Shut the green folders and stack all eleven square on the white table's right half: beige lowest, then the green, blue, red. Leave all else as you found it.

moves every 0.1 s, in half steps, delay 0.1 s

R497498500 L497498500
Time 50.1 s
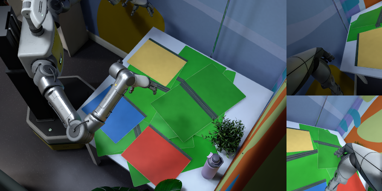C561 R495880470500600500600500508104t509490633i525612635m507613635r489613631e423859401 L492895614500600500400500492104t509510633i525388635m506387635r489387631e417890670

R497496500 L497496500
R497488500e503492503 L499488501e501490499
R499476501e503480503 L499476501e501478499
R499464501e503468503 L497464500e501468499
R497456500e506464503 L497456500e503462497
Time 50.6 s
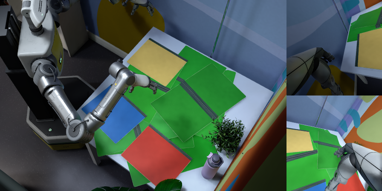C561 R495877470500600500600500508104t509490633i525612635m507613635r489613631e423857401 L492892614500600500400500492104t509510633i525388635m506387635r489387631e417887670

R497448500e506456503 L497448500e504454499
R499448501e506458503 L499450501e504454499
R499454501e506460503 L499454501e503460497
R499454501e503458503 L499454501e503458497
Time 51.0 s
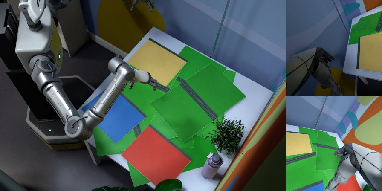C561 R495867470500600500600500508104t509490633i525612635m507613635r489613631e423848401 L492882614500600500400500492104t509510633i525388635m506387635r489387631e418878670

R497458500e503460503 L497458500e501460499
R497458500e503464503 L497460500e501462499
R497460500e503466503 L497462500e501464499
R499462501e503466503 L497462500e501464499
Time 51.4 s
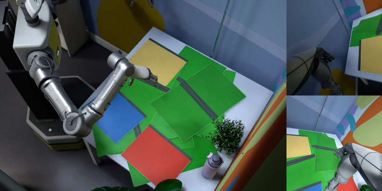C561 R495859470500600500600500508104t509490633i525612635m507613635r489613631e423839401 L492873614500600500400500492104t509510633i525388635m506387635r489387631e418869670

R499460501e504466501 L497460500e501464499
R497460500e504464501 L499460501e501462499
R497460500e503464503 L497462500e501464499
R497462500e503466503 L497462500e503464497
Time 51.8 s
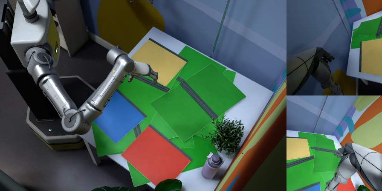C561 R495851470500600500600500508104t509490633i525612635m507613635r489613631e423831401 L492865614500600500400500492104t509510633i525388635m506387635r489387631e418861670

R497462500e504466501 L497462500e503464497
R497460500e504464501 L499460501e501462499
R499458501e506462503 L499458501e501462499
R499458501e506462503 L497460500e501462499
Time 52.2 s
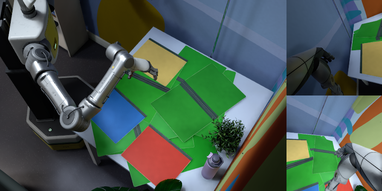C561 R495843470500600500600500508104t509490633i525612635m507613635r489613631e423823401 L492858614500600500400500492104t509510633i525388635m506387635r489387631e418853670

R497458500e503462503 L497460500e503462497
R497460500e503464503 L497460500e501464499
R496462501e504466501 L497460500e501464499
R496462501e504466501 L497462500e501464499
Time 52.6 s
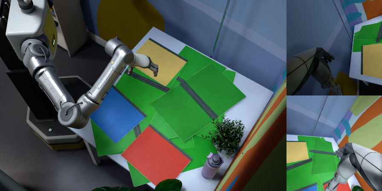C561 R495834470500600500600500508104t509490633i525612635m507613635r489613631e423815401 L492849614500600500400500492104t509510633i525388635m506387635r489387631e418845670

R497466500e503468503 L499466501e500466497
R499474501e501472501 L499476501e499474499
L497486500e499486499
R497496500 L497496500
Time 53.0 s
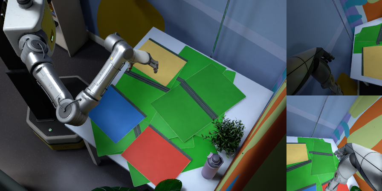C561 R495828470500600500600500508104t509490633i525612635m507613635r489613631e423807401 L492843614500600500400500492104t509510633i525388635m506387635r489387631e417838670

hold
hold
hold
hold
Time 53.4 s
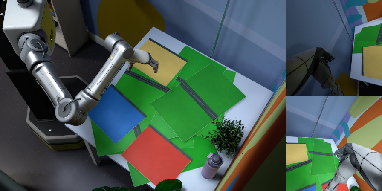C561 R495828470500600500600500508104t509490633i525612635m507613635r489613631e423806400 L492843614500600500400500492104t509510633i525388635m506387635r489387631e417838670

B501501497
B502502490
B503503480
B505505470
B507507461
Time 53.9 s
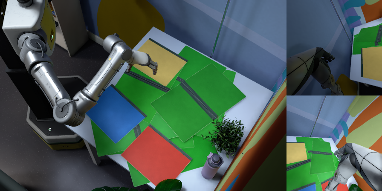C561 R493827467500600500600500505104t509490633i525612635m507613635r489613631e419806399 L495842610500600500400500495104t509510633i525388635m506387635r489387631e422838669

B508509452
B509510444
B511511437
B512511431
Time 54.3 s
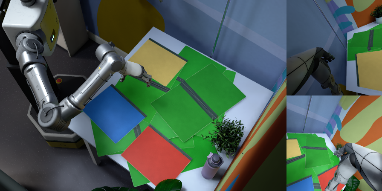C561 R486827450500600500600500492104t509490633i525612635m507613635r489613631e403806393 L507843593500600500400500509104t509510633i525388635m506387635r489387631e442838660

B513512426
B514513422
B515514418
B515514416
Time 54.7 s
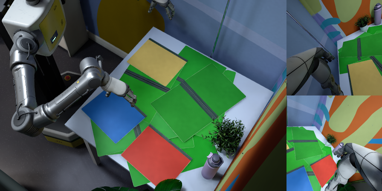C561 R469827427500600500596500471104t509490633i525612635m507613635r489613631e377806389 L520842562500600500404500529104t509510633i525388635m506387635r489387631e471838642

B515514416
B515514417
B514514418
B514513421
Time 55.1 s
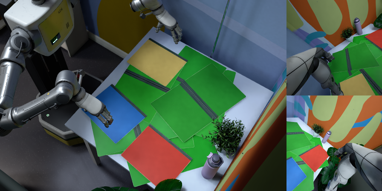C561 R445827406500600500586500448104t509490633i525612635m507613635r489613631e346806391 L527842524500600500414500552104t509510633i525388635m506387635r489387631e499838613

B513512425
B512512430
B511511436
B510510444
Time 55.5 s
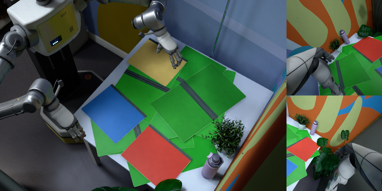C561 R419827392500600500572500431104t509490633i525612635m507613635r489613631e319806400 L525842489500600501428500569104t509510633i525388635m506387635r489387631e517838583

B508508451
B507507460
B505506469
B504504479
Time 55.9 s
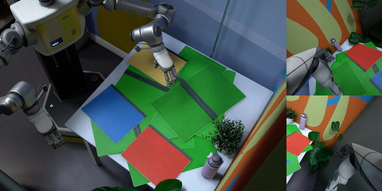C561 R400827386500600500561500421104t509490633i525612635m507613635r489613631e302806408 L519842467500600501439500579104t509510633i525388635m506387635r489387631e525838560

B502502488
hold
hold
hold
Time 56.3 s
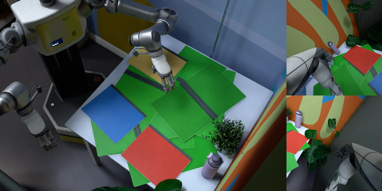C561 R395827385500600500558500418104t509490633i525612635m507613635r489613631e298806411 L517842460500600500442500582104t509510633i525388635m506387635r489387631e527838554

Lt500497501i500497499m500499500
Lt503477505i501486494m500491499r500497499
Lt510438501i503471483m499476495r498485495
Lt517409482i503465475m499460485r495472488
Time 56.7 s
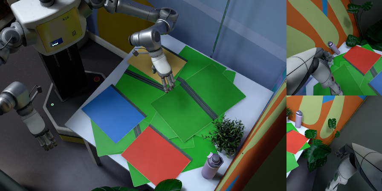C561 R395827385500600500558500418104t509490633i525612635m507613635r489613631e298806411 L517842461500600500442500582104t510504635i525383633m507385635r489386631e527838554

Lt517416468i503470474m498465482r494466479
Lt512444466i502482482m499475482r495479485
Li501494493m499487488r497489491
Li500500499r498493493
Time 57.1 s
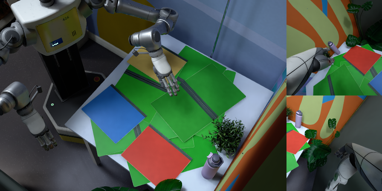C561 R395827385500600500558500419104t509490633i525612635m507613635r489613631e298806411 L517842461500600500442500582046t528405611i529345605m505341617r483351612e527838554

hold
R501500504
R507510513503498497500 Lr500499499
R520528528511494494500e501506499
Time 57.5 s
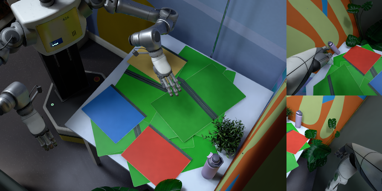C561 R395827385500600500558500418104t509490633i525612635m507613635r489613631e298806411 L517842461500600500442500582039t530396601i529345605m504335610r481344606e527838554

R533548546518490490500e500502500
R545566569527488487500e501508499
R551582591538488481500e500514500
R551590614551492477500e499514501
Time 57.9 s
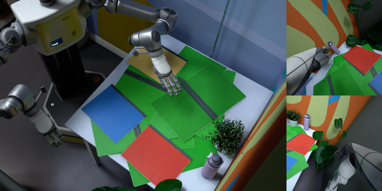C561 R402837394506599512563506423104t509490633i525612635m507613635r489613631e298807411 L517842461500600500442500582039t530395601i529345604m504335610r481344605e527838554

R546592631563498475500e496518501 Le499504496
R539584644575506475500e494520500
R531574647586518475500e492522503
R522560638593532479500e489522506 Le500500497
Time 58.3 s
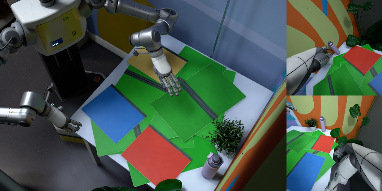C561 R411853418518587546567523430104t509490633i525612635m507613635r489613631e297810412 L517842461500600500442500582039t530395601i529345604m504335610r481344605e527838554

R516550616597548483500e485524507
R510544585597560491500e485520507
R501548551595570500500e483522509
R490556521589578508500e482522510
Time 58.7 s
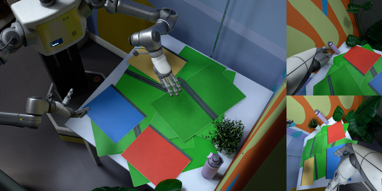C561 R418865447550532581552563443104t509490633i525612635m507613635r489613631e295814413 L517842461500600500442500582039t530395601i529345604m504335610r481344605e527838554

R476572499581582517500e483516509
R460586484570582523500e487510507
R447592477557576527500e483510509
R436592477546570530500e489510509
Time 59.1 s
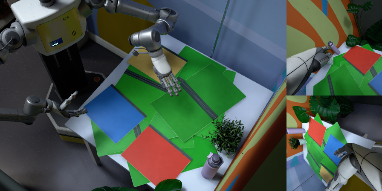C561 R416875447584500554523591466104t509490633i525612635m507613635r489613631e291817415 L517842461500600500442500582039t530395601i529345604m504335610r481344605e527838554

R432584484536560529500e492506506
R438570490526548525500e499502501
R450550494516532521500
R470528496509518514500
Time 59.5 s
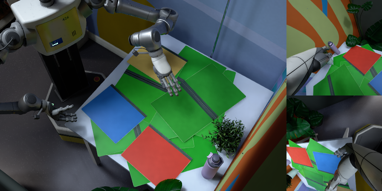C561 R404894441599507511493600493104t509490633i525612635m507613635r489613631e288819417 L517842461500600500442500582039t530395601i529345604m504335610r481344605e527838554

R487512499503508506500
hold
R500498503
hold
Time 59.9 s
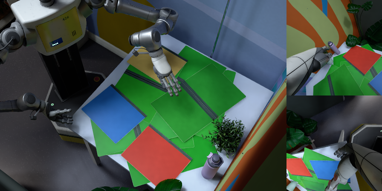C561 R398900440599515499485599500104t509490633i525612635m507613635r489613631e288819417 L517842461500600500442500582039t530395601i529345604m504335610r481344605e527838554

hold
hold
R499498504
R499496504
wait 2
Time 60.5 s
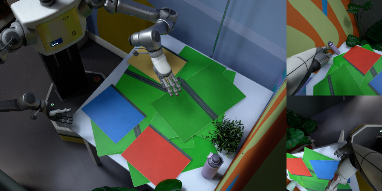C561 R398900440599515499485599500104t509490633i525612635m507613635r489613631e288819417 L517842461500600500442500582039t530395601i529345604m504335610r481344605e527838554

hold
L496514501500506500500
L492536503501514499500
L486564503503524497500
L483586503503532497500
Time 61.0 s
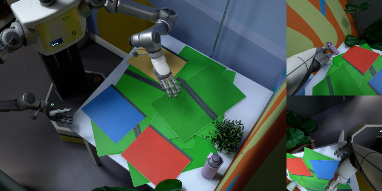C561 R398900440599515499485599500104t509490633i525612635m507613635r489613631e288819417 L516846461500600501446500584039t530395601i529345604m504335610r481344605e527840555

L480598503504536499500
L480600503504538499500
L480602503503538497500
L480602503501538499500
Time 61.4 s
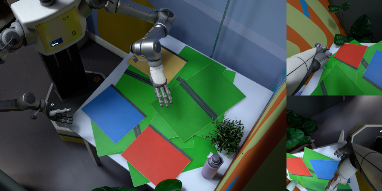C561 R398900440599515499485599500104t509490633i525612635m507613635r489613631e288819417 L513865461503600504469497595039t530395601i529345604m504335610r481344605e524849562

L480602503503538500500
L479600502504538499500
L477602503503538497500
L477600503503538497500
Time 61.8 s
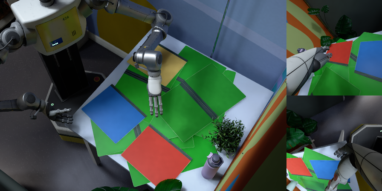C561 R398900440599515499485599500104t509490633i525612635m507613635r489613631e288819417 L509887461506600506497495600039t530395601i529345604m504335610r481344605e520857568

L480600503503538497500
L482600502503538497500
L480600503503536497500
L480596503501532499500
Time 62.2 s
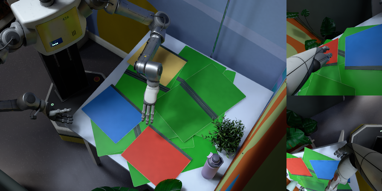C561 R398900440599515499485599500104t509490633i525612635m506613635r489613631e288819417 L504909461509599506525492597039t530395601i529345604m504335610r481344605e517862569

L486588503501524499500
L493574502500514500500
L497556503500506500500
L499536501
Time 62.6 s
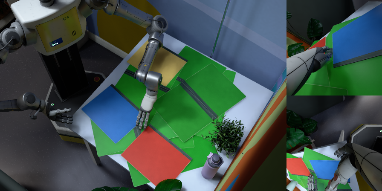C561 R398900440599515499485599500104t509490633i525612635m507613635r489613631e288819417 L502928461511599506542490590039t530395601i529345604m504335610r481344605e514868567

L499518501
hold
Lt500501501
Lm501502503
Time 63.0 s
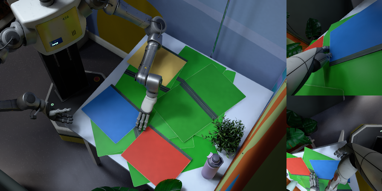C561 R398899440599515499485599500104t509490633i525612635m507613635r489613631e288819417 L501932461511599504542492590040t530395601i529345604m504333608r481343605e513870568

Lm501503504
Lm502503504
Rt500501500i500499500m500498500r500498500
Rt501505501i500495501m500495500r500495500 L504500499r501501500
R497502503t501508500i500492500m500492500r500492500 L508498491
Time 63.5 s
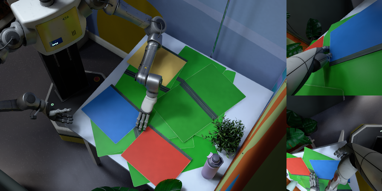C561 R398900440599515499485599500104t509491633i525611635m506612635r489612631e288819417 L501933461511599503542492590040t530396601i529345604m504333608r481343605e512870568

R492512511500498500500t502510500i500490500m500490500r500490500 L521498481
R485528521500492497500t502510500i500490500m500489500r500490500 L533498471t500500499m499503503
R472548537500486494500t502510500i500490500m500489500r500490500 L549498461r500499500
R461566549501484493500t502510500i500490500m500489500r500490500 L557498455m496504504r499500501
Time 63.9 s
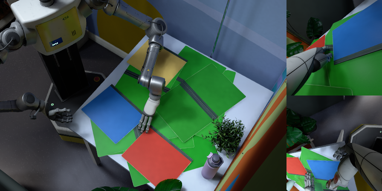C561 R396904443599514503486599499079t511503634i525598636m506599635r489599631e287821418 L506932456511599504543492590040t530396601i529345604m509333608r482344605e513868564

R457576559501486496500t502510500i500490500m500490500r500489500 L560498455m496505505r499500501
R457576564500488497500t502511500i500490500m500490500r500489500 L561500454t500499500m495505506
R464572571t502511501i500489500m500489500r500489500 L559502451m494505506
R473564574t502510501i500489500m500489500r500489500 L557502452
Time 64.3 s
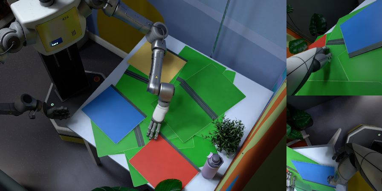C561 R388919456599510512490599499052t513516634i525585636m506585635r489585631e279836427 L518932446511599504543492590040t530396601i529345604m508333609r481343606e514865552

R487548585t501509500i500489500m500489500r500489500 L550502457m493506506
R499530596t501503500i500495500m500495500r500495500 L539500468m493506506
R509518606t501504500i500496500m500496500r500496500 L518482487t500501501
R513510610t501503500 L497462506
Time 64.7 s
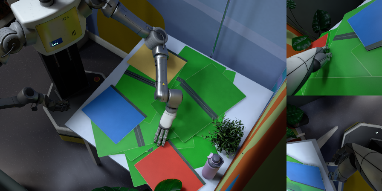C561 R386928474599510512490600499032t514525634i525574636m506574635r489574631e279850432 L527932438511599505543491590038t531395601i529345604m503336611r481344606e513862541

R513508610t501508498i500494499m500497499 L474452524m499502502
R512508609t500501500i500499500m500499500 L453456543m503497497
R510508590t500500501i500501500 L433474560m504496496
R508504566t500498501 L422494569m503496496
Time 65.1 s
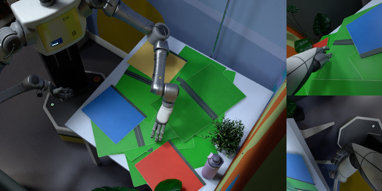C561 R388930494599510512490599499023t515531633i525570635m506572635r489573631e285867439 L523924443512599505542490590038t530396601i529345604m501338614r481344606e516860547

R505502538 L419504572
L420504565503496503500
L429502545504486504500
L435498521506476506500
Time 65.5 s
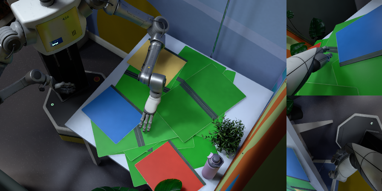C561 R390931503599510512490599499027t515529634i525572635m506572635r489573631e287874444 L505924458511599506540490591040t530396602i529345604m504335610r481344606e516864563

R500500500 L443494501507470504500
L450490491509466506500
L452490487509464506500
L452488487507464507500
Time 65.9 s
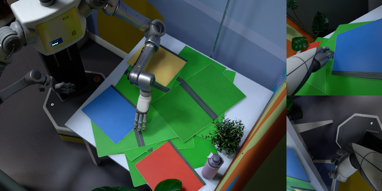C561 R390931503599510512490599499027t515529634i525572635m506572635r489573631e287874444 L493923458505599513519486597040t530396602i529345604m504335610r481344606e511871563

L450488488507464507500
L452490489509464506500
L453490488507464504500
L453490488507464504500
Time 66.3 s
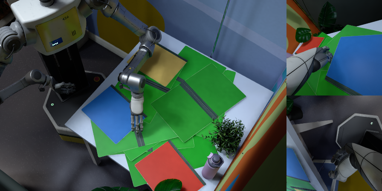C561 R390931503599510512490599499027t515529634i525572635m506572635r489573631e287874444 L483921456496598519493481598040t530396602i529345604m504335610r481344606e505878557

L452490489509464506500
L452490489509464506500
L455492489507464504500
L459498491507468504500
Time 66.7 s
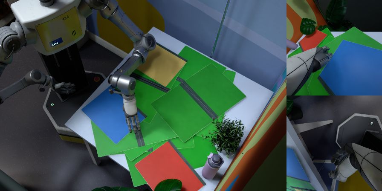C561 R390931503599510512490599499027t515529634i525572635m506572635r489573631e287874444 L474919454488597522471475592040t530396602i529345604m504335610r481344606e497884549

L467514493506476503500
L477530498503486503500
L486536503501494501500
L490532510
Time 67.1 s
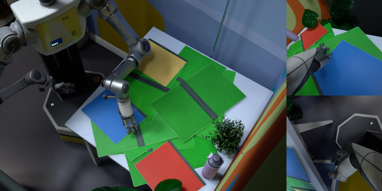C561 R389931503599510512490599499027t515529634i525572635m506572635r489573631e287874444 L466923452481595523455471584040t530396602i529345604m504335610r481344606e490888544

L483518520
L472508534500500500500e495510523
L460504547e492514528
L453502555m501503504r500499499e488518533
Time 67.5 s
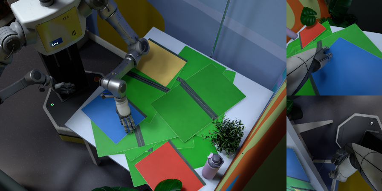C561 R389931503599510512490599499027t515529634i525572635m506572635r489573631e287874444 L462926456481596522454472584041t530396602i529345604m504331606r481343605e488891548

L449502559r500499499
L450500560m501504505r500499498
L454500556m501505507r500500499
L463500544m500506507r500501501
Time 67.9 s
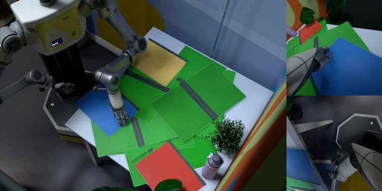C561 R389931503599510512490599499027t515529634i525572635m506572635r489573631e287874444 L452926468481596522454472584041t530396602i529345604m505332607r480342604e485895555

L479494524m500505505
L500484503m500504504
L525464480m500504505
L545444468m500501501
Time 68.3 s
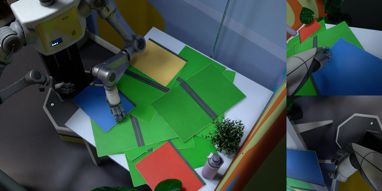C561 R389931503599510512490599499027t515529634i525572635m506572635r489573631e287874444 L449924471481596523454471584039t530396602i529345604m505336612r481343605e483896558

L558430475m500499498
L565422490500502500500m500497497e549460478
L571418505e571444490
L572416512500502500500m500499499e598416500
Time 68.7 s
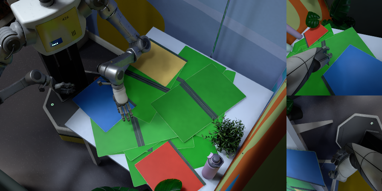C561 R389931503599510512490599499027t515529634i525572635m506572635r489573631e287874444 L461909466481595523455470584040t530396602i529345604m505334610r481343605e490890551

L574416513500502500500e612392508
L574416513500502500500e598390514
L574416513500502500500e572408517
L572416514e564406523
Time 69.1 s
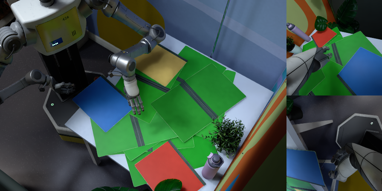C561 R390931503599510512490599499027t515529634i525572635m506572635r489573631e287874444 L477892469481595523456471585040t530396602i529345604m505334610r481343605e511870553

L571418513500502500500e556410523
L567422512
L541452509
L516480504
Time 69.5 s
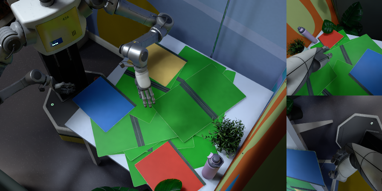C561 R390931503599510512490599499027t515529634i525572635m506572635r489573631e287874444 L491876471482596523457471585040t530396602i529345604m505334610r481343605e522853557

hold
hold
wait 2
L497500503
hold
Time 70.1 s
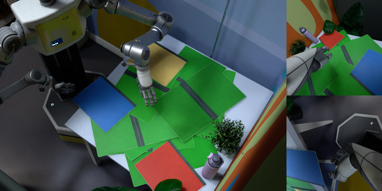C561 R390931503599510512490599499027t515529634i525572635m506572635r489573631e287874444 L492875471482595524457471585040t530396602i529345604m505334610r481343605e523851558

hold
hold
L513482504
L524468507
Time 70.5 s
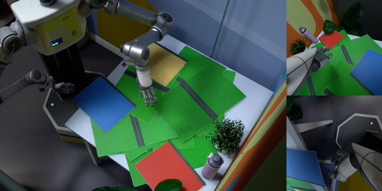C561 R390931503599510512490599499027t515529634i525572635m506572635r489573631e287874444 L492875471482595524457470585040t530396602i529345604m505334610r481343605e523851558

L520474505
L507490504500502500500
hold
L499498501500500500500
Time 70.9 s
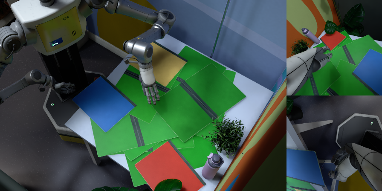C561 R390931503599510512490599499027t515529634i525572635m506572635r489573631e287874444 L495871472482595524458470586040t530396602i529345604m505334610r481343605e524848559

R501500501 L500498503
R514498497 L510500515500496500500
R532498492 L523502531500490500500
R558496489 L545506554500484500500
R576498485500498500500 L561508573500478500500
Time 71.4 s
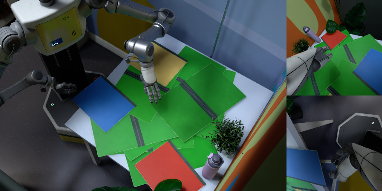C561 R393931502599510512490599499027t515529634i525572635m506572635r489573631e290875443 L498872475481595523455470584040t530396602i529345604m505334610r481343605e524848563

R579498487 L572510584500474500500
R572498489t500503500i500498500m500498500r500498500 L572510587500474500500
R561498492t501506500i500495500m500495500r500495500 L572508587500474500500
R548498494i500495500m500495500r500495500 L569508584501474499500
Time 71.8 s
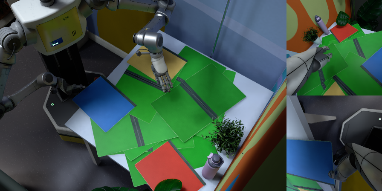C561 R407931500599510514490599499027t515529634i525572635m506572635r489573631e303880439 L510874488477595520443471577040t530396602i529345604m505334610r481343605e524844584

R530498495t501505500i500495500m500495500r500495500 L565508580501474499500
R514498497t501505500i500495500m500495500r500495500 L558508573501478499500
Rt501505500i500495500m500495500r500495500 L539504552500484500500
Rt501505500i500494500m500495500r500495500 L520502528
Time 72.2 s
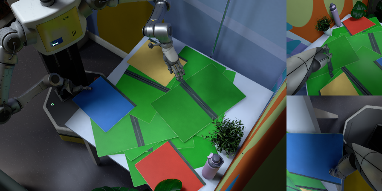C561 R416931498599510513490599499012t516536634i525565636m506565636r489566631e310882437 L526876507474595515429470563040t530396602i529345604m505334610r481343605e521838604

Rt501504500i500494500m500495500r500495500 L507500510501496499500
Rt501504500i500494500m500495500r500495500
Rt501504500i500495500m500495500r500495500
R499494501497500497500t500505498i499496498m500498499r500495500
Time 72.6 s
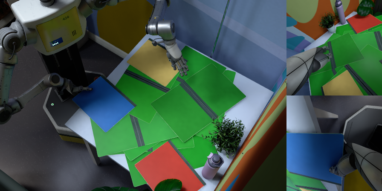C561 R416931498599510513490599499001t517541635i525559636m506559636r489559632e311882437 L529876510473595514426470560040t530396602i529345604m505334610r481343605e520836607

R499476501493500493500t502519492i498490495m500495497r500497499
R497456500489500489500t504531485i496484492m499492495r500495498
R497436500483500483500t504534483i496481491m499491495r500494497
R497426500481500479500t504532483i497479490r500496498
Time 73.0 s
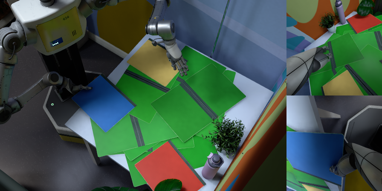C561 R416926498599507513494600494000t517544634i524558636m506557635r489556631e310882438 L529876510473595514426470560040t530396602i529345604m505334610r481343605e520836607

R497434500483498480500t504532484r500498499
R497448500486498486500t503532483i497477489r500501501e500496497
R499470501491500492500t503532484m500493497e503498497
Rt503532484i498478489m500494497r500498499e503500500
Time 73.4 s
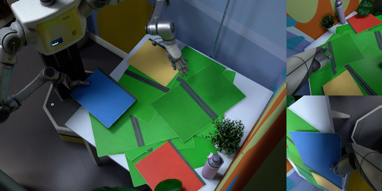C561 R416914498599498514505598483000t518544634i522559636m506555634r489552630e308881438 L529876510473595514426470560040t530396602i529345604m505334610r481343605e520836607

Rt503532484i496480490r500495498
Rt503532484r500494497
Rt503532484i497478490r500497499
Rt503531484i498477489
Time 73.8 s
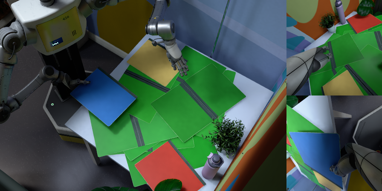C561 R416911498599496514507598481000t518544634i522559636m506555634r489551630e309881438 L529876510473595514426470560040t530396602i529345604m505334610r481343605e520836607

Rt502532484r500499500 L497496500
R496500499499500499500t502532484i496479490r500497498
Rt502532484r500496498
Rt502532484m500494497
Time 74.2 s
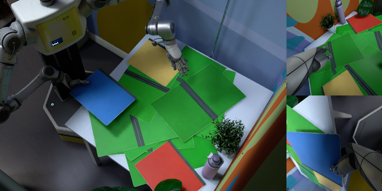C561 R416911498599496514507598481000t518544634i524558636m506556634r489552631e308881438 L529876510473595514426470560040t530396602i529345604m505334610r481343605e520836607

Rt502531484i498477489r500498499
Rt502531484
R506498494t502532484m500495498 L496504501500498500500
R518498484501502499500t502532484 L494514506500492500500
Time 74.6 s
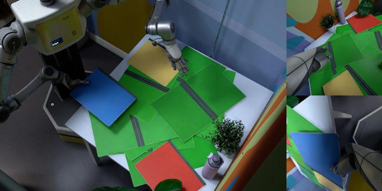C561 R416911498599496514507598481000t518544634i524558636m506555634r488551630e308881438 L529876510473595514426470560040t530396602i529345604m505334610r481343605e520836607

R539498468503506500500t501532484i496478490 L492532511500482500500
R561498451503508500500t501532484 L490550519500472500500
R578498439504510501500t501532484 L489562523500464500500
R584498434504510501500t501532484i495480490r501496498 L488566524500462500500
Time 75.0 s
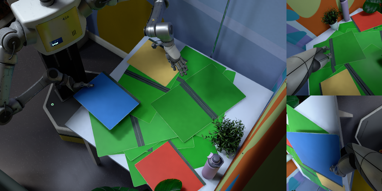C561 R424911491599495510506598482000t517544634i526558636m506556635r488553630e314881435 L528883512472595511419470551040t530396602i529345604m505334610r481343605e518840609

R584498434504510501500t501532484 L485568524500462500500
R582496432504510501500t501532484 L485568524501462499500
R582496432506512503500t501532484 L485568524501462499500
R582496432506512503500t501532484 L486568523500462500500
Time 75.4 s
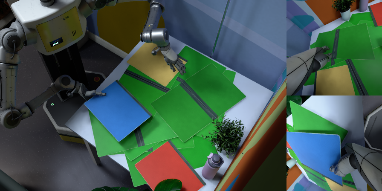C561 R442911477600496503504599485000t517544634i526558636m506556635r489553630e327878429 L526897517470595502408470526040t530396602i529345604m505334610r481343605e512850612

R584498434504510501500t501532484 L486568523500462500500
R584498434503510503500t501532484 L486568523500464500500
R578498436504510504500t501532484m500495497 L488568519501470499500
R568502438507508504500t501532484 L490566513501480499500
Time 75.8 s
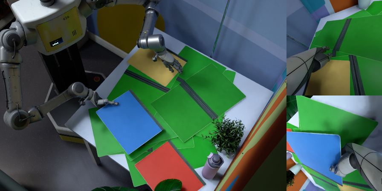C561 R458911464600497496502599489000t517544634i526558636m506556635r489553630e341874424 L524910521470595495405470503040t530396602i529345604m505334610r481343605e505861614

R556508443509506506500t501532484m500495498r500495497 L490558510500488500500
R542512446511504508500t501532484 L490542507
R530512457512502514500t500517494i497489496m500497499r500498499 L480524514
R521512467509500520500t500501500i500499500m500500499r500500501 L462510525
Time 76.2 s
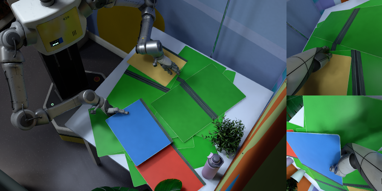C561 R474913450600503491497600496000t517544634i526558636m506556635r489553630e350868421 L522925523471595491405470490040t530396602i529345604m505334610r481343605e500868614

R514508480507500524500t500500499i501500500r500501500 L447502535
R506504491506502528500t500500499i501500500m500501500 L437500542m498503504
R499504499503502528500t500500499i500500499m500501500r500502500 L431500545m497504504
R499504501502500524500i499501499m500502500 L431500542m497504505e471494539
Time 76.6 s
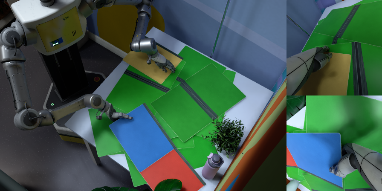C561 R477916445598519491481598502001t517541634i526559636m506557634r489554630e360857416 L513926530472595491405471490041t530396602i529345604m506332607r481343605e494869621

R500504500500500520500t499496500i500505499m500505500r500505500 L440498536e476494533
R500504500502500518500t499491500i500509499m500509500r500513501 L455498529m498504505e482494524
R500504500502500518500t498489501i499511500m500511501r500519501 L479492513
R501504499502500521500t498489500i500510500m500512501r500511500 L507476493
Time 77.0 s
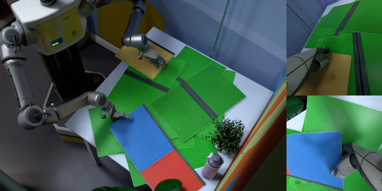C561 R477918445594534491466594503010t516537634i526564635m506562634r489561631e368848414 L501926537472596491405471490040t530396602i529345604m505333609r481343605e489868629

R504506499502500527500t498490500i499512500m500511500r500511500 L531460474501502501500
R511504500502500532500t499492500i499511500m500509500r500507500 L542444463500508500500m500500499
R514504500503500537500i499509500 L542434457500518500500m501498498
R511502500505500538500 L532432453500530500500
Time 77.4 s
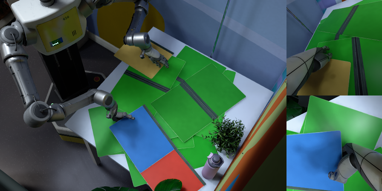C561 R478921444586550492450586505037t514525634i525580635m506577635r489577632e378838414 L506919533471595492405471492039t530396602i529345604m503337613r481343605e494865625

R506502506503500537500 L523434453500536500500m501499499
R499502510502500535500i500499500m500503501 L519434452500538500500e555454464
R488502519502500530500i500498500m500503501 L518434450500538500500m500500499
R475500526502500518500i500498500 L519434449499538499500
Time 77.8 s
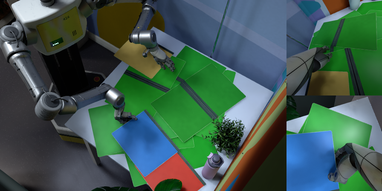C561 R479922445570571493429570506042t514522634i524583635m506578635r489579632e392828419 L512905523470595499406470515040t530396602i529345604m505335611r481343605e506857617

R465498533500502508500i500498500m500502500 L518434450497538500500
R458496537i501498500 L516434452499538501500
R453488543500500494500i501498501m500500499 L518434453500538500500
R446474548500500483500m500499500 L519436452499538499500
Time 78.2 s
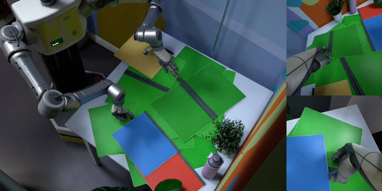C561 R473922452564577493423564507042t514522634i525581635m507580636r489579632e394826420 L517892513470595508414470541040t530396602i529345604m504335610r481343605e515849609

R439462552498500476500i500499500 L518438453499536499500
R437456551498500473500m500499500 L513442457500534500500
R451460542500498475500 L511454469500526500500
R469476526500500483500 L507474482497514500500
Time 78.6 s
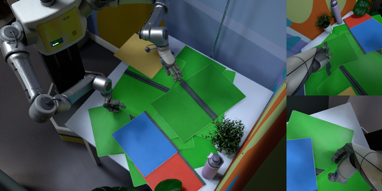C561 R462915462574567492434575506041t514522634i525579635m506579635r489579632e384827414 L521880503474595515428470562040t530396602i529345604m504335610r481343605e521842600

R487488513500500492500 L503488494497506500500
L500496500
hold
hold
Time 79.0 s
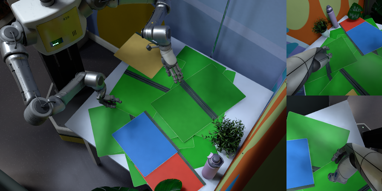C561 R458912466579561492440580506041t514522634i525579635m506579635r489579632e380829413 L522876501475595516432470568040t530396602i529345604m504335610r481343605e522840598

hold
hold
R493500513500494497500t500502500i500498500m500499500r500498500 L491504497499506499500
R486502529501488493500t501505500i500495500m500495500r500495500e487522499 L483514492499514499500
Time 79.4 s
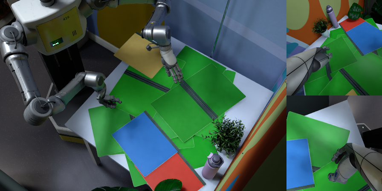C561 R458912465579561492440580506041t514522634i525579635m506579635r489579632e380829413 L522876501475595516432471567040t530396602i529345604m504335610r481343605e522840598

R480504550504482484500r500495500 L471528483497524497500
R474504567505476480500t501505500i500495500m500495500r500496500 L463538478497532494500
R472504578507470479500t500504499m500499500 L459544477494536494500
R470506580508468477500t501515496i499492498m500496499 L459544477494536494500
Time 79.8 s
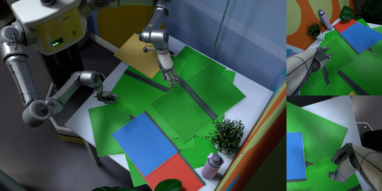C561 R455912475585553504447585501030t515527634i525574635m506574635r489574632e376836413 L518882498480596519444473578040t530396602i529345604m504335610r481343605e521844596

R472506581507468476500t500499500i500499500m500499500 L457546478494538494500
R470508580507470476500t500506499i499496499m500497499 L459546477494538494500
R472508581508470477500t499494502i500503501m500501501 L459546477493536496500
R472506581508468477500i500503501e471556516 L459546477493536496500
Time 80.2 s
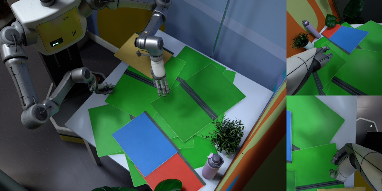C561 R450913493589538526462592495021t516533633i525569635m506571635r489573631e371848415 L510892493489597519466478592040t530396602i529345604m504335610r481343605e519851593

R473506580507468476500t499495501e472556520 L459546477493538496500
R473508580505468477500e475554520 L459544477494538494500
R473510580507470479500e479552524 L459544477494536494500
R472514578508472480500 L459546477493536496500
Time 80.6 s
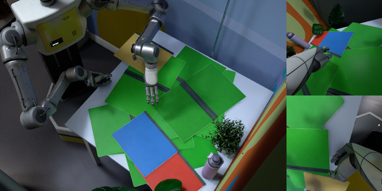C561 R445914511586522547479597492026t515529634i525572636m506572636r489573631e366860420 L502902488497598517492483598040t530396602i529345604m504335610r481343605e517858590

R466530573505478483500 L459546477493538496500
R463546570503486489500 L457546478494538494500
R466556570 L457544478494536494500
R470556574 L460546478493536496500
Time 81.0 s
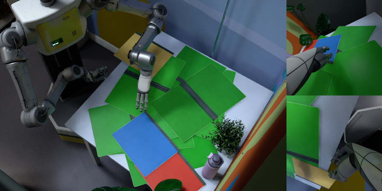C561 R438920527579510560492599494027t515529634i525572636m506572636r489573631e361873427 L494912483505599513518487597040t530396602i529345604m504335610r481343605e515863586

R484542585 L463546478493536496500
R499528596e522558577 L466548481494532494500
R507518593e530550579 L476552488496522496500
R507514585e528540572 L487554490497512500500
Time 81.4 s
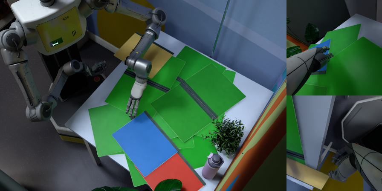C561 R435929545579510561493600494027t515529634i525572636m506572636r489573631e362887442 L486922478511599507542489590040t530396602i529345604m504335610r481343605e513868581

R504508557e521524548 L504542484
R500504528e512510522 L515526476
R497502509e506502506 L529510461
Re503498500 L537502450m500501502
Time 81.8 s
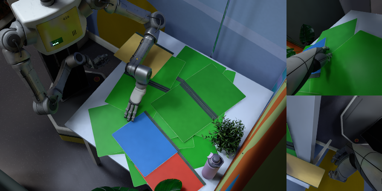C561 R437932558579510561492600494027t515529634i525572636m506572636r489573631e366893453 L487932474511599505547490588040t530396602i529345604m505334609r481343605e511871578

L543500444m498501502
L544498443
L543498441m497503503
L544498440m497503504
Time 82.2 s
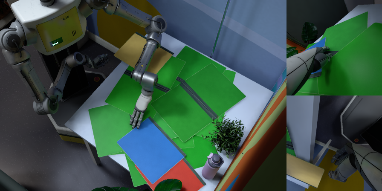C561 R437932558579510561492599494027t515529634i525572636m506572636r489573631e366893454 L495932463511599504547491588041t530396602i529345604m507332608r481343605e513869568

L546498441m497503504
L547498443m496503504
L546500444m496504504
L546500444
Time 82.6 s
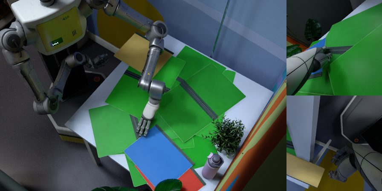C561 R437932558579510561492599494027t515529634i525572636m506572636r489573631e366893454 L505932451510599504548491588041t530396602i529345604m506333609r481343605e514867555

L546502444m496503503
L546502444m496504504
L544502446
L540500453
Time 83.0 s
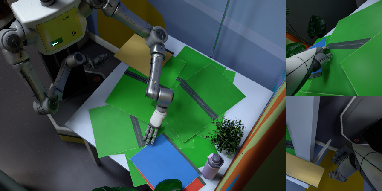C561 R437932558579510561492599494027t515529634i525572636m506572636r489573631e366893454 L515932439510599504548492587040t530396602i529345604m506333609r481343605e512864542

L525490468
L507478487m497504505
R499498501 L494454506503494497500
L486432523504490499500m501499499
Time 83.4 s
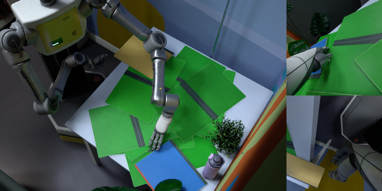C561 R437932558579510561492599494027t515529634i525572636m506572636r489573631e366893454 L521930431511599504547491588039t530396602i529345604m502337613r481343605e511861534

L484428540504480501500m503497497
L484436551504472504500
L485442555506466506500
L487444560509462506500m501500499
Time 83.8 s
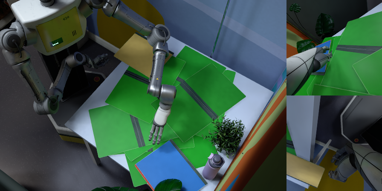C561 R437932558579510561492599494027t515529634i525572636m506572636r489573631e367893454 L518917439509599508535489593040t530396602i529345604m504335611r481343605e517858544

L488446561509462506500
L487446560509462506500
L487446560507462507500
L488444561507464507500
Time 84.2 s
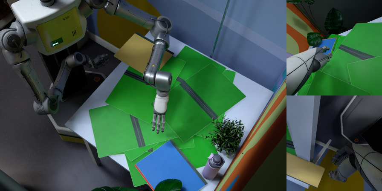C561 R437932558579510561492599494027t515529634i525572636m506572636r489573631e366893454 L516906452502599515509485598040t530396602i529345604m505335610r481343605e520856556

L488446561509464506500
L487446562509462506500
L488444561509462506500
L488444561509462506500
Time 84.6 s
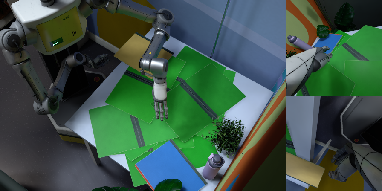C561 R437932558579510561492599494027t515529634i525572636m506572636r489573631e366893454 L513895465494598518483481597040t530396602i529345604m505335610r481343605e522853567

L487446560510464507500
L487446560509464508500
L488448558507466507500
L491454552507468504500
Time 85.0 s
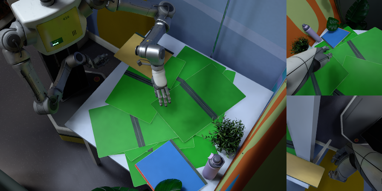C561 R437932558579510561492599494027t515529634i525572636m506572636r489573631e366893454 L511883477484597520458475587040t530396602i529345604m505335610r481343605e524847575

L492466537507478504500
L493480518506488503500
L496492507
hold
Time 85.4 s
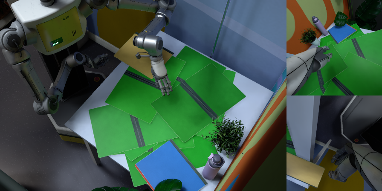C561 R437932558579510561492599494027t515529634i525572636m506572636r489573631e366893453 L510876486478596520445471578040t530396602i529345604m505335610r481343605e525843580

hold
L497498500500500500500
R500498503
R514498505500498500500
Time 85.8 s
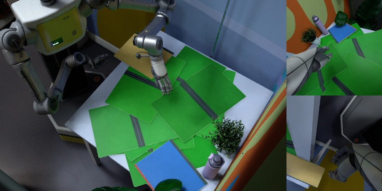C561 R437932558579510561492599494027t515529634i525572636m506572636r489573631e366893453 L510876486478595520444470578040t530396602i529345604m505335610r481343605e526842580

R533500507 L494498500
R555500512
R571498519
R575498520e556490529
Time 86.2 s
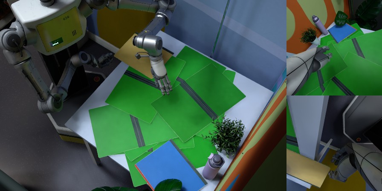C561 R446932560578510562492600494027t515529634i525572636m506572636r489573631e372891455 L509876486478595521444470578040t530396602i529345604m505335610r481343605e526843580

R570498520t500502500i500497500m500498500r500498500e549490527
R555498517t501505500i500494500m500494500r500495500e540490525
R541498512i500494500r500495500e522498524
R521498507t501504500i500494499m500494499r500494500e500508517
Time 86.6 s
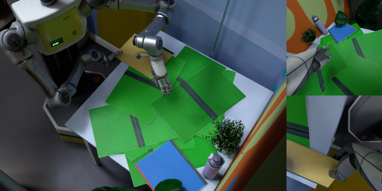C561 R460932564578510562492600494020t516532634i525568636m506569636r489570632e382889461 L509876486478595521444470578040t530396602i529345604m505335610r481343605e526843580

R509498503t501504500i500494499m500494499r500494500e492510511
Ri500495500m500495500r500494500e493506504
Rt501504500i500496500m500496500r500494500
Rt501504500i500496500m500496500r500494500
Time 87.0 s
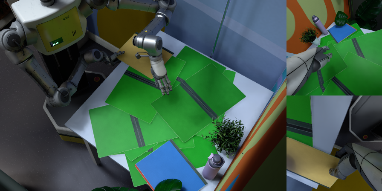C561 R462932564578510562492599494009t516537634i525561635m506562635r489562632e382891464 L509876486478595521444470578040t530396602i529345604m505335610r481343605e526843580

Ri500495500m500495500r500494500
R497496500500500497500t501504500i500496500m500495500
R496492501501500496500t501504500i500496500r500499499
R496482501503500486500t500506498i499497499m500499499r500498499
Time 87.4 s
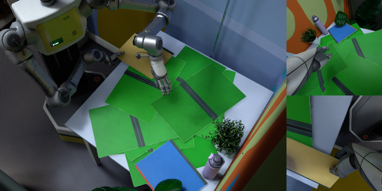C561 R462931564578509562493600494001t517540634i525557636m506557636r489557632e381891464 L509876486478595521444470578040t530396602i529345604m505335610r481343605e526843580

R499470501504500476500t502519492i498490495m500496497r500496498
R499462499505500469500t503530485i496483491m499492495
R499458499507498467500t504532484i496481490m499491495r500496498
R497466500505498474500t503531485i496479490
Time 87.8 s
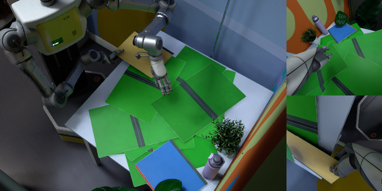C561 R462924565578494562510599497000t517543633i523557635m506556634r489554630e375895465 L509876486478595521444470578040t530396602i529345604m505335610r481343605e526843580

R497478500503500483500t503530485
R499488501501500490500t503531485i496479490m500493497
Rt503531485i495481491
Rt503531485
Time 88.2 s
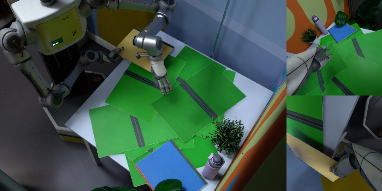C561 R462920565577485562520598498000t517542634i525556635m506555634r489553630e370897466 L509876486478595521444470578040t530396602i529345604m505335610r481343605e526843580

Rt503531484i496480490
R494498497t503531485
R486498486t503531485r500498499 L493506496
R474498469t503531484 L489516492
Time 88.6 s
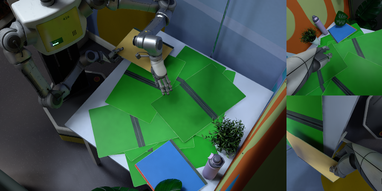C561 R461920564577485562520598499000t517542634i525557635m506555634r489553630e370898465 L509876486478595521444470578040t530396602i529345604m505335610r481343605e526843580

R458500446t503531484e448496453 L483532486500498500500
R442500425501500499500t503531485 L480544481500496500500
R434500413t503531485 L477552478500494500500
R432498412503500497500t503531485 L476554479
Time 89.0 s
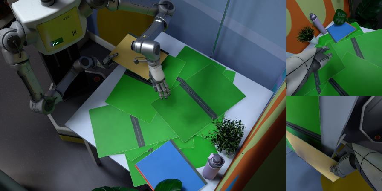C561 R452920551577485562520598499000t517542634i525557635m506555634r489553630e360896456 L506884482477595520443470577040t530396602i529345604m505335610r481343605e524847577

R432500412t503531485 L476554479500496500500
R432500412501500499500t502531485 L477552478499494499500
R432500412t502531485m500494497 L477552478499494499500
R432500412501500499500t502531485e389464459 L477554478
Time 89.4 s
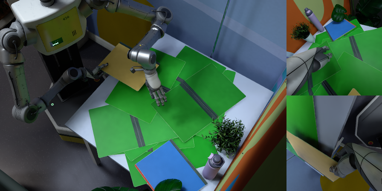C561 R438921533577485562519598500000t517542634i525557635m506555634r489553630e342890441 L502896477477595519440470574040t530396602i529345604m505335610r481343605e521856572

R432500412504500499500t502531485 L476552479500496500500
R432498412t502531485m499494497 L476552479500494500500
R432500412t502531485r500497499 L477552478499494499500
R432500412501502499500t502531485 L478554479499496499500
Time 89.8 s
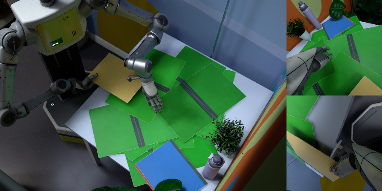C561 R424921514577484562519598501000t517542634i525557635m507555634r489553630e319881433 L497907473476595519438470572040t530396602i529345604m505335610r481343605e516864568

R432500412t502531485 L480556481499496499500
R434500413501500499500t502531485 L483556486500496500500e480526486
R435500412t502531485 L489554492e484520493
R435500412503500497500t502531485 L493550499
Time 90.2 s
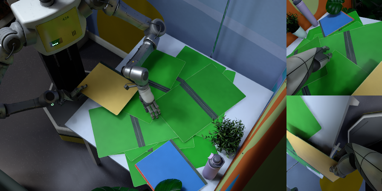C561 R409921495577484561519598502000t517542634i525557635m507555634r489553630e295871435 L493919469475595518436470570040t530396602i529345604m505335610r481343605e512871564

R434500413t502531485e423458528 L487534507
R434500413501502499500t502531485r500497498e437454519 L478516515
R435500412501502499500t502531485e448458516 L462506525m500501502
R435502415t502531485 L448504533m500501502
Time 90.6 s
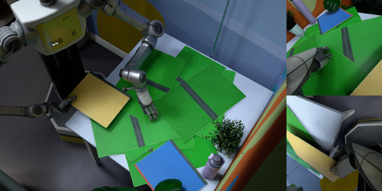C561 R395921476577483561519598503000t517542634i525557635m507555634r489552630e279861439 L490925470476595518435471570041t530396602i529345604m505332607r481343605e509874565

R438502418501500499500t502531485 L440502542
R442506425501500501500t502531485m499495498 L436500546m500504505
R459522444500502503500t502531485 L433500549m500505506
R477536469500502506500t502531485 L433500549m500505506
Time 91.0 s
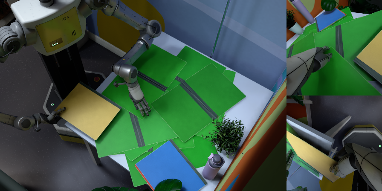C561 R382923459578484561518598504000t517542634i525557635m506555634r489552629e271853441 L478926478476596517435471571041t530396602i529345604m505332607r481343605e506879570

R491538489499500513500t501531485 L433500549m500505506
R499532499495500520500t501524490i497485493m500496498r500498499 L432502551m500505506e478520517
R501520501495500520500t500508497i499495498m500498499r500499500 L432502551e476520516
R500508503496500516500t500499500i500501500m500500499r500499500 L434502548e473522516
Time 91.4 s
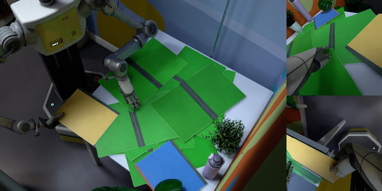C561 R381931456579493561508600502000t517542634i525556635m506556635r489554630e273852439 L464926488477596517435472571040t530396602i529345604m505333609r481343605e500883575

R500500503497500511500m500501500r500499499 L436502546e471522516
R500498503499500504500i500502500r500499499 L440500542m500504504e472522512
Rt500501499i500502500m500501500r500500499 L457500533e479516507
R499500501t500499499i500504500m500503500r500502499 L476496519m500504504e492508500
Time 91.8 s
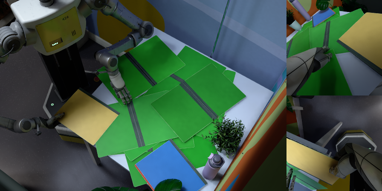C561 R381931457579498561502600501001t517539634i525557635m506557635r489556630e275850436 L451926496476596517435472571040t530396602i529345604m505335611r481343605e494888579

R490498496499500501500t499494499i500508500m500508500r500509500 L507478498m500503503
R476498493497500503500t498490500i500511500m500511500r500516501 L535460481
R447496485496500507500t498490501i500511501m500512501r500513500 L559444474m500499499
R422496480493500510500t499495501r500509501 L573434476500502500500m500497497
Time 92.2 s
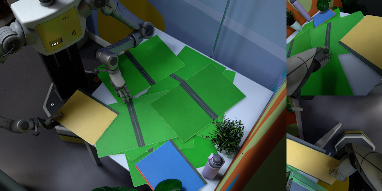C561 R377931455579500561501600499018t516532633i525567635m506566635r489568631e273848437 L455920495476595518435470570038t530396602i529345604m505338614r481343605e496888577

R415496482493500510500i500503500m501504500r500503501e468442508 L582430485500504500500m500497497
R424496493493500510500e470448510 L586430492500504500500m500498498
R464496523496504507500e480472512 L588430496500504500500
R504498557497508506500 L589430497499504499500
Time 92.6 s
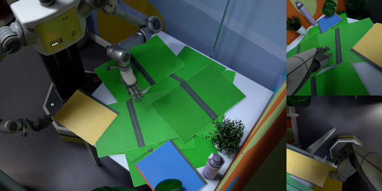C561 R361931452579509560493600494027t515529634i525572635m507572635r489573631e267837439 L472906491476595519437470572040t530396602i529345604m505335610r481343605e507877576

R537498583497512503500 L589432497499504499500
R550498595499514501500 L588432496500504500500
R555498601499516501500 L588432496500504500500
R557500599499516501500 L588432496499504499500
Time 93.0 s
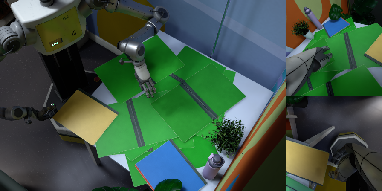C561 R368931469584511553490599494027t515529634i525572635m507572635r489573631e265840441 L490892490476595520440470574040t530396602i529345604m505334610r481343605e516863579

R557498599500514503500 L586434497499504499500
R555498598500514503500e563560469 L578438497500504500500
R554498597499514501500e563574483 L558454498
R554500600499514501500e564590500 L537468499499502499500
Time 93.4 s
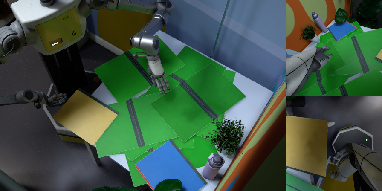C561 R381931489590512543489599495027t515529634i525572635m507572635r489573631e275851437 L507879489477595520442470576040t530396602i529345604m505334610r481343605e523850582

R554500600500514503500e565600519 L516484501
R555500598500514503500e563606539
R555500598499514501500e562608557
R554500597499514501500
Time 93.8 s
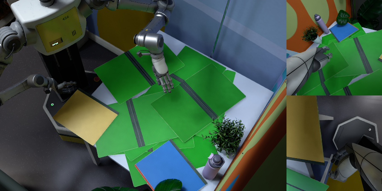C561 R393932509593513533487599496027t515529634i525572635m507572635r489573631e288871441 L511876489477595520443471576040t530396602i529345604m505334610r481343605e524846582

R548500588500514503500
R539500574500512503500 L499498501
R526498548499508501500
R513498524
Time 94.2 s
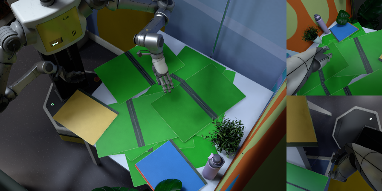C561 R403932526596515525486599496027t515529634i525572635m507572635r489573631e299890456 L511876489477595520442471576040t530396602i529345604m505334610r481343605e524846582

hold
hold
hold
hold
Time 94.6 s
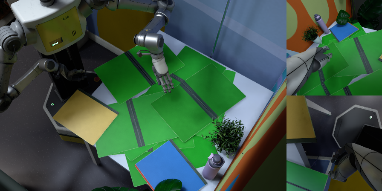C561 R404932527596515524485599496027t515529634i525572635m507572635r489573631e301893460 L511876489477595520442471576040t530396602i529345604m505334610r481343605e524846582

R516500504500506500500 L514490500500498500500
R535500506500510500500 L532480498500494500500
R561500512500518500500 L559466496500490500500
R578500514500522500500 L581456494500488500500
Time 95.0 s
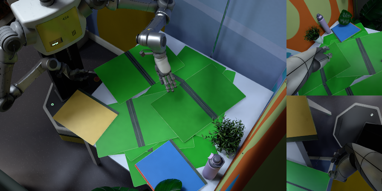C561 R409932528597515519485599497027t515529634i525572635m507572635r489573631e303896462 L516874488477595519440470575040t530396602i529345604m505334610r481343605e524845582

R578500517500524500500 L593448493500486500500
R570498517500522500500 L593446493501486499500
R560498516500520500500 L585450493500488497500
R551498513500518500500t500503500i500499500m500499500r500498500 L571456493499488499500
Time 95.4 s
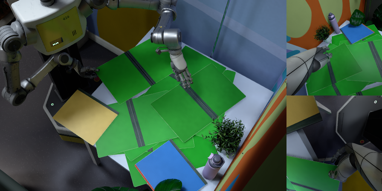C561 R425932531599515503485599499027t515529634i525572635m507572635r489573631e315905476 L535863487474595518434469568040t530396602i529345604m505334610r481343605e527838580

R533498509500512500500t501506500i500496500m500496500r500495500 L545472496
R514498505i500496500r500495500 L518486498500496497500
R504498501500502500500t501505500i500495500m500496500r500495500 L503494500
Rt501504500i500495500m500496500r500495500
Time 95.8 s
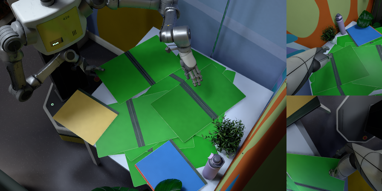C561 R432932532599515496485599500018t516534634i525568635m507569635r489568631e322908484 L544859486474595516430470565040t530396602i529345604m505334610r481343605e528834577

Rt501504500i500495500m500496500r500495500
Rt501504500i500495500m500496500r500494500
Rt501504500i500495500m500496500r500494500
R497498500501500499500t501504500i500495500m500496500r500494500
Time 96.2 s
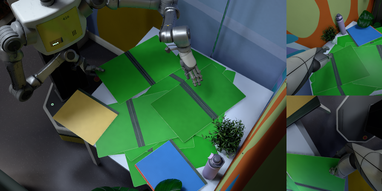C561 R432932532599515496485599500007t517539634i525562635m507564635r489561632e322908484 L544859486474595516430470565040t530396602i529345604m505334610r481343605e528834577

R496492499503500491500t501504500i500495500m500496500r500495500
R494482497504500482500t501504500i500495500m500496500
R494472494505502472500t500499500m500495500r500499499
R493466493508502466500m500495500
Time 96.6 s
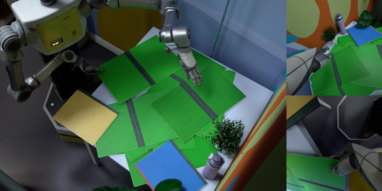C561 R432929531600507496493600503000t517542635i525557636m507559635r489558632e320907483 L544859486474595516430470565040t530396602i529345604m505334610r481343605e528834577

R493464493508502463500t502514495i498493497m500498499r500496498
R493464493506502462500t504529488i497487494m499497497
R491462494508502460500t505538481i496483491m499494495r500495498
R491462492509500462500t504535482i496481490
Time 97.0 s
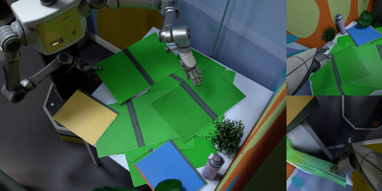C561 R431922530599484493516598507000t517542634i524555635m507557635r489557631e314905481 L544859486474595516430470565040t530396602i529345604m505334610r481343605e528834577

R490460487508500463500t504534483m500493496
R484458476508498466500t504534483
R470452459511494472500t504534483
R458446440514490477500t504533483i496480490
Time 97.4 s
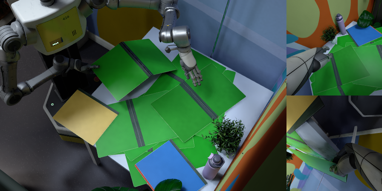C561 R428911526591458491542589514000t517544634i525555635m507556634r489556631e310903476 L544859486474595516430470565040t530396602i529345604m505334610r481343605e528834577

R451442427514490480500t504533483
R449440423512488481500t504533483r500497499
R448440422512488481500t504533483e482420380
R448442422512488481500t504533483m499494497e490410381
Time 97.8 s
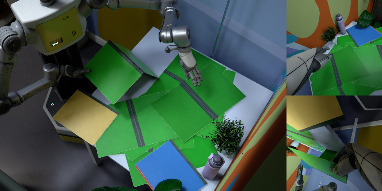C561 R418899511585448494551582527000t517544634i523555635m507556634r489556631e303892455 L544859486474595516430470565040t530396602i529345604m505334610r481343605e528834577

R448446422511490483500t504533483e491402391
R445454419510490484500t503533483
R441472415505492489500t503533483i497479489
R439488410504494493500t503533483
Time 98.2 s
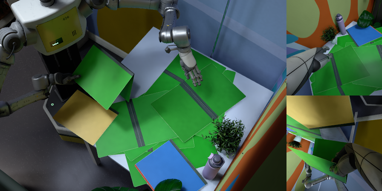C561 R406889494581441496556574537000t517544634i523555635m506556634r489556631e300872433 L544859486474595516430470565040t530396602i529345604m505334610r481343605e528834578

R438498406501494496500t503533483
R436502405500494497500t503533483
R436504405500496497500t503533483e484402465
R438504406500496497500t503533483
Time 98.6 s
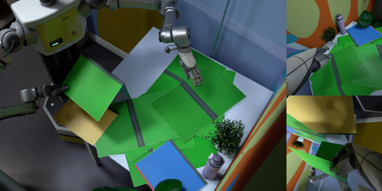C561 R393889475580440499555573540000t517544634i524555635m506556634r489556631e294848421 L544859486474595516430471565040t530396602i529345604m505334610r481343605e528834578

R438502406499496496500t503533483
R436502408500496497500t503533483
R435504406500496497500t503533483
R436504405500496497500t503533483
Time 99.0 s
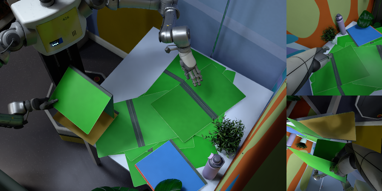C561 R380890456580440502554573542000t517544634i524555635m506556634r489556631e290831418 L544859485474595516430471565040t530396602i529345604m505334610r481343605e528834578

R436504405500496497500t502533483 L499498501
R436502405500496497500t502533483e496468499
R438502406500496497500t502533483e504480496
R438502406500496497500t502533483
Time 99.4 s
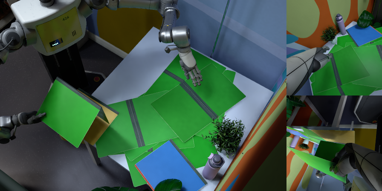C561 R367891436580440506552573545000t517544634i524555635m506556634r489556631e287821418 L544859485475595516430471565040t530396602i529345604m505334610r481343605e528834578

R438502406500496497500t502533483i496479489
R439502410500496497500t502533483
R451502430t502533483
R465500450500498497500t502533483
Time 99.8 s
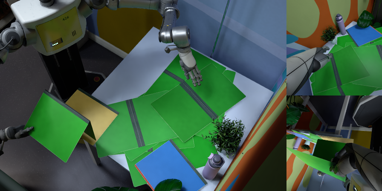C561 R354892418580440509550573547000t517544634i525555635m506557634r489557631e287819418 L544859485475595516430471565040t530396602i529345604m505334610r481343605e528834578

R483498475t502533484i495480490
Rt502533484
R500498500t502533483
R500498500500502497500t502533483i495479489
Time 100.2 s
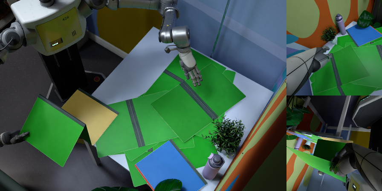C561 R351892413579440510550573547000t517544634i524555635m506557634r489556631e287820417 L544859485475595516430471565040t530396602i529345604m505334610r481343605e528834578

Rt502533484
R500498503t502533483i495479489m500494497
Rt502533483
R500496506t502533483
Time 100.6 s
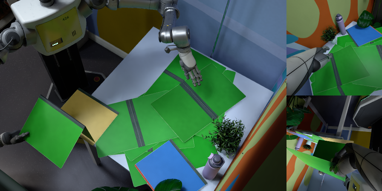C561 R351892413579439509550573547000t517544634i526555635m507557634r489557631e287820417 L544859485475595516430471565040t530396602i529345604m505334610r481343605e528834578

Rt502533483 L501500504
Rt502533483
Rt502533483
Rt501533483
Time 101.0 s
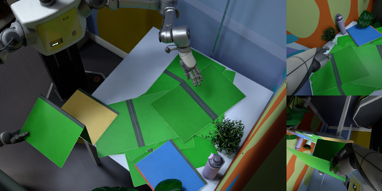C561 R351892413579439509550573547000t517544634i525555635m507557634r489557631e287820418 L544859486475595516430470565040t530396602i529345604m505334610r481343605e528834578

Rt501533483
Rt501533483
R500498503t501533483
Rt501533484
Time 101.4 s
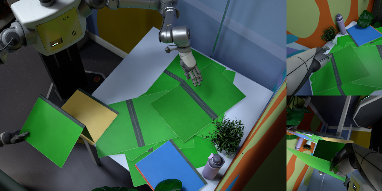C561 R351892413579439509550573547000t517544634i525555635m507557634r489557631e287820418 L544859486475595516430470565040t530396602i529345604m505334610r481343605e528834578

Rt501533484
Rt501533484m499495498
R500498503t501533484
R504508510503498497500t501533483 L506510500
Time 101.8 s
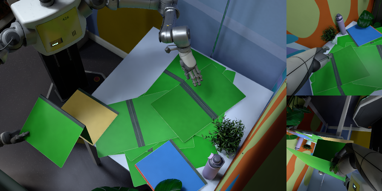C561 R351892413579439509550573547000t517544634i525555635m507557634r489557631e287820418 L544859486475595516430471565040t530396602i529345604m505334610r481343605e528834578

R510524518506498497500t501533483m499494497 L515526496
R520538534508498497500t501533483 L529552487499498499500
R533546552508498497500t501533484 L544572481
R546540570503498500500t501533484i494479489 L551588477497498497500
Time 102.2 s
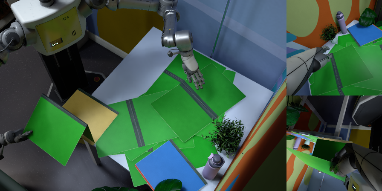C561 R354898418578438508551570550000t517544634i525555635m506557634r489557631e290825417 L548866483475596515429471565040t530396602i529345604m505334610r481343605e528836577

R554528583496500504500t501533483 L553592476497498497500
R555516587489500509500t501533483 L552594478497496497500
R555512587482500513500t501533483r500498499e510492493 L552592478496496496500
R549510578475498517500t501533484 L552592478
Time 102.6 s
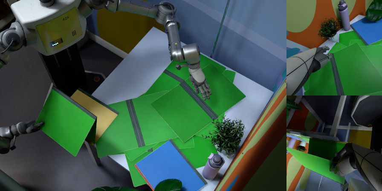C561 R365904434580441510548573548000t517544634i526555635m506556634r489556631e292831416 L560886478475596514428472564040t530396602i529345604m505334610r481343605e526845571

R544510570471498522500t501533484 L553592476497498494500
R536510557469500523500t501533483i494479488 L553592474497496494500
R531508549469500523500t501533483 L552592475497496494500
R523508539469500523500t501533483 L551590477
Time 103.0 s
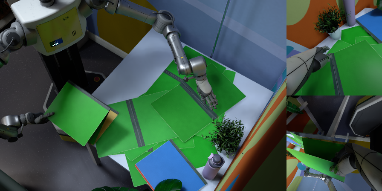C561 R374907449588456520536588531000t517544634i525555635m506557634r489557631e292828416 L571905472476596512426474562040t530396602i529345604m505334610r481343605e523852562

R519508532469500523500t501533484i495478489 L546588478497498494500
R513508524469500523500t501533484 L535582484
R510508518469500523500t501533483i495478488 L520570491
R507508515471500522500t501533483 L504546504
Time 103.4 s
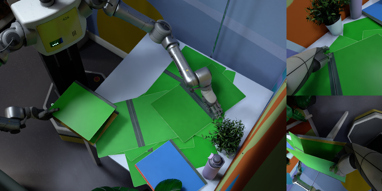C561 R378910454593474527523596513000t517544634i525555635m506557634r489557631e289824417 L579921468477597511426475562040t530396602i529345604m505334610r481343605e518857549

R506508514471502522500t501533483 L490522516500500500500
R506506511469502520500t501533483 L475504534503502503500e505504538
R504506510469502520500t500529487i495481491m500496498r500498499e443528548 L461496549506504506500
R502506510476502516500t500512496i498492497m500498500r500499500e441538555 L458496549506504506500
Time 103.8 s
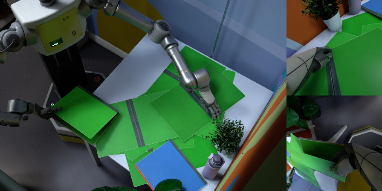C561 R380913457596496529507599491000t517544634i525554635m506556634r489557631e281825422 L578927471477597512426475562041t530396602i529345604m505332607r481343605e518859551

R502502510485500510500t500499500i499500500m500501500r500501500e447540555 L462496542503504506500m499503504
R504500507490502504500i500501500e461534543 L465498536m499504505
R503506503492502506500r500501500e479526527 L462500539503502506500
R500508500493502504500t500500499i500501500m500501500r500502500 L457500547503504506500m499503503
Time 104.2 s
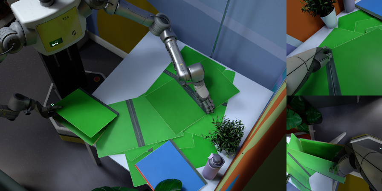C561 R381914459595509529497598478000t517541635i525556635m506557634r489557631e271831433 L569927481476596514428473564041t530396602i529345604m505332608r481343605e518861564

R499506501t500499499i500502499m500503500r500503500 L454500553m500504504
R499502501497502500500t499495499i500508499m500507500r500507500 L457502547503504503500m500505505
Rt499491500i500514500m500510501r500509500 L471496530m500505506
R499500499t498490500i500514500m500512501r500509500 L496484507m500505506
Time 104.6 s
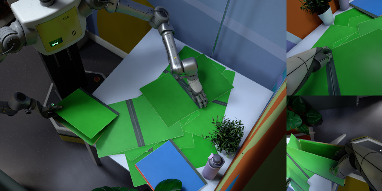C561 R381915459595512529495597476004t517539634i525559635m506561634r489561631e270833434 L562926489476596515430472566041t530396602i529345604m505333608r481343605e517861578

R490500496501502504500t499493501i499508501r500508500 L520470494500498503500m500505505
R473500491504502513500 L544454495500494503500m500502502
R454500484507502524500m501501500 L558442515500490500500m500498498
R440500481509502531500i500499500 L566440541500484500500m500496496
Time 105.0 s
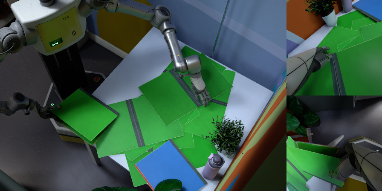C561 R377916457594517528489597478027t515529634i525573636m506573635r489572631e270829433 L567920490474595515429470564038t530396602i529345604m505338614r481343605e519858577

R429500479510502535500 L570442562499480499500
R423500476510502532500 L572446570499478499500
R427500474509502525500 L572446570499478499500
R439500480506500517500 L572446570500476497500
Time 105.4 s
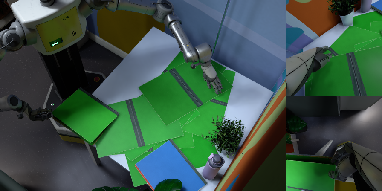C561 R363917452589536528467593485027t515529635i525572636m507573635r489573631e273812428 L582908502473596511420471553040t530396602i529345604m505335610r481343605e522851581

R455500487503500508500 L569446570500476497500
R476500493 L568446568501478499500
L560452561500482500500
L549462547499484499500
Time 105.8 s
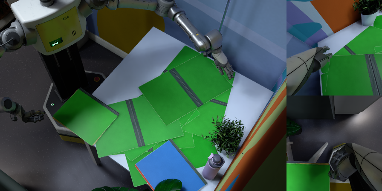C561 R355917450587541529461591487027t515529635i525572636m507573635r489573631e271804430 L596897516472596506412472539040t530396602i529345604m505334610r481343605e524844585

L532476531500490497500e507482498
L513486515501496499500e504486499
hold
hold
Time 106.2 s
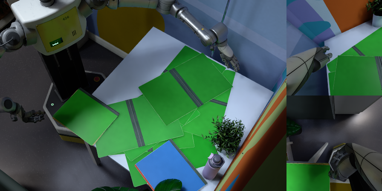C561 R355917450587541529461591487027t515529635i525572636m507573635r489573631e271804430 L602893521472596504410472534040t530396602i529345604m505334610r481343605e526839586

hold
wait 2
R497502500 L499498499
hold
R497500500 L497498500
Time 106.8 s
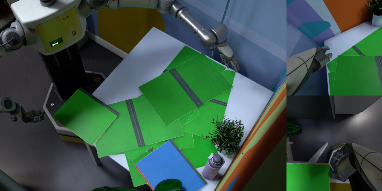C561 R355917450587541529461591487027t515529635i525572636m507573635r489573631e271805430 L602893521472596504410472534040t530396602i529345604m505334610r481343605e526839585

hold
hold
L497514500
L497536500
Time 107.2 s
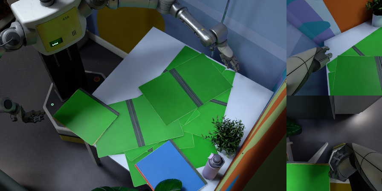C561 R355917449587541529461591487027t515529635i525572636m507573635r489573631e271805430 L602893521472596504410473534040t530396602i529345604m505334610r481343605e526839585

L497568500
L499590499
L497602497
L499598499
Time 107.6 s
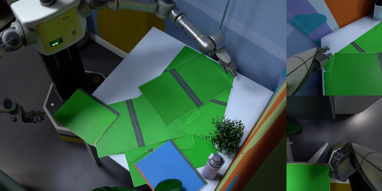C561 R355917449587541529461591487027t515529635i525572636m507573635r489573631e271805430 L602909520472596504410472534040t530396602i529345604m505334610r481343605e524845583

L497584500
L496566499
L490540493501498499500
L483518486500494500500
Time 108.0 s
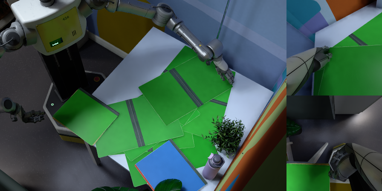C561 R355917449587541529461591487027t515529635i525572636m507573635r489573631e271805430 L602926520472596504410472534040t530396602i529345604m505334610r481343605e522854577

L464504477501488501500
L447500468500484503500
L436498463500484503500m502503504
L430498460500484503500m502504505e490514516
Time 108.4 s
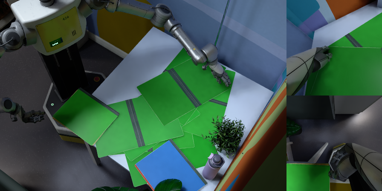C561 R355917449587541529461591487027t515529635i525572636m507573635r489573631e271805430 L594927514472596502407472525041t530396602i529345604m504332607r481343605e520857578

L429498462501484504500m502504505
L432500464501484504500m502504505
L447498471499488504500
L467496482499492504500
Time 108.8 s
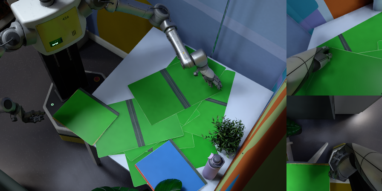C561 R355917449587541529461591487027t515529635i525572636m507573635r489573631e271805430 L581927506471596499405472514041t530396602i529345604m505332608r481343605e517861582

L494482494m501505505
L513464501
L504448493500502503500m500503502
L478442479500506500500m499498498
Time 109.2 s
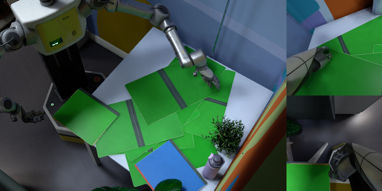C561 R355917449587541529461591487027t515529635i525572636m507573635r489573631e271805430 L580923504470595498405471512038t530396602i529345604m506337613r481343605e518860581

L448442461500510500500m499497497
L427446452500514500500
L417448445500514500500
L416448443501514501500e508492480
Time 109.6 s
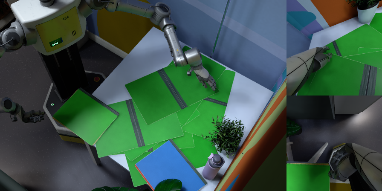C561 R355917449587541529461591487027t515529635i525572636m507573635r489573631e271805430 L569911496471596500406471519040t530396602i529345604m505335611r481343605e519858582

L416448443500514503500
L416448443500514503500
L416448446500514503500
L420450448500514503500
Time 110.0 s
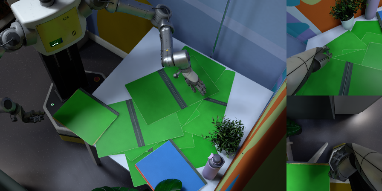C561 R355917449587541529461591487027t515529635i525572636m507573635r489573631e271805431 L553901486471596503408471527040t530396602i529345604m505335610r481343605e520857577

L436460457500512500500
L453470468500508500500
L476484485
L491494497
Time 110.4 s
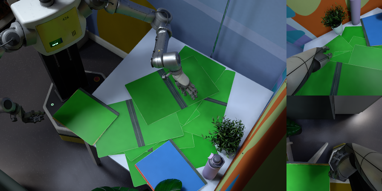C561 R355917449587540529462591487027t515529635i525572636m507573635r489573631e271805430 L539892476471596505411471534040t530396602i529345604m505335610r481343605e521857570

hold
hold
hold
hold
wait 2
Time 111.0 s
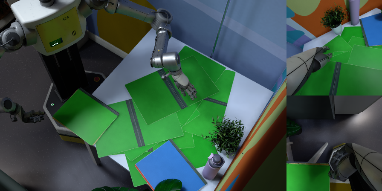C561 R355917449587541529462591487027t515529635i525572636m507573635r489573631e271805431 L539892476471595505411471535040t530396602i529345604m505335610r481343605e521857569

L501516504
L503538506
L504568507
L504588507
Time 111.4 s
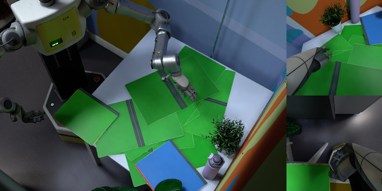C561 R355917449587541529462591487027t515529635i525572636m507573635r489573631e271805431 L539898476471595505411471535040t530396602i529345604m505335610r481343605e520858570

L506598508500498500500
L504596507e479532505
L503584506
L500566506
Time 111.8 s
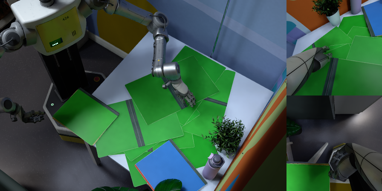C561 R355917449587541529461591487027t515529635i525572636m507573635r489573631e271805431 L540918477470595506411470534040t530396602i529345604m505335610r481343605e515866571

L495542511
L485522521
L471508536
L457504550m498502502
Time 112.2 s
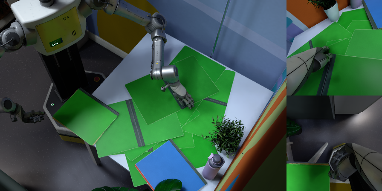C561 R355917449587540529462591487027t515529635i525572636m507573635r489573631e271805430 L539926480471596505411471534041t530396602i529345604m506332607r481343605e513869574

L449502559
L446502562m498503504
L444502560m498502503
L444500560m498503504e487496557
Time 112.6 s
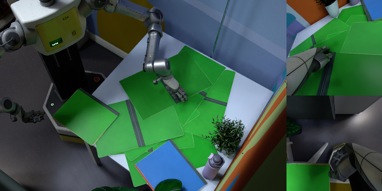C561 R355917449587540529462591487027t515529635i525572636m507573635r489573631e271805430 L528926491472596505410472534041t530396602i529345604m505332607r481343605e510871586

L443500559m498505506e487494557
L443500562e484496557
L443502562m499505506e480498555
L443502562e480496555
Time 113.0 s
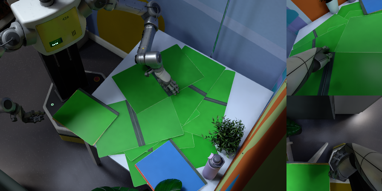C561 R355917449587540529462591487027t515529635i525572636m507573635r489573631e271805430 L517926503472596505410472534041t530396602i529345604m504333608r481343605e506871598

L442504560m499506506e477494556
L442504560e475494554
L440504562m499505506e473492554
L440504562e473490554
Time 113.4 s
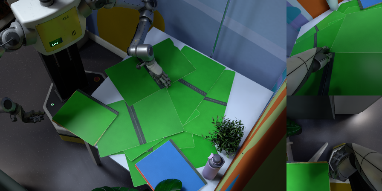C561 R355917449587540529462591487027t515529635i525572636m507573635r489573631e271805430 L506926515472596504410472534040t530396602i529345604m504334610r481343605e501870610

L442504563e471490553
L444504560m499505505e470490551
L453504552m499504504e475490543
L465502539m499504505e483490529
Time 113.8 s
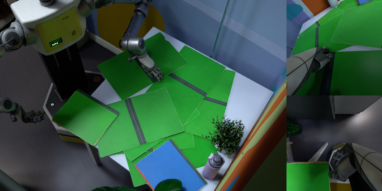C561 R355917449587540529462591487027t515529635i525572636m507573635r489573631e271805430 L494927527472596504410472534040t530396602i529345604m505334610r481343605e495868622

L489490511m499505506e502492507
L513474487m499505506e521492484
L533452466m499504504e543484464
L549436453500504503500m500499498
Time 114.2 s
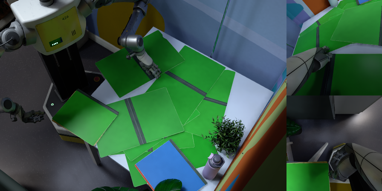C561 R355917449587541529462591487027t515529635i525572636m507573635r489573631e271805430 L493923528471596505411471534038t530396602i529345604m504338615r481343605e494866624

L559428448500510500500m501496496
L563428447500516500500m501496495
L563428447500518500500
L564428445500518500500
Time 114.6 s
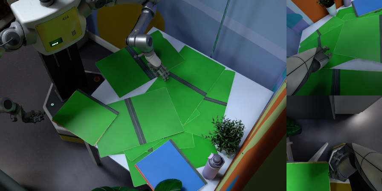C561 R355917449587541529462591487027t515529635i525572636m507573635r489573631e271805430 L506909517471595508414470541039t530396602i529345604m505335612r481343605e506860614

L564428445499518499500m500501500
L566428447499520499500m500501500
L563428447500520500500m500496495
L564426445500520500500
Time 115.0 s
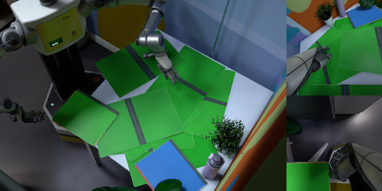C561 R355917449587541529461591487027t515529635i525572636m507573635r489573631e271805430 L519894505472595512421470553037t530396602i529345604m505341618r481343605e516851603

L564428445499518499500
L561432448497518500500
L549446461497514500500
L535460473499510499500m500501500
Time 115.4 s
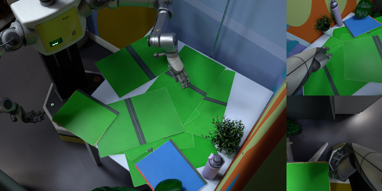C561 R355917449587541529461591487027t515529635i525572636m507573635r489573631e271805430 L531881495473595515428470562038t530396602i529345604m505337614r481343605e523843591

L518478487
Lm500496495
hold
hold
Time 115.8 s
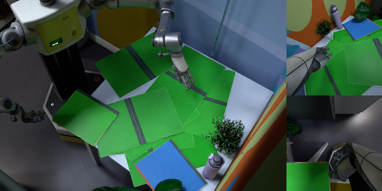C561 R355917449587541529462591487027t515529635i525572636m507573635r489573631e271805430 L536876491474595516431470566037t530396602i529345604m505339616r481343605e525840587

B497499499
B489496498
B477491496
Lm500501500 B465486494
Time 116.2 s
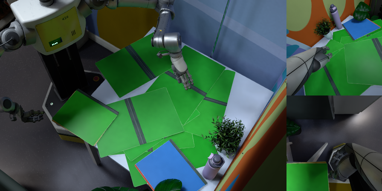C561 R353917451587541529461591488027t515529635i525572636m507573635r489573631e269805432 L534877491474595516431470566038t530396602i529345604m505338615r481343605e523841588

Lm500497495 B455482492
B447479492
B442477491
B439476490
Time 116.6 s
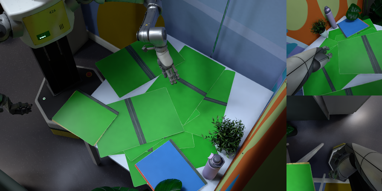C561 R332917464587541527461591488027t515529635i525572636m507573635r489573631e251804445 L514876500475595517432470567038t530396602i529345604m505338615r481343605e508840595

B440476490
Lm500501500 B443477490
Lm500497495 B448479491
B456483493
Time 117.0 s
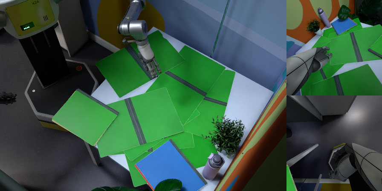C561 R307917479588540524461591489027t515529635i525572636m507573635r489573631e225805463 L490876511476595517434470569037t530396602i529345604m505340617r481343605e487841606

B466487495
B478491496
B490496498
Lm500501500
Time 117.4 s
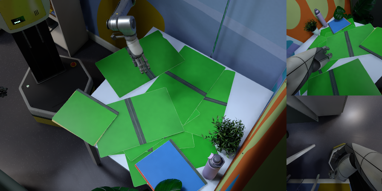C561 R294917488589540523461592490027t515529635i525572636m507573635r489573631e211805474 L478876517476595518435471570038t530396602i529345604m505338615r481343605e474841612

Lm500497495
hold
hold
hold
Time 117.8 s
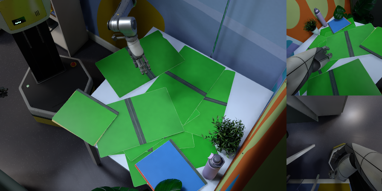C561 R295917487588541523461591490027t515529635i525572636m507573635r489573631e210805474 L479877516475595518435470570038t530396602i529345604m505338615r481343605e474841613

hold
hold
L500500500m500501500
Lm500497495
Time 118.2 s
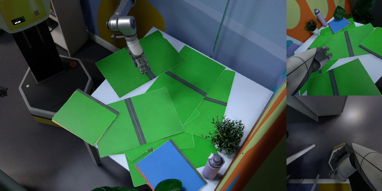C561 R295917488589541523461591490027t515529635i525572636m507573635r489573631e210805475 L479876516476595518435470570038t530396602i529345604m505338615r481343605e474841613

hold
hold
R506502500
R517508500
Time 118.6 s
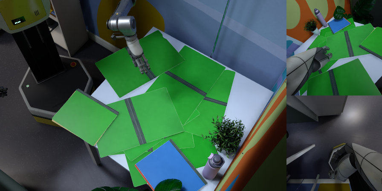C561 R295917488589541523461591490027t515529635i525572636m507573635r489573631e210805475 L478876516476595518435470570038t530396602i529345604m505338615r481343605e474841613

R531516497500500497500
R542522496501500496500 Lm500501500
R557526499500500494500 Lm500497495
R572530500500498494500
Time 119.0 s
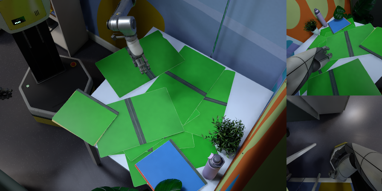C561 R303921487589538523463592491027t515529635i525572636m507573635r489573631e214810470 L479876516476595518435470570037t530396602i529345604m505340617r481343605e474841613

R586534503500498494500
R601536508500500494500
R611536515501500493500
R621536525501500493500
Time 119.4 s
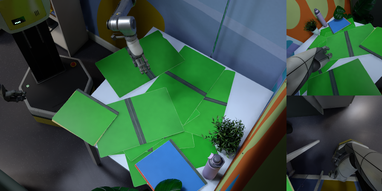C561 R322928488591534524467594491027t515529635i525572636m507573635r489573631e227823459 L479876516476595518435470570038t530396602i529345604m505338615r481343605e474841613

R628532535500500492500 Lm500501500
R634526546500500492500 Lm500496495
R637522557503500491500
R635516567501500493500
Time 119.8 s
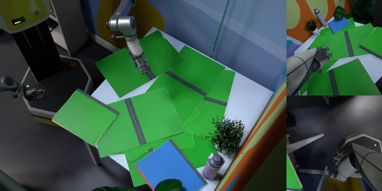C561 R350935495593528525474596491027t515529635i525572636m507573635r489573631e251841451 L479876516476595518435470570038t530396602i529345604m505339616r481343605e474841613

R633508576501500493500
R626502583503500491500 Lm500501500
R613496587503500491500
R600490589503500494500 Lm500501500
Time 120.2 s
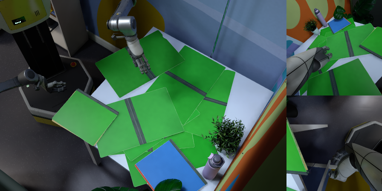C561 R378937511594521526480598493027t515529635i525572636m507573635r489573631e279856452 L479876516476595518435470570037t530396602i529345604m505339616r481343605e474840613

R589488586503500494500 Lm500494493
R578486581503500494500e600526535
R565484574501500496500
R551484563503500497500
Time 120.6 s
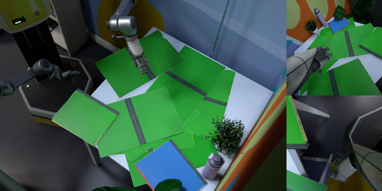C561 R395935527595517527483598495027t515529635i525572636m507573635r489573631e301864459 L479876517476595518435470570038t530396602i529345604m505338615r481343605e474841613

R536486549503500497500 Lm500501500
R522490535
R510494521 Lm500496495
hold
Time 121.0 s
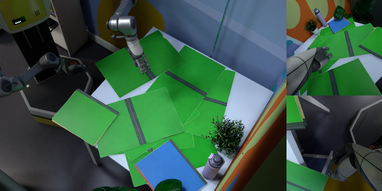C561 R404932538595515527485599496027t515529635i525572636m507573635r489573631e313867465 L479876517476595518435470570037t530396602i529345604m505341618r481343605e474841613

hold
hold
Lm500501500
hold
R497496500 Lm500496495
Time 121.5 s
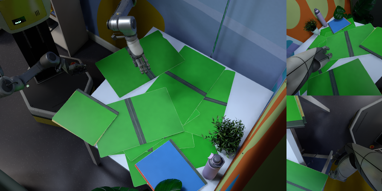C561 R404932539595515527485599496027t515529635i525572636m507573635r489573631e314867465 L479876517476595518435470570038t530396602i529345604m505338615r481343605e474841613

hold
hold
R500498500 L500496500
R510498504499506499500 L507486493m500501500
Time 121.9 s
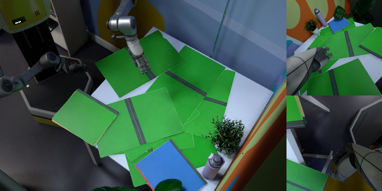C561 R404932539595515527485599496027t515529635i525572636m507573635r489573631e314867465 L479876517475595518435470570038t530396602i529345604m505338614r481343605e474841613

R524498510499512499500 L518472481
R546498516500522500500 L532452467m500496495
R564498520500530500500 L545438454
R570500523500534500500 L547434451499498499500
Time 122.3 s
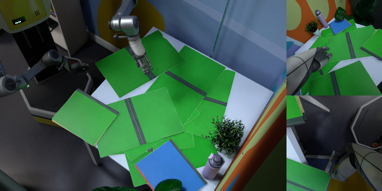C561 R410931540597515519485599497027t515529635i525572636m507573635r489573631e318870469 L483871513475595518435470570037t530396602i529345604m505341618r481343605e475838608

R571498521500536500500 L542440457
R567498520500534500500 L526458473
R561496520499530499500t500503500i500497500m500498500r500498500 L513476487m500501500
R544498515500524500500t501506500i500494500m500495500r500495500 L503490497m500497496
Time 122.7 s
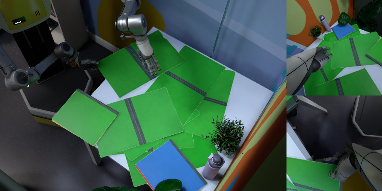C561 R425932543599515495485599500027t515529635i525572636m507573635r489573631e329877484 L492860504475595517435470570038t530396602i529345604m505338615r481343605e477833597

R527498509500516500500t501506500i500494500r500495500e513520544
R511498503t501505500i500494500m500495500r500495500e499516524 Lm500494493
R501498501t501505500i500494500m500495500r500495500
Rt501505500i500494500m500495500r500495500
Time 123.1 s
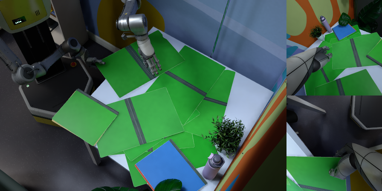C561 R432932545598515484485599502016t516535635i525566636m507568635r489568631e333881494 L493859503475595517435471570038t530396602i529345604m505338615r481343605e477833596

Rt501505500i500493500m500495500r500495500 Lm500501500
Rt501505500i500493500m500495500r500495500 Lm500501500
R497496500t501505500i500494499m500495500r500495500 Lm500501500
R500484500496500499500t501505500m500495500r500495500e497506506 Lm500494493
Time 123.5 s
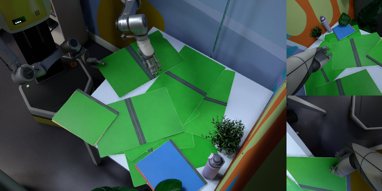C561 R432932545597515483485599502003t517541635i525559636m507562635r489562631e333881494 L493859503476595517435471570038t530396602i529345604m505339616r481343605e477833596

R500468500489498500500t501506498i499494498m500499499r500494500e492514511
R500440500479496502500t502519492i497487495m499496497r500497499e492518520
R501414496470496502500t504531484i495480491m499493495r500494497e506506517
R498404490468496502500t504535482i495479490m499492496r500493497e521484501 Lm500501500
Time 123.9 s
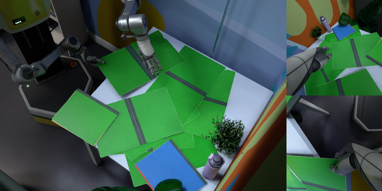C561 R432925545598514484485599494000t517543635i525556636m507557635r488557632e331883495 L493859503476595517435471570039t530396602i529345604m505337614r481343605e477833596

R494408480469496501500t504534482r500494498e527468481
R477430458477494500500t504534483 Lm500501500
R459452433486492500500t504534482i495478489m500494497 Lm500494493
R446468415493492502500t504534482
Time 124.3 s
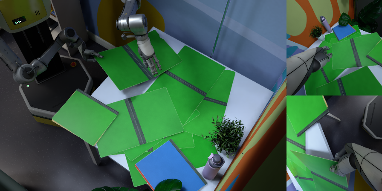C561 R432909542598513485483595475000t517544634i525556636m506556634r488554631e334878491 L493859503476595517435471570037t530396602i529345604m505341618r481343605e477833596

R442474408496492501500t504534482i495478490
R440478406497492500500t504534482
R440478406497492500500t504534483m500495498e415460415 Lm500501500
R440478406499492501500t504534482
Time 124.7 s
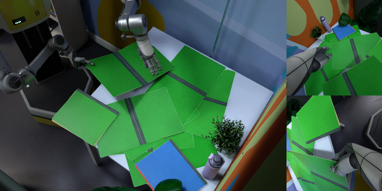C561 R419902521599515491483594469000t517544634i525555636m506556634r488555631e321871472 L493859503476595517435471570039t530396602i529345604m505337614r481343605e477833596

R439478408497492503500t504534482 Lm500501500
R440478406496490501500t504535482 Lm500494493
R442480410497490500500t504535482
R448480419499492501500t504535482
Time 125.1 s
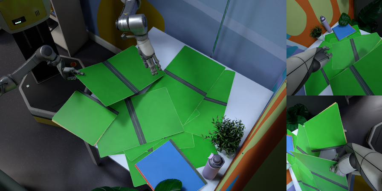C561 R407898502599517498484593466000t517544634i525555636m507556634r488555631e302859456 L493859503476595517435471570037t530396602i529345604m505341618r481343605e477833596

R456484433499494501500t504535482 Lm500496495
R472490459t504535482 Lm500501500
R488494483t503535482
R497496497499500499500t503535482 Lm500496495
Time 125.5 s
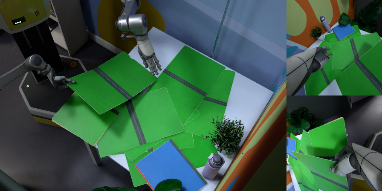C561 R398895488598518502484592465000t517544634i525555636m507556634r488555631e287848449 L493859503476595517435471570038t530396602i529345604m505338615r481343605e477833596

R497498500t503535482
Rt503535482
Rt503535482r501495498
Rt503535482
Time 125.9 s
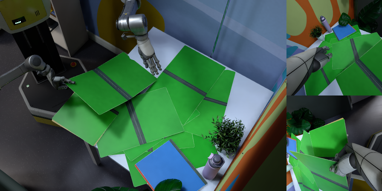C561 R398895488598517502484592464000t517544634i525555636m507556634r488555631e286848449 L493859503476595517435471570038t530396602i529345604m505338615r481343605e477833596

Rt503535482 Lm500501500
Rt503535482 L496496501m500497496
Rt503535482 L494496500
Rt503535482
Rt503535482
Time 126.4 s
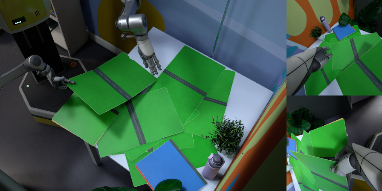C561 R398895488598517502484592464000t517544634i525555636m507556634r489555631e286848449 L493859503476595517435471570038t530396602i529345604m505339616r481343605e477833596

Rt503535482 Lm500496495
Rt503535482m499496498
R493498493t503535482
R484498479500498500500t503535482 Lm500501500
R470496454497496503500t503535482 Lm500497495
R454496430494496503500t503535482
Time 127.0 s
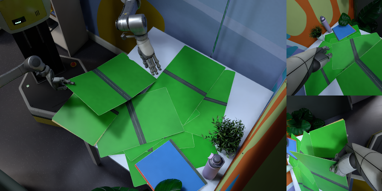C561 R397895486598518502484592464000t517544634i525555636m506556634r489555631e284847448 L493859503476595517435471570038t530396602i529345604m505339616r481343605e477833596

R443496415494496503500t503535482e416448489
R439496408494494503500t503535482e414444494
R439496405494494503500t503535482e418440499
R439496405493494504500t503535482e425442503
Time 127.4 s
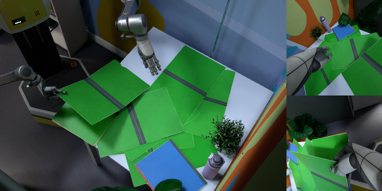C561 R386895469598521505483590460000t517544634i525555636m506556634r489554631e268836446 L492859503476595517435471570038t530396602i529345604m505338615r481343605e477833596

R438498406493494504500t503535482 Lm500501500
R440498406493494504500t503535482 Lm500497495
R440496406494496503500t503535482
R440494406494496503500t503535482
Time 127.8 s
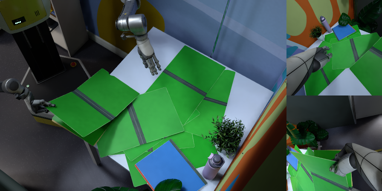C561 R374895449597524509482587455000t517544634i525555636m506556634r489554631e253824447 L492859503476595517435471570037t530396602i529345604m505340617r481343605e477833596

R439496408493494504500t503535482
R440496406493494504500t503535482
R445494413492496506500t503535482 Lm500501500
R454490427487498510500t503535482 Lm500497495
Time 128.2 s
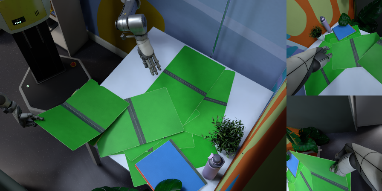C561 R361895429595527511482585451000t517544634i525555636m506556634r489554631e245814449 L492859503476595517435471570038t530396602i529345604m505338615r481343605e477833596

R464486445480500514500t503535482
R475480465475500517500t503535482
R488476483471502519500t503535482
R501472504469502520500t503535482
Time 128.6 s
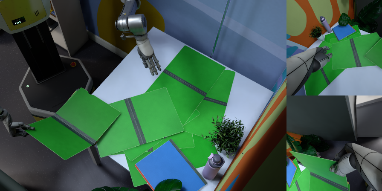C561 R353893417592538509475576440000t517544634i525555636m506556634r489554631e244805449 L492859503476595517435471570038t530396602i529345604m505338615r481343605e477833596

R515470522469502523500t503535482m500497499e537472488
R523468536469502523500t503535482e548476485 Lm500501500
R529468548468502522500t503535482 Lm500497495
R531466549468502522500t503535482
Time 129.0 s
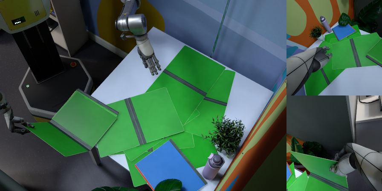C561 R355887419585553498463556426000t517544634i525555636m506556634r489554631e250798448 L492859503476595517435471570038t530396602i529345604m505339616r481343605e477832596

R533470552469502520500t502535482
R535474553469502520500t502535482
R535480556468502522500t502535482
R536482557466502520500t502535482
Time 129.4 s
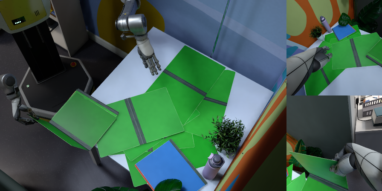C561 R361882428576563483455531416000t517544634i525555636m506556634r489554631e265795444 L492859503476595517435471570038t530396602i529345604m505338615r481343605e477833596

R536486557466502520500t502535482 Lm500501500
R538490559468502519500t502535482 Lm500497495
R536494560469502520500t502535482
R536502560468502522500t502535482
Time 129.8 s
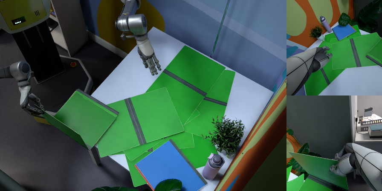C561 R368879439565568467452503412000t517544634i525555636m506556634r489554631e288796442 L492859503476595517435471570037t530396602i529345604m505340617r481343605e477832596

R538506562466502520500t502535482e643524527
R538510562468502519500t502535482e654512546
R536510557471500519500t501518492i497489495m500498499r500497499e645500557
R531510552472500517500t500499500i500499500m500499500r500499500e633496564 Lm500501500
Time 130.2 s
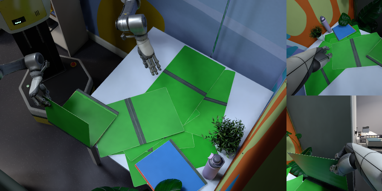C561 R375880450554568450452476415000t517544634i525555636m506556634r489554631e317800448 L492859503476595517435471570038t530396602i529345604m505338615r481343605e477833596

R520506539479502513500i500501500m500501500r500501500e601496559 L496496501m500496495
R510504524489502506500e561492540
R504502510496500501500t500501500i500501500m500502500r500502500e531488522
R500502506t500501499i500504500m500502500r500502500e521486515
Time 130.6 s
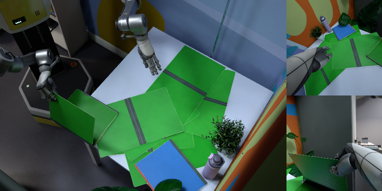C561 R380881458548564440455459421000t517540635i525555636m506556634r489555631e338799459 L493859503476595517435471570038t530396602i529345604m505338615r481343605e477833596

R503508511500498500500t500498499i500504499m500505500r500506500e526490519 Lm500501500
R512518522500494500500t499494499i501515499m500509501r500508500e540498533
R518528534501492501500t498490499i500516498m500512501r500512500e544510537 Lm500501500
R522534541501490501500t498490500i500515500m500512501r500512500 Lm500494493
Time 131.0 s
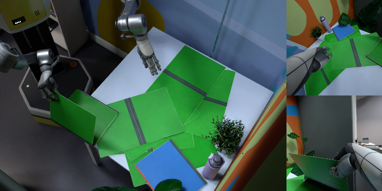C561 R382884460549564441457459420007t516538634i525559635m506562634r489561631e345797464 L492859503476595517435471570037t530396602i529345604m505340617r481343605e477833596

R523538542500490500500t498490500i500510500m500512500r500513500
R522540541500488500500t498491500i500508501m500511500r500511500
R519542541500486500500t499493500i500506500r500508500
R519542541500484500500m500503500 Lm500501500
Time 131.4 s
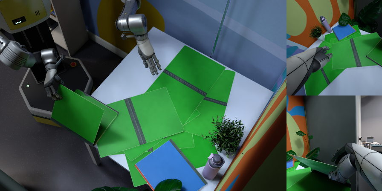C561 R388892468553564444463458417036t514525634i525577635m506578635r489576631e352804470 L493859503476595517435471570038t530396602i529345604m505337614r481343605e477832596

R516542541500484500500r500502500
R515542539500484500500 Lm500496495
R511542538501484499500
R506544537501484499500e509546517
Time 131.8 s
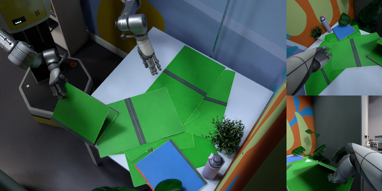C561 R392901477559564450473458413043t514521634i525580635m506581635r489581631e358813476 L493859503476595517435471570037t530396602i529345604m505340617r481343605e477832596

R502542535500484500500e496552501
R499540535500484500500e489558497 Lm500501500
R503534537500484500500e487552496
R513526538500484500500e489542497 Lm500496495
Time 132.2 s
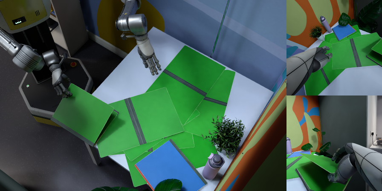C561 R394910485564564458483458411043t514521634i525580635m506581635r489581631e358824478 L492859503476595517435471570038t530396602i529345604m505338615r481343605e477833596

R522520541500484500500e492540503
R525516541501484499500e492536503
R522506538501484499500e491522497
R519486529501484499500e490506490 Lm500501500
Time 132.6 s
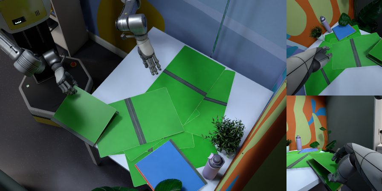C561 R398915493568564465493458409043t514521634i525580635m506581635r489581631e356833479 L493859503476595517435471570038t530396602i529345604m505338614r481343605e477833596

R512478520500486500500e491492486
R504484510e494496492 Lm500496495
R499494504e499496496
hold
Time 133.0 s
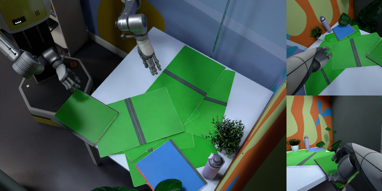C561 R402913498571564471501458409043t514521634i525580635m506581635r489581631e355833477 L492859503476595517435471570037t530396602i529345604m505341618r481343605e477833596

hold
R500464500504494499500
R501434499507492498500
R504438499514498497500 Lm500501500
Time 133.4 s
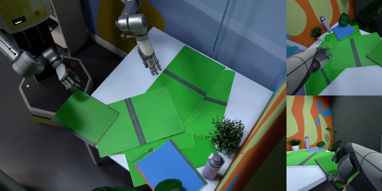C561 R402910498572564473503459409043t514521634i525580635m506581635r489581631e355831476 L493859503476595517435471570038t530396602i529345604m505338615r481343605e477833596

R507464498523508497500 Lm500497495
R510482498530516495500
R510488498531520494500
R510492498532520495500
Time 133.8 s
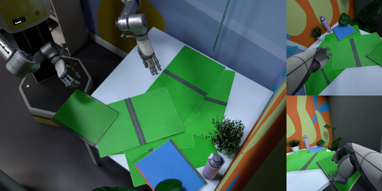C561 R404901498572566480498473404043t514521634i525580635m506581635r489581631e351823470 L492859503476595517435471570038t530396602i529345604m505338615r481343605e477833596

R510492498532518495500
R510492498532518495500
R508492497532520495500e467512474 Lm500501500
R510492498532520495500 Lm500497495
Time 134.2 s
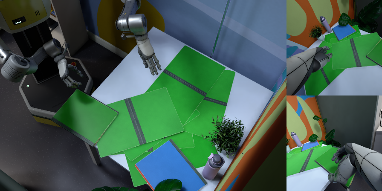C561 R406900498572568486483497401043t514521634i525580635m506581635r489581631e346823465 L492859503476595517435471570038t530396602i529345604m505338615r481343605e477833596

R510492498532520495500e481496485
R510490498532520495500e491476489
R510492498532520495500e487484487
R510492498532520495500
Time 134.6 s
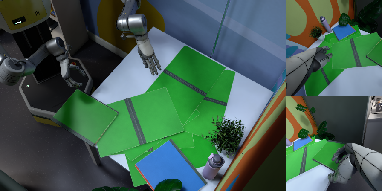C561 R409899498573568491469521407043t514521634i525580635m506581635r489581631e341823462 L492859503476595517435471570038t530396602i529345604m505338615r481343605e477833596

R508492497532520495500 Lm500501500
R508492497532518495500 Lm500497495
R507494498531518494500t500502500i500499500m500499500r500498500
R504496501531516491500t501505500i500496500m500495500r500495500
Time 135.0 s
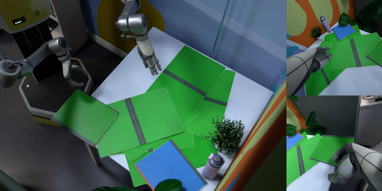C561 R412898497574567497457543420043t514521634i525580635m506581635r489581631e336824458 L492859503476595517435471570037t530396602i529345604m505340617r481343605e477833596

R497498503532514490500t501505500
R490502504532510484500t501505500i500496500m500495500r500495500
R485506504532506481500t501504500i500496500m500495500r500496500
R483506506532504478500i500496500 Lm500501500
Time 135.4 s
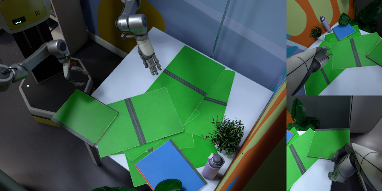C561 R412897498578563502453560435035t514525634i525577635m506576635r489576631e328828454 L493859503476595517435471570038t530396602i529345604m505338615r481343605e477833596

R482506507532504478500t500507499e426550481 Lm500497495
R482508507532506478500t500500501i500500501e426554487
R483508506531506480500t500503499i500498500m500499500e425554491
R485508507531506480500t500498500i500499500m500501500
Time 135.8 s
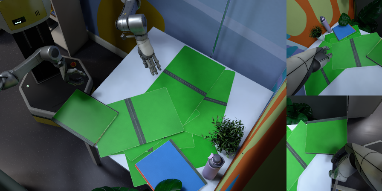C561 R409899500588547513463582457025t515531634i525573635m506572635r489573631e313838450 L492859503476595517435471570038t530396602i529345604m505339615r481343605e477833596

R483508509532506478500m500501500
R483510509532504478500i500501500
R482508507531504480500 Lm500501500
R485508507529504481500 Lm500497495
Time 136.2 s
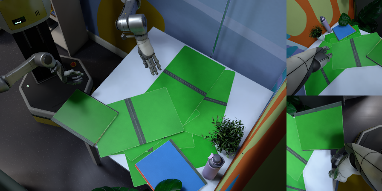C561 R407900501594530518474594478026t515530634i525572635m506573635r489573631e298849450 L492859503476595517435471570038t530396602i529345604m505338615r481343605e477833596

R487506507525504483500
R490504504515504490500
R494500503507502496500
R497500503503500497500
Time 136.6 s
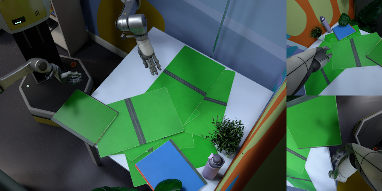C561 R405901503597516518485599496027t515529634i525572635m506573635r489573631e287858453 L492859503476595517435471570038t530396602i529345604m505338615r481343605e477833596

hold
hold
hold
R497498500 Lm500501500 B502500503
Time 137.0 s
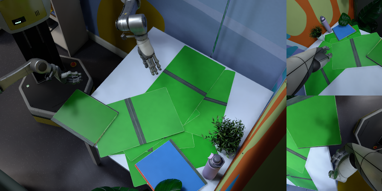C561 R405901503597515519486599497027t515529634i525572635m506573635r489573631e286858453 L493859503476595517435471570038t530396602i529345604m505338615r481343605e477833596

Lm500496495 B509499512
B519499526
B529499540
B538499551
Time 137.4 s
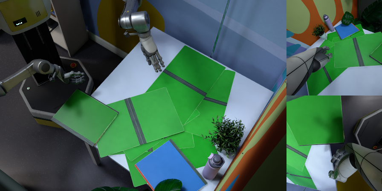C561 R411901503596514524486599496027t515529634i525572635m506573635r489573631e293858449 L498858508475596516431471566038t530396602i529345604m505337614r481343605e478833598

Lm500501500 B545499560
B549499567
Lm500501500 B552499572
Lm500494493 B553499573
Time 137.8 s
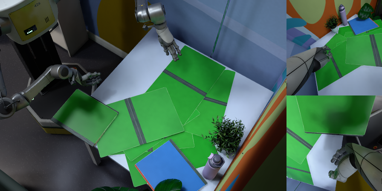C561 R435901504590515540487599494027t515529634i525572635m506573635r489573631e326858431 L521859524472595511420471553037t530396602i529345604m505341618r481343605e484833609

B552500571
B548500566
B543499559
Lm500501500 B535499549
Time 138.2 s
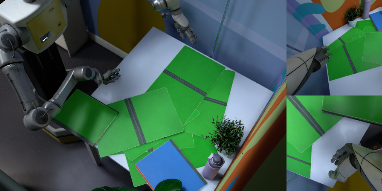C561 R462901511580515558488599492027t515529634i525572635m506573635r489573631e370858417 L541859548471595505411471536038t530396602i529345604m505337614r481343605e487833624

B527499537
Lm500496495 B517499524
B507500511
hold
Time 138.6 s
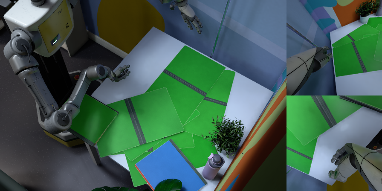C561 R473901516574515565489599490027t515529634i525572635m506573635r489573631e395858413 L549859561470595502408471527038t530396602i529345604m505339616r481343605e488832633

hold
Lm500501500
hold
Lm500496495
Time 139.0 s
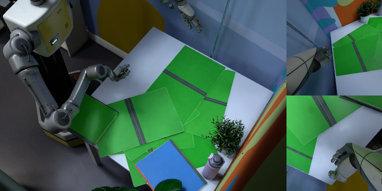C561 R473901516574515565489599490027t515529634i525572635m506573635r489573631e395858414 L548859561470595502408471527037t530396602i529345604m505340617r481343605e488833634

hold
hold
hold
Lm500501500
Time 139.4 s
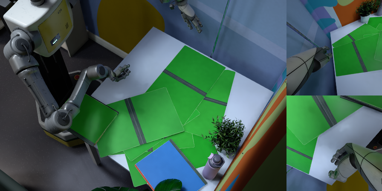C561 R473901516574515565489599490027t515529634i525572635m506573635r489573631e396858414 L548859561470595502408471527038t530396602i529345604m505338614r481343605e488833633

hold
R490502502500502500500t499496500i500504500m500504500r500504500 L491498492500502500500m500496495
R473508505501504499500t499494500i500505500m500505500r500506500 L480498478500506500500
R446518512501508499500 L465500455500510500500
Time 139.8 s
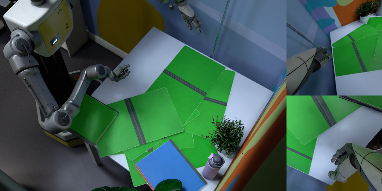C561 R472901516575515565489599490031t515527634i525575635m506575635r489575631e395859414 L547859560470595503409471528037t530396602i529345604m505339616r481343605e488833633

R421530518503512497500r500502500 L447502432500516500500
R404538524503514497500 L435504415500520500500
R399542527503514494500e404594538 L431506411500520500500m500501500
R396540527501514496500e396588541 L432506409500520500500m500497496
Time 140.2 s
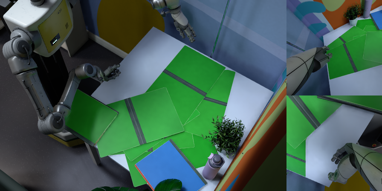C561 R456908520580513558490599493037t514524634i525577635m506578635r489578631e384872417 L537860545471595506412471539038t530396602i529345604m505338615r481343605e490835628

R396538524503514497500 L431506411500522500500
R396530522503510497500 L431506411500522500500m500494493
R393524519 L431506411500522500500
R391518517 L432506409499522501500
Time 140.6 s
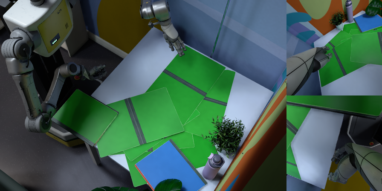C561 R434915525585510552492600495038t514524634i525577635m506578635r489578631e362888425 L522862527473596511419471552038t530396602i529345604m505337614r481343605e493839616

R393516516 L432506409499522501500m500501500
R394514512 L432506409500520500500m500501500
R398514502 L431506411500520500500m500501500
R408514480 L431506411499522501500m500494493
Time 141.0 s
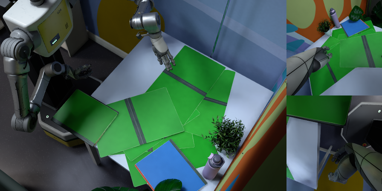C561 R412919528585510552492600495038t514524634i525577635m506578635r489578631e342891428 L509863508474595516428470563037t530396602i529345604m505341618r481343605e496842600

R423514450 L431506411499522501500
R435512426 L432506412499522499500
R439512413 L432506412499520499500
R442512408 L436506416499520501500m500501500
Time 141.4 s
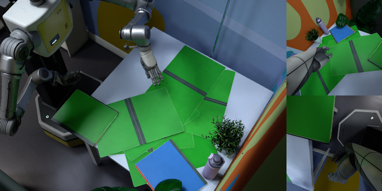C561 R396921516585510552492600495038t514524634i525577635m506578635r489578631e325881420 L494865489478595520440471574039t530396602i529345604m505337614r481343605e496844583

R442512408500500500500 L441504426499518501500
R443512409 L457504447499512501500m500501500
R443512409 L476500474499506499500m500494493
R443512409 L490500493499504499500
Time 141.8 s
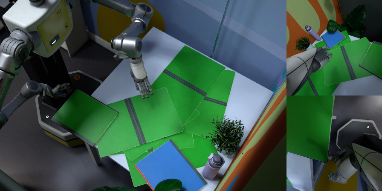C561 R384924496585510551491600495038t514524634i525577635m506578635r489578631e311859408 L484866475479595522448470580036t530396602i529345604m505341618r481343605e494844567

R443512409e477404472 L499498501
R443512409e498412470 L500498503499500501500
R443512409e511420472 Lm500501500
R443512409e524430473
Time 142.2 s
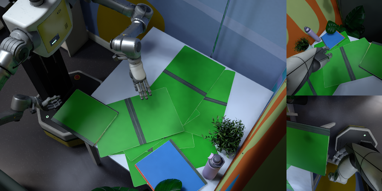C561 R372927477585510551491599495038t514524634i525577635m506578635r489578631e305839402 L483866474479595522449470581039t530396602i529345604m505337614r481343605e493844566

R443510409 Lm500501500
R449510415 Lm500494493
R453508422
R464506440
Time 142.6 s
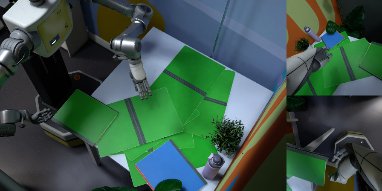C561 R360930458585510551491599495038t514524634i525577635m506578635r489578631e309825397 L483866474479595522449470581037t530396602i529345604m505339616r481343605e493844566

R478502465
R490500487 Lm500501500
hold
Lm500496495
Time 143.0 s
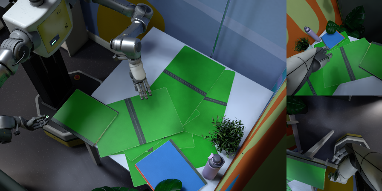C561 R356930450585510552491600495038t514524634i525577635m506578635r489578631e310822397 L483866474479595522449470581037t530396602i529345604m505339616r481343605e493844566

hold
hold
hold
Lm500501500
R503500506 L500500506
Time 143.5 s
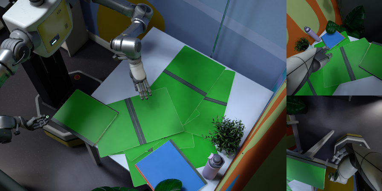C561 R356930451585510552492600495038t514524634i525577635m506578635r489578631e310822397 L483866474479595522449470581038t530396602i529345604m505337614r481343605e493844566

L502500507m500496495
hold
hold
hold
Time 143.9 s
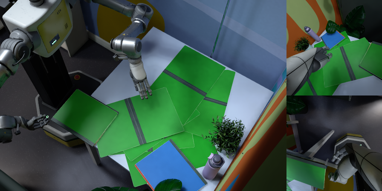C561 R356931451585510552492600495038t514524634i525577635m506578635r489578631e310822397 L484866475479595522449470581038t530396602i529345604m505338615r481343605e494844567

R516498507 Lm500501500
R536498512
R558498517 Lm500496495
R574498521
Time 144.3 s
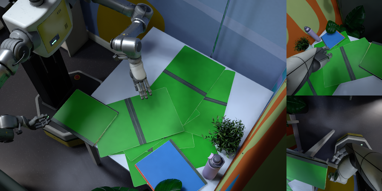C561 R360931452585510552492600495038t514524634i525577635m506578635r489578631e311823396 L483866475479595522449470581037t530396602i529345604m505341618r481343605e494844567

R577498521
R570498517t500502500i500498500m500499500r500499500
R558498515t501505500i500495500m500495500r500495500 Lm500501500
R545498513
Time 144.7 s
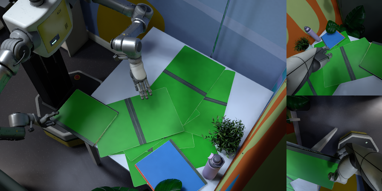C561 R375931455585510552492600495037t514524634i525577635m506577635r489578631e314827395 L484866475479595522449470581038t530396602i529345604m505337614r481343605e494844567

R527498509t501504500i500495500m500495500r500495500 Lm500496495
R511498505t500503500i500495500m500495500r500495500
Rt500503500i500495500m500495500r500495500
Rt500503500i500495500m500495500r500495500
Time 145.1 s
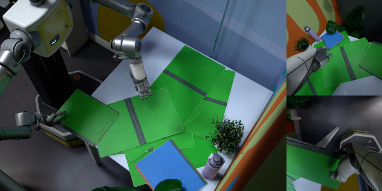C561 R382931457585510552492600495025t515529634i525570635m506571635r489571631e316829395 L484866475479595522449470581038t530396602i529345604m505339616r481343605e494844567

Rt501503500i500495500m500495500r500495500
Rt501503500i500495500m500495500r500495500
Rt501503500i500495500m500495500r500495500 Lm500501500
Rt501504500i500494500m500495500r500495500 Lm500497495
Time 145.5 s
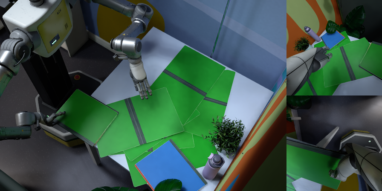C561 R382931457585510552492600495015t516533634i525564636m506565635r489565631e316829395 L484866475479595522449470581038t530396602i529345604m505338615r481343605e494844567

Ri500494500m500495500r500495500
R500496503t501504501i500499500m500500499r500495500
R501486501501500493500t501504500r500494500
R500474503503500483500t500502500m500502500r500499500
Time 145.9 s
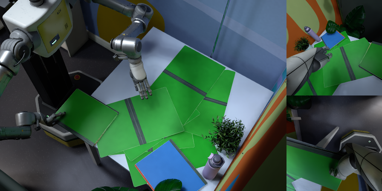C561 R382931457585510552492600495007t516537634i525559636m506560636r489560632e316829395 L484866475479595522449470581038t530396602i529345604m505338615r481343605e494844567

R500460503504500473500t500507497i498491497m500496499r500497499
R497448503504500467500t502519493i497485495m500492498r500495498 Lm500501500
R499442501505500463500t503529487i496478491m500490496r500494497 Lm500497495
R500444503505498463500t504532485i496477490m499492496r500495498
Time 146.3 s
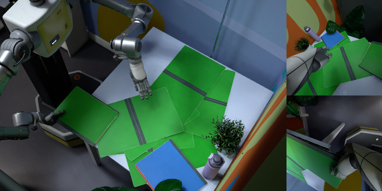C561 R382922457585494552508600497004t517539634i525560636m506559634r489556631e314828396 L484866475479595522449470581038t530396602i529345604m505339616r481343605e494844567

R500454503505498469500t504532484i497477489
R500464503504500476500t503532485i498475489r500499500
R500480503t503532485i497476489m500494497r500499500
R500492503t503532485i496477489r500498499
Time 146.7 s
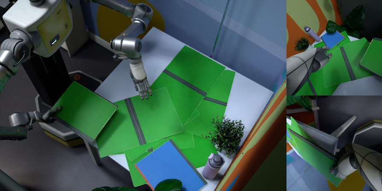C561 R382912457582475552529596501003t517539634i524560636m506557634r489553630e313827396 L484866475479595522449470581038t530396602i529345604m505338615r481343605e494844567

R500496503499500496500t503532484 Lm500501500
Rt503532484 Lm500497495
R500498503500500497500t503532485i495478490
Rt503532485
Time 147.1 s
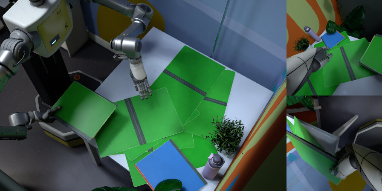C561 R382911457581473552531595500003t517539634i527559636m506557634r489553630e313827396 L484866475479595522449470581037t530396602i529345604m505340617r481343605e494844567

Rt503532485
Rt503532485i498476489m500495498r500499500
Rt503532485 Lm500501500
Rt503532485 Lm500497495
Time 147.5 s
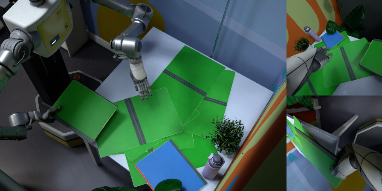C561 R382911457581473551531595501003t517539634i522561636m506557634r489551629e313828396 L484866475479595522449470581038t530396602i529345604m505338615r481343605e494844567

Rt502532485r500498499
Rt502532485i497477489
Rt502532485
Rt502532485
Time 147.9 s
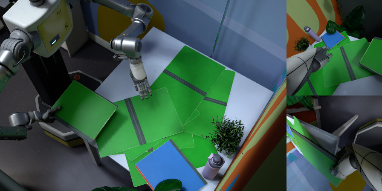C561 R382911457581473551531595501003t517539634i524560636m506557634r489552630e313828396 L484866475479595522449470581038t530396602i529345604m505338615r481343605e494844567

Rt502532485 Lm500501500
Rt502532485 Lm500497495
R507498513t502532485 L500500500
R517498528t502532485 L501504499
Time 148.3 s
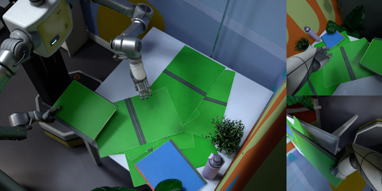C561 R382911457581473551531595501003t517539634i523560636m506557634r489551629e313828396 L484866475479595522449470581037t530396602i529345604m505340617r481343605e494844567

R535500550t502532485 L503510494
R551502571497500497500t501531485e517558505 L503518491
R561502587t501531485 L504522487499500499500
R564502592t501531485 L504522487
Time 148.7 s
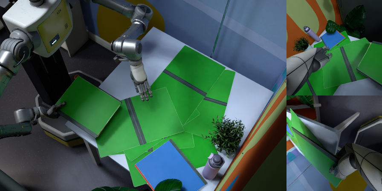C561 R389912466581473552531595500003t517539634i523560636m506557634r489551629e314835397 L484869473479595522449470581038t530396602i529345604m505338615r481343605e493845566

R562502594499500499500t501531485 L504522487m500501500
R562502594t501531486 L504522487m500497495
R564502592497500497500t501531486e509602548 L504520487499502499500
R564502592t501531486e514602555 L505520486
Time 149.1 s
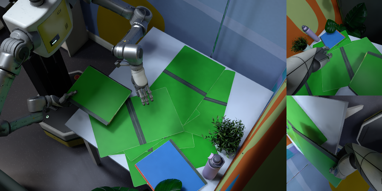C561 R402913485581473552531595499003t517539634i523560636m506557634r489551629e316854403 L485874470480595522449471581037t530396602i529345604m505340617r481343605e492847564

R564502592497500500500t501531485e521602562 L505522486
R564502592497500500500t501531485m500496498e534598563 L504522487
R564502592t500531486e552592564 L504522487
R565502594496500499500t500531486r500498499e569584564 L504522487
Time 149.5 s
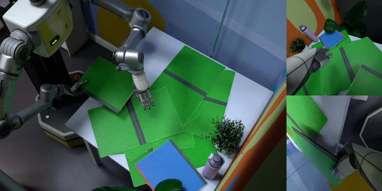C561 R416914503581474553531595498003t517539634i523560636m506557634r489551629e320875415 L487879466480596522450471582038t530396602i529345604m505338615r481343605e490848562

R565502594t500531486e579576565 L504522487497500500500m500501500
R562502594t500531486 L504520487m500497495
R562504594t500531486 L505520486
R564502592497500500500t500531486 L505522486499502499500
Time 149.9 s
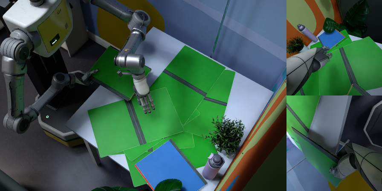C561 R428915520581475553532595497003t517539634i523560636m506557634r489551629e335891429 L488883463480596521450471582037t530396602i529345604m505340617r481343605e489850560

R564502592t500531486 L504522487
R564502589t500531486 L503522486
R564502589497500497500t500531486 L503522486499500499500
R564500589t499531486 L504522484
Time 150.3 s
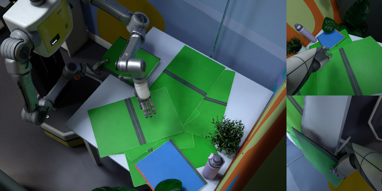C561 R444916542581476553531595496003t517539634i523560636m506557634r489551629e352901446 L489889460480596521451472582038t530396602i529345604m505338615r481343605e487852557

R562502591497500500500t499531486 L505520486
R564502589497500500500t499531486 L503520486m500501500
R564502589t499530486 L503522486499500499500m500496495
R562502588t499530486r500498499 L504522484
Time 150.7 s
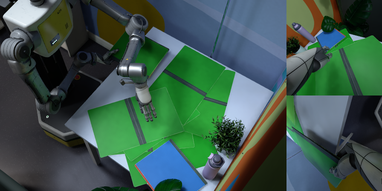C561 R457917561581476554531595494003t517539634i523560636m506557634r489551629e367905464 L490894456481596521451472583038t530396602i529345604m505339616r481343605e486853555

R555508581497500500500t499530486 L504520484
R548516569t499530486e553488566 L504520484499502499500
R532532545499500504500t499530486e553484537 L504522484m500501500
R515548522500500508500t498530486e533488518 L503522483
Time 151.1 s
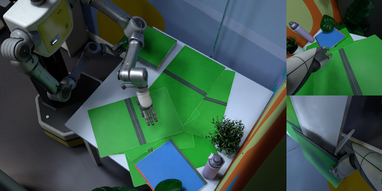C561 R470919578581477554531595493003t517539634i523560636m506557634r489551629e379904482 L492899453481596520451473583039t530396602i529345604m505337614r481343605e484854552

R503550506502500513500t498530486 L503522483499500499500m500501500
R497540500505500518500t498530486 L501522484m500494493
R497524497507500524500t498530486 L503522486
R499512499508500530500t498527490i498479491m500497499e525490488 L503520483
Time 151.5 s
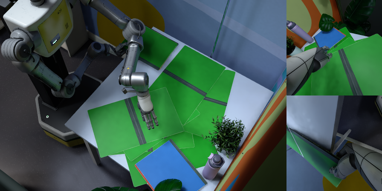C561 R472929581583484553522598495003t517539634i523560636m506557634r489552629e383903485 L493904449481596520451473583037t530396602i529345604m505341618r481343605e482855549

R499506499505500527500t499513496i500492497m500498500r500497499e532486487 L504520484499500499500
R497502500503500517500t500501500i501502501m500500499r500498499 L504522484m500501500
Rt500501499i501503500m500500499r500498499 L504522484
Rt500501499i500503500m500501499r500498499 L504520484499500499500m500496495
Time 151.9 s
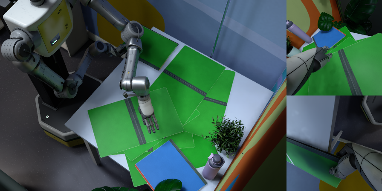C561 R472931581585497553505600499005t516537635i523558635m506557635r488555631e387901483 L494909446482596520452474583038t530396602i529345604m505338615r481343605e479856545

R497498500501500501500t500501499i500503500m500501500r500498499 L504520484
Rt500500499i501504500m500502500r500500499 L503522486499502499500
R487498496500500503500t500497499i500507500m500507500r500503498 L504522484
R470496493499500504500t499493500i501509500m500511501r500513499 L503522483m500501500
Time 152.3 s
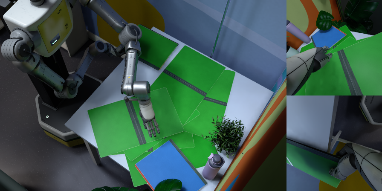C561 R472931581585497553503600500008t516535634i523561636m506559634r488556631e387901483 L495913443482596519452474584038t530396602i529345604m505338614r481343605e477856542

R442496488496500507500t498491500i501511500m500513501r501519500 L503524486
R416496480496500510500t499497501i501504500m500505501r501512501 L501528487499500499500m500496495
R403496470496500513500t500499500i501502500m500503500 L500538492
R402496463495500511500t500501500r500499501 L499546496
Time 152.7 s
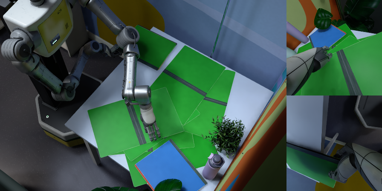C561 R461931578585503553498600497028t515528634i524573635m506572635r489574631e383903478 L496919439482597519452475584037t530396602i529345604m505340617r481343605e473857537

R410498449496504507500t500501500m500501500 L493538504500498500500
R420500433499506504500 L488522516501494501500m500501500
R428500422500508503500e431504430 L474508530504492501500m500498497e509516528
R432500415499508501500e425500428 L458502543506490503500m499499498
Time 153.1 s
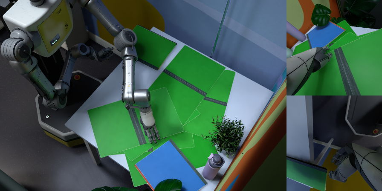C561 R442931568585510551491600495027t515529634i525572635m506572635r489573632e372905467 L495926439482597519451475583040t530396602i529345604m505335611r481343605e471860537

R434500413499508501500 L449500553507490504500m499499498
R431500413500510500500 L444500560506492506500
R432500412500510500500 L443500562506492506500m500500499
R432500412500510500500 L442500560504492504500m500501500
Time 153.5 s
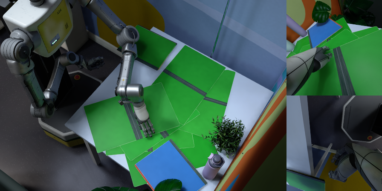C561 R430931552587512547489599495027t515529634i525572635m506572635r489573632e356904452 L488926447481596519446474580040t530396602i529345604m505334610r481343605e474867548

R434500413499508499500 L444500555504492504500m500500499
R432500415499508499500 L451502550504492504500m500501499
R432500412500510500500 L467502537m500499497
R432500415500510500500 L482500522m500499497
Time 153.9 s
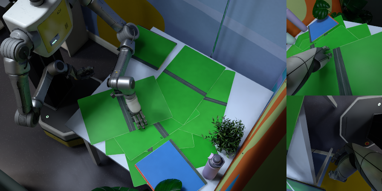C561 R414931531590512541489599495027t515529634i525572635m506572635r489573632e340897436 L475926460478596518441473576041t530396602i529345604m505332608r481343605e473874559

R432500415499508501500 L492498509m500502501
R432500415499508501500 Lm500503502
R452500440 Lm500506505
R480500475 Lm500503504
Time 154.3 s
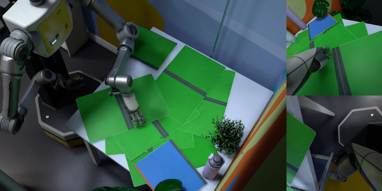C561 R400931512592514535487599496027t515529634i525572635m506572635r489573632e324884423 L473927462477596519441471575041t530396602i529345604m505332605r480343605e473875561

Lm500502504r501501500
Lm500502504
R499498501 Lm500503504
R478498476500504500500 Lm499503504
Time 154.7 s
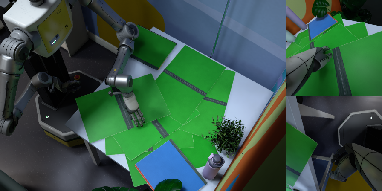C561 R397931509593514535487599496027t515529634i525572635m506572635r489573632e321881420 L473926462477596519441471576041t530396602i529345604m505333607r481344605e473875561

R452500443500506500500 Lm499503505
R436500419500508500500
R434500413499508501500
R436500419499508501500e458414460 Lm500504505
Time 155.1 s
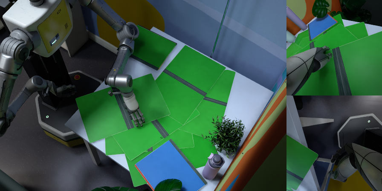C561 R389931498594514531487599496027t515529634i525572635m506572635r489573632e313871415 L473926462478596519441471576041t530396602i529345604m504333608r481344605e473875561

R441500426499508499500e468420467
R457500444 Lm500505505
R474498466500502500500
R488498486 L499504504
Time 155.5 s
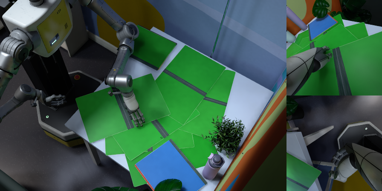C561 R377932482595514526486599496027t515529634i525572635m506572635r489573632e306854408 L473926462478596518441472576040t530396602i529345604m505333609r481344605e473875561

Lm500505505
Lm500505506
hold
L499502504m500506506
R510498504500504500500 L493502510m500505506
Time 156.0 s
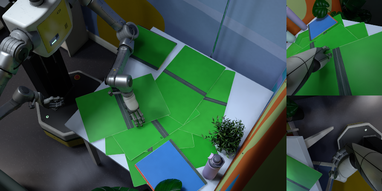C561 R376931480595515526486599497027t515529634i525572635m506572635r489573632e305852407 L473926462478596518441472576040t530396602i529345604m505334609r481344605e473875561

R523498508500508500500 L486502517m500505506
R544498512499514501500 L476502527m500506507e502506516
R564498517499518501500 L468502536e500510523
R572496520499522499500 L472498532e499508518
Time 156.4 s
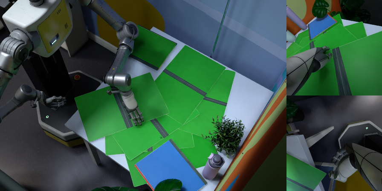C561 R381931481597515521485599497027t515529634i525572635m506572635r489573632e306856409 L470926465478596518441472576040t530396602i529345604m505333609r481344605e473876564

R572496520499522499500 L485494519e502502507
R565498519500520500500 L509474503504498501500e511486491
R560500516501518501500i500499500r500499500 L532452490e522470480
R541498512500512500500t501504500i500496500m500496500r500495500 L552432495501498501500m499499499e531458488
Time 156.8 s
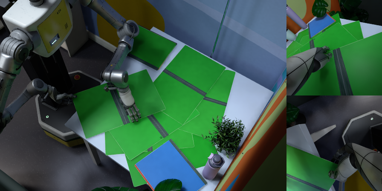C561 R396931484599514507486599499027t515529634i525572635m506572635r489573632e312871415 L468924468478596519441471575038t530396602i529345604m505338614r481344605e473876566

R523498508500508500500i500495500r500494500 L562424510500496500500m500496496e537456505
R509498506t501504500i500495500m500496500r500494500 L566420527500494500500m500496495
Rt501504500i500495500m500496500r500494500 L569422538500494500500m500497497
Ri500495500m500496500r500494500 L571420541500494500500
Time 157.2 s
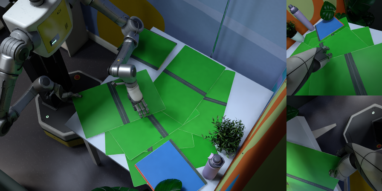C561 R402931485599515500485599500019t516533634i525568635m506568635r489567632e316877419 L480910469477595519438471573039t530396602i529345604m505336612r481344605e481868567

Rt501503500i500495500m500496500r500494500 L570422543500494500500
Rt501503500i500495500m500495500r500494500 L569422541500494500500
Rt501503500i500495500m500495500r500494500 L569424541501492501500
R500496503498500493500t501503500i500494500m500495500 L571422541501492501500
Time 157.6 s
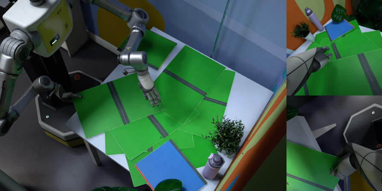C561 R402931485599515500485599500009t516537634i525561636m506563635r489560632e316877419 L495893478476596517435471571040t530396602i529345604m505334610r481344605e488859574

R500494503500500486500t501503500i500495499m500495500 L570424540500494500500
R501490504501502476500t501503500m500495500 L570422543500494500500
R503486506502502466500t501504500i500498500 L569424541500494500500
R503482506501502462500t501508498i499495499m500499499r500497499 L569422541501494499500
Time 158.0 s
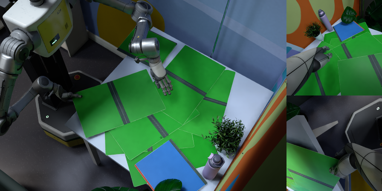C561 R402930485600505500495600500000t517540634i525556635m506557635r489556632e314877420 L510877486475595516432471567040t530396602i529345604m505334610r481344605e494849579

R502482507501502462500t502521492i497488495m500496497r500495498e502508507 L567424540501492499500
R502484507504502462500t504532484i496483491m499492495r500494497 L559436534
R504484507502500460500t504532483i496483491m499492495r500494497 L544452526500496500500
R507482507502500460500t504532484i496480491m499491496r500496498 L523472517
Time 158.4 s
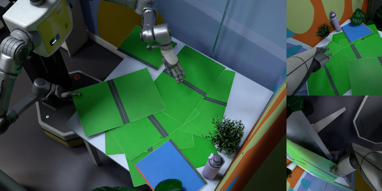C561 R403925486597478497522597502000t517542634i524555635m506555634r489554631e313879422 L524862493474595515429470564040t530396602i529345604m505334610r481344605e498839582

R507480507501502462500t503532484 L507486507
R512472514504498465500t503532484
R520460525505492469500t504533484i495480490
R533444538507486476500t503533484r500498499
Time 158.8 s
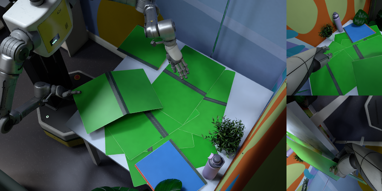C561 R405920488588452497548588503000t517542634i524554636m506554634r488553631e317883425 L527859495474595515428470563040t530396602i529345604m505334610r481344605e498836583

R543430547507480482500t503533484
R546422553507478484500t503533484m500493496e556504485
R546420556507476484500t503533484i494482491e562506485
R549430559505474486500t503533484e566508489
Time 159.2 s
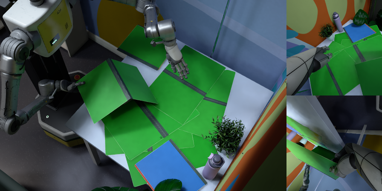C561 R413906497580440504559580515000t517542634i526553635m506554634r488554631e326885424 L527859495474595515428470563040t530396602i529345604m505334610r481344605e498836583

R555444561505472489500t503533484e572508495
R562464568503468491500t503533484e586508500
R566486575501464496500t503533484e600508503
R571500579500462497500t503533484e612504505
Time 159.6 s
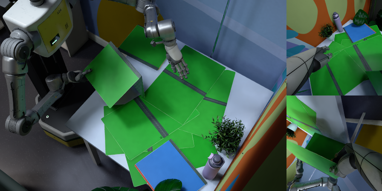C561 R424894511573434516560574530000t517542634i526553635m506554634r488554631e340887423 L527859495474595515428470563040t530396602i529345604m505334610r481344605e498836583

R571504579499462499500t503533483e618498508
R563504570497466500500t503533483i494482490e610490510
R550504557499474501500t503533483e592486508
R532502533499484501500t503533483i494481490e559488505
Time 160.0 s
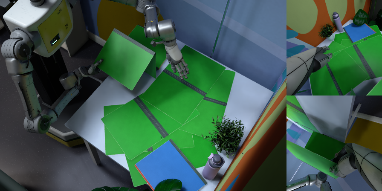C561 R438894527566433534552573545000t517542634i526553635m506554634r488554631e363888425 L528859495474595515428470563040t530396602i529345604m505334610r481344605e498837583

Rt503532484i496479490e525492500
Rt503532484r500499500
R497498500t503532484
Rt503532484
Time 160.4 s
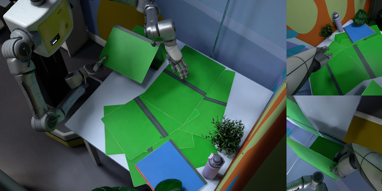C561 R442895532564433539548574548000t517542634i524555636m506554634r488553631e370886426 L527859495474595515428470563040t530396602i529345604m505334610r481344605e498836583

Rt502532484i496479489r501498499
Rt502532484
R497498500t502532484r500498499 L499498499
Rt502533484
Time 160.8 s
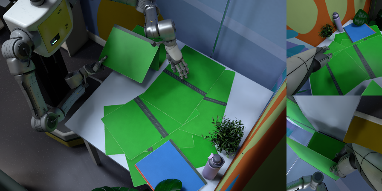C561 R442895532564434539547574548000t517542634i524554635m506554634r489553631e370886426 L527859495474595515428470563040t530396602i529345604m505334610r481344605e498836583

Rt502533484 L497498500
Rt502532484
Rt502533484
Rt502533484
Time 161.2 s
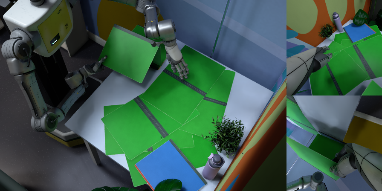C561 R442895532564434539547574548000t517542634i524554635m506554634r488553631e370886426 L527859495474595515428470563040t530396602i529345604m505334610r481344605e498836583

Rt502533484
Rt502533484
R499500501501498499500t501533484r500499500
R502506510504498499500t501533484m500494497 L503506511500496500500
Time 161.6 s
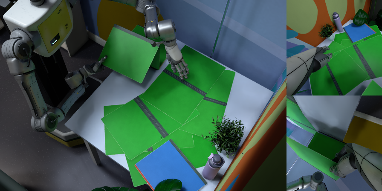C561 R442895532564434539548574548000t517542634i524554635m506554634r488553631e370886426 L528859495474595515428470563040t530396602i529345604m505334610r481344605e498836583

R507514524507500498500t501533484 L509518525500492500500
R521524548508500500500t501533484r500498499 L519538546500486500500
R535528570507500501500t501533484 L529554565499480499500e491528558
R547526584500500503500t501533484 L534566577500476500500
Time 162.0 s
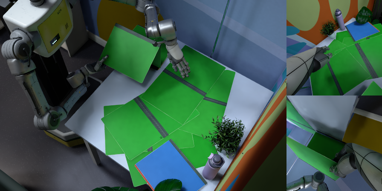C561 R444898537563432536547571552000t517542634i524554635m506554634r488553631e373889431 L530863500473595514425470559040t530396602i529345604m505334610r481344605e498839587

R551520588493500504500t501532484 L535568581500474500500
R552514587485500510500t501532484 L537566580500476500500
R548512583478500515500t501532484e513528576 L535566579500476500500
R542510574472500517500t500532484e501526571 L534566577501476499500
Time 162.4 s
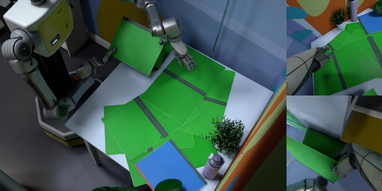C561 R455903555566435538545575549000t517543634i524554635m506554634r488553631e380897449 L538877516471595508416470545040t530396602i529345604m505334610r481344605e494846601

R538510564469500517500t500532484e504518565 L535568579501474499500
R532508553468500519500t500532484e525504549 L535568579500474500500
R525508543466500520500t500532484e556486532 L535566579500476500500
R519510535468500522500t500532484e575472520 L534568577501476499500
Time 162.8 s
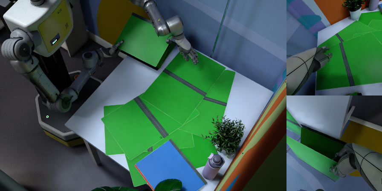C561 R464906569573453550535588532000t517542634i524554635m506554634r488553631e382900462 L546892533470595503409470529040t530396602i529345604m505334610r481344605e489852612

R515510528468500522500t500532484e580464519 L534566577501474499500
R510510521466502520500t500532484e575460520 L534566577501474499500
R506508517466502520500t500532484e570460523 L534566577500476497500
R506508514468502522500t500532484i495478489e564462526 L532566573500478497500
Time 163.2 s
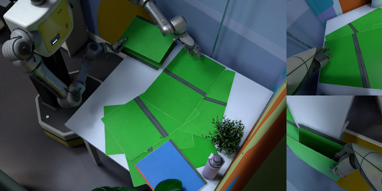C561 R468909576578477558521597510000t517542634i524554635m506554634r488553631e397894466 L554907549469595498405470511040t530396602i529345604m505334610r481344605e485856620

R504508510468502522500t500532484e557466530 L529566567501478499500
R503506508469502520500t499532484 L521564551501484499500
R503506508471502519500t499528487i495482491m500495497r500499500 L510558527501490499500
R503506506478502515500t499512496i498492497m500498499 L497542503
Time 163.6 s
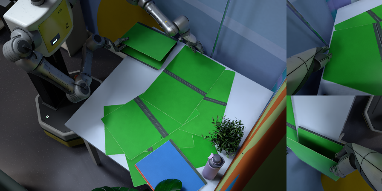C561 R470913578580503560506599487000t517542634i525554635m506554634r488553631e409887472 L560921563470595493405470497040t530396602i529345604m505334610r481344605e481861622

R501506504485502510500t500500499i499500500m500501500r500500499 L491522483
R499504504492502506500t500500499i499501500r500501500 L485506461m500499498
Rt500500499i500501500m500501500 L478502440m503500499
R499498499497500500500i500501500m500501500r500502500 L478500434499502501500m504502502
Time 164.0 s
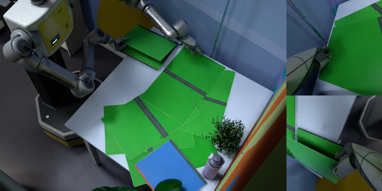C561 R470915580580517558498597474000t517540634i525555636m506555635r488553631e414883477 L560927561471596493404471494042t530396602i529345604m500331606r481344605e480864620

Rt500499500i500502500m500503500r500503500 L482500441m504504504
R496498496500500503500t499495500i500508499m500507500r500508500 L490490468m504503504
R490498493501498504500t498491501i500512499m500511501r500508500 L496480496
R476500479500496511500t498489501i500514500m500512501r500513500 L512468520500506500500m503503504
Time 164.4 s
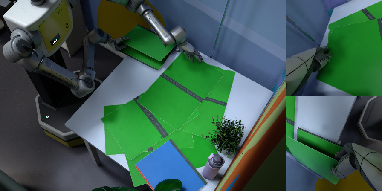C561 R470915579580518558497596473004t517538633i525559636m506559634r488557631e414883477 L557927550472596493404471495041t530396602i529345604m504332606r481344605e481866614

R458500462499496521500t499493500m500509500 L526462525499512499500m500502503
R445500447499496530500t500497500i500504500m500505500r500508500 L543470508499522496500m498501501
R440502439501494534500e489494437 L555488486500530494500m498500500
R435502435500494528500e479498432 L559502471498534493500
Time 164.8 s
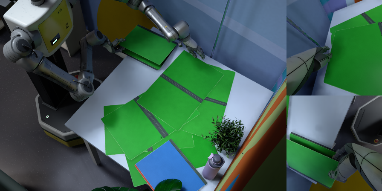C561 R463916573575529560484595473027t515529634i525572635m506571635r488571631e414882469 L562921554472596495404472503040t530396602i529345604m506335611r481344605e483862615

R432504432500496520500t500501500e472502431 L560506469500534492500
R427506429502502510500e458510429 L549516475500528492500
R424508423501506501500e441516426 L534526482498520493500
R421510421503508497500e427518423 L513532487
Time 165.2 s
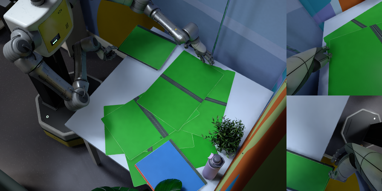C561 R449917558568540561471592473027t515529634i525572635m506572635r488572631e407883454 L575923548475597501406476526040t530396602i529345604m505335610r481344605e489857602

R422510419503508494500e418514421 L497526486500500497500
R422512416503508494500e411510419 L484514476501494499500
R422512416503508494500 L471504464501492501500
R422512419504508493500 L460500450501494504500
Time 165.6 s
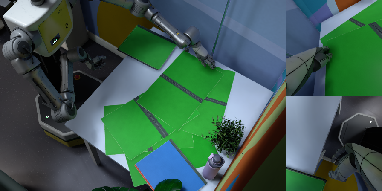C561 R433919541572537558472593476026t515529634i525572635m506572635r488572631e390886438 L576929545477597501407478528041t530396602i529345604m503333608r481344605e489859597

R422512419504510493500 L454498441500494506500m502503504
R422512419504510496500 L448498436500496506500m503503504e497508480
R424512418504508496500 L445498436500496506500m503504505
R424512418503508494500 L445498436503496506500
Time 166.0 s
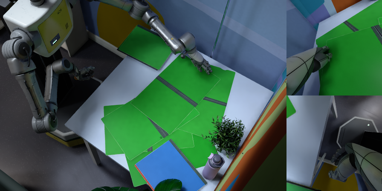C561 R417922524578532554474595481026t515529634i525572635m506572635r488572631e369884422 L568928534475597500406476523041t530396602i529345604m503332607r481344605e487862596

R424512418503508494500 L445498436502496507500m503504505
R422512419503508494500 L445498436500498506500m503505506
R422514419503508494500 L445498436500496506500
R425512419504508493500 L445500436502496507500
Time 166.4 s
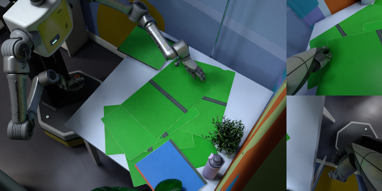C561 R401924507582528550477596484026t515529634i525572635m506572635r488572631e344872409 L558927521474596499405474520041t530396602i529345604m504333608r481344605e486865591

R427512418504508493500 L445500436502496507500
R424512418503508494500 L445500436
R424512421503508494500 L445500436501498504500
R424512421503508494500 L445500436499496504500e491508458
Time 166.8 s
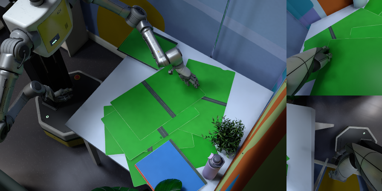C561 R386927489586523546480597488026t515529634i525572635m506572635r488572631e321854401 L547927507472596499405472516041t530396602i529345604m505333609r481344605e484868584

R425512419503508494500 L445502436499496504500e491506458
R424512421504508496500 L445502439500496503500
R425512422504508496500 L445500436500496503500m502505505
R428512425503508494500e494450492 L445500436
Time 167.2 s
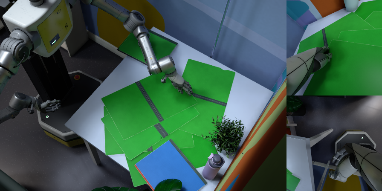C561 R370929472589519541483598491026t515529634i525572635m506572635r488572631e308836400 L537927494472596498405472513040t530396602i529345604m505333609r481344605e481870576

R434510428503508494500 L445500436500498503500m502505505
R451506447 L447502437500496503500
R470502468501502499500 L447502440499496504500
R487500487501502499500 L461502460
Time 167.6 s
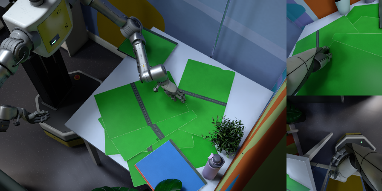C561 R356931457592515537486599494026t515529634i525572635m506572635r488572631e307827398 L526926481472596497404472510040t530396602i529345604m505334610r481344605e478871566

L481500482500500503500
R500498503 L493502496m503505506
hold
L494500500
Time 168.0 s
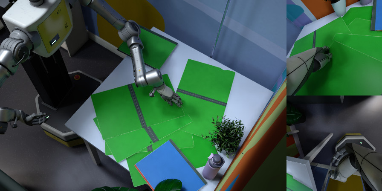C561 R355932455592515536486599495026t515529634i525572635m506572635r488572631e307827398 L522926475472596497404472508040t530396602i529345604m504334609r481344605e476872562

L483500486499500504500
L468500467499498504500
L471498469m503506506e495492470
L486492486e503490486
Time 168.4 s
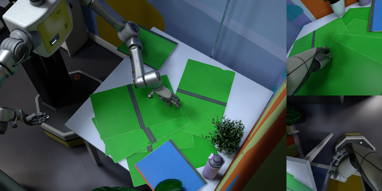C561 R355931455592515536486599495026t515529634i525572635m506572635r488572631e307827398 L519926472472596496404472507040t530396602i529345604m505334610r481344605e474872559

L507476510500502503500
L517458520500506503500
R499498504 L511450511499516501500m499499499
L498452490499528501500m498496496
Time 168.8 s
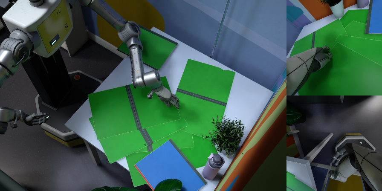C561 R355932455592515536486599495026t515529634i525572635m506572635r488572631e307827398 L519922472471596497405471508037t530396602i529345604m507339615r481344605e476870559

L487454473500536500500m498495495
L481456468500538500500
L480458466500538500500
L480458466500538500500
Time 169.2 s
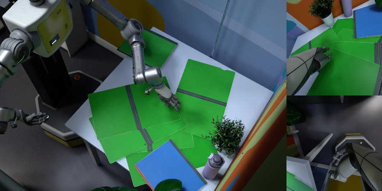C561 R354932455592515536486599495026t515529634i525572635m506572635r488572631e307827398 L517912467471596504409471531040t530396602i529345604m505335610r481344605e480865558

L481456465499538499500
L480458466499538499500
L480458466499538501500
L480458466499538501500
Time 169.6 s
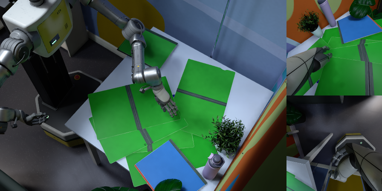C561 R354932455592515536486599495026t515529634i525572635m506572635r488572631e307827398 L513904460474596512421472555040t530396602i529345604m505334610r481344605e482859554

L481458468499536499500
L481460471499534499500e508464474
L484468476500528500500
L488478486499518501500
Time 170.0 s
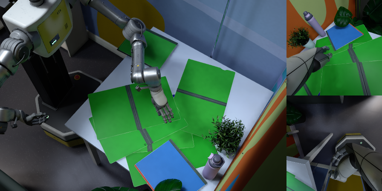C561 R354932455592515536486599495026t515529634i525572635m506572635r488572631e307827398 L510896453478596518439472574040t530396602i529345604m505334610r481344605e483852548

L494488494499508501500
hold
hold
L499498501499500499500
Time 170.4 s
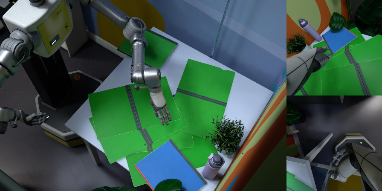C561 R354932455592515536486599495026t515529634i525572635m506572635r488572631e307827398 L508893451479596520445472579040t530396602i529345604m505334610r481344605e484849547

hold
L499500504
L499504518500496500500
L498510534500492500500
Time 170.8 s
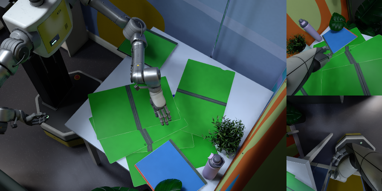C561 R354932455592515536486599495026t515529634i525572635m506572635r488572631e307827398 L508893451479596519445472579040t530396602i529345604m505334610r481344605e484850547

L500520561500486500500
R500498503500498500500 L499530588501480501500
L499536602501476501500
L497536606501476501500
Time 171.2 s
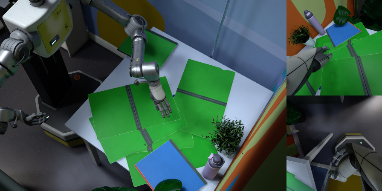C561 R355931455592515537486599495026t515529634i525572635m506572635r488572631e307827398 L508898465477596517436472572040t530396602i529345604m505334610r481344605e485857558

R500500503500498500500 L497538606500476503500
L499538608500476503500
L499538608501474501500e487532594
L499538608503474500500
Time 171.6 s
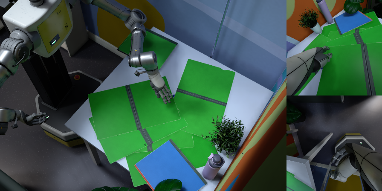C561 R355932455592515538486599495026t515529634i525572635m506572635r488572631e307827398 L508905483474596512426472561040t530396602i529345604m505334610r481344605e483867579

R500498503499498499500 L497538606503476503500
L497540606503476503500
R499498501500498500500 L499538602501476501500
L499540599501476501500
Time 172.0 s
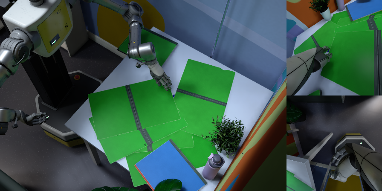C561 R355932455591514538487599494026t515529634i525572635m506572635r488572631e307827398 L507915508472596508415471544040t530396602i529345604m505334610r481344605e479873599

R500498503499498501500 L497544578501482501500
L497550552501488501500
R501500501500498500500 L495544526
R500500500 L487532507
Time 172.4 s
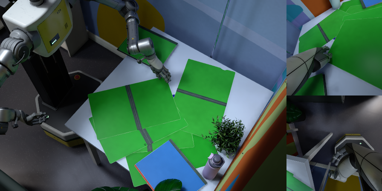C561 R355931456591515539486599494026t515529634i525572635m506572635r488572631e308826398 L507923521470595505411471534040t530396602i529345604m505334610r481344605e472878612

R500498500500498500500 L467514496
R499498501 L446506495500500500500m500501501
R500498503500498500500 L431502494m501503504
L424500493m501504505e482518499
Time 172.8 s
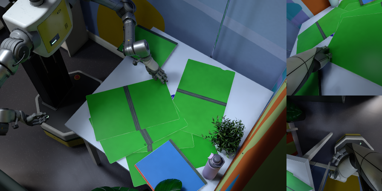C561 R355932455590515541486599494026t515529634i525572635m506572635r488572631e308826398 L500927521471596505410471533041t530396602i529345604m504331606r481344605e468881613

R499498501500498500500 L429500493m501504505
L439500494
R500498503499498499500 L466492498m501504505
L496482501m501504505
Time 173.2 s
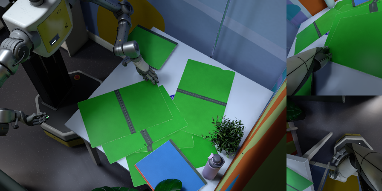C561 R355932455590515542486599494026t515529634i525572635m506572635r488572631e308826398 L487927520471596505410472533041t530396602i529345604m504333608r481344605e464885613

R500500503500498500500 L522464491500504503500
L535450475500510503500m500500499
R500498503500498500500 L530446446500520500500m500498498
L516448421500526500500
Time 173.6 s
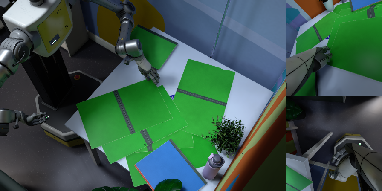C561 R355932456589515543487599494026t515529634i525572635m506572635r488572631e309826397 L490921518470595506412470536039t530396602i529345604m505336613r481344605e468882610

R499498501500498500500 L504452404500530500500m500499499
L501452401499532499500m500499498
R500498503500498500500 L501452401499534499500m500498497
R500498503 L501454401499532499500m500498498e535454409
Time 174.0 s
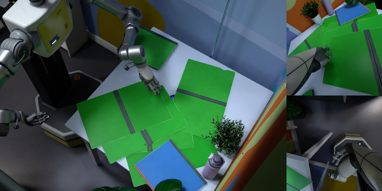C561 R355932456589515544487599494026t515529634i525572635m506572635r488572631e309825397 L493910496473595513423470556039t530396602i529345604m505336613r481344605e477876593

L501454401497532500500m500497497
L501452401497532500500
L500454400497532500500m500498497
L501454401499532499500
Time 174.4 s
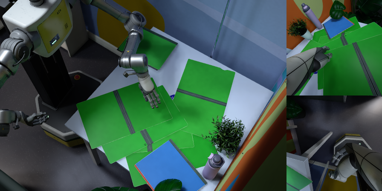C561 R355932456588515544487599494026t515529634i525572635m506572635r488572631e309825397 L493900475476595519439470573040t530396602i529345604m505334611r481344605e483866573

L501460415499528499500
L500468436499520499500m500498498
L501482465497512500500
L500492489m500498497
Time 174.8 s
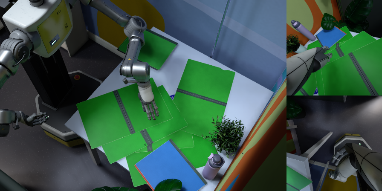C561 R355932456588514544487599494026t515529634i525572635m506572635r488572631e309825397 L494893458480595524453469583040t530396602i529345604m505334610r481344605e484856556

Lm500499498
L499498504m500501500
R500498503500498500500 Lm500501501
hold
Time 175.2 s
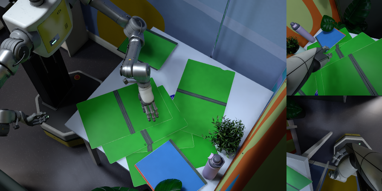C561 R355931456588515544487599494026t515529634i525572635m506572635r488572631e309825397 L494893458480595523454470584040t530396602i529345604m505334609r481344605e484855554

L500506503
R499500501 L503520506
L506544508500498500500
L507572510499496499500
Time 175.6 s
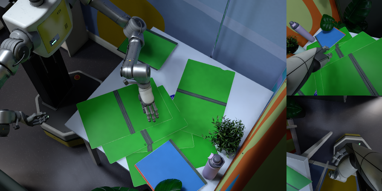C561 R355932456588514545487599494026t515529634i525572635m506572635r488572631e309825397 L494896458480595523454470584040t530396602i529345604m505334610r481344605e484856554

R499498501 L507592513499496499500
L507598513500496500500
L506594511
L503580508
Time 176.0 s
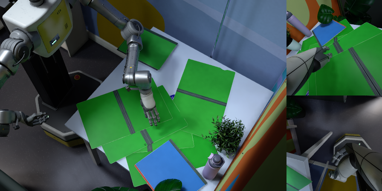C561 R355932456588515545487599494026t515529634i525572635m506572635r488572631e309825397 L496915460479595523451470582040t530396602i529345604m505334610r481344605e480864557

R499498501 L499558510
R499498501 L493536516
L486516529
L474506547e504518548
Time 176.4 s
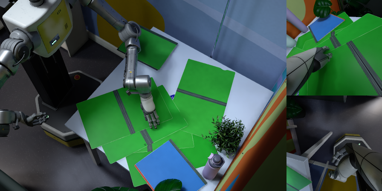C561 R355931456588515545487599494026t515529634i525572635m506572635r488572631e309825397 L496926462480595522451471582041t530396602i529345604m505332607r481344605e476870558

L466502561m499503504
L460502570m499504505
L459500571m500505506
L457500573
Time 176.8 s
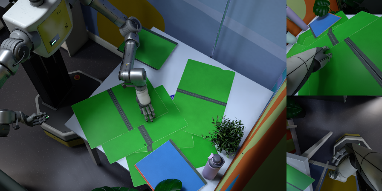C561 R355931456588515545487599494026t515529634i525572635m506572635r488572631e309825397 L489927474481596521451472583041t530396602i529345604m504331607r481344605e476874571

L457500573m500505506
L457502573m500506506
L459502569m500506506
L463500561m500506506
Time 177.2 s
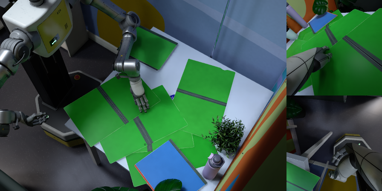C561 R355931456588514545487599494026t515529634i525572635m506572635r488572631e309825397 L481926486481596521451472583041t530396602i529345604m505333608r481344605e474879585

L471502547m500506506
L485502527m500506507
Lm500505506
hold
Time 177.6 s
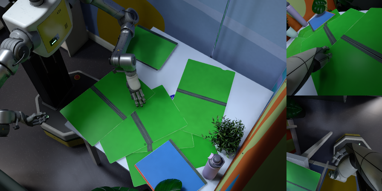C561 R355931456588514545487599494026t515529634i525572635m506572635r488572631e309825397 L476926495481596521451472583040t530396602i529345604m505334610r481344605e472881594

hold
R514498503 L492502511
R533498504 L482502522
R557498505499498499500 L472502532e496502521
R575498509 L467500537e495502526
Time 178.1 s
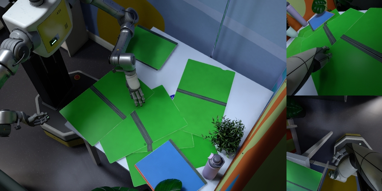C561 R358932456588515545487599494026t515529634i525572635m506572635r488572631e310825397 L474926497481596521451472583040t530396602i529345604m504334610r481344605e472882596

R578498511499498501500 L476496527e497500517
R572498514 L493488513m501505506
R567498514 L515466493
R561498515t500501500i500499500m500498500r501499500 L534442477501498501500
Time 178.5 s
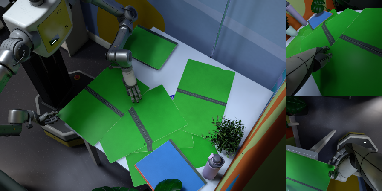C561 R371931457587515546487599493026t515529634i525572635m506572635r488572631e314828396 L470926501481596521451472582039t530396602i529345604m504336611r481344605e471882600

R547498512t501505500i500496500m500495500r500496500 L546424464m500498497
R527498509 L550416462500496500500m500496495
R511498505t501504500i500496500m500495500r500496500 L552410461500494500500m500496495
Rt501504500i500496500m500495500r500496500 L550410460500494500500
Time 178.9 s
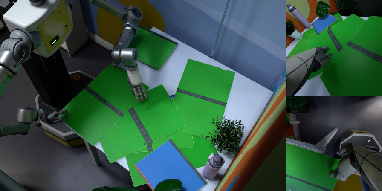C561 R383931460587515546487599493019t516533634i525569635m506568635r488569631e316832396 L479912495479595522450471581039t530396602i529345604m505337613r481344605e478875592

Ri500496500m500495500r500496500 L550410460500494500500m500499499
Rt501503500i500496500m500495500r500496500 L550410460
Rt501503500i500495500m500495500r500496500 L552410461500496500500
R500498503501500499500t501503500i500495500m500495500r500496500 L552410461499494499500
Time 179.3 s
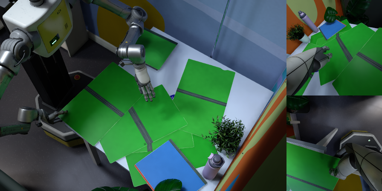C561 R384931460587515546487599493010t516537634i525564635m506562635r488564631e316832396 L490893486478595521447470579040t530396602i529345604m505335610r481344605e486864580

R500496503503500494500t501503500i500495500m500495500r500496500 L549410461499494499500
R501494504504500490500t501503500i500495500r500496500 L549410461499494499500
R503490506510502481500t501503501i500495500r500496500 L549410461500494500500
R504486507517502474500t500499500i499499500r500495500 L547416462500494500500
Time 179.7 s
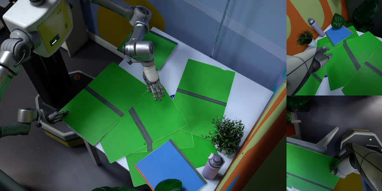C561 R384931460588511546490599495001t517540634i525558636m506556636r488559631e317833396 L500874477477595520443470577040t530396602i529345604m505335610r481344605e491851569

R504482510519500469500t501512495i498494497m500495497r500493500 L538430470500496497500
R504482513521500467500t503525489i497488494m500492496r500495500 L527450481
R504482513521502467500t504534483i497484491m500490494r500495498 L513474493499498499500
R506482511521502467500t504532484r501495498 L503490500
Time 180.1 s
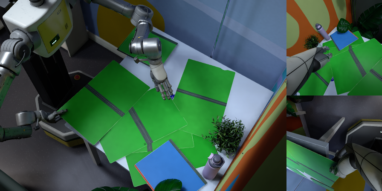C561 R385927461588486545511599508000t517542634i524555635m506555635r488554632e320838396 L509860470477595520441470575040t530396602i529345604m505335610r481344605e493839560

R506482511518502467500t504532484i498483492m499490495e520544508 L500498503
R507480513518502467500t503531484r500497499
R514474517518502470500t503531484
R522468527518500473500t503531484i500482491
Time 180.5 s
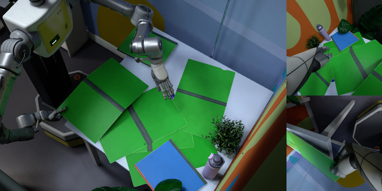C561 R386922463582460540534592521000t517543633i521556634m507554635r489551631e323847398 L509859469477595519441470575040t530396602i529345604m505335610r481344605e494838560

R535456545515498479500t503531484
R548444560513496487500t503531484
R553436568510496490500t503532484i497483492
R553436571510496490500t503532484i496485492r500497499
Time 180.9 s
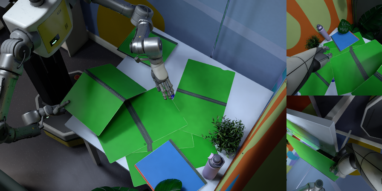C561 R393913471575444536547583531000t517543633i525555634m507554635r488552631e326852399 L509859469477595519441471575040t530396602i529345604m505335610r481344605e494838560

R553436571511496491500t503532484i497484492
R555436573511494491500t503531484i500482491
R556442574508494491500t503532484i497483492r501497499e544536512
R559454577507494493500t503532484i495486493r501495498
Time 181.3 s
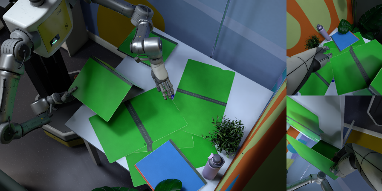C561 R404899485570437533551577539000t517542634i527554634m507554635r488552632e332858401 L509859469477595519441470575040t530396602i529345604m505335610r481344605e494838559

R562472580504494496500t503532484i499483492
R565490582501492499500t503532484r500499499
R568500585500492500500t503532484i495486493r500496498
R568502588500494500500t503532484i497485493e563564550
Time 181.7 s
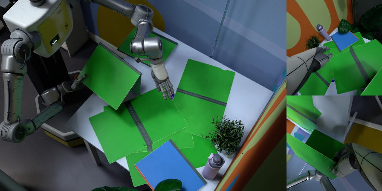C561 R418893501566433533552573544000t517543633i524555634m507554635r489552632e342869406 L509859469477595519441470575040t530396602i529345604m505335610r481344605e494838559

R568504588500494500500t503532484i499482491r500498499
R568504588499492501500t503531484r500498499
R566504584499492501500t503531484
R559504577t503532484i498484492r500496498
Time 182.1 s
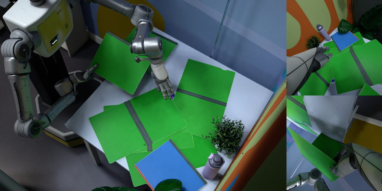C561 R432893519564433536550573547000t517543633i523555634m507554635r489550631e354882418 L509859469477595519441471575040t530396602i529345604m505335610r481344605e493838559

R543502556497496500500t503532485m498492496
R525502532t503532484i497486493
R510502515t503533484i495490495r501494497
Rt503533484m500493497
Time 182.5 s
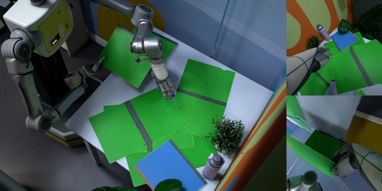C561 R442894531563433539548573548000t517542634i528553634m506553635r488551631e362889427 L510859470477595519441471575040t530396602i529345604m505335610r481344605e493838559

Rt503533484i495488495
Rt503532484i496485493m500493496
R500500503501498499500t503531484i496484493 L497500500
R500510514503494497500t503532484i495485493 L496514493
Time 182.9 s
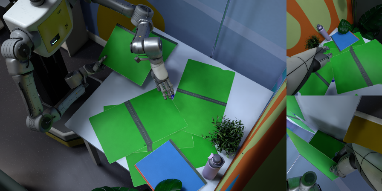C561 R442894532563433539548574548000t517543634i527555635m506554635r489550631e362890428 L509859469477595519441471575040t530396602i529345604m505335610r481344605e493838559

R502520530503490494500t503533484i493490496r500493496 L493532485499502499500
R514526552501488493500t503533484i493491496m500494497r500492496 L491558472499504499500
R524530573500488494500t503533484i494489495 L488580461497506497500
R540526586496492499500t503532484i496484492r500495497 L485592455497506497500
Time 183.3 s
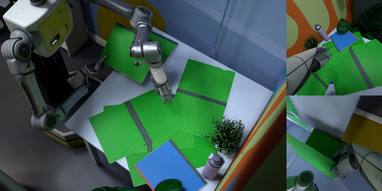C561 R443898538559431541547571552000t517542634i525555635m506553635r489550630e370890431 L509866466478596519441471576040t530396602i529345604m505335610r481344605e492841558

R550518590490496504500t503532484i496483491r500497498 L484596454497506497500
R551512588482500510500t503532484e518532576 L482598452496506499500e473536471
R548510583475500515500t503532484i494486493 L482596452494506497500
R539510569473500516500t504533484i493490496r500493496e459546583 L484590456496506496500
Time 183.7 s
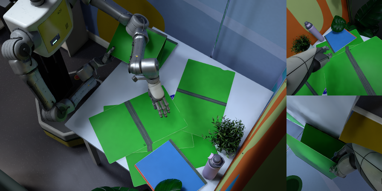C561 R453903556559435548544575549000t517541634i529552633m506553635r489552631e379896446 L506886456479596519445473579040t530396602i529345604m505335610r481344605e486849552

R532506556473500516500t504533484i494488495e469534573 L485584458497504497500
R528502546473500516500t503532484i497483492r500496498e529502539 L487584456497504497500
R526506542471500519500t503531484i496482491r500498499e592470511 L487590454496506496500
R522512538468502522500t503531484e619450501 L488594458494506497500
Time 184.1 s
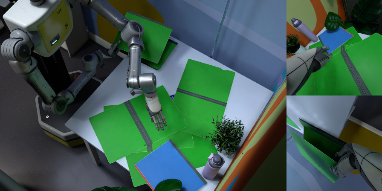C561 R461904569565451558535587534000t517543634i524556635m506553635r489549629e377902460 L503904446481596518448474581040t530396602i529345604m505335610r481344605e479855544

R516514532465502522500t503532484i495484492e617442505 L488590466
R510510524465502522500t504533484i493489494r500494497e605440510 L490574482497502497500
R507508518465502522500t504533484m500495497e592442517 L493558493
R506508517468502522500t504533484i494487494 L489538506499496499500
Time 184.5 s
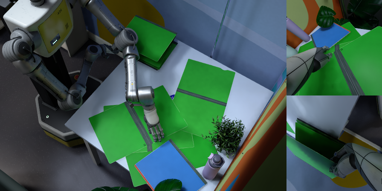C561 R465908576571476566521597512000t517542634i528553634m506553635r489551631e400891461 L501923439482597517450476583040t530396602i529345604m505335610r481344605e471859536

R504508515468502522500t504532484i495484493m500494497 L478518515501490501500
R504506513469502520500t504532484 L462502527504488501500
R504506510471502519500t504531485e546464533 L447496538506488503500
R503506508475502517500t502516494i497493497m499497499r500498499e529480531 L434494545506488506500
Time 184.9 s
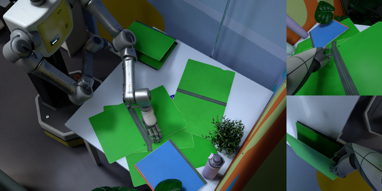C561 R467912579573503568507599489000t517542634i527554635m507554635r489551630e414881467 L497928441482597517446476581041t530396602i529345604m505332607r481344605e469864539

R502506507482502513500t500499500i501500500m499500500r500501500e520486525 L431494548506488506500m500504504
R501504504489502506500i501501500m500501500 L431496548507490504500m500504505
R501502501494500503500 L434498548506490503500e509516542
R499500501499500501500t500501500i500501500m501501500r500501500 L434500548504490504500m499503505e515510542
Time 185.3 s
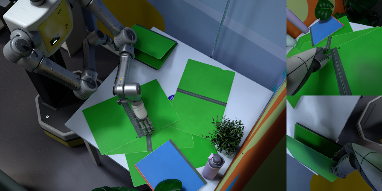C561 R467914580573519566498597475000t517539634i528555635m506554635r489552630e419877472 L484927451479596517440473575041t530396602i529345604m505333608r481344605e469873549

Rt500500499i500502500m500502500r500502500 L434500548504490504500m499504505e503518540
R496498499t499496499i501507500m500506500r500505500 L438500543503490503500m500504504e491526533
R493498493500500503500t499491500i500512500m500512500r500508500 L445500539503492503500m500503504e488524527
R477500481499502510500t498489500i499513500m500513500r500513500 L459502528503494503500m500504504e490516516
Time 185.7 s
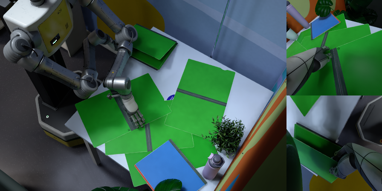C561 R467914580572520566497597474003t517539634i528558635m507557635r489555630e419877472 L471927460477596516434473570040t530396602i529345604m504333609r481344605e470877559

R460500464497504520500i498510500m500511500r500509500 L478502515
R445502450498504525500t500497500i497505500r499511501 Lm500505505
R437502442498504528500e486500448 Lm500505505
R434502436498506525500i499500501e476506444 Lm500505506
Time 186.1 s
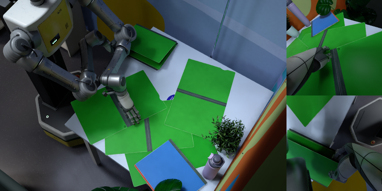C561 R460915573571530564485595473027t515528634i526572635m507571635r489568631e419876466 L466927464476596515433472569040t530396602i529345604m504333609r481344605e469879562

R430504432499506518500e468510438
R427508429500508508500e456516433 Lm501505506
R424510423501510501500e441522429 Lm501506506
R424512421503512497500e427526426
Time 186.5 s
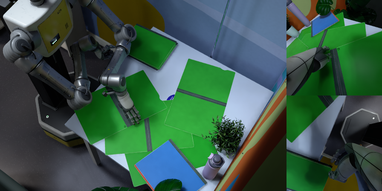C561 R446916559569539561471592473027t515528634i525572636m507572635r488573632e412879454 L466927463476596515433472569040t530396602i529345604m504333609r481344605e469879562

R424514418503512494500e418524424 Lm501506506
R424514418504512493500 L496502501
R424514418504514493500 Lm501506507
R422516419504514493500
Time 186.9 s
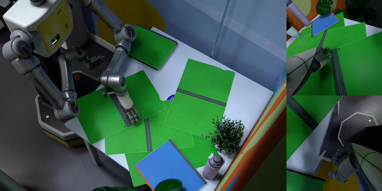C561 R430919542575536556472593478027t515529634i525572636m507572635r488573632e395883439 L466927463476596515432473568040t530396602i529345604m504334609r481344605e469879562

R424516421501514493500
R425514419501514493500
R425514419503514494500
R424514421504512493500
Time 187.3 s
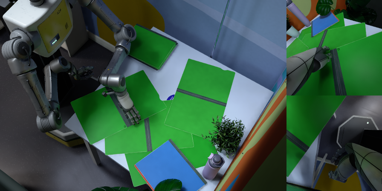C561 R415922524582531549475595482027t515529634i525572636m507572635r488573632e374883424 L465927463477596515432473568040t530396602i529345604m504334610r481344605e469879562

R425516422504512493500
R427516421503512494500
R427514421503512494500 Lm502506507
R427514421504514493500
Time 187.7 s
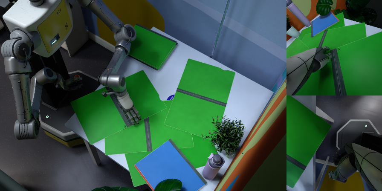C561 R401925509586526543477596487027t515529634i525572636m507572635r488573632e351875411 L465927463477596515432473568040t530396602i529345604m504334610r481344605e469879562

R425516419504514493500
R427516421503512494500e391422472 Lm502505505
R427514421501512493500 Lm502506506
R427514421501512493500 Lm502505505
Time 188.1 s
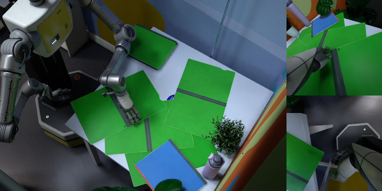C561 R384928490592521534481598492027t515529634i525572636m507572635r488573632e328860402 L465927463477596515432473568040t530396602i529345604m504334610r481344605e469880562

R427514421503512494500 Lm503506506
R437512430503512494500
R450510446503510494500e483462492
R468506467
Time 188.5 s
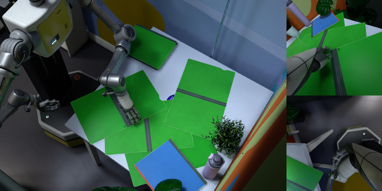C561 R369931473595516526484599495027t515529634i525572636m507572635r488573632e315845400 L465927463477596515432473568040t530396602i529345604m505335610r481344605e469880562

R486502486
hold
R500498503
hold
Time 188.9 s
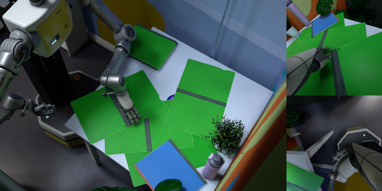C561 R365932468596515524486599497027t515529634i525572636m507572635r488573632e314842399 L466927463477596515432473568040t530396602i529345604m505335610r481344605e469879562

hold
hold
R501498501 Lm501505505
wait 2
R501500504 Lm501505506
R516500510500502500500 L490502510
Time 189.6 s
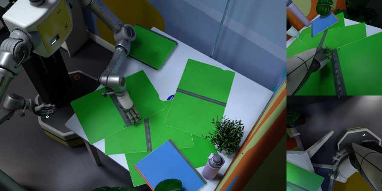C561 R365931468596515524486599497027t515529634i525572636m507572635r488573632e314842399 L465927463477596515432473568040t530396602i529345604m505335610r481344605e469880562

R534498519500504500500 L482502516
R560498533500506500500 L475502523
R578498543500508500500 L472500526
R584498542500510500500e538564515 L485490516
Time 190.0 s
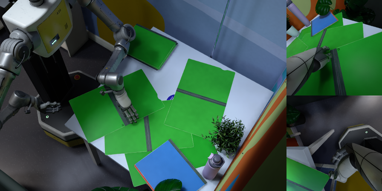C561 R375932472597515521486599497027t515529634i525572636m507572635r488573632e316847400 L462927466477596515432473568040t530396602i529345604m506334610r481344605e468881564

R580498533500510500500e544558515 L506476500
R573498523500510500500e541548515 L531452488
R564498517500510500500t500501500i499497499m500499500r500498500e537540514 L548430485m499498498
R545498513499508501500t501504500i499494499m500496500r500494500 L558416495501502501500m499496495
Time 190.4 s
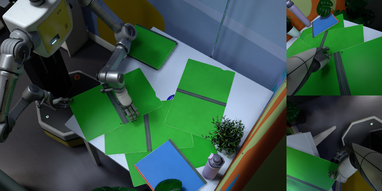C561 R391931478598515514486599499027t515529634i525572636m507572635r488573632e324859403 L465920465476596516433471568037t530396602i529345604m506339616r481344605e469879563

R530498509i500494500m500496500 L562412505501504501500m499496495
R514498505500502500500t501504500m500495500r500494500 L567410512500504500500
R504498504i500496500m500495500r500494500 L565410513500504500500
Rt500503501i500495500m500495500r500494500 L567410514500504500500
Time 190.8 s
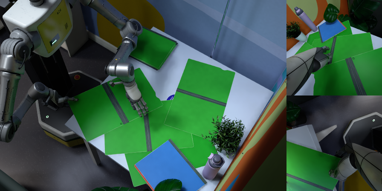C561 R397932479598515511485599499017t516533634i525565636m507567635r488566632e329864405 L478902466476595517435471570040t530396602i529345604m505335610r481344605e478869562

Ri500495500m500495500r500494500 L565408513500504500500m500499500e542438502
Rt501504500i500495500m500495500r500494500 L567410514500504500500
Rt501506500i500494500m500495500r500495500 L565410516500504500500
R500496503500500494500t501506500i500495500m500495500 L565410516500504500500m500499499
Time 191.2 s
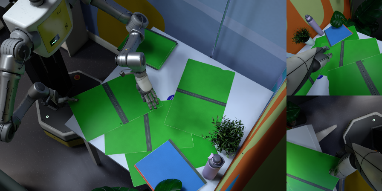C561 R397932479598515511485599499007t516537634i525559636m507560635r488558632e329864405 L492883468476595518437470572040t530396602i529345604m505334610r481344605e486857562

R500494503501502490500t501505500m500495500 L564410515m500498498
R501492504503502480500t501505500 L562414513500504500500
R503488506504502470500t501508497i499495498m499499499r500498499 L557422513
R502484507505502466500t502520492i497488495m499496497r500496498 L541442512
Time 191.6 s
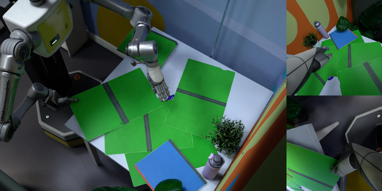C561 R397930480599504510496600500000t517541635i525556636m507556636r488556632e327865406 L506865471476595519439470574040t530396602i529345604m505333609r481344605e492844562

R504482507505502463500t504531485i496482492m499492495r500494497 L524464507
R503482508506500462500t504533483i495481491m500491495 L510484504
R506482508506500462500t504533483i497480490
R504482507506502462500t504533484i497479490r501498499e516526515 L500500503499502499500
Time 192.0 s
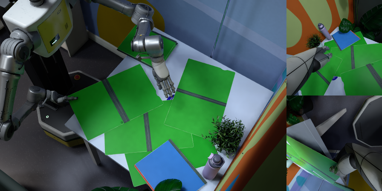C561 R398925481597478508522597504000t517543634i524555636m507555634r488553630e325869409 L511859472476595519439470574040t530396602i529345604m505333610r481344605e494838562

R506482508506502462500t503533483
R512476514505500463500t503533483 L499498504
R517466522507498467500t503533483r500499500
R529450533508492474500t503533483
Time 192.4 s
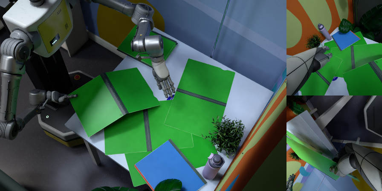C561 R400920482588453506547588508000t517543634i525555636m507555634r489553630e328874412 L511859472477595519440471574040t530396602i529345604m505333610r481344605e494838562

R542436546508486480500t503533483r500498499
R549426556508484483500t503533483r500497499e552506498
R550424560508482486500t503533483e558506498
R552424561508482486500t503533483e559506499
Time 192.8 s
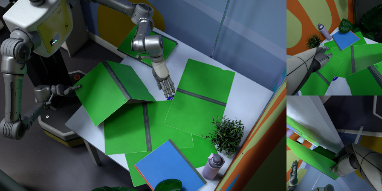C561 R408906492580441510557580519000t517543634i525555636m507555634r489554631e336877413 L511859472477595519440471574040t530396602i529345604m505333610r481344605e494838562

R553430563507480487500t503533483e564508503
R558446567505478489500t503533483e572510509
R562468571503476491500t503533483e581512514
R568486577501474496500t503533483e588512521
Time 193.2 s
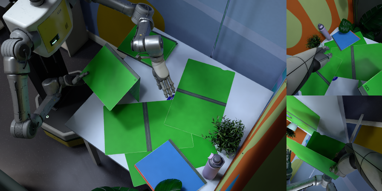C561 R418894504574434517559575530000t517543634i525555636m507555634r489554631e349879414 L511859472477595519440471574040t530396602i529345604m505333610r481344605e494838562

R571498579499472499500t503533483m498492496e594510524
R571504582497470500500t503533483e598506528
R569506581499472501500t503533483e598500531
R559504568499476501500t503533483
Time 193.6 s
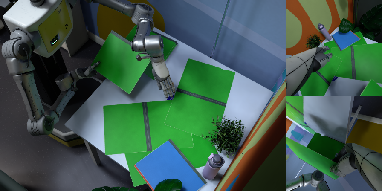C561 R435893523567433532553573543000t517543634i525555636m506555634r489554631e367882420 L511859472477595519440471574040t530396602i529345604m505333610r481344605e494838562

R546504550499482501500t503533483
R524502526t503533483
R507500510499496499500t503533484
Rt503533484
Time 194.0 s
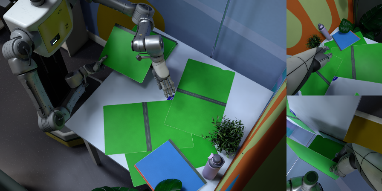C561 R443893532564433538548573548000t517543634i525555636m506555634r489554631e380882425 L511859472477595519440471574040t530396602i529345604m505333610r481344605e494838562

Rt503533483m500493496
Rt503533483
Rt503533484
Rt502533484
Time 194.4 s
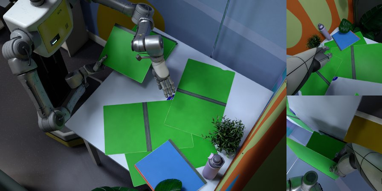C561 R443893532563433539548573548000t517543634i525555636m506555634r489554631e381881425 L511859472477595519440471574040t530396602i529345604m505333610r481344605e494838562

R497498500t502533484
Rt502533484
Rt502533484m500493497
Rt502533484
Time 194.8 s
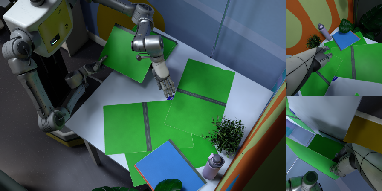C561 R442893532563433539548574548000t517543634i525555636m506555634r489554631e380881425 L511859472477595519440471574040t530396602i529345604m505333610r481344605e494838562

Rt502533483
Rt502533483
Rt502533483
Rt502533483
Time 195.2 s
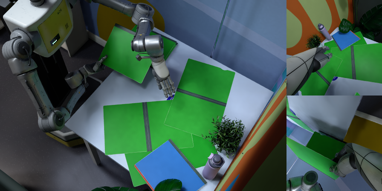C561 R442893532563433539548574548000t517543634i525555636m506555635r489554631e380881425 L511859472477595519440471574040t530396602i529345604m505333610r481344605e494838562

Rt502533483
Rt502533483
Rt502533483
Rt502533483
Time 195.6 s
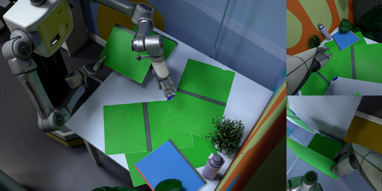C561 R442893532563433539548574548000t517543634i525555636m506555635r489554631e380881425 L511859472477595519440471574040t530396602i529345604m505333610r481344605e494838562

Rt502533483
Rt502533483
Rt502533483
Rt501533483r500498499
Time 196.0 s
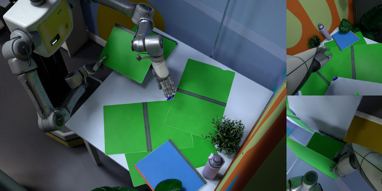C561 R442893532563433539548574548000t517543634i525555636m506555635r489554631e380881425 L511859472477595519440471574040t530396602i529345604m505333610r481344605e494838562

Rt501533483
Rt501533483
Rt501533483
Rt501533483
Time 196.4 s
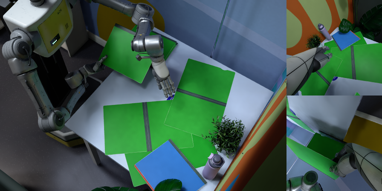C561 R442893532563433539548574548000t517543634i525555636m506555635r489554631e380881425 L511859472477595519440471574040t530396602i529345604m505333610r481344605e494838562

Rt501533483
Rt501533483
Rt501533483
R500504508503500500500t501533483 L494504503
R505512521506498500500t501533483 L487514504
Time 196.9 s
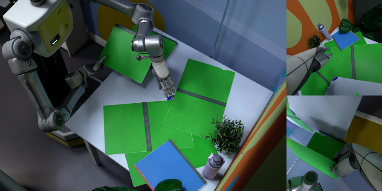C561 R442893532563433539548573548000t517543634i525555636m506555635r489554631e380881425 L511859472477595519440471574040t530396602i529345604m505333610r481344605e494838562

R515520542508496500500t501533483 L478528509500502500500
R528528563507496501500t501533483 L468542513500504500500
R539528580503496503500t501533483e542530571 L459552516500504500500
R548522588494498506500t501533483e541526576 L456556516500504500500
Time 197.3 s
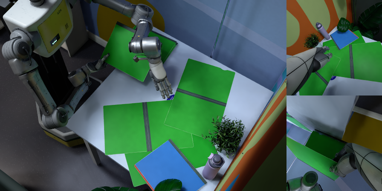C561 R446898540563432537546571553000t517543634i525555636m506555635r489554631e384886433 L507865473477595519441471575040t530396602i529345604m505333610r481344605e493843564

R552516590486500509500t501532484e535522573 L454558516500506500500
R550512587479500513500t500532484i495479489e525520569 L454558516501506501500
R544512578473500516500t500532484e521516562 L454560516501506501500
R539510569469500517500t500532484e522508552 L455558515500504500500
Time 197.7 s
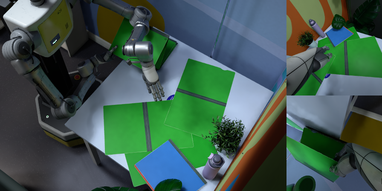C561 R457902558566438542542577548000t517543634i525555636m506555635r489554631e392891449 L498877477478595520444471577040t530396602i529345604m505333610r481344605e490853569

R535508556468500519500t500532483e533498543 L455558515500504500500
R529508548466500520500t500532483r500499500 L455558515500506500500
R520508539466500520500t500533483 L456558513500506500500
R515510531466502520500t500533484 L455558515500504500500
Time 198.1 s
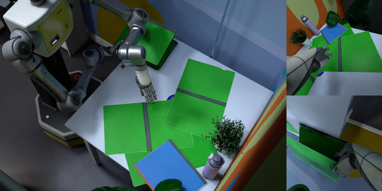C561 R465905571573458553531591529000t517543634i524554635m506554635r489554631e398891459 L489890480479596521446471579040t530396602i529345604m505333610r481344605e487862574

R512510522468502522500t500533484r500498499 L454558513500504500500
R509510520468502522500t500533484 L454558513500506500500
R506508517468502522500t500533484 L455558515500506500500
R504508513466502520500t500533484r500499500 L455558515500504500500
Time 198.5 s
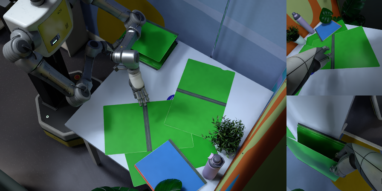C561 R468909577578483560517598506000t517543634i524554635m506554635r489553631e411883465 L480902483480596522449471581040t530396602i529345604m505333610r481344605e482870578

R502506507473502516500t500533484e530476526 L463546512500504500500e497504517
Rt500533484 L482522505e533458512
R497498500497500503500t500533484 Le555424506
Rt500533484r500498499 Le558412500
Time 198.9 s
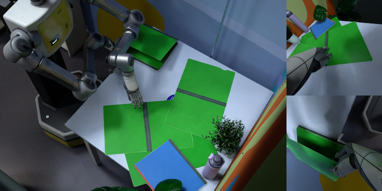C561 R469911579579502561506599488000t517543634i524554635m506554635r489553631e418878470 L473912485481596522452471583040t530396602i529345604m505333610r481344605e482870582

Rt499533484 L499496499e552410495
Rt499533484 Le547408492
R500498500499502501500t499524490i497485494m500496498r500499500e497502503 L496502501e535420490
R500502503487502507500t499507498i499496499m500499500e499504516 L483524506e514468494
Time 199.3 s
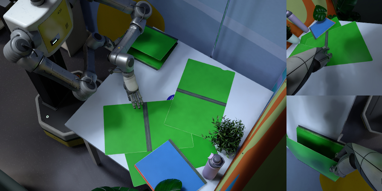C561 R469911579579503561505599488000t517542634i524554635m506554635r489553631e418878470 L473912485481596522452471583040t530396602i529345604m505333610r481344605e493852581

R500506506479502513500t500499500i499500500m500501500r500501500e502504527 L472546509501502501500
R502508507480500512500i499501500 L476556507
R500506506487500507500i500503500r500502500 L486558503500502500500
R500502500493502504500t500500499i500502500m500501500 L493558502
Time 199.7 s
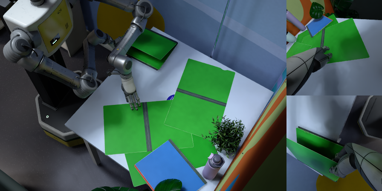C561 R470913580579515560498597477000t517540635i524555636m506555635r489554631e419878475 L469920487480595523453470583040t530396602i529345604m505333610r481344605e493851581

Rt500498499i500504500m500504500r500504500 L494554500
Rt499493499i500510499m500510500r500508500 L490540504m500501501
Rt499491500i500511499m500512500r500508499 L479538513m500502503
R496500493500498503500t498490501i501511500m500512501r500510500 L461530523m500504505r499499500
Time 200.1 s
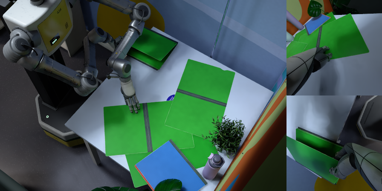C561 R470914580579519558496596474007t516538633i524561636m506560635r489559631e420877476 L468929487483596520452474584043t530396602i529345604m505329603r481343604e490858582

R486500483500498508500t499494501r500510500 L441522535m501506508r500499500
R466498467500496517500t500498500r500508501 L426518542511502508500m503509512r501502503e497506506
R497498500500500500500m500501500 L497498500500500500500m503511514r502506507e500500500
Li501502503m504512515r502507508
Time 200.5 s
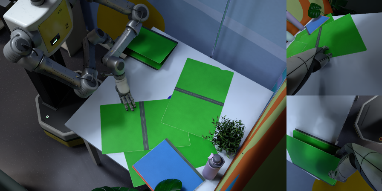C561 R467914577577524560490596474027t515529634i525572636m506572636r489571631e420877472 L459931492484597517451478584045t530396602i528343602m502326598r480339600e487863586

Lm501509509r501504504
Lm499508507r500499500
Lm498505504
Li500500499m497504503
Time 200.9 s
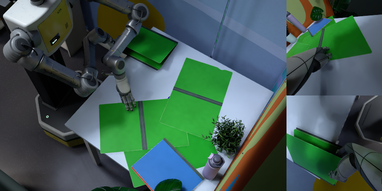C561 R469914579578521559494596474026t515529634i525572636m506572636r489573632e420877474 L463930489486598513451481585040t530396602i529345605m508335611r481345606e487863587

R490498493500500503500 Lm496502501
R481500482500498508500 Lm496501500
R466500467499496516500 Lm496500499
R450500451499496524500 Lm496500498
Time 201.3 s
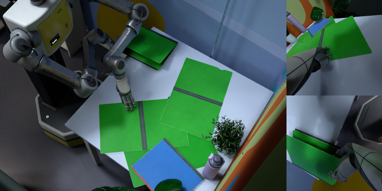C561 R467914577577523559491596474026t515529634i525572636m506572636r489573632e420877472 L463930489486598514451481585040t530396602i529345604m507334611r481343606e487863587

R440502442499496527500 Lm495499497
R435502437499496527500e483496434 Lm495499497
R434502445502502518500 Lm495498495
R436502460503510506500 Lm495498495
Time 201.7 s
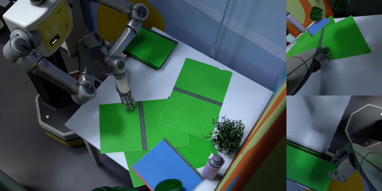C561 R455915566570537561475593473026t515529634i525572636m506572636r489573632e418875460 L462930489486598514451481585041t530396602i529345604m506333609r481343606e487863587

R437504481506520494500 L501508501511500505500m495497494
R439504497507528487500 L503510500514500508500m496498494
R441502507510532484500e436566535 L501512501517502511500m496498495r500504504
R444502509510532481500 L499516504520502514500m497499496r500504504
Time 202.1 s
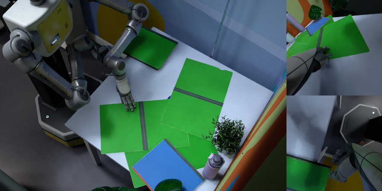C561 R442916561578534554473594480026t515529634i525572636m506572636r489573632e409883458 L463930489485597517452478585043t530396602i529345604m504328602r481342604e487862586

R445504508510532481500 L485518513520502514500i500501502m497504504r500503503
R445504502511532483500 L465518525i500501502m498507508
R443504487510526487500 L445518536i500501502m499507509r501504505
R440506464506518491500e421538487 L430516546i502504505m501511514r502505506
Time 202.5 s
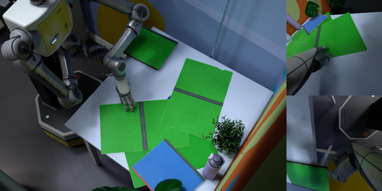C561 R431916561591520536482598492026t515529634i525572636m506572636r489573632e395895467 L460930491483596521453473584046t530396602i528342600m501325594r479338597e488861585

R437510439503510494500e390538452 L424516549m502509514r503506507
R435512420e391522425 L424516546i502505506m502513518r503507509e490514502
R435514409 L424516546i502506507m502511516r503508510e490514499
R436514408 L426516548i501506508m503513518r503508510
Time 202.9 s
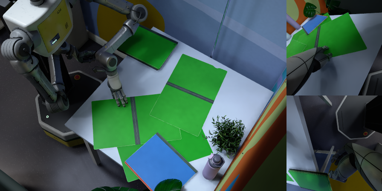C561 R419918550595515528486599496026t515529634i525572636m506572636r489573632e376902459 L447930499483596520453474584046t530396602i528342601m502325596r479338598e485866589

R438514409 L427518549i501506507r503508510
R438514409 L427518549m504514519r503509510
R438514412 L429518548i501504505m504515519r503509510
R436514411e405454408 L433518544i500505506m504516519r503509511e484518493
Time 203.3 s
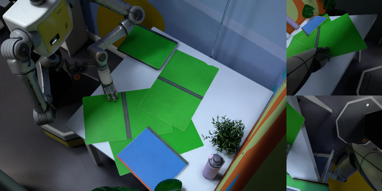C561 R405921531595515528486599496026t515529634i525572636m506572636r489573632e364896438 L434930507483597519453475584045t530396602i530344603m503326598r480340600e481872592

R436516411e375444410 L448516536i499506506m504517520
R436516411e371430417 L466510526i499507507m504518521r502510511
R438518412e396420424 L479496519i499505505m504518521r502511512
R441522412e407412432 L487476513i499502502m504518520r501510511
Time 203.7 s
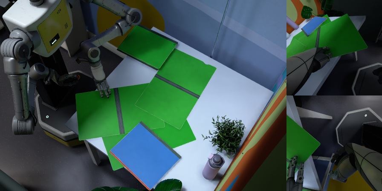C561 R392924512595515528486599496026t515529634i525572636m506572636r489573632e342884420 L425929512483597519453475584042t530396602i530347607m504328602r482343604e477876593

R443526415e421412443 L499456507i499499499
R443526417e443414453 L511440500i499496495m502514514r499502502
R452520434e470432465 L532430490509500506500i500496495m500503503r499496496
R468514455 L553428479506498503500m498493494r499494494
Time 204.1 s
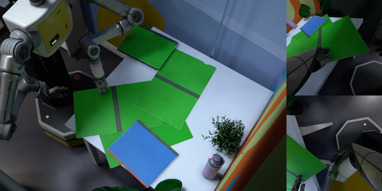C561 R380929494595514528486599496026t515529634i525572636m506572636r489573632e325866407 L424921513480595525455469583033t530396602i529348608m507346622r483353615e481872590

R485508478 L569428472501496501500m497491491r499494493
L577428469500496500500m498493492r499495494
R497500500 L579428470m499494493
L579430470500496500500
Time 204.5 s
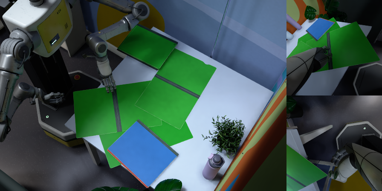C561 R375931487595514528486599496026t515529634i525572636m506572636r489573632e323860404 L437906508478594526453466582038t530396602i529346604m505339615r482345607e490858587

L579430470500496500500
L580430469500496500500e528424494
L580428469500496500500
L577428469499496499500
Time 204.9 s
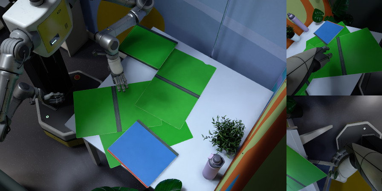C561 R375931487595514528486599496026t515529634i525572636m506572636r489573632e323860404 L452893502477594526452466581040t530396601i529345604m505334610r481344605e496843587

L576432470499496499500
L572434472499496499500
L558448478
L538466487
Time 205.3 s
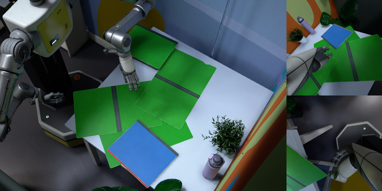C561 R375931487595514528486599496026t515529634i525572636m506572636r489573632e323860404 L468879495476594525449466579040t530396601i529345604m505334610r481344605e500830586

L518482495500498500500
hold
hold
hold
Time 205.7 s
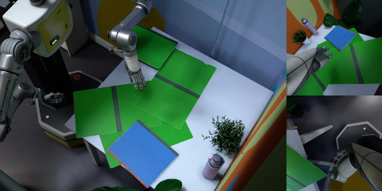C561 R375931487595514528486599496026t515529634i525572636m506572636r489573632e323860404 L476872492476594525448466578040t530396601i529345604m505334610r481344605e501827585

hold
hold
L500500503
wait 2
R503498503500502500500 L501498501
R511500503500506500500 L511494494499500499500
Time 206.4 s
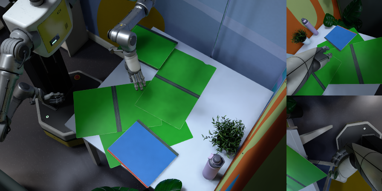C561 R375931487595515528486599496026t515529634i525572636m506572636r489573632e323860404 L476873492476594525448466578040t530396601i529345604m505334610r481344605e501827585

R524500501499512501500 L527486481499498499500
R542498499499522501500 L549476464499496499500
R559498499500532500500 L567470448497496497500
R567500503500536500500 L577466441497496497500
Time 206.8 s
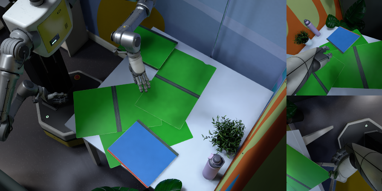C561 R381931486597515520485599497026t515529634i525572636m506572636r489573632e324864406 L481870487476594524447467578040t530396601i529345604m505334610r481344605e501825582

R569500506499538501500e526568545 L580462441497496497500
R568498510499538501500e531572552 L578462442496496496500
R562498513500536500500t500501501i500497500m500498500r500497500e529570556 L573466445496494496500
R547498512500528500500t501504501i500494500m500495500r500494500 L556474457
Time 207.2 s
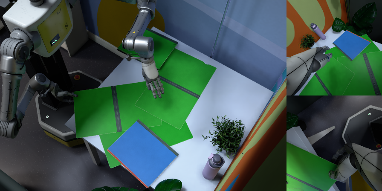C561 R397932486598516491484599501026t515529634i525572636m506572636r489573632e328877415 L500862473477595522444469577040t530396601i529345604m505334610r481344605e500820571

R530498509500518500500i500494500m500495500r500494500 L539480471497498497500
R513498507t501506500i500494500m500494500r500494499 L518488487
Rt501506500i500494500m500494500r500494499
Rt501505500i500494500m500494500r500494500
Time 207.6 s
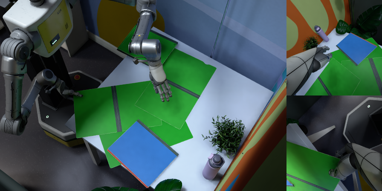C561 R402932487597516480485599503016t516534635i525565636m506566636r489566632e331885422 L507859467477595521443470576040t530396601i529345604m505334610r481344605e499817565

Rt501505500i500493500m500494500
Rt501505500i500493500m500494500r500495500
R500498500499500499500t501505500m500494500r500495500 L500498503
R500496503500500494500t501505500r500496500
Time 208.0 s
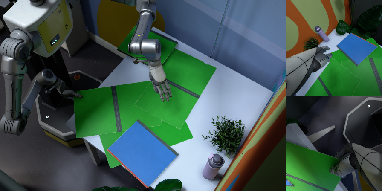C561 R402931487597515480485599503000t517541635i526557637m506558636r489558631e331885422 L507859467478595520442470576040t530396601i529345604m505334610r481344605e499817565

R500494503498502487500t501507498i498494498m500498499r500495500
R501490504495502479500t502520491i497487494m500495496r500496498
R503486506494502469500t504532484i495481491m499492494r500494497
R503484506495502465500t504535482i495481491m499491495r500494497
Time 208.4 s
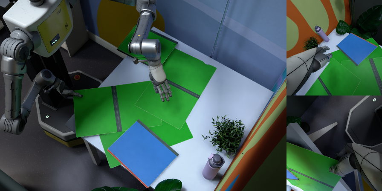C561 R403930487598504479496600501000t517542634i526554636m507555635r489555631e330886423 L507859467478595520443470576040t530396601i529345604m505334610r481344605e499817565

R502484507495502462500t504534483r500496498
R504482507494502460500t504535482
R504482507494502460500t504535482e516512512
R504482507495502462500t504534483
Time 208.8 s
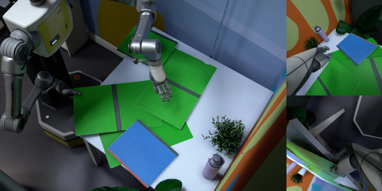C561 R404925488595477478523597497000t517543634i526554636m506555635r488555631e329888427 L507859467478595520442470576040t530396601i529345604m505334610r481344605e499817565

R507482507495500462500t504534483i494480491
R511474511495498462500t504534482i494480490
R517462520497492466500t504534483m500492496
R527444532501484473500t504534482r500498499
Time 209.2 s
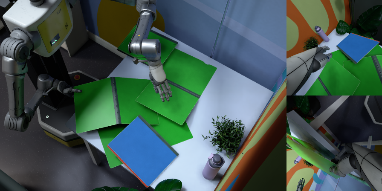C561 R405919490585452479548588494000t517542634i526554636m506555634r488553630e333891430 L507859467478595520443470576040t530396601i529345604m505334610r481344605e499817565

R537430542501478479500t504534482e554496485
R545420546503474480500t504534482m499493496e563492481
R546420550504472482500t504534483e566488481
R546424550504470484500t504534483e568486482
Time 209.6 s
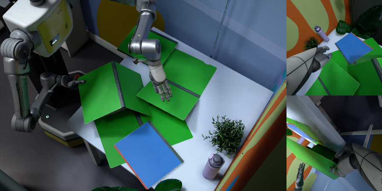C561 R413904499580440491560580506000t517543634i526554636m507555634r488554630e343891428 L507859467478595520443470576040t530396601i529345604m505334610r481344605e499817565

R546432553503468486500t504535483i494481491e573484482
R549452556501466490500t504535483e579482485
R553474557501464493500t504535482e582478487 L499498501
R555492559500462497500t504534482i494480490e585474490
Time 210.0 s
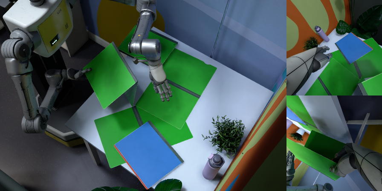C561 R423892511575434507563574522000t517543634i526554636m507555635r488554630e357888425 L507859467478595520442470576040t530396601i529345604m505334610r481344605e499817565

R556502560499460499500t504534482e590468493
R556504560499460499500t504534482e593464496
R556504560497462500500t504534482e595462500
R552504553499466501500t504534482
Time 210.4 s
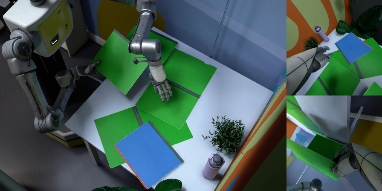C561 R435892524569433526556573539000t517543634i525554636m507555634r488554630e375883424 L507859467478595520442470576040t530396601i529345604m505334610r481344605e499817565

R542504543499472501500t504534482
R524502526499482501500t503534482r501499500
R510500513500492500500t503535482
Rt503534482
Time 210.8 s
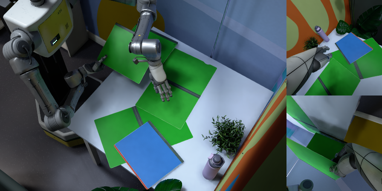C561 R442893532565434538548574548000t517543634i525554636m507555634r489554631e389877425 L507859467478595520443470576040t530396601i529345604m505334610r481344605e499817565

R500500500499498499500t503534482r500498499
R500500500t503534482
Rt503534483m499493497
Rt503535482
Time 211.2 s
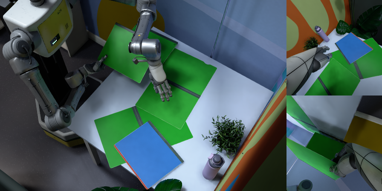C561 R443893532564434539547574548000t517543634i525554636m507555634r489554630e390877425 L507859467478595520442470576040t530396601i529345604m505334610r481344605e499817565

Rt503535482
Rt503535482
Rt503535482 L497496500
Rt503535482
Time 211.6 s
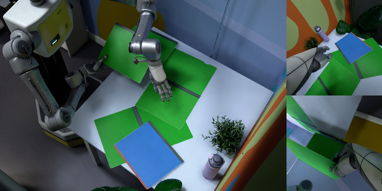C561 R443893532564434539547574548000t517543634i525554636m506555635r489554630e390877425 L507859467478595520443470576040t530396601i529345604m505334610r481344605e499817565

Rt503535482
Rt503535482
Rt503535482
R503504508503500497500t503535482 L494502503
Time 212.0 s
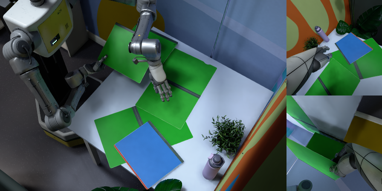C561 R443893532564434539547574548000t517543634i525554636m506555635r489554630e390877425 L507859467478595520443470576040t530396601i529345604m505334610r481344605e499817565

R510514518507496498500t503535482 L490506502
R522522538507492501500t503535482 L484516502
R536530560506492503500t503535482e542514554 L477524500500504500500
R547528578501494504500t503535482e546520570 L475532500
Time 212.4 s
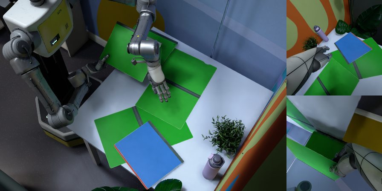C561 R446897537563432538545572552000t517543634i525554636m506555635r489554631e392878429 L505861467478595520443470576040t530396601i529345604m505334610r481344605e499818565

R551522588494496506500t503534482e544520573 L473534502499504499500
R552516590485498510500t503534482e536516569 L470536502500504500500
R551510585478500515500t503534482e532512562 L469534501500504500500
R545510577472500517500t503534482e529506553 L470534499500504500500
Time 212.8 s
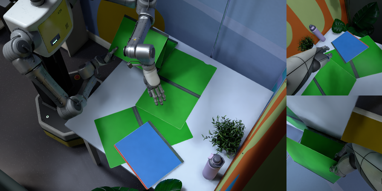C561 R456901553564436542542575551000t517543634i525554636m506555635r489554631e401883444 L500868467479595521445471578040t530396601i529345604m505334610r481344605e499822565

R539510566469500517500t502534482e532496548 L470536499500504500500
R532506556468500519500t502534482e539484540 L470534499500504500500
R525506546466500520500t502534482e547474537 L470534499500504500500
R519508538466500520500t502534482 L470534499500504500500
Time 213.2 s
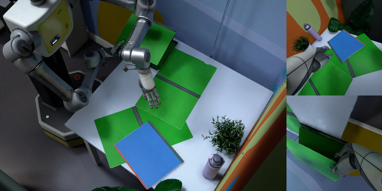C561 R466904569572457554530590532000t517543634i525555636m506555635r489554630e408883455 L494877467479595522447470580040t530396601i529345604m505334610r481344605e498827565

R515508528466502520500t502534482 L470534499500504500500
R510510521466502520500t502534482 L470534499500504500500
R509508517466502520500t502534482 L470534499500504500500
R507508515468502522500t502534482 L470534499500506500500
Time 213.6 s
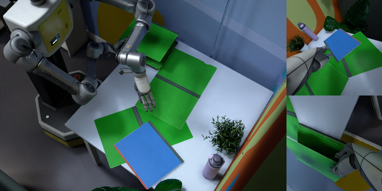C561 R470908575577482561516598508000t517543634i525555636m506555635r489554630e419874462 L488884466480595522450470581040t530396601i529345604m505334610r481344605e497832565

R504508513468502522500t502534482r500499500 L470536499e494520497
R502508510468502522500t501518493i497489496m500497498e530468535 L470536499499504499500e494520497
R503506508469502517500t500501500i500501500m500499500r500499500e513490532 L470534499499504499500
R500506508475502515500t500499500m500501500r500500499e502502527 L470534499500504500500
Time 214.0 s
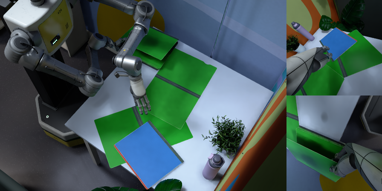C561 R471911577578508562501599485000t517542634i525555636m506555635r489554631e429865469 L483892466481596523453471583040t530396601i529345604m505334610r481344605e495837564

R500506506485502510500i501504501r500501500e497506520 L470536499500504500500
R500504503492502506500t500501499i500503500m500502500r500502500e493512510 L469534498500504500500
Ri501506501m500502500r500503500e490516502 L469534498500504500500
Rt500497499i500507499m500505500r500506500 L470534499500504500500
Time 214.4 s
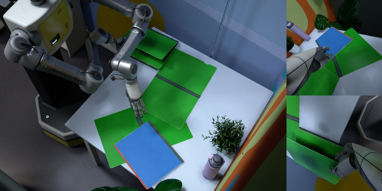C561 R472913579578520560495597475000t517539635i525555636m506556635r489555630e428866474 L477900466481595523455471584040t530396601i529345604m505334610r481344605e494842564

Rt499494499i500511498m500509500r500509501 L470534499500504500500
R493498496500500503500t498490499i500515498m500512500r500512501e493508493 L470536499500504500500
R487500490500500506500t498491501i500513500m500511501r500510501e487514485 L470536499500504500500
R473500476500498511500t499495501i500507501r500508500e478522471 L472534498500504500500
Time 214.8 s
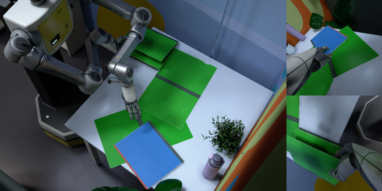C561 R471913578577521560493596474020t516532633i525569634m506567635r489567631e427868474 L471907466482595524458470586040t530396601i529345604m505334610r481344605e491847563

R457500458497498520500t500499501e479516452 L470534499500504500500
R443500444498496525500 L470536499500504500500
R437502439498496528500 L475538498500504500500
R432506435499500524500 L480542497
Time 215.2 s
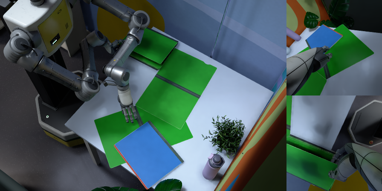C561 R461914569572533561480594473027t515529635i525573635m506572636r489572631e423870465 L465915466483595524460470587040t530396601i529345604m505334610r481344605e489852562

R431508430502506513500e465512433 L486550500500502500500
R429514426503514500500e442534433 L493552502
R431522422506522491500e421550435 L497552500
R431528419507528487500e406556439 L493542504
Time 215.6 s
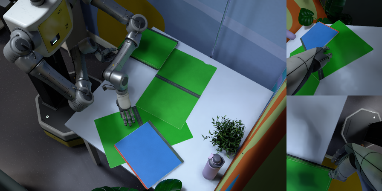C561 R447917554573537557472593476027t515529635i525573635m506572636r489572631e416873452 L463926466483595525462470587040t530396601i529345604m505334610r481344605e485858561

R432530418508530486500 L483530514
R434530416510532484500 L468526527
R435532415508532483500 L451518539m502504505
R432530418508530483500 L437512551i500501502m503506509
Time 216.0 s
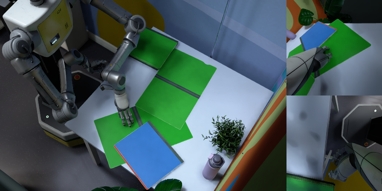C561 R434922536587526542477597487027t515529635i525573635m506572636r489572631e396883439 L460930468485597521460475588044t530396601i529345604m502326599r480340601e483863564

R429526421507528484500 L432510556i500501502m503508512e496514521
R425522422505522489500 L432508556m503509513e496514518
R421516423504514493500 L432508556i500501501m504512516r500504505e492516517
R417510428 L432510556m504515518r500505506e489520517
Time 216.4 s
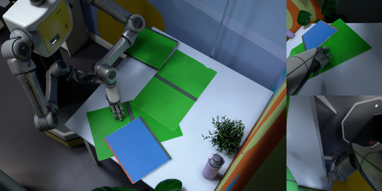C561 R420927518595516527485599495027t515529635i525573635m506572636r489572631e373887428 L447930478485597520460475588044t530396601i529345605m503326599r481341601e482867570

R414508431 L432510556m503516518r500505506e488520516
R414508431e403458439 L430510558m503516518r501506507e486520514
R414506431e390450444 L429510559m503518519e485522513
R414506431e382440450 L430512558m503518519r501505506e483522512
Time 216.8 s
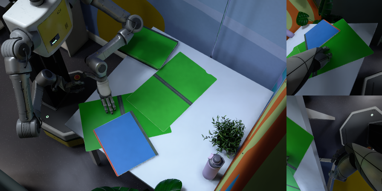C561 R402929503596515525485599496027t515529635i525573635m506572636r489572631e354880415 L434930488486597520460476588042t530396601i529346605m504329603r481343604e479872576

R414506431e390430455 L432512559m503518519e482522510
R414506431e395424462 L437512556m503518519e483520509
R415506432e405418469 L446514548m503519519e485518504
R415506432e426418473 L461508535m502517518
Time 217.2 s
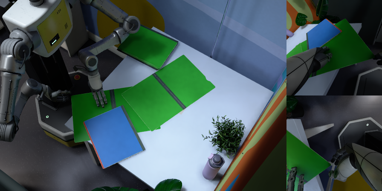C561 R384930488596515525485599496027t515529635i525573635m506572636r489572631e330866406 L421929498486597519460477589041t530396601i529346605m505331605r481344606e475878580

R418504432e453424477 L478498523513502507500m502518518r501503503
R433504446 L492480514m502519519
R454502464 L497458509m502518517r500500499
R474502481e479476499 L509440506m500514512r499497497
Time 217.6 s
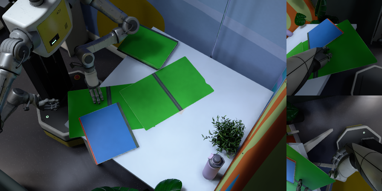C561 R368931476596515525485599496027t515529635i525573635m506572636r489572631e318850401 L417926501485597521460474588036t530396601i529346605m507341617r482347609e474879580

R490500493 L524432501506498503500m499502502r499496496
L547430495m498488489
R500498503 L568430490501496501500m498486487e547442501
L561444492501496501500m499488489
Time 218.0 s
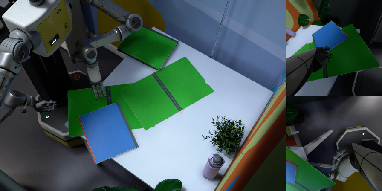C561 R366932474596515525485599496027t515529635i525573635m506572636r489572631e316847400 L422914501483596524460471587034t530396601i529346605m506346622r481344606e479873577

L534472497
Lm500498498
Lm500499498
Lm500498497
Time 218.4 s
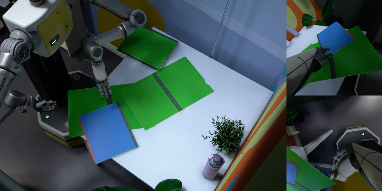C561 R366932474596515525485599496027t515529635i525573635m506572636r489572631e315847400 L430907500482595524459470586039t530396601i529346605m505335611r481343605e484866578

L500498503m500498498
Lm500498497
R501500501 Lm500498497
Lm500499499
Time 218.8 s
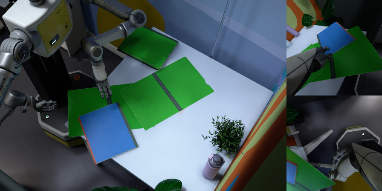C561 R366932474596515525485599496027t515529635i525573635m506572636r489572631e315847400 L430907500482595524459471586040t530396601i529346605m505334610r481343605e484866578

R500498503 Lm500501500
R500498503 Lm500501501
hold
L504496501500498500500
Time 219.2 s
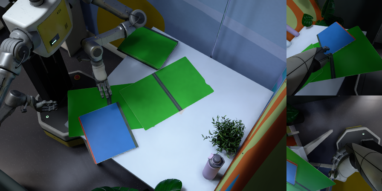C561 R366932474596515525485599496027t515529635i525573635m506572636r489572631e316847400 L430907500482595524459471586040t530396601i529346605m505334610r481343605e484866578

L534472497500496500500
L566446492500494500500
L585432490500494500500
L588432490500494500500
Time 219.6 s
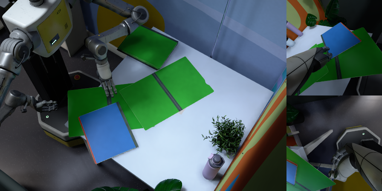C561 R366932474596515525485599496027t515529635i525573635m506572636r489572631e316847400 L439900498481595524456470585040t530396601i529346605m505334610r481343605e487861580

L586430489499492499500
L586430489499492499500e531430516
L586432489500494500500
L586432489500492500500
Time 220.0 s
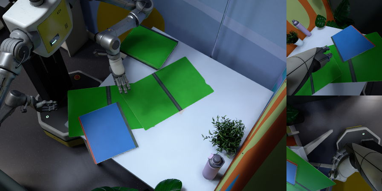C561 R366932474596515525485599496027t515529635i525573635m506572636r489572631e316847400 L458886495480595522452471582040t530396601i529346605m505334610r481343605e495847583

L580434489500492500500
L572442492499494499500
L549458495
L527476498499498499500
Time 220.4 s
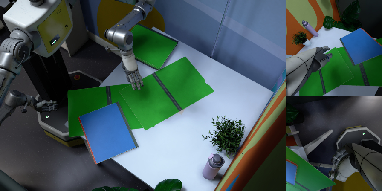C561 R366932474596515525485599496027t515529635i525573635m506572636r489572631e316847400 L474873492479595521448470580040t530396601i529346605m505334610r481343605e499836586

L510490501
hold
hold
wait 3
L500500503
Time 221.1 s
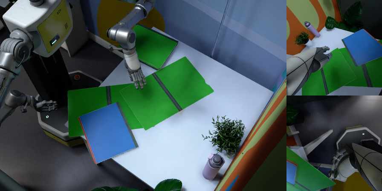C561 R366932474596515525485599496027t515529635i525573635m506572636r489572631e316847400 L476871492479596521448471580040t530396601i529346605m505334610r481343605e499833586

hold
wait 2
R510498515500506500500 L487510504499506499500
R526500531500514500500 L472524503497512497500
R545500552500522500500 L449542504496522496500
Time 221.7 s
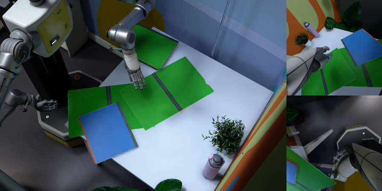C561 R368932475596515523485599497027t515529635i525573635m506572636r489572631e315848401 L475873492480596521450472582040t530396601i529346605m505334610r481343605e499834586

R560498564500528500500e509602554 L434556503494532494500
R569500561500534500500e515612565 L422566503494536494500
R570500548499536501500e517606572 L421568501491538494500
R567498531499538501500e517590569 L419568503491538494500
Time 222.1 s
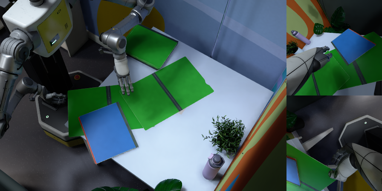C561 R381932486599515502485599500027t515529635i525573635m506572636r489572631e317867411 L461885492489597521468477592040t530396601i529346605m505334610r481343605e496843586

R563498519500536500500t501504499i500499500m501497499r500499500 L421568504491538494500
R550498512500528500500t501507499i500495500m501494499r500496500 L421568504491536494500
R534500508500520500500t501506500r500496500 L421570501491536494500
R516498504i500495500m500495500r500496500 L421568501493536493500
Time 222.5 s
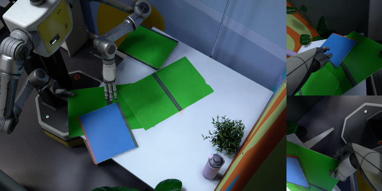C561 R393932488597515480485599503018t516534634i525570635m507568635r489570631e320883424 L445900492499599517494483598040t530396601i529346605m505334610r481343605e491855584

R503498503500504500500t500503500i500495500m500496500r500496500 L421568501493538493500
Rt501504500i500495500m500496500r500496500 L421570504493538496500
R499500501t501504500i500495500m500495500r500496500 L424570504493536496500
Rt501504500i500495500m500496500r500496500 L432568504493532496500
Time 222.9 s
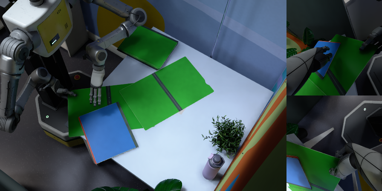C561 R394932489596516477485599503008t517538634i525564635m507563635r489565631e321886426 L429915492507599511520488597040t530396601i529346605m505334610r481343605e484866582

Rt501504500i500495500m500495500r500496500 L445566502493526496500e473534493
Rt501504500i500495500m500495500r500495500 L466562501496516499500
Rt501504500i500495500r500495500 L487556496
Rt500500499i500499500m500499500r500495500 L508538483500502500500
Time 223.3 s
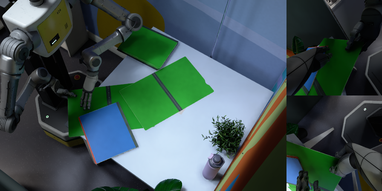C561 R394932488596516477485599503000t517542634i525558636m507558636r489560631e321886426 L420929492511599506535490593040t530396601i529346605m505334610r481343605e479874580

Rt501512495i498493497m499496498r500494500 L522522471
Rt503525489i497487494m499493496r500497499 L536508460
Rt504533484i496482491m499490494r500494497 L547502454
Rt504531484r500493497 L556500451500498500500m497502503
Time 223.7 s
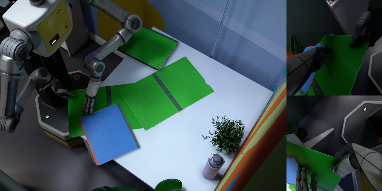C561 R394932488596515477485599503000t518545633i525556635m506557635r489557632e321886426 L425933485511599506537491593041t530396601i529346605m508333608r481343605e478874578

Rt503531484i495482491m499490494r500494497 L559500451m496503503
Rt503531484m499490495 L559500451m495502502
Rt503531484r500494497 L557500452e516466463
Rt503531484 L557500452m495503503
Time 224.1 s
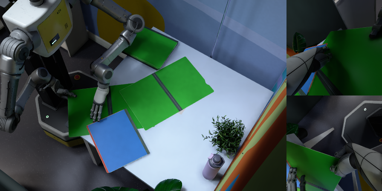C561 R394932488596516477485599503000t518545633i527556635m506556635r489557631e321886426 L437933474511599505537491593040t530396601i529346605m507333608r481343605e482868572

Rt503531484 L559500451m495504504
Rt503531484 L557500452m495504504
Rt503531485 L557500452m496504504
Rt503531485 L559500454m496504505
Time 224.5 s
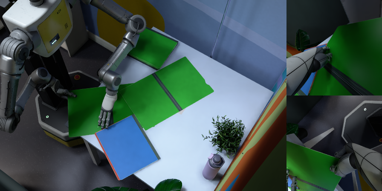C561 R394932488596516477485599503000t518545633i527556635m506556635r489557631e321886426 L447933465511599505537491593040t530396601i529346605m505334609r481343605e484862565

Rt503531485 L559500454
Rt503531484 L559500457
Rt503531484i494482491 L560500458
Rt503531484 L562500459
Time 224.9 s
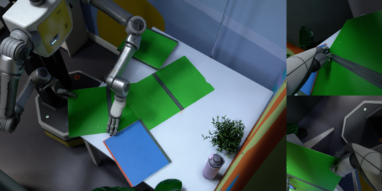C561 R394932488596515477485599503000t518545633i527556635m506556635r489557631e321886426 L461933454511599505537491593040t530396601i529346605m504334610r481343605e485856557

Rt503531485 L563500461
Rt503530485 L562500459
Rt503530485 L562500459
Rt503530484 L560500461
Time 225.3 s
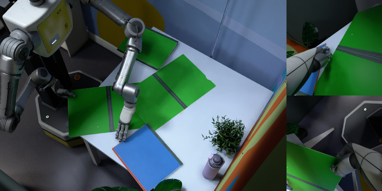C561 R394932488596515477485599503000t518545633i522556635m506557635r488557632e321886426 L474933445510599505537491593040t530396601i529346605m504334610r481343605e484851548

Rt502530484 L563500461
Rt502530485 L564500459m498504504
Rt502530485 L562500459
Rt502530485 L553500465
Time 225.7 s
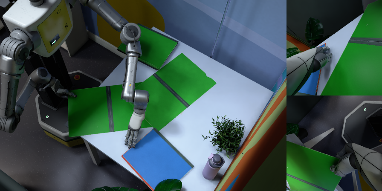C561 R394932488596516477485599503000t518545633i522556635m506557635r488557632e321886426 L487933436510599505537492593039t530396601i529346605m504335610r481343605e478849537

Rt502530485i499482491r500493497 L542496474
Rt501530485 L522480488
Rt501530485 L506460503503496497500e521472507
Rt501530485i496483492 L499436518504492499500m500499500e554456539
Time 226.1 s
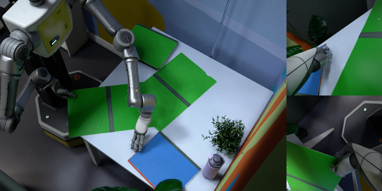C561 R394932488596516477485599503000t518545633i526556635m506556635r488557631e321886426 L494931431510599506536491593038t530396601i529346605m503338613r481343605e470847526

Rt501530485 L498422528504484501500m502497497e564444551
Rt501530485 L503424540504474504500
Rt501530485i502482491 L512430545506468506500
Rt500530485 L518434548506464508500
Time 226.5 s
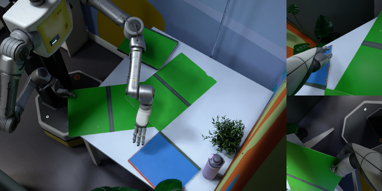C561 R394932488596515477485599503000t518545633i519556635m506556635r488557632e321886426 L495916437509599510523488597039t530396601i529346605m504335611r481343605e483837537

Rt500530485 L519436549506462508500
Rt500530485i498483492 L522434549507462507500
Rt500530485 L521436551507462507500
Rt499530485i495485493 L521436548507462507500e523456542
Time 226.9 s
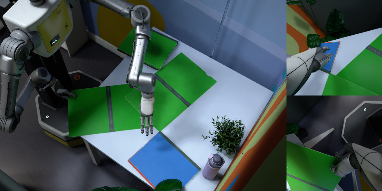C561 R394932488596515477485599503000t518544633i529555635m506556635r488556631e321886426 L499903447500599515497485599039t530396601i529346605m504335611r481343605e492828548

Rt500531485i491487494 L521436548507462507500e520452539
Rt500531485i493485493r501493497 L521434548507464507500e518454536
Rt500530485i499483492 L519436549507464507500e516456532
Rt499530485 L522436549507462507500
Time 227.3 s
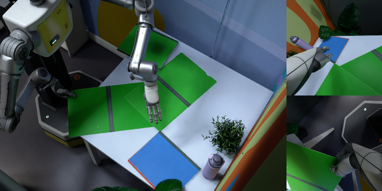C561 R394932488596515477485599503000t518544633i520556635m506556635r489556631e321885426 L503889457491598518471480593039t530396601i529346605m504335611r481343605e497818558

Rt499530485i502482492 L519440546507466507500
Rt499530485 L510460530504478504500
Rt498530485i501483492 L503484511503492503500
Rt498530485i496486493r500493496
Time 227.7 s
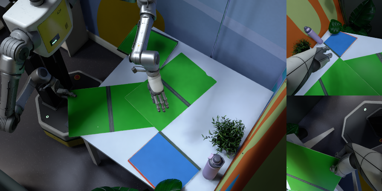C561 R394932489596515477485599503000t518544633i526555635m506556635r489556631e321886426 L506880464484597519453475585039t530396601i529346605m504335611r481343605e499810565

Rt498530485i497485493
Rt498530485i500483492
Rt498530485i499484492
Rt498530485
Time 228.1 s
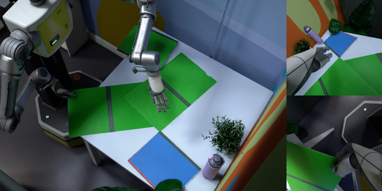C561 R394932488596515477485599503000t518544633i523556635m506556635r489556631e321886426 L506880464483597520453474585039t530396601i529346605m504335611r481343605e499810564

R497498503t498530485
Rt497530485i501483492
Rt497530485
Rt497530485
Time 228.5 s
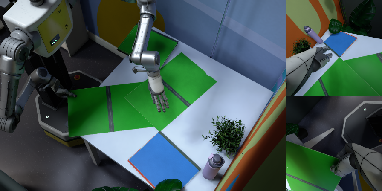C561 R394932488596515477485599503000t518544633i522556635m506556635r489556631e321886426 L507880464483597520453474585039t530396601i529346605m504335611r481343605e499810564

Rt497530485i499485493
Rt496530485 L503486514501492501500
Rt496530485 L510464530503480503500
Rt496530485 L515452537504474504500
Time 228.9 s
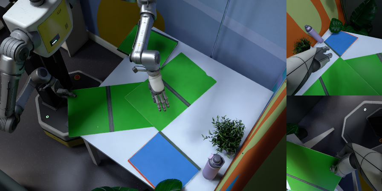C561 R394932488596515477485599503000t518544633i523556635m506556635r489556631e321886426 L507878466482596520450473583039t530396601i529346605m504335611r481343605e499810565

R500498503t496530485 L510462530504478504500
Rt496530485m500490494 L506478517503488503500
Rt496530485
Rt496530485
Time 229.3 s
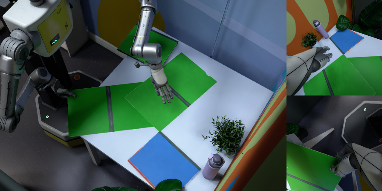C561 R394932489596515477485599503000t518544633i523556635m507556635r489556631e321886426 L509871471477595519441471575039t530396601i529346605m504335611r481343605e500805569

Rt495530485
Rt495530486
R500498503499500496500t495530486 L503494511500498500500
R500494503498500490500t495530485i499486493 L513488524500496500500
R501490504498502482500t495530485 L528478543499492499500
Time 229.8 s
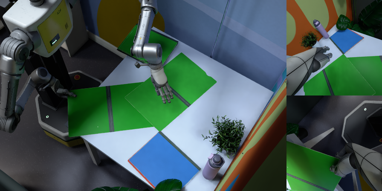C561 R394932489596515477485599503000t518544633i523556635m508556635r489556631e321886427 L509871471477595520441470575039t530396601i529346605m504335611r481343605e500805569

R502486507497502472500t495530485i498487494 L542466566499488499500e507476554
R503484508495502465500t495530485i497489495 L551458580500484500500e504468565
R503482508494500463500t495530485 L555456584500484500500e501470568
R504482507492502462500t495530485i497488495r500494497 L549462576501486501500
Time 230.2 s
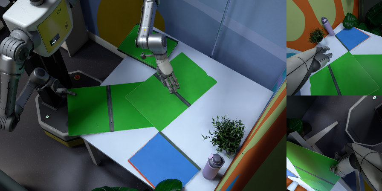C561 R394929489597496475504600500000t518544634i525556635m508556635r489556631e320887429 L518865483476596517434471570039t530396601i529346605m504335611r481343605e501800581

R506480506494502460500t495530485i497489495 L538468556500488500500
R504482504494502460500t495531485 L522482535
R504482504494502460500t495531485i497488495r500495498e523516514 L509492517
R509476508494500463500t495531485
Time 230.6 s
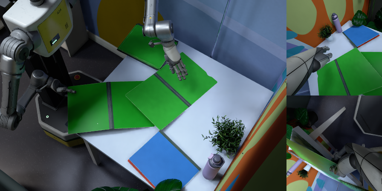C561 R395924490592469475531595494000t517544634i525556635m508556635r489555630e321890432 L526859495474596515429471564039t530396601i529346605m504335611r481343605e501797591

R519466515497494466500t495531485
R530452524500486472500t495530485i498486494
R542434535502480477500t495530485
R550424543504474482500t495531485e559496479
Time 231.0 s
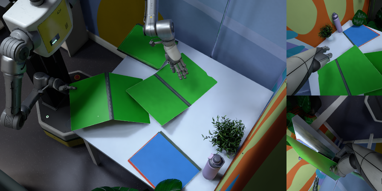C561 R399916494583447479553585494000t517544634i525556635m508556634r489554630e328892433 L526859495475596515429471564039t530396601i529346605m504335611r481343605e501796592

R553420546504472484500t495531485i497489495e568494476
R553422546504470484500t495531485e572492475 L499498501500498500500
R555426547504468484500t495531485e575490478
R556442549503468486500t495531485e579486479
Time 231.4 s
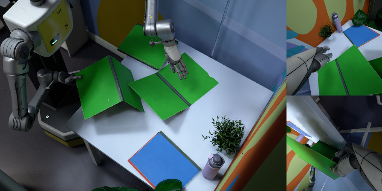C561 R410899503579439493562578508000t517544634i526556635m508556634r489554630e340892429 L526859495474596515428471563039t530396601i529346605m504335611r481343605e501796592

R560464550500466492500t495531485i497488495e585482482
R563484553499462496500t495531485e589478483
R565496554500462497500t495531485e593474484
R565502554500462500500t495531485e597470489
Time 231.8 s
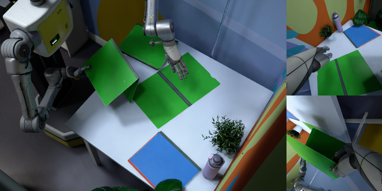C561 R422891514574434510563574525000t517544634i526556635m508556634r489554630e357889426 L526859495474596515428471563039t530396601i529346605m504335611r481343605e501796592

R566506553499460501500t495531485
R564506551499462501500t495531485
R560504547499466499500t495531485
R546502536499474499500t495531485
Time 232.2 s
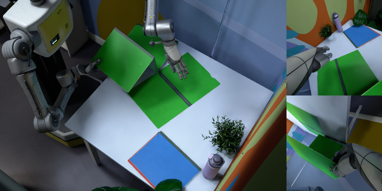C561 R436892526569433529554574541000t517544634i526556635m508556634r489554630e376883424 L526859495474595515428471563039t530396601i529346605m504335611r481343605e501796592

R527502521499484501500t496531485
R510502510499492501500t496531485
Rt496531485i496488495
Rt496531485
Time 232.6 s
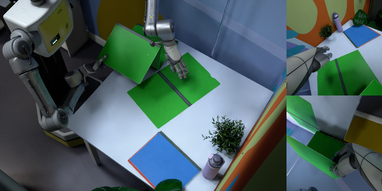C561 R443892532564434539548574548000t517544634i526556635m508556634r489554630e386878425 L526859495474595515428471563039t530396601i529346605m504335611r481343605e501796592

R499498499t496531485r500497499
R500498500t496531485i497486494
Rt496531485
Rt496531485
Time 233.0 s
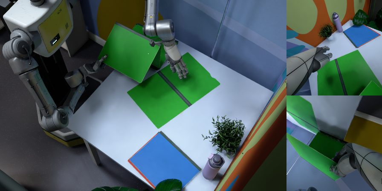C561 R443892532564434539547574548000t517544634i525556635m508556634r488553630e386878425 L526859495474595515428471563039t530396601i529346605m504335611r481343605e501796592

R499498499t496531485 L496496499
Rt496531485
Rt495531485
R497500500t495531485
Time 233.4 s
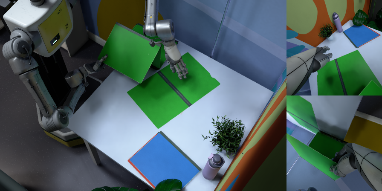C561 R443892532564434539547574548000t517544634i525556635m508556634r488553630e386878425 L526859495474595515428471563039t530396601i529346605m504335611r481343605e501796592

Rt495531485
R499500501501500499500t495531485 L499500501
R504508513503498497500t495531485e517502514 L504510510500498500500
R515518528506498494500t495531485e527510532 L515524522500496500500
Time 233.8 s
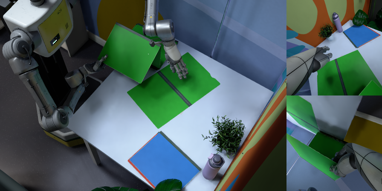C561 R443892532564434539547574548000t517544634i525556635m508556634r488553630e386878425 L526859495474596515428471563039t530396601i529346605m504335611r481343605e501796592

R531528552503498494500t495531485e535522553 L529546542500492500500
R544530573501498496500t495531484m498490494e541530570 L539564557500488500500
R551524585496498501500t495531485e539528574 L545572566500486500500
R552516590489500506500t495531485e535522573 L545572566500486500500
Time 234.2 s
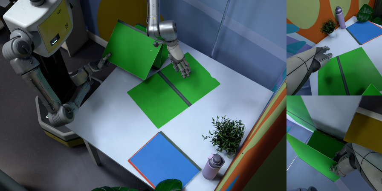C561 R449898542561431538549571550000t517544634i525556635m508555634r488553630e393883435 L532868503473595514425471559039t530396601i529346605m504335611r481343605e501801597

R549514584480500512500t495531485e531516566 L545572566500486500500
R547512578475500515500t495531485e528510558 L543572564500486500500
R542508569472500517500t495531485e525504549 L545574563500486497500
R535508559469500520500t495531485e529496542 L545574563500486497500
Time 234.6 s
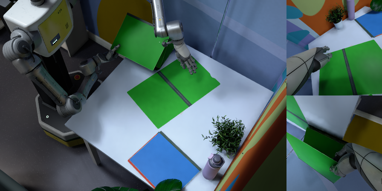C561 R460902560565439545544579542000t517544634i525556635m508555634r488553630e399887450 L542884516471595511420470551039t530396601i529346605m504335611r481343605e500808605

R528508549466500520500t495531485 L545574566501486499500
R522508541466500520500t495531485 L545572566500486500500
R516508532468500522500t495531484 L545572563499488499500
R512508525468502522500t495531484 L545572563500486497500
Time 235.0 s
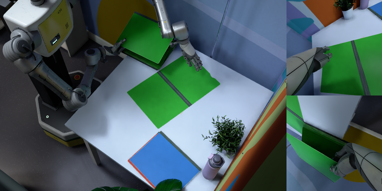C561 R468905571572461557532592522000t517544634i525556635m508555634r488553630e407885458 L552900530470595508415470543039t530396601i529346605m504335611r481343605e499816609

R509508520468502522500t495531485 L543572562501486499500e497540494
R507508515468502522500t495531485 L541572559501488499500e496540490
R506506511469502520500t495531485 L532570548500490497500e498544484
R503506511469502520500t497524489i498489495m498492496r500499499e539468535 L520564531500492497500
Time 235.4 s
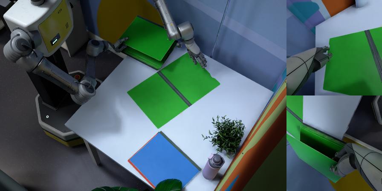C561 R470908576577486563518598500000t517544634i525556635m508555634r488553630e418876464 L562916543470595505411470535039t530396601i529346605m504335611r481343605e498825610

R503508508469502520500t498508497i499496499m499497499r500499500e520488534 L504548510500494497500
R502506507472502517500t500499500i500501500m501500500r500501500e508500532 L490530493501496499500
R499506504480502512500m501501500e502504527 L476512476501494499500
R499506504487502507500i500502500r500501500e497508520 L464504462500492500500
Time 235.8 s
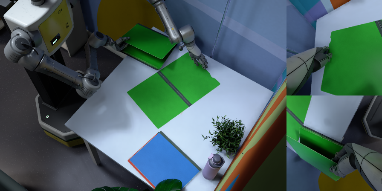C561 R472911578577511562504597478000t517542634i525557635m508556635r488553630e424872471 L565927547470595504409471530040t530396601i529346605m504334609r481343605e498831608

R500502503494502506500t500500499m500502500r500501500e490512513 L451502450499492501500m502502502
Rt500498500i500503500m500503500r500503500e487514507 L443500444500494503500m503502503
Rt499493500i500508500m500509500r500509501 L438500440501496501500m503503504
R497500497t498490500i500511499m499511500r500513501 L437500439501496501500
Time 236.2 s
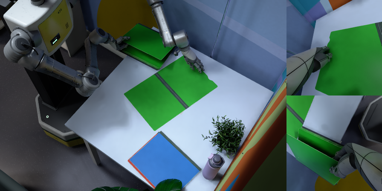C561 R472912579577518561499596472001t517541634i525559635m509557634r488554630e422874474 L558927539471596502408472526041t530396601i529346605m503332607r481343605e497832607

R493500493499500501500t498489500i500511500m499512501 L438500440500496503500m503504504
R486500486499500507500t499494500i500506500m498507501r500510501 L437500442500496503500m502504504
R470498471500500517500 L437500442500496503500m502504505
R453498457502498527500e495496453 L438500440500496503500m502504505e502510466
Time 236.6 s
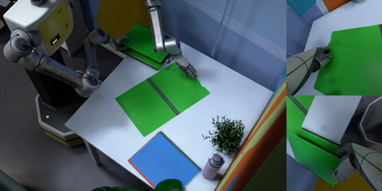C561 R470913577577520561497596472026t515530634i525572635m507571635r488569631e422874473 L545927526472596501406472521040t530396601i529346605m505333608r481343605e497835604

R441500446501498531500e491496444 L438498440500496503500m502505506
R437502442499498533500e489494439 L437498439501496504500
R434504436500500525500e482496435 L438500440501496504500
R430504432502502516500e469504431 L438500440500496503500
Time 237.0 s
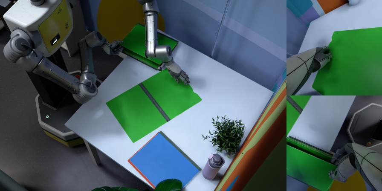C561 R461913569572533561480594472026t515529634i525572635m506572635r488572632e420874461 L534927515472596500406472518040t530396601i529346605m505333609r481343605e498837598

R427508426502504507500e454514427 L438500440500496503500m501505506
R422510422503506500500e439520425 L438500440499496504500
R421512421503506494500e429522423 L437500439499496504500
R422514419503506494500e421518423 L437500442501496504500m502504505
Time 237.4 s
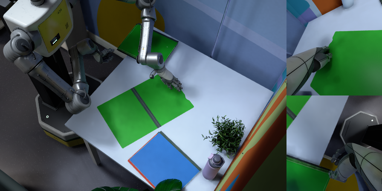C561 R444915552569539560471592474026t515529634i525572635m506572635r488573632e410876447 L521927502472596498405472514040t530396601i529346605m505334609r481343605e497840590

R422514419503508494500e412514421 L438500443501496504500
R422514419504508496500e407508421 L443500444500496503500m502504504
R421514421504508496500e401500421 L455500457m502505505
R421514421503506494500e394492423 L470496474500498503500
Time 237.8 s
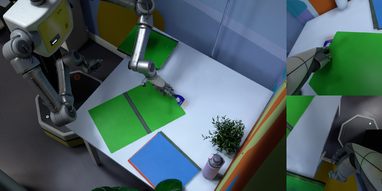C561 R428918535574535558473594478026t515529634i525572635m506572635r488573632e392879431 L510927490472596497404472510040t530396601i529346605m505333610r481343605e496843580

R422514422503506494500 L494480497m502506505
R424514421503508494500 L514462511499504504500
R424514421503508494500 L523448505500512503500m500501500
R424514421503506494500 L515446490500522503500m498496496
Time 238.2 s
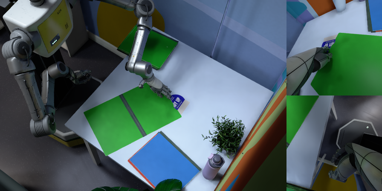C561 R412921518578531555475595481026t515529634i525572635m506572635r488573632e369876415 L508924488471596497405472510037t530396601i529346605m507340615r481343605e496842578

R422514419503506494500 L505448469500530500500m498495496
R422514419504508496500 L499452455500536500500
R424514421504508496500 L492454448500538500500
R424514421503506494500 L494456449500538500500e502464458
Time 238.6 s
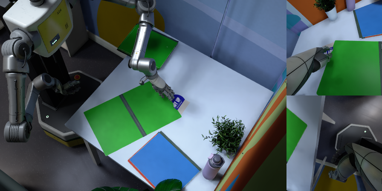C561 R396924500582527551478596485026t515529634i525572635m506572635r488573632e344864403 L510913482470595503409471529040t530396601i529346605m505334610r481343605e498835576

R425514422503506494500 L492456448500538500500
R424514423503506494500 L494454449500538500500
R424514423503506494500e432418490 L492454451499538499500
R422514422503506494500e450422491 L492454451499538499500
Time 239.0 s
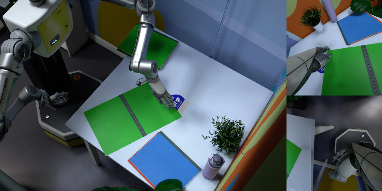C561 R383926486585523548480597488026t515529634i525572635m506572635r488573632e323846397 L509905473472595511419470550040t530396601i529346605m505334610r481343605e498827567

R424514421504506496500e469430492 L495456451499538501500
R425514422504506496500e482442493 L494458452499536501500
R428512425503506494500 L495468465499528499500
R434510430503506494500 L497476477499518499500
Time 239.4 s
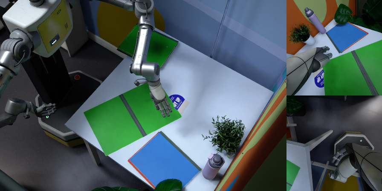C561 R364930466588519544484598491026t515529634i525572635m506572635r488573632e315831396 L508895461476595519438470573040t530396601i529346605m505334610r481343605e497822558

R450506448503504497500 L497488492
R468504469501504499500 L499494499
R484502488 L499498504500500500500
R496500499
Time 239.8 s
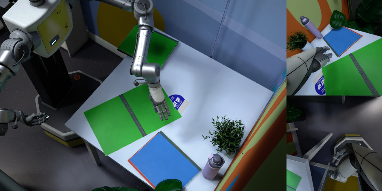C561 R353932454590515541486599493026t515529634i525572635m506572635r488573632e313826396 L507893457478595521444470578040t530396601i529346605m505334610r481343605e496820555

hold
hold
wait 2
R501498504 L501500504
hold
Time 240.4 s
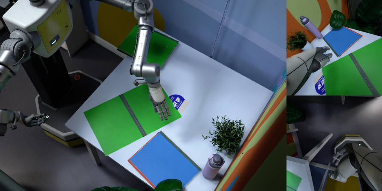C561 R353932454590515540486599493026t515529634i525572635m506572635r488573632e313826396 L507892457478595521444470578040t530396601i529346605m505334610r481343605e496820555

hold
hold
L499514504
L499536504
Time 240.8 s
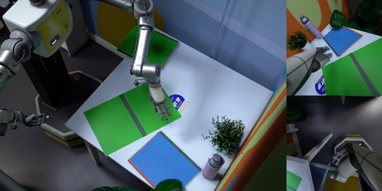C561 R353932454590515540486599493026t515529634i525572635m506572635r488573632e313826396 L508893458478595521444470578040t530396601i529346605m505334610r481343605e496820555

L500566506
R500498503 L502588507
L499600507e483558486
L499596507e480556489
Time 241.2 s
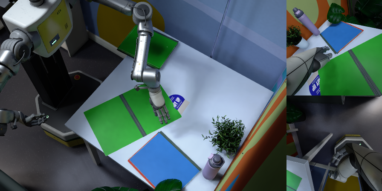C561 R353932454590515540486599493026t515529634i525572635m506572635r488573632e313826396 L508908458478595521444470577040t530396601i529346605m505334610r481343605e494828554

L497582506e480550486
L497566506499498499500e483542486
R500498503 L493546507499496499500
L485528510499494499500
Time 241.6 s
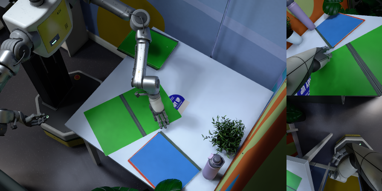C561 R353932454590515540486599493026t515529634i525572635m506572635r488573632e313826396 L507925459478595521444470577040t530396601i529346605m505334610r481343605e491838552

L466510520499490499500
L451504533500488500500
L438502541501488501500
R501498504500502500500 L433500544501490501500m501503503
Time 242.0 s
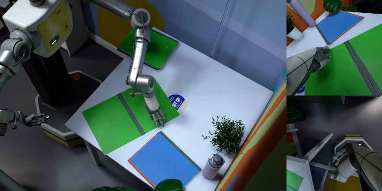C561 R353932454590515540486599493026t515529634i525572635m506572635r488573632e313826396 L500927463478596518438472573041t530396601i529346605m504332607r481343605e491842557

L430500546501490501500m501504504e508510538
L430500546501490501500m501504504e505512535
L429500545503490503500m500503504e502514530
R499500501 L429500545501490504500m500503504e499516527
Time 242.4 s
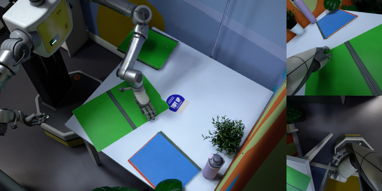C561 R354931454591515540486599494026t515529634i525572635m506572635r488573632e313826396 L486927472477596516432472568040t530396601i529346605m505334609r481343605e493845566

L430500544501490504500e499516524
L437500542503490503500
L451500533503492503500m500504504
L466500523
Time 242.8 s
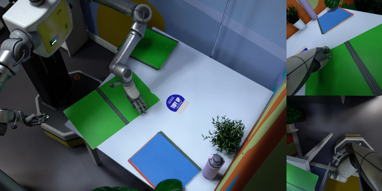C561 R353932454591515540486599494026t515529634i525572635m506572635r488573632e313827396 L473927480475596514428472563040t530396601i529346605m505334609r481343605e493848572

Lm499504504
L493502507m499503504
Lm499504505
hold
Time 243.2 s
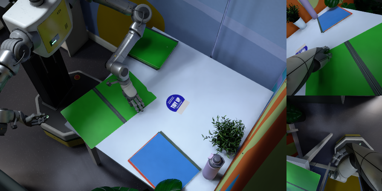C561 R353932454591515539486599494026t515529634i525572635m506572635r488573632e313827396 L470927481475596514427472563040t530396601i529346605m505334609r481343605e493850573

R500498503 L497500506
R509498503500498500500 L492500511
R518498501500496500500 L485502521
R534498499500494500500 L471502536
R545498499499490499500 L463502547m500505505
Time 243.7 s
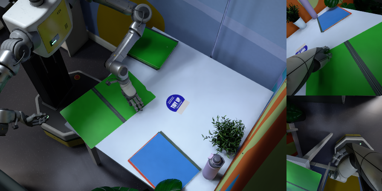C561 R355932454590515541486599494026t515529634i525572635m506572635r488573632e313826396 L468927483475596514427472563040t530396601i529346605m504334610r481343605e492850574

R554500502499490499500 L460502547e499506521
R558500506500492500500 L467500540
R562498510 L482492524
R564498515e528514494 L502480507m500504505
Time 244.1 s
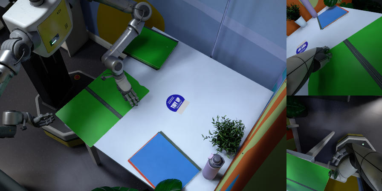C561 R366932455587515546487599492026t515529634i525572635m506572635r488573632e318826394 L461927491475596514427472563039t530396601i529346605m505335610r481343605e492852580

R561498515 L525456485
R555498515t500501500i500499500m500498500r500497500 L542434471501502501500m500498499
R540498511t501504500i500496500m500495500r500494500 L549420461501506501500m500496496
R520500505i500496500m500495500 L549414458500508500500m500497496e521426467
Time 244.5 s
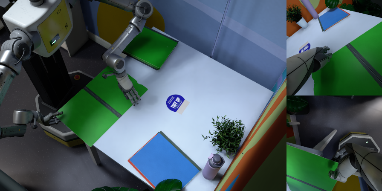C561 R379932457587515547487599493026t515529634i525572635m506571635r488572632e323829393 L465919489474595515428471563038t530396601i529346605m505338614r481343605e495846579

R507498504i500496500m500495500r500494500 L549412455500510500500m500497496
Rt500503501i500496500m500495500r500494500 L547410454500512500500m500498497
Ri500496500m500495500r500494500 L547412454500512500500
Rt501504500i500495500m500495500r500494500 L549412455499512499500
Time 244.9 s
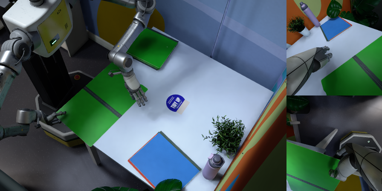C561 R382932458587515547487599493016t516534634i525567635m506565635r488564632e323830393 L476901479475595517433470568039t530396601i529346605m505336613r481343605e499831573

Rt501506500i500495500m500495500r500494500 L549412455499512499500
R499498501501500499500i500495500m500495500r500495499 L549412455499512499500m500497496e501434467
R500496503504500493500t501505500i500495500m500495500 L547412454499512499500
R501492504507500487500t501505500i500495500 L549412455500512500500
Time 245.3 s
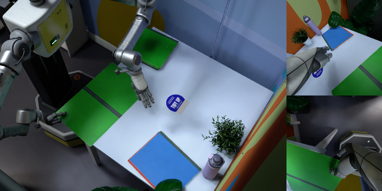C561 R382932458587515547487599493004t517539635i525561635m506558636r488557632e323830393 L486883469477595519439470573038t530396601i529346605m505337614r481343605e499818567

R503488508512502479500t500501500i500498500m500499500 L547412457500510500500
R504484510517502471500t501513495i498494497m500496497r500498499 L545416460499510499500
R504482510519502469500t503526488i497488494m500492495r501496498 L536432465499508499500
R504480510521500467500t504534483i497484492m499490494r501495498 L525450477499506499500
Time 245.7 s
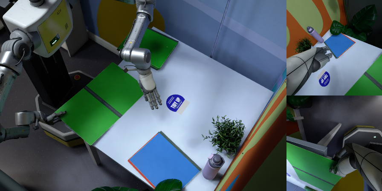C561 R383930458589501546499600500000t517541635i525557635m506556636r488556631e325834393 L495867461478595521445470578038t530396601i529346605m505337614r481343605e498807559

R506480511521500467500t504531484i497484492 L513474490
R506482511521502467500t504532484m499490495r500497499 L506490500
R507482513521502467500t504533483i492487493
R509480514521502467500t504533483
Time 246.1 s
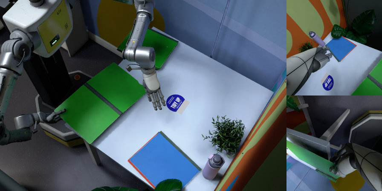C561 R384924460585471543525596516000t517543634i529554634m506555634r489555631e328842395 L500859456479595521447470580038t530396601i529346605m505337614r481343605e497804556

R517472522518502470500t504533483i492486493
R526462534515502476500t504533483
R539448549514498483500t504532484i495483492e525516502
R548438563511496489500t504531484r500498499e532508498
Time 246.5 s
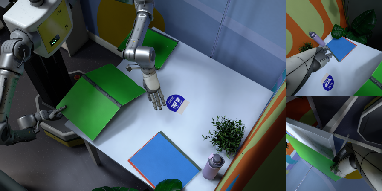C561 R387918464577448537544586528000t518544633i520556634m507555635r489553630e330850397 L500859456479595521447471580038t530396601i529346605m505337614r481343605e497804556

R555432570510496490500t504531484
R555432570510496490500t504532484i495484492
R555432570508494491500t504532484r500496498
R555434570510494493500t504532484i494486493
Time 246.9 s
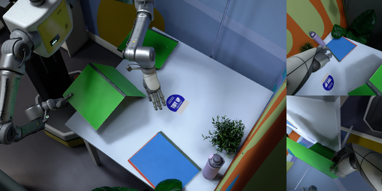C561 R398904477572440534549579536000t517543634i527554634m507555635r489555631e335852398 L500859456479595521447471580038t530396601i529346605m505337614r481343605e497804556

R556440571510496493500t504532484
R559452577507496493500t504532484i495485492e548544519
R564472581504494496500t504532484i497484492
R568488585501492499500t504532484i498483492
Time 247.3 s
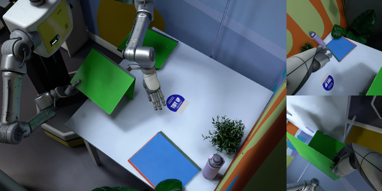C561 R410892492568434532552574542000t517543634i523556634m507555635r489552630e343859400 L500859456479595521447471580038t530396601i529346605m505337614r481343605e497804556

R569500587499492499500t503531485r500500501
R568502588499494499500t503531485r500501501e564562548
R569504589499494501500t503531485r500499500e567560554
R571504588499494501500t503532484i497484492r500496498e566554558
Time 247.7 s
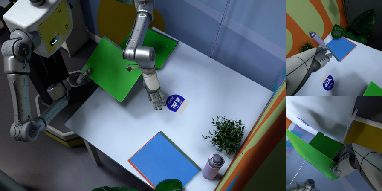C561 R424890509565433535551573546000t517543634i524556634m507555635r489552630e355872409 L500859456479595521447471580038t530396601i529346605m505337614r481343605e497804556

R568504585499494501500t503532484e565548560
R564504581499494501500t503532484
R548504563t503532484
R530502541t503532484
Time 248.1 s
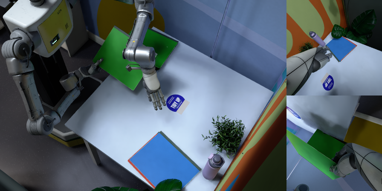C561 R439891527564433537549573548000t517543634i524556634m507555635r489552630e368883421 L500859456479595521447471580038t530396601i529346605m505337614r481343605e497804556

R513502518497498500500t503532485i497485493
Rt503532485r500496498
R499500501t503531485m499492496
Rt503531485 L499498501
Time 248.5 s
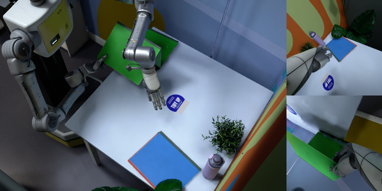C561 R443891532564434539548574548000t517543634i524556634m507555635r489552630e372885425 L500859456479595521447471580038t530396601i529346605m505337614r481343605e497803556

R500500503t503531485 L499500501
R507508507501496496500t502531484 L499514499500502500500
R517518517500492492500t502531484r500495497 L500536494
R533528538498490490500t502531484 L503566486499502499500
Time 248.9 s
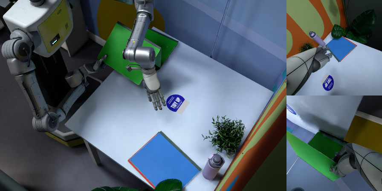C561 R443892533563433539548573548000t517543634i524556634m507555635r489552630e373885426 L500860456479595521448471580038t530396601i529346605m505337614r481343605e496804555

R546532556497490492500t502531485e539504523 L504588479497500497500e491552478
R552526576493492499500t502531485e565514563 L502602477497500497500e488558475
R552520587487498504500t502531485 L501604476496502499500e485562472
R552514590482500510500t502531485 L501606476494502497500
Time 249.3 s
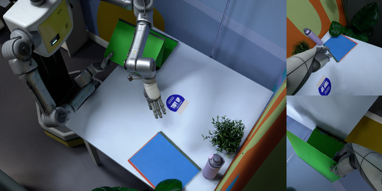C561 R452898543556431545549572550000t517544634i525556635m507555635r488551629e384887435 L501877451480596521448472581038t530396601i529346605m505337614r481343605e495814551

R551512583476500513500t502531485e510530568 L504604476
R544510573472500517500t502531485e500526564 L502606475496502496500
R536506563469500520500t502531485e509514554 L501606473
R529506550469500520500t502531485 L501604476496502496500
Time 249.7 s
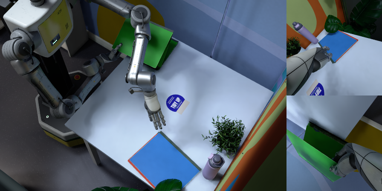C561 R463902561562443554542582538000t517544634i525556635m507555635r488551629e389893450 L502899446481596519449474582038t530396601i529346605m505338614r481343605e490827545

R525508543466500520500t502531485 L502598477
R519510535465502522500t502531485i497485493 L503588486
R513510529466502523500t502531485 L501574493497500497500
R509510522468502522500t502531485 L499562499
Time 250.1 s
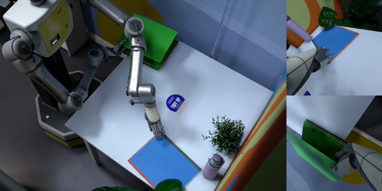C561 R469904570568466565530594518000t517544634i525556635m507555635r488551629e402887456 L503920441482597518449475583038t530396601i529346605m505338614r481343605e482840538

R506508520466502520500t501531485 L496552501
R504508515468502522500t501531485 L489538511
R506508511469502520500t501531485 L482534522e500512508
R506506503480502514500t501531485r501495497 L486526520m500505505e506486494
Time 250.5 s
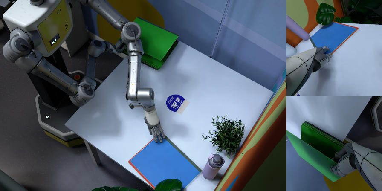C561 R471908575572493569515599495000t517544634i525556635m507555635r488551629e418875461 L502929441485598514449481584041t530396601i529346605m504331606r481343605e479847537

R503500500t501531485 Lm501506507e502464477
Rt501531485 Lm501508509r501504504e497454466
R497496500500500500500t501531485r500496498 Lm501509510r501504505e491454458
Rt501529486i497486493r500497498 Lm501510511r501505505e487456456
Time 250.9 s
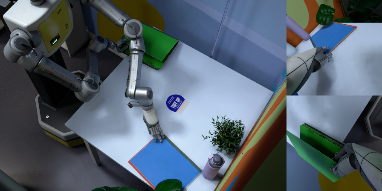C561 R472909576572503569509599486000t517543634i525556635m507555635r490551629e423870464 L501931442487598512449483584044t530396601i529345604m504328601r480340601e482841538

R501500501493500504500t500515494i499493497m499496498r500498499 L481512526m502511511
R504504504483502512500t500499500i500500501m500499500r500499500 L461510549r501505506
R503506508479502513500i500501500m500501500r500501500e524474526 L449510567513500510500m502512513r501504505
R500506508483502509500e509492522 L445510574m501515516r500505506
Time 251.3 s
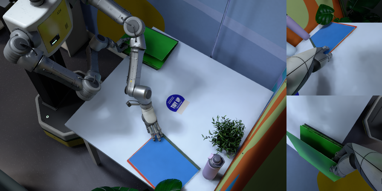C561 R472910576572508569506598482000t517543634i525556635m507555635r490551629e426867466 L500931444487598512449483584043t530396601i529345604m504328600r481341601e485833538

R499504504489500506500t500501499i500501499m500502499r500501500e497506511 L442510574m501513515r500505507
R499502501t500500499i500502500m500502500r500502500 L440512573m501513515r500505507
Rt499496500i500506500m500506500r500505500e492512500 L440512570513500510500m500512515r500506507
Rt498491500i500511500m500511500r500514501 L442512572m500513515r500507508
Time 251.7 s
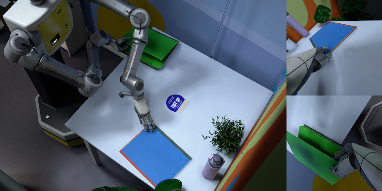C561 R472912577572520567500596471001t517541634i525558635m507557635r490553629e427867469 L488930458486598512449482584042t530396601i529345605m505330603r481342604e492832551

R496498496501502501500t498489500i500512500m500513500r500514502 L442512572514500511500m500514516r500508508e512492525
R490498490501502504500i500509501m500510501r499512502 L440514573m500515516r499507506e510492524
R476500476499504513500m499505501r499507501 L440514573m500516517e509496525
R457502461499504524500 L440516573r499504504e508500527
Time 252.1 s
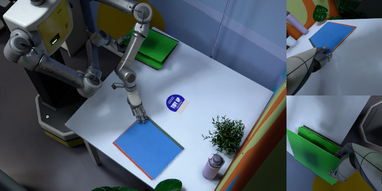C561 R472912576572521566498596472024t515530634i525571635m507570635r489568631e426868469 L477930471486598513449481584041t530396601i529345605m505331605r482344606e495833561

R444502449499506530500t500500501r500502500 L440516573516500510500m500516516
R435502440499508533500 L440516570m500516517
R431500442500508525500 L440514570
R427502452503508511500i500499500e467520454 L440514573514500511500e503496517
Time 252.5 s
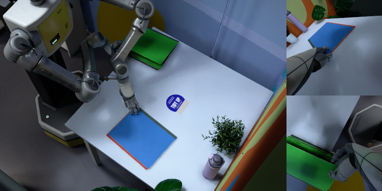C561 R461913566569535563479593472027t515529634i525573636m506572636r489572631e425867460 L466930484486598514449481584041t530396601i529345605m504331606r481345606e497835570

R423504470507512498500e451548473 L443514573r499503503e503498517
R419506491513518487500e438570495 L442514572516500512500m501518519e502508521
R417504508515522479500e430580515 L440514573m501519519r499502502e500512523
R415504516518524476500e423580528 L440514573
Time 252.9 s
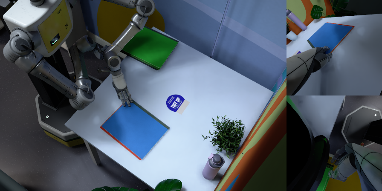C561 R446914559574533559475595479026t515529635i525572636m506572636r489572631e416875454 L456929497485598514449480583042t530396601i529345605m504330605r481345606e497838577

R415504507517522477500e423570520 L442516574516502510500m501521521
R419506489514518480500e427554504 L442516572m501522521
R426512462510512487500e415546470 L445516569
R431516436e408532436 L446514565517500511500m502523521
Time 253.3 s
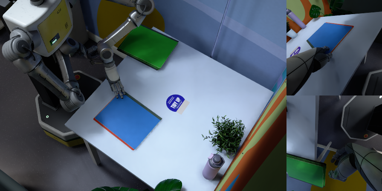C561 R429914560586514549488599492026t515529635i525572636m506572636r489572631e400890458 L445929511485598515449479583041t530396601i529345605m504331606r481345607e496843585

R435516418503502497500 L457512553m502524522r500501502
R436518411 L471510536m502523521
R438518409 L483496523m501524521r499500500
R436518411e419474405 L490474513m501524521r499500500
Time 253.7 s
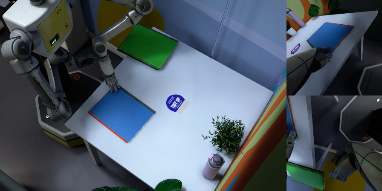C561 R415917544588510547491599495026t515529635i525572636m506572636r489572631e384892443 L437928520484597516449478583041t530396601i529345605m505332608r481346608e495846589

R438518412e380474403 L499454504r500498498
R435518412e350464405 L508442494m499519513r500498497
R433518411e364446410 L524434476m499500501
R433518411e377430417 L542432457m499485489r500499499
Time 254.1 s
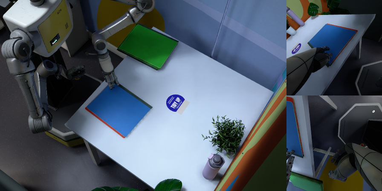C561 R404920528588510547491599495026t515529635i525572636m506572636r489572631e361887423 L437922521481596520450473582029t530396601i529346605m506355628r481344607e498839587

R439518410e396420427 L556434445m499482486
R442520410e400412437 L561434440m500486488
R445522410e411408445 L563434438m500491490
R446524409 L563434438r500499499
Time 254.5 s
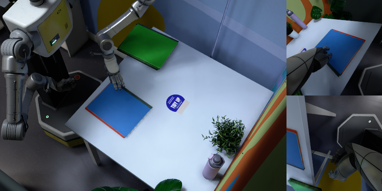C561 R389925506588510547491599495026t515529635i525572636m506572636r489572631e337870408 L448906510480595522450470582037t530396602i529346605m505340616r480343605e501820582

R452522412 L564434440
R458522417 L565436438r500499498e497422477
R468518438 L565436438m500499500
R480510461 L565434438
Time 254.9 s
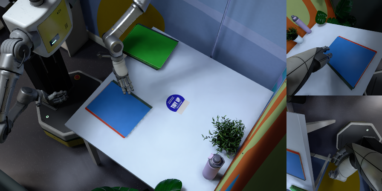C561 R380929490588510547491600495026t515529635i525572636m506572636r489572631e325853400 L459894498480595523450470582039t530396601i529346605m505335610r480342604e501803578

R491504483 L563434441r500499498
L563434441499498499500r500498497
L546452455
R500498503 L522476480r500497497
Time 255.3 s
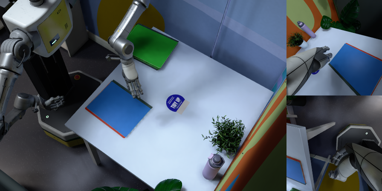C561 R376931482588510547491600495026t515529635i525572636m506572636r489572631e324848398 L475879483480595523450470581040t530396601i529346605m505334610r481346608e499791572

L504494499499500499500
Lr500497496
L499500504r500498497
Lr500500499
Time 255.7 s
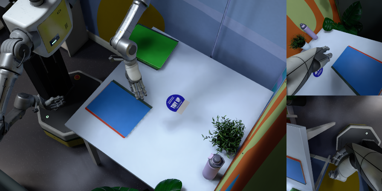C561 R376931482588510547491600495026t515529635i525572636m506572636r489572631e324848398 L477876480480595522450471581040t530396601i529346605m505334610r481343605e499789571

Lr500501501
L500502503
hold
hold
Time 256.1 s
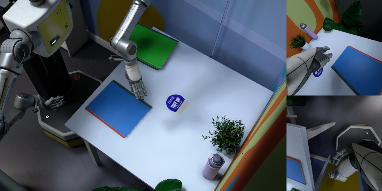C561 R376931482588510547491600495026t515529635i525572636m506572636r489572631e324848398 L478876480480595522450471581040t530396601i529346605m505334610r481343605e499790571

L501496501
L517482486e494484486
L531466471
L525470474
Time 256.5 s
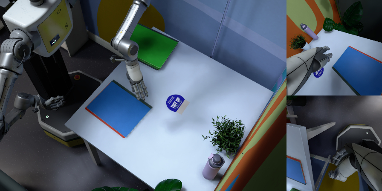C561 R376931482588510547491600495026t515529635i525572636m506572636r489572631e324848398 L480874477480595522450471581040t530396601i529346605m505334610r481344605e498789570

L511486489
hold
hold
hold
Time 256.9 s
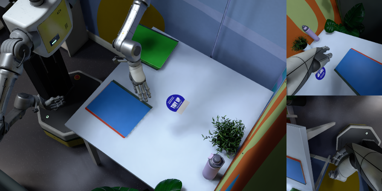C561 R376931482588510547491600495026t515529635i525572636m506572636r489572631e324848398 L483872475480595522450471581040t530396601i529346605m505334610r481344605e497786568

hold
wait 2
L499496501
hold
hold
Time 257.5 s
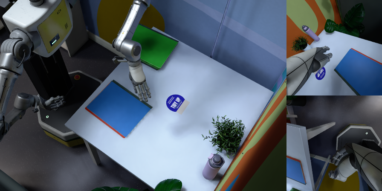C561 R376931482588510547491600495026t515529635i525572636m506572636r489572631e324848398 L483872475480595522450471581040t530396601i529346605m505334610r481344605e497786568

L499498504
hold
hold
R511498503500498500500 L499516499
R524496504500496500500 L499538496500502500500
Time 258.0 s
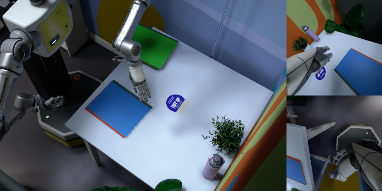C561 R376931482588510547491600495026t515529635i525572636m506572636r489572631e324848398 L483872475480595522450471581040t530396601i529346605m505334610r481344605e497786568

R544494506500494500500 L497568492500504500500
R558494509499492501500e542502491 L497590489500506500500
R568492510500490500500e552502489 L498606487500506500500e502574469
R568492510499490499500e552500489 L498608484497506500500e498578468
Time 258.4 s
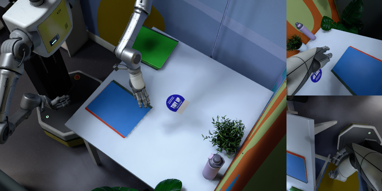C561 R384930483586510551491599495026t515529635i525572636m506572636r489572631e330849397 L482884473480595523452470582040t530396601i529346605m505334610r481344605e498796564

R567492509499490499500 L497608486499506499500
R564492509500490500500 L496606487499506499500
R554494508500492500500 L497602489
R538494506 L497594492499502499500e487574479
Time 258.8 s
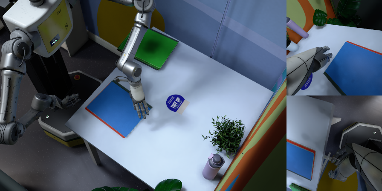C561 R400929485581510558492600494026t515529635i525572636m506572636r489572631e340849395 L482910469481595524456470585040t530396601i529346605m505334610r481344605e497812557

R518496504 L497576497e487560482
L496554501e490546490
R500498503 L489530509497500500500e496528501
L479514519
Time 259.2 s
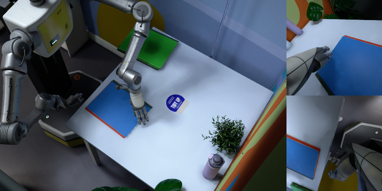C561 R403929485581510558492600494026t515529635i525572636m506572636r489572631e344849395 L481925468482595524457470585040t530396601i529346605m505334610r481344605e495824554

R500498503500498500500 L472504526
L465500527
L461498529
L459498530
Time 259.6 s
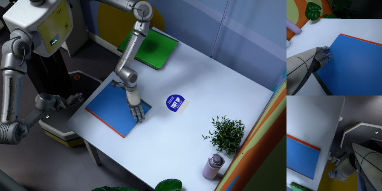C561 R404929486580510559492600494026t515529635i525572636m506572636r489572631e344849395 L475926472482596523457471585040t530396601i529346605m505334610r481344605e496827558

L461500532m500500499
L462500530
L462498530m500501501e503502511
L461498532
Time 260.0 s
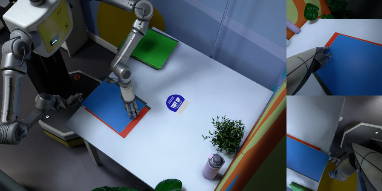C561 R404929486580510559492600494026t515529635i525572636m506572636r489572631e344849395 L467926478482596523457471585040t530396601i529346605m505333608r481344605e496830562

L459498530
L459500530m500502502
L461500529
L464500529m501502502
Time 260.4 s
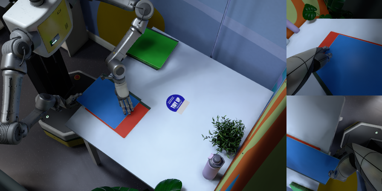C561 R404929486580510559492600494026t515529635i525572636m506572636r489572631e344849395 L459926484482596523457471585040t530396601i529346605m504334609r481344605e497832565

L469498526m501502502
L476496519m501502503e500498500
L492480509
L507460498
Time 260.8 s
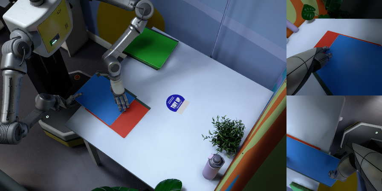C561 R404928486580510559492600494026t515529635i525572636m506572636r489572631e344849395 L453925488482596523457471585039t530396601i529346605m505335611r481344605e497834567

L527436495500498500500m500500499
L545420494500496500500m500499498
L559412496500492500500e514414517
L568412499500490500500e512410520
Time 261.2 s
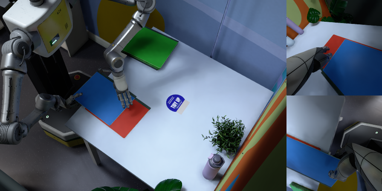C561 R404929486580510559492600494026t515529635i525572636m506572636r489572631e344849395 L460912487481596523455471584039t530396601i529346605m505335611r481344605e499823569

L571414499500490500500
L571414499501490501500
L571410499500490500500
L571414499501492499500
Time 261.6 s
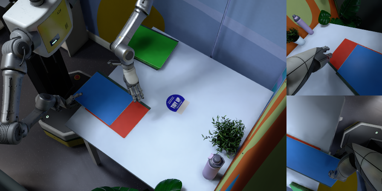C561 R404929486580510559492600494026t515529635i525572636m506572636r489572631e344849395 L473896486479595522450471581039t530396601i529346605m505335610r481344605e501806574

L565420499501492499500
L557430499500492500500e493444513
L538452501
L520474503
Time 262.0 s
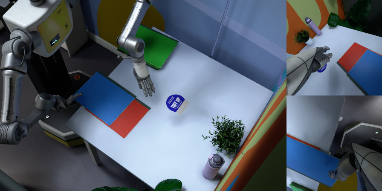C561 R404929486580510559492600494026t515529635i525572636m506572636r489572631e344849395 L488878485478595520444471578039t530396601i529346605m505335610r481344605e500792578

L506490503501498499500
hold
hold
R499502501 L511492494
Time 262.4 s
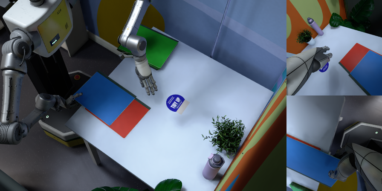C561 R404929486580510559492600494026t515529635i525572636m506572636r489572631e344849395 L490876485478595521443470577039t530396601i529346605m505335610r481344605e500790579

R497504503t501503500i500497500m500498500r500499500 L525484485
R496506504t501506500i500494500m500494500r500496500 L534476477499498499500
R496508504500498500500t501506500i500494500r500496500 L535476475499496499500
R499508504t501505500i500494500m500494500r500495500 L524482484
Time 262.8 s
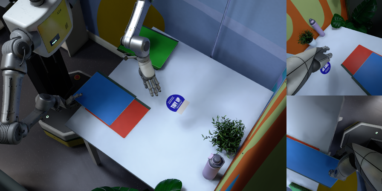C561 R403930486580510559492600494018t516533635i525568636m506568636r489570631e344849395 L495873482478595520443471576039t530396601i529346605m505335610r481344605e499789577

R500506503t501505500i500494500m500494500r500495500 L511490494
R500504503t501505500i500494500m500494500r500495500
Rt501505500i500493500m500494500r500495500
R499500501t501505500i500493500m500494500r500495500
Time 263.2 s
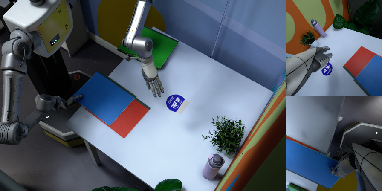C561 R403931486580510560492600494005t517540635i525560636m506561636r489564631e344850396 L498871480478595520442471576039t530396601i529346605m505335610r481344605e499788575

Rt501505500m500495499r500495500
R499496501499500499500t501506498i499494498m500498499r500495500
R500492503500500494500t502519492i497488495m500495497r500493500
R500478503503500486500t504531485i495482491m500491495r500493500
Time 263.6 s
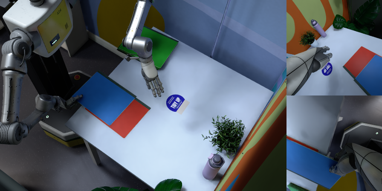C561 R403931486580509560493600494000t517542635i526557636m506557636r489558631e344850396 L498871480478596520442471576039t530396601i529346605m505335610r481344605e499788575

R500462503505500477500t504534482i495480490m499490494r500495498
R500450503507498470500t504534483m499491495r500493497e482492499
R506446508507498467500t505535482i492484492m499492496e494494497
R523446525504496473500t504535482i494481490m500493496r500496498
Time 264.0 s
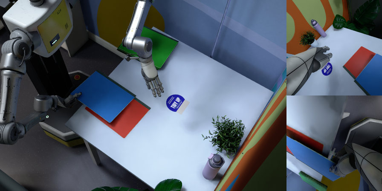C561 R403922486580494560510599497000t517542634i526556636m506555634r489553631e340849396 L498871480478596520442471576039t530396601i529346605m505335610r481344605e499788575

R540450545503492483500t504535482i495479490m500494497r500499500
R558454561501490490500t504534483
R565458568501490496500t504534482r500498499e564530512
R558464561501490499500t504534483r500497499e569524512
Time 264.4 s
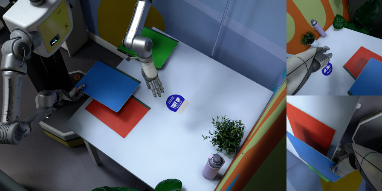C561 R411913494576484563520598500000t517543634i525557636m506555634r489553631e344852397 L498871480478596520442471576039t530396601i529346605m505335610r481344605e499788575

R543472547500492500500t504534482i495478489
R522484527t504534483
Rt504534482
Rt504534483
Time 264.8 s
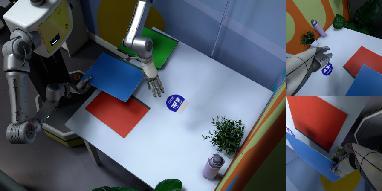C561 R420908504572484567520598501000t517542634i526556636m506555634r488553631e355856399 L498871480478596520442471576039t530396601i529346605m505335610r481344605e499788575

R499498501t504534483i494479490m499494497r500496498
R501498504t504534483
R510500518t504534483 L499502501
R520504534500500497500t504534482 L496504501
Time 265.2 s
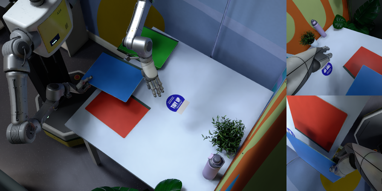C561 R421908504572484567520598501000t517543634i526557636m506555634r488552631e355856399 L498871480478596520442471576039t530396601i529346605m505335610r481344605e499788575

R539508557t504534482m500495497 L493508499
R551510577501502499500t504534482i494478489 L491510497
R558512590t504534483m500495498e590562565 L491512497
R561512592t504534483e592556572 L491512497499498501500
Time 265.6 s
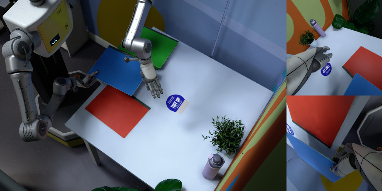C561 R429910517572483567521598502000t517543634i526557636m506555634r488552631e366866406 L496873479478596520442471576039t530396601i529346605m505335610r481344605e499789574

R561512592499502499500t504534483e588550576 L490514496
R559512591t504534482 L489514495
R559512591500502500500t504534482 L489512495
R559512591t503534483 L489512495
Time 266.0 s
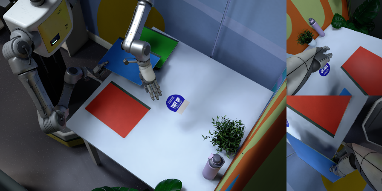C561 R443912536573482566522597502000t517542634i526557636m506555635r488552631e383877422 L495877478477595519441471576039t530396601i529346605m505335610r481344605e499791572

R561512590501502499500t503534483 L489512495
R559514588t503534483 L490512496500498500500e498504484
R549520576500502500500t503534482 L490512496e498506484
R538528559499502504500t503534482 L489512495
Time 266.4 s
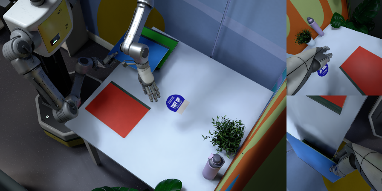C561 R456915554573481565523597503000t517542634i526557636m506555635r488552631e396884440 L493880476477595519441471575039t530396601i529346605m505335610r481344605e499793570

R520536534499500510500t503534482m500496498 L487514493
R507538513499500513500t503534483r501496498 L489514492
R500532500497500520500t503534483 L490514493
R497520500496500524500t503534483 L489512495e497504483
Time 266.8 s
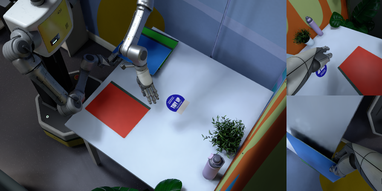C561 R460923560575487565516599502000t517542634i526556636m506555635r489552631e399887449 L491883475477595519441471575039t530396601i529346605m505335610r481344605e499795568

R497508500496500516500t503534483r500496498 L491506497e490468476
Rt503534483 Le478432462
Rt503534483 Le470418454
R499498499501500501500t503534483 Le461416448
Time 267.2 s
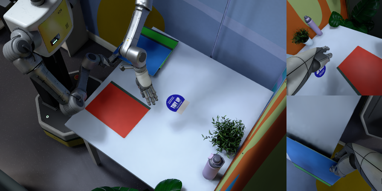C561 R460926561576495565506600500000t517543634i526556636m506556635r489554632e403884450 L490884475477595519441471575039t530396601i529346605m505335610r481344605e497788564

Rt503534483 Le455420443
Rt503534483r500494497 L499498499e449428437
Rt503534483 Le444436434
R497500500t503534483 Le440442433
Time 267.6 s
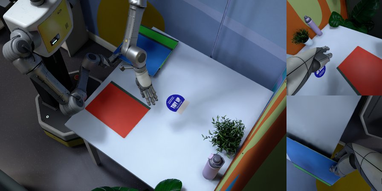C561 R460926560576495565506600501000t517543634i526556636m506556635r488554632e403884449 L490884474477595519441471575039t530396601i529346605m505335610r481344605e488771553

Rt503534483e486512500 L499496501501498499500e452462448
Rt503534483e456532502 Le477484475
Rt503534483e434548505
Rt503534483r501493497e424550513
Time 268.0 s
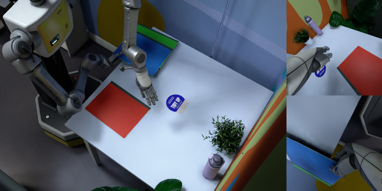C561 R460926560576495565506600501000t517543634i526556636m506556635r488554631e399887450 L490884474477595520440470574039t530396601i529346605m505335610r481344605e479763543

Rt503534483e424548518
R497498500499502501500t501520492i496488495m500498499r500496498e441536518 L496502501e498504493
R497500500499500504500t500502500i500499500m500499500r499500500e478516509 L493508499e496506487
R499500501500500506500t500499500i501500500m500501500 L490512496e497510486
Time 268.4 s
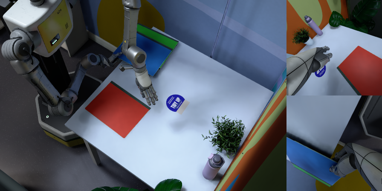C561 R460926560576497565505600500000t517542634i525556636m506556635r488555632e385896453 L490884474477595520440470574039t530396601i529346605m505335610r481344605e479763543

R500500500i501501500r500501500 L489514495e501514487
Rt500500499m500501499 L489514495e506516491
Ri499501500m500501500r500501500 L489514495e507520493
R497498500499500501500t500497499i500505499m500504500r500505500 L489514495e506518494
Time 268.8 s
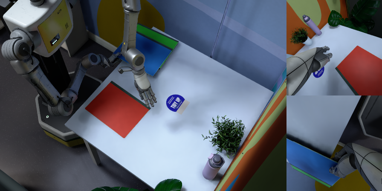C561 R460926560576498565503600500002t517540634i526558636m506558635r488556632e385896453 L488888473477595520440470574039t530396601i529346605m505335610r481344605e479765541

R493498496t499493499i500511499m500508500r500511499 L489512495500498500500e504516493
R481496485496500507500t498490500i499512499m500511500r501515500 L489512495e504516493
R460494467490500513500t498491501i499510501m501511501r501512500 L489514495e504518493
R445492453485500519500t499495501i499505501r500506500 L490514496e504518493
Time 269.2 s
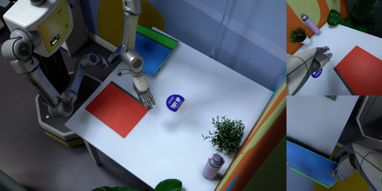C561 R457926558576502565499600498020t516532634i526569635m506567635r489570632e385895451 L486891471477595520440470574039t530396601i529346605m505335610r481344605e480768540

R440488447481498523500i500502500 L490512496e504516493
R450484454478496526500 L489512495e504516493
R474480469475492526500 L489514495499498499500e503518491
R494478483472488526500 L490514496
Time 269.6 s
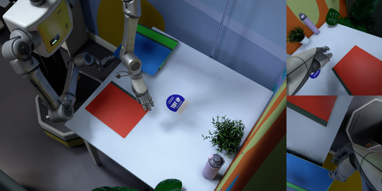C561 R446924548572524565483597484027t515528634i525572635m507572636r488573631e389889441 L484894470477595520439470574039t530396601i529346605m505335610r481344605e481771539

R504476493472486526500 L491514497
R508474494474486524500 L490512496
R510474493474486524500 L489512495
R521476490474488524500e574434516 L489512495
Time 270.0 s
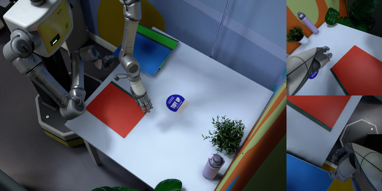C561 R447921545560548564469588464027t515529634i525572635m507572636r488573631e406877441 L483897469477596519439471573039t530396601i529346605m505335610r481344605e481774538

R542482485476490522500 L490514496
R568490479479494519500 L490514496499498501500
R590494473482498516500 L490514496
R600498471485500513500e546446516 L489512495
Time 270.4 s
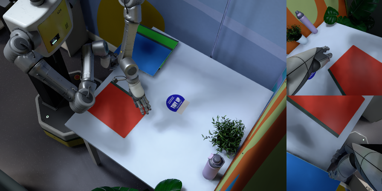C561 R457919541547566559459575448027t515529634i525572635m507572636r488573631e420863444 L481900467477595519438471573039t530396601i529346605m505335610r481344605e482778537

R599500473486500512500e539456523 L489512495
R585502484489500509500e534468533 L489512495
R564504506492500506500 L489512495e491512480
R543506525 L489512495e488510478
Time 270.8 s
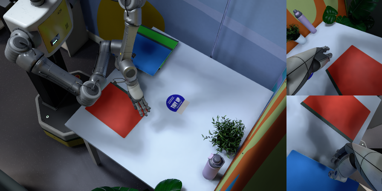C561 R476920536542574552454567442027t515529634i525572635m507572636r488573631e429853449 L479903466476595518438471573039t530396601i529346605m505335610r481344605e482781536

R529504533 L489510495500498500500
R520502536 L490512496
R519498538 L490514496e504524496
R522498538e509506542 L489514495e508530500
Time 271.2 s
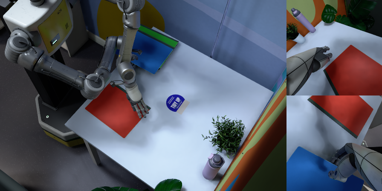C561 R483921543541575552453566441027t515529634i525572635m507572636r488573631e433852458 L477906465476595518438470572039t530396601i529346605m505335610r481344605e481783533

R520498536e501520545 L489514495e510530501
R519498535m500500499e492532545 L489514495e508530500
R516498532e491534544 L489512495e507530501
R509496520e489530531 L489514495e507532501
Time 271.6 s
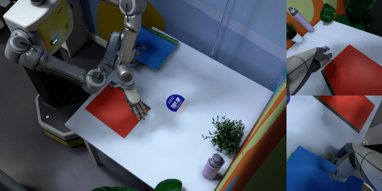C561 R487921551541575552453566441028t515528634i525572635m507573635r488573631e434855467 L475909463476595519438470572039t530396601i529346605m505335610r481344605e483788533

R499488501e487524507 L490512493499498499500e507530501
R484482482501502496500t500501500e490512476 L490514493e504528499
R470476471504504493500m500500501e488504446 L489514492e501524496
R461478474511506489500e479512438 L487514493e498522493
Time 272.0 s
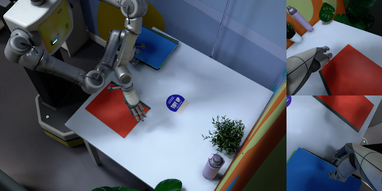C561 R486918550542574552454567442027t515529634i525572635m507573635r488573631e431860469 L474912462476596518437471572039t530396601i529346605m505335610r481344605e484793534

R459488494518508481500 L489512495e497516492
R459496513524510476500 L489512495500498500500e497518492
R459500522525512474500 L490512496
R466502518521510478500 L491510497
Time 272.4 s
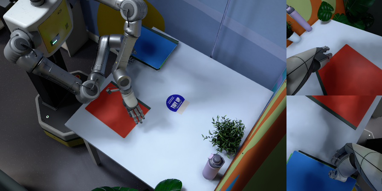C561 R479915550556560558461580455027t515529634i525572635m507573636r488573631e425866458 L471915460476595518436471571039t530396601i529346605m505335610r481344605e484797532

R482500510513504487500 L494504497
hold
R499498501500500500500
hold
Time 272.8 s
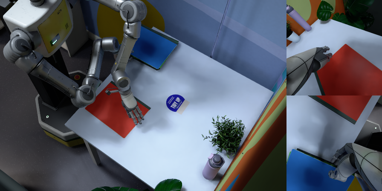C561 R476915552562551560466586462027t515529634i525572635m507573636r488573631e419872456 L471916460476595518436471571039t530396601i529346605m505335610r481344605e484798532

R499498501
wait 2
R499500499
R497500497
hold
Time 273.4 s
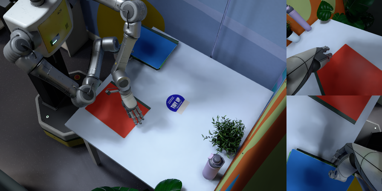C561 R476915552562551560466586462027t515529634i525572635m507573636r488573631e419872456 L471916460476595518436471571039t530396601i529346605m505335610r481344605e484798532

hold
hold
R485500510511506489500 L496512499
R469502520521510478500 L494526497
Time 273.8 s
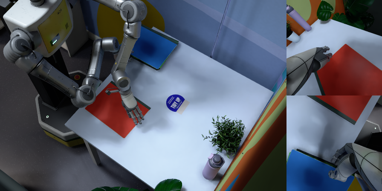C561 R476915552562550560466586462027t515529634i525572635m507573636r488573631e419872455 L471916460476596518436471571039t530396601i529346605m505335610r481344605e484798532

R459502525526512473500 L491540497
R461500523526512473500e422568500 L494546500
R459504522525512474500e415568504 L492540506
R455506523524512476500e414562508 L486524512
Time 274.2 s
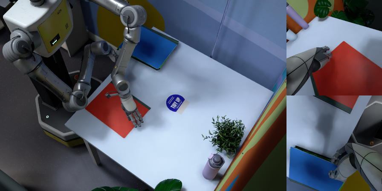C561 R469915556575527561481596481027t515529634i525572635m507573636r488573631e406884455 L470925459476595518437471571039t530396601i529346605m505335610r481344605e484806531

R437506522518508481500e417554508 L471510525
R420508520513504487500e421548507 L457502536
R403512517e424540504 L447500546m500501502
R394516514 L441500552
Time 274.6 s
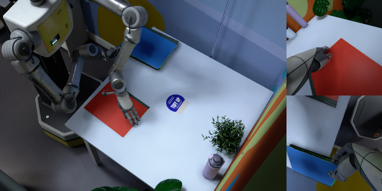C561 R455916560580511559491599493027t515529634i525572635m507573636r488573631e389896457 L463927465477596517436472572040t530396601i529346605m505333608r481344605e485810533

R391514515 L439500555m499502503e509504514
R394514509 L439500555m499503504e506508508
R404514490 L444498549m499504505
R416514466 L455498540
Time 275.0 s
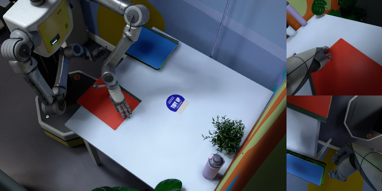C561 R433919562580511559492599494027t515529634i525572635m507573636r488573631e374902458 L452927475477596517436472572041t530396601i529346605m504332608r481344605e488812537

R430514438 L476492522
R438514418 L497484503m500502503
R442514408e428462405 L522462483m501502502
R443512406e424452406 L542442471m501500499
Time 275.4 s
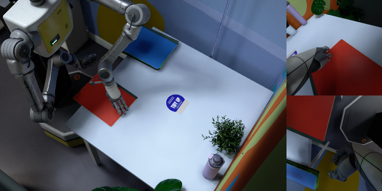C561 R418922548580511559491599494027t515529634i525572635m507573636r488573631e360901445 L448925478476596517436471572039t530396601i529346605m504335612r481344605e489812538

R442512408e425444408 L558428478m500499498
R443514409e428438411 L568422490500502500500
R443514409e425430416 L572418503500504500500m500499499
R443512409e425422422 L574418510500504500500
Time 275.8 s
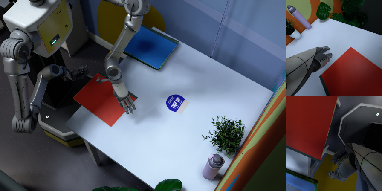C561 R406925528580511559491599494027t515529634i525572635m507573636r488573631e344890426 L461910474476595518437471572039t530396601i529346605m504335610r481344605e489796541

R443512409e425416431 L575418514501504499500
R443512409e425410439 L575418514501504499500
R443514409e426406447 L574418513500504500500e489424534
R445514408e427406457 L575420514e496442544
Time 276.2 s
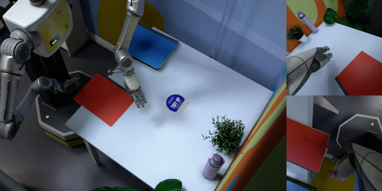C561 R396927511580511559491599494027t515529634i525572635m507573636r488573631e328872411 L475895476477595519439471574040t530396601i529346605m505334610r481344605e488778548

R445512408500502497500e429408467 L577420516500504500500e501458551
R445512410 L572422514e498462542
R448512416500500500500 L562430513501504499500
R452510426 L547444509
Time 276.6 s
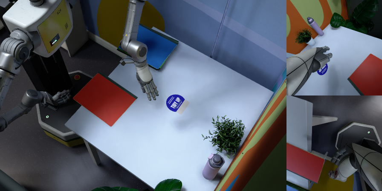C561 R383930489581510558492600494027t515529634i525572635m507573636r488573631e313853404 L493877479477595519441471575040t530396601i529346605m505334610r481344605e488767558

R468508450 L527468507
R484504476 L511488505
R497500494
hold
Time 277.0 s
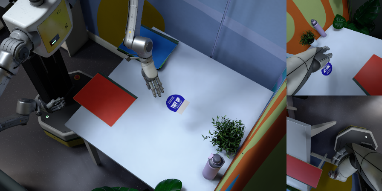C561 R377932480581510558492599494027t515529634i525572635m507573636r488573631e309843401 L498871480478595520442470576040t530396601i529346605m505334610r481344605e487763561

hold
R499498504
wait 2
R501498504
L501500504
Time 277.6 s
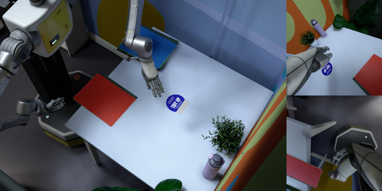C561 R377932480581510558492600494027t515529634i525572635m507573636r488573631e310843401 L498871480478595520442470576040t530396601i529346605m505334610r481344605e487763561

R500498506
hold
hold
hold
R518498504 L506498520500498500500
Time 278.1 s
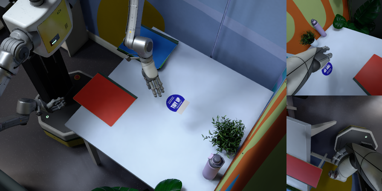C561 R377932480581510558492600494027t515529634i525572635m507573636r488573631e309843401 L498871480478595520442470576040t530396601i529346605m505334610r481344605e487763561

R538498506500498500500 L516500538500494500500
R562498513 L531504566500486500500e518508559
R578498517 L542508588499482501500e525518583
R581498520 L548508602499480501500e523518594
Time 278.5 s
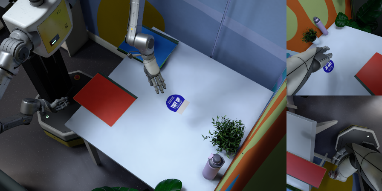C561 R384932481580510559492600494027t515529634i525572635m507573636r488573631e312846401 L501872487477595519438470573040t530396601i529346605m505334610r481344605e489763568

R572498520497500500500t500502500i500499500m500497500r500498500 L550506604500480500500e521526601
R557500516t501505500i500496500m500494500r500495500 L548506602500478500500e514528597
R543500513500500500500t501505500i500496500r500495500 L547508601500478500500e506522589
R524498510t501505500i500495500m500494500r500495500 L547508601500480500500e502528593
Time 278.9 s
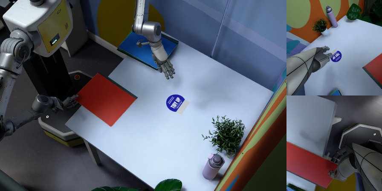C561 R400932485580510560492599493023t515531634i525571635m507570636r488571631e323853401 L512873507474596514428471563040t530396601i529346605m505334610r481344605e493768590

Rt501505500i500495500m500494500r500495500 L548506602501480499500e497528589
R501498501t501504500i500495500m500494499r500495500 L550506604503480500500
R500498500t501504500i500495500m500494499r500495500 L545506597501480501500e490520571
Rt501504500i500495500m500494500r500495500 L537506577500484500500e491526564
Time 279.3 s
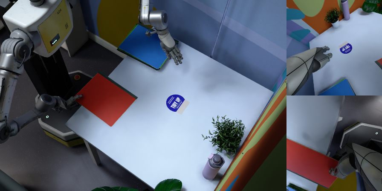C561 R403932486580510560492599494009t516538634i525564635m507562636r488564631e326855400 L522875529472595511419471551040t530396601i529346605m505334610r481344605e492772609

Rt501504500i500495500r500495500 L526504556500488500500e494520541
R499496501t501504500i499495500m500501500r500494500 L513500529e497510517
R497490500500500494500t500500499i499495500 L503498508501498499500
R500476500503500486500t501512495i498494497m499494497r500497499
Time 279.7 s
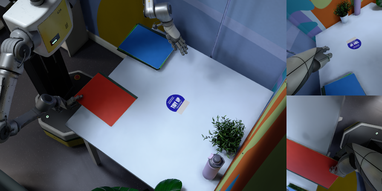C561 R403931486580510560492599494001t517541635i525559636m507558636r488558632e327854400 L529876541471595508415470543040t530396601i529346605m505334610r481344605e490776620

R499462501505500477500t503525489i498488494m499490496r501495498e449502515
R500450503505498469500t504534483i497483491m499488495r501495498e449498515
R503446508507498467500t504533484m500491496r500497499
R520448525505494474500t504532484
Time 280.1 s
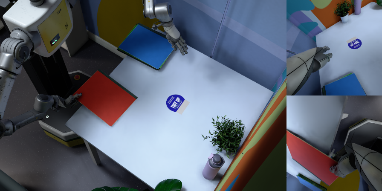C561 R404925486580499560504600496000t517543633i525558635m506556635r489554631e318854403 L529876541471595508415471543040t530396601i529346605m505334610r481344605e490776620

R540450545504492482500t504533484i493485493r500497499
R560452561503490489500t504534483i492487494r500495498
R565454568501490496500t504534483i492487493e571546505
R556464563500490500500t504533483i495484492
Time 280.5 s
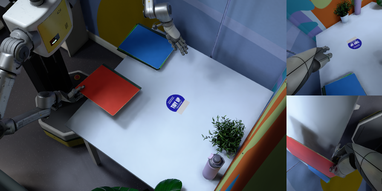C561 R411913494576484563521598500000t517542634i527556635m507556635r489554631e319859405 L529876541471595508415471543040t530396601i529346605m505334610r481344605e490776619

R542476549500492500500t504532484i499480491r500498499
R522486527499496499500t504531485i497479490
Rt504532484i495483492r501494497
Rt503531484i501480490r500498499
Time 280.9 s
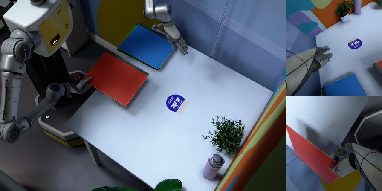C561 R421908504572484567521598501000t518544633i520559635m507555635r488551630e335864404 L529877541471595508415471543040t530396601i529346605m505334610r481344605e490776619

Rt503531484
Rt503531484
Rt503531484i499480491m499491495
R500498500501500499500t503531484i498481491
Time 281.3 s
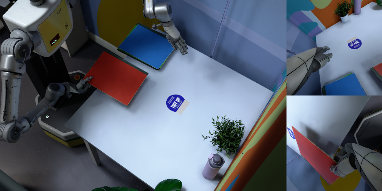C561 R420908504572484568521598501000t517544634i523559635m507555635r488550629e336864404 L529876541472595508415471543040t530396601i529346605m505334610r481344605e490776620

R500498500t502531484r501498499 L499498499
R499498499t502531484i496482492
Rt503533484i492489495m498492496r501494497
Rt503534484
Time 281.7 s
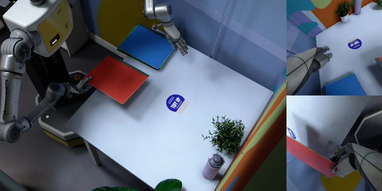C561 R421907504572484567521598501000t517542634i530554634m507555635r489554631e335864404 L529876540471595508415471543040t530396601i529346605m505334610r481344605e490776619

Rt503533484i494486494
R504500510t503532484i497481491r499499499
R513502524t503531485i498479490
R529504545501498499500t502531485
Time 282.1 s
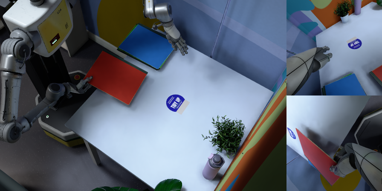C561 R421908504572484568521598501000t517544634i524560636m505555635r489549628e336864404 L529876540471595508415471543040t530396601i529346605m505334610r481344605e490776619

R545508569503496500500t502531485i498480491
R555510584503496500500t502530485i501479490r500501501
R559512591503496500500t502530485
R558512592504496501500t501530485
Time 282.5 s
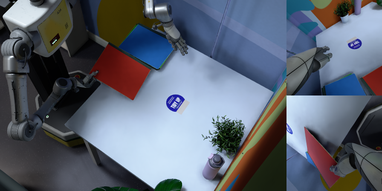C561 R430909517571482569521598504000t518544634i519560635m505554634r488549628e351874410 L529876540472595508415471543040t530396601i529346605m505334610r481344605e490776619

R558510592504496501500t501530485i498482492r501498500
R559510591503496500500t501530485i497484493m500491495r501496498
R559512591503496500500t501531485r500496498
R558512590501496501500t501531484i495486493r500494497
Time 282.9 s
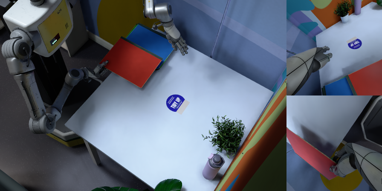C561 R443912537568480570521598507000t517543634i527557635m505555635r489553631e371884424 L529876541471595508415471543040t530396601i529346605m505334610r481344605e490776619

R558510590501496501500t501531485i496484493r500496498
R554516580501496501500t501531485
R542524563501496504500t501531485i496483492
R526532539499498507500t501531485i495485493
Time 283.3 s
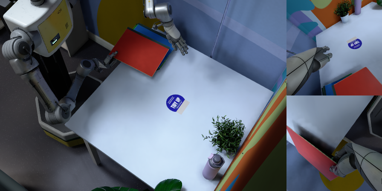C561 R455915555567479572520598510000t517543634i527557635m505555635r489552630e386889440 L529876541471595508415471543040t530396601i529346605m505334610r481344605e490776619

R509538517494500509500t501531485i496484493r500496498
R500536503490500516500t500531485i499483492 L496498499
R499524499488500521500t500531485i499484493
R499512499489500520500t500516494i499492497m500496498r500497499
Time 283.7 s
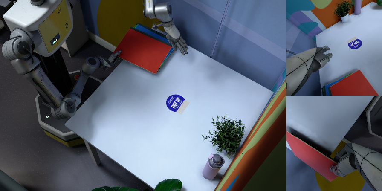C561 R459923561567486573513599507000t517543634i523557635m505555635r488553630e393889446 L529876541471595508415471543040t530396601i529346605m505334610r481344605e490776619

R499506499492500514500t500501500i498500500m500499500r500498500
Rt500500499i499502500m500500499r500498499
Rt500501499m500500499r500499499
Rt500501499i499502500m500501499
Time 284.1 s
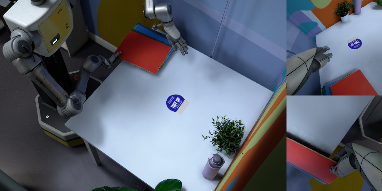C561 R459925561568498574503600501000t517540635i523557635m505556635r488555631e401884446 L529877541471595508415471543040t530396601i529346605m505334610r481344605e490776619

Ri499503500m500502500r500500499
R496498496499500501500t500497499i499506500m500505500r501505500
R489496489496500504500t499493500i501509501m500510501r500512500
R473494474492500509500t498489500i501512501m501513501r501518500
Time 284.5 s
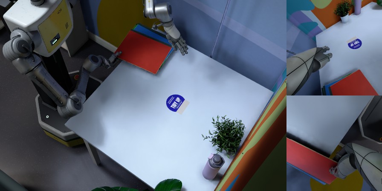C561 R459925560568499573502600500006t517538634i523562635m505560635r489558631e401883445 L529877541471595508415471543040t530396601i529346605m505334610r481344605e490776619

R454492453486500514500t499492501i502508501r500511500
R447490440481500520500i501504500r500506500e525446452
R450486440475498523500i501501500e539436460
R465482455474496524500e559426479
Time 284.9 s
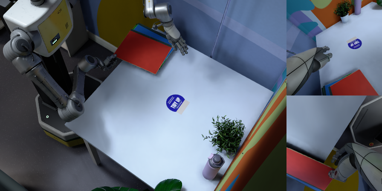C561 R450925550567515573490599489026t515529634i524572635m506572636r489572631e405876438 L529876541471595508415471543040t530396601i529346605m505334610r481344605e490776619

R485476475471496525500
R500472486471496525500
R506472491471494525500
R511474491471494525500
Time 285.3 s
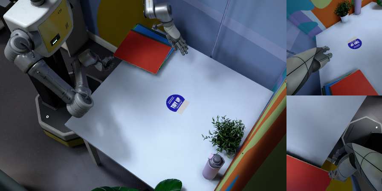C561 R447921545560540569474591469027t515529635i525572635m506572636r489573631e419859437 L529877541471595508415471543040t530396601i529346605m505334610r481344605e490776619

R518476490472494523500
R537480485473496522500
R565488479478498517500e544414532
R587494476482500516500e533428529
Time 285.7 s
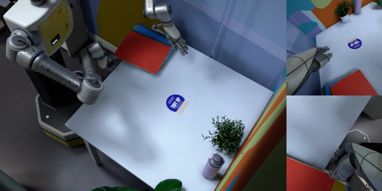C561 R453918541550562561462579451027t515529635i525572635m506572636r489573631e433839444 L529876541471595508415471543040t530396601i529346605m505334610r481344605e490776619

R599496470483500514500
R596498476486500512500
R583502489487500510500
R565504505492500506500
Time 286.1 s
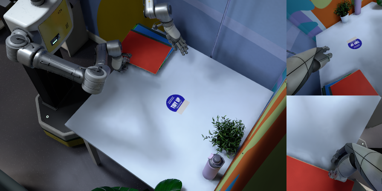C561 R472919536543573554455569443027t515529635i525572635m506572636r489573631e439825451 L529877541471595508415471543040t530396601i529346605m505334610r481344605e490776619

R543504522494500503500
R527504532
R520502536
R520500536
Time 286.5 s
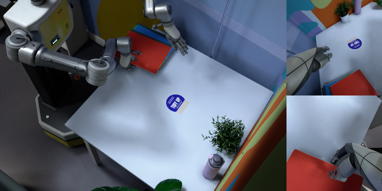C561 R482920541541576551453565441027t515529635i525572635m506572636r489573631e443824460 L529877541471595508415471543040t530396601i529346605m505334610r481344605e490776619

R519498535
R519498535m500501500
R519498535
R516498532
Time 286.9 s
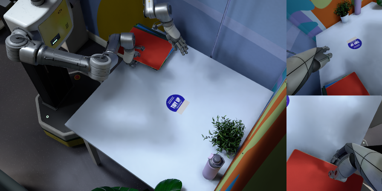C561 R486920549541576551453565441027t515529635i525572635m506572635r489573631e444825469 L529877541471595508415471543040t530396601i529346605m505334610r481344605e490776619

R512496522m501500500e499520521
R499490501e494526492
R484480473500502497500e492514462
R476470444504504493500
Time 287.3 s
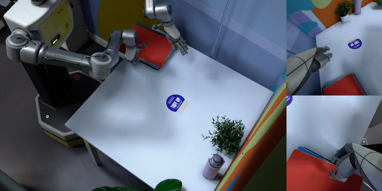C561 R488919551541576551453565441027t515529635i525572635m507573635r489573631e444828472 L529877541471595508415471543040t530396601i529346605m505334610r481344605e490776619

R472466420508508489500m499500500
R473470401511514486500
R477474394515518481500
R481478393517520480500
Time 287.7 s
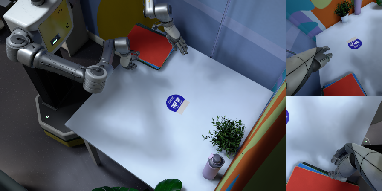C561 R484912534551568552455573448027t515529635i525572635m506573635r489573631e440826452 L529876541471595508415471543040t530396601i529346605m505334610r481344605e490776619

R483480394517520477500
R486484417512514481500
R491492458
R498498490501502499500
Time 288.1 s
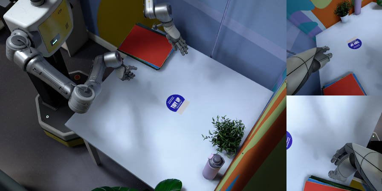C561 R481908515566555551460583461027t515529635i525572635m506573635r489573631e427829428 L529876540471595508415471543040t530396601i529346605m505334610r481344605e490776620

R500500503
hold
R493494476503504494500e477514475
R488486432511512486500
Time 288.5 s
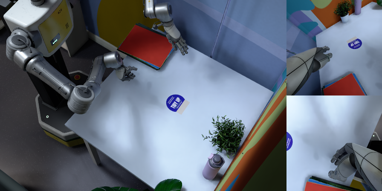C561 R482908515566555551460583462027t515529635i525572635m506573635r489573631e426829427 L529877541471595508415471543040t530396601i529346605m505334610r481344605e490776620

R484480401515518479500
R483478391517520477500
R483478391517520477500
R484478393517520477500
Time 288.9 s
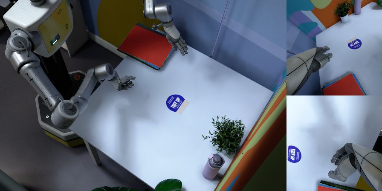C561 R479904498577542547467591473027t515529635i525572635m506573635r489573631e409834411 L529876540471595508415471543040t530396601i529346605m505334610r481344605e490776620

R486480394517520477500
R484480396515520476500
R484482410514518480500
R489486434510512484500
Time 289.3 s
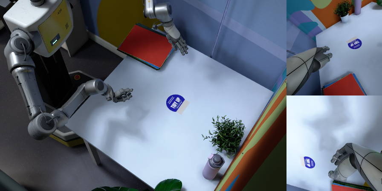C561 R477899473590522538481598490027t515529635i525572635m506573635r489573631e385838398 L529876541471595508415471543040t530396601i529346605m505334610r481344605e490776620

R495492462505508489500
R498496484
R499498496
R499498499500500500500
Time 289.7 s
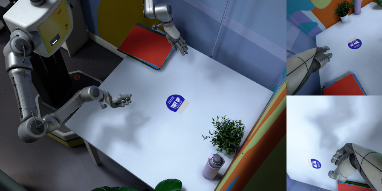C561 R476897466593515534486599494027t515529635i525572635m506573635r489573631e374840395 L529876540471595508415471543040t530396601i529346605m505334610r481344605e490776620

hold
hold
B497500497
B487498487
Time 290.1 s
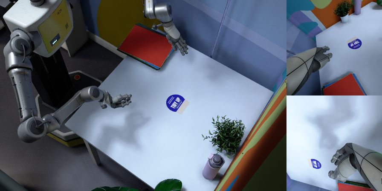C561 R476897465593515534486599494027t515529635i525572635m506573635r489573631e374839395 L529876540471595508415471543040t530396601i529346605m505334610r481344605e490776620

B472497473
R490494502 B458496460
B447495450
B441494444
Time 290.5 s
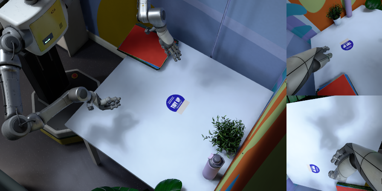C561 R457897461595515526485599495027t515529635i525572635m506573635r489573631e353839398 L516877530472595511419470551040t530396601i529346605m505334610r481344605e485776615

B439495441
B442495443
B448496449
B459496460
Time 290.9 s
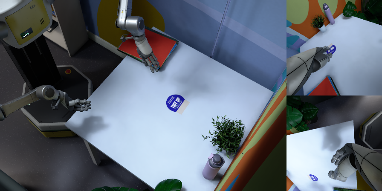C561 R417897456598515510485599498027t515529635i525572635m506573635r489573631e306839412 L487876515475596515428471563040t530396601i529346605m505334610r481344605e472776603

B471497472
B486498486
hold
hold
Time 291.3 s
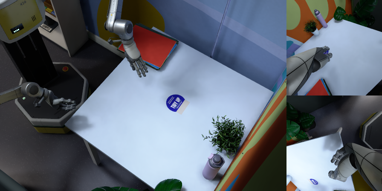C561 R401897456599515503485599499027t515529635i525572635m506573635r489573631e283839422 L475876511476596517433471568040t530396601i529346605m505334610r481344605e465776597

hold
hold
hold
hold
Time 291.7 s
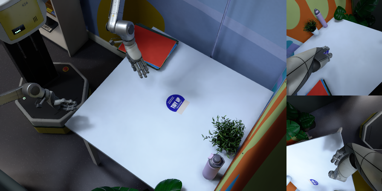C561 R403897456599515503485599499027t515529635i525572635m506573635r489573631e283839422 L476877510476595517433471568040t530396601i529346605m505334610r481344605e465776597

hold
hold
hold
hold
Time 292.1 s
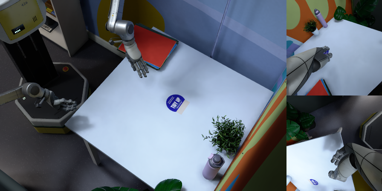C561 R402897456599515503485599499027t515529635i525572635m506573635r489573631e283839422 L476877510476595517433471568040t530396601i529346605m505334610r481344605e465776597

hold
Lt500502501i501507507m500519516r500506506
Lt499506502i502514514m500572526r503547525
Lt497514502i502528521m501613492r507599508
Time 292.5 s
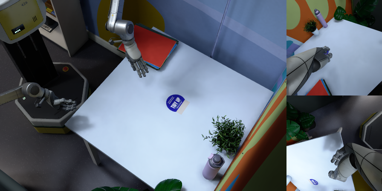C561 R402897456599515503485599499027t515529635i525572635m506573635r489573631e283839422 L476876510476595517433471568032t530396602i530350609m505347621r481349610e465776597

Lt497516500i502523516m501595444r508604457
Lt497514503m502546440r505562437
Lt499507500i500508504
Li499507503m500500492
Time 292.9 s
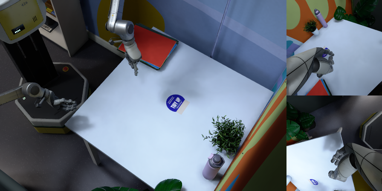C561 R402897456599515503485599499027t515529635i525572635m506573635r489573631e283839422 L476876510476595517433471568000t527413603i532375628m506458578r490461574e465776597

Lr500499493
Rt500501500i500503500
Rt502515499i502520501m501510503r500503501 Lt500501500
Rt508542491i503552493m500533505r499517503
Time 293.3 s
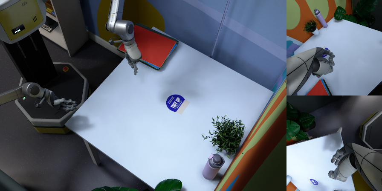C561 R402897456599515503485599499028t515530635i525574636m506573636r489573631e283839422 L476876510476595517433471568000t527414602i531381631m506457576r490459563e465776597

Rt512562476i503563481m499566493r497550498
Rt512557470i502555471m498576475r494564485 Lm500500497
Ri501529480m498551475r494556476
Rt503513489m499521484
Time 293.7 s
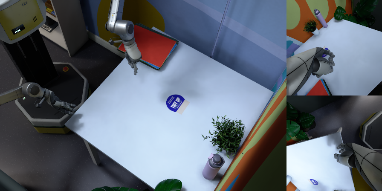C561 R402897456599515503485599499035t526588616i528639619m506640631r485622630e283839422 L476876510476595517433471568000t527414602i531381631m506457575r490459563e465776597

Rt500502498i500503498 Lm500500497
Rt499497502i501494505m500484512r500496503
Rt499496500i502486512m500425520r502454520
Rt498489498i503480515m501389483r506403501 Lm500500497
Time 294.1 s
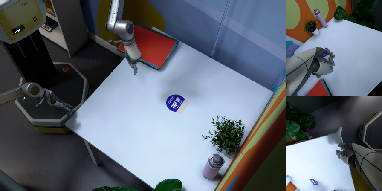C561 R402897456599515503485599499032t529600606i529647613m505649624r482646615e283839422 L476876510476595517433471568000t527414602i531381631m505457573r490459563e465776597

Rt498488496i501477514m501411443r507401452
Rt498488501i500483509m501461438r505443434
Rt499494500i500490505r502488454 Lm501500498
Ri500495503m500500490
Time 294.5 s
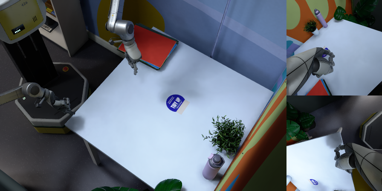C561 R402897456599515503485599499000t527587603i531622629m506543576r489539571e283839422 L476876510476595517433471568000t527415602i531381631m505456571r490459563e465776597

Rm500500495r500501496 Lm500500498
R499498501501502499500t500499501m500500497 L499500507500498500500m500500498
R499498501506506500500t500499500 L503506523500494500500
R499498501510512501500t500499499 L508514547500488497500
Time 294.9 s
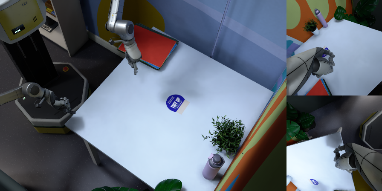C561 R402897456599515502485599500000t527586603i531619631m505544571r489541563e283840422 L476877511475595517432471567000t527415602i531381631m506456571r490459563e465776598

R501498501518518501500 L517522575501480496500
R503498503523524500500 L521530596500474494500
R504498501524528501500 L523532603499470496500
R501498501525528502500 L522534604501470496500e491536581
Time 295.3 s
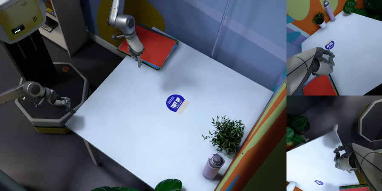C561 R403897456598516490486598516000t527585602i531619632m505543571r489541563e283842423 L480882527476596513422473556000t527415602i531381631m506456570r490459563e465780610

R501498501527528501500 L522534604501470496500e487534577
R500500503527528501500 L522534604500470494500e481522571
R500500503525528502500 L522532604500470494500
R501498504524528501500 L522534604501470496500
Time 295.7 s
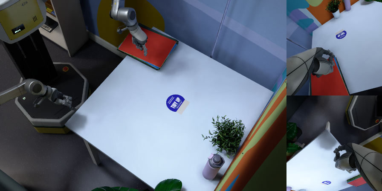C561 R403898455594521474490592537000t527585602i531619632m505543570r489541563e284847425 L486890548477597508410476537000t527415602i531381631m506456570r490459563e461786627

R499500504524528501500 L522534604501470496500
R497500506527526501500 L522534604501470496500
R499500507527526501500 L520532603501470496500
R499500507525528502500 L520532603500470494500
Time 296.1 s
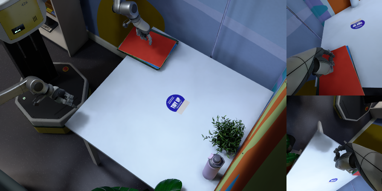C561 R403898456587529460498584555000t527585602i531619632m505543570r489541563e285852426 L491897570479598503404478517000t527415602i531381631m506456570r490459563e456788641

R497500506524528501500 L522534604501470493500
R497500509524528501500 L522534604503472494500
R497500509525528502500 L520532603501470496500
R497498509525528502500 L521532601500470494500
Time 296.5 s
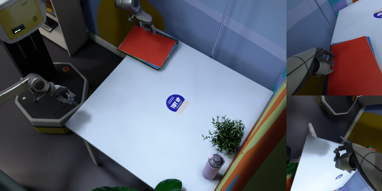C561 R403899457577538449509572568000t527585602i531619632m505543570r489541563e286857429 L496905592482598500402482496000t527415602i531381631m506456570r490459563e450790649

R496498510524528501500 L520534600500470494500
R496500513524528501500 L518538590501474496500
R497498511525528502500 L514544569501480496500
R496498510525528502500 L506554542501488496500
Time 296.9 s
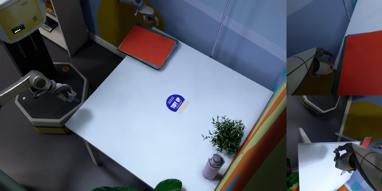C561 R402899459566549443523559577000t527585602i531619632m505543570r489541563e288862432 L501913612485599496404485476000t527415602i531381631m506456570r490459563e448791653

R496498513524526501500 L502562518e525540480
R497496514524528501500 L497558503e524544481
R496496516525528502500 L491542494500502500500
R495496517525528502500 L487522485500504500500
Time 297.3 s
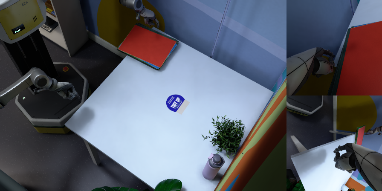C561 R402899461553561441539545581000t527585602i531619632m505543570r489541563e290867435 L501925615486599496405486472000t527415602i531381631m506456570r490459563e452798650

R496494516524528501500 L480508472500506500500
R497494517524528501500e516532524 L474500461500510500500
R497496517525528502500 L471496452499516499500
R497496520525528502500 L469496443499520499500
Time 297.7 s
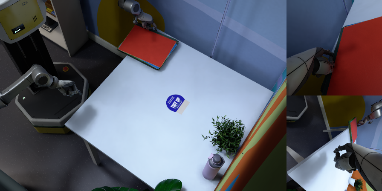C561 R401899465540572444554531578000t527585602i531619632m505543570r489541563e292873439 L497927609486599497404486478000t527415602i530380630m506456570r490459563e454800648

R497496520524528504500 L468498435500524500500i502502501
R496496518524530504500 L468498433500526500500i502503501
R496496518524530504500 L469496431500526500500i503503502
R497496520525530502500 L469496431500528500500e517510474
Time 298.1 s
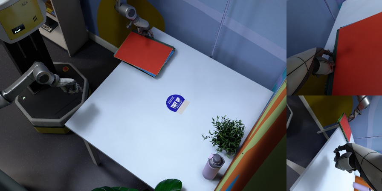C561 R400899469527583451569519569000t527585602i531619632m505543570r489541563e295878444 L491927596486599499401486494000t527415602i529380630m506456570r490459563e455802646

R499496521524528501500 L468498433500528500500i503503501e517512474
R499498521523528502500 L468498435500526500500i503502500e518510470
R499496521524530504500 L468500435499526501500e517514471
R499496521524530504500 L469498434499526501500i502502501
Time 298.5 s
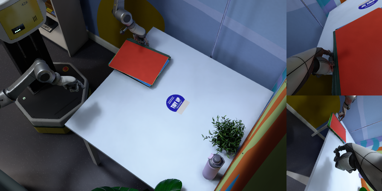C561 R400899474515591462582509556000t527585602i531619632m505543570r489541563e298883449 L485927583487599502402486512000t527415602i531382631m506456570r490459563e459805640

R499496521524528504500 L469498434500526500500
R500496520523528502500 L469498434500526500500
R500496520521528504500 L468498435499526501500i502501500
R499494518518524504500 L472498442499524501500
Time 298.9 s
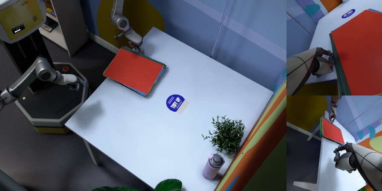C561 R400899479506597477592503538000t527585602i531619632m505543570r489541563e301888456 L479927569487599505406486530000t527415602i531383632m506456570r490459563e462808635

R499496513514516503500 L480498461500516500500i502500500
R499498507507510501500 L487498476500510500500e508502480
Li501499499
hold
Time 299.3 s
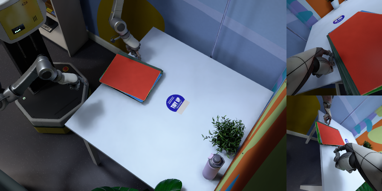C561 R400899482502599484596502528000t527585602i531619632m505543570r489541563e303891460 L476927562487599506409486540000t527415602i531383632m506456570r490459563e464810630

hold
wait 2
R496498499
R494498500
hold
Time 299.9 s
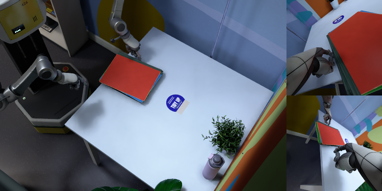C561 R400898482502599484596502528000t527585602i531619632m505543570r489541563e303891460 L476927562487599506409486540000t527415602i531382631m506456570r490459563e464809630

hold
Li501499500
hold
R497506500 L497498494500502500500
R497522500 L493498485500506500500i501499500
R496542499 L485498469500512500500i501499500
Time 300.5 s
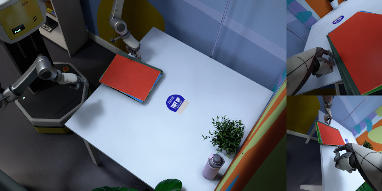C561 R400899482502599484596502528000t527585602i531619632m505543570r489541563e303891460 L476927561487599506409486540000t527415602i531382631m506456570r490459563e464809630

R497566497 L477498452500518500500i502499500
R499572499501500499500 L472498440500522500500
R499552499 L469498434500524500500e516512452
R497528500 L469498434500526500500i503499499e516508446
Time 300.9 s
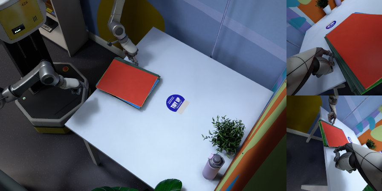C561 R400912482502599485596502528000t527585602i531619632m505543570r489541563e297894464 L472927551488599507415486551000t527415602i530381631m506456570r490459563e466811624

L469498434500526500500
R497502500 L473496433500524500500
L479498432500522500500
L485498430499520499500
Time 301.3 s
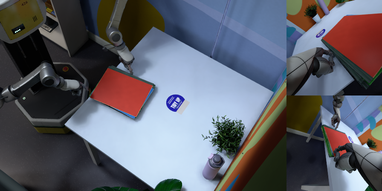C561 R400915481503599485596502528000t527585602i531619632m505543570r489541563e295895465 L467927538489599510425486565000t527415602i531381631m506456570r490459563e469813614

L489498428499518499500i502499500
L492496428500518500500e507500432
L493496429500518500500
L493496429500518500500
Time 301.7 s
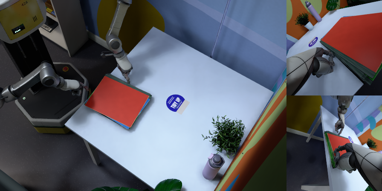C561 R400915482503599485596502528000t527585602i531619632m505543570r489541563e295895465 L465927523491599511434486574000t527415602i531382632m506456570r490459563e470815602

L493498432499518501500
L493496444500516500500i502497498
L495490465499510499500
L498476484
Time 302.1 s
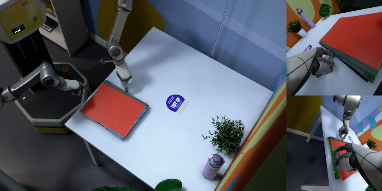C561 R400915481503599485596502528000t527585602i531619632m505543570r489541563e296895465 L464927510492599512443486581000t527415602i531382631m506456570r490459563e471815590

L503454506i502498499e502460507
L509438511500498500500
L514438503500500500500i499501500
L522452480501506501500i498502501
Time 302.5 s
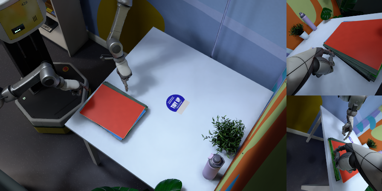C561 R400915482503599485596502528000t527585602i531619632m505543570r489541563e295895465 L466918510492599511443486581000t527415602i533380630m506456570r490459563e471808591

L532472444501514501500
L540488416501520501500
L541496403501524501500
L541496400500524500500e481498398
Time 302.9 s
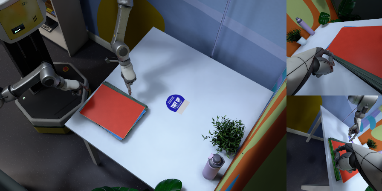C561 R400915481503599485596502528000t527585602i531619632m505543570r489541563e295895465 L473913497492599513453485587000t527415602i531382631m506456570r490459563e470801583

L542496402500524500500e474502394
L538498409500522500500e466500389
L530496426500518500500e457488392
L525496443499512499500e456490405
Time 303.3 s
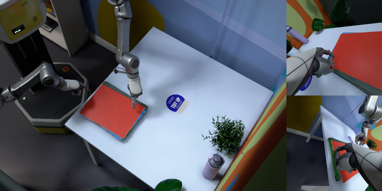C561 R400915481503599485596502528000t527585602i531619632m505543570r489541563e295895465 L482913478492599515468483593000t527415602i531382631m506456570r490459563e464799561

L522496452500510497500e469514437
L522498449500512497500e491556472
L526502433500518500500
L534500422500520500500
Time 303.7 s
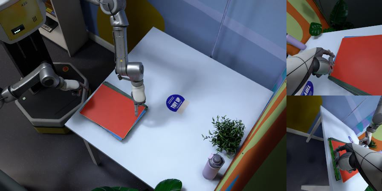C561 R400915481503599485596502528000t527585602i531619632m505543570r489541563e295895465 L487913466494599515477484596000t527415602i531382631m506456570r490459563e459802548

L530500437501516501500
L516500460500512500500
L505498483
hold
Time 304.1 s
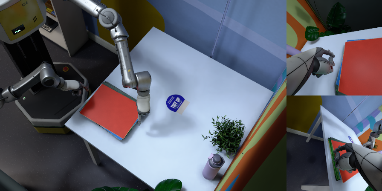C561 R400915481503599485596502528000t527585602i531619632m505543570r489541563e295895465 L492913453494599516488484598000t527415602i531382631m506456570r490459563e454822540

hold
L499498504
R499502501 L497502503
R499514501 L496512504
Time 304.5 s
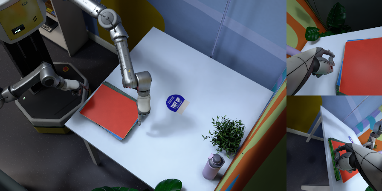C561 R400915481503599485596502528000t527585602i531619632m505543570r489541563e295895465 L493913453495599516488484598000t527415602i531382631m506456570r490459563e453823539

R499530504 L496528507
R503552503 L494552509
R507564498 L490564510
R517554491 L479552516
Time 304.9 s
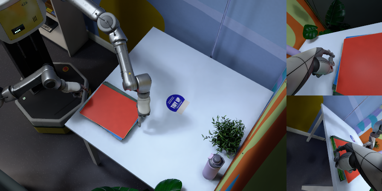C561 R400923482502599485596502528000t527585602i531619632m505543570r489541563e294897467 L492921454495599516488484598000t527415602i531382631m506456570r490459563e451829538

R525530485500502500500 L471526522500502500500
R528510483 L468508525e522476524
R525504483500504497500i500501499 L468502525500502500500e519472515
R521504484 L472502520
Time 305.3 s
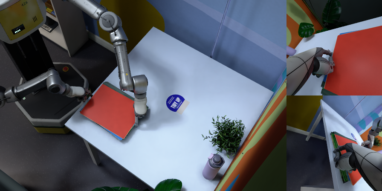C561 R405929479502599485596502527000t527585602i534616632m505543570r489541563e296897468 L488927458495599516489484598000t527415602i530380630m506456570r490459563e453830542

R518506484i497504498 L478502515
R511506489i493507498 L487502507i503505502
R500506494i491508498 L497502500i503509504
R483504506496506504500i489511497 L511498489i504510504
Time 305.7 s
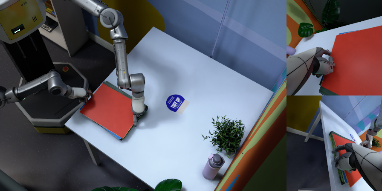C561 R408929478505599486596499529000t527585602i538611633m505543570r489541563e297896467 L485927460495599516488484598000t527415602i526374628m506456570r490459563e455825544

R472494515496504504500i489510497 L524492481500502500500i505508504
R469472517497502503500i493507498 L528474483i505508503
R475448512i496504498e500498497 L521456490500498500500i502502501
R494440492501508504500i502498501 L511444505500494500500i500499499
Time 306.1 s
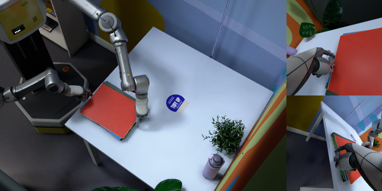C561 R403926480504599485596501528000t527585602i527623630m505543570r489541563e294897468 L491925456495599516488484598000t527415602i533385632m506456570r490459563e452830540

R516444466504514504500i504496502 L503448525499490499500i498496499
R537464436507522504500 L502466544497484500500i499497499e533434538
R548484413510528504500 L501486557497478503500
R552494403511532503500 L501496559497476503500
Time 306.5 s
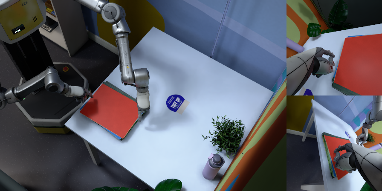C561 R406917473500599488598502519000t527585602i531619631m505543570r489541563e300894464 L492917460494599514481485597000t527415602i531381631m506456570r490459563e458819546

R552496403511532503500 L500498561497476500500
R545496413509528503500 L501496557497478500500e504448510
R540496422507526501500 L499494552499480501500e504462513
R543496422507526501500 L495498554499480504500e522494546
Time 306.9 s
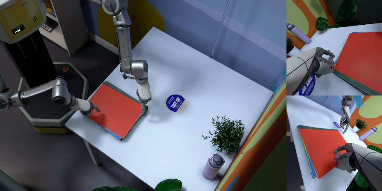C561 R417916452495600498600505496000t527585602i531619631m505543570r489541563e310889461 L493916473491599510464487592000t527415602i531381631m506456570r490459563e460804550

R548496413509530503500 L492500560497476503500e540524591
R552496406509532503500 L497502567496474504500e540536608
R554496402510532501500 L500500566494474503500
R549500403510530501500 L501500559496476501500
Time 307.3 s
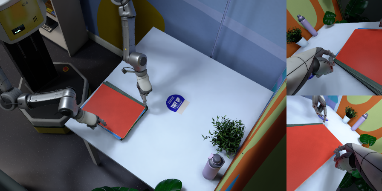C561 R428916434492599507596509475000t527585602i531619631m505543570r489541563e322883457 L493916485487599507449488585000t527415602i531381631m506456570r490459563e467806567

R542512413507528501500 L499512552497478503500
R533530434504522501500 L498530540497484503500
R521554464501512499500 L496554521499492501500
R515560496499504499500 L492560500
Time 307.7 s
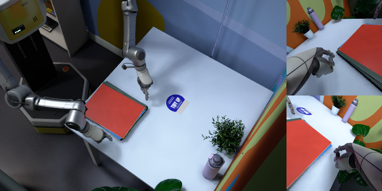C561 R437920418492599515590513460000t527585602i531619631m505543570r489541563e336872455 L493921494485599502438489577000t527415602i531381631m506456570r490459563e470813583

R516544518499498499500 L480542478500504500500
R519522529499496499500 L475520468499506499500
R519508532497494497500 L474506466499506499500e492510462
R519502532499494499500 L475502471499506499500
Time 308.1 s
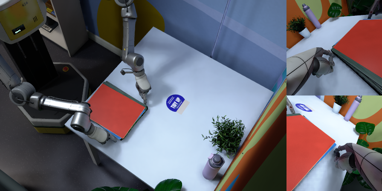C561 R441928422493599515591513461000t527585602i531619631m505543570r489541563e341871459 L490928490486599502439489579000t527415602i530381631m506456570r490459563e469822580

R519502529 L477502469501508499500
R517502528500496500500 L475502471i503499499
R513504524500494500500i506500499 L477502475501508501500i507497499
Ri510501499 L478504482i510495498
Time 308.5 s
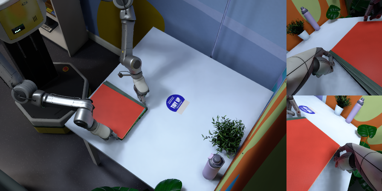C561 R444928426494599513592511461000t527585602i522617632m505543570r489541563e343872462 L489928486488599502440491579000t527415602i520386632m506456570r490459563e468823576

R503504511i513502499 L484504490501508504500i514494498
R493502499503496503500i514502499 L492504506501506504500i516494498
R480502483503498503500i515502499 L502504521501502504500i517493497
R463502478503498503500i513502499 L501502540503502503500i515493497
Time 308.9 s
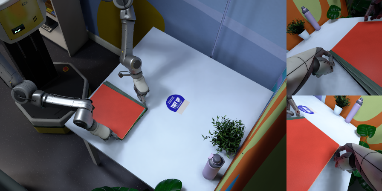C561 R444928425494599513591511460000t527585602i527618631m505543570r489541563e343872462 L489928487487599502439491579000t527415602i525384632m506456570r490459563e468823576

R445500488501498501500i508501499 L488500553503502503500i512496498
R427498507500500503500i504499500 L464498563i508498499
R414498534i500499501 L440496567500504500500i504498499
R409498548501498501500i498499501 L425498569500506500500i497502501e502504561
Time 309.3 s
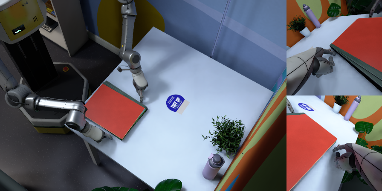C561 R432929424493599514591512460000t527585602i539620630m505543570r489541563e333878459 L485929498486599502439489579000t527415602i541378629m506456570r490459563e470823586

R408500552501496501500i494499501 L419500566500506500500i493504502
R408500552501496501500i494499501 L419500564501506501500i492504502
R408500552i495500500 L419500566501506501500i494502501
R406500554501498501500e413534518 L420500568500506500500i497501501
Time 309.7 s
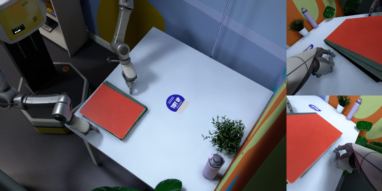C561 R414928435493599513592511461000t527585602i533619631m505543570r489541563e313890463 L469929511487599503442490581000t527415602i533381630m506456570r490459563e470824601

R406500554501496501500i498499500 L419500566500506500500i498501501
R410502552 L420500562501506501500e491508544
R422502552501496501500 L425500555501506501500e492506534
R444502552501494501500i501500500 L435500532501506501500e495510517
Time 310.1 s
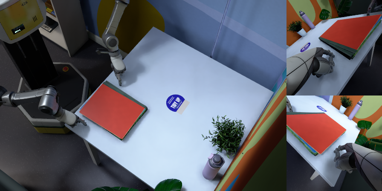C561 R395928446494599513592511463000t527585602i530619631m505543570r489541563e295897468 L453928525487599503446490583000t527415602i531381631m506456570r490459563e468826614

R477500547501492501500 L449502504500510500500e498514493
R503500540501492501500 L463502478500510500500i501501500e505510474
R518502534501492501500 L474502469500510500500e506508465
R516500524500494500500 L481500473501508501500
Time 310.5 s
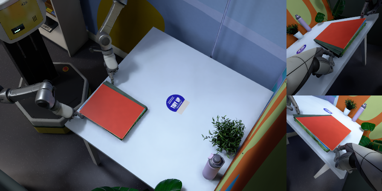C561 R392929456493599513594511468000t527585602i531619631m505543570r489541563e289900472 L443929525488599503451491587000t527415602i529382631m506456570r490459563e467829614

R507500515 Li503499500
R502502510501496501500i503501500 Li504498499
Ri504501500 Li505496499
Ri504502500 Li506495499
R503502508i505502500 L493502493501504501500i506496499
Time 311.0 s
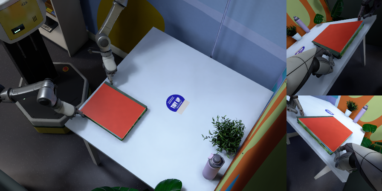C561 R394928458493599512594511469000t527585602i526618631m505543570r489541563e290900473 L442928523488599503452491587000t527415602i526385632m506456570r490459563e468829611

R509502514501494501500i506502499 L487504485501506501500i507495498
R510504515i508502499 L486504483i508496498
Ri510502499 L487504487i511494498
R499504504501496501500i513504498 L493504499i513492497
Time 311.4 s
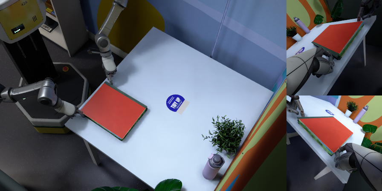C561 R394928458493599512594510469000t527585602i522615632m505543570r489541563e291900473 L442928522489599503452492587000t527415602i523387633m506456570r490459563e468830611

R489504492503498503500i514504498 L502504513503502503500i514491497
R477494478503500503500i514505498 L513494527503498503500i515491496
R468476467503502503500i512504498 L525476535503496503500i514492496
R467450460501502501500i505501499 L533448538i507495497
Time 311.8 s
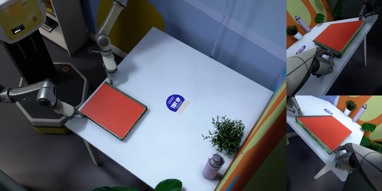C561 R392928456493599513594511467000t527585602i534619631m505543570r489541563e289900473 L443928525488599503450492586000t527415602i534381631m506456570r490459563e467829614

R467424460i496499500 L536424535501500501500i495502501e498418542
R470408462i493498501 L537410531i492504502e496408538
R474406464i494499501 L537406525i492504502e489410540
R477418469 L531418522e486424534
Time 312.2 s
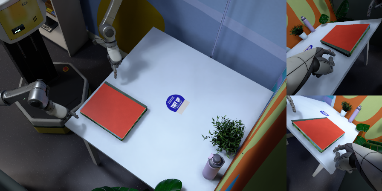C561 R386914448493599513593511466000t527585602i534619630m505543570r489541563e287896465 L451914532487599503449491586000t527415602i535379630m506456570r490459563e466814623

R484442479 L521442515
R490466487 L510466510
R494486494 L503486503
hold
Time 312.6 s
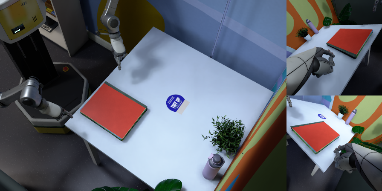C561 R383901443493599513593512466000t527585602i531619631m505543570r489541563e288891459 L456902535487599503449490586000t527415602i531381631m506456570r490459563e464802629

hold
hold
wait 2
L496498501
hold
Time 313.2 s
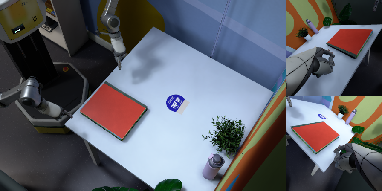C561 R383901443492599513593512466000t527585602i531619631m505543570r489541563e288891458 L456901535487599504449490586000t527415602i531381631m506456570r490459563e464802629

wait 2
Rt500499502
Rt497488513i498498501m500498509r500498504
Rt490457532i496496503m500508539r500497525
Rt485429532i495493504m500539559r498524559
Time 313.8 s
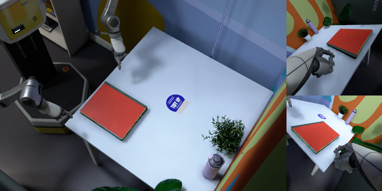C561 R383901443492599514593512466000t526583605i531618631m505542572r489540564e288891458 L456901535487599504449490586000t527415602i531381631m506456570r490459563e464802629

Rt486423517i496495503m502561552r498564561
Rt491447501m501553524r499568539
Rt496472495m500528504r501548508
Rm500517500r501520498
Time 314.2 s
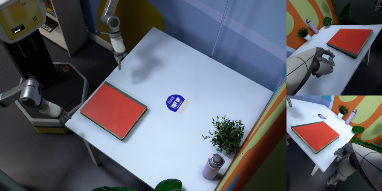C561 R383901443492599514593512466086t510501636i525611635m506596636r487593633e288891458 L456901535487599504449490586000t527415602i531381631m506456570r490459563e464802629

Rm500510500
hold
Rt500499500
Lt500501502
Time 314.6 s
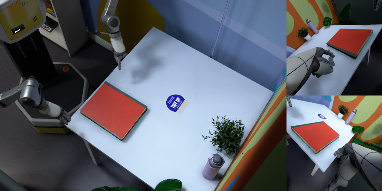C561 R383901443492599514593512466104t509490633i525610635m506612635r488613631e288891458 L456901535487599504449490586000t527415602i531381631m506456570r490459563e464802629

Lt497512513i498502501m500502507r500501504
Lt490542531i496504503m500492539r499502527
Lt485572532i495506504m500462560r498477558
Lt487572518i496507503m501439552r497438561
Lt491552502i498503502m501448525r500428537
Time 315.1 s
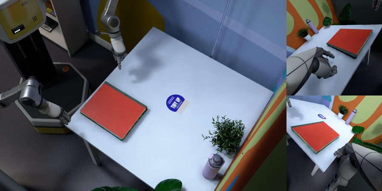C561 R383901443492599514593512466104t509490633i525610635m506612635r488613631e288891458 L456901535487599504449490586021t518454633i527384633m505449611r489461595e464802629

Lt496530495m501472504r501450508
Lm500483500
Lr500494499
Lr500498500
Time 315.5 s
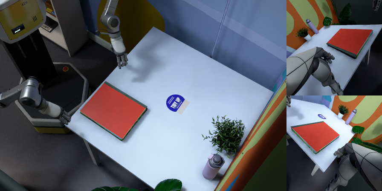C561 R383901443492599514593512466104t509490633i525610635m506612635r488613631e288891458 L456901535487599504449490586101t509508633i525388635m507394635r489389632e464802629

hold
hold
hold
hold
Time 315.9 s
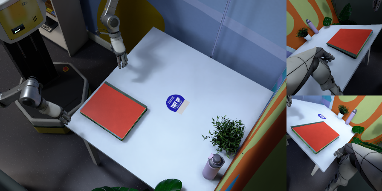C561 R383901443492599514593512466104t509490633i525610635m506612635r488613631e288891458 L456901535487599504449490586104t509510633i525388635m506387635r488387631e464802629

hold
hold
hold
hold
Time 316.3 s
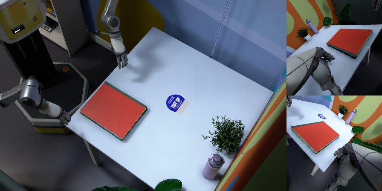C561 R383901443492599514593512466104t509490633i525610636m506612635r488613631e288891458 L456901535487599504449490586104t509510633i525388635m506387635r488387631e464802629

hold
hold
hold
hold
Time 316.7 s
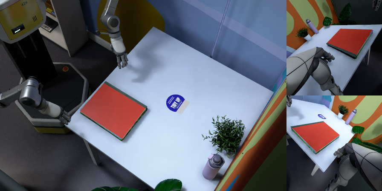C561 R383901443492599514593512466104t509490633i525610635m506612635r488613631e288891458 L456901535487599504449490586104t509510633i525388635m506387635r488387631e464802629

done
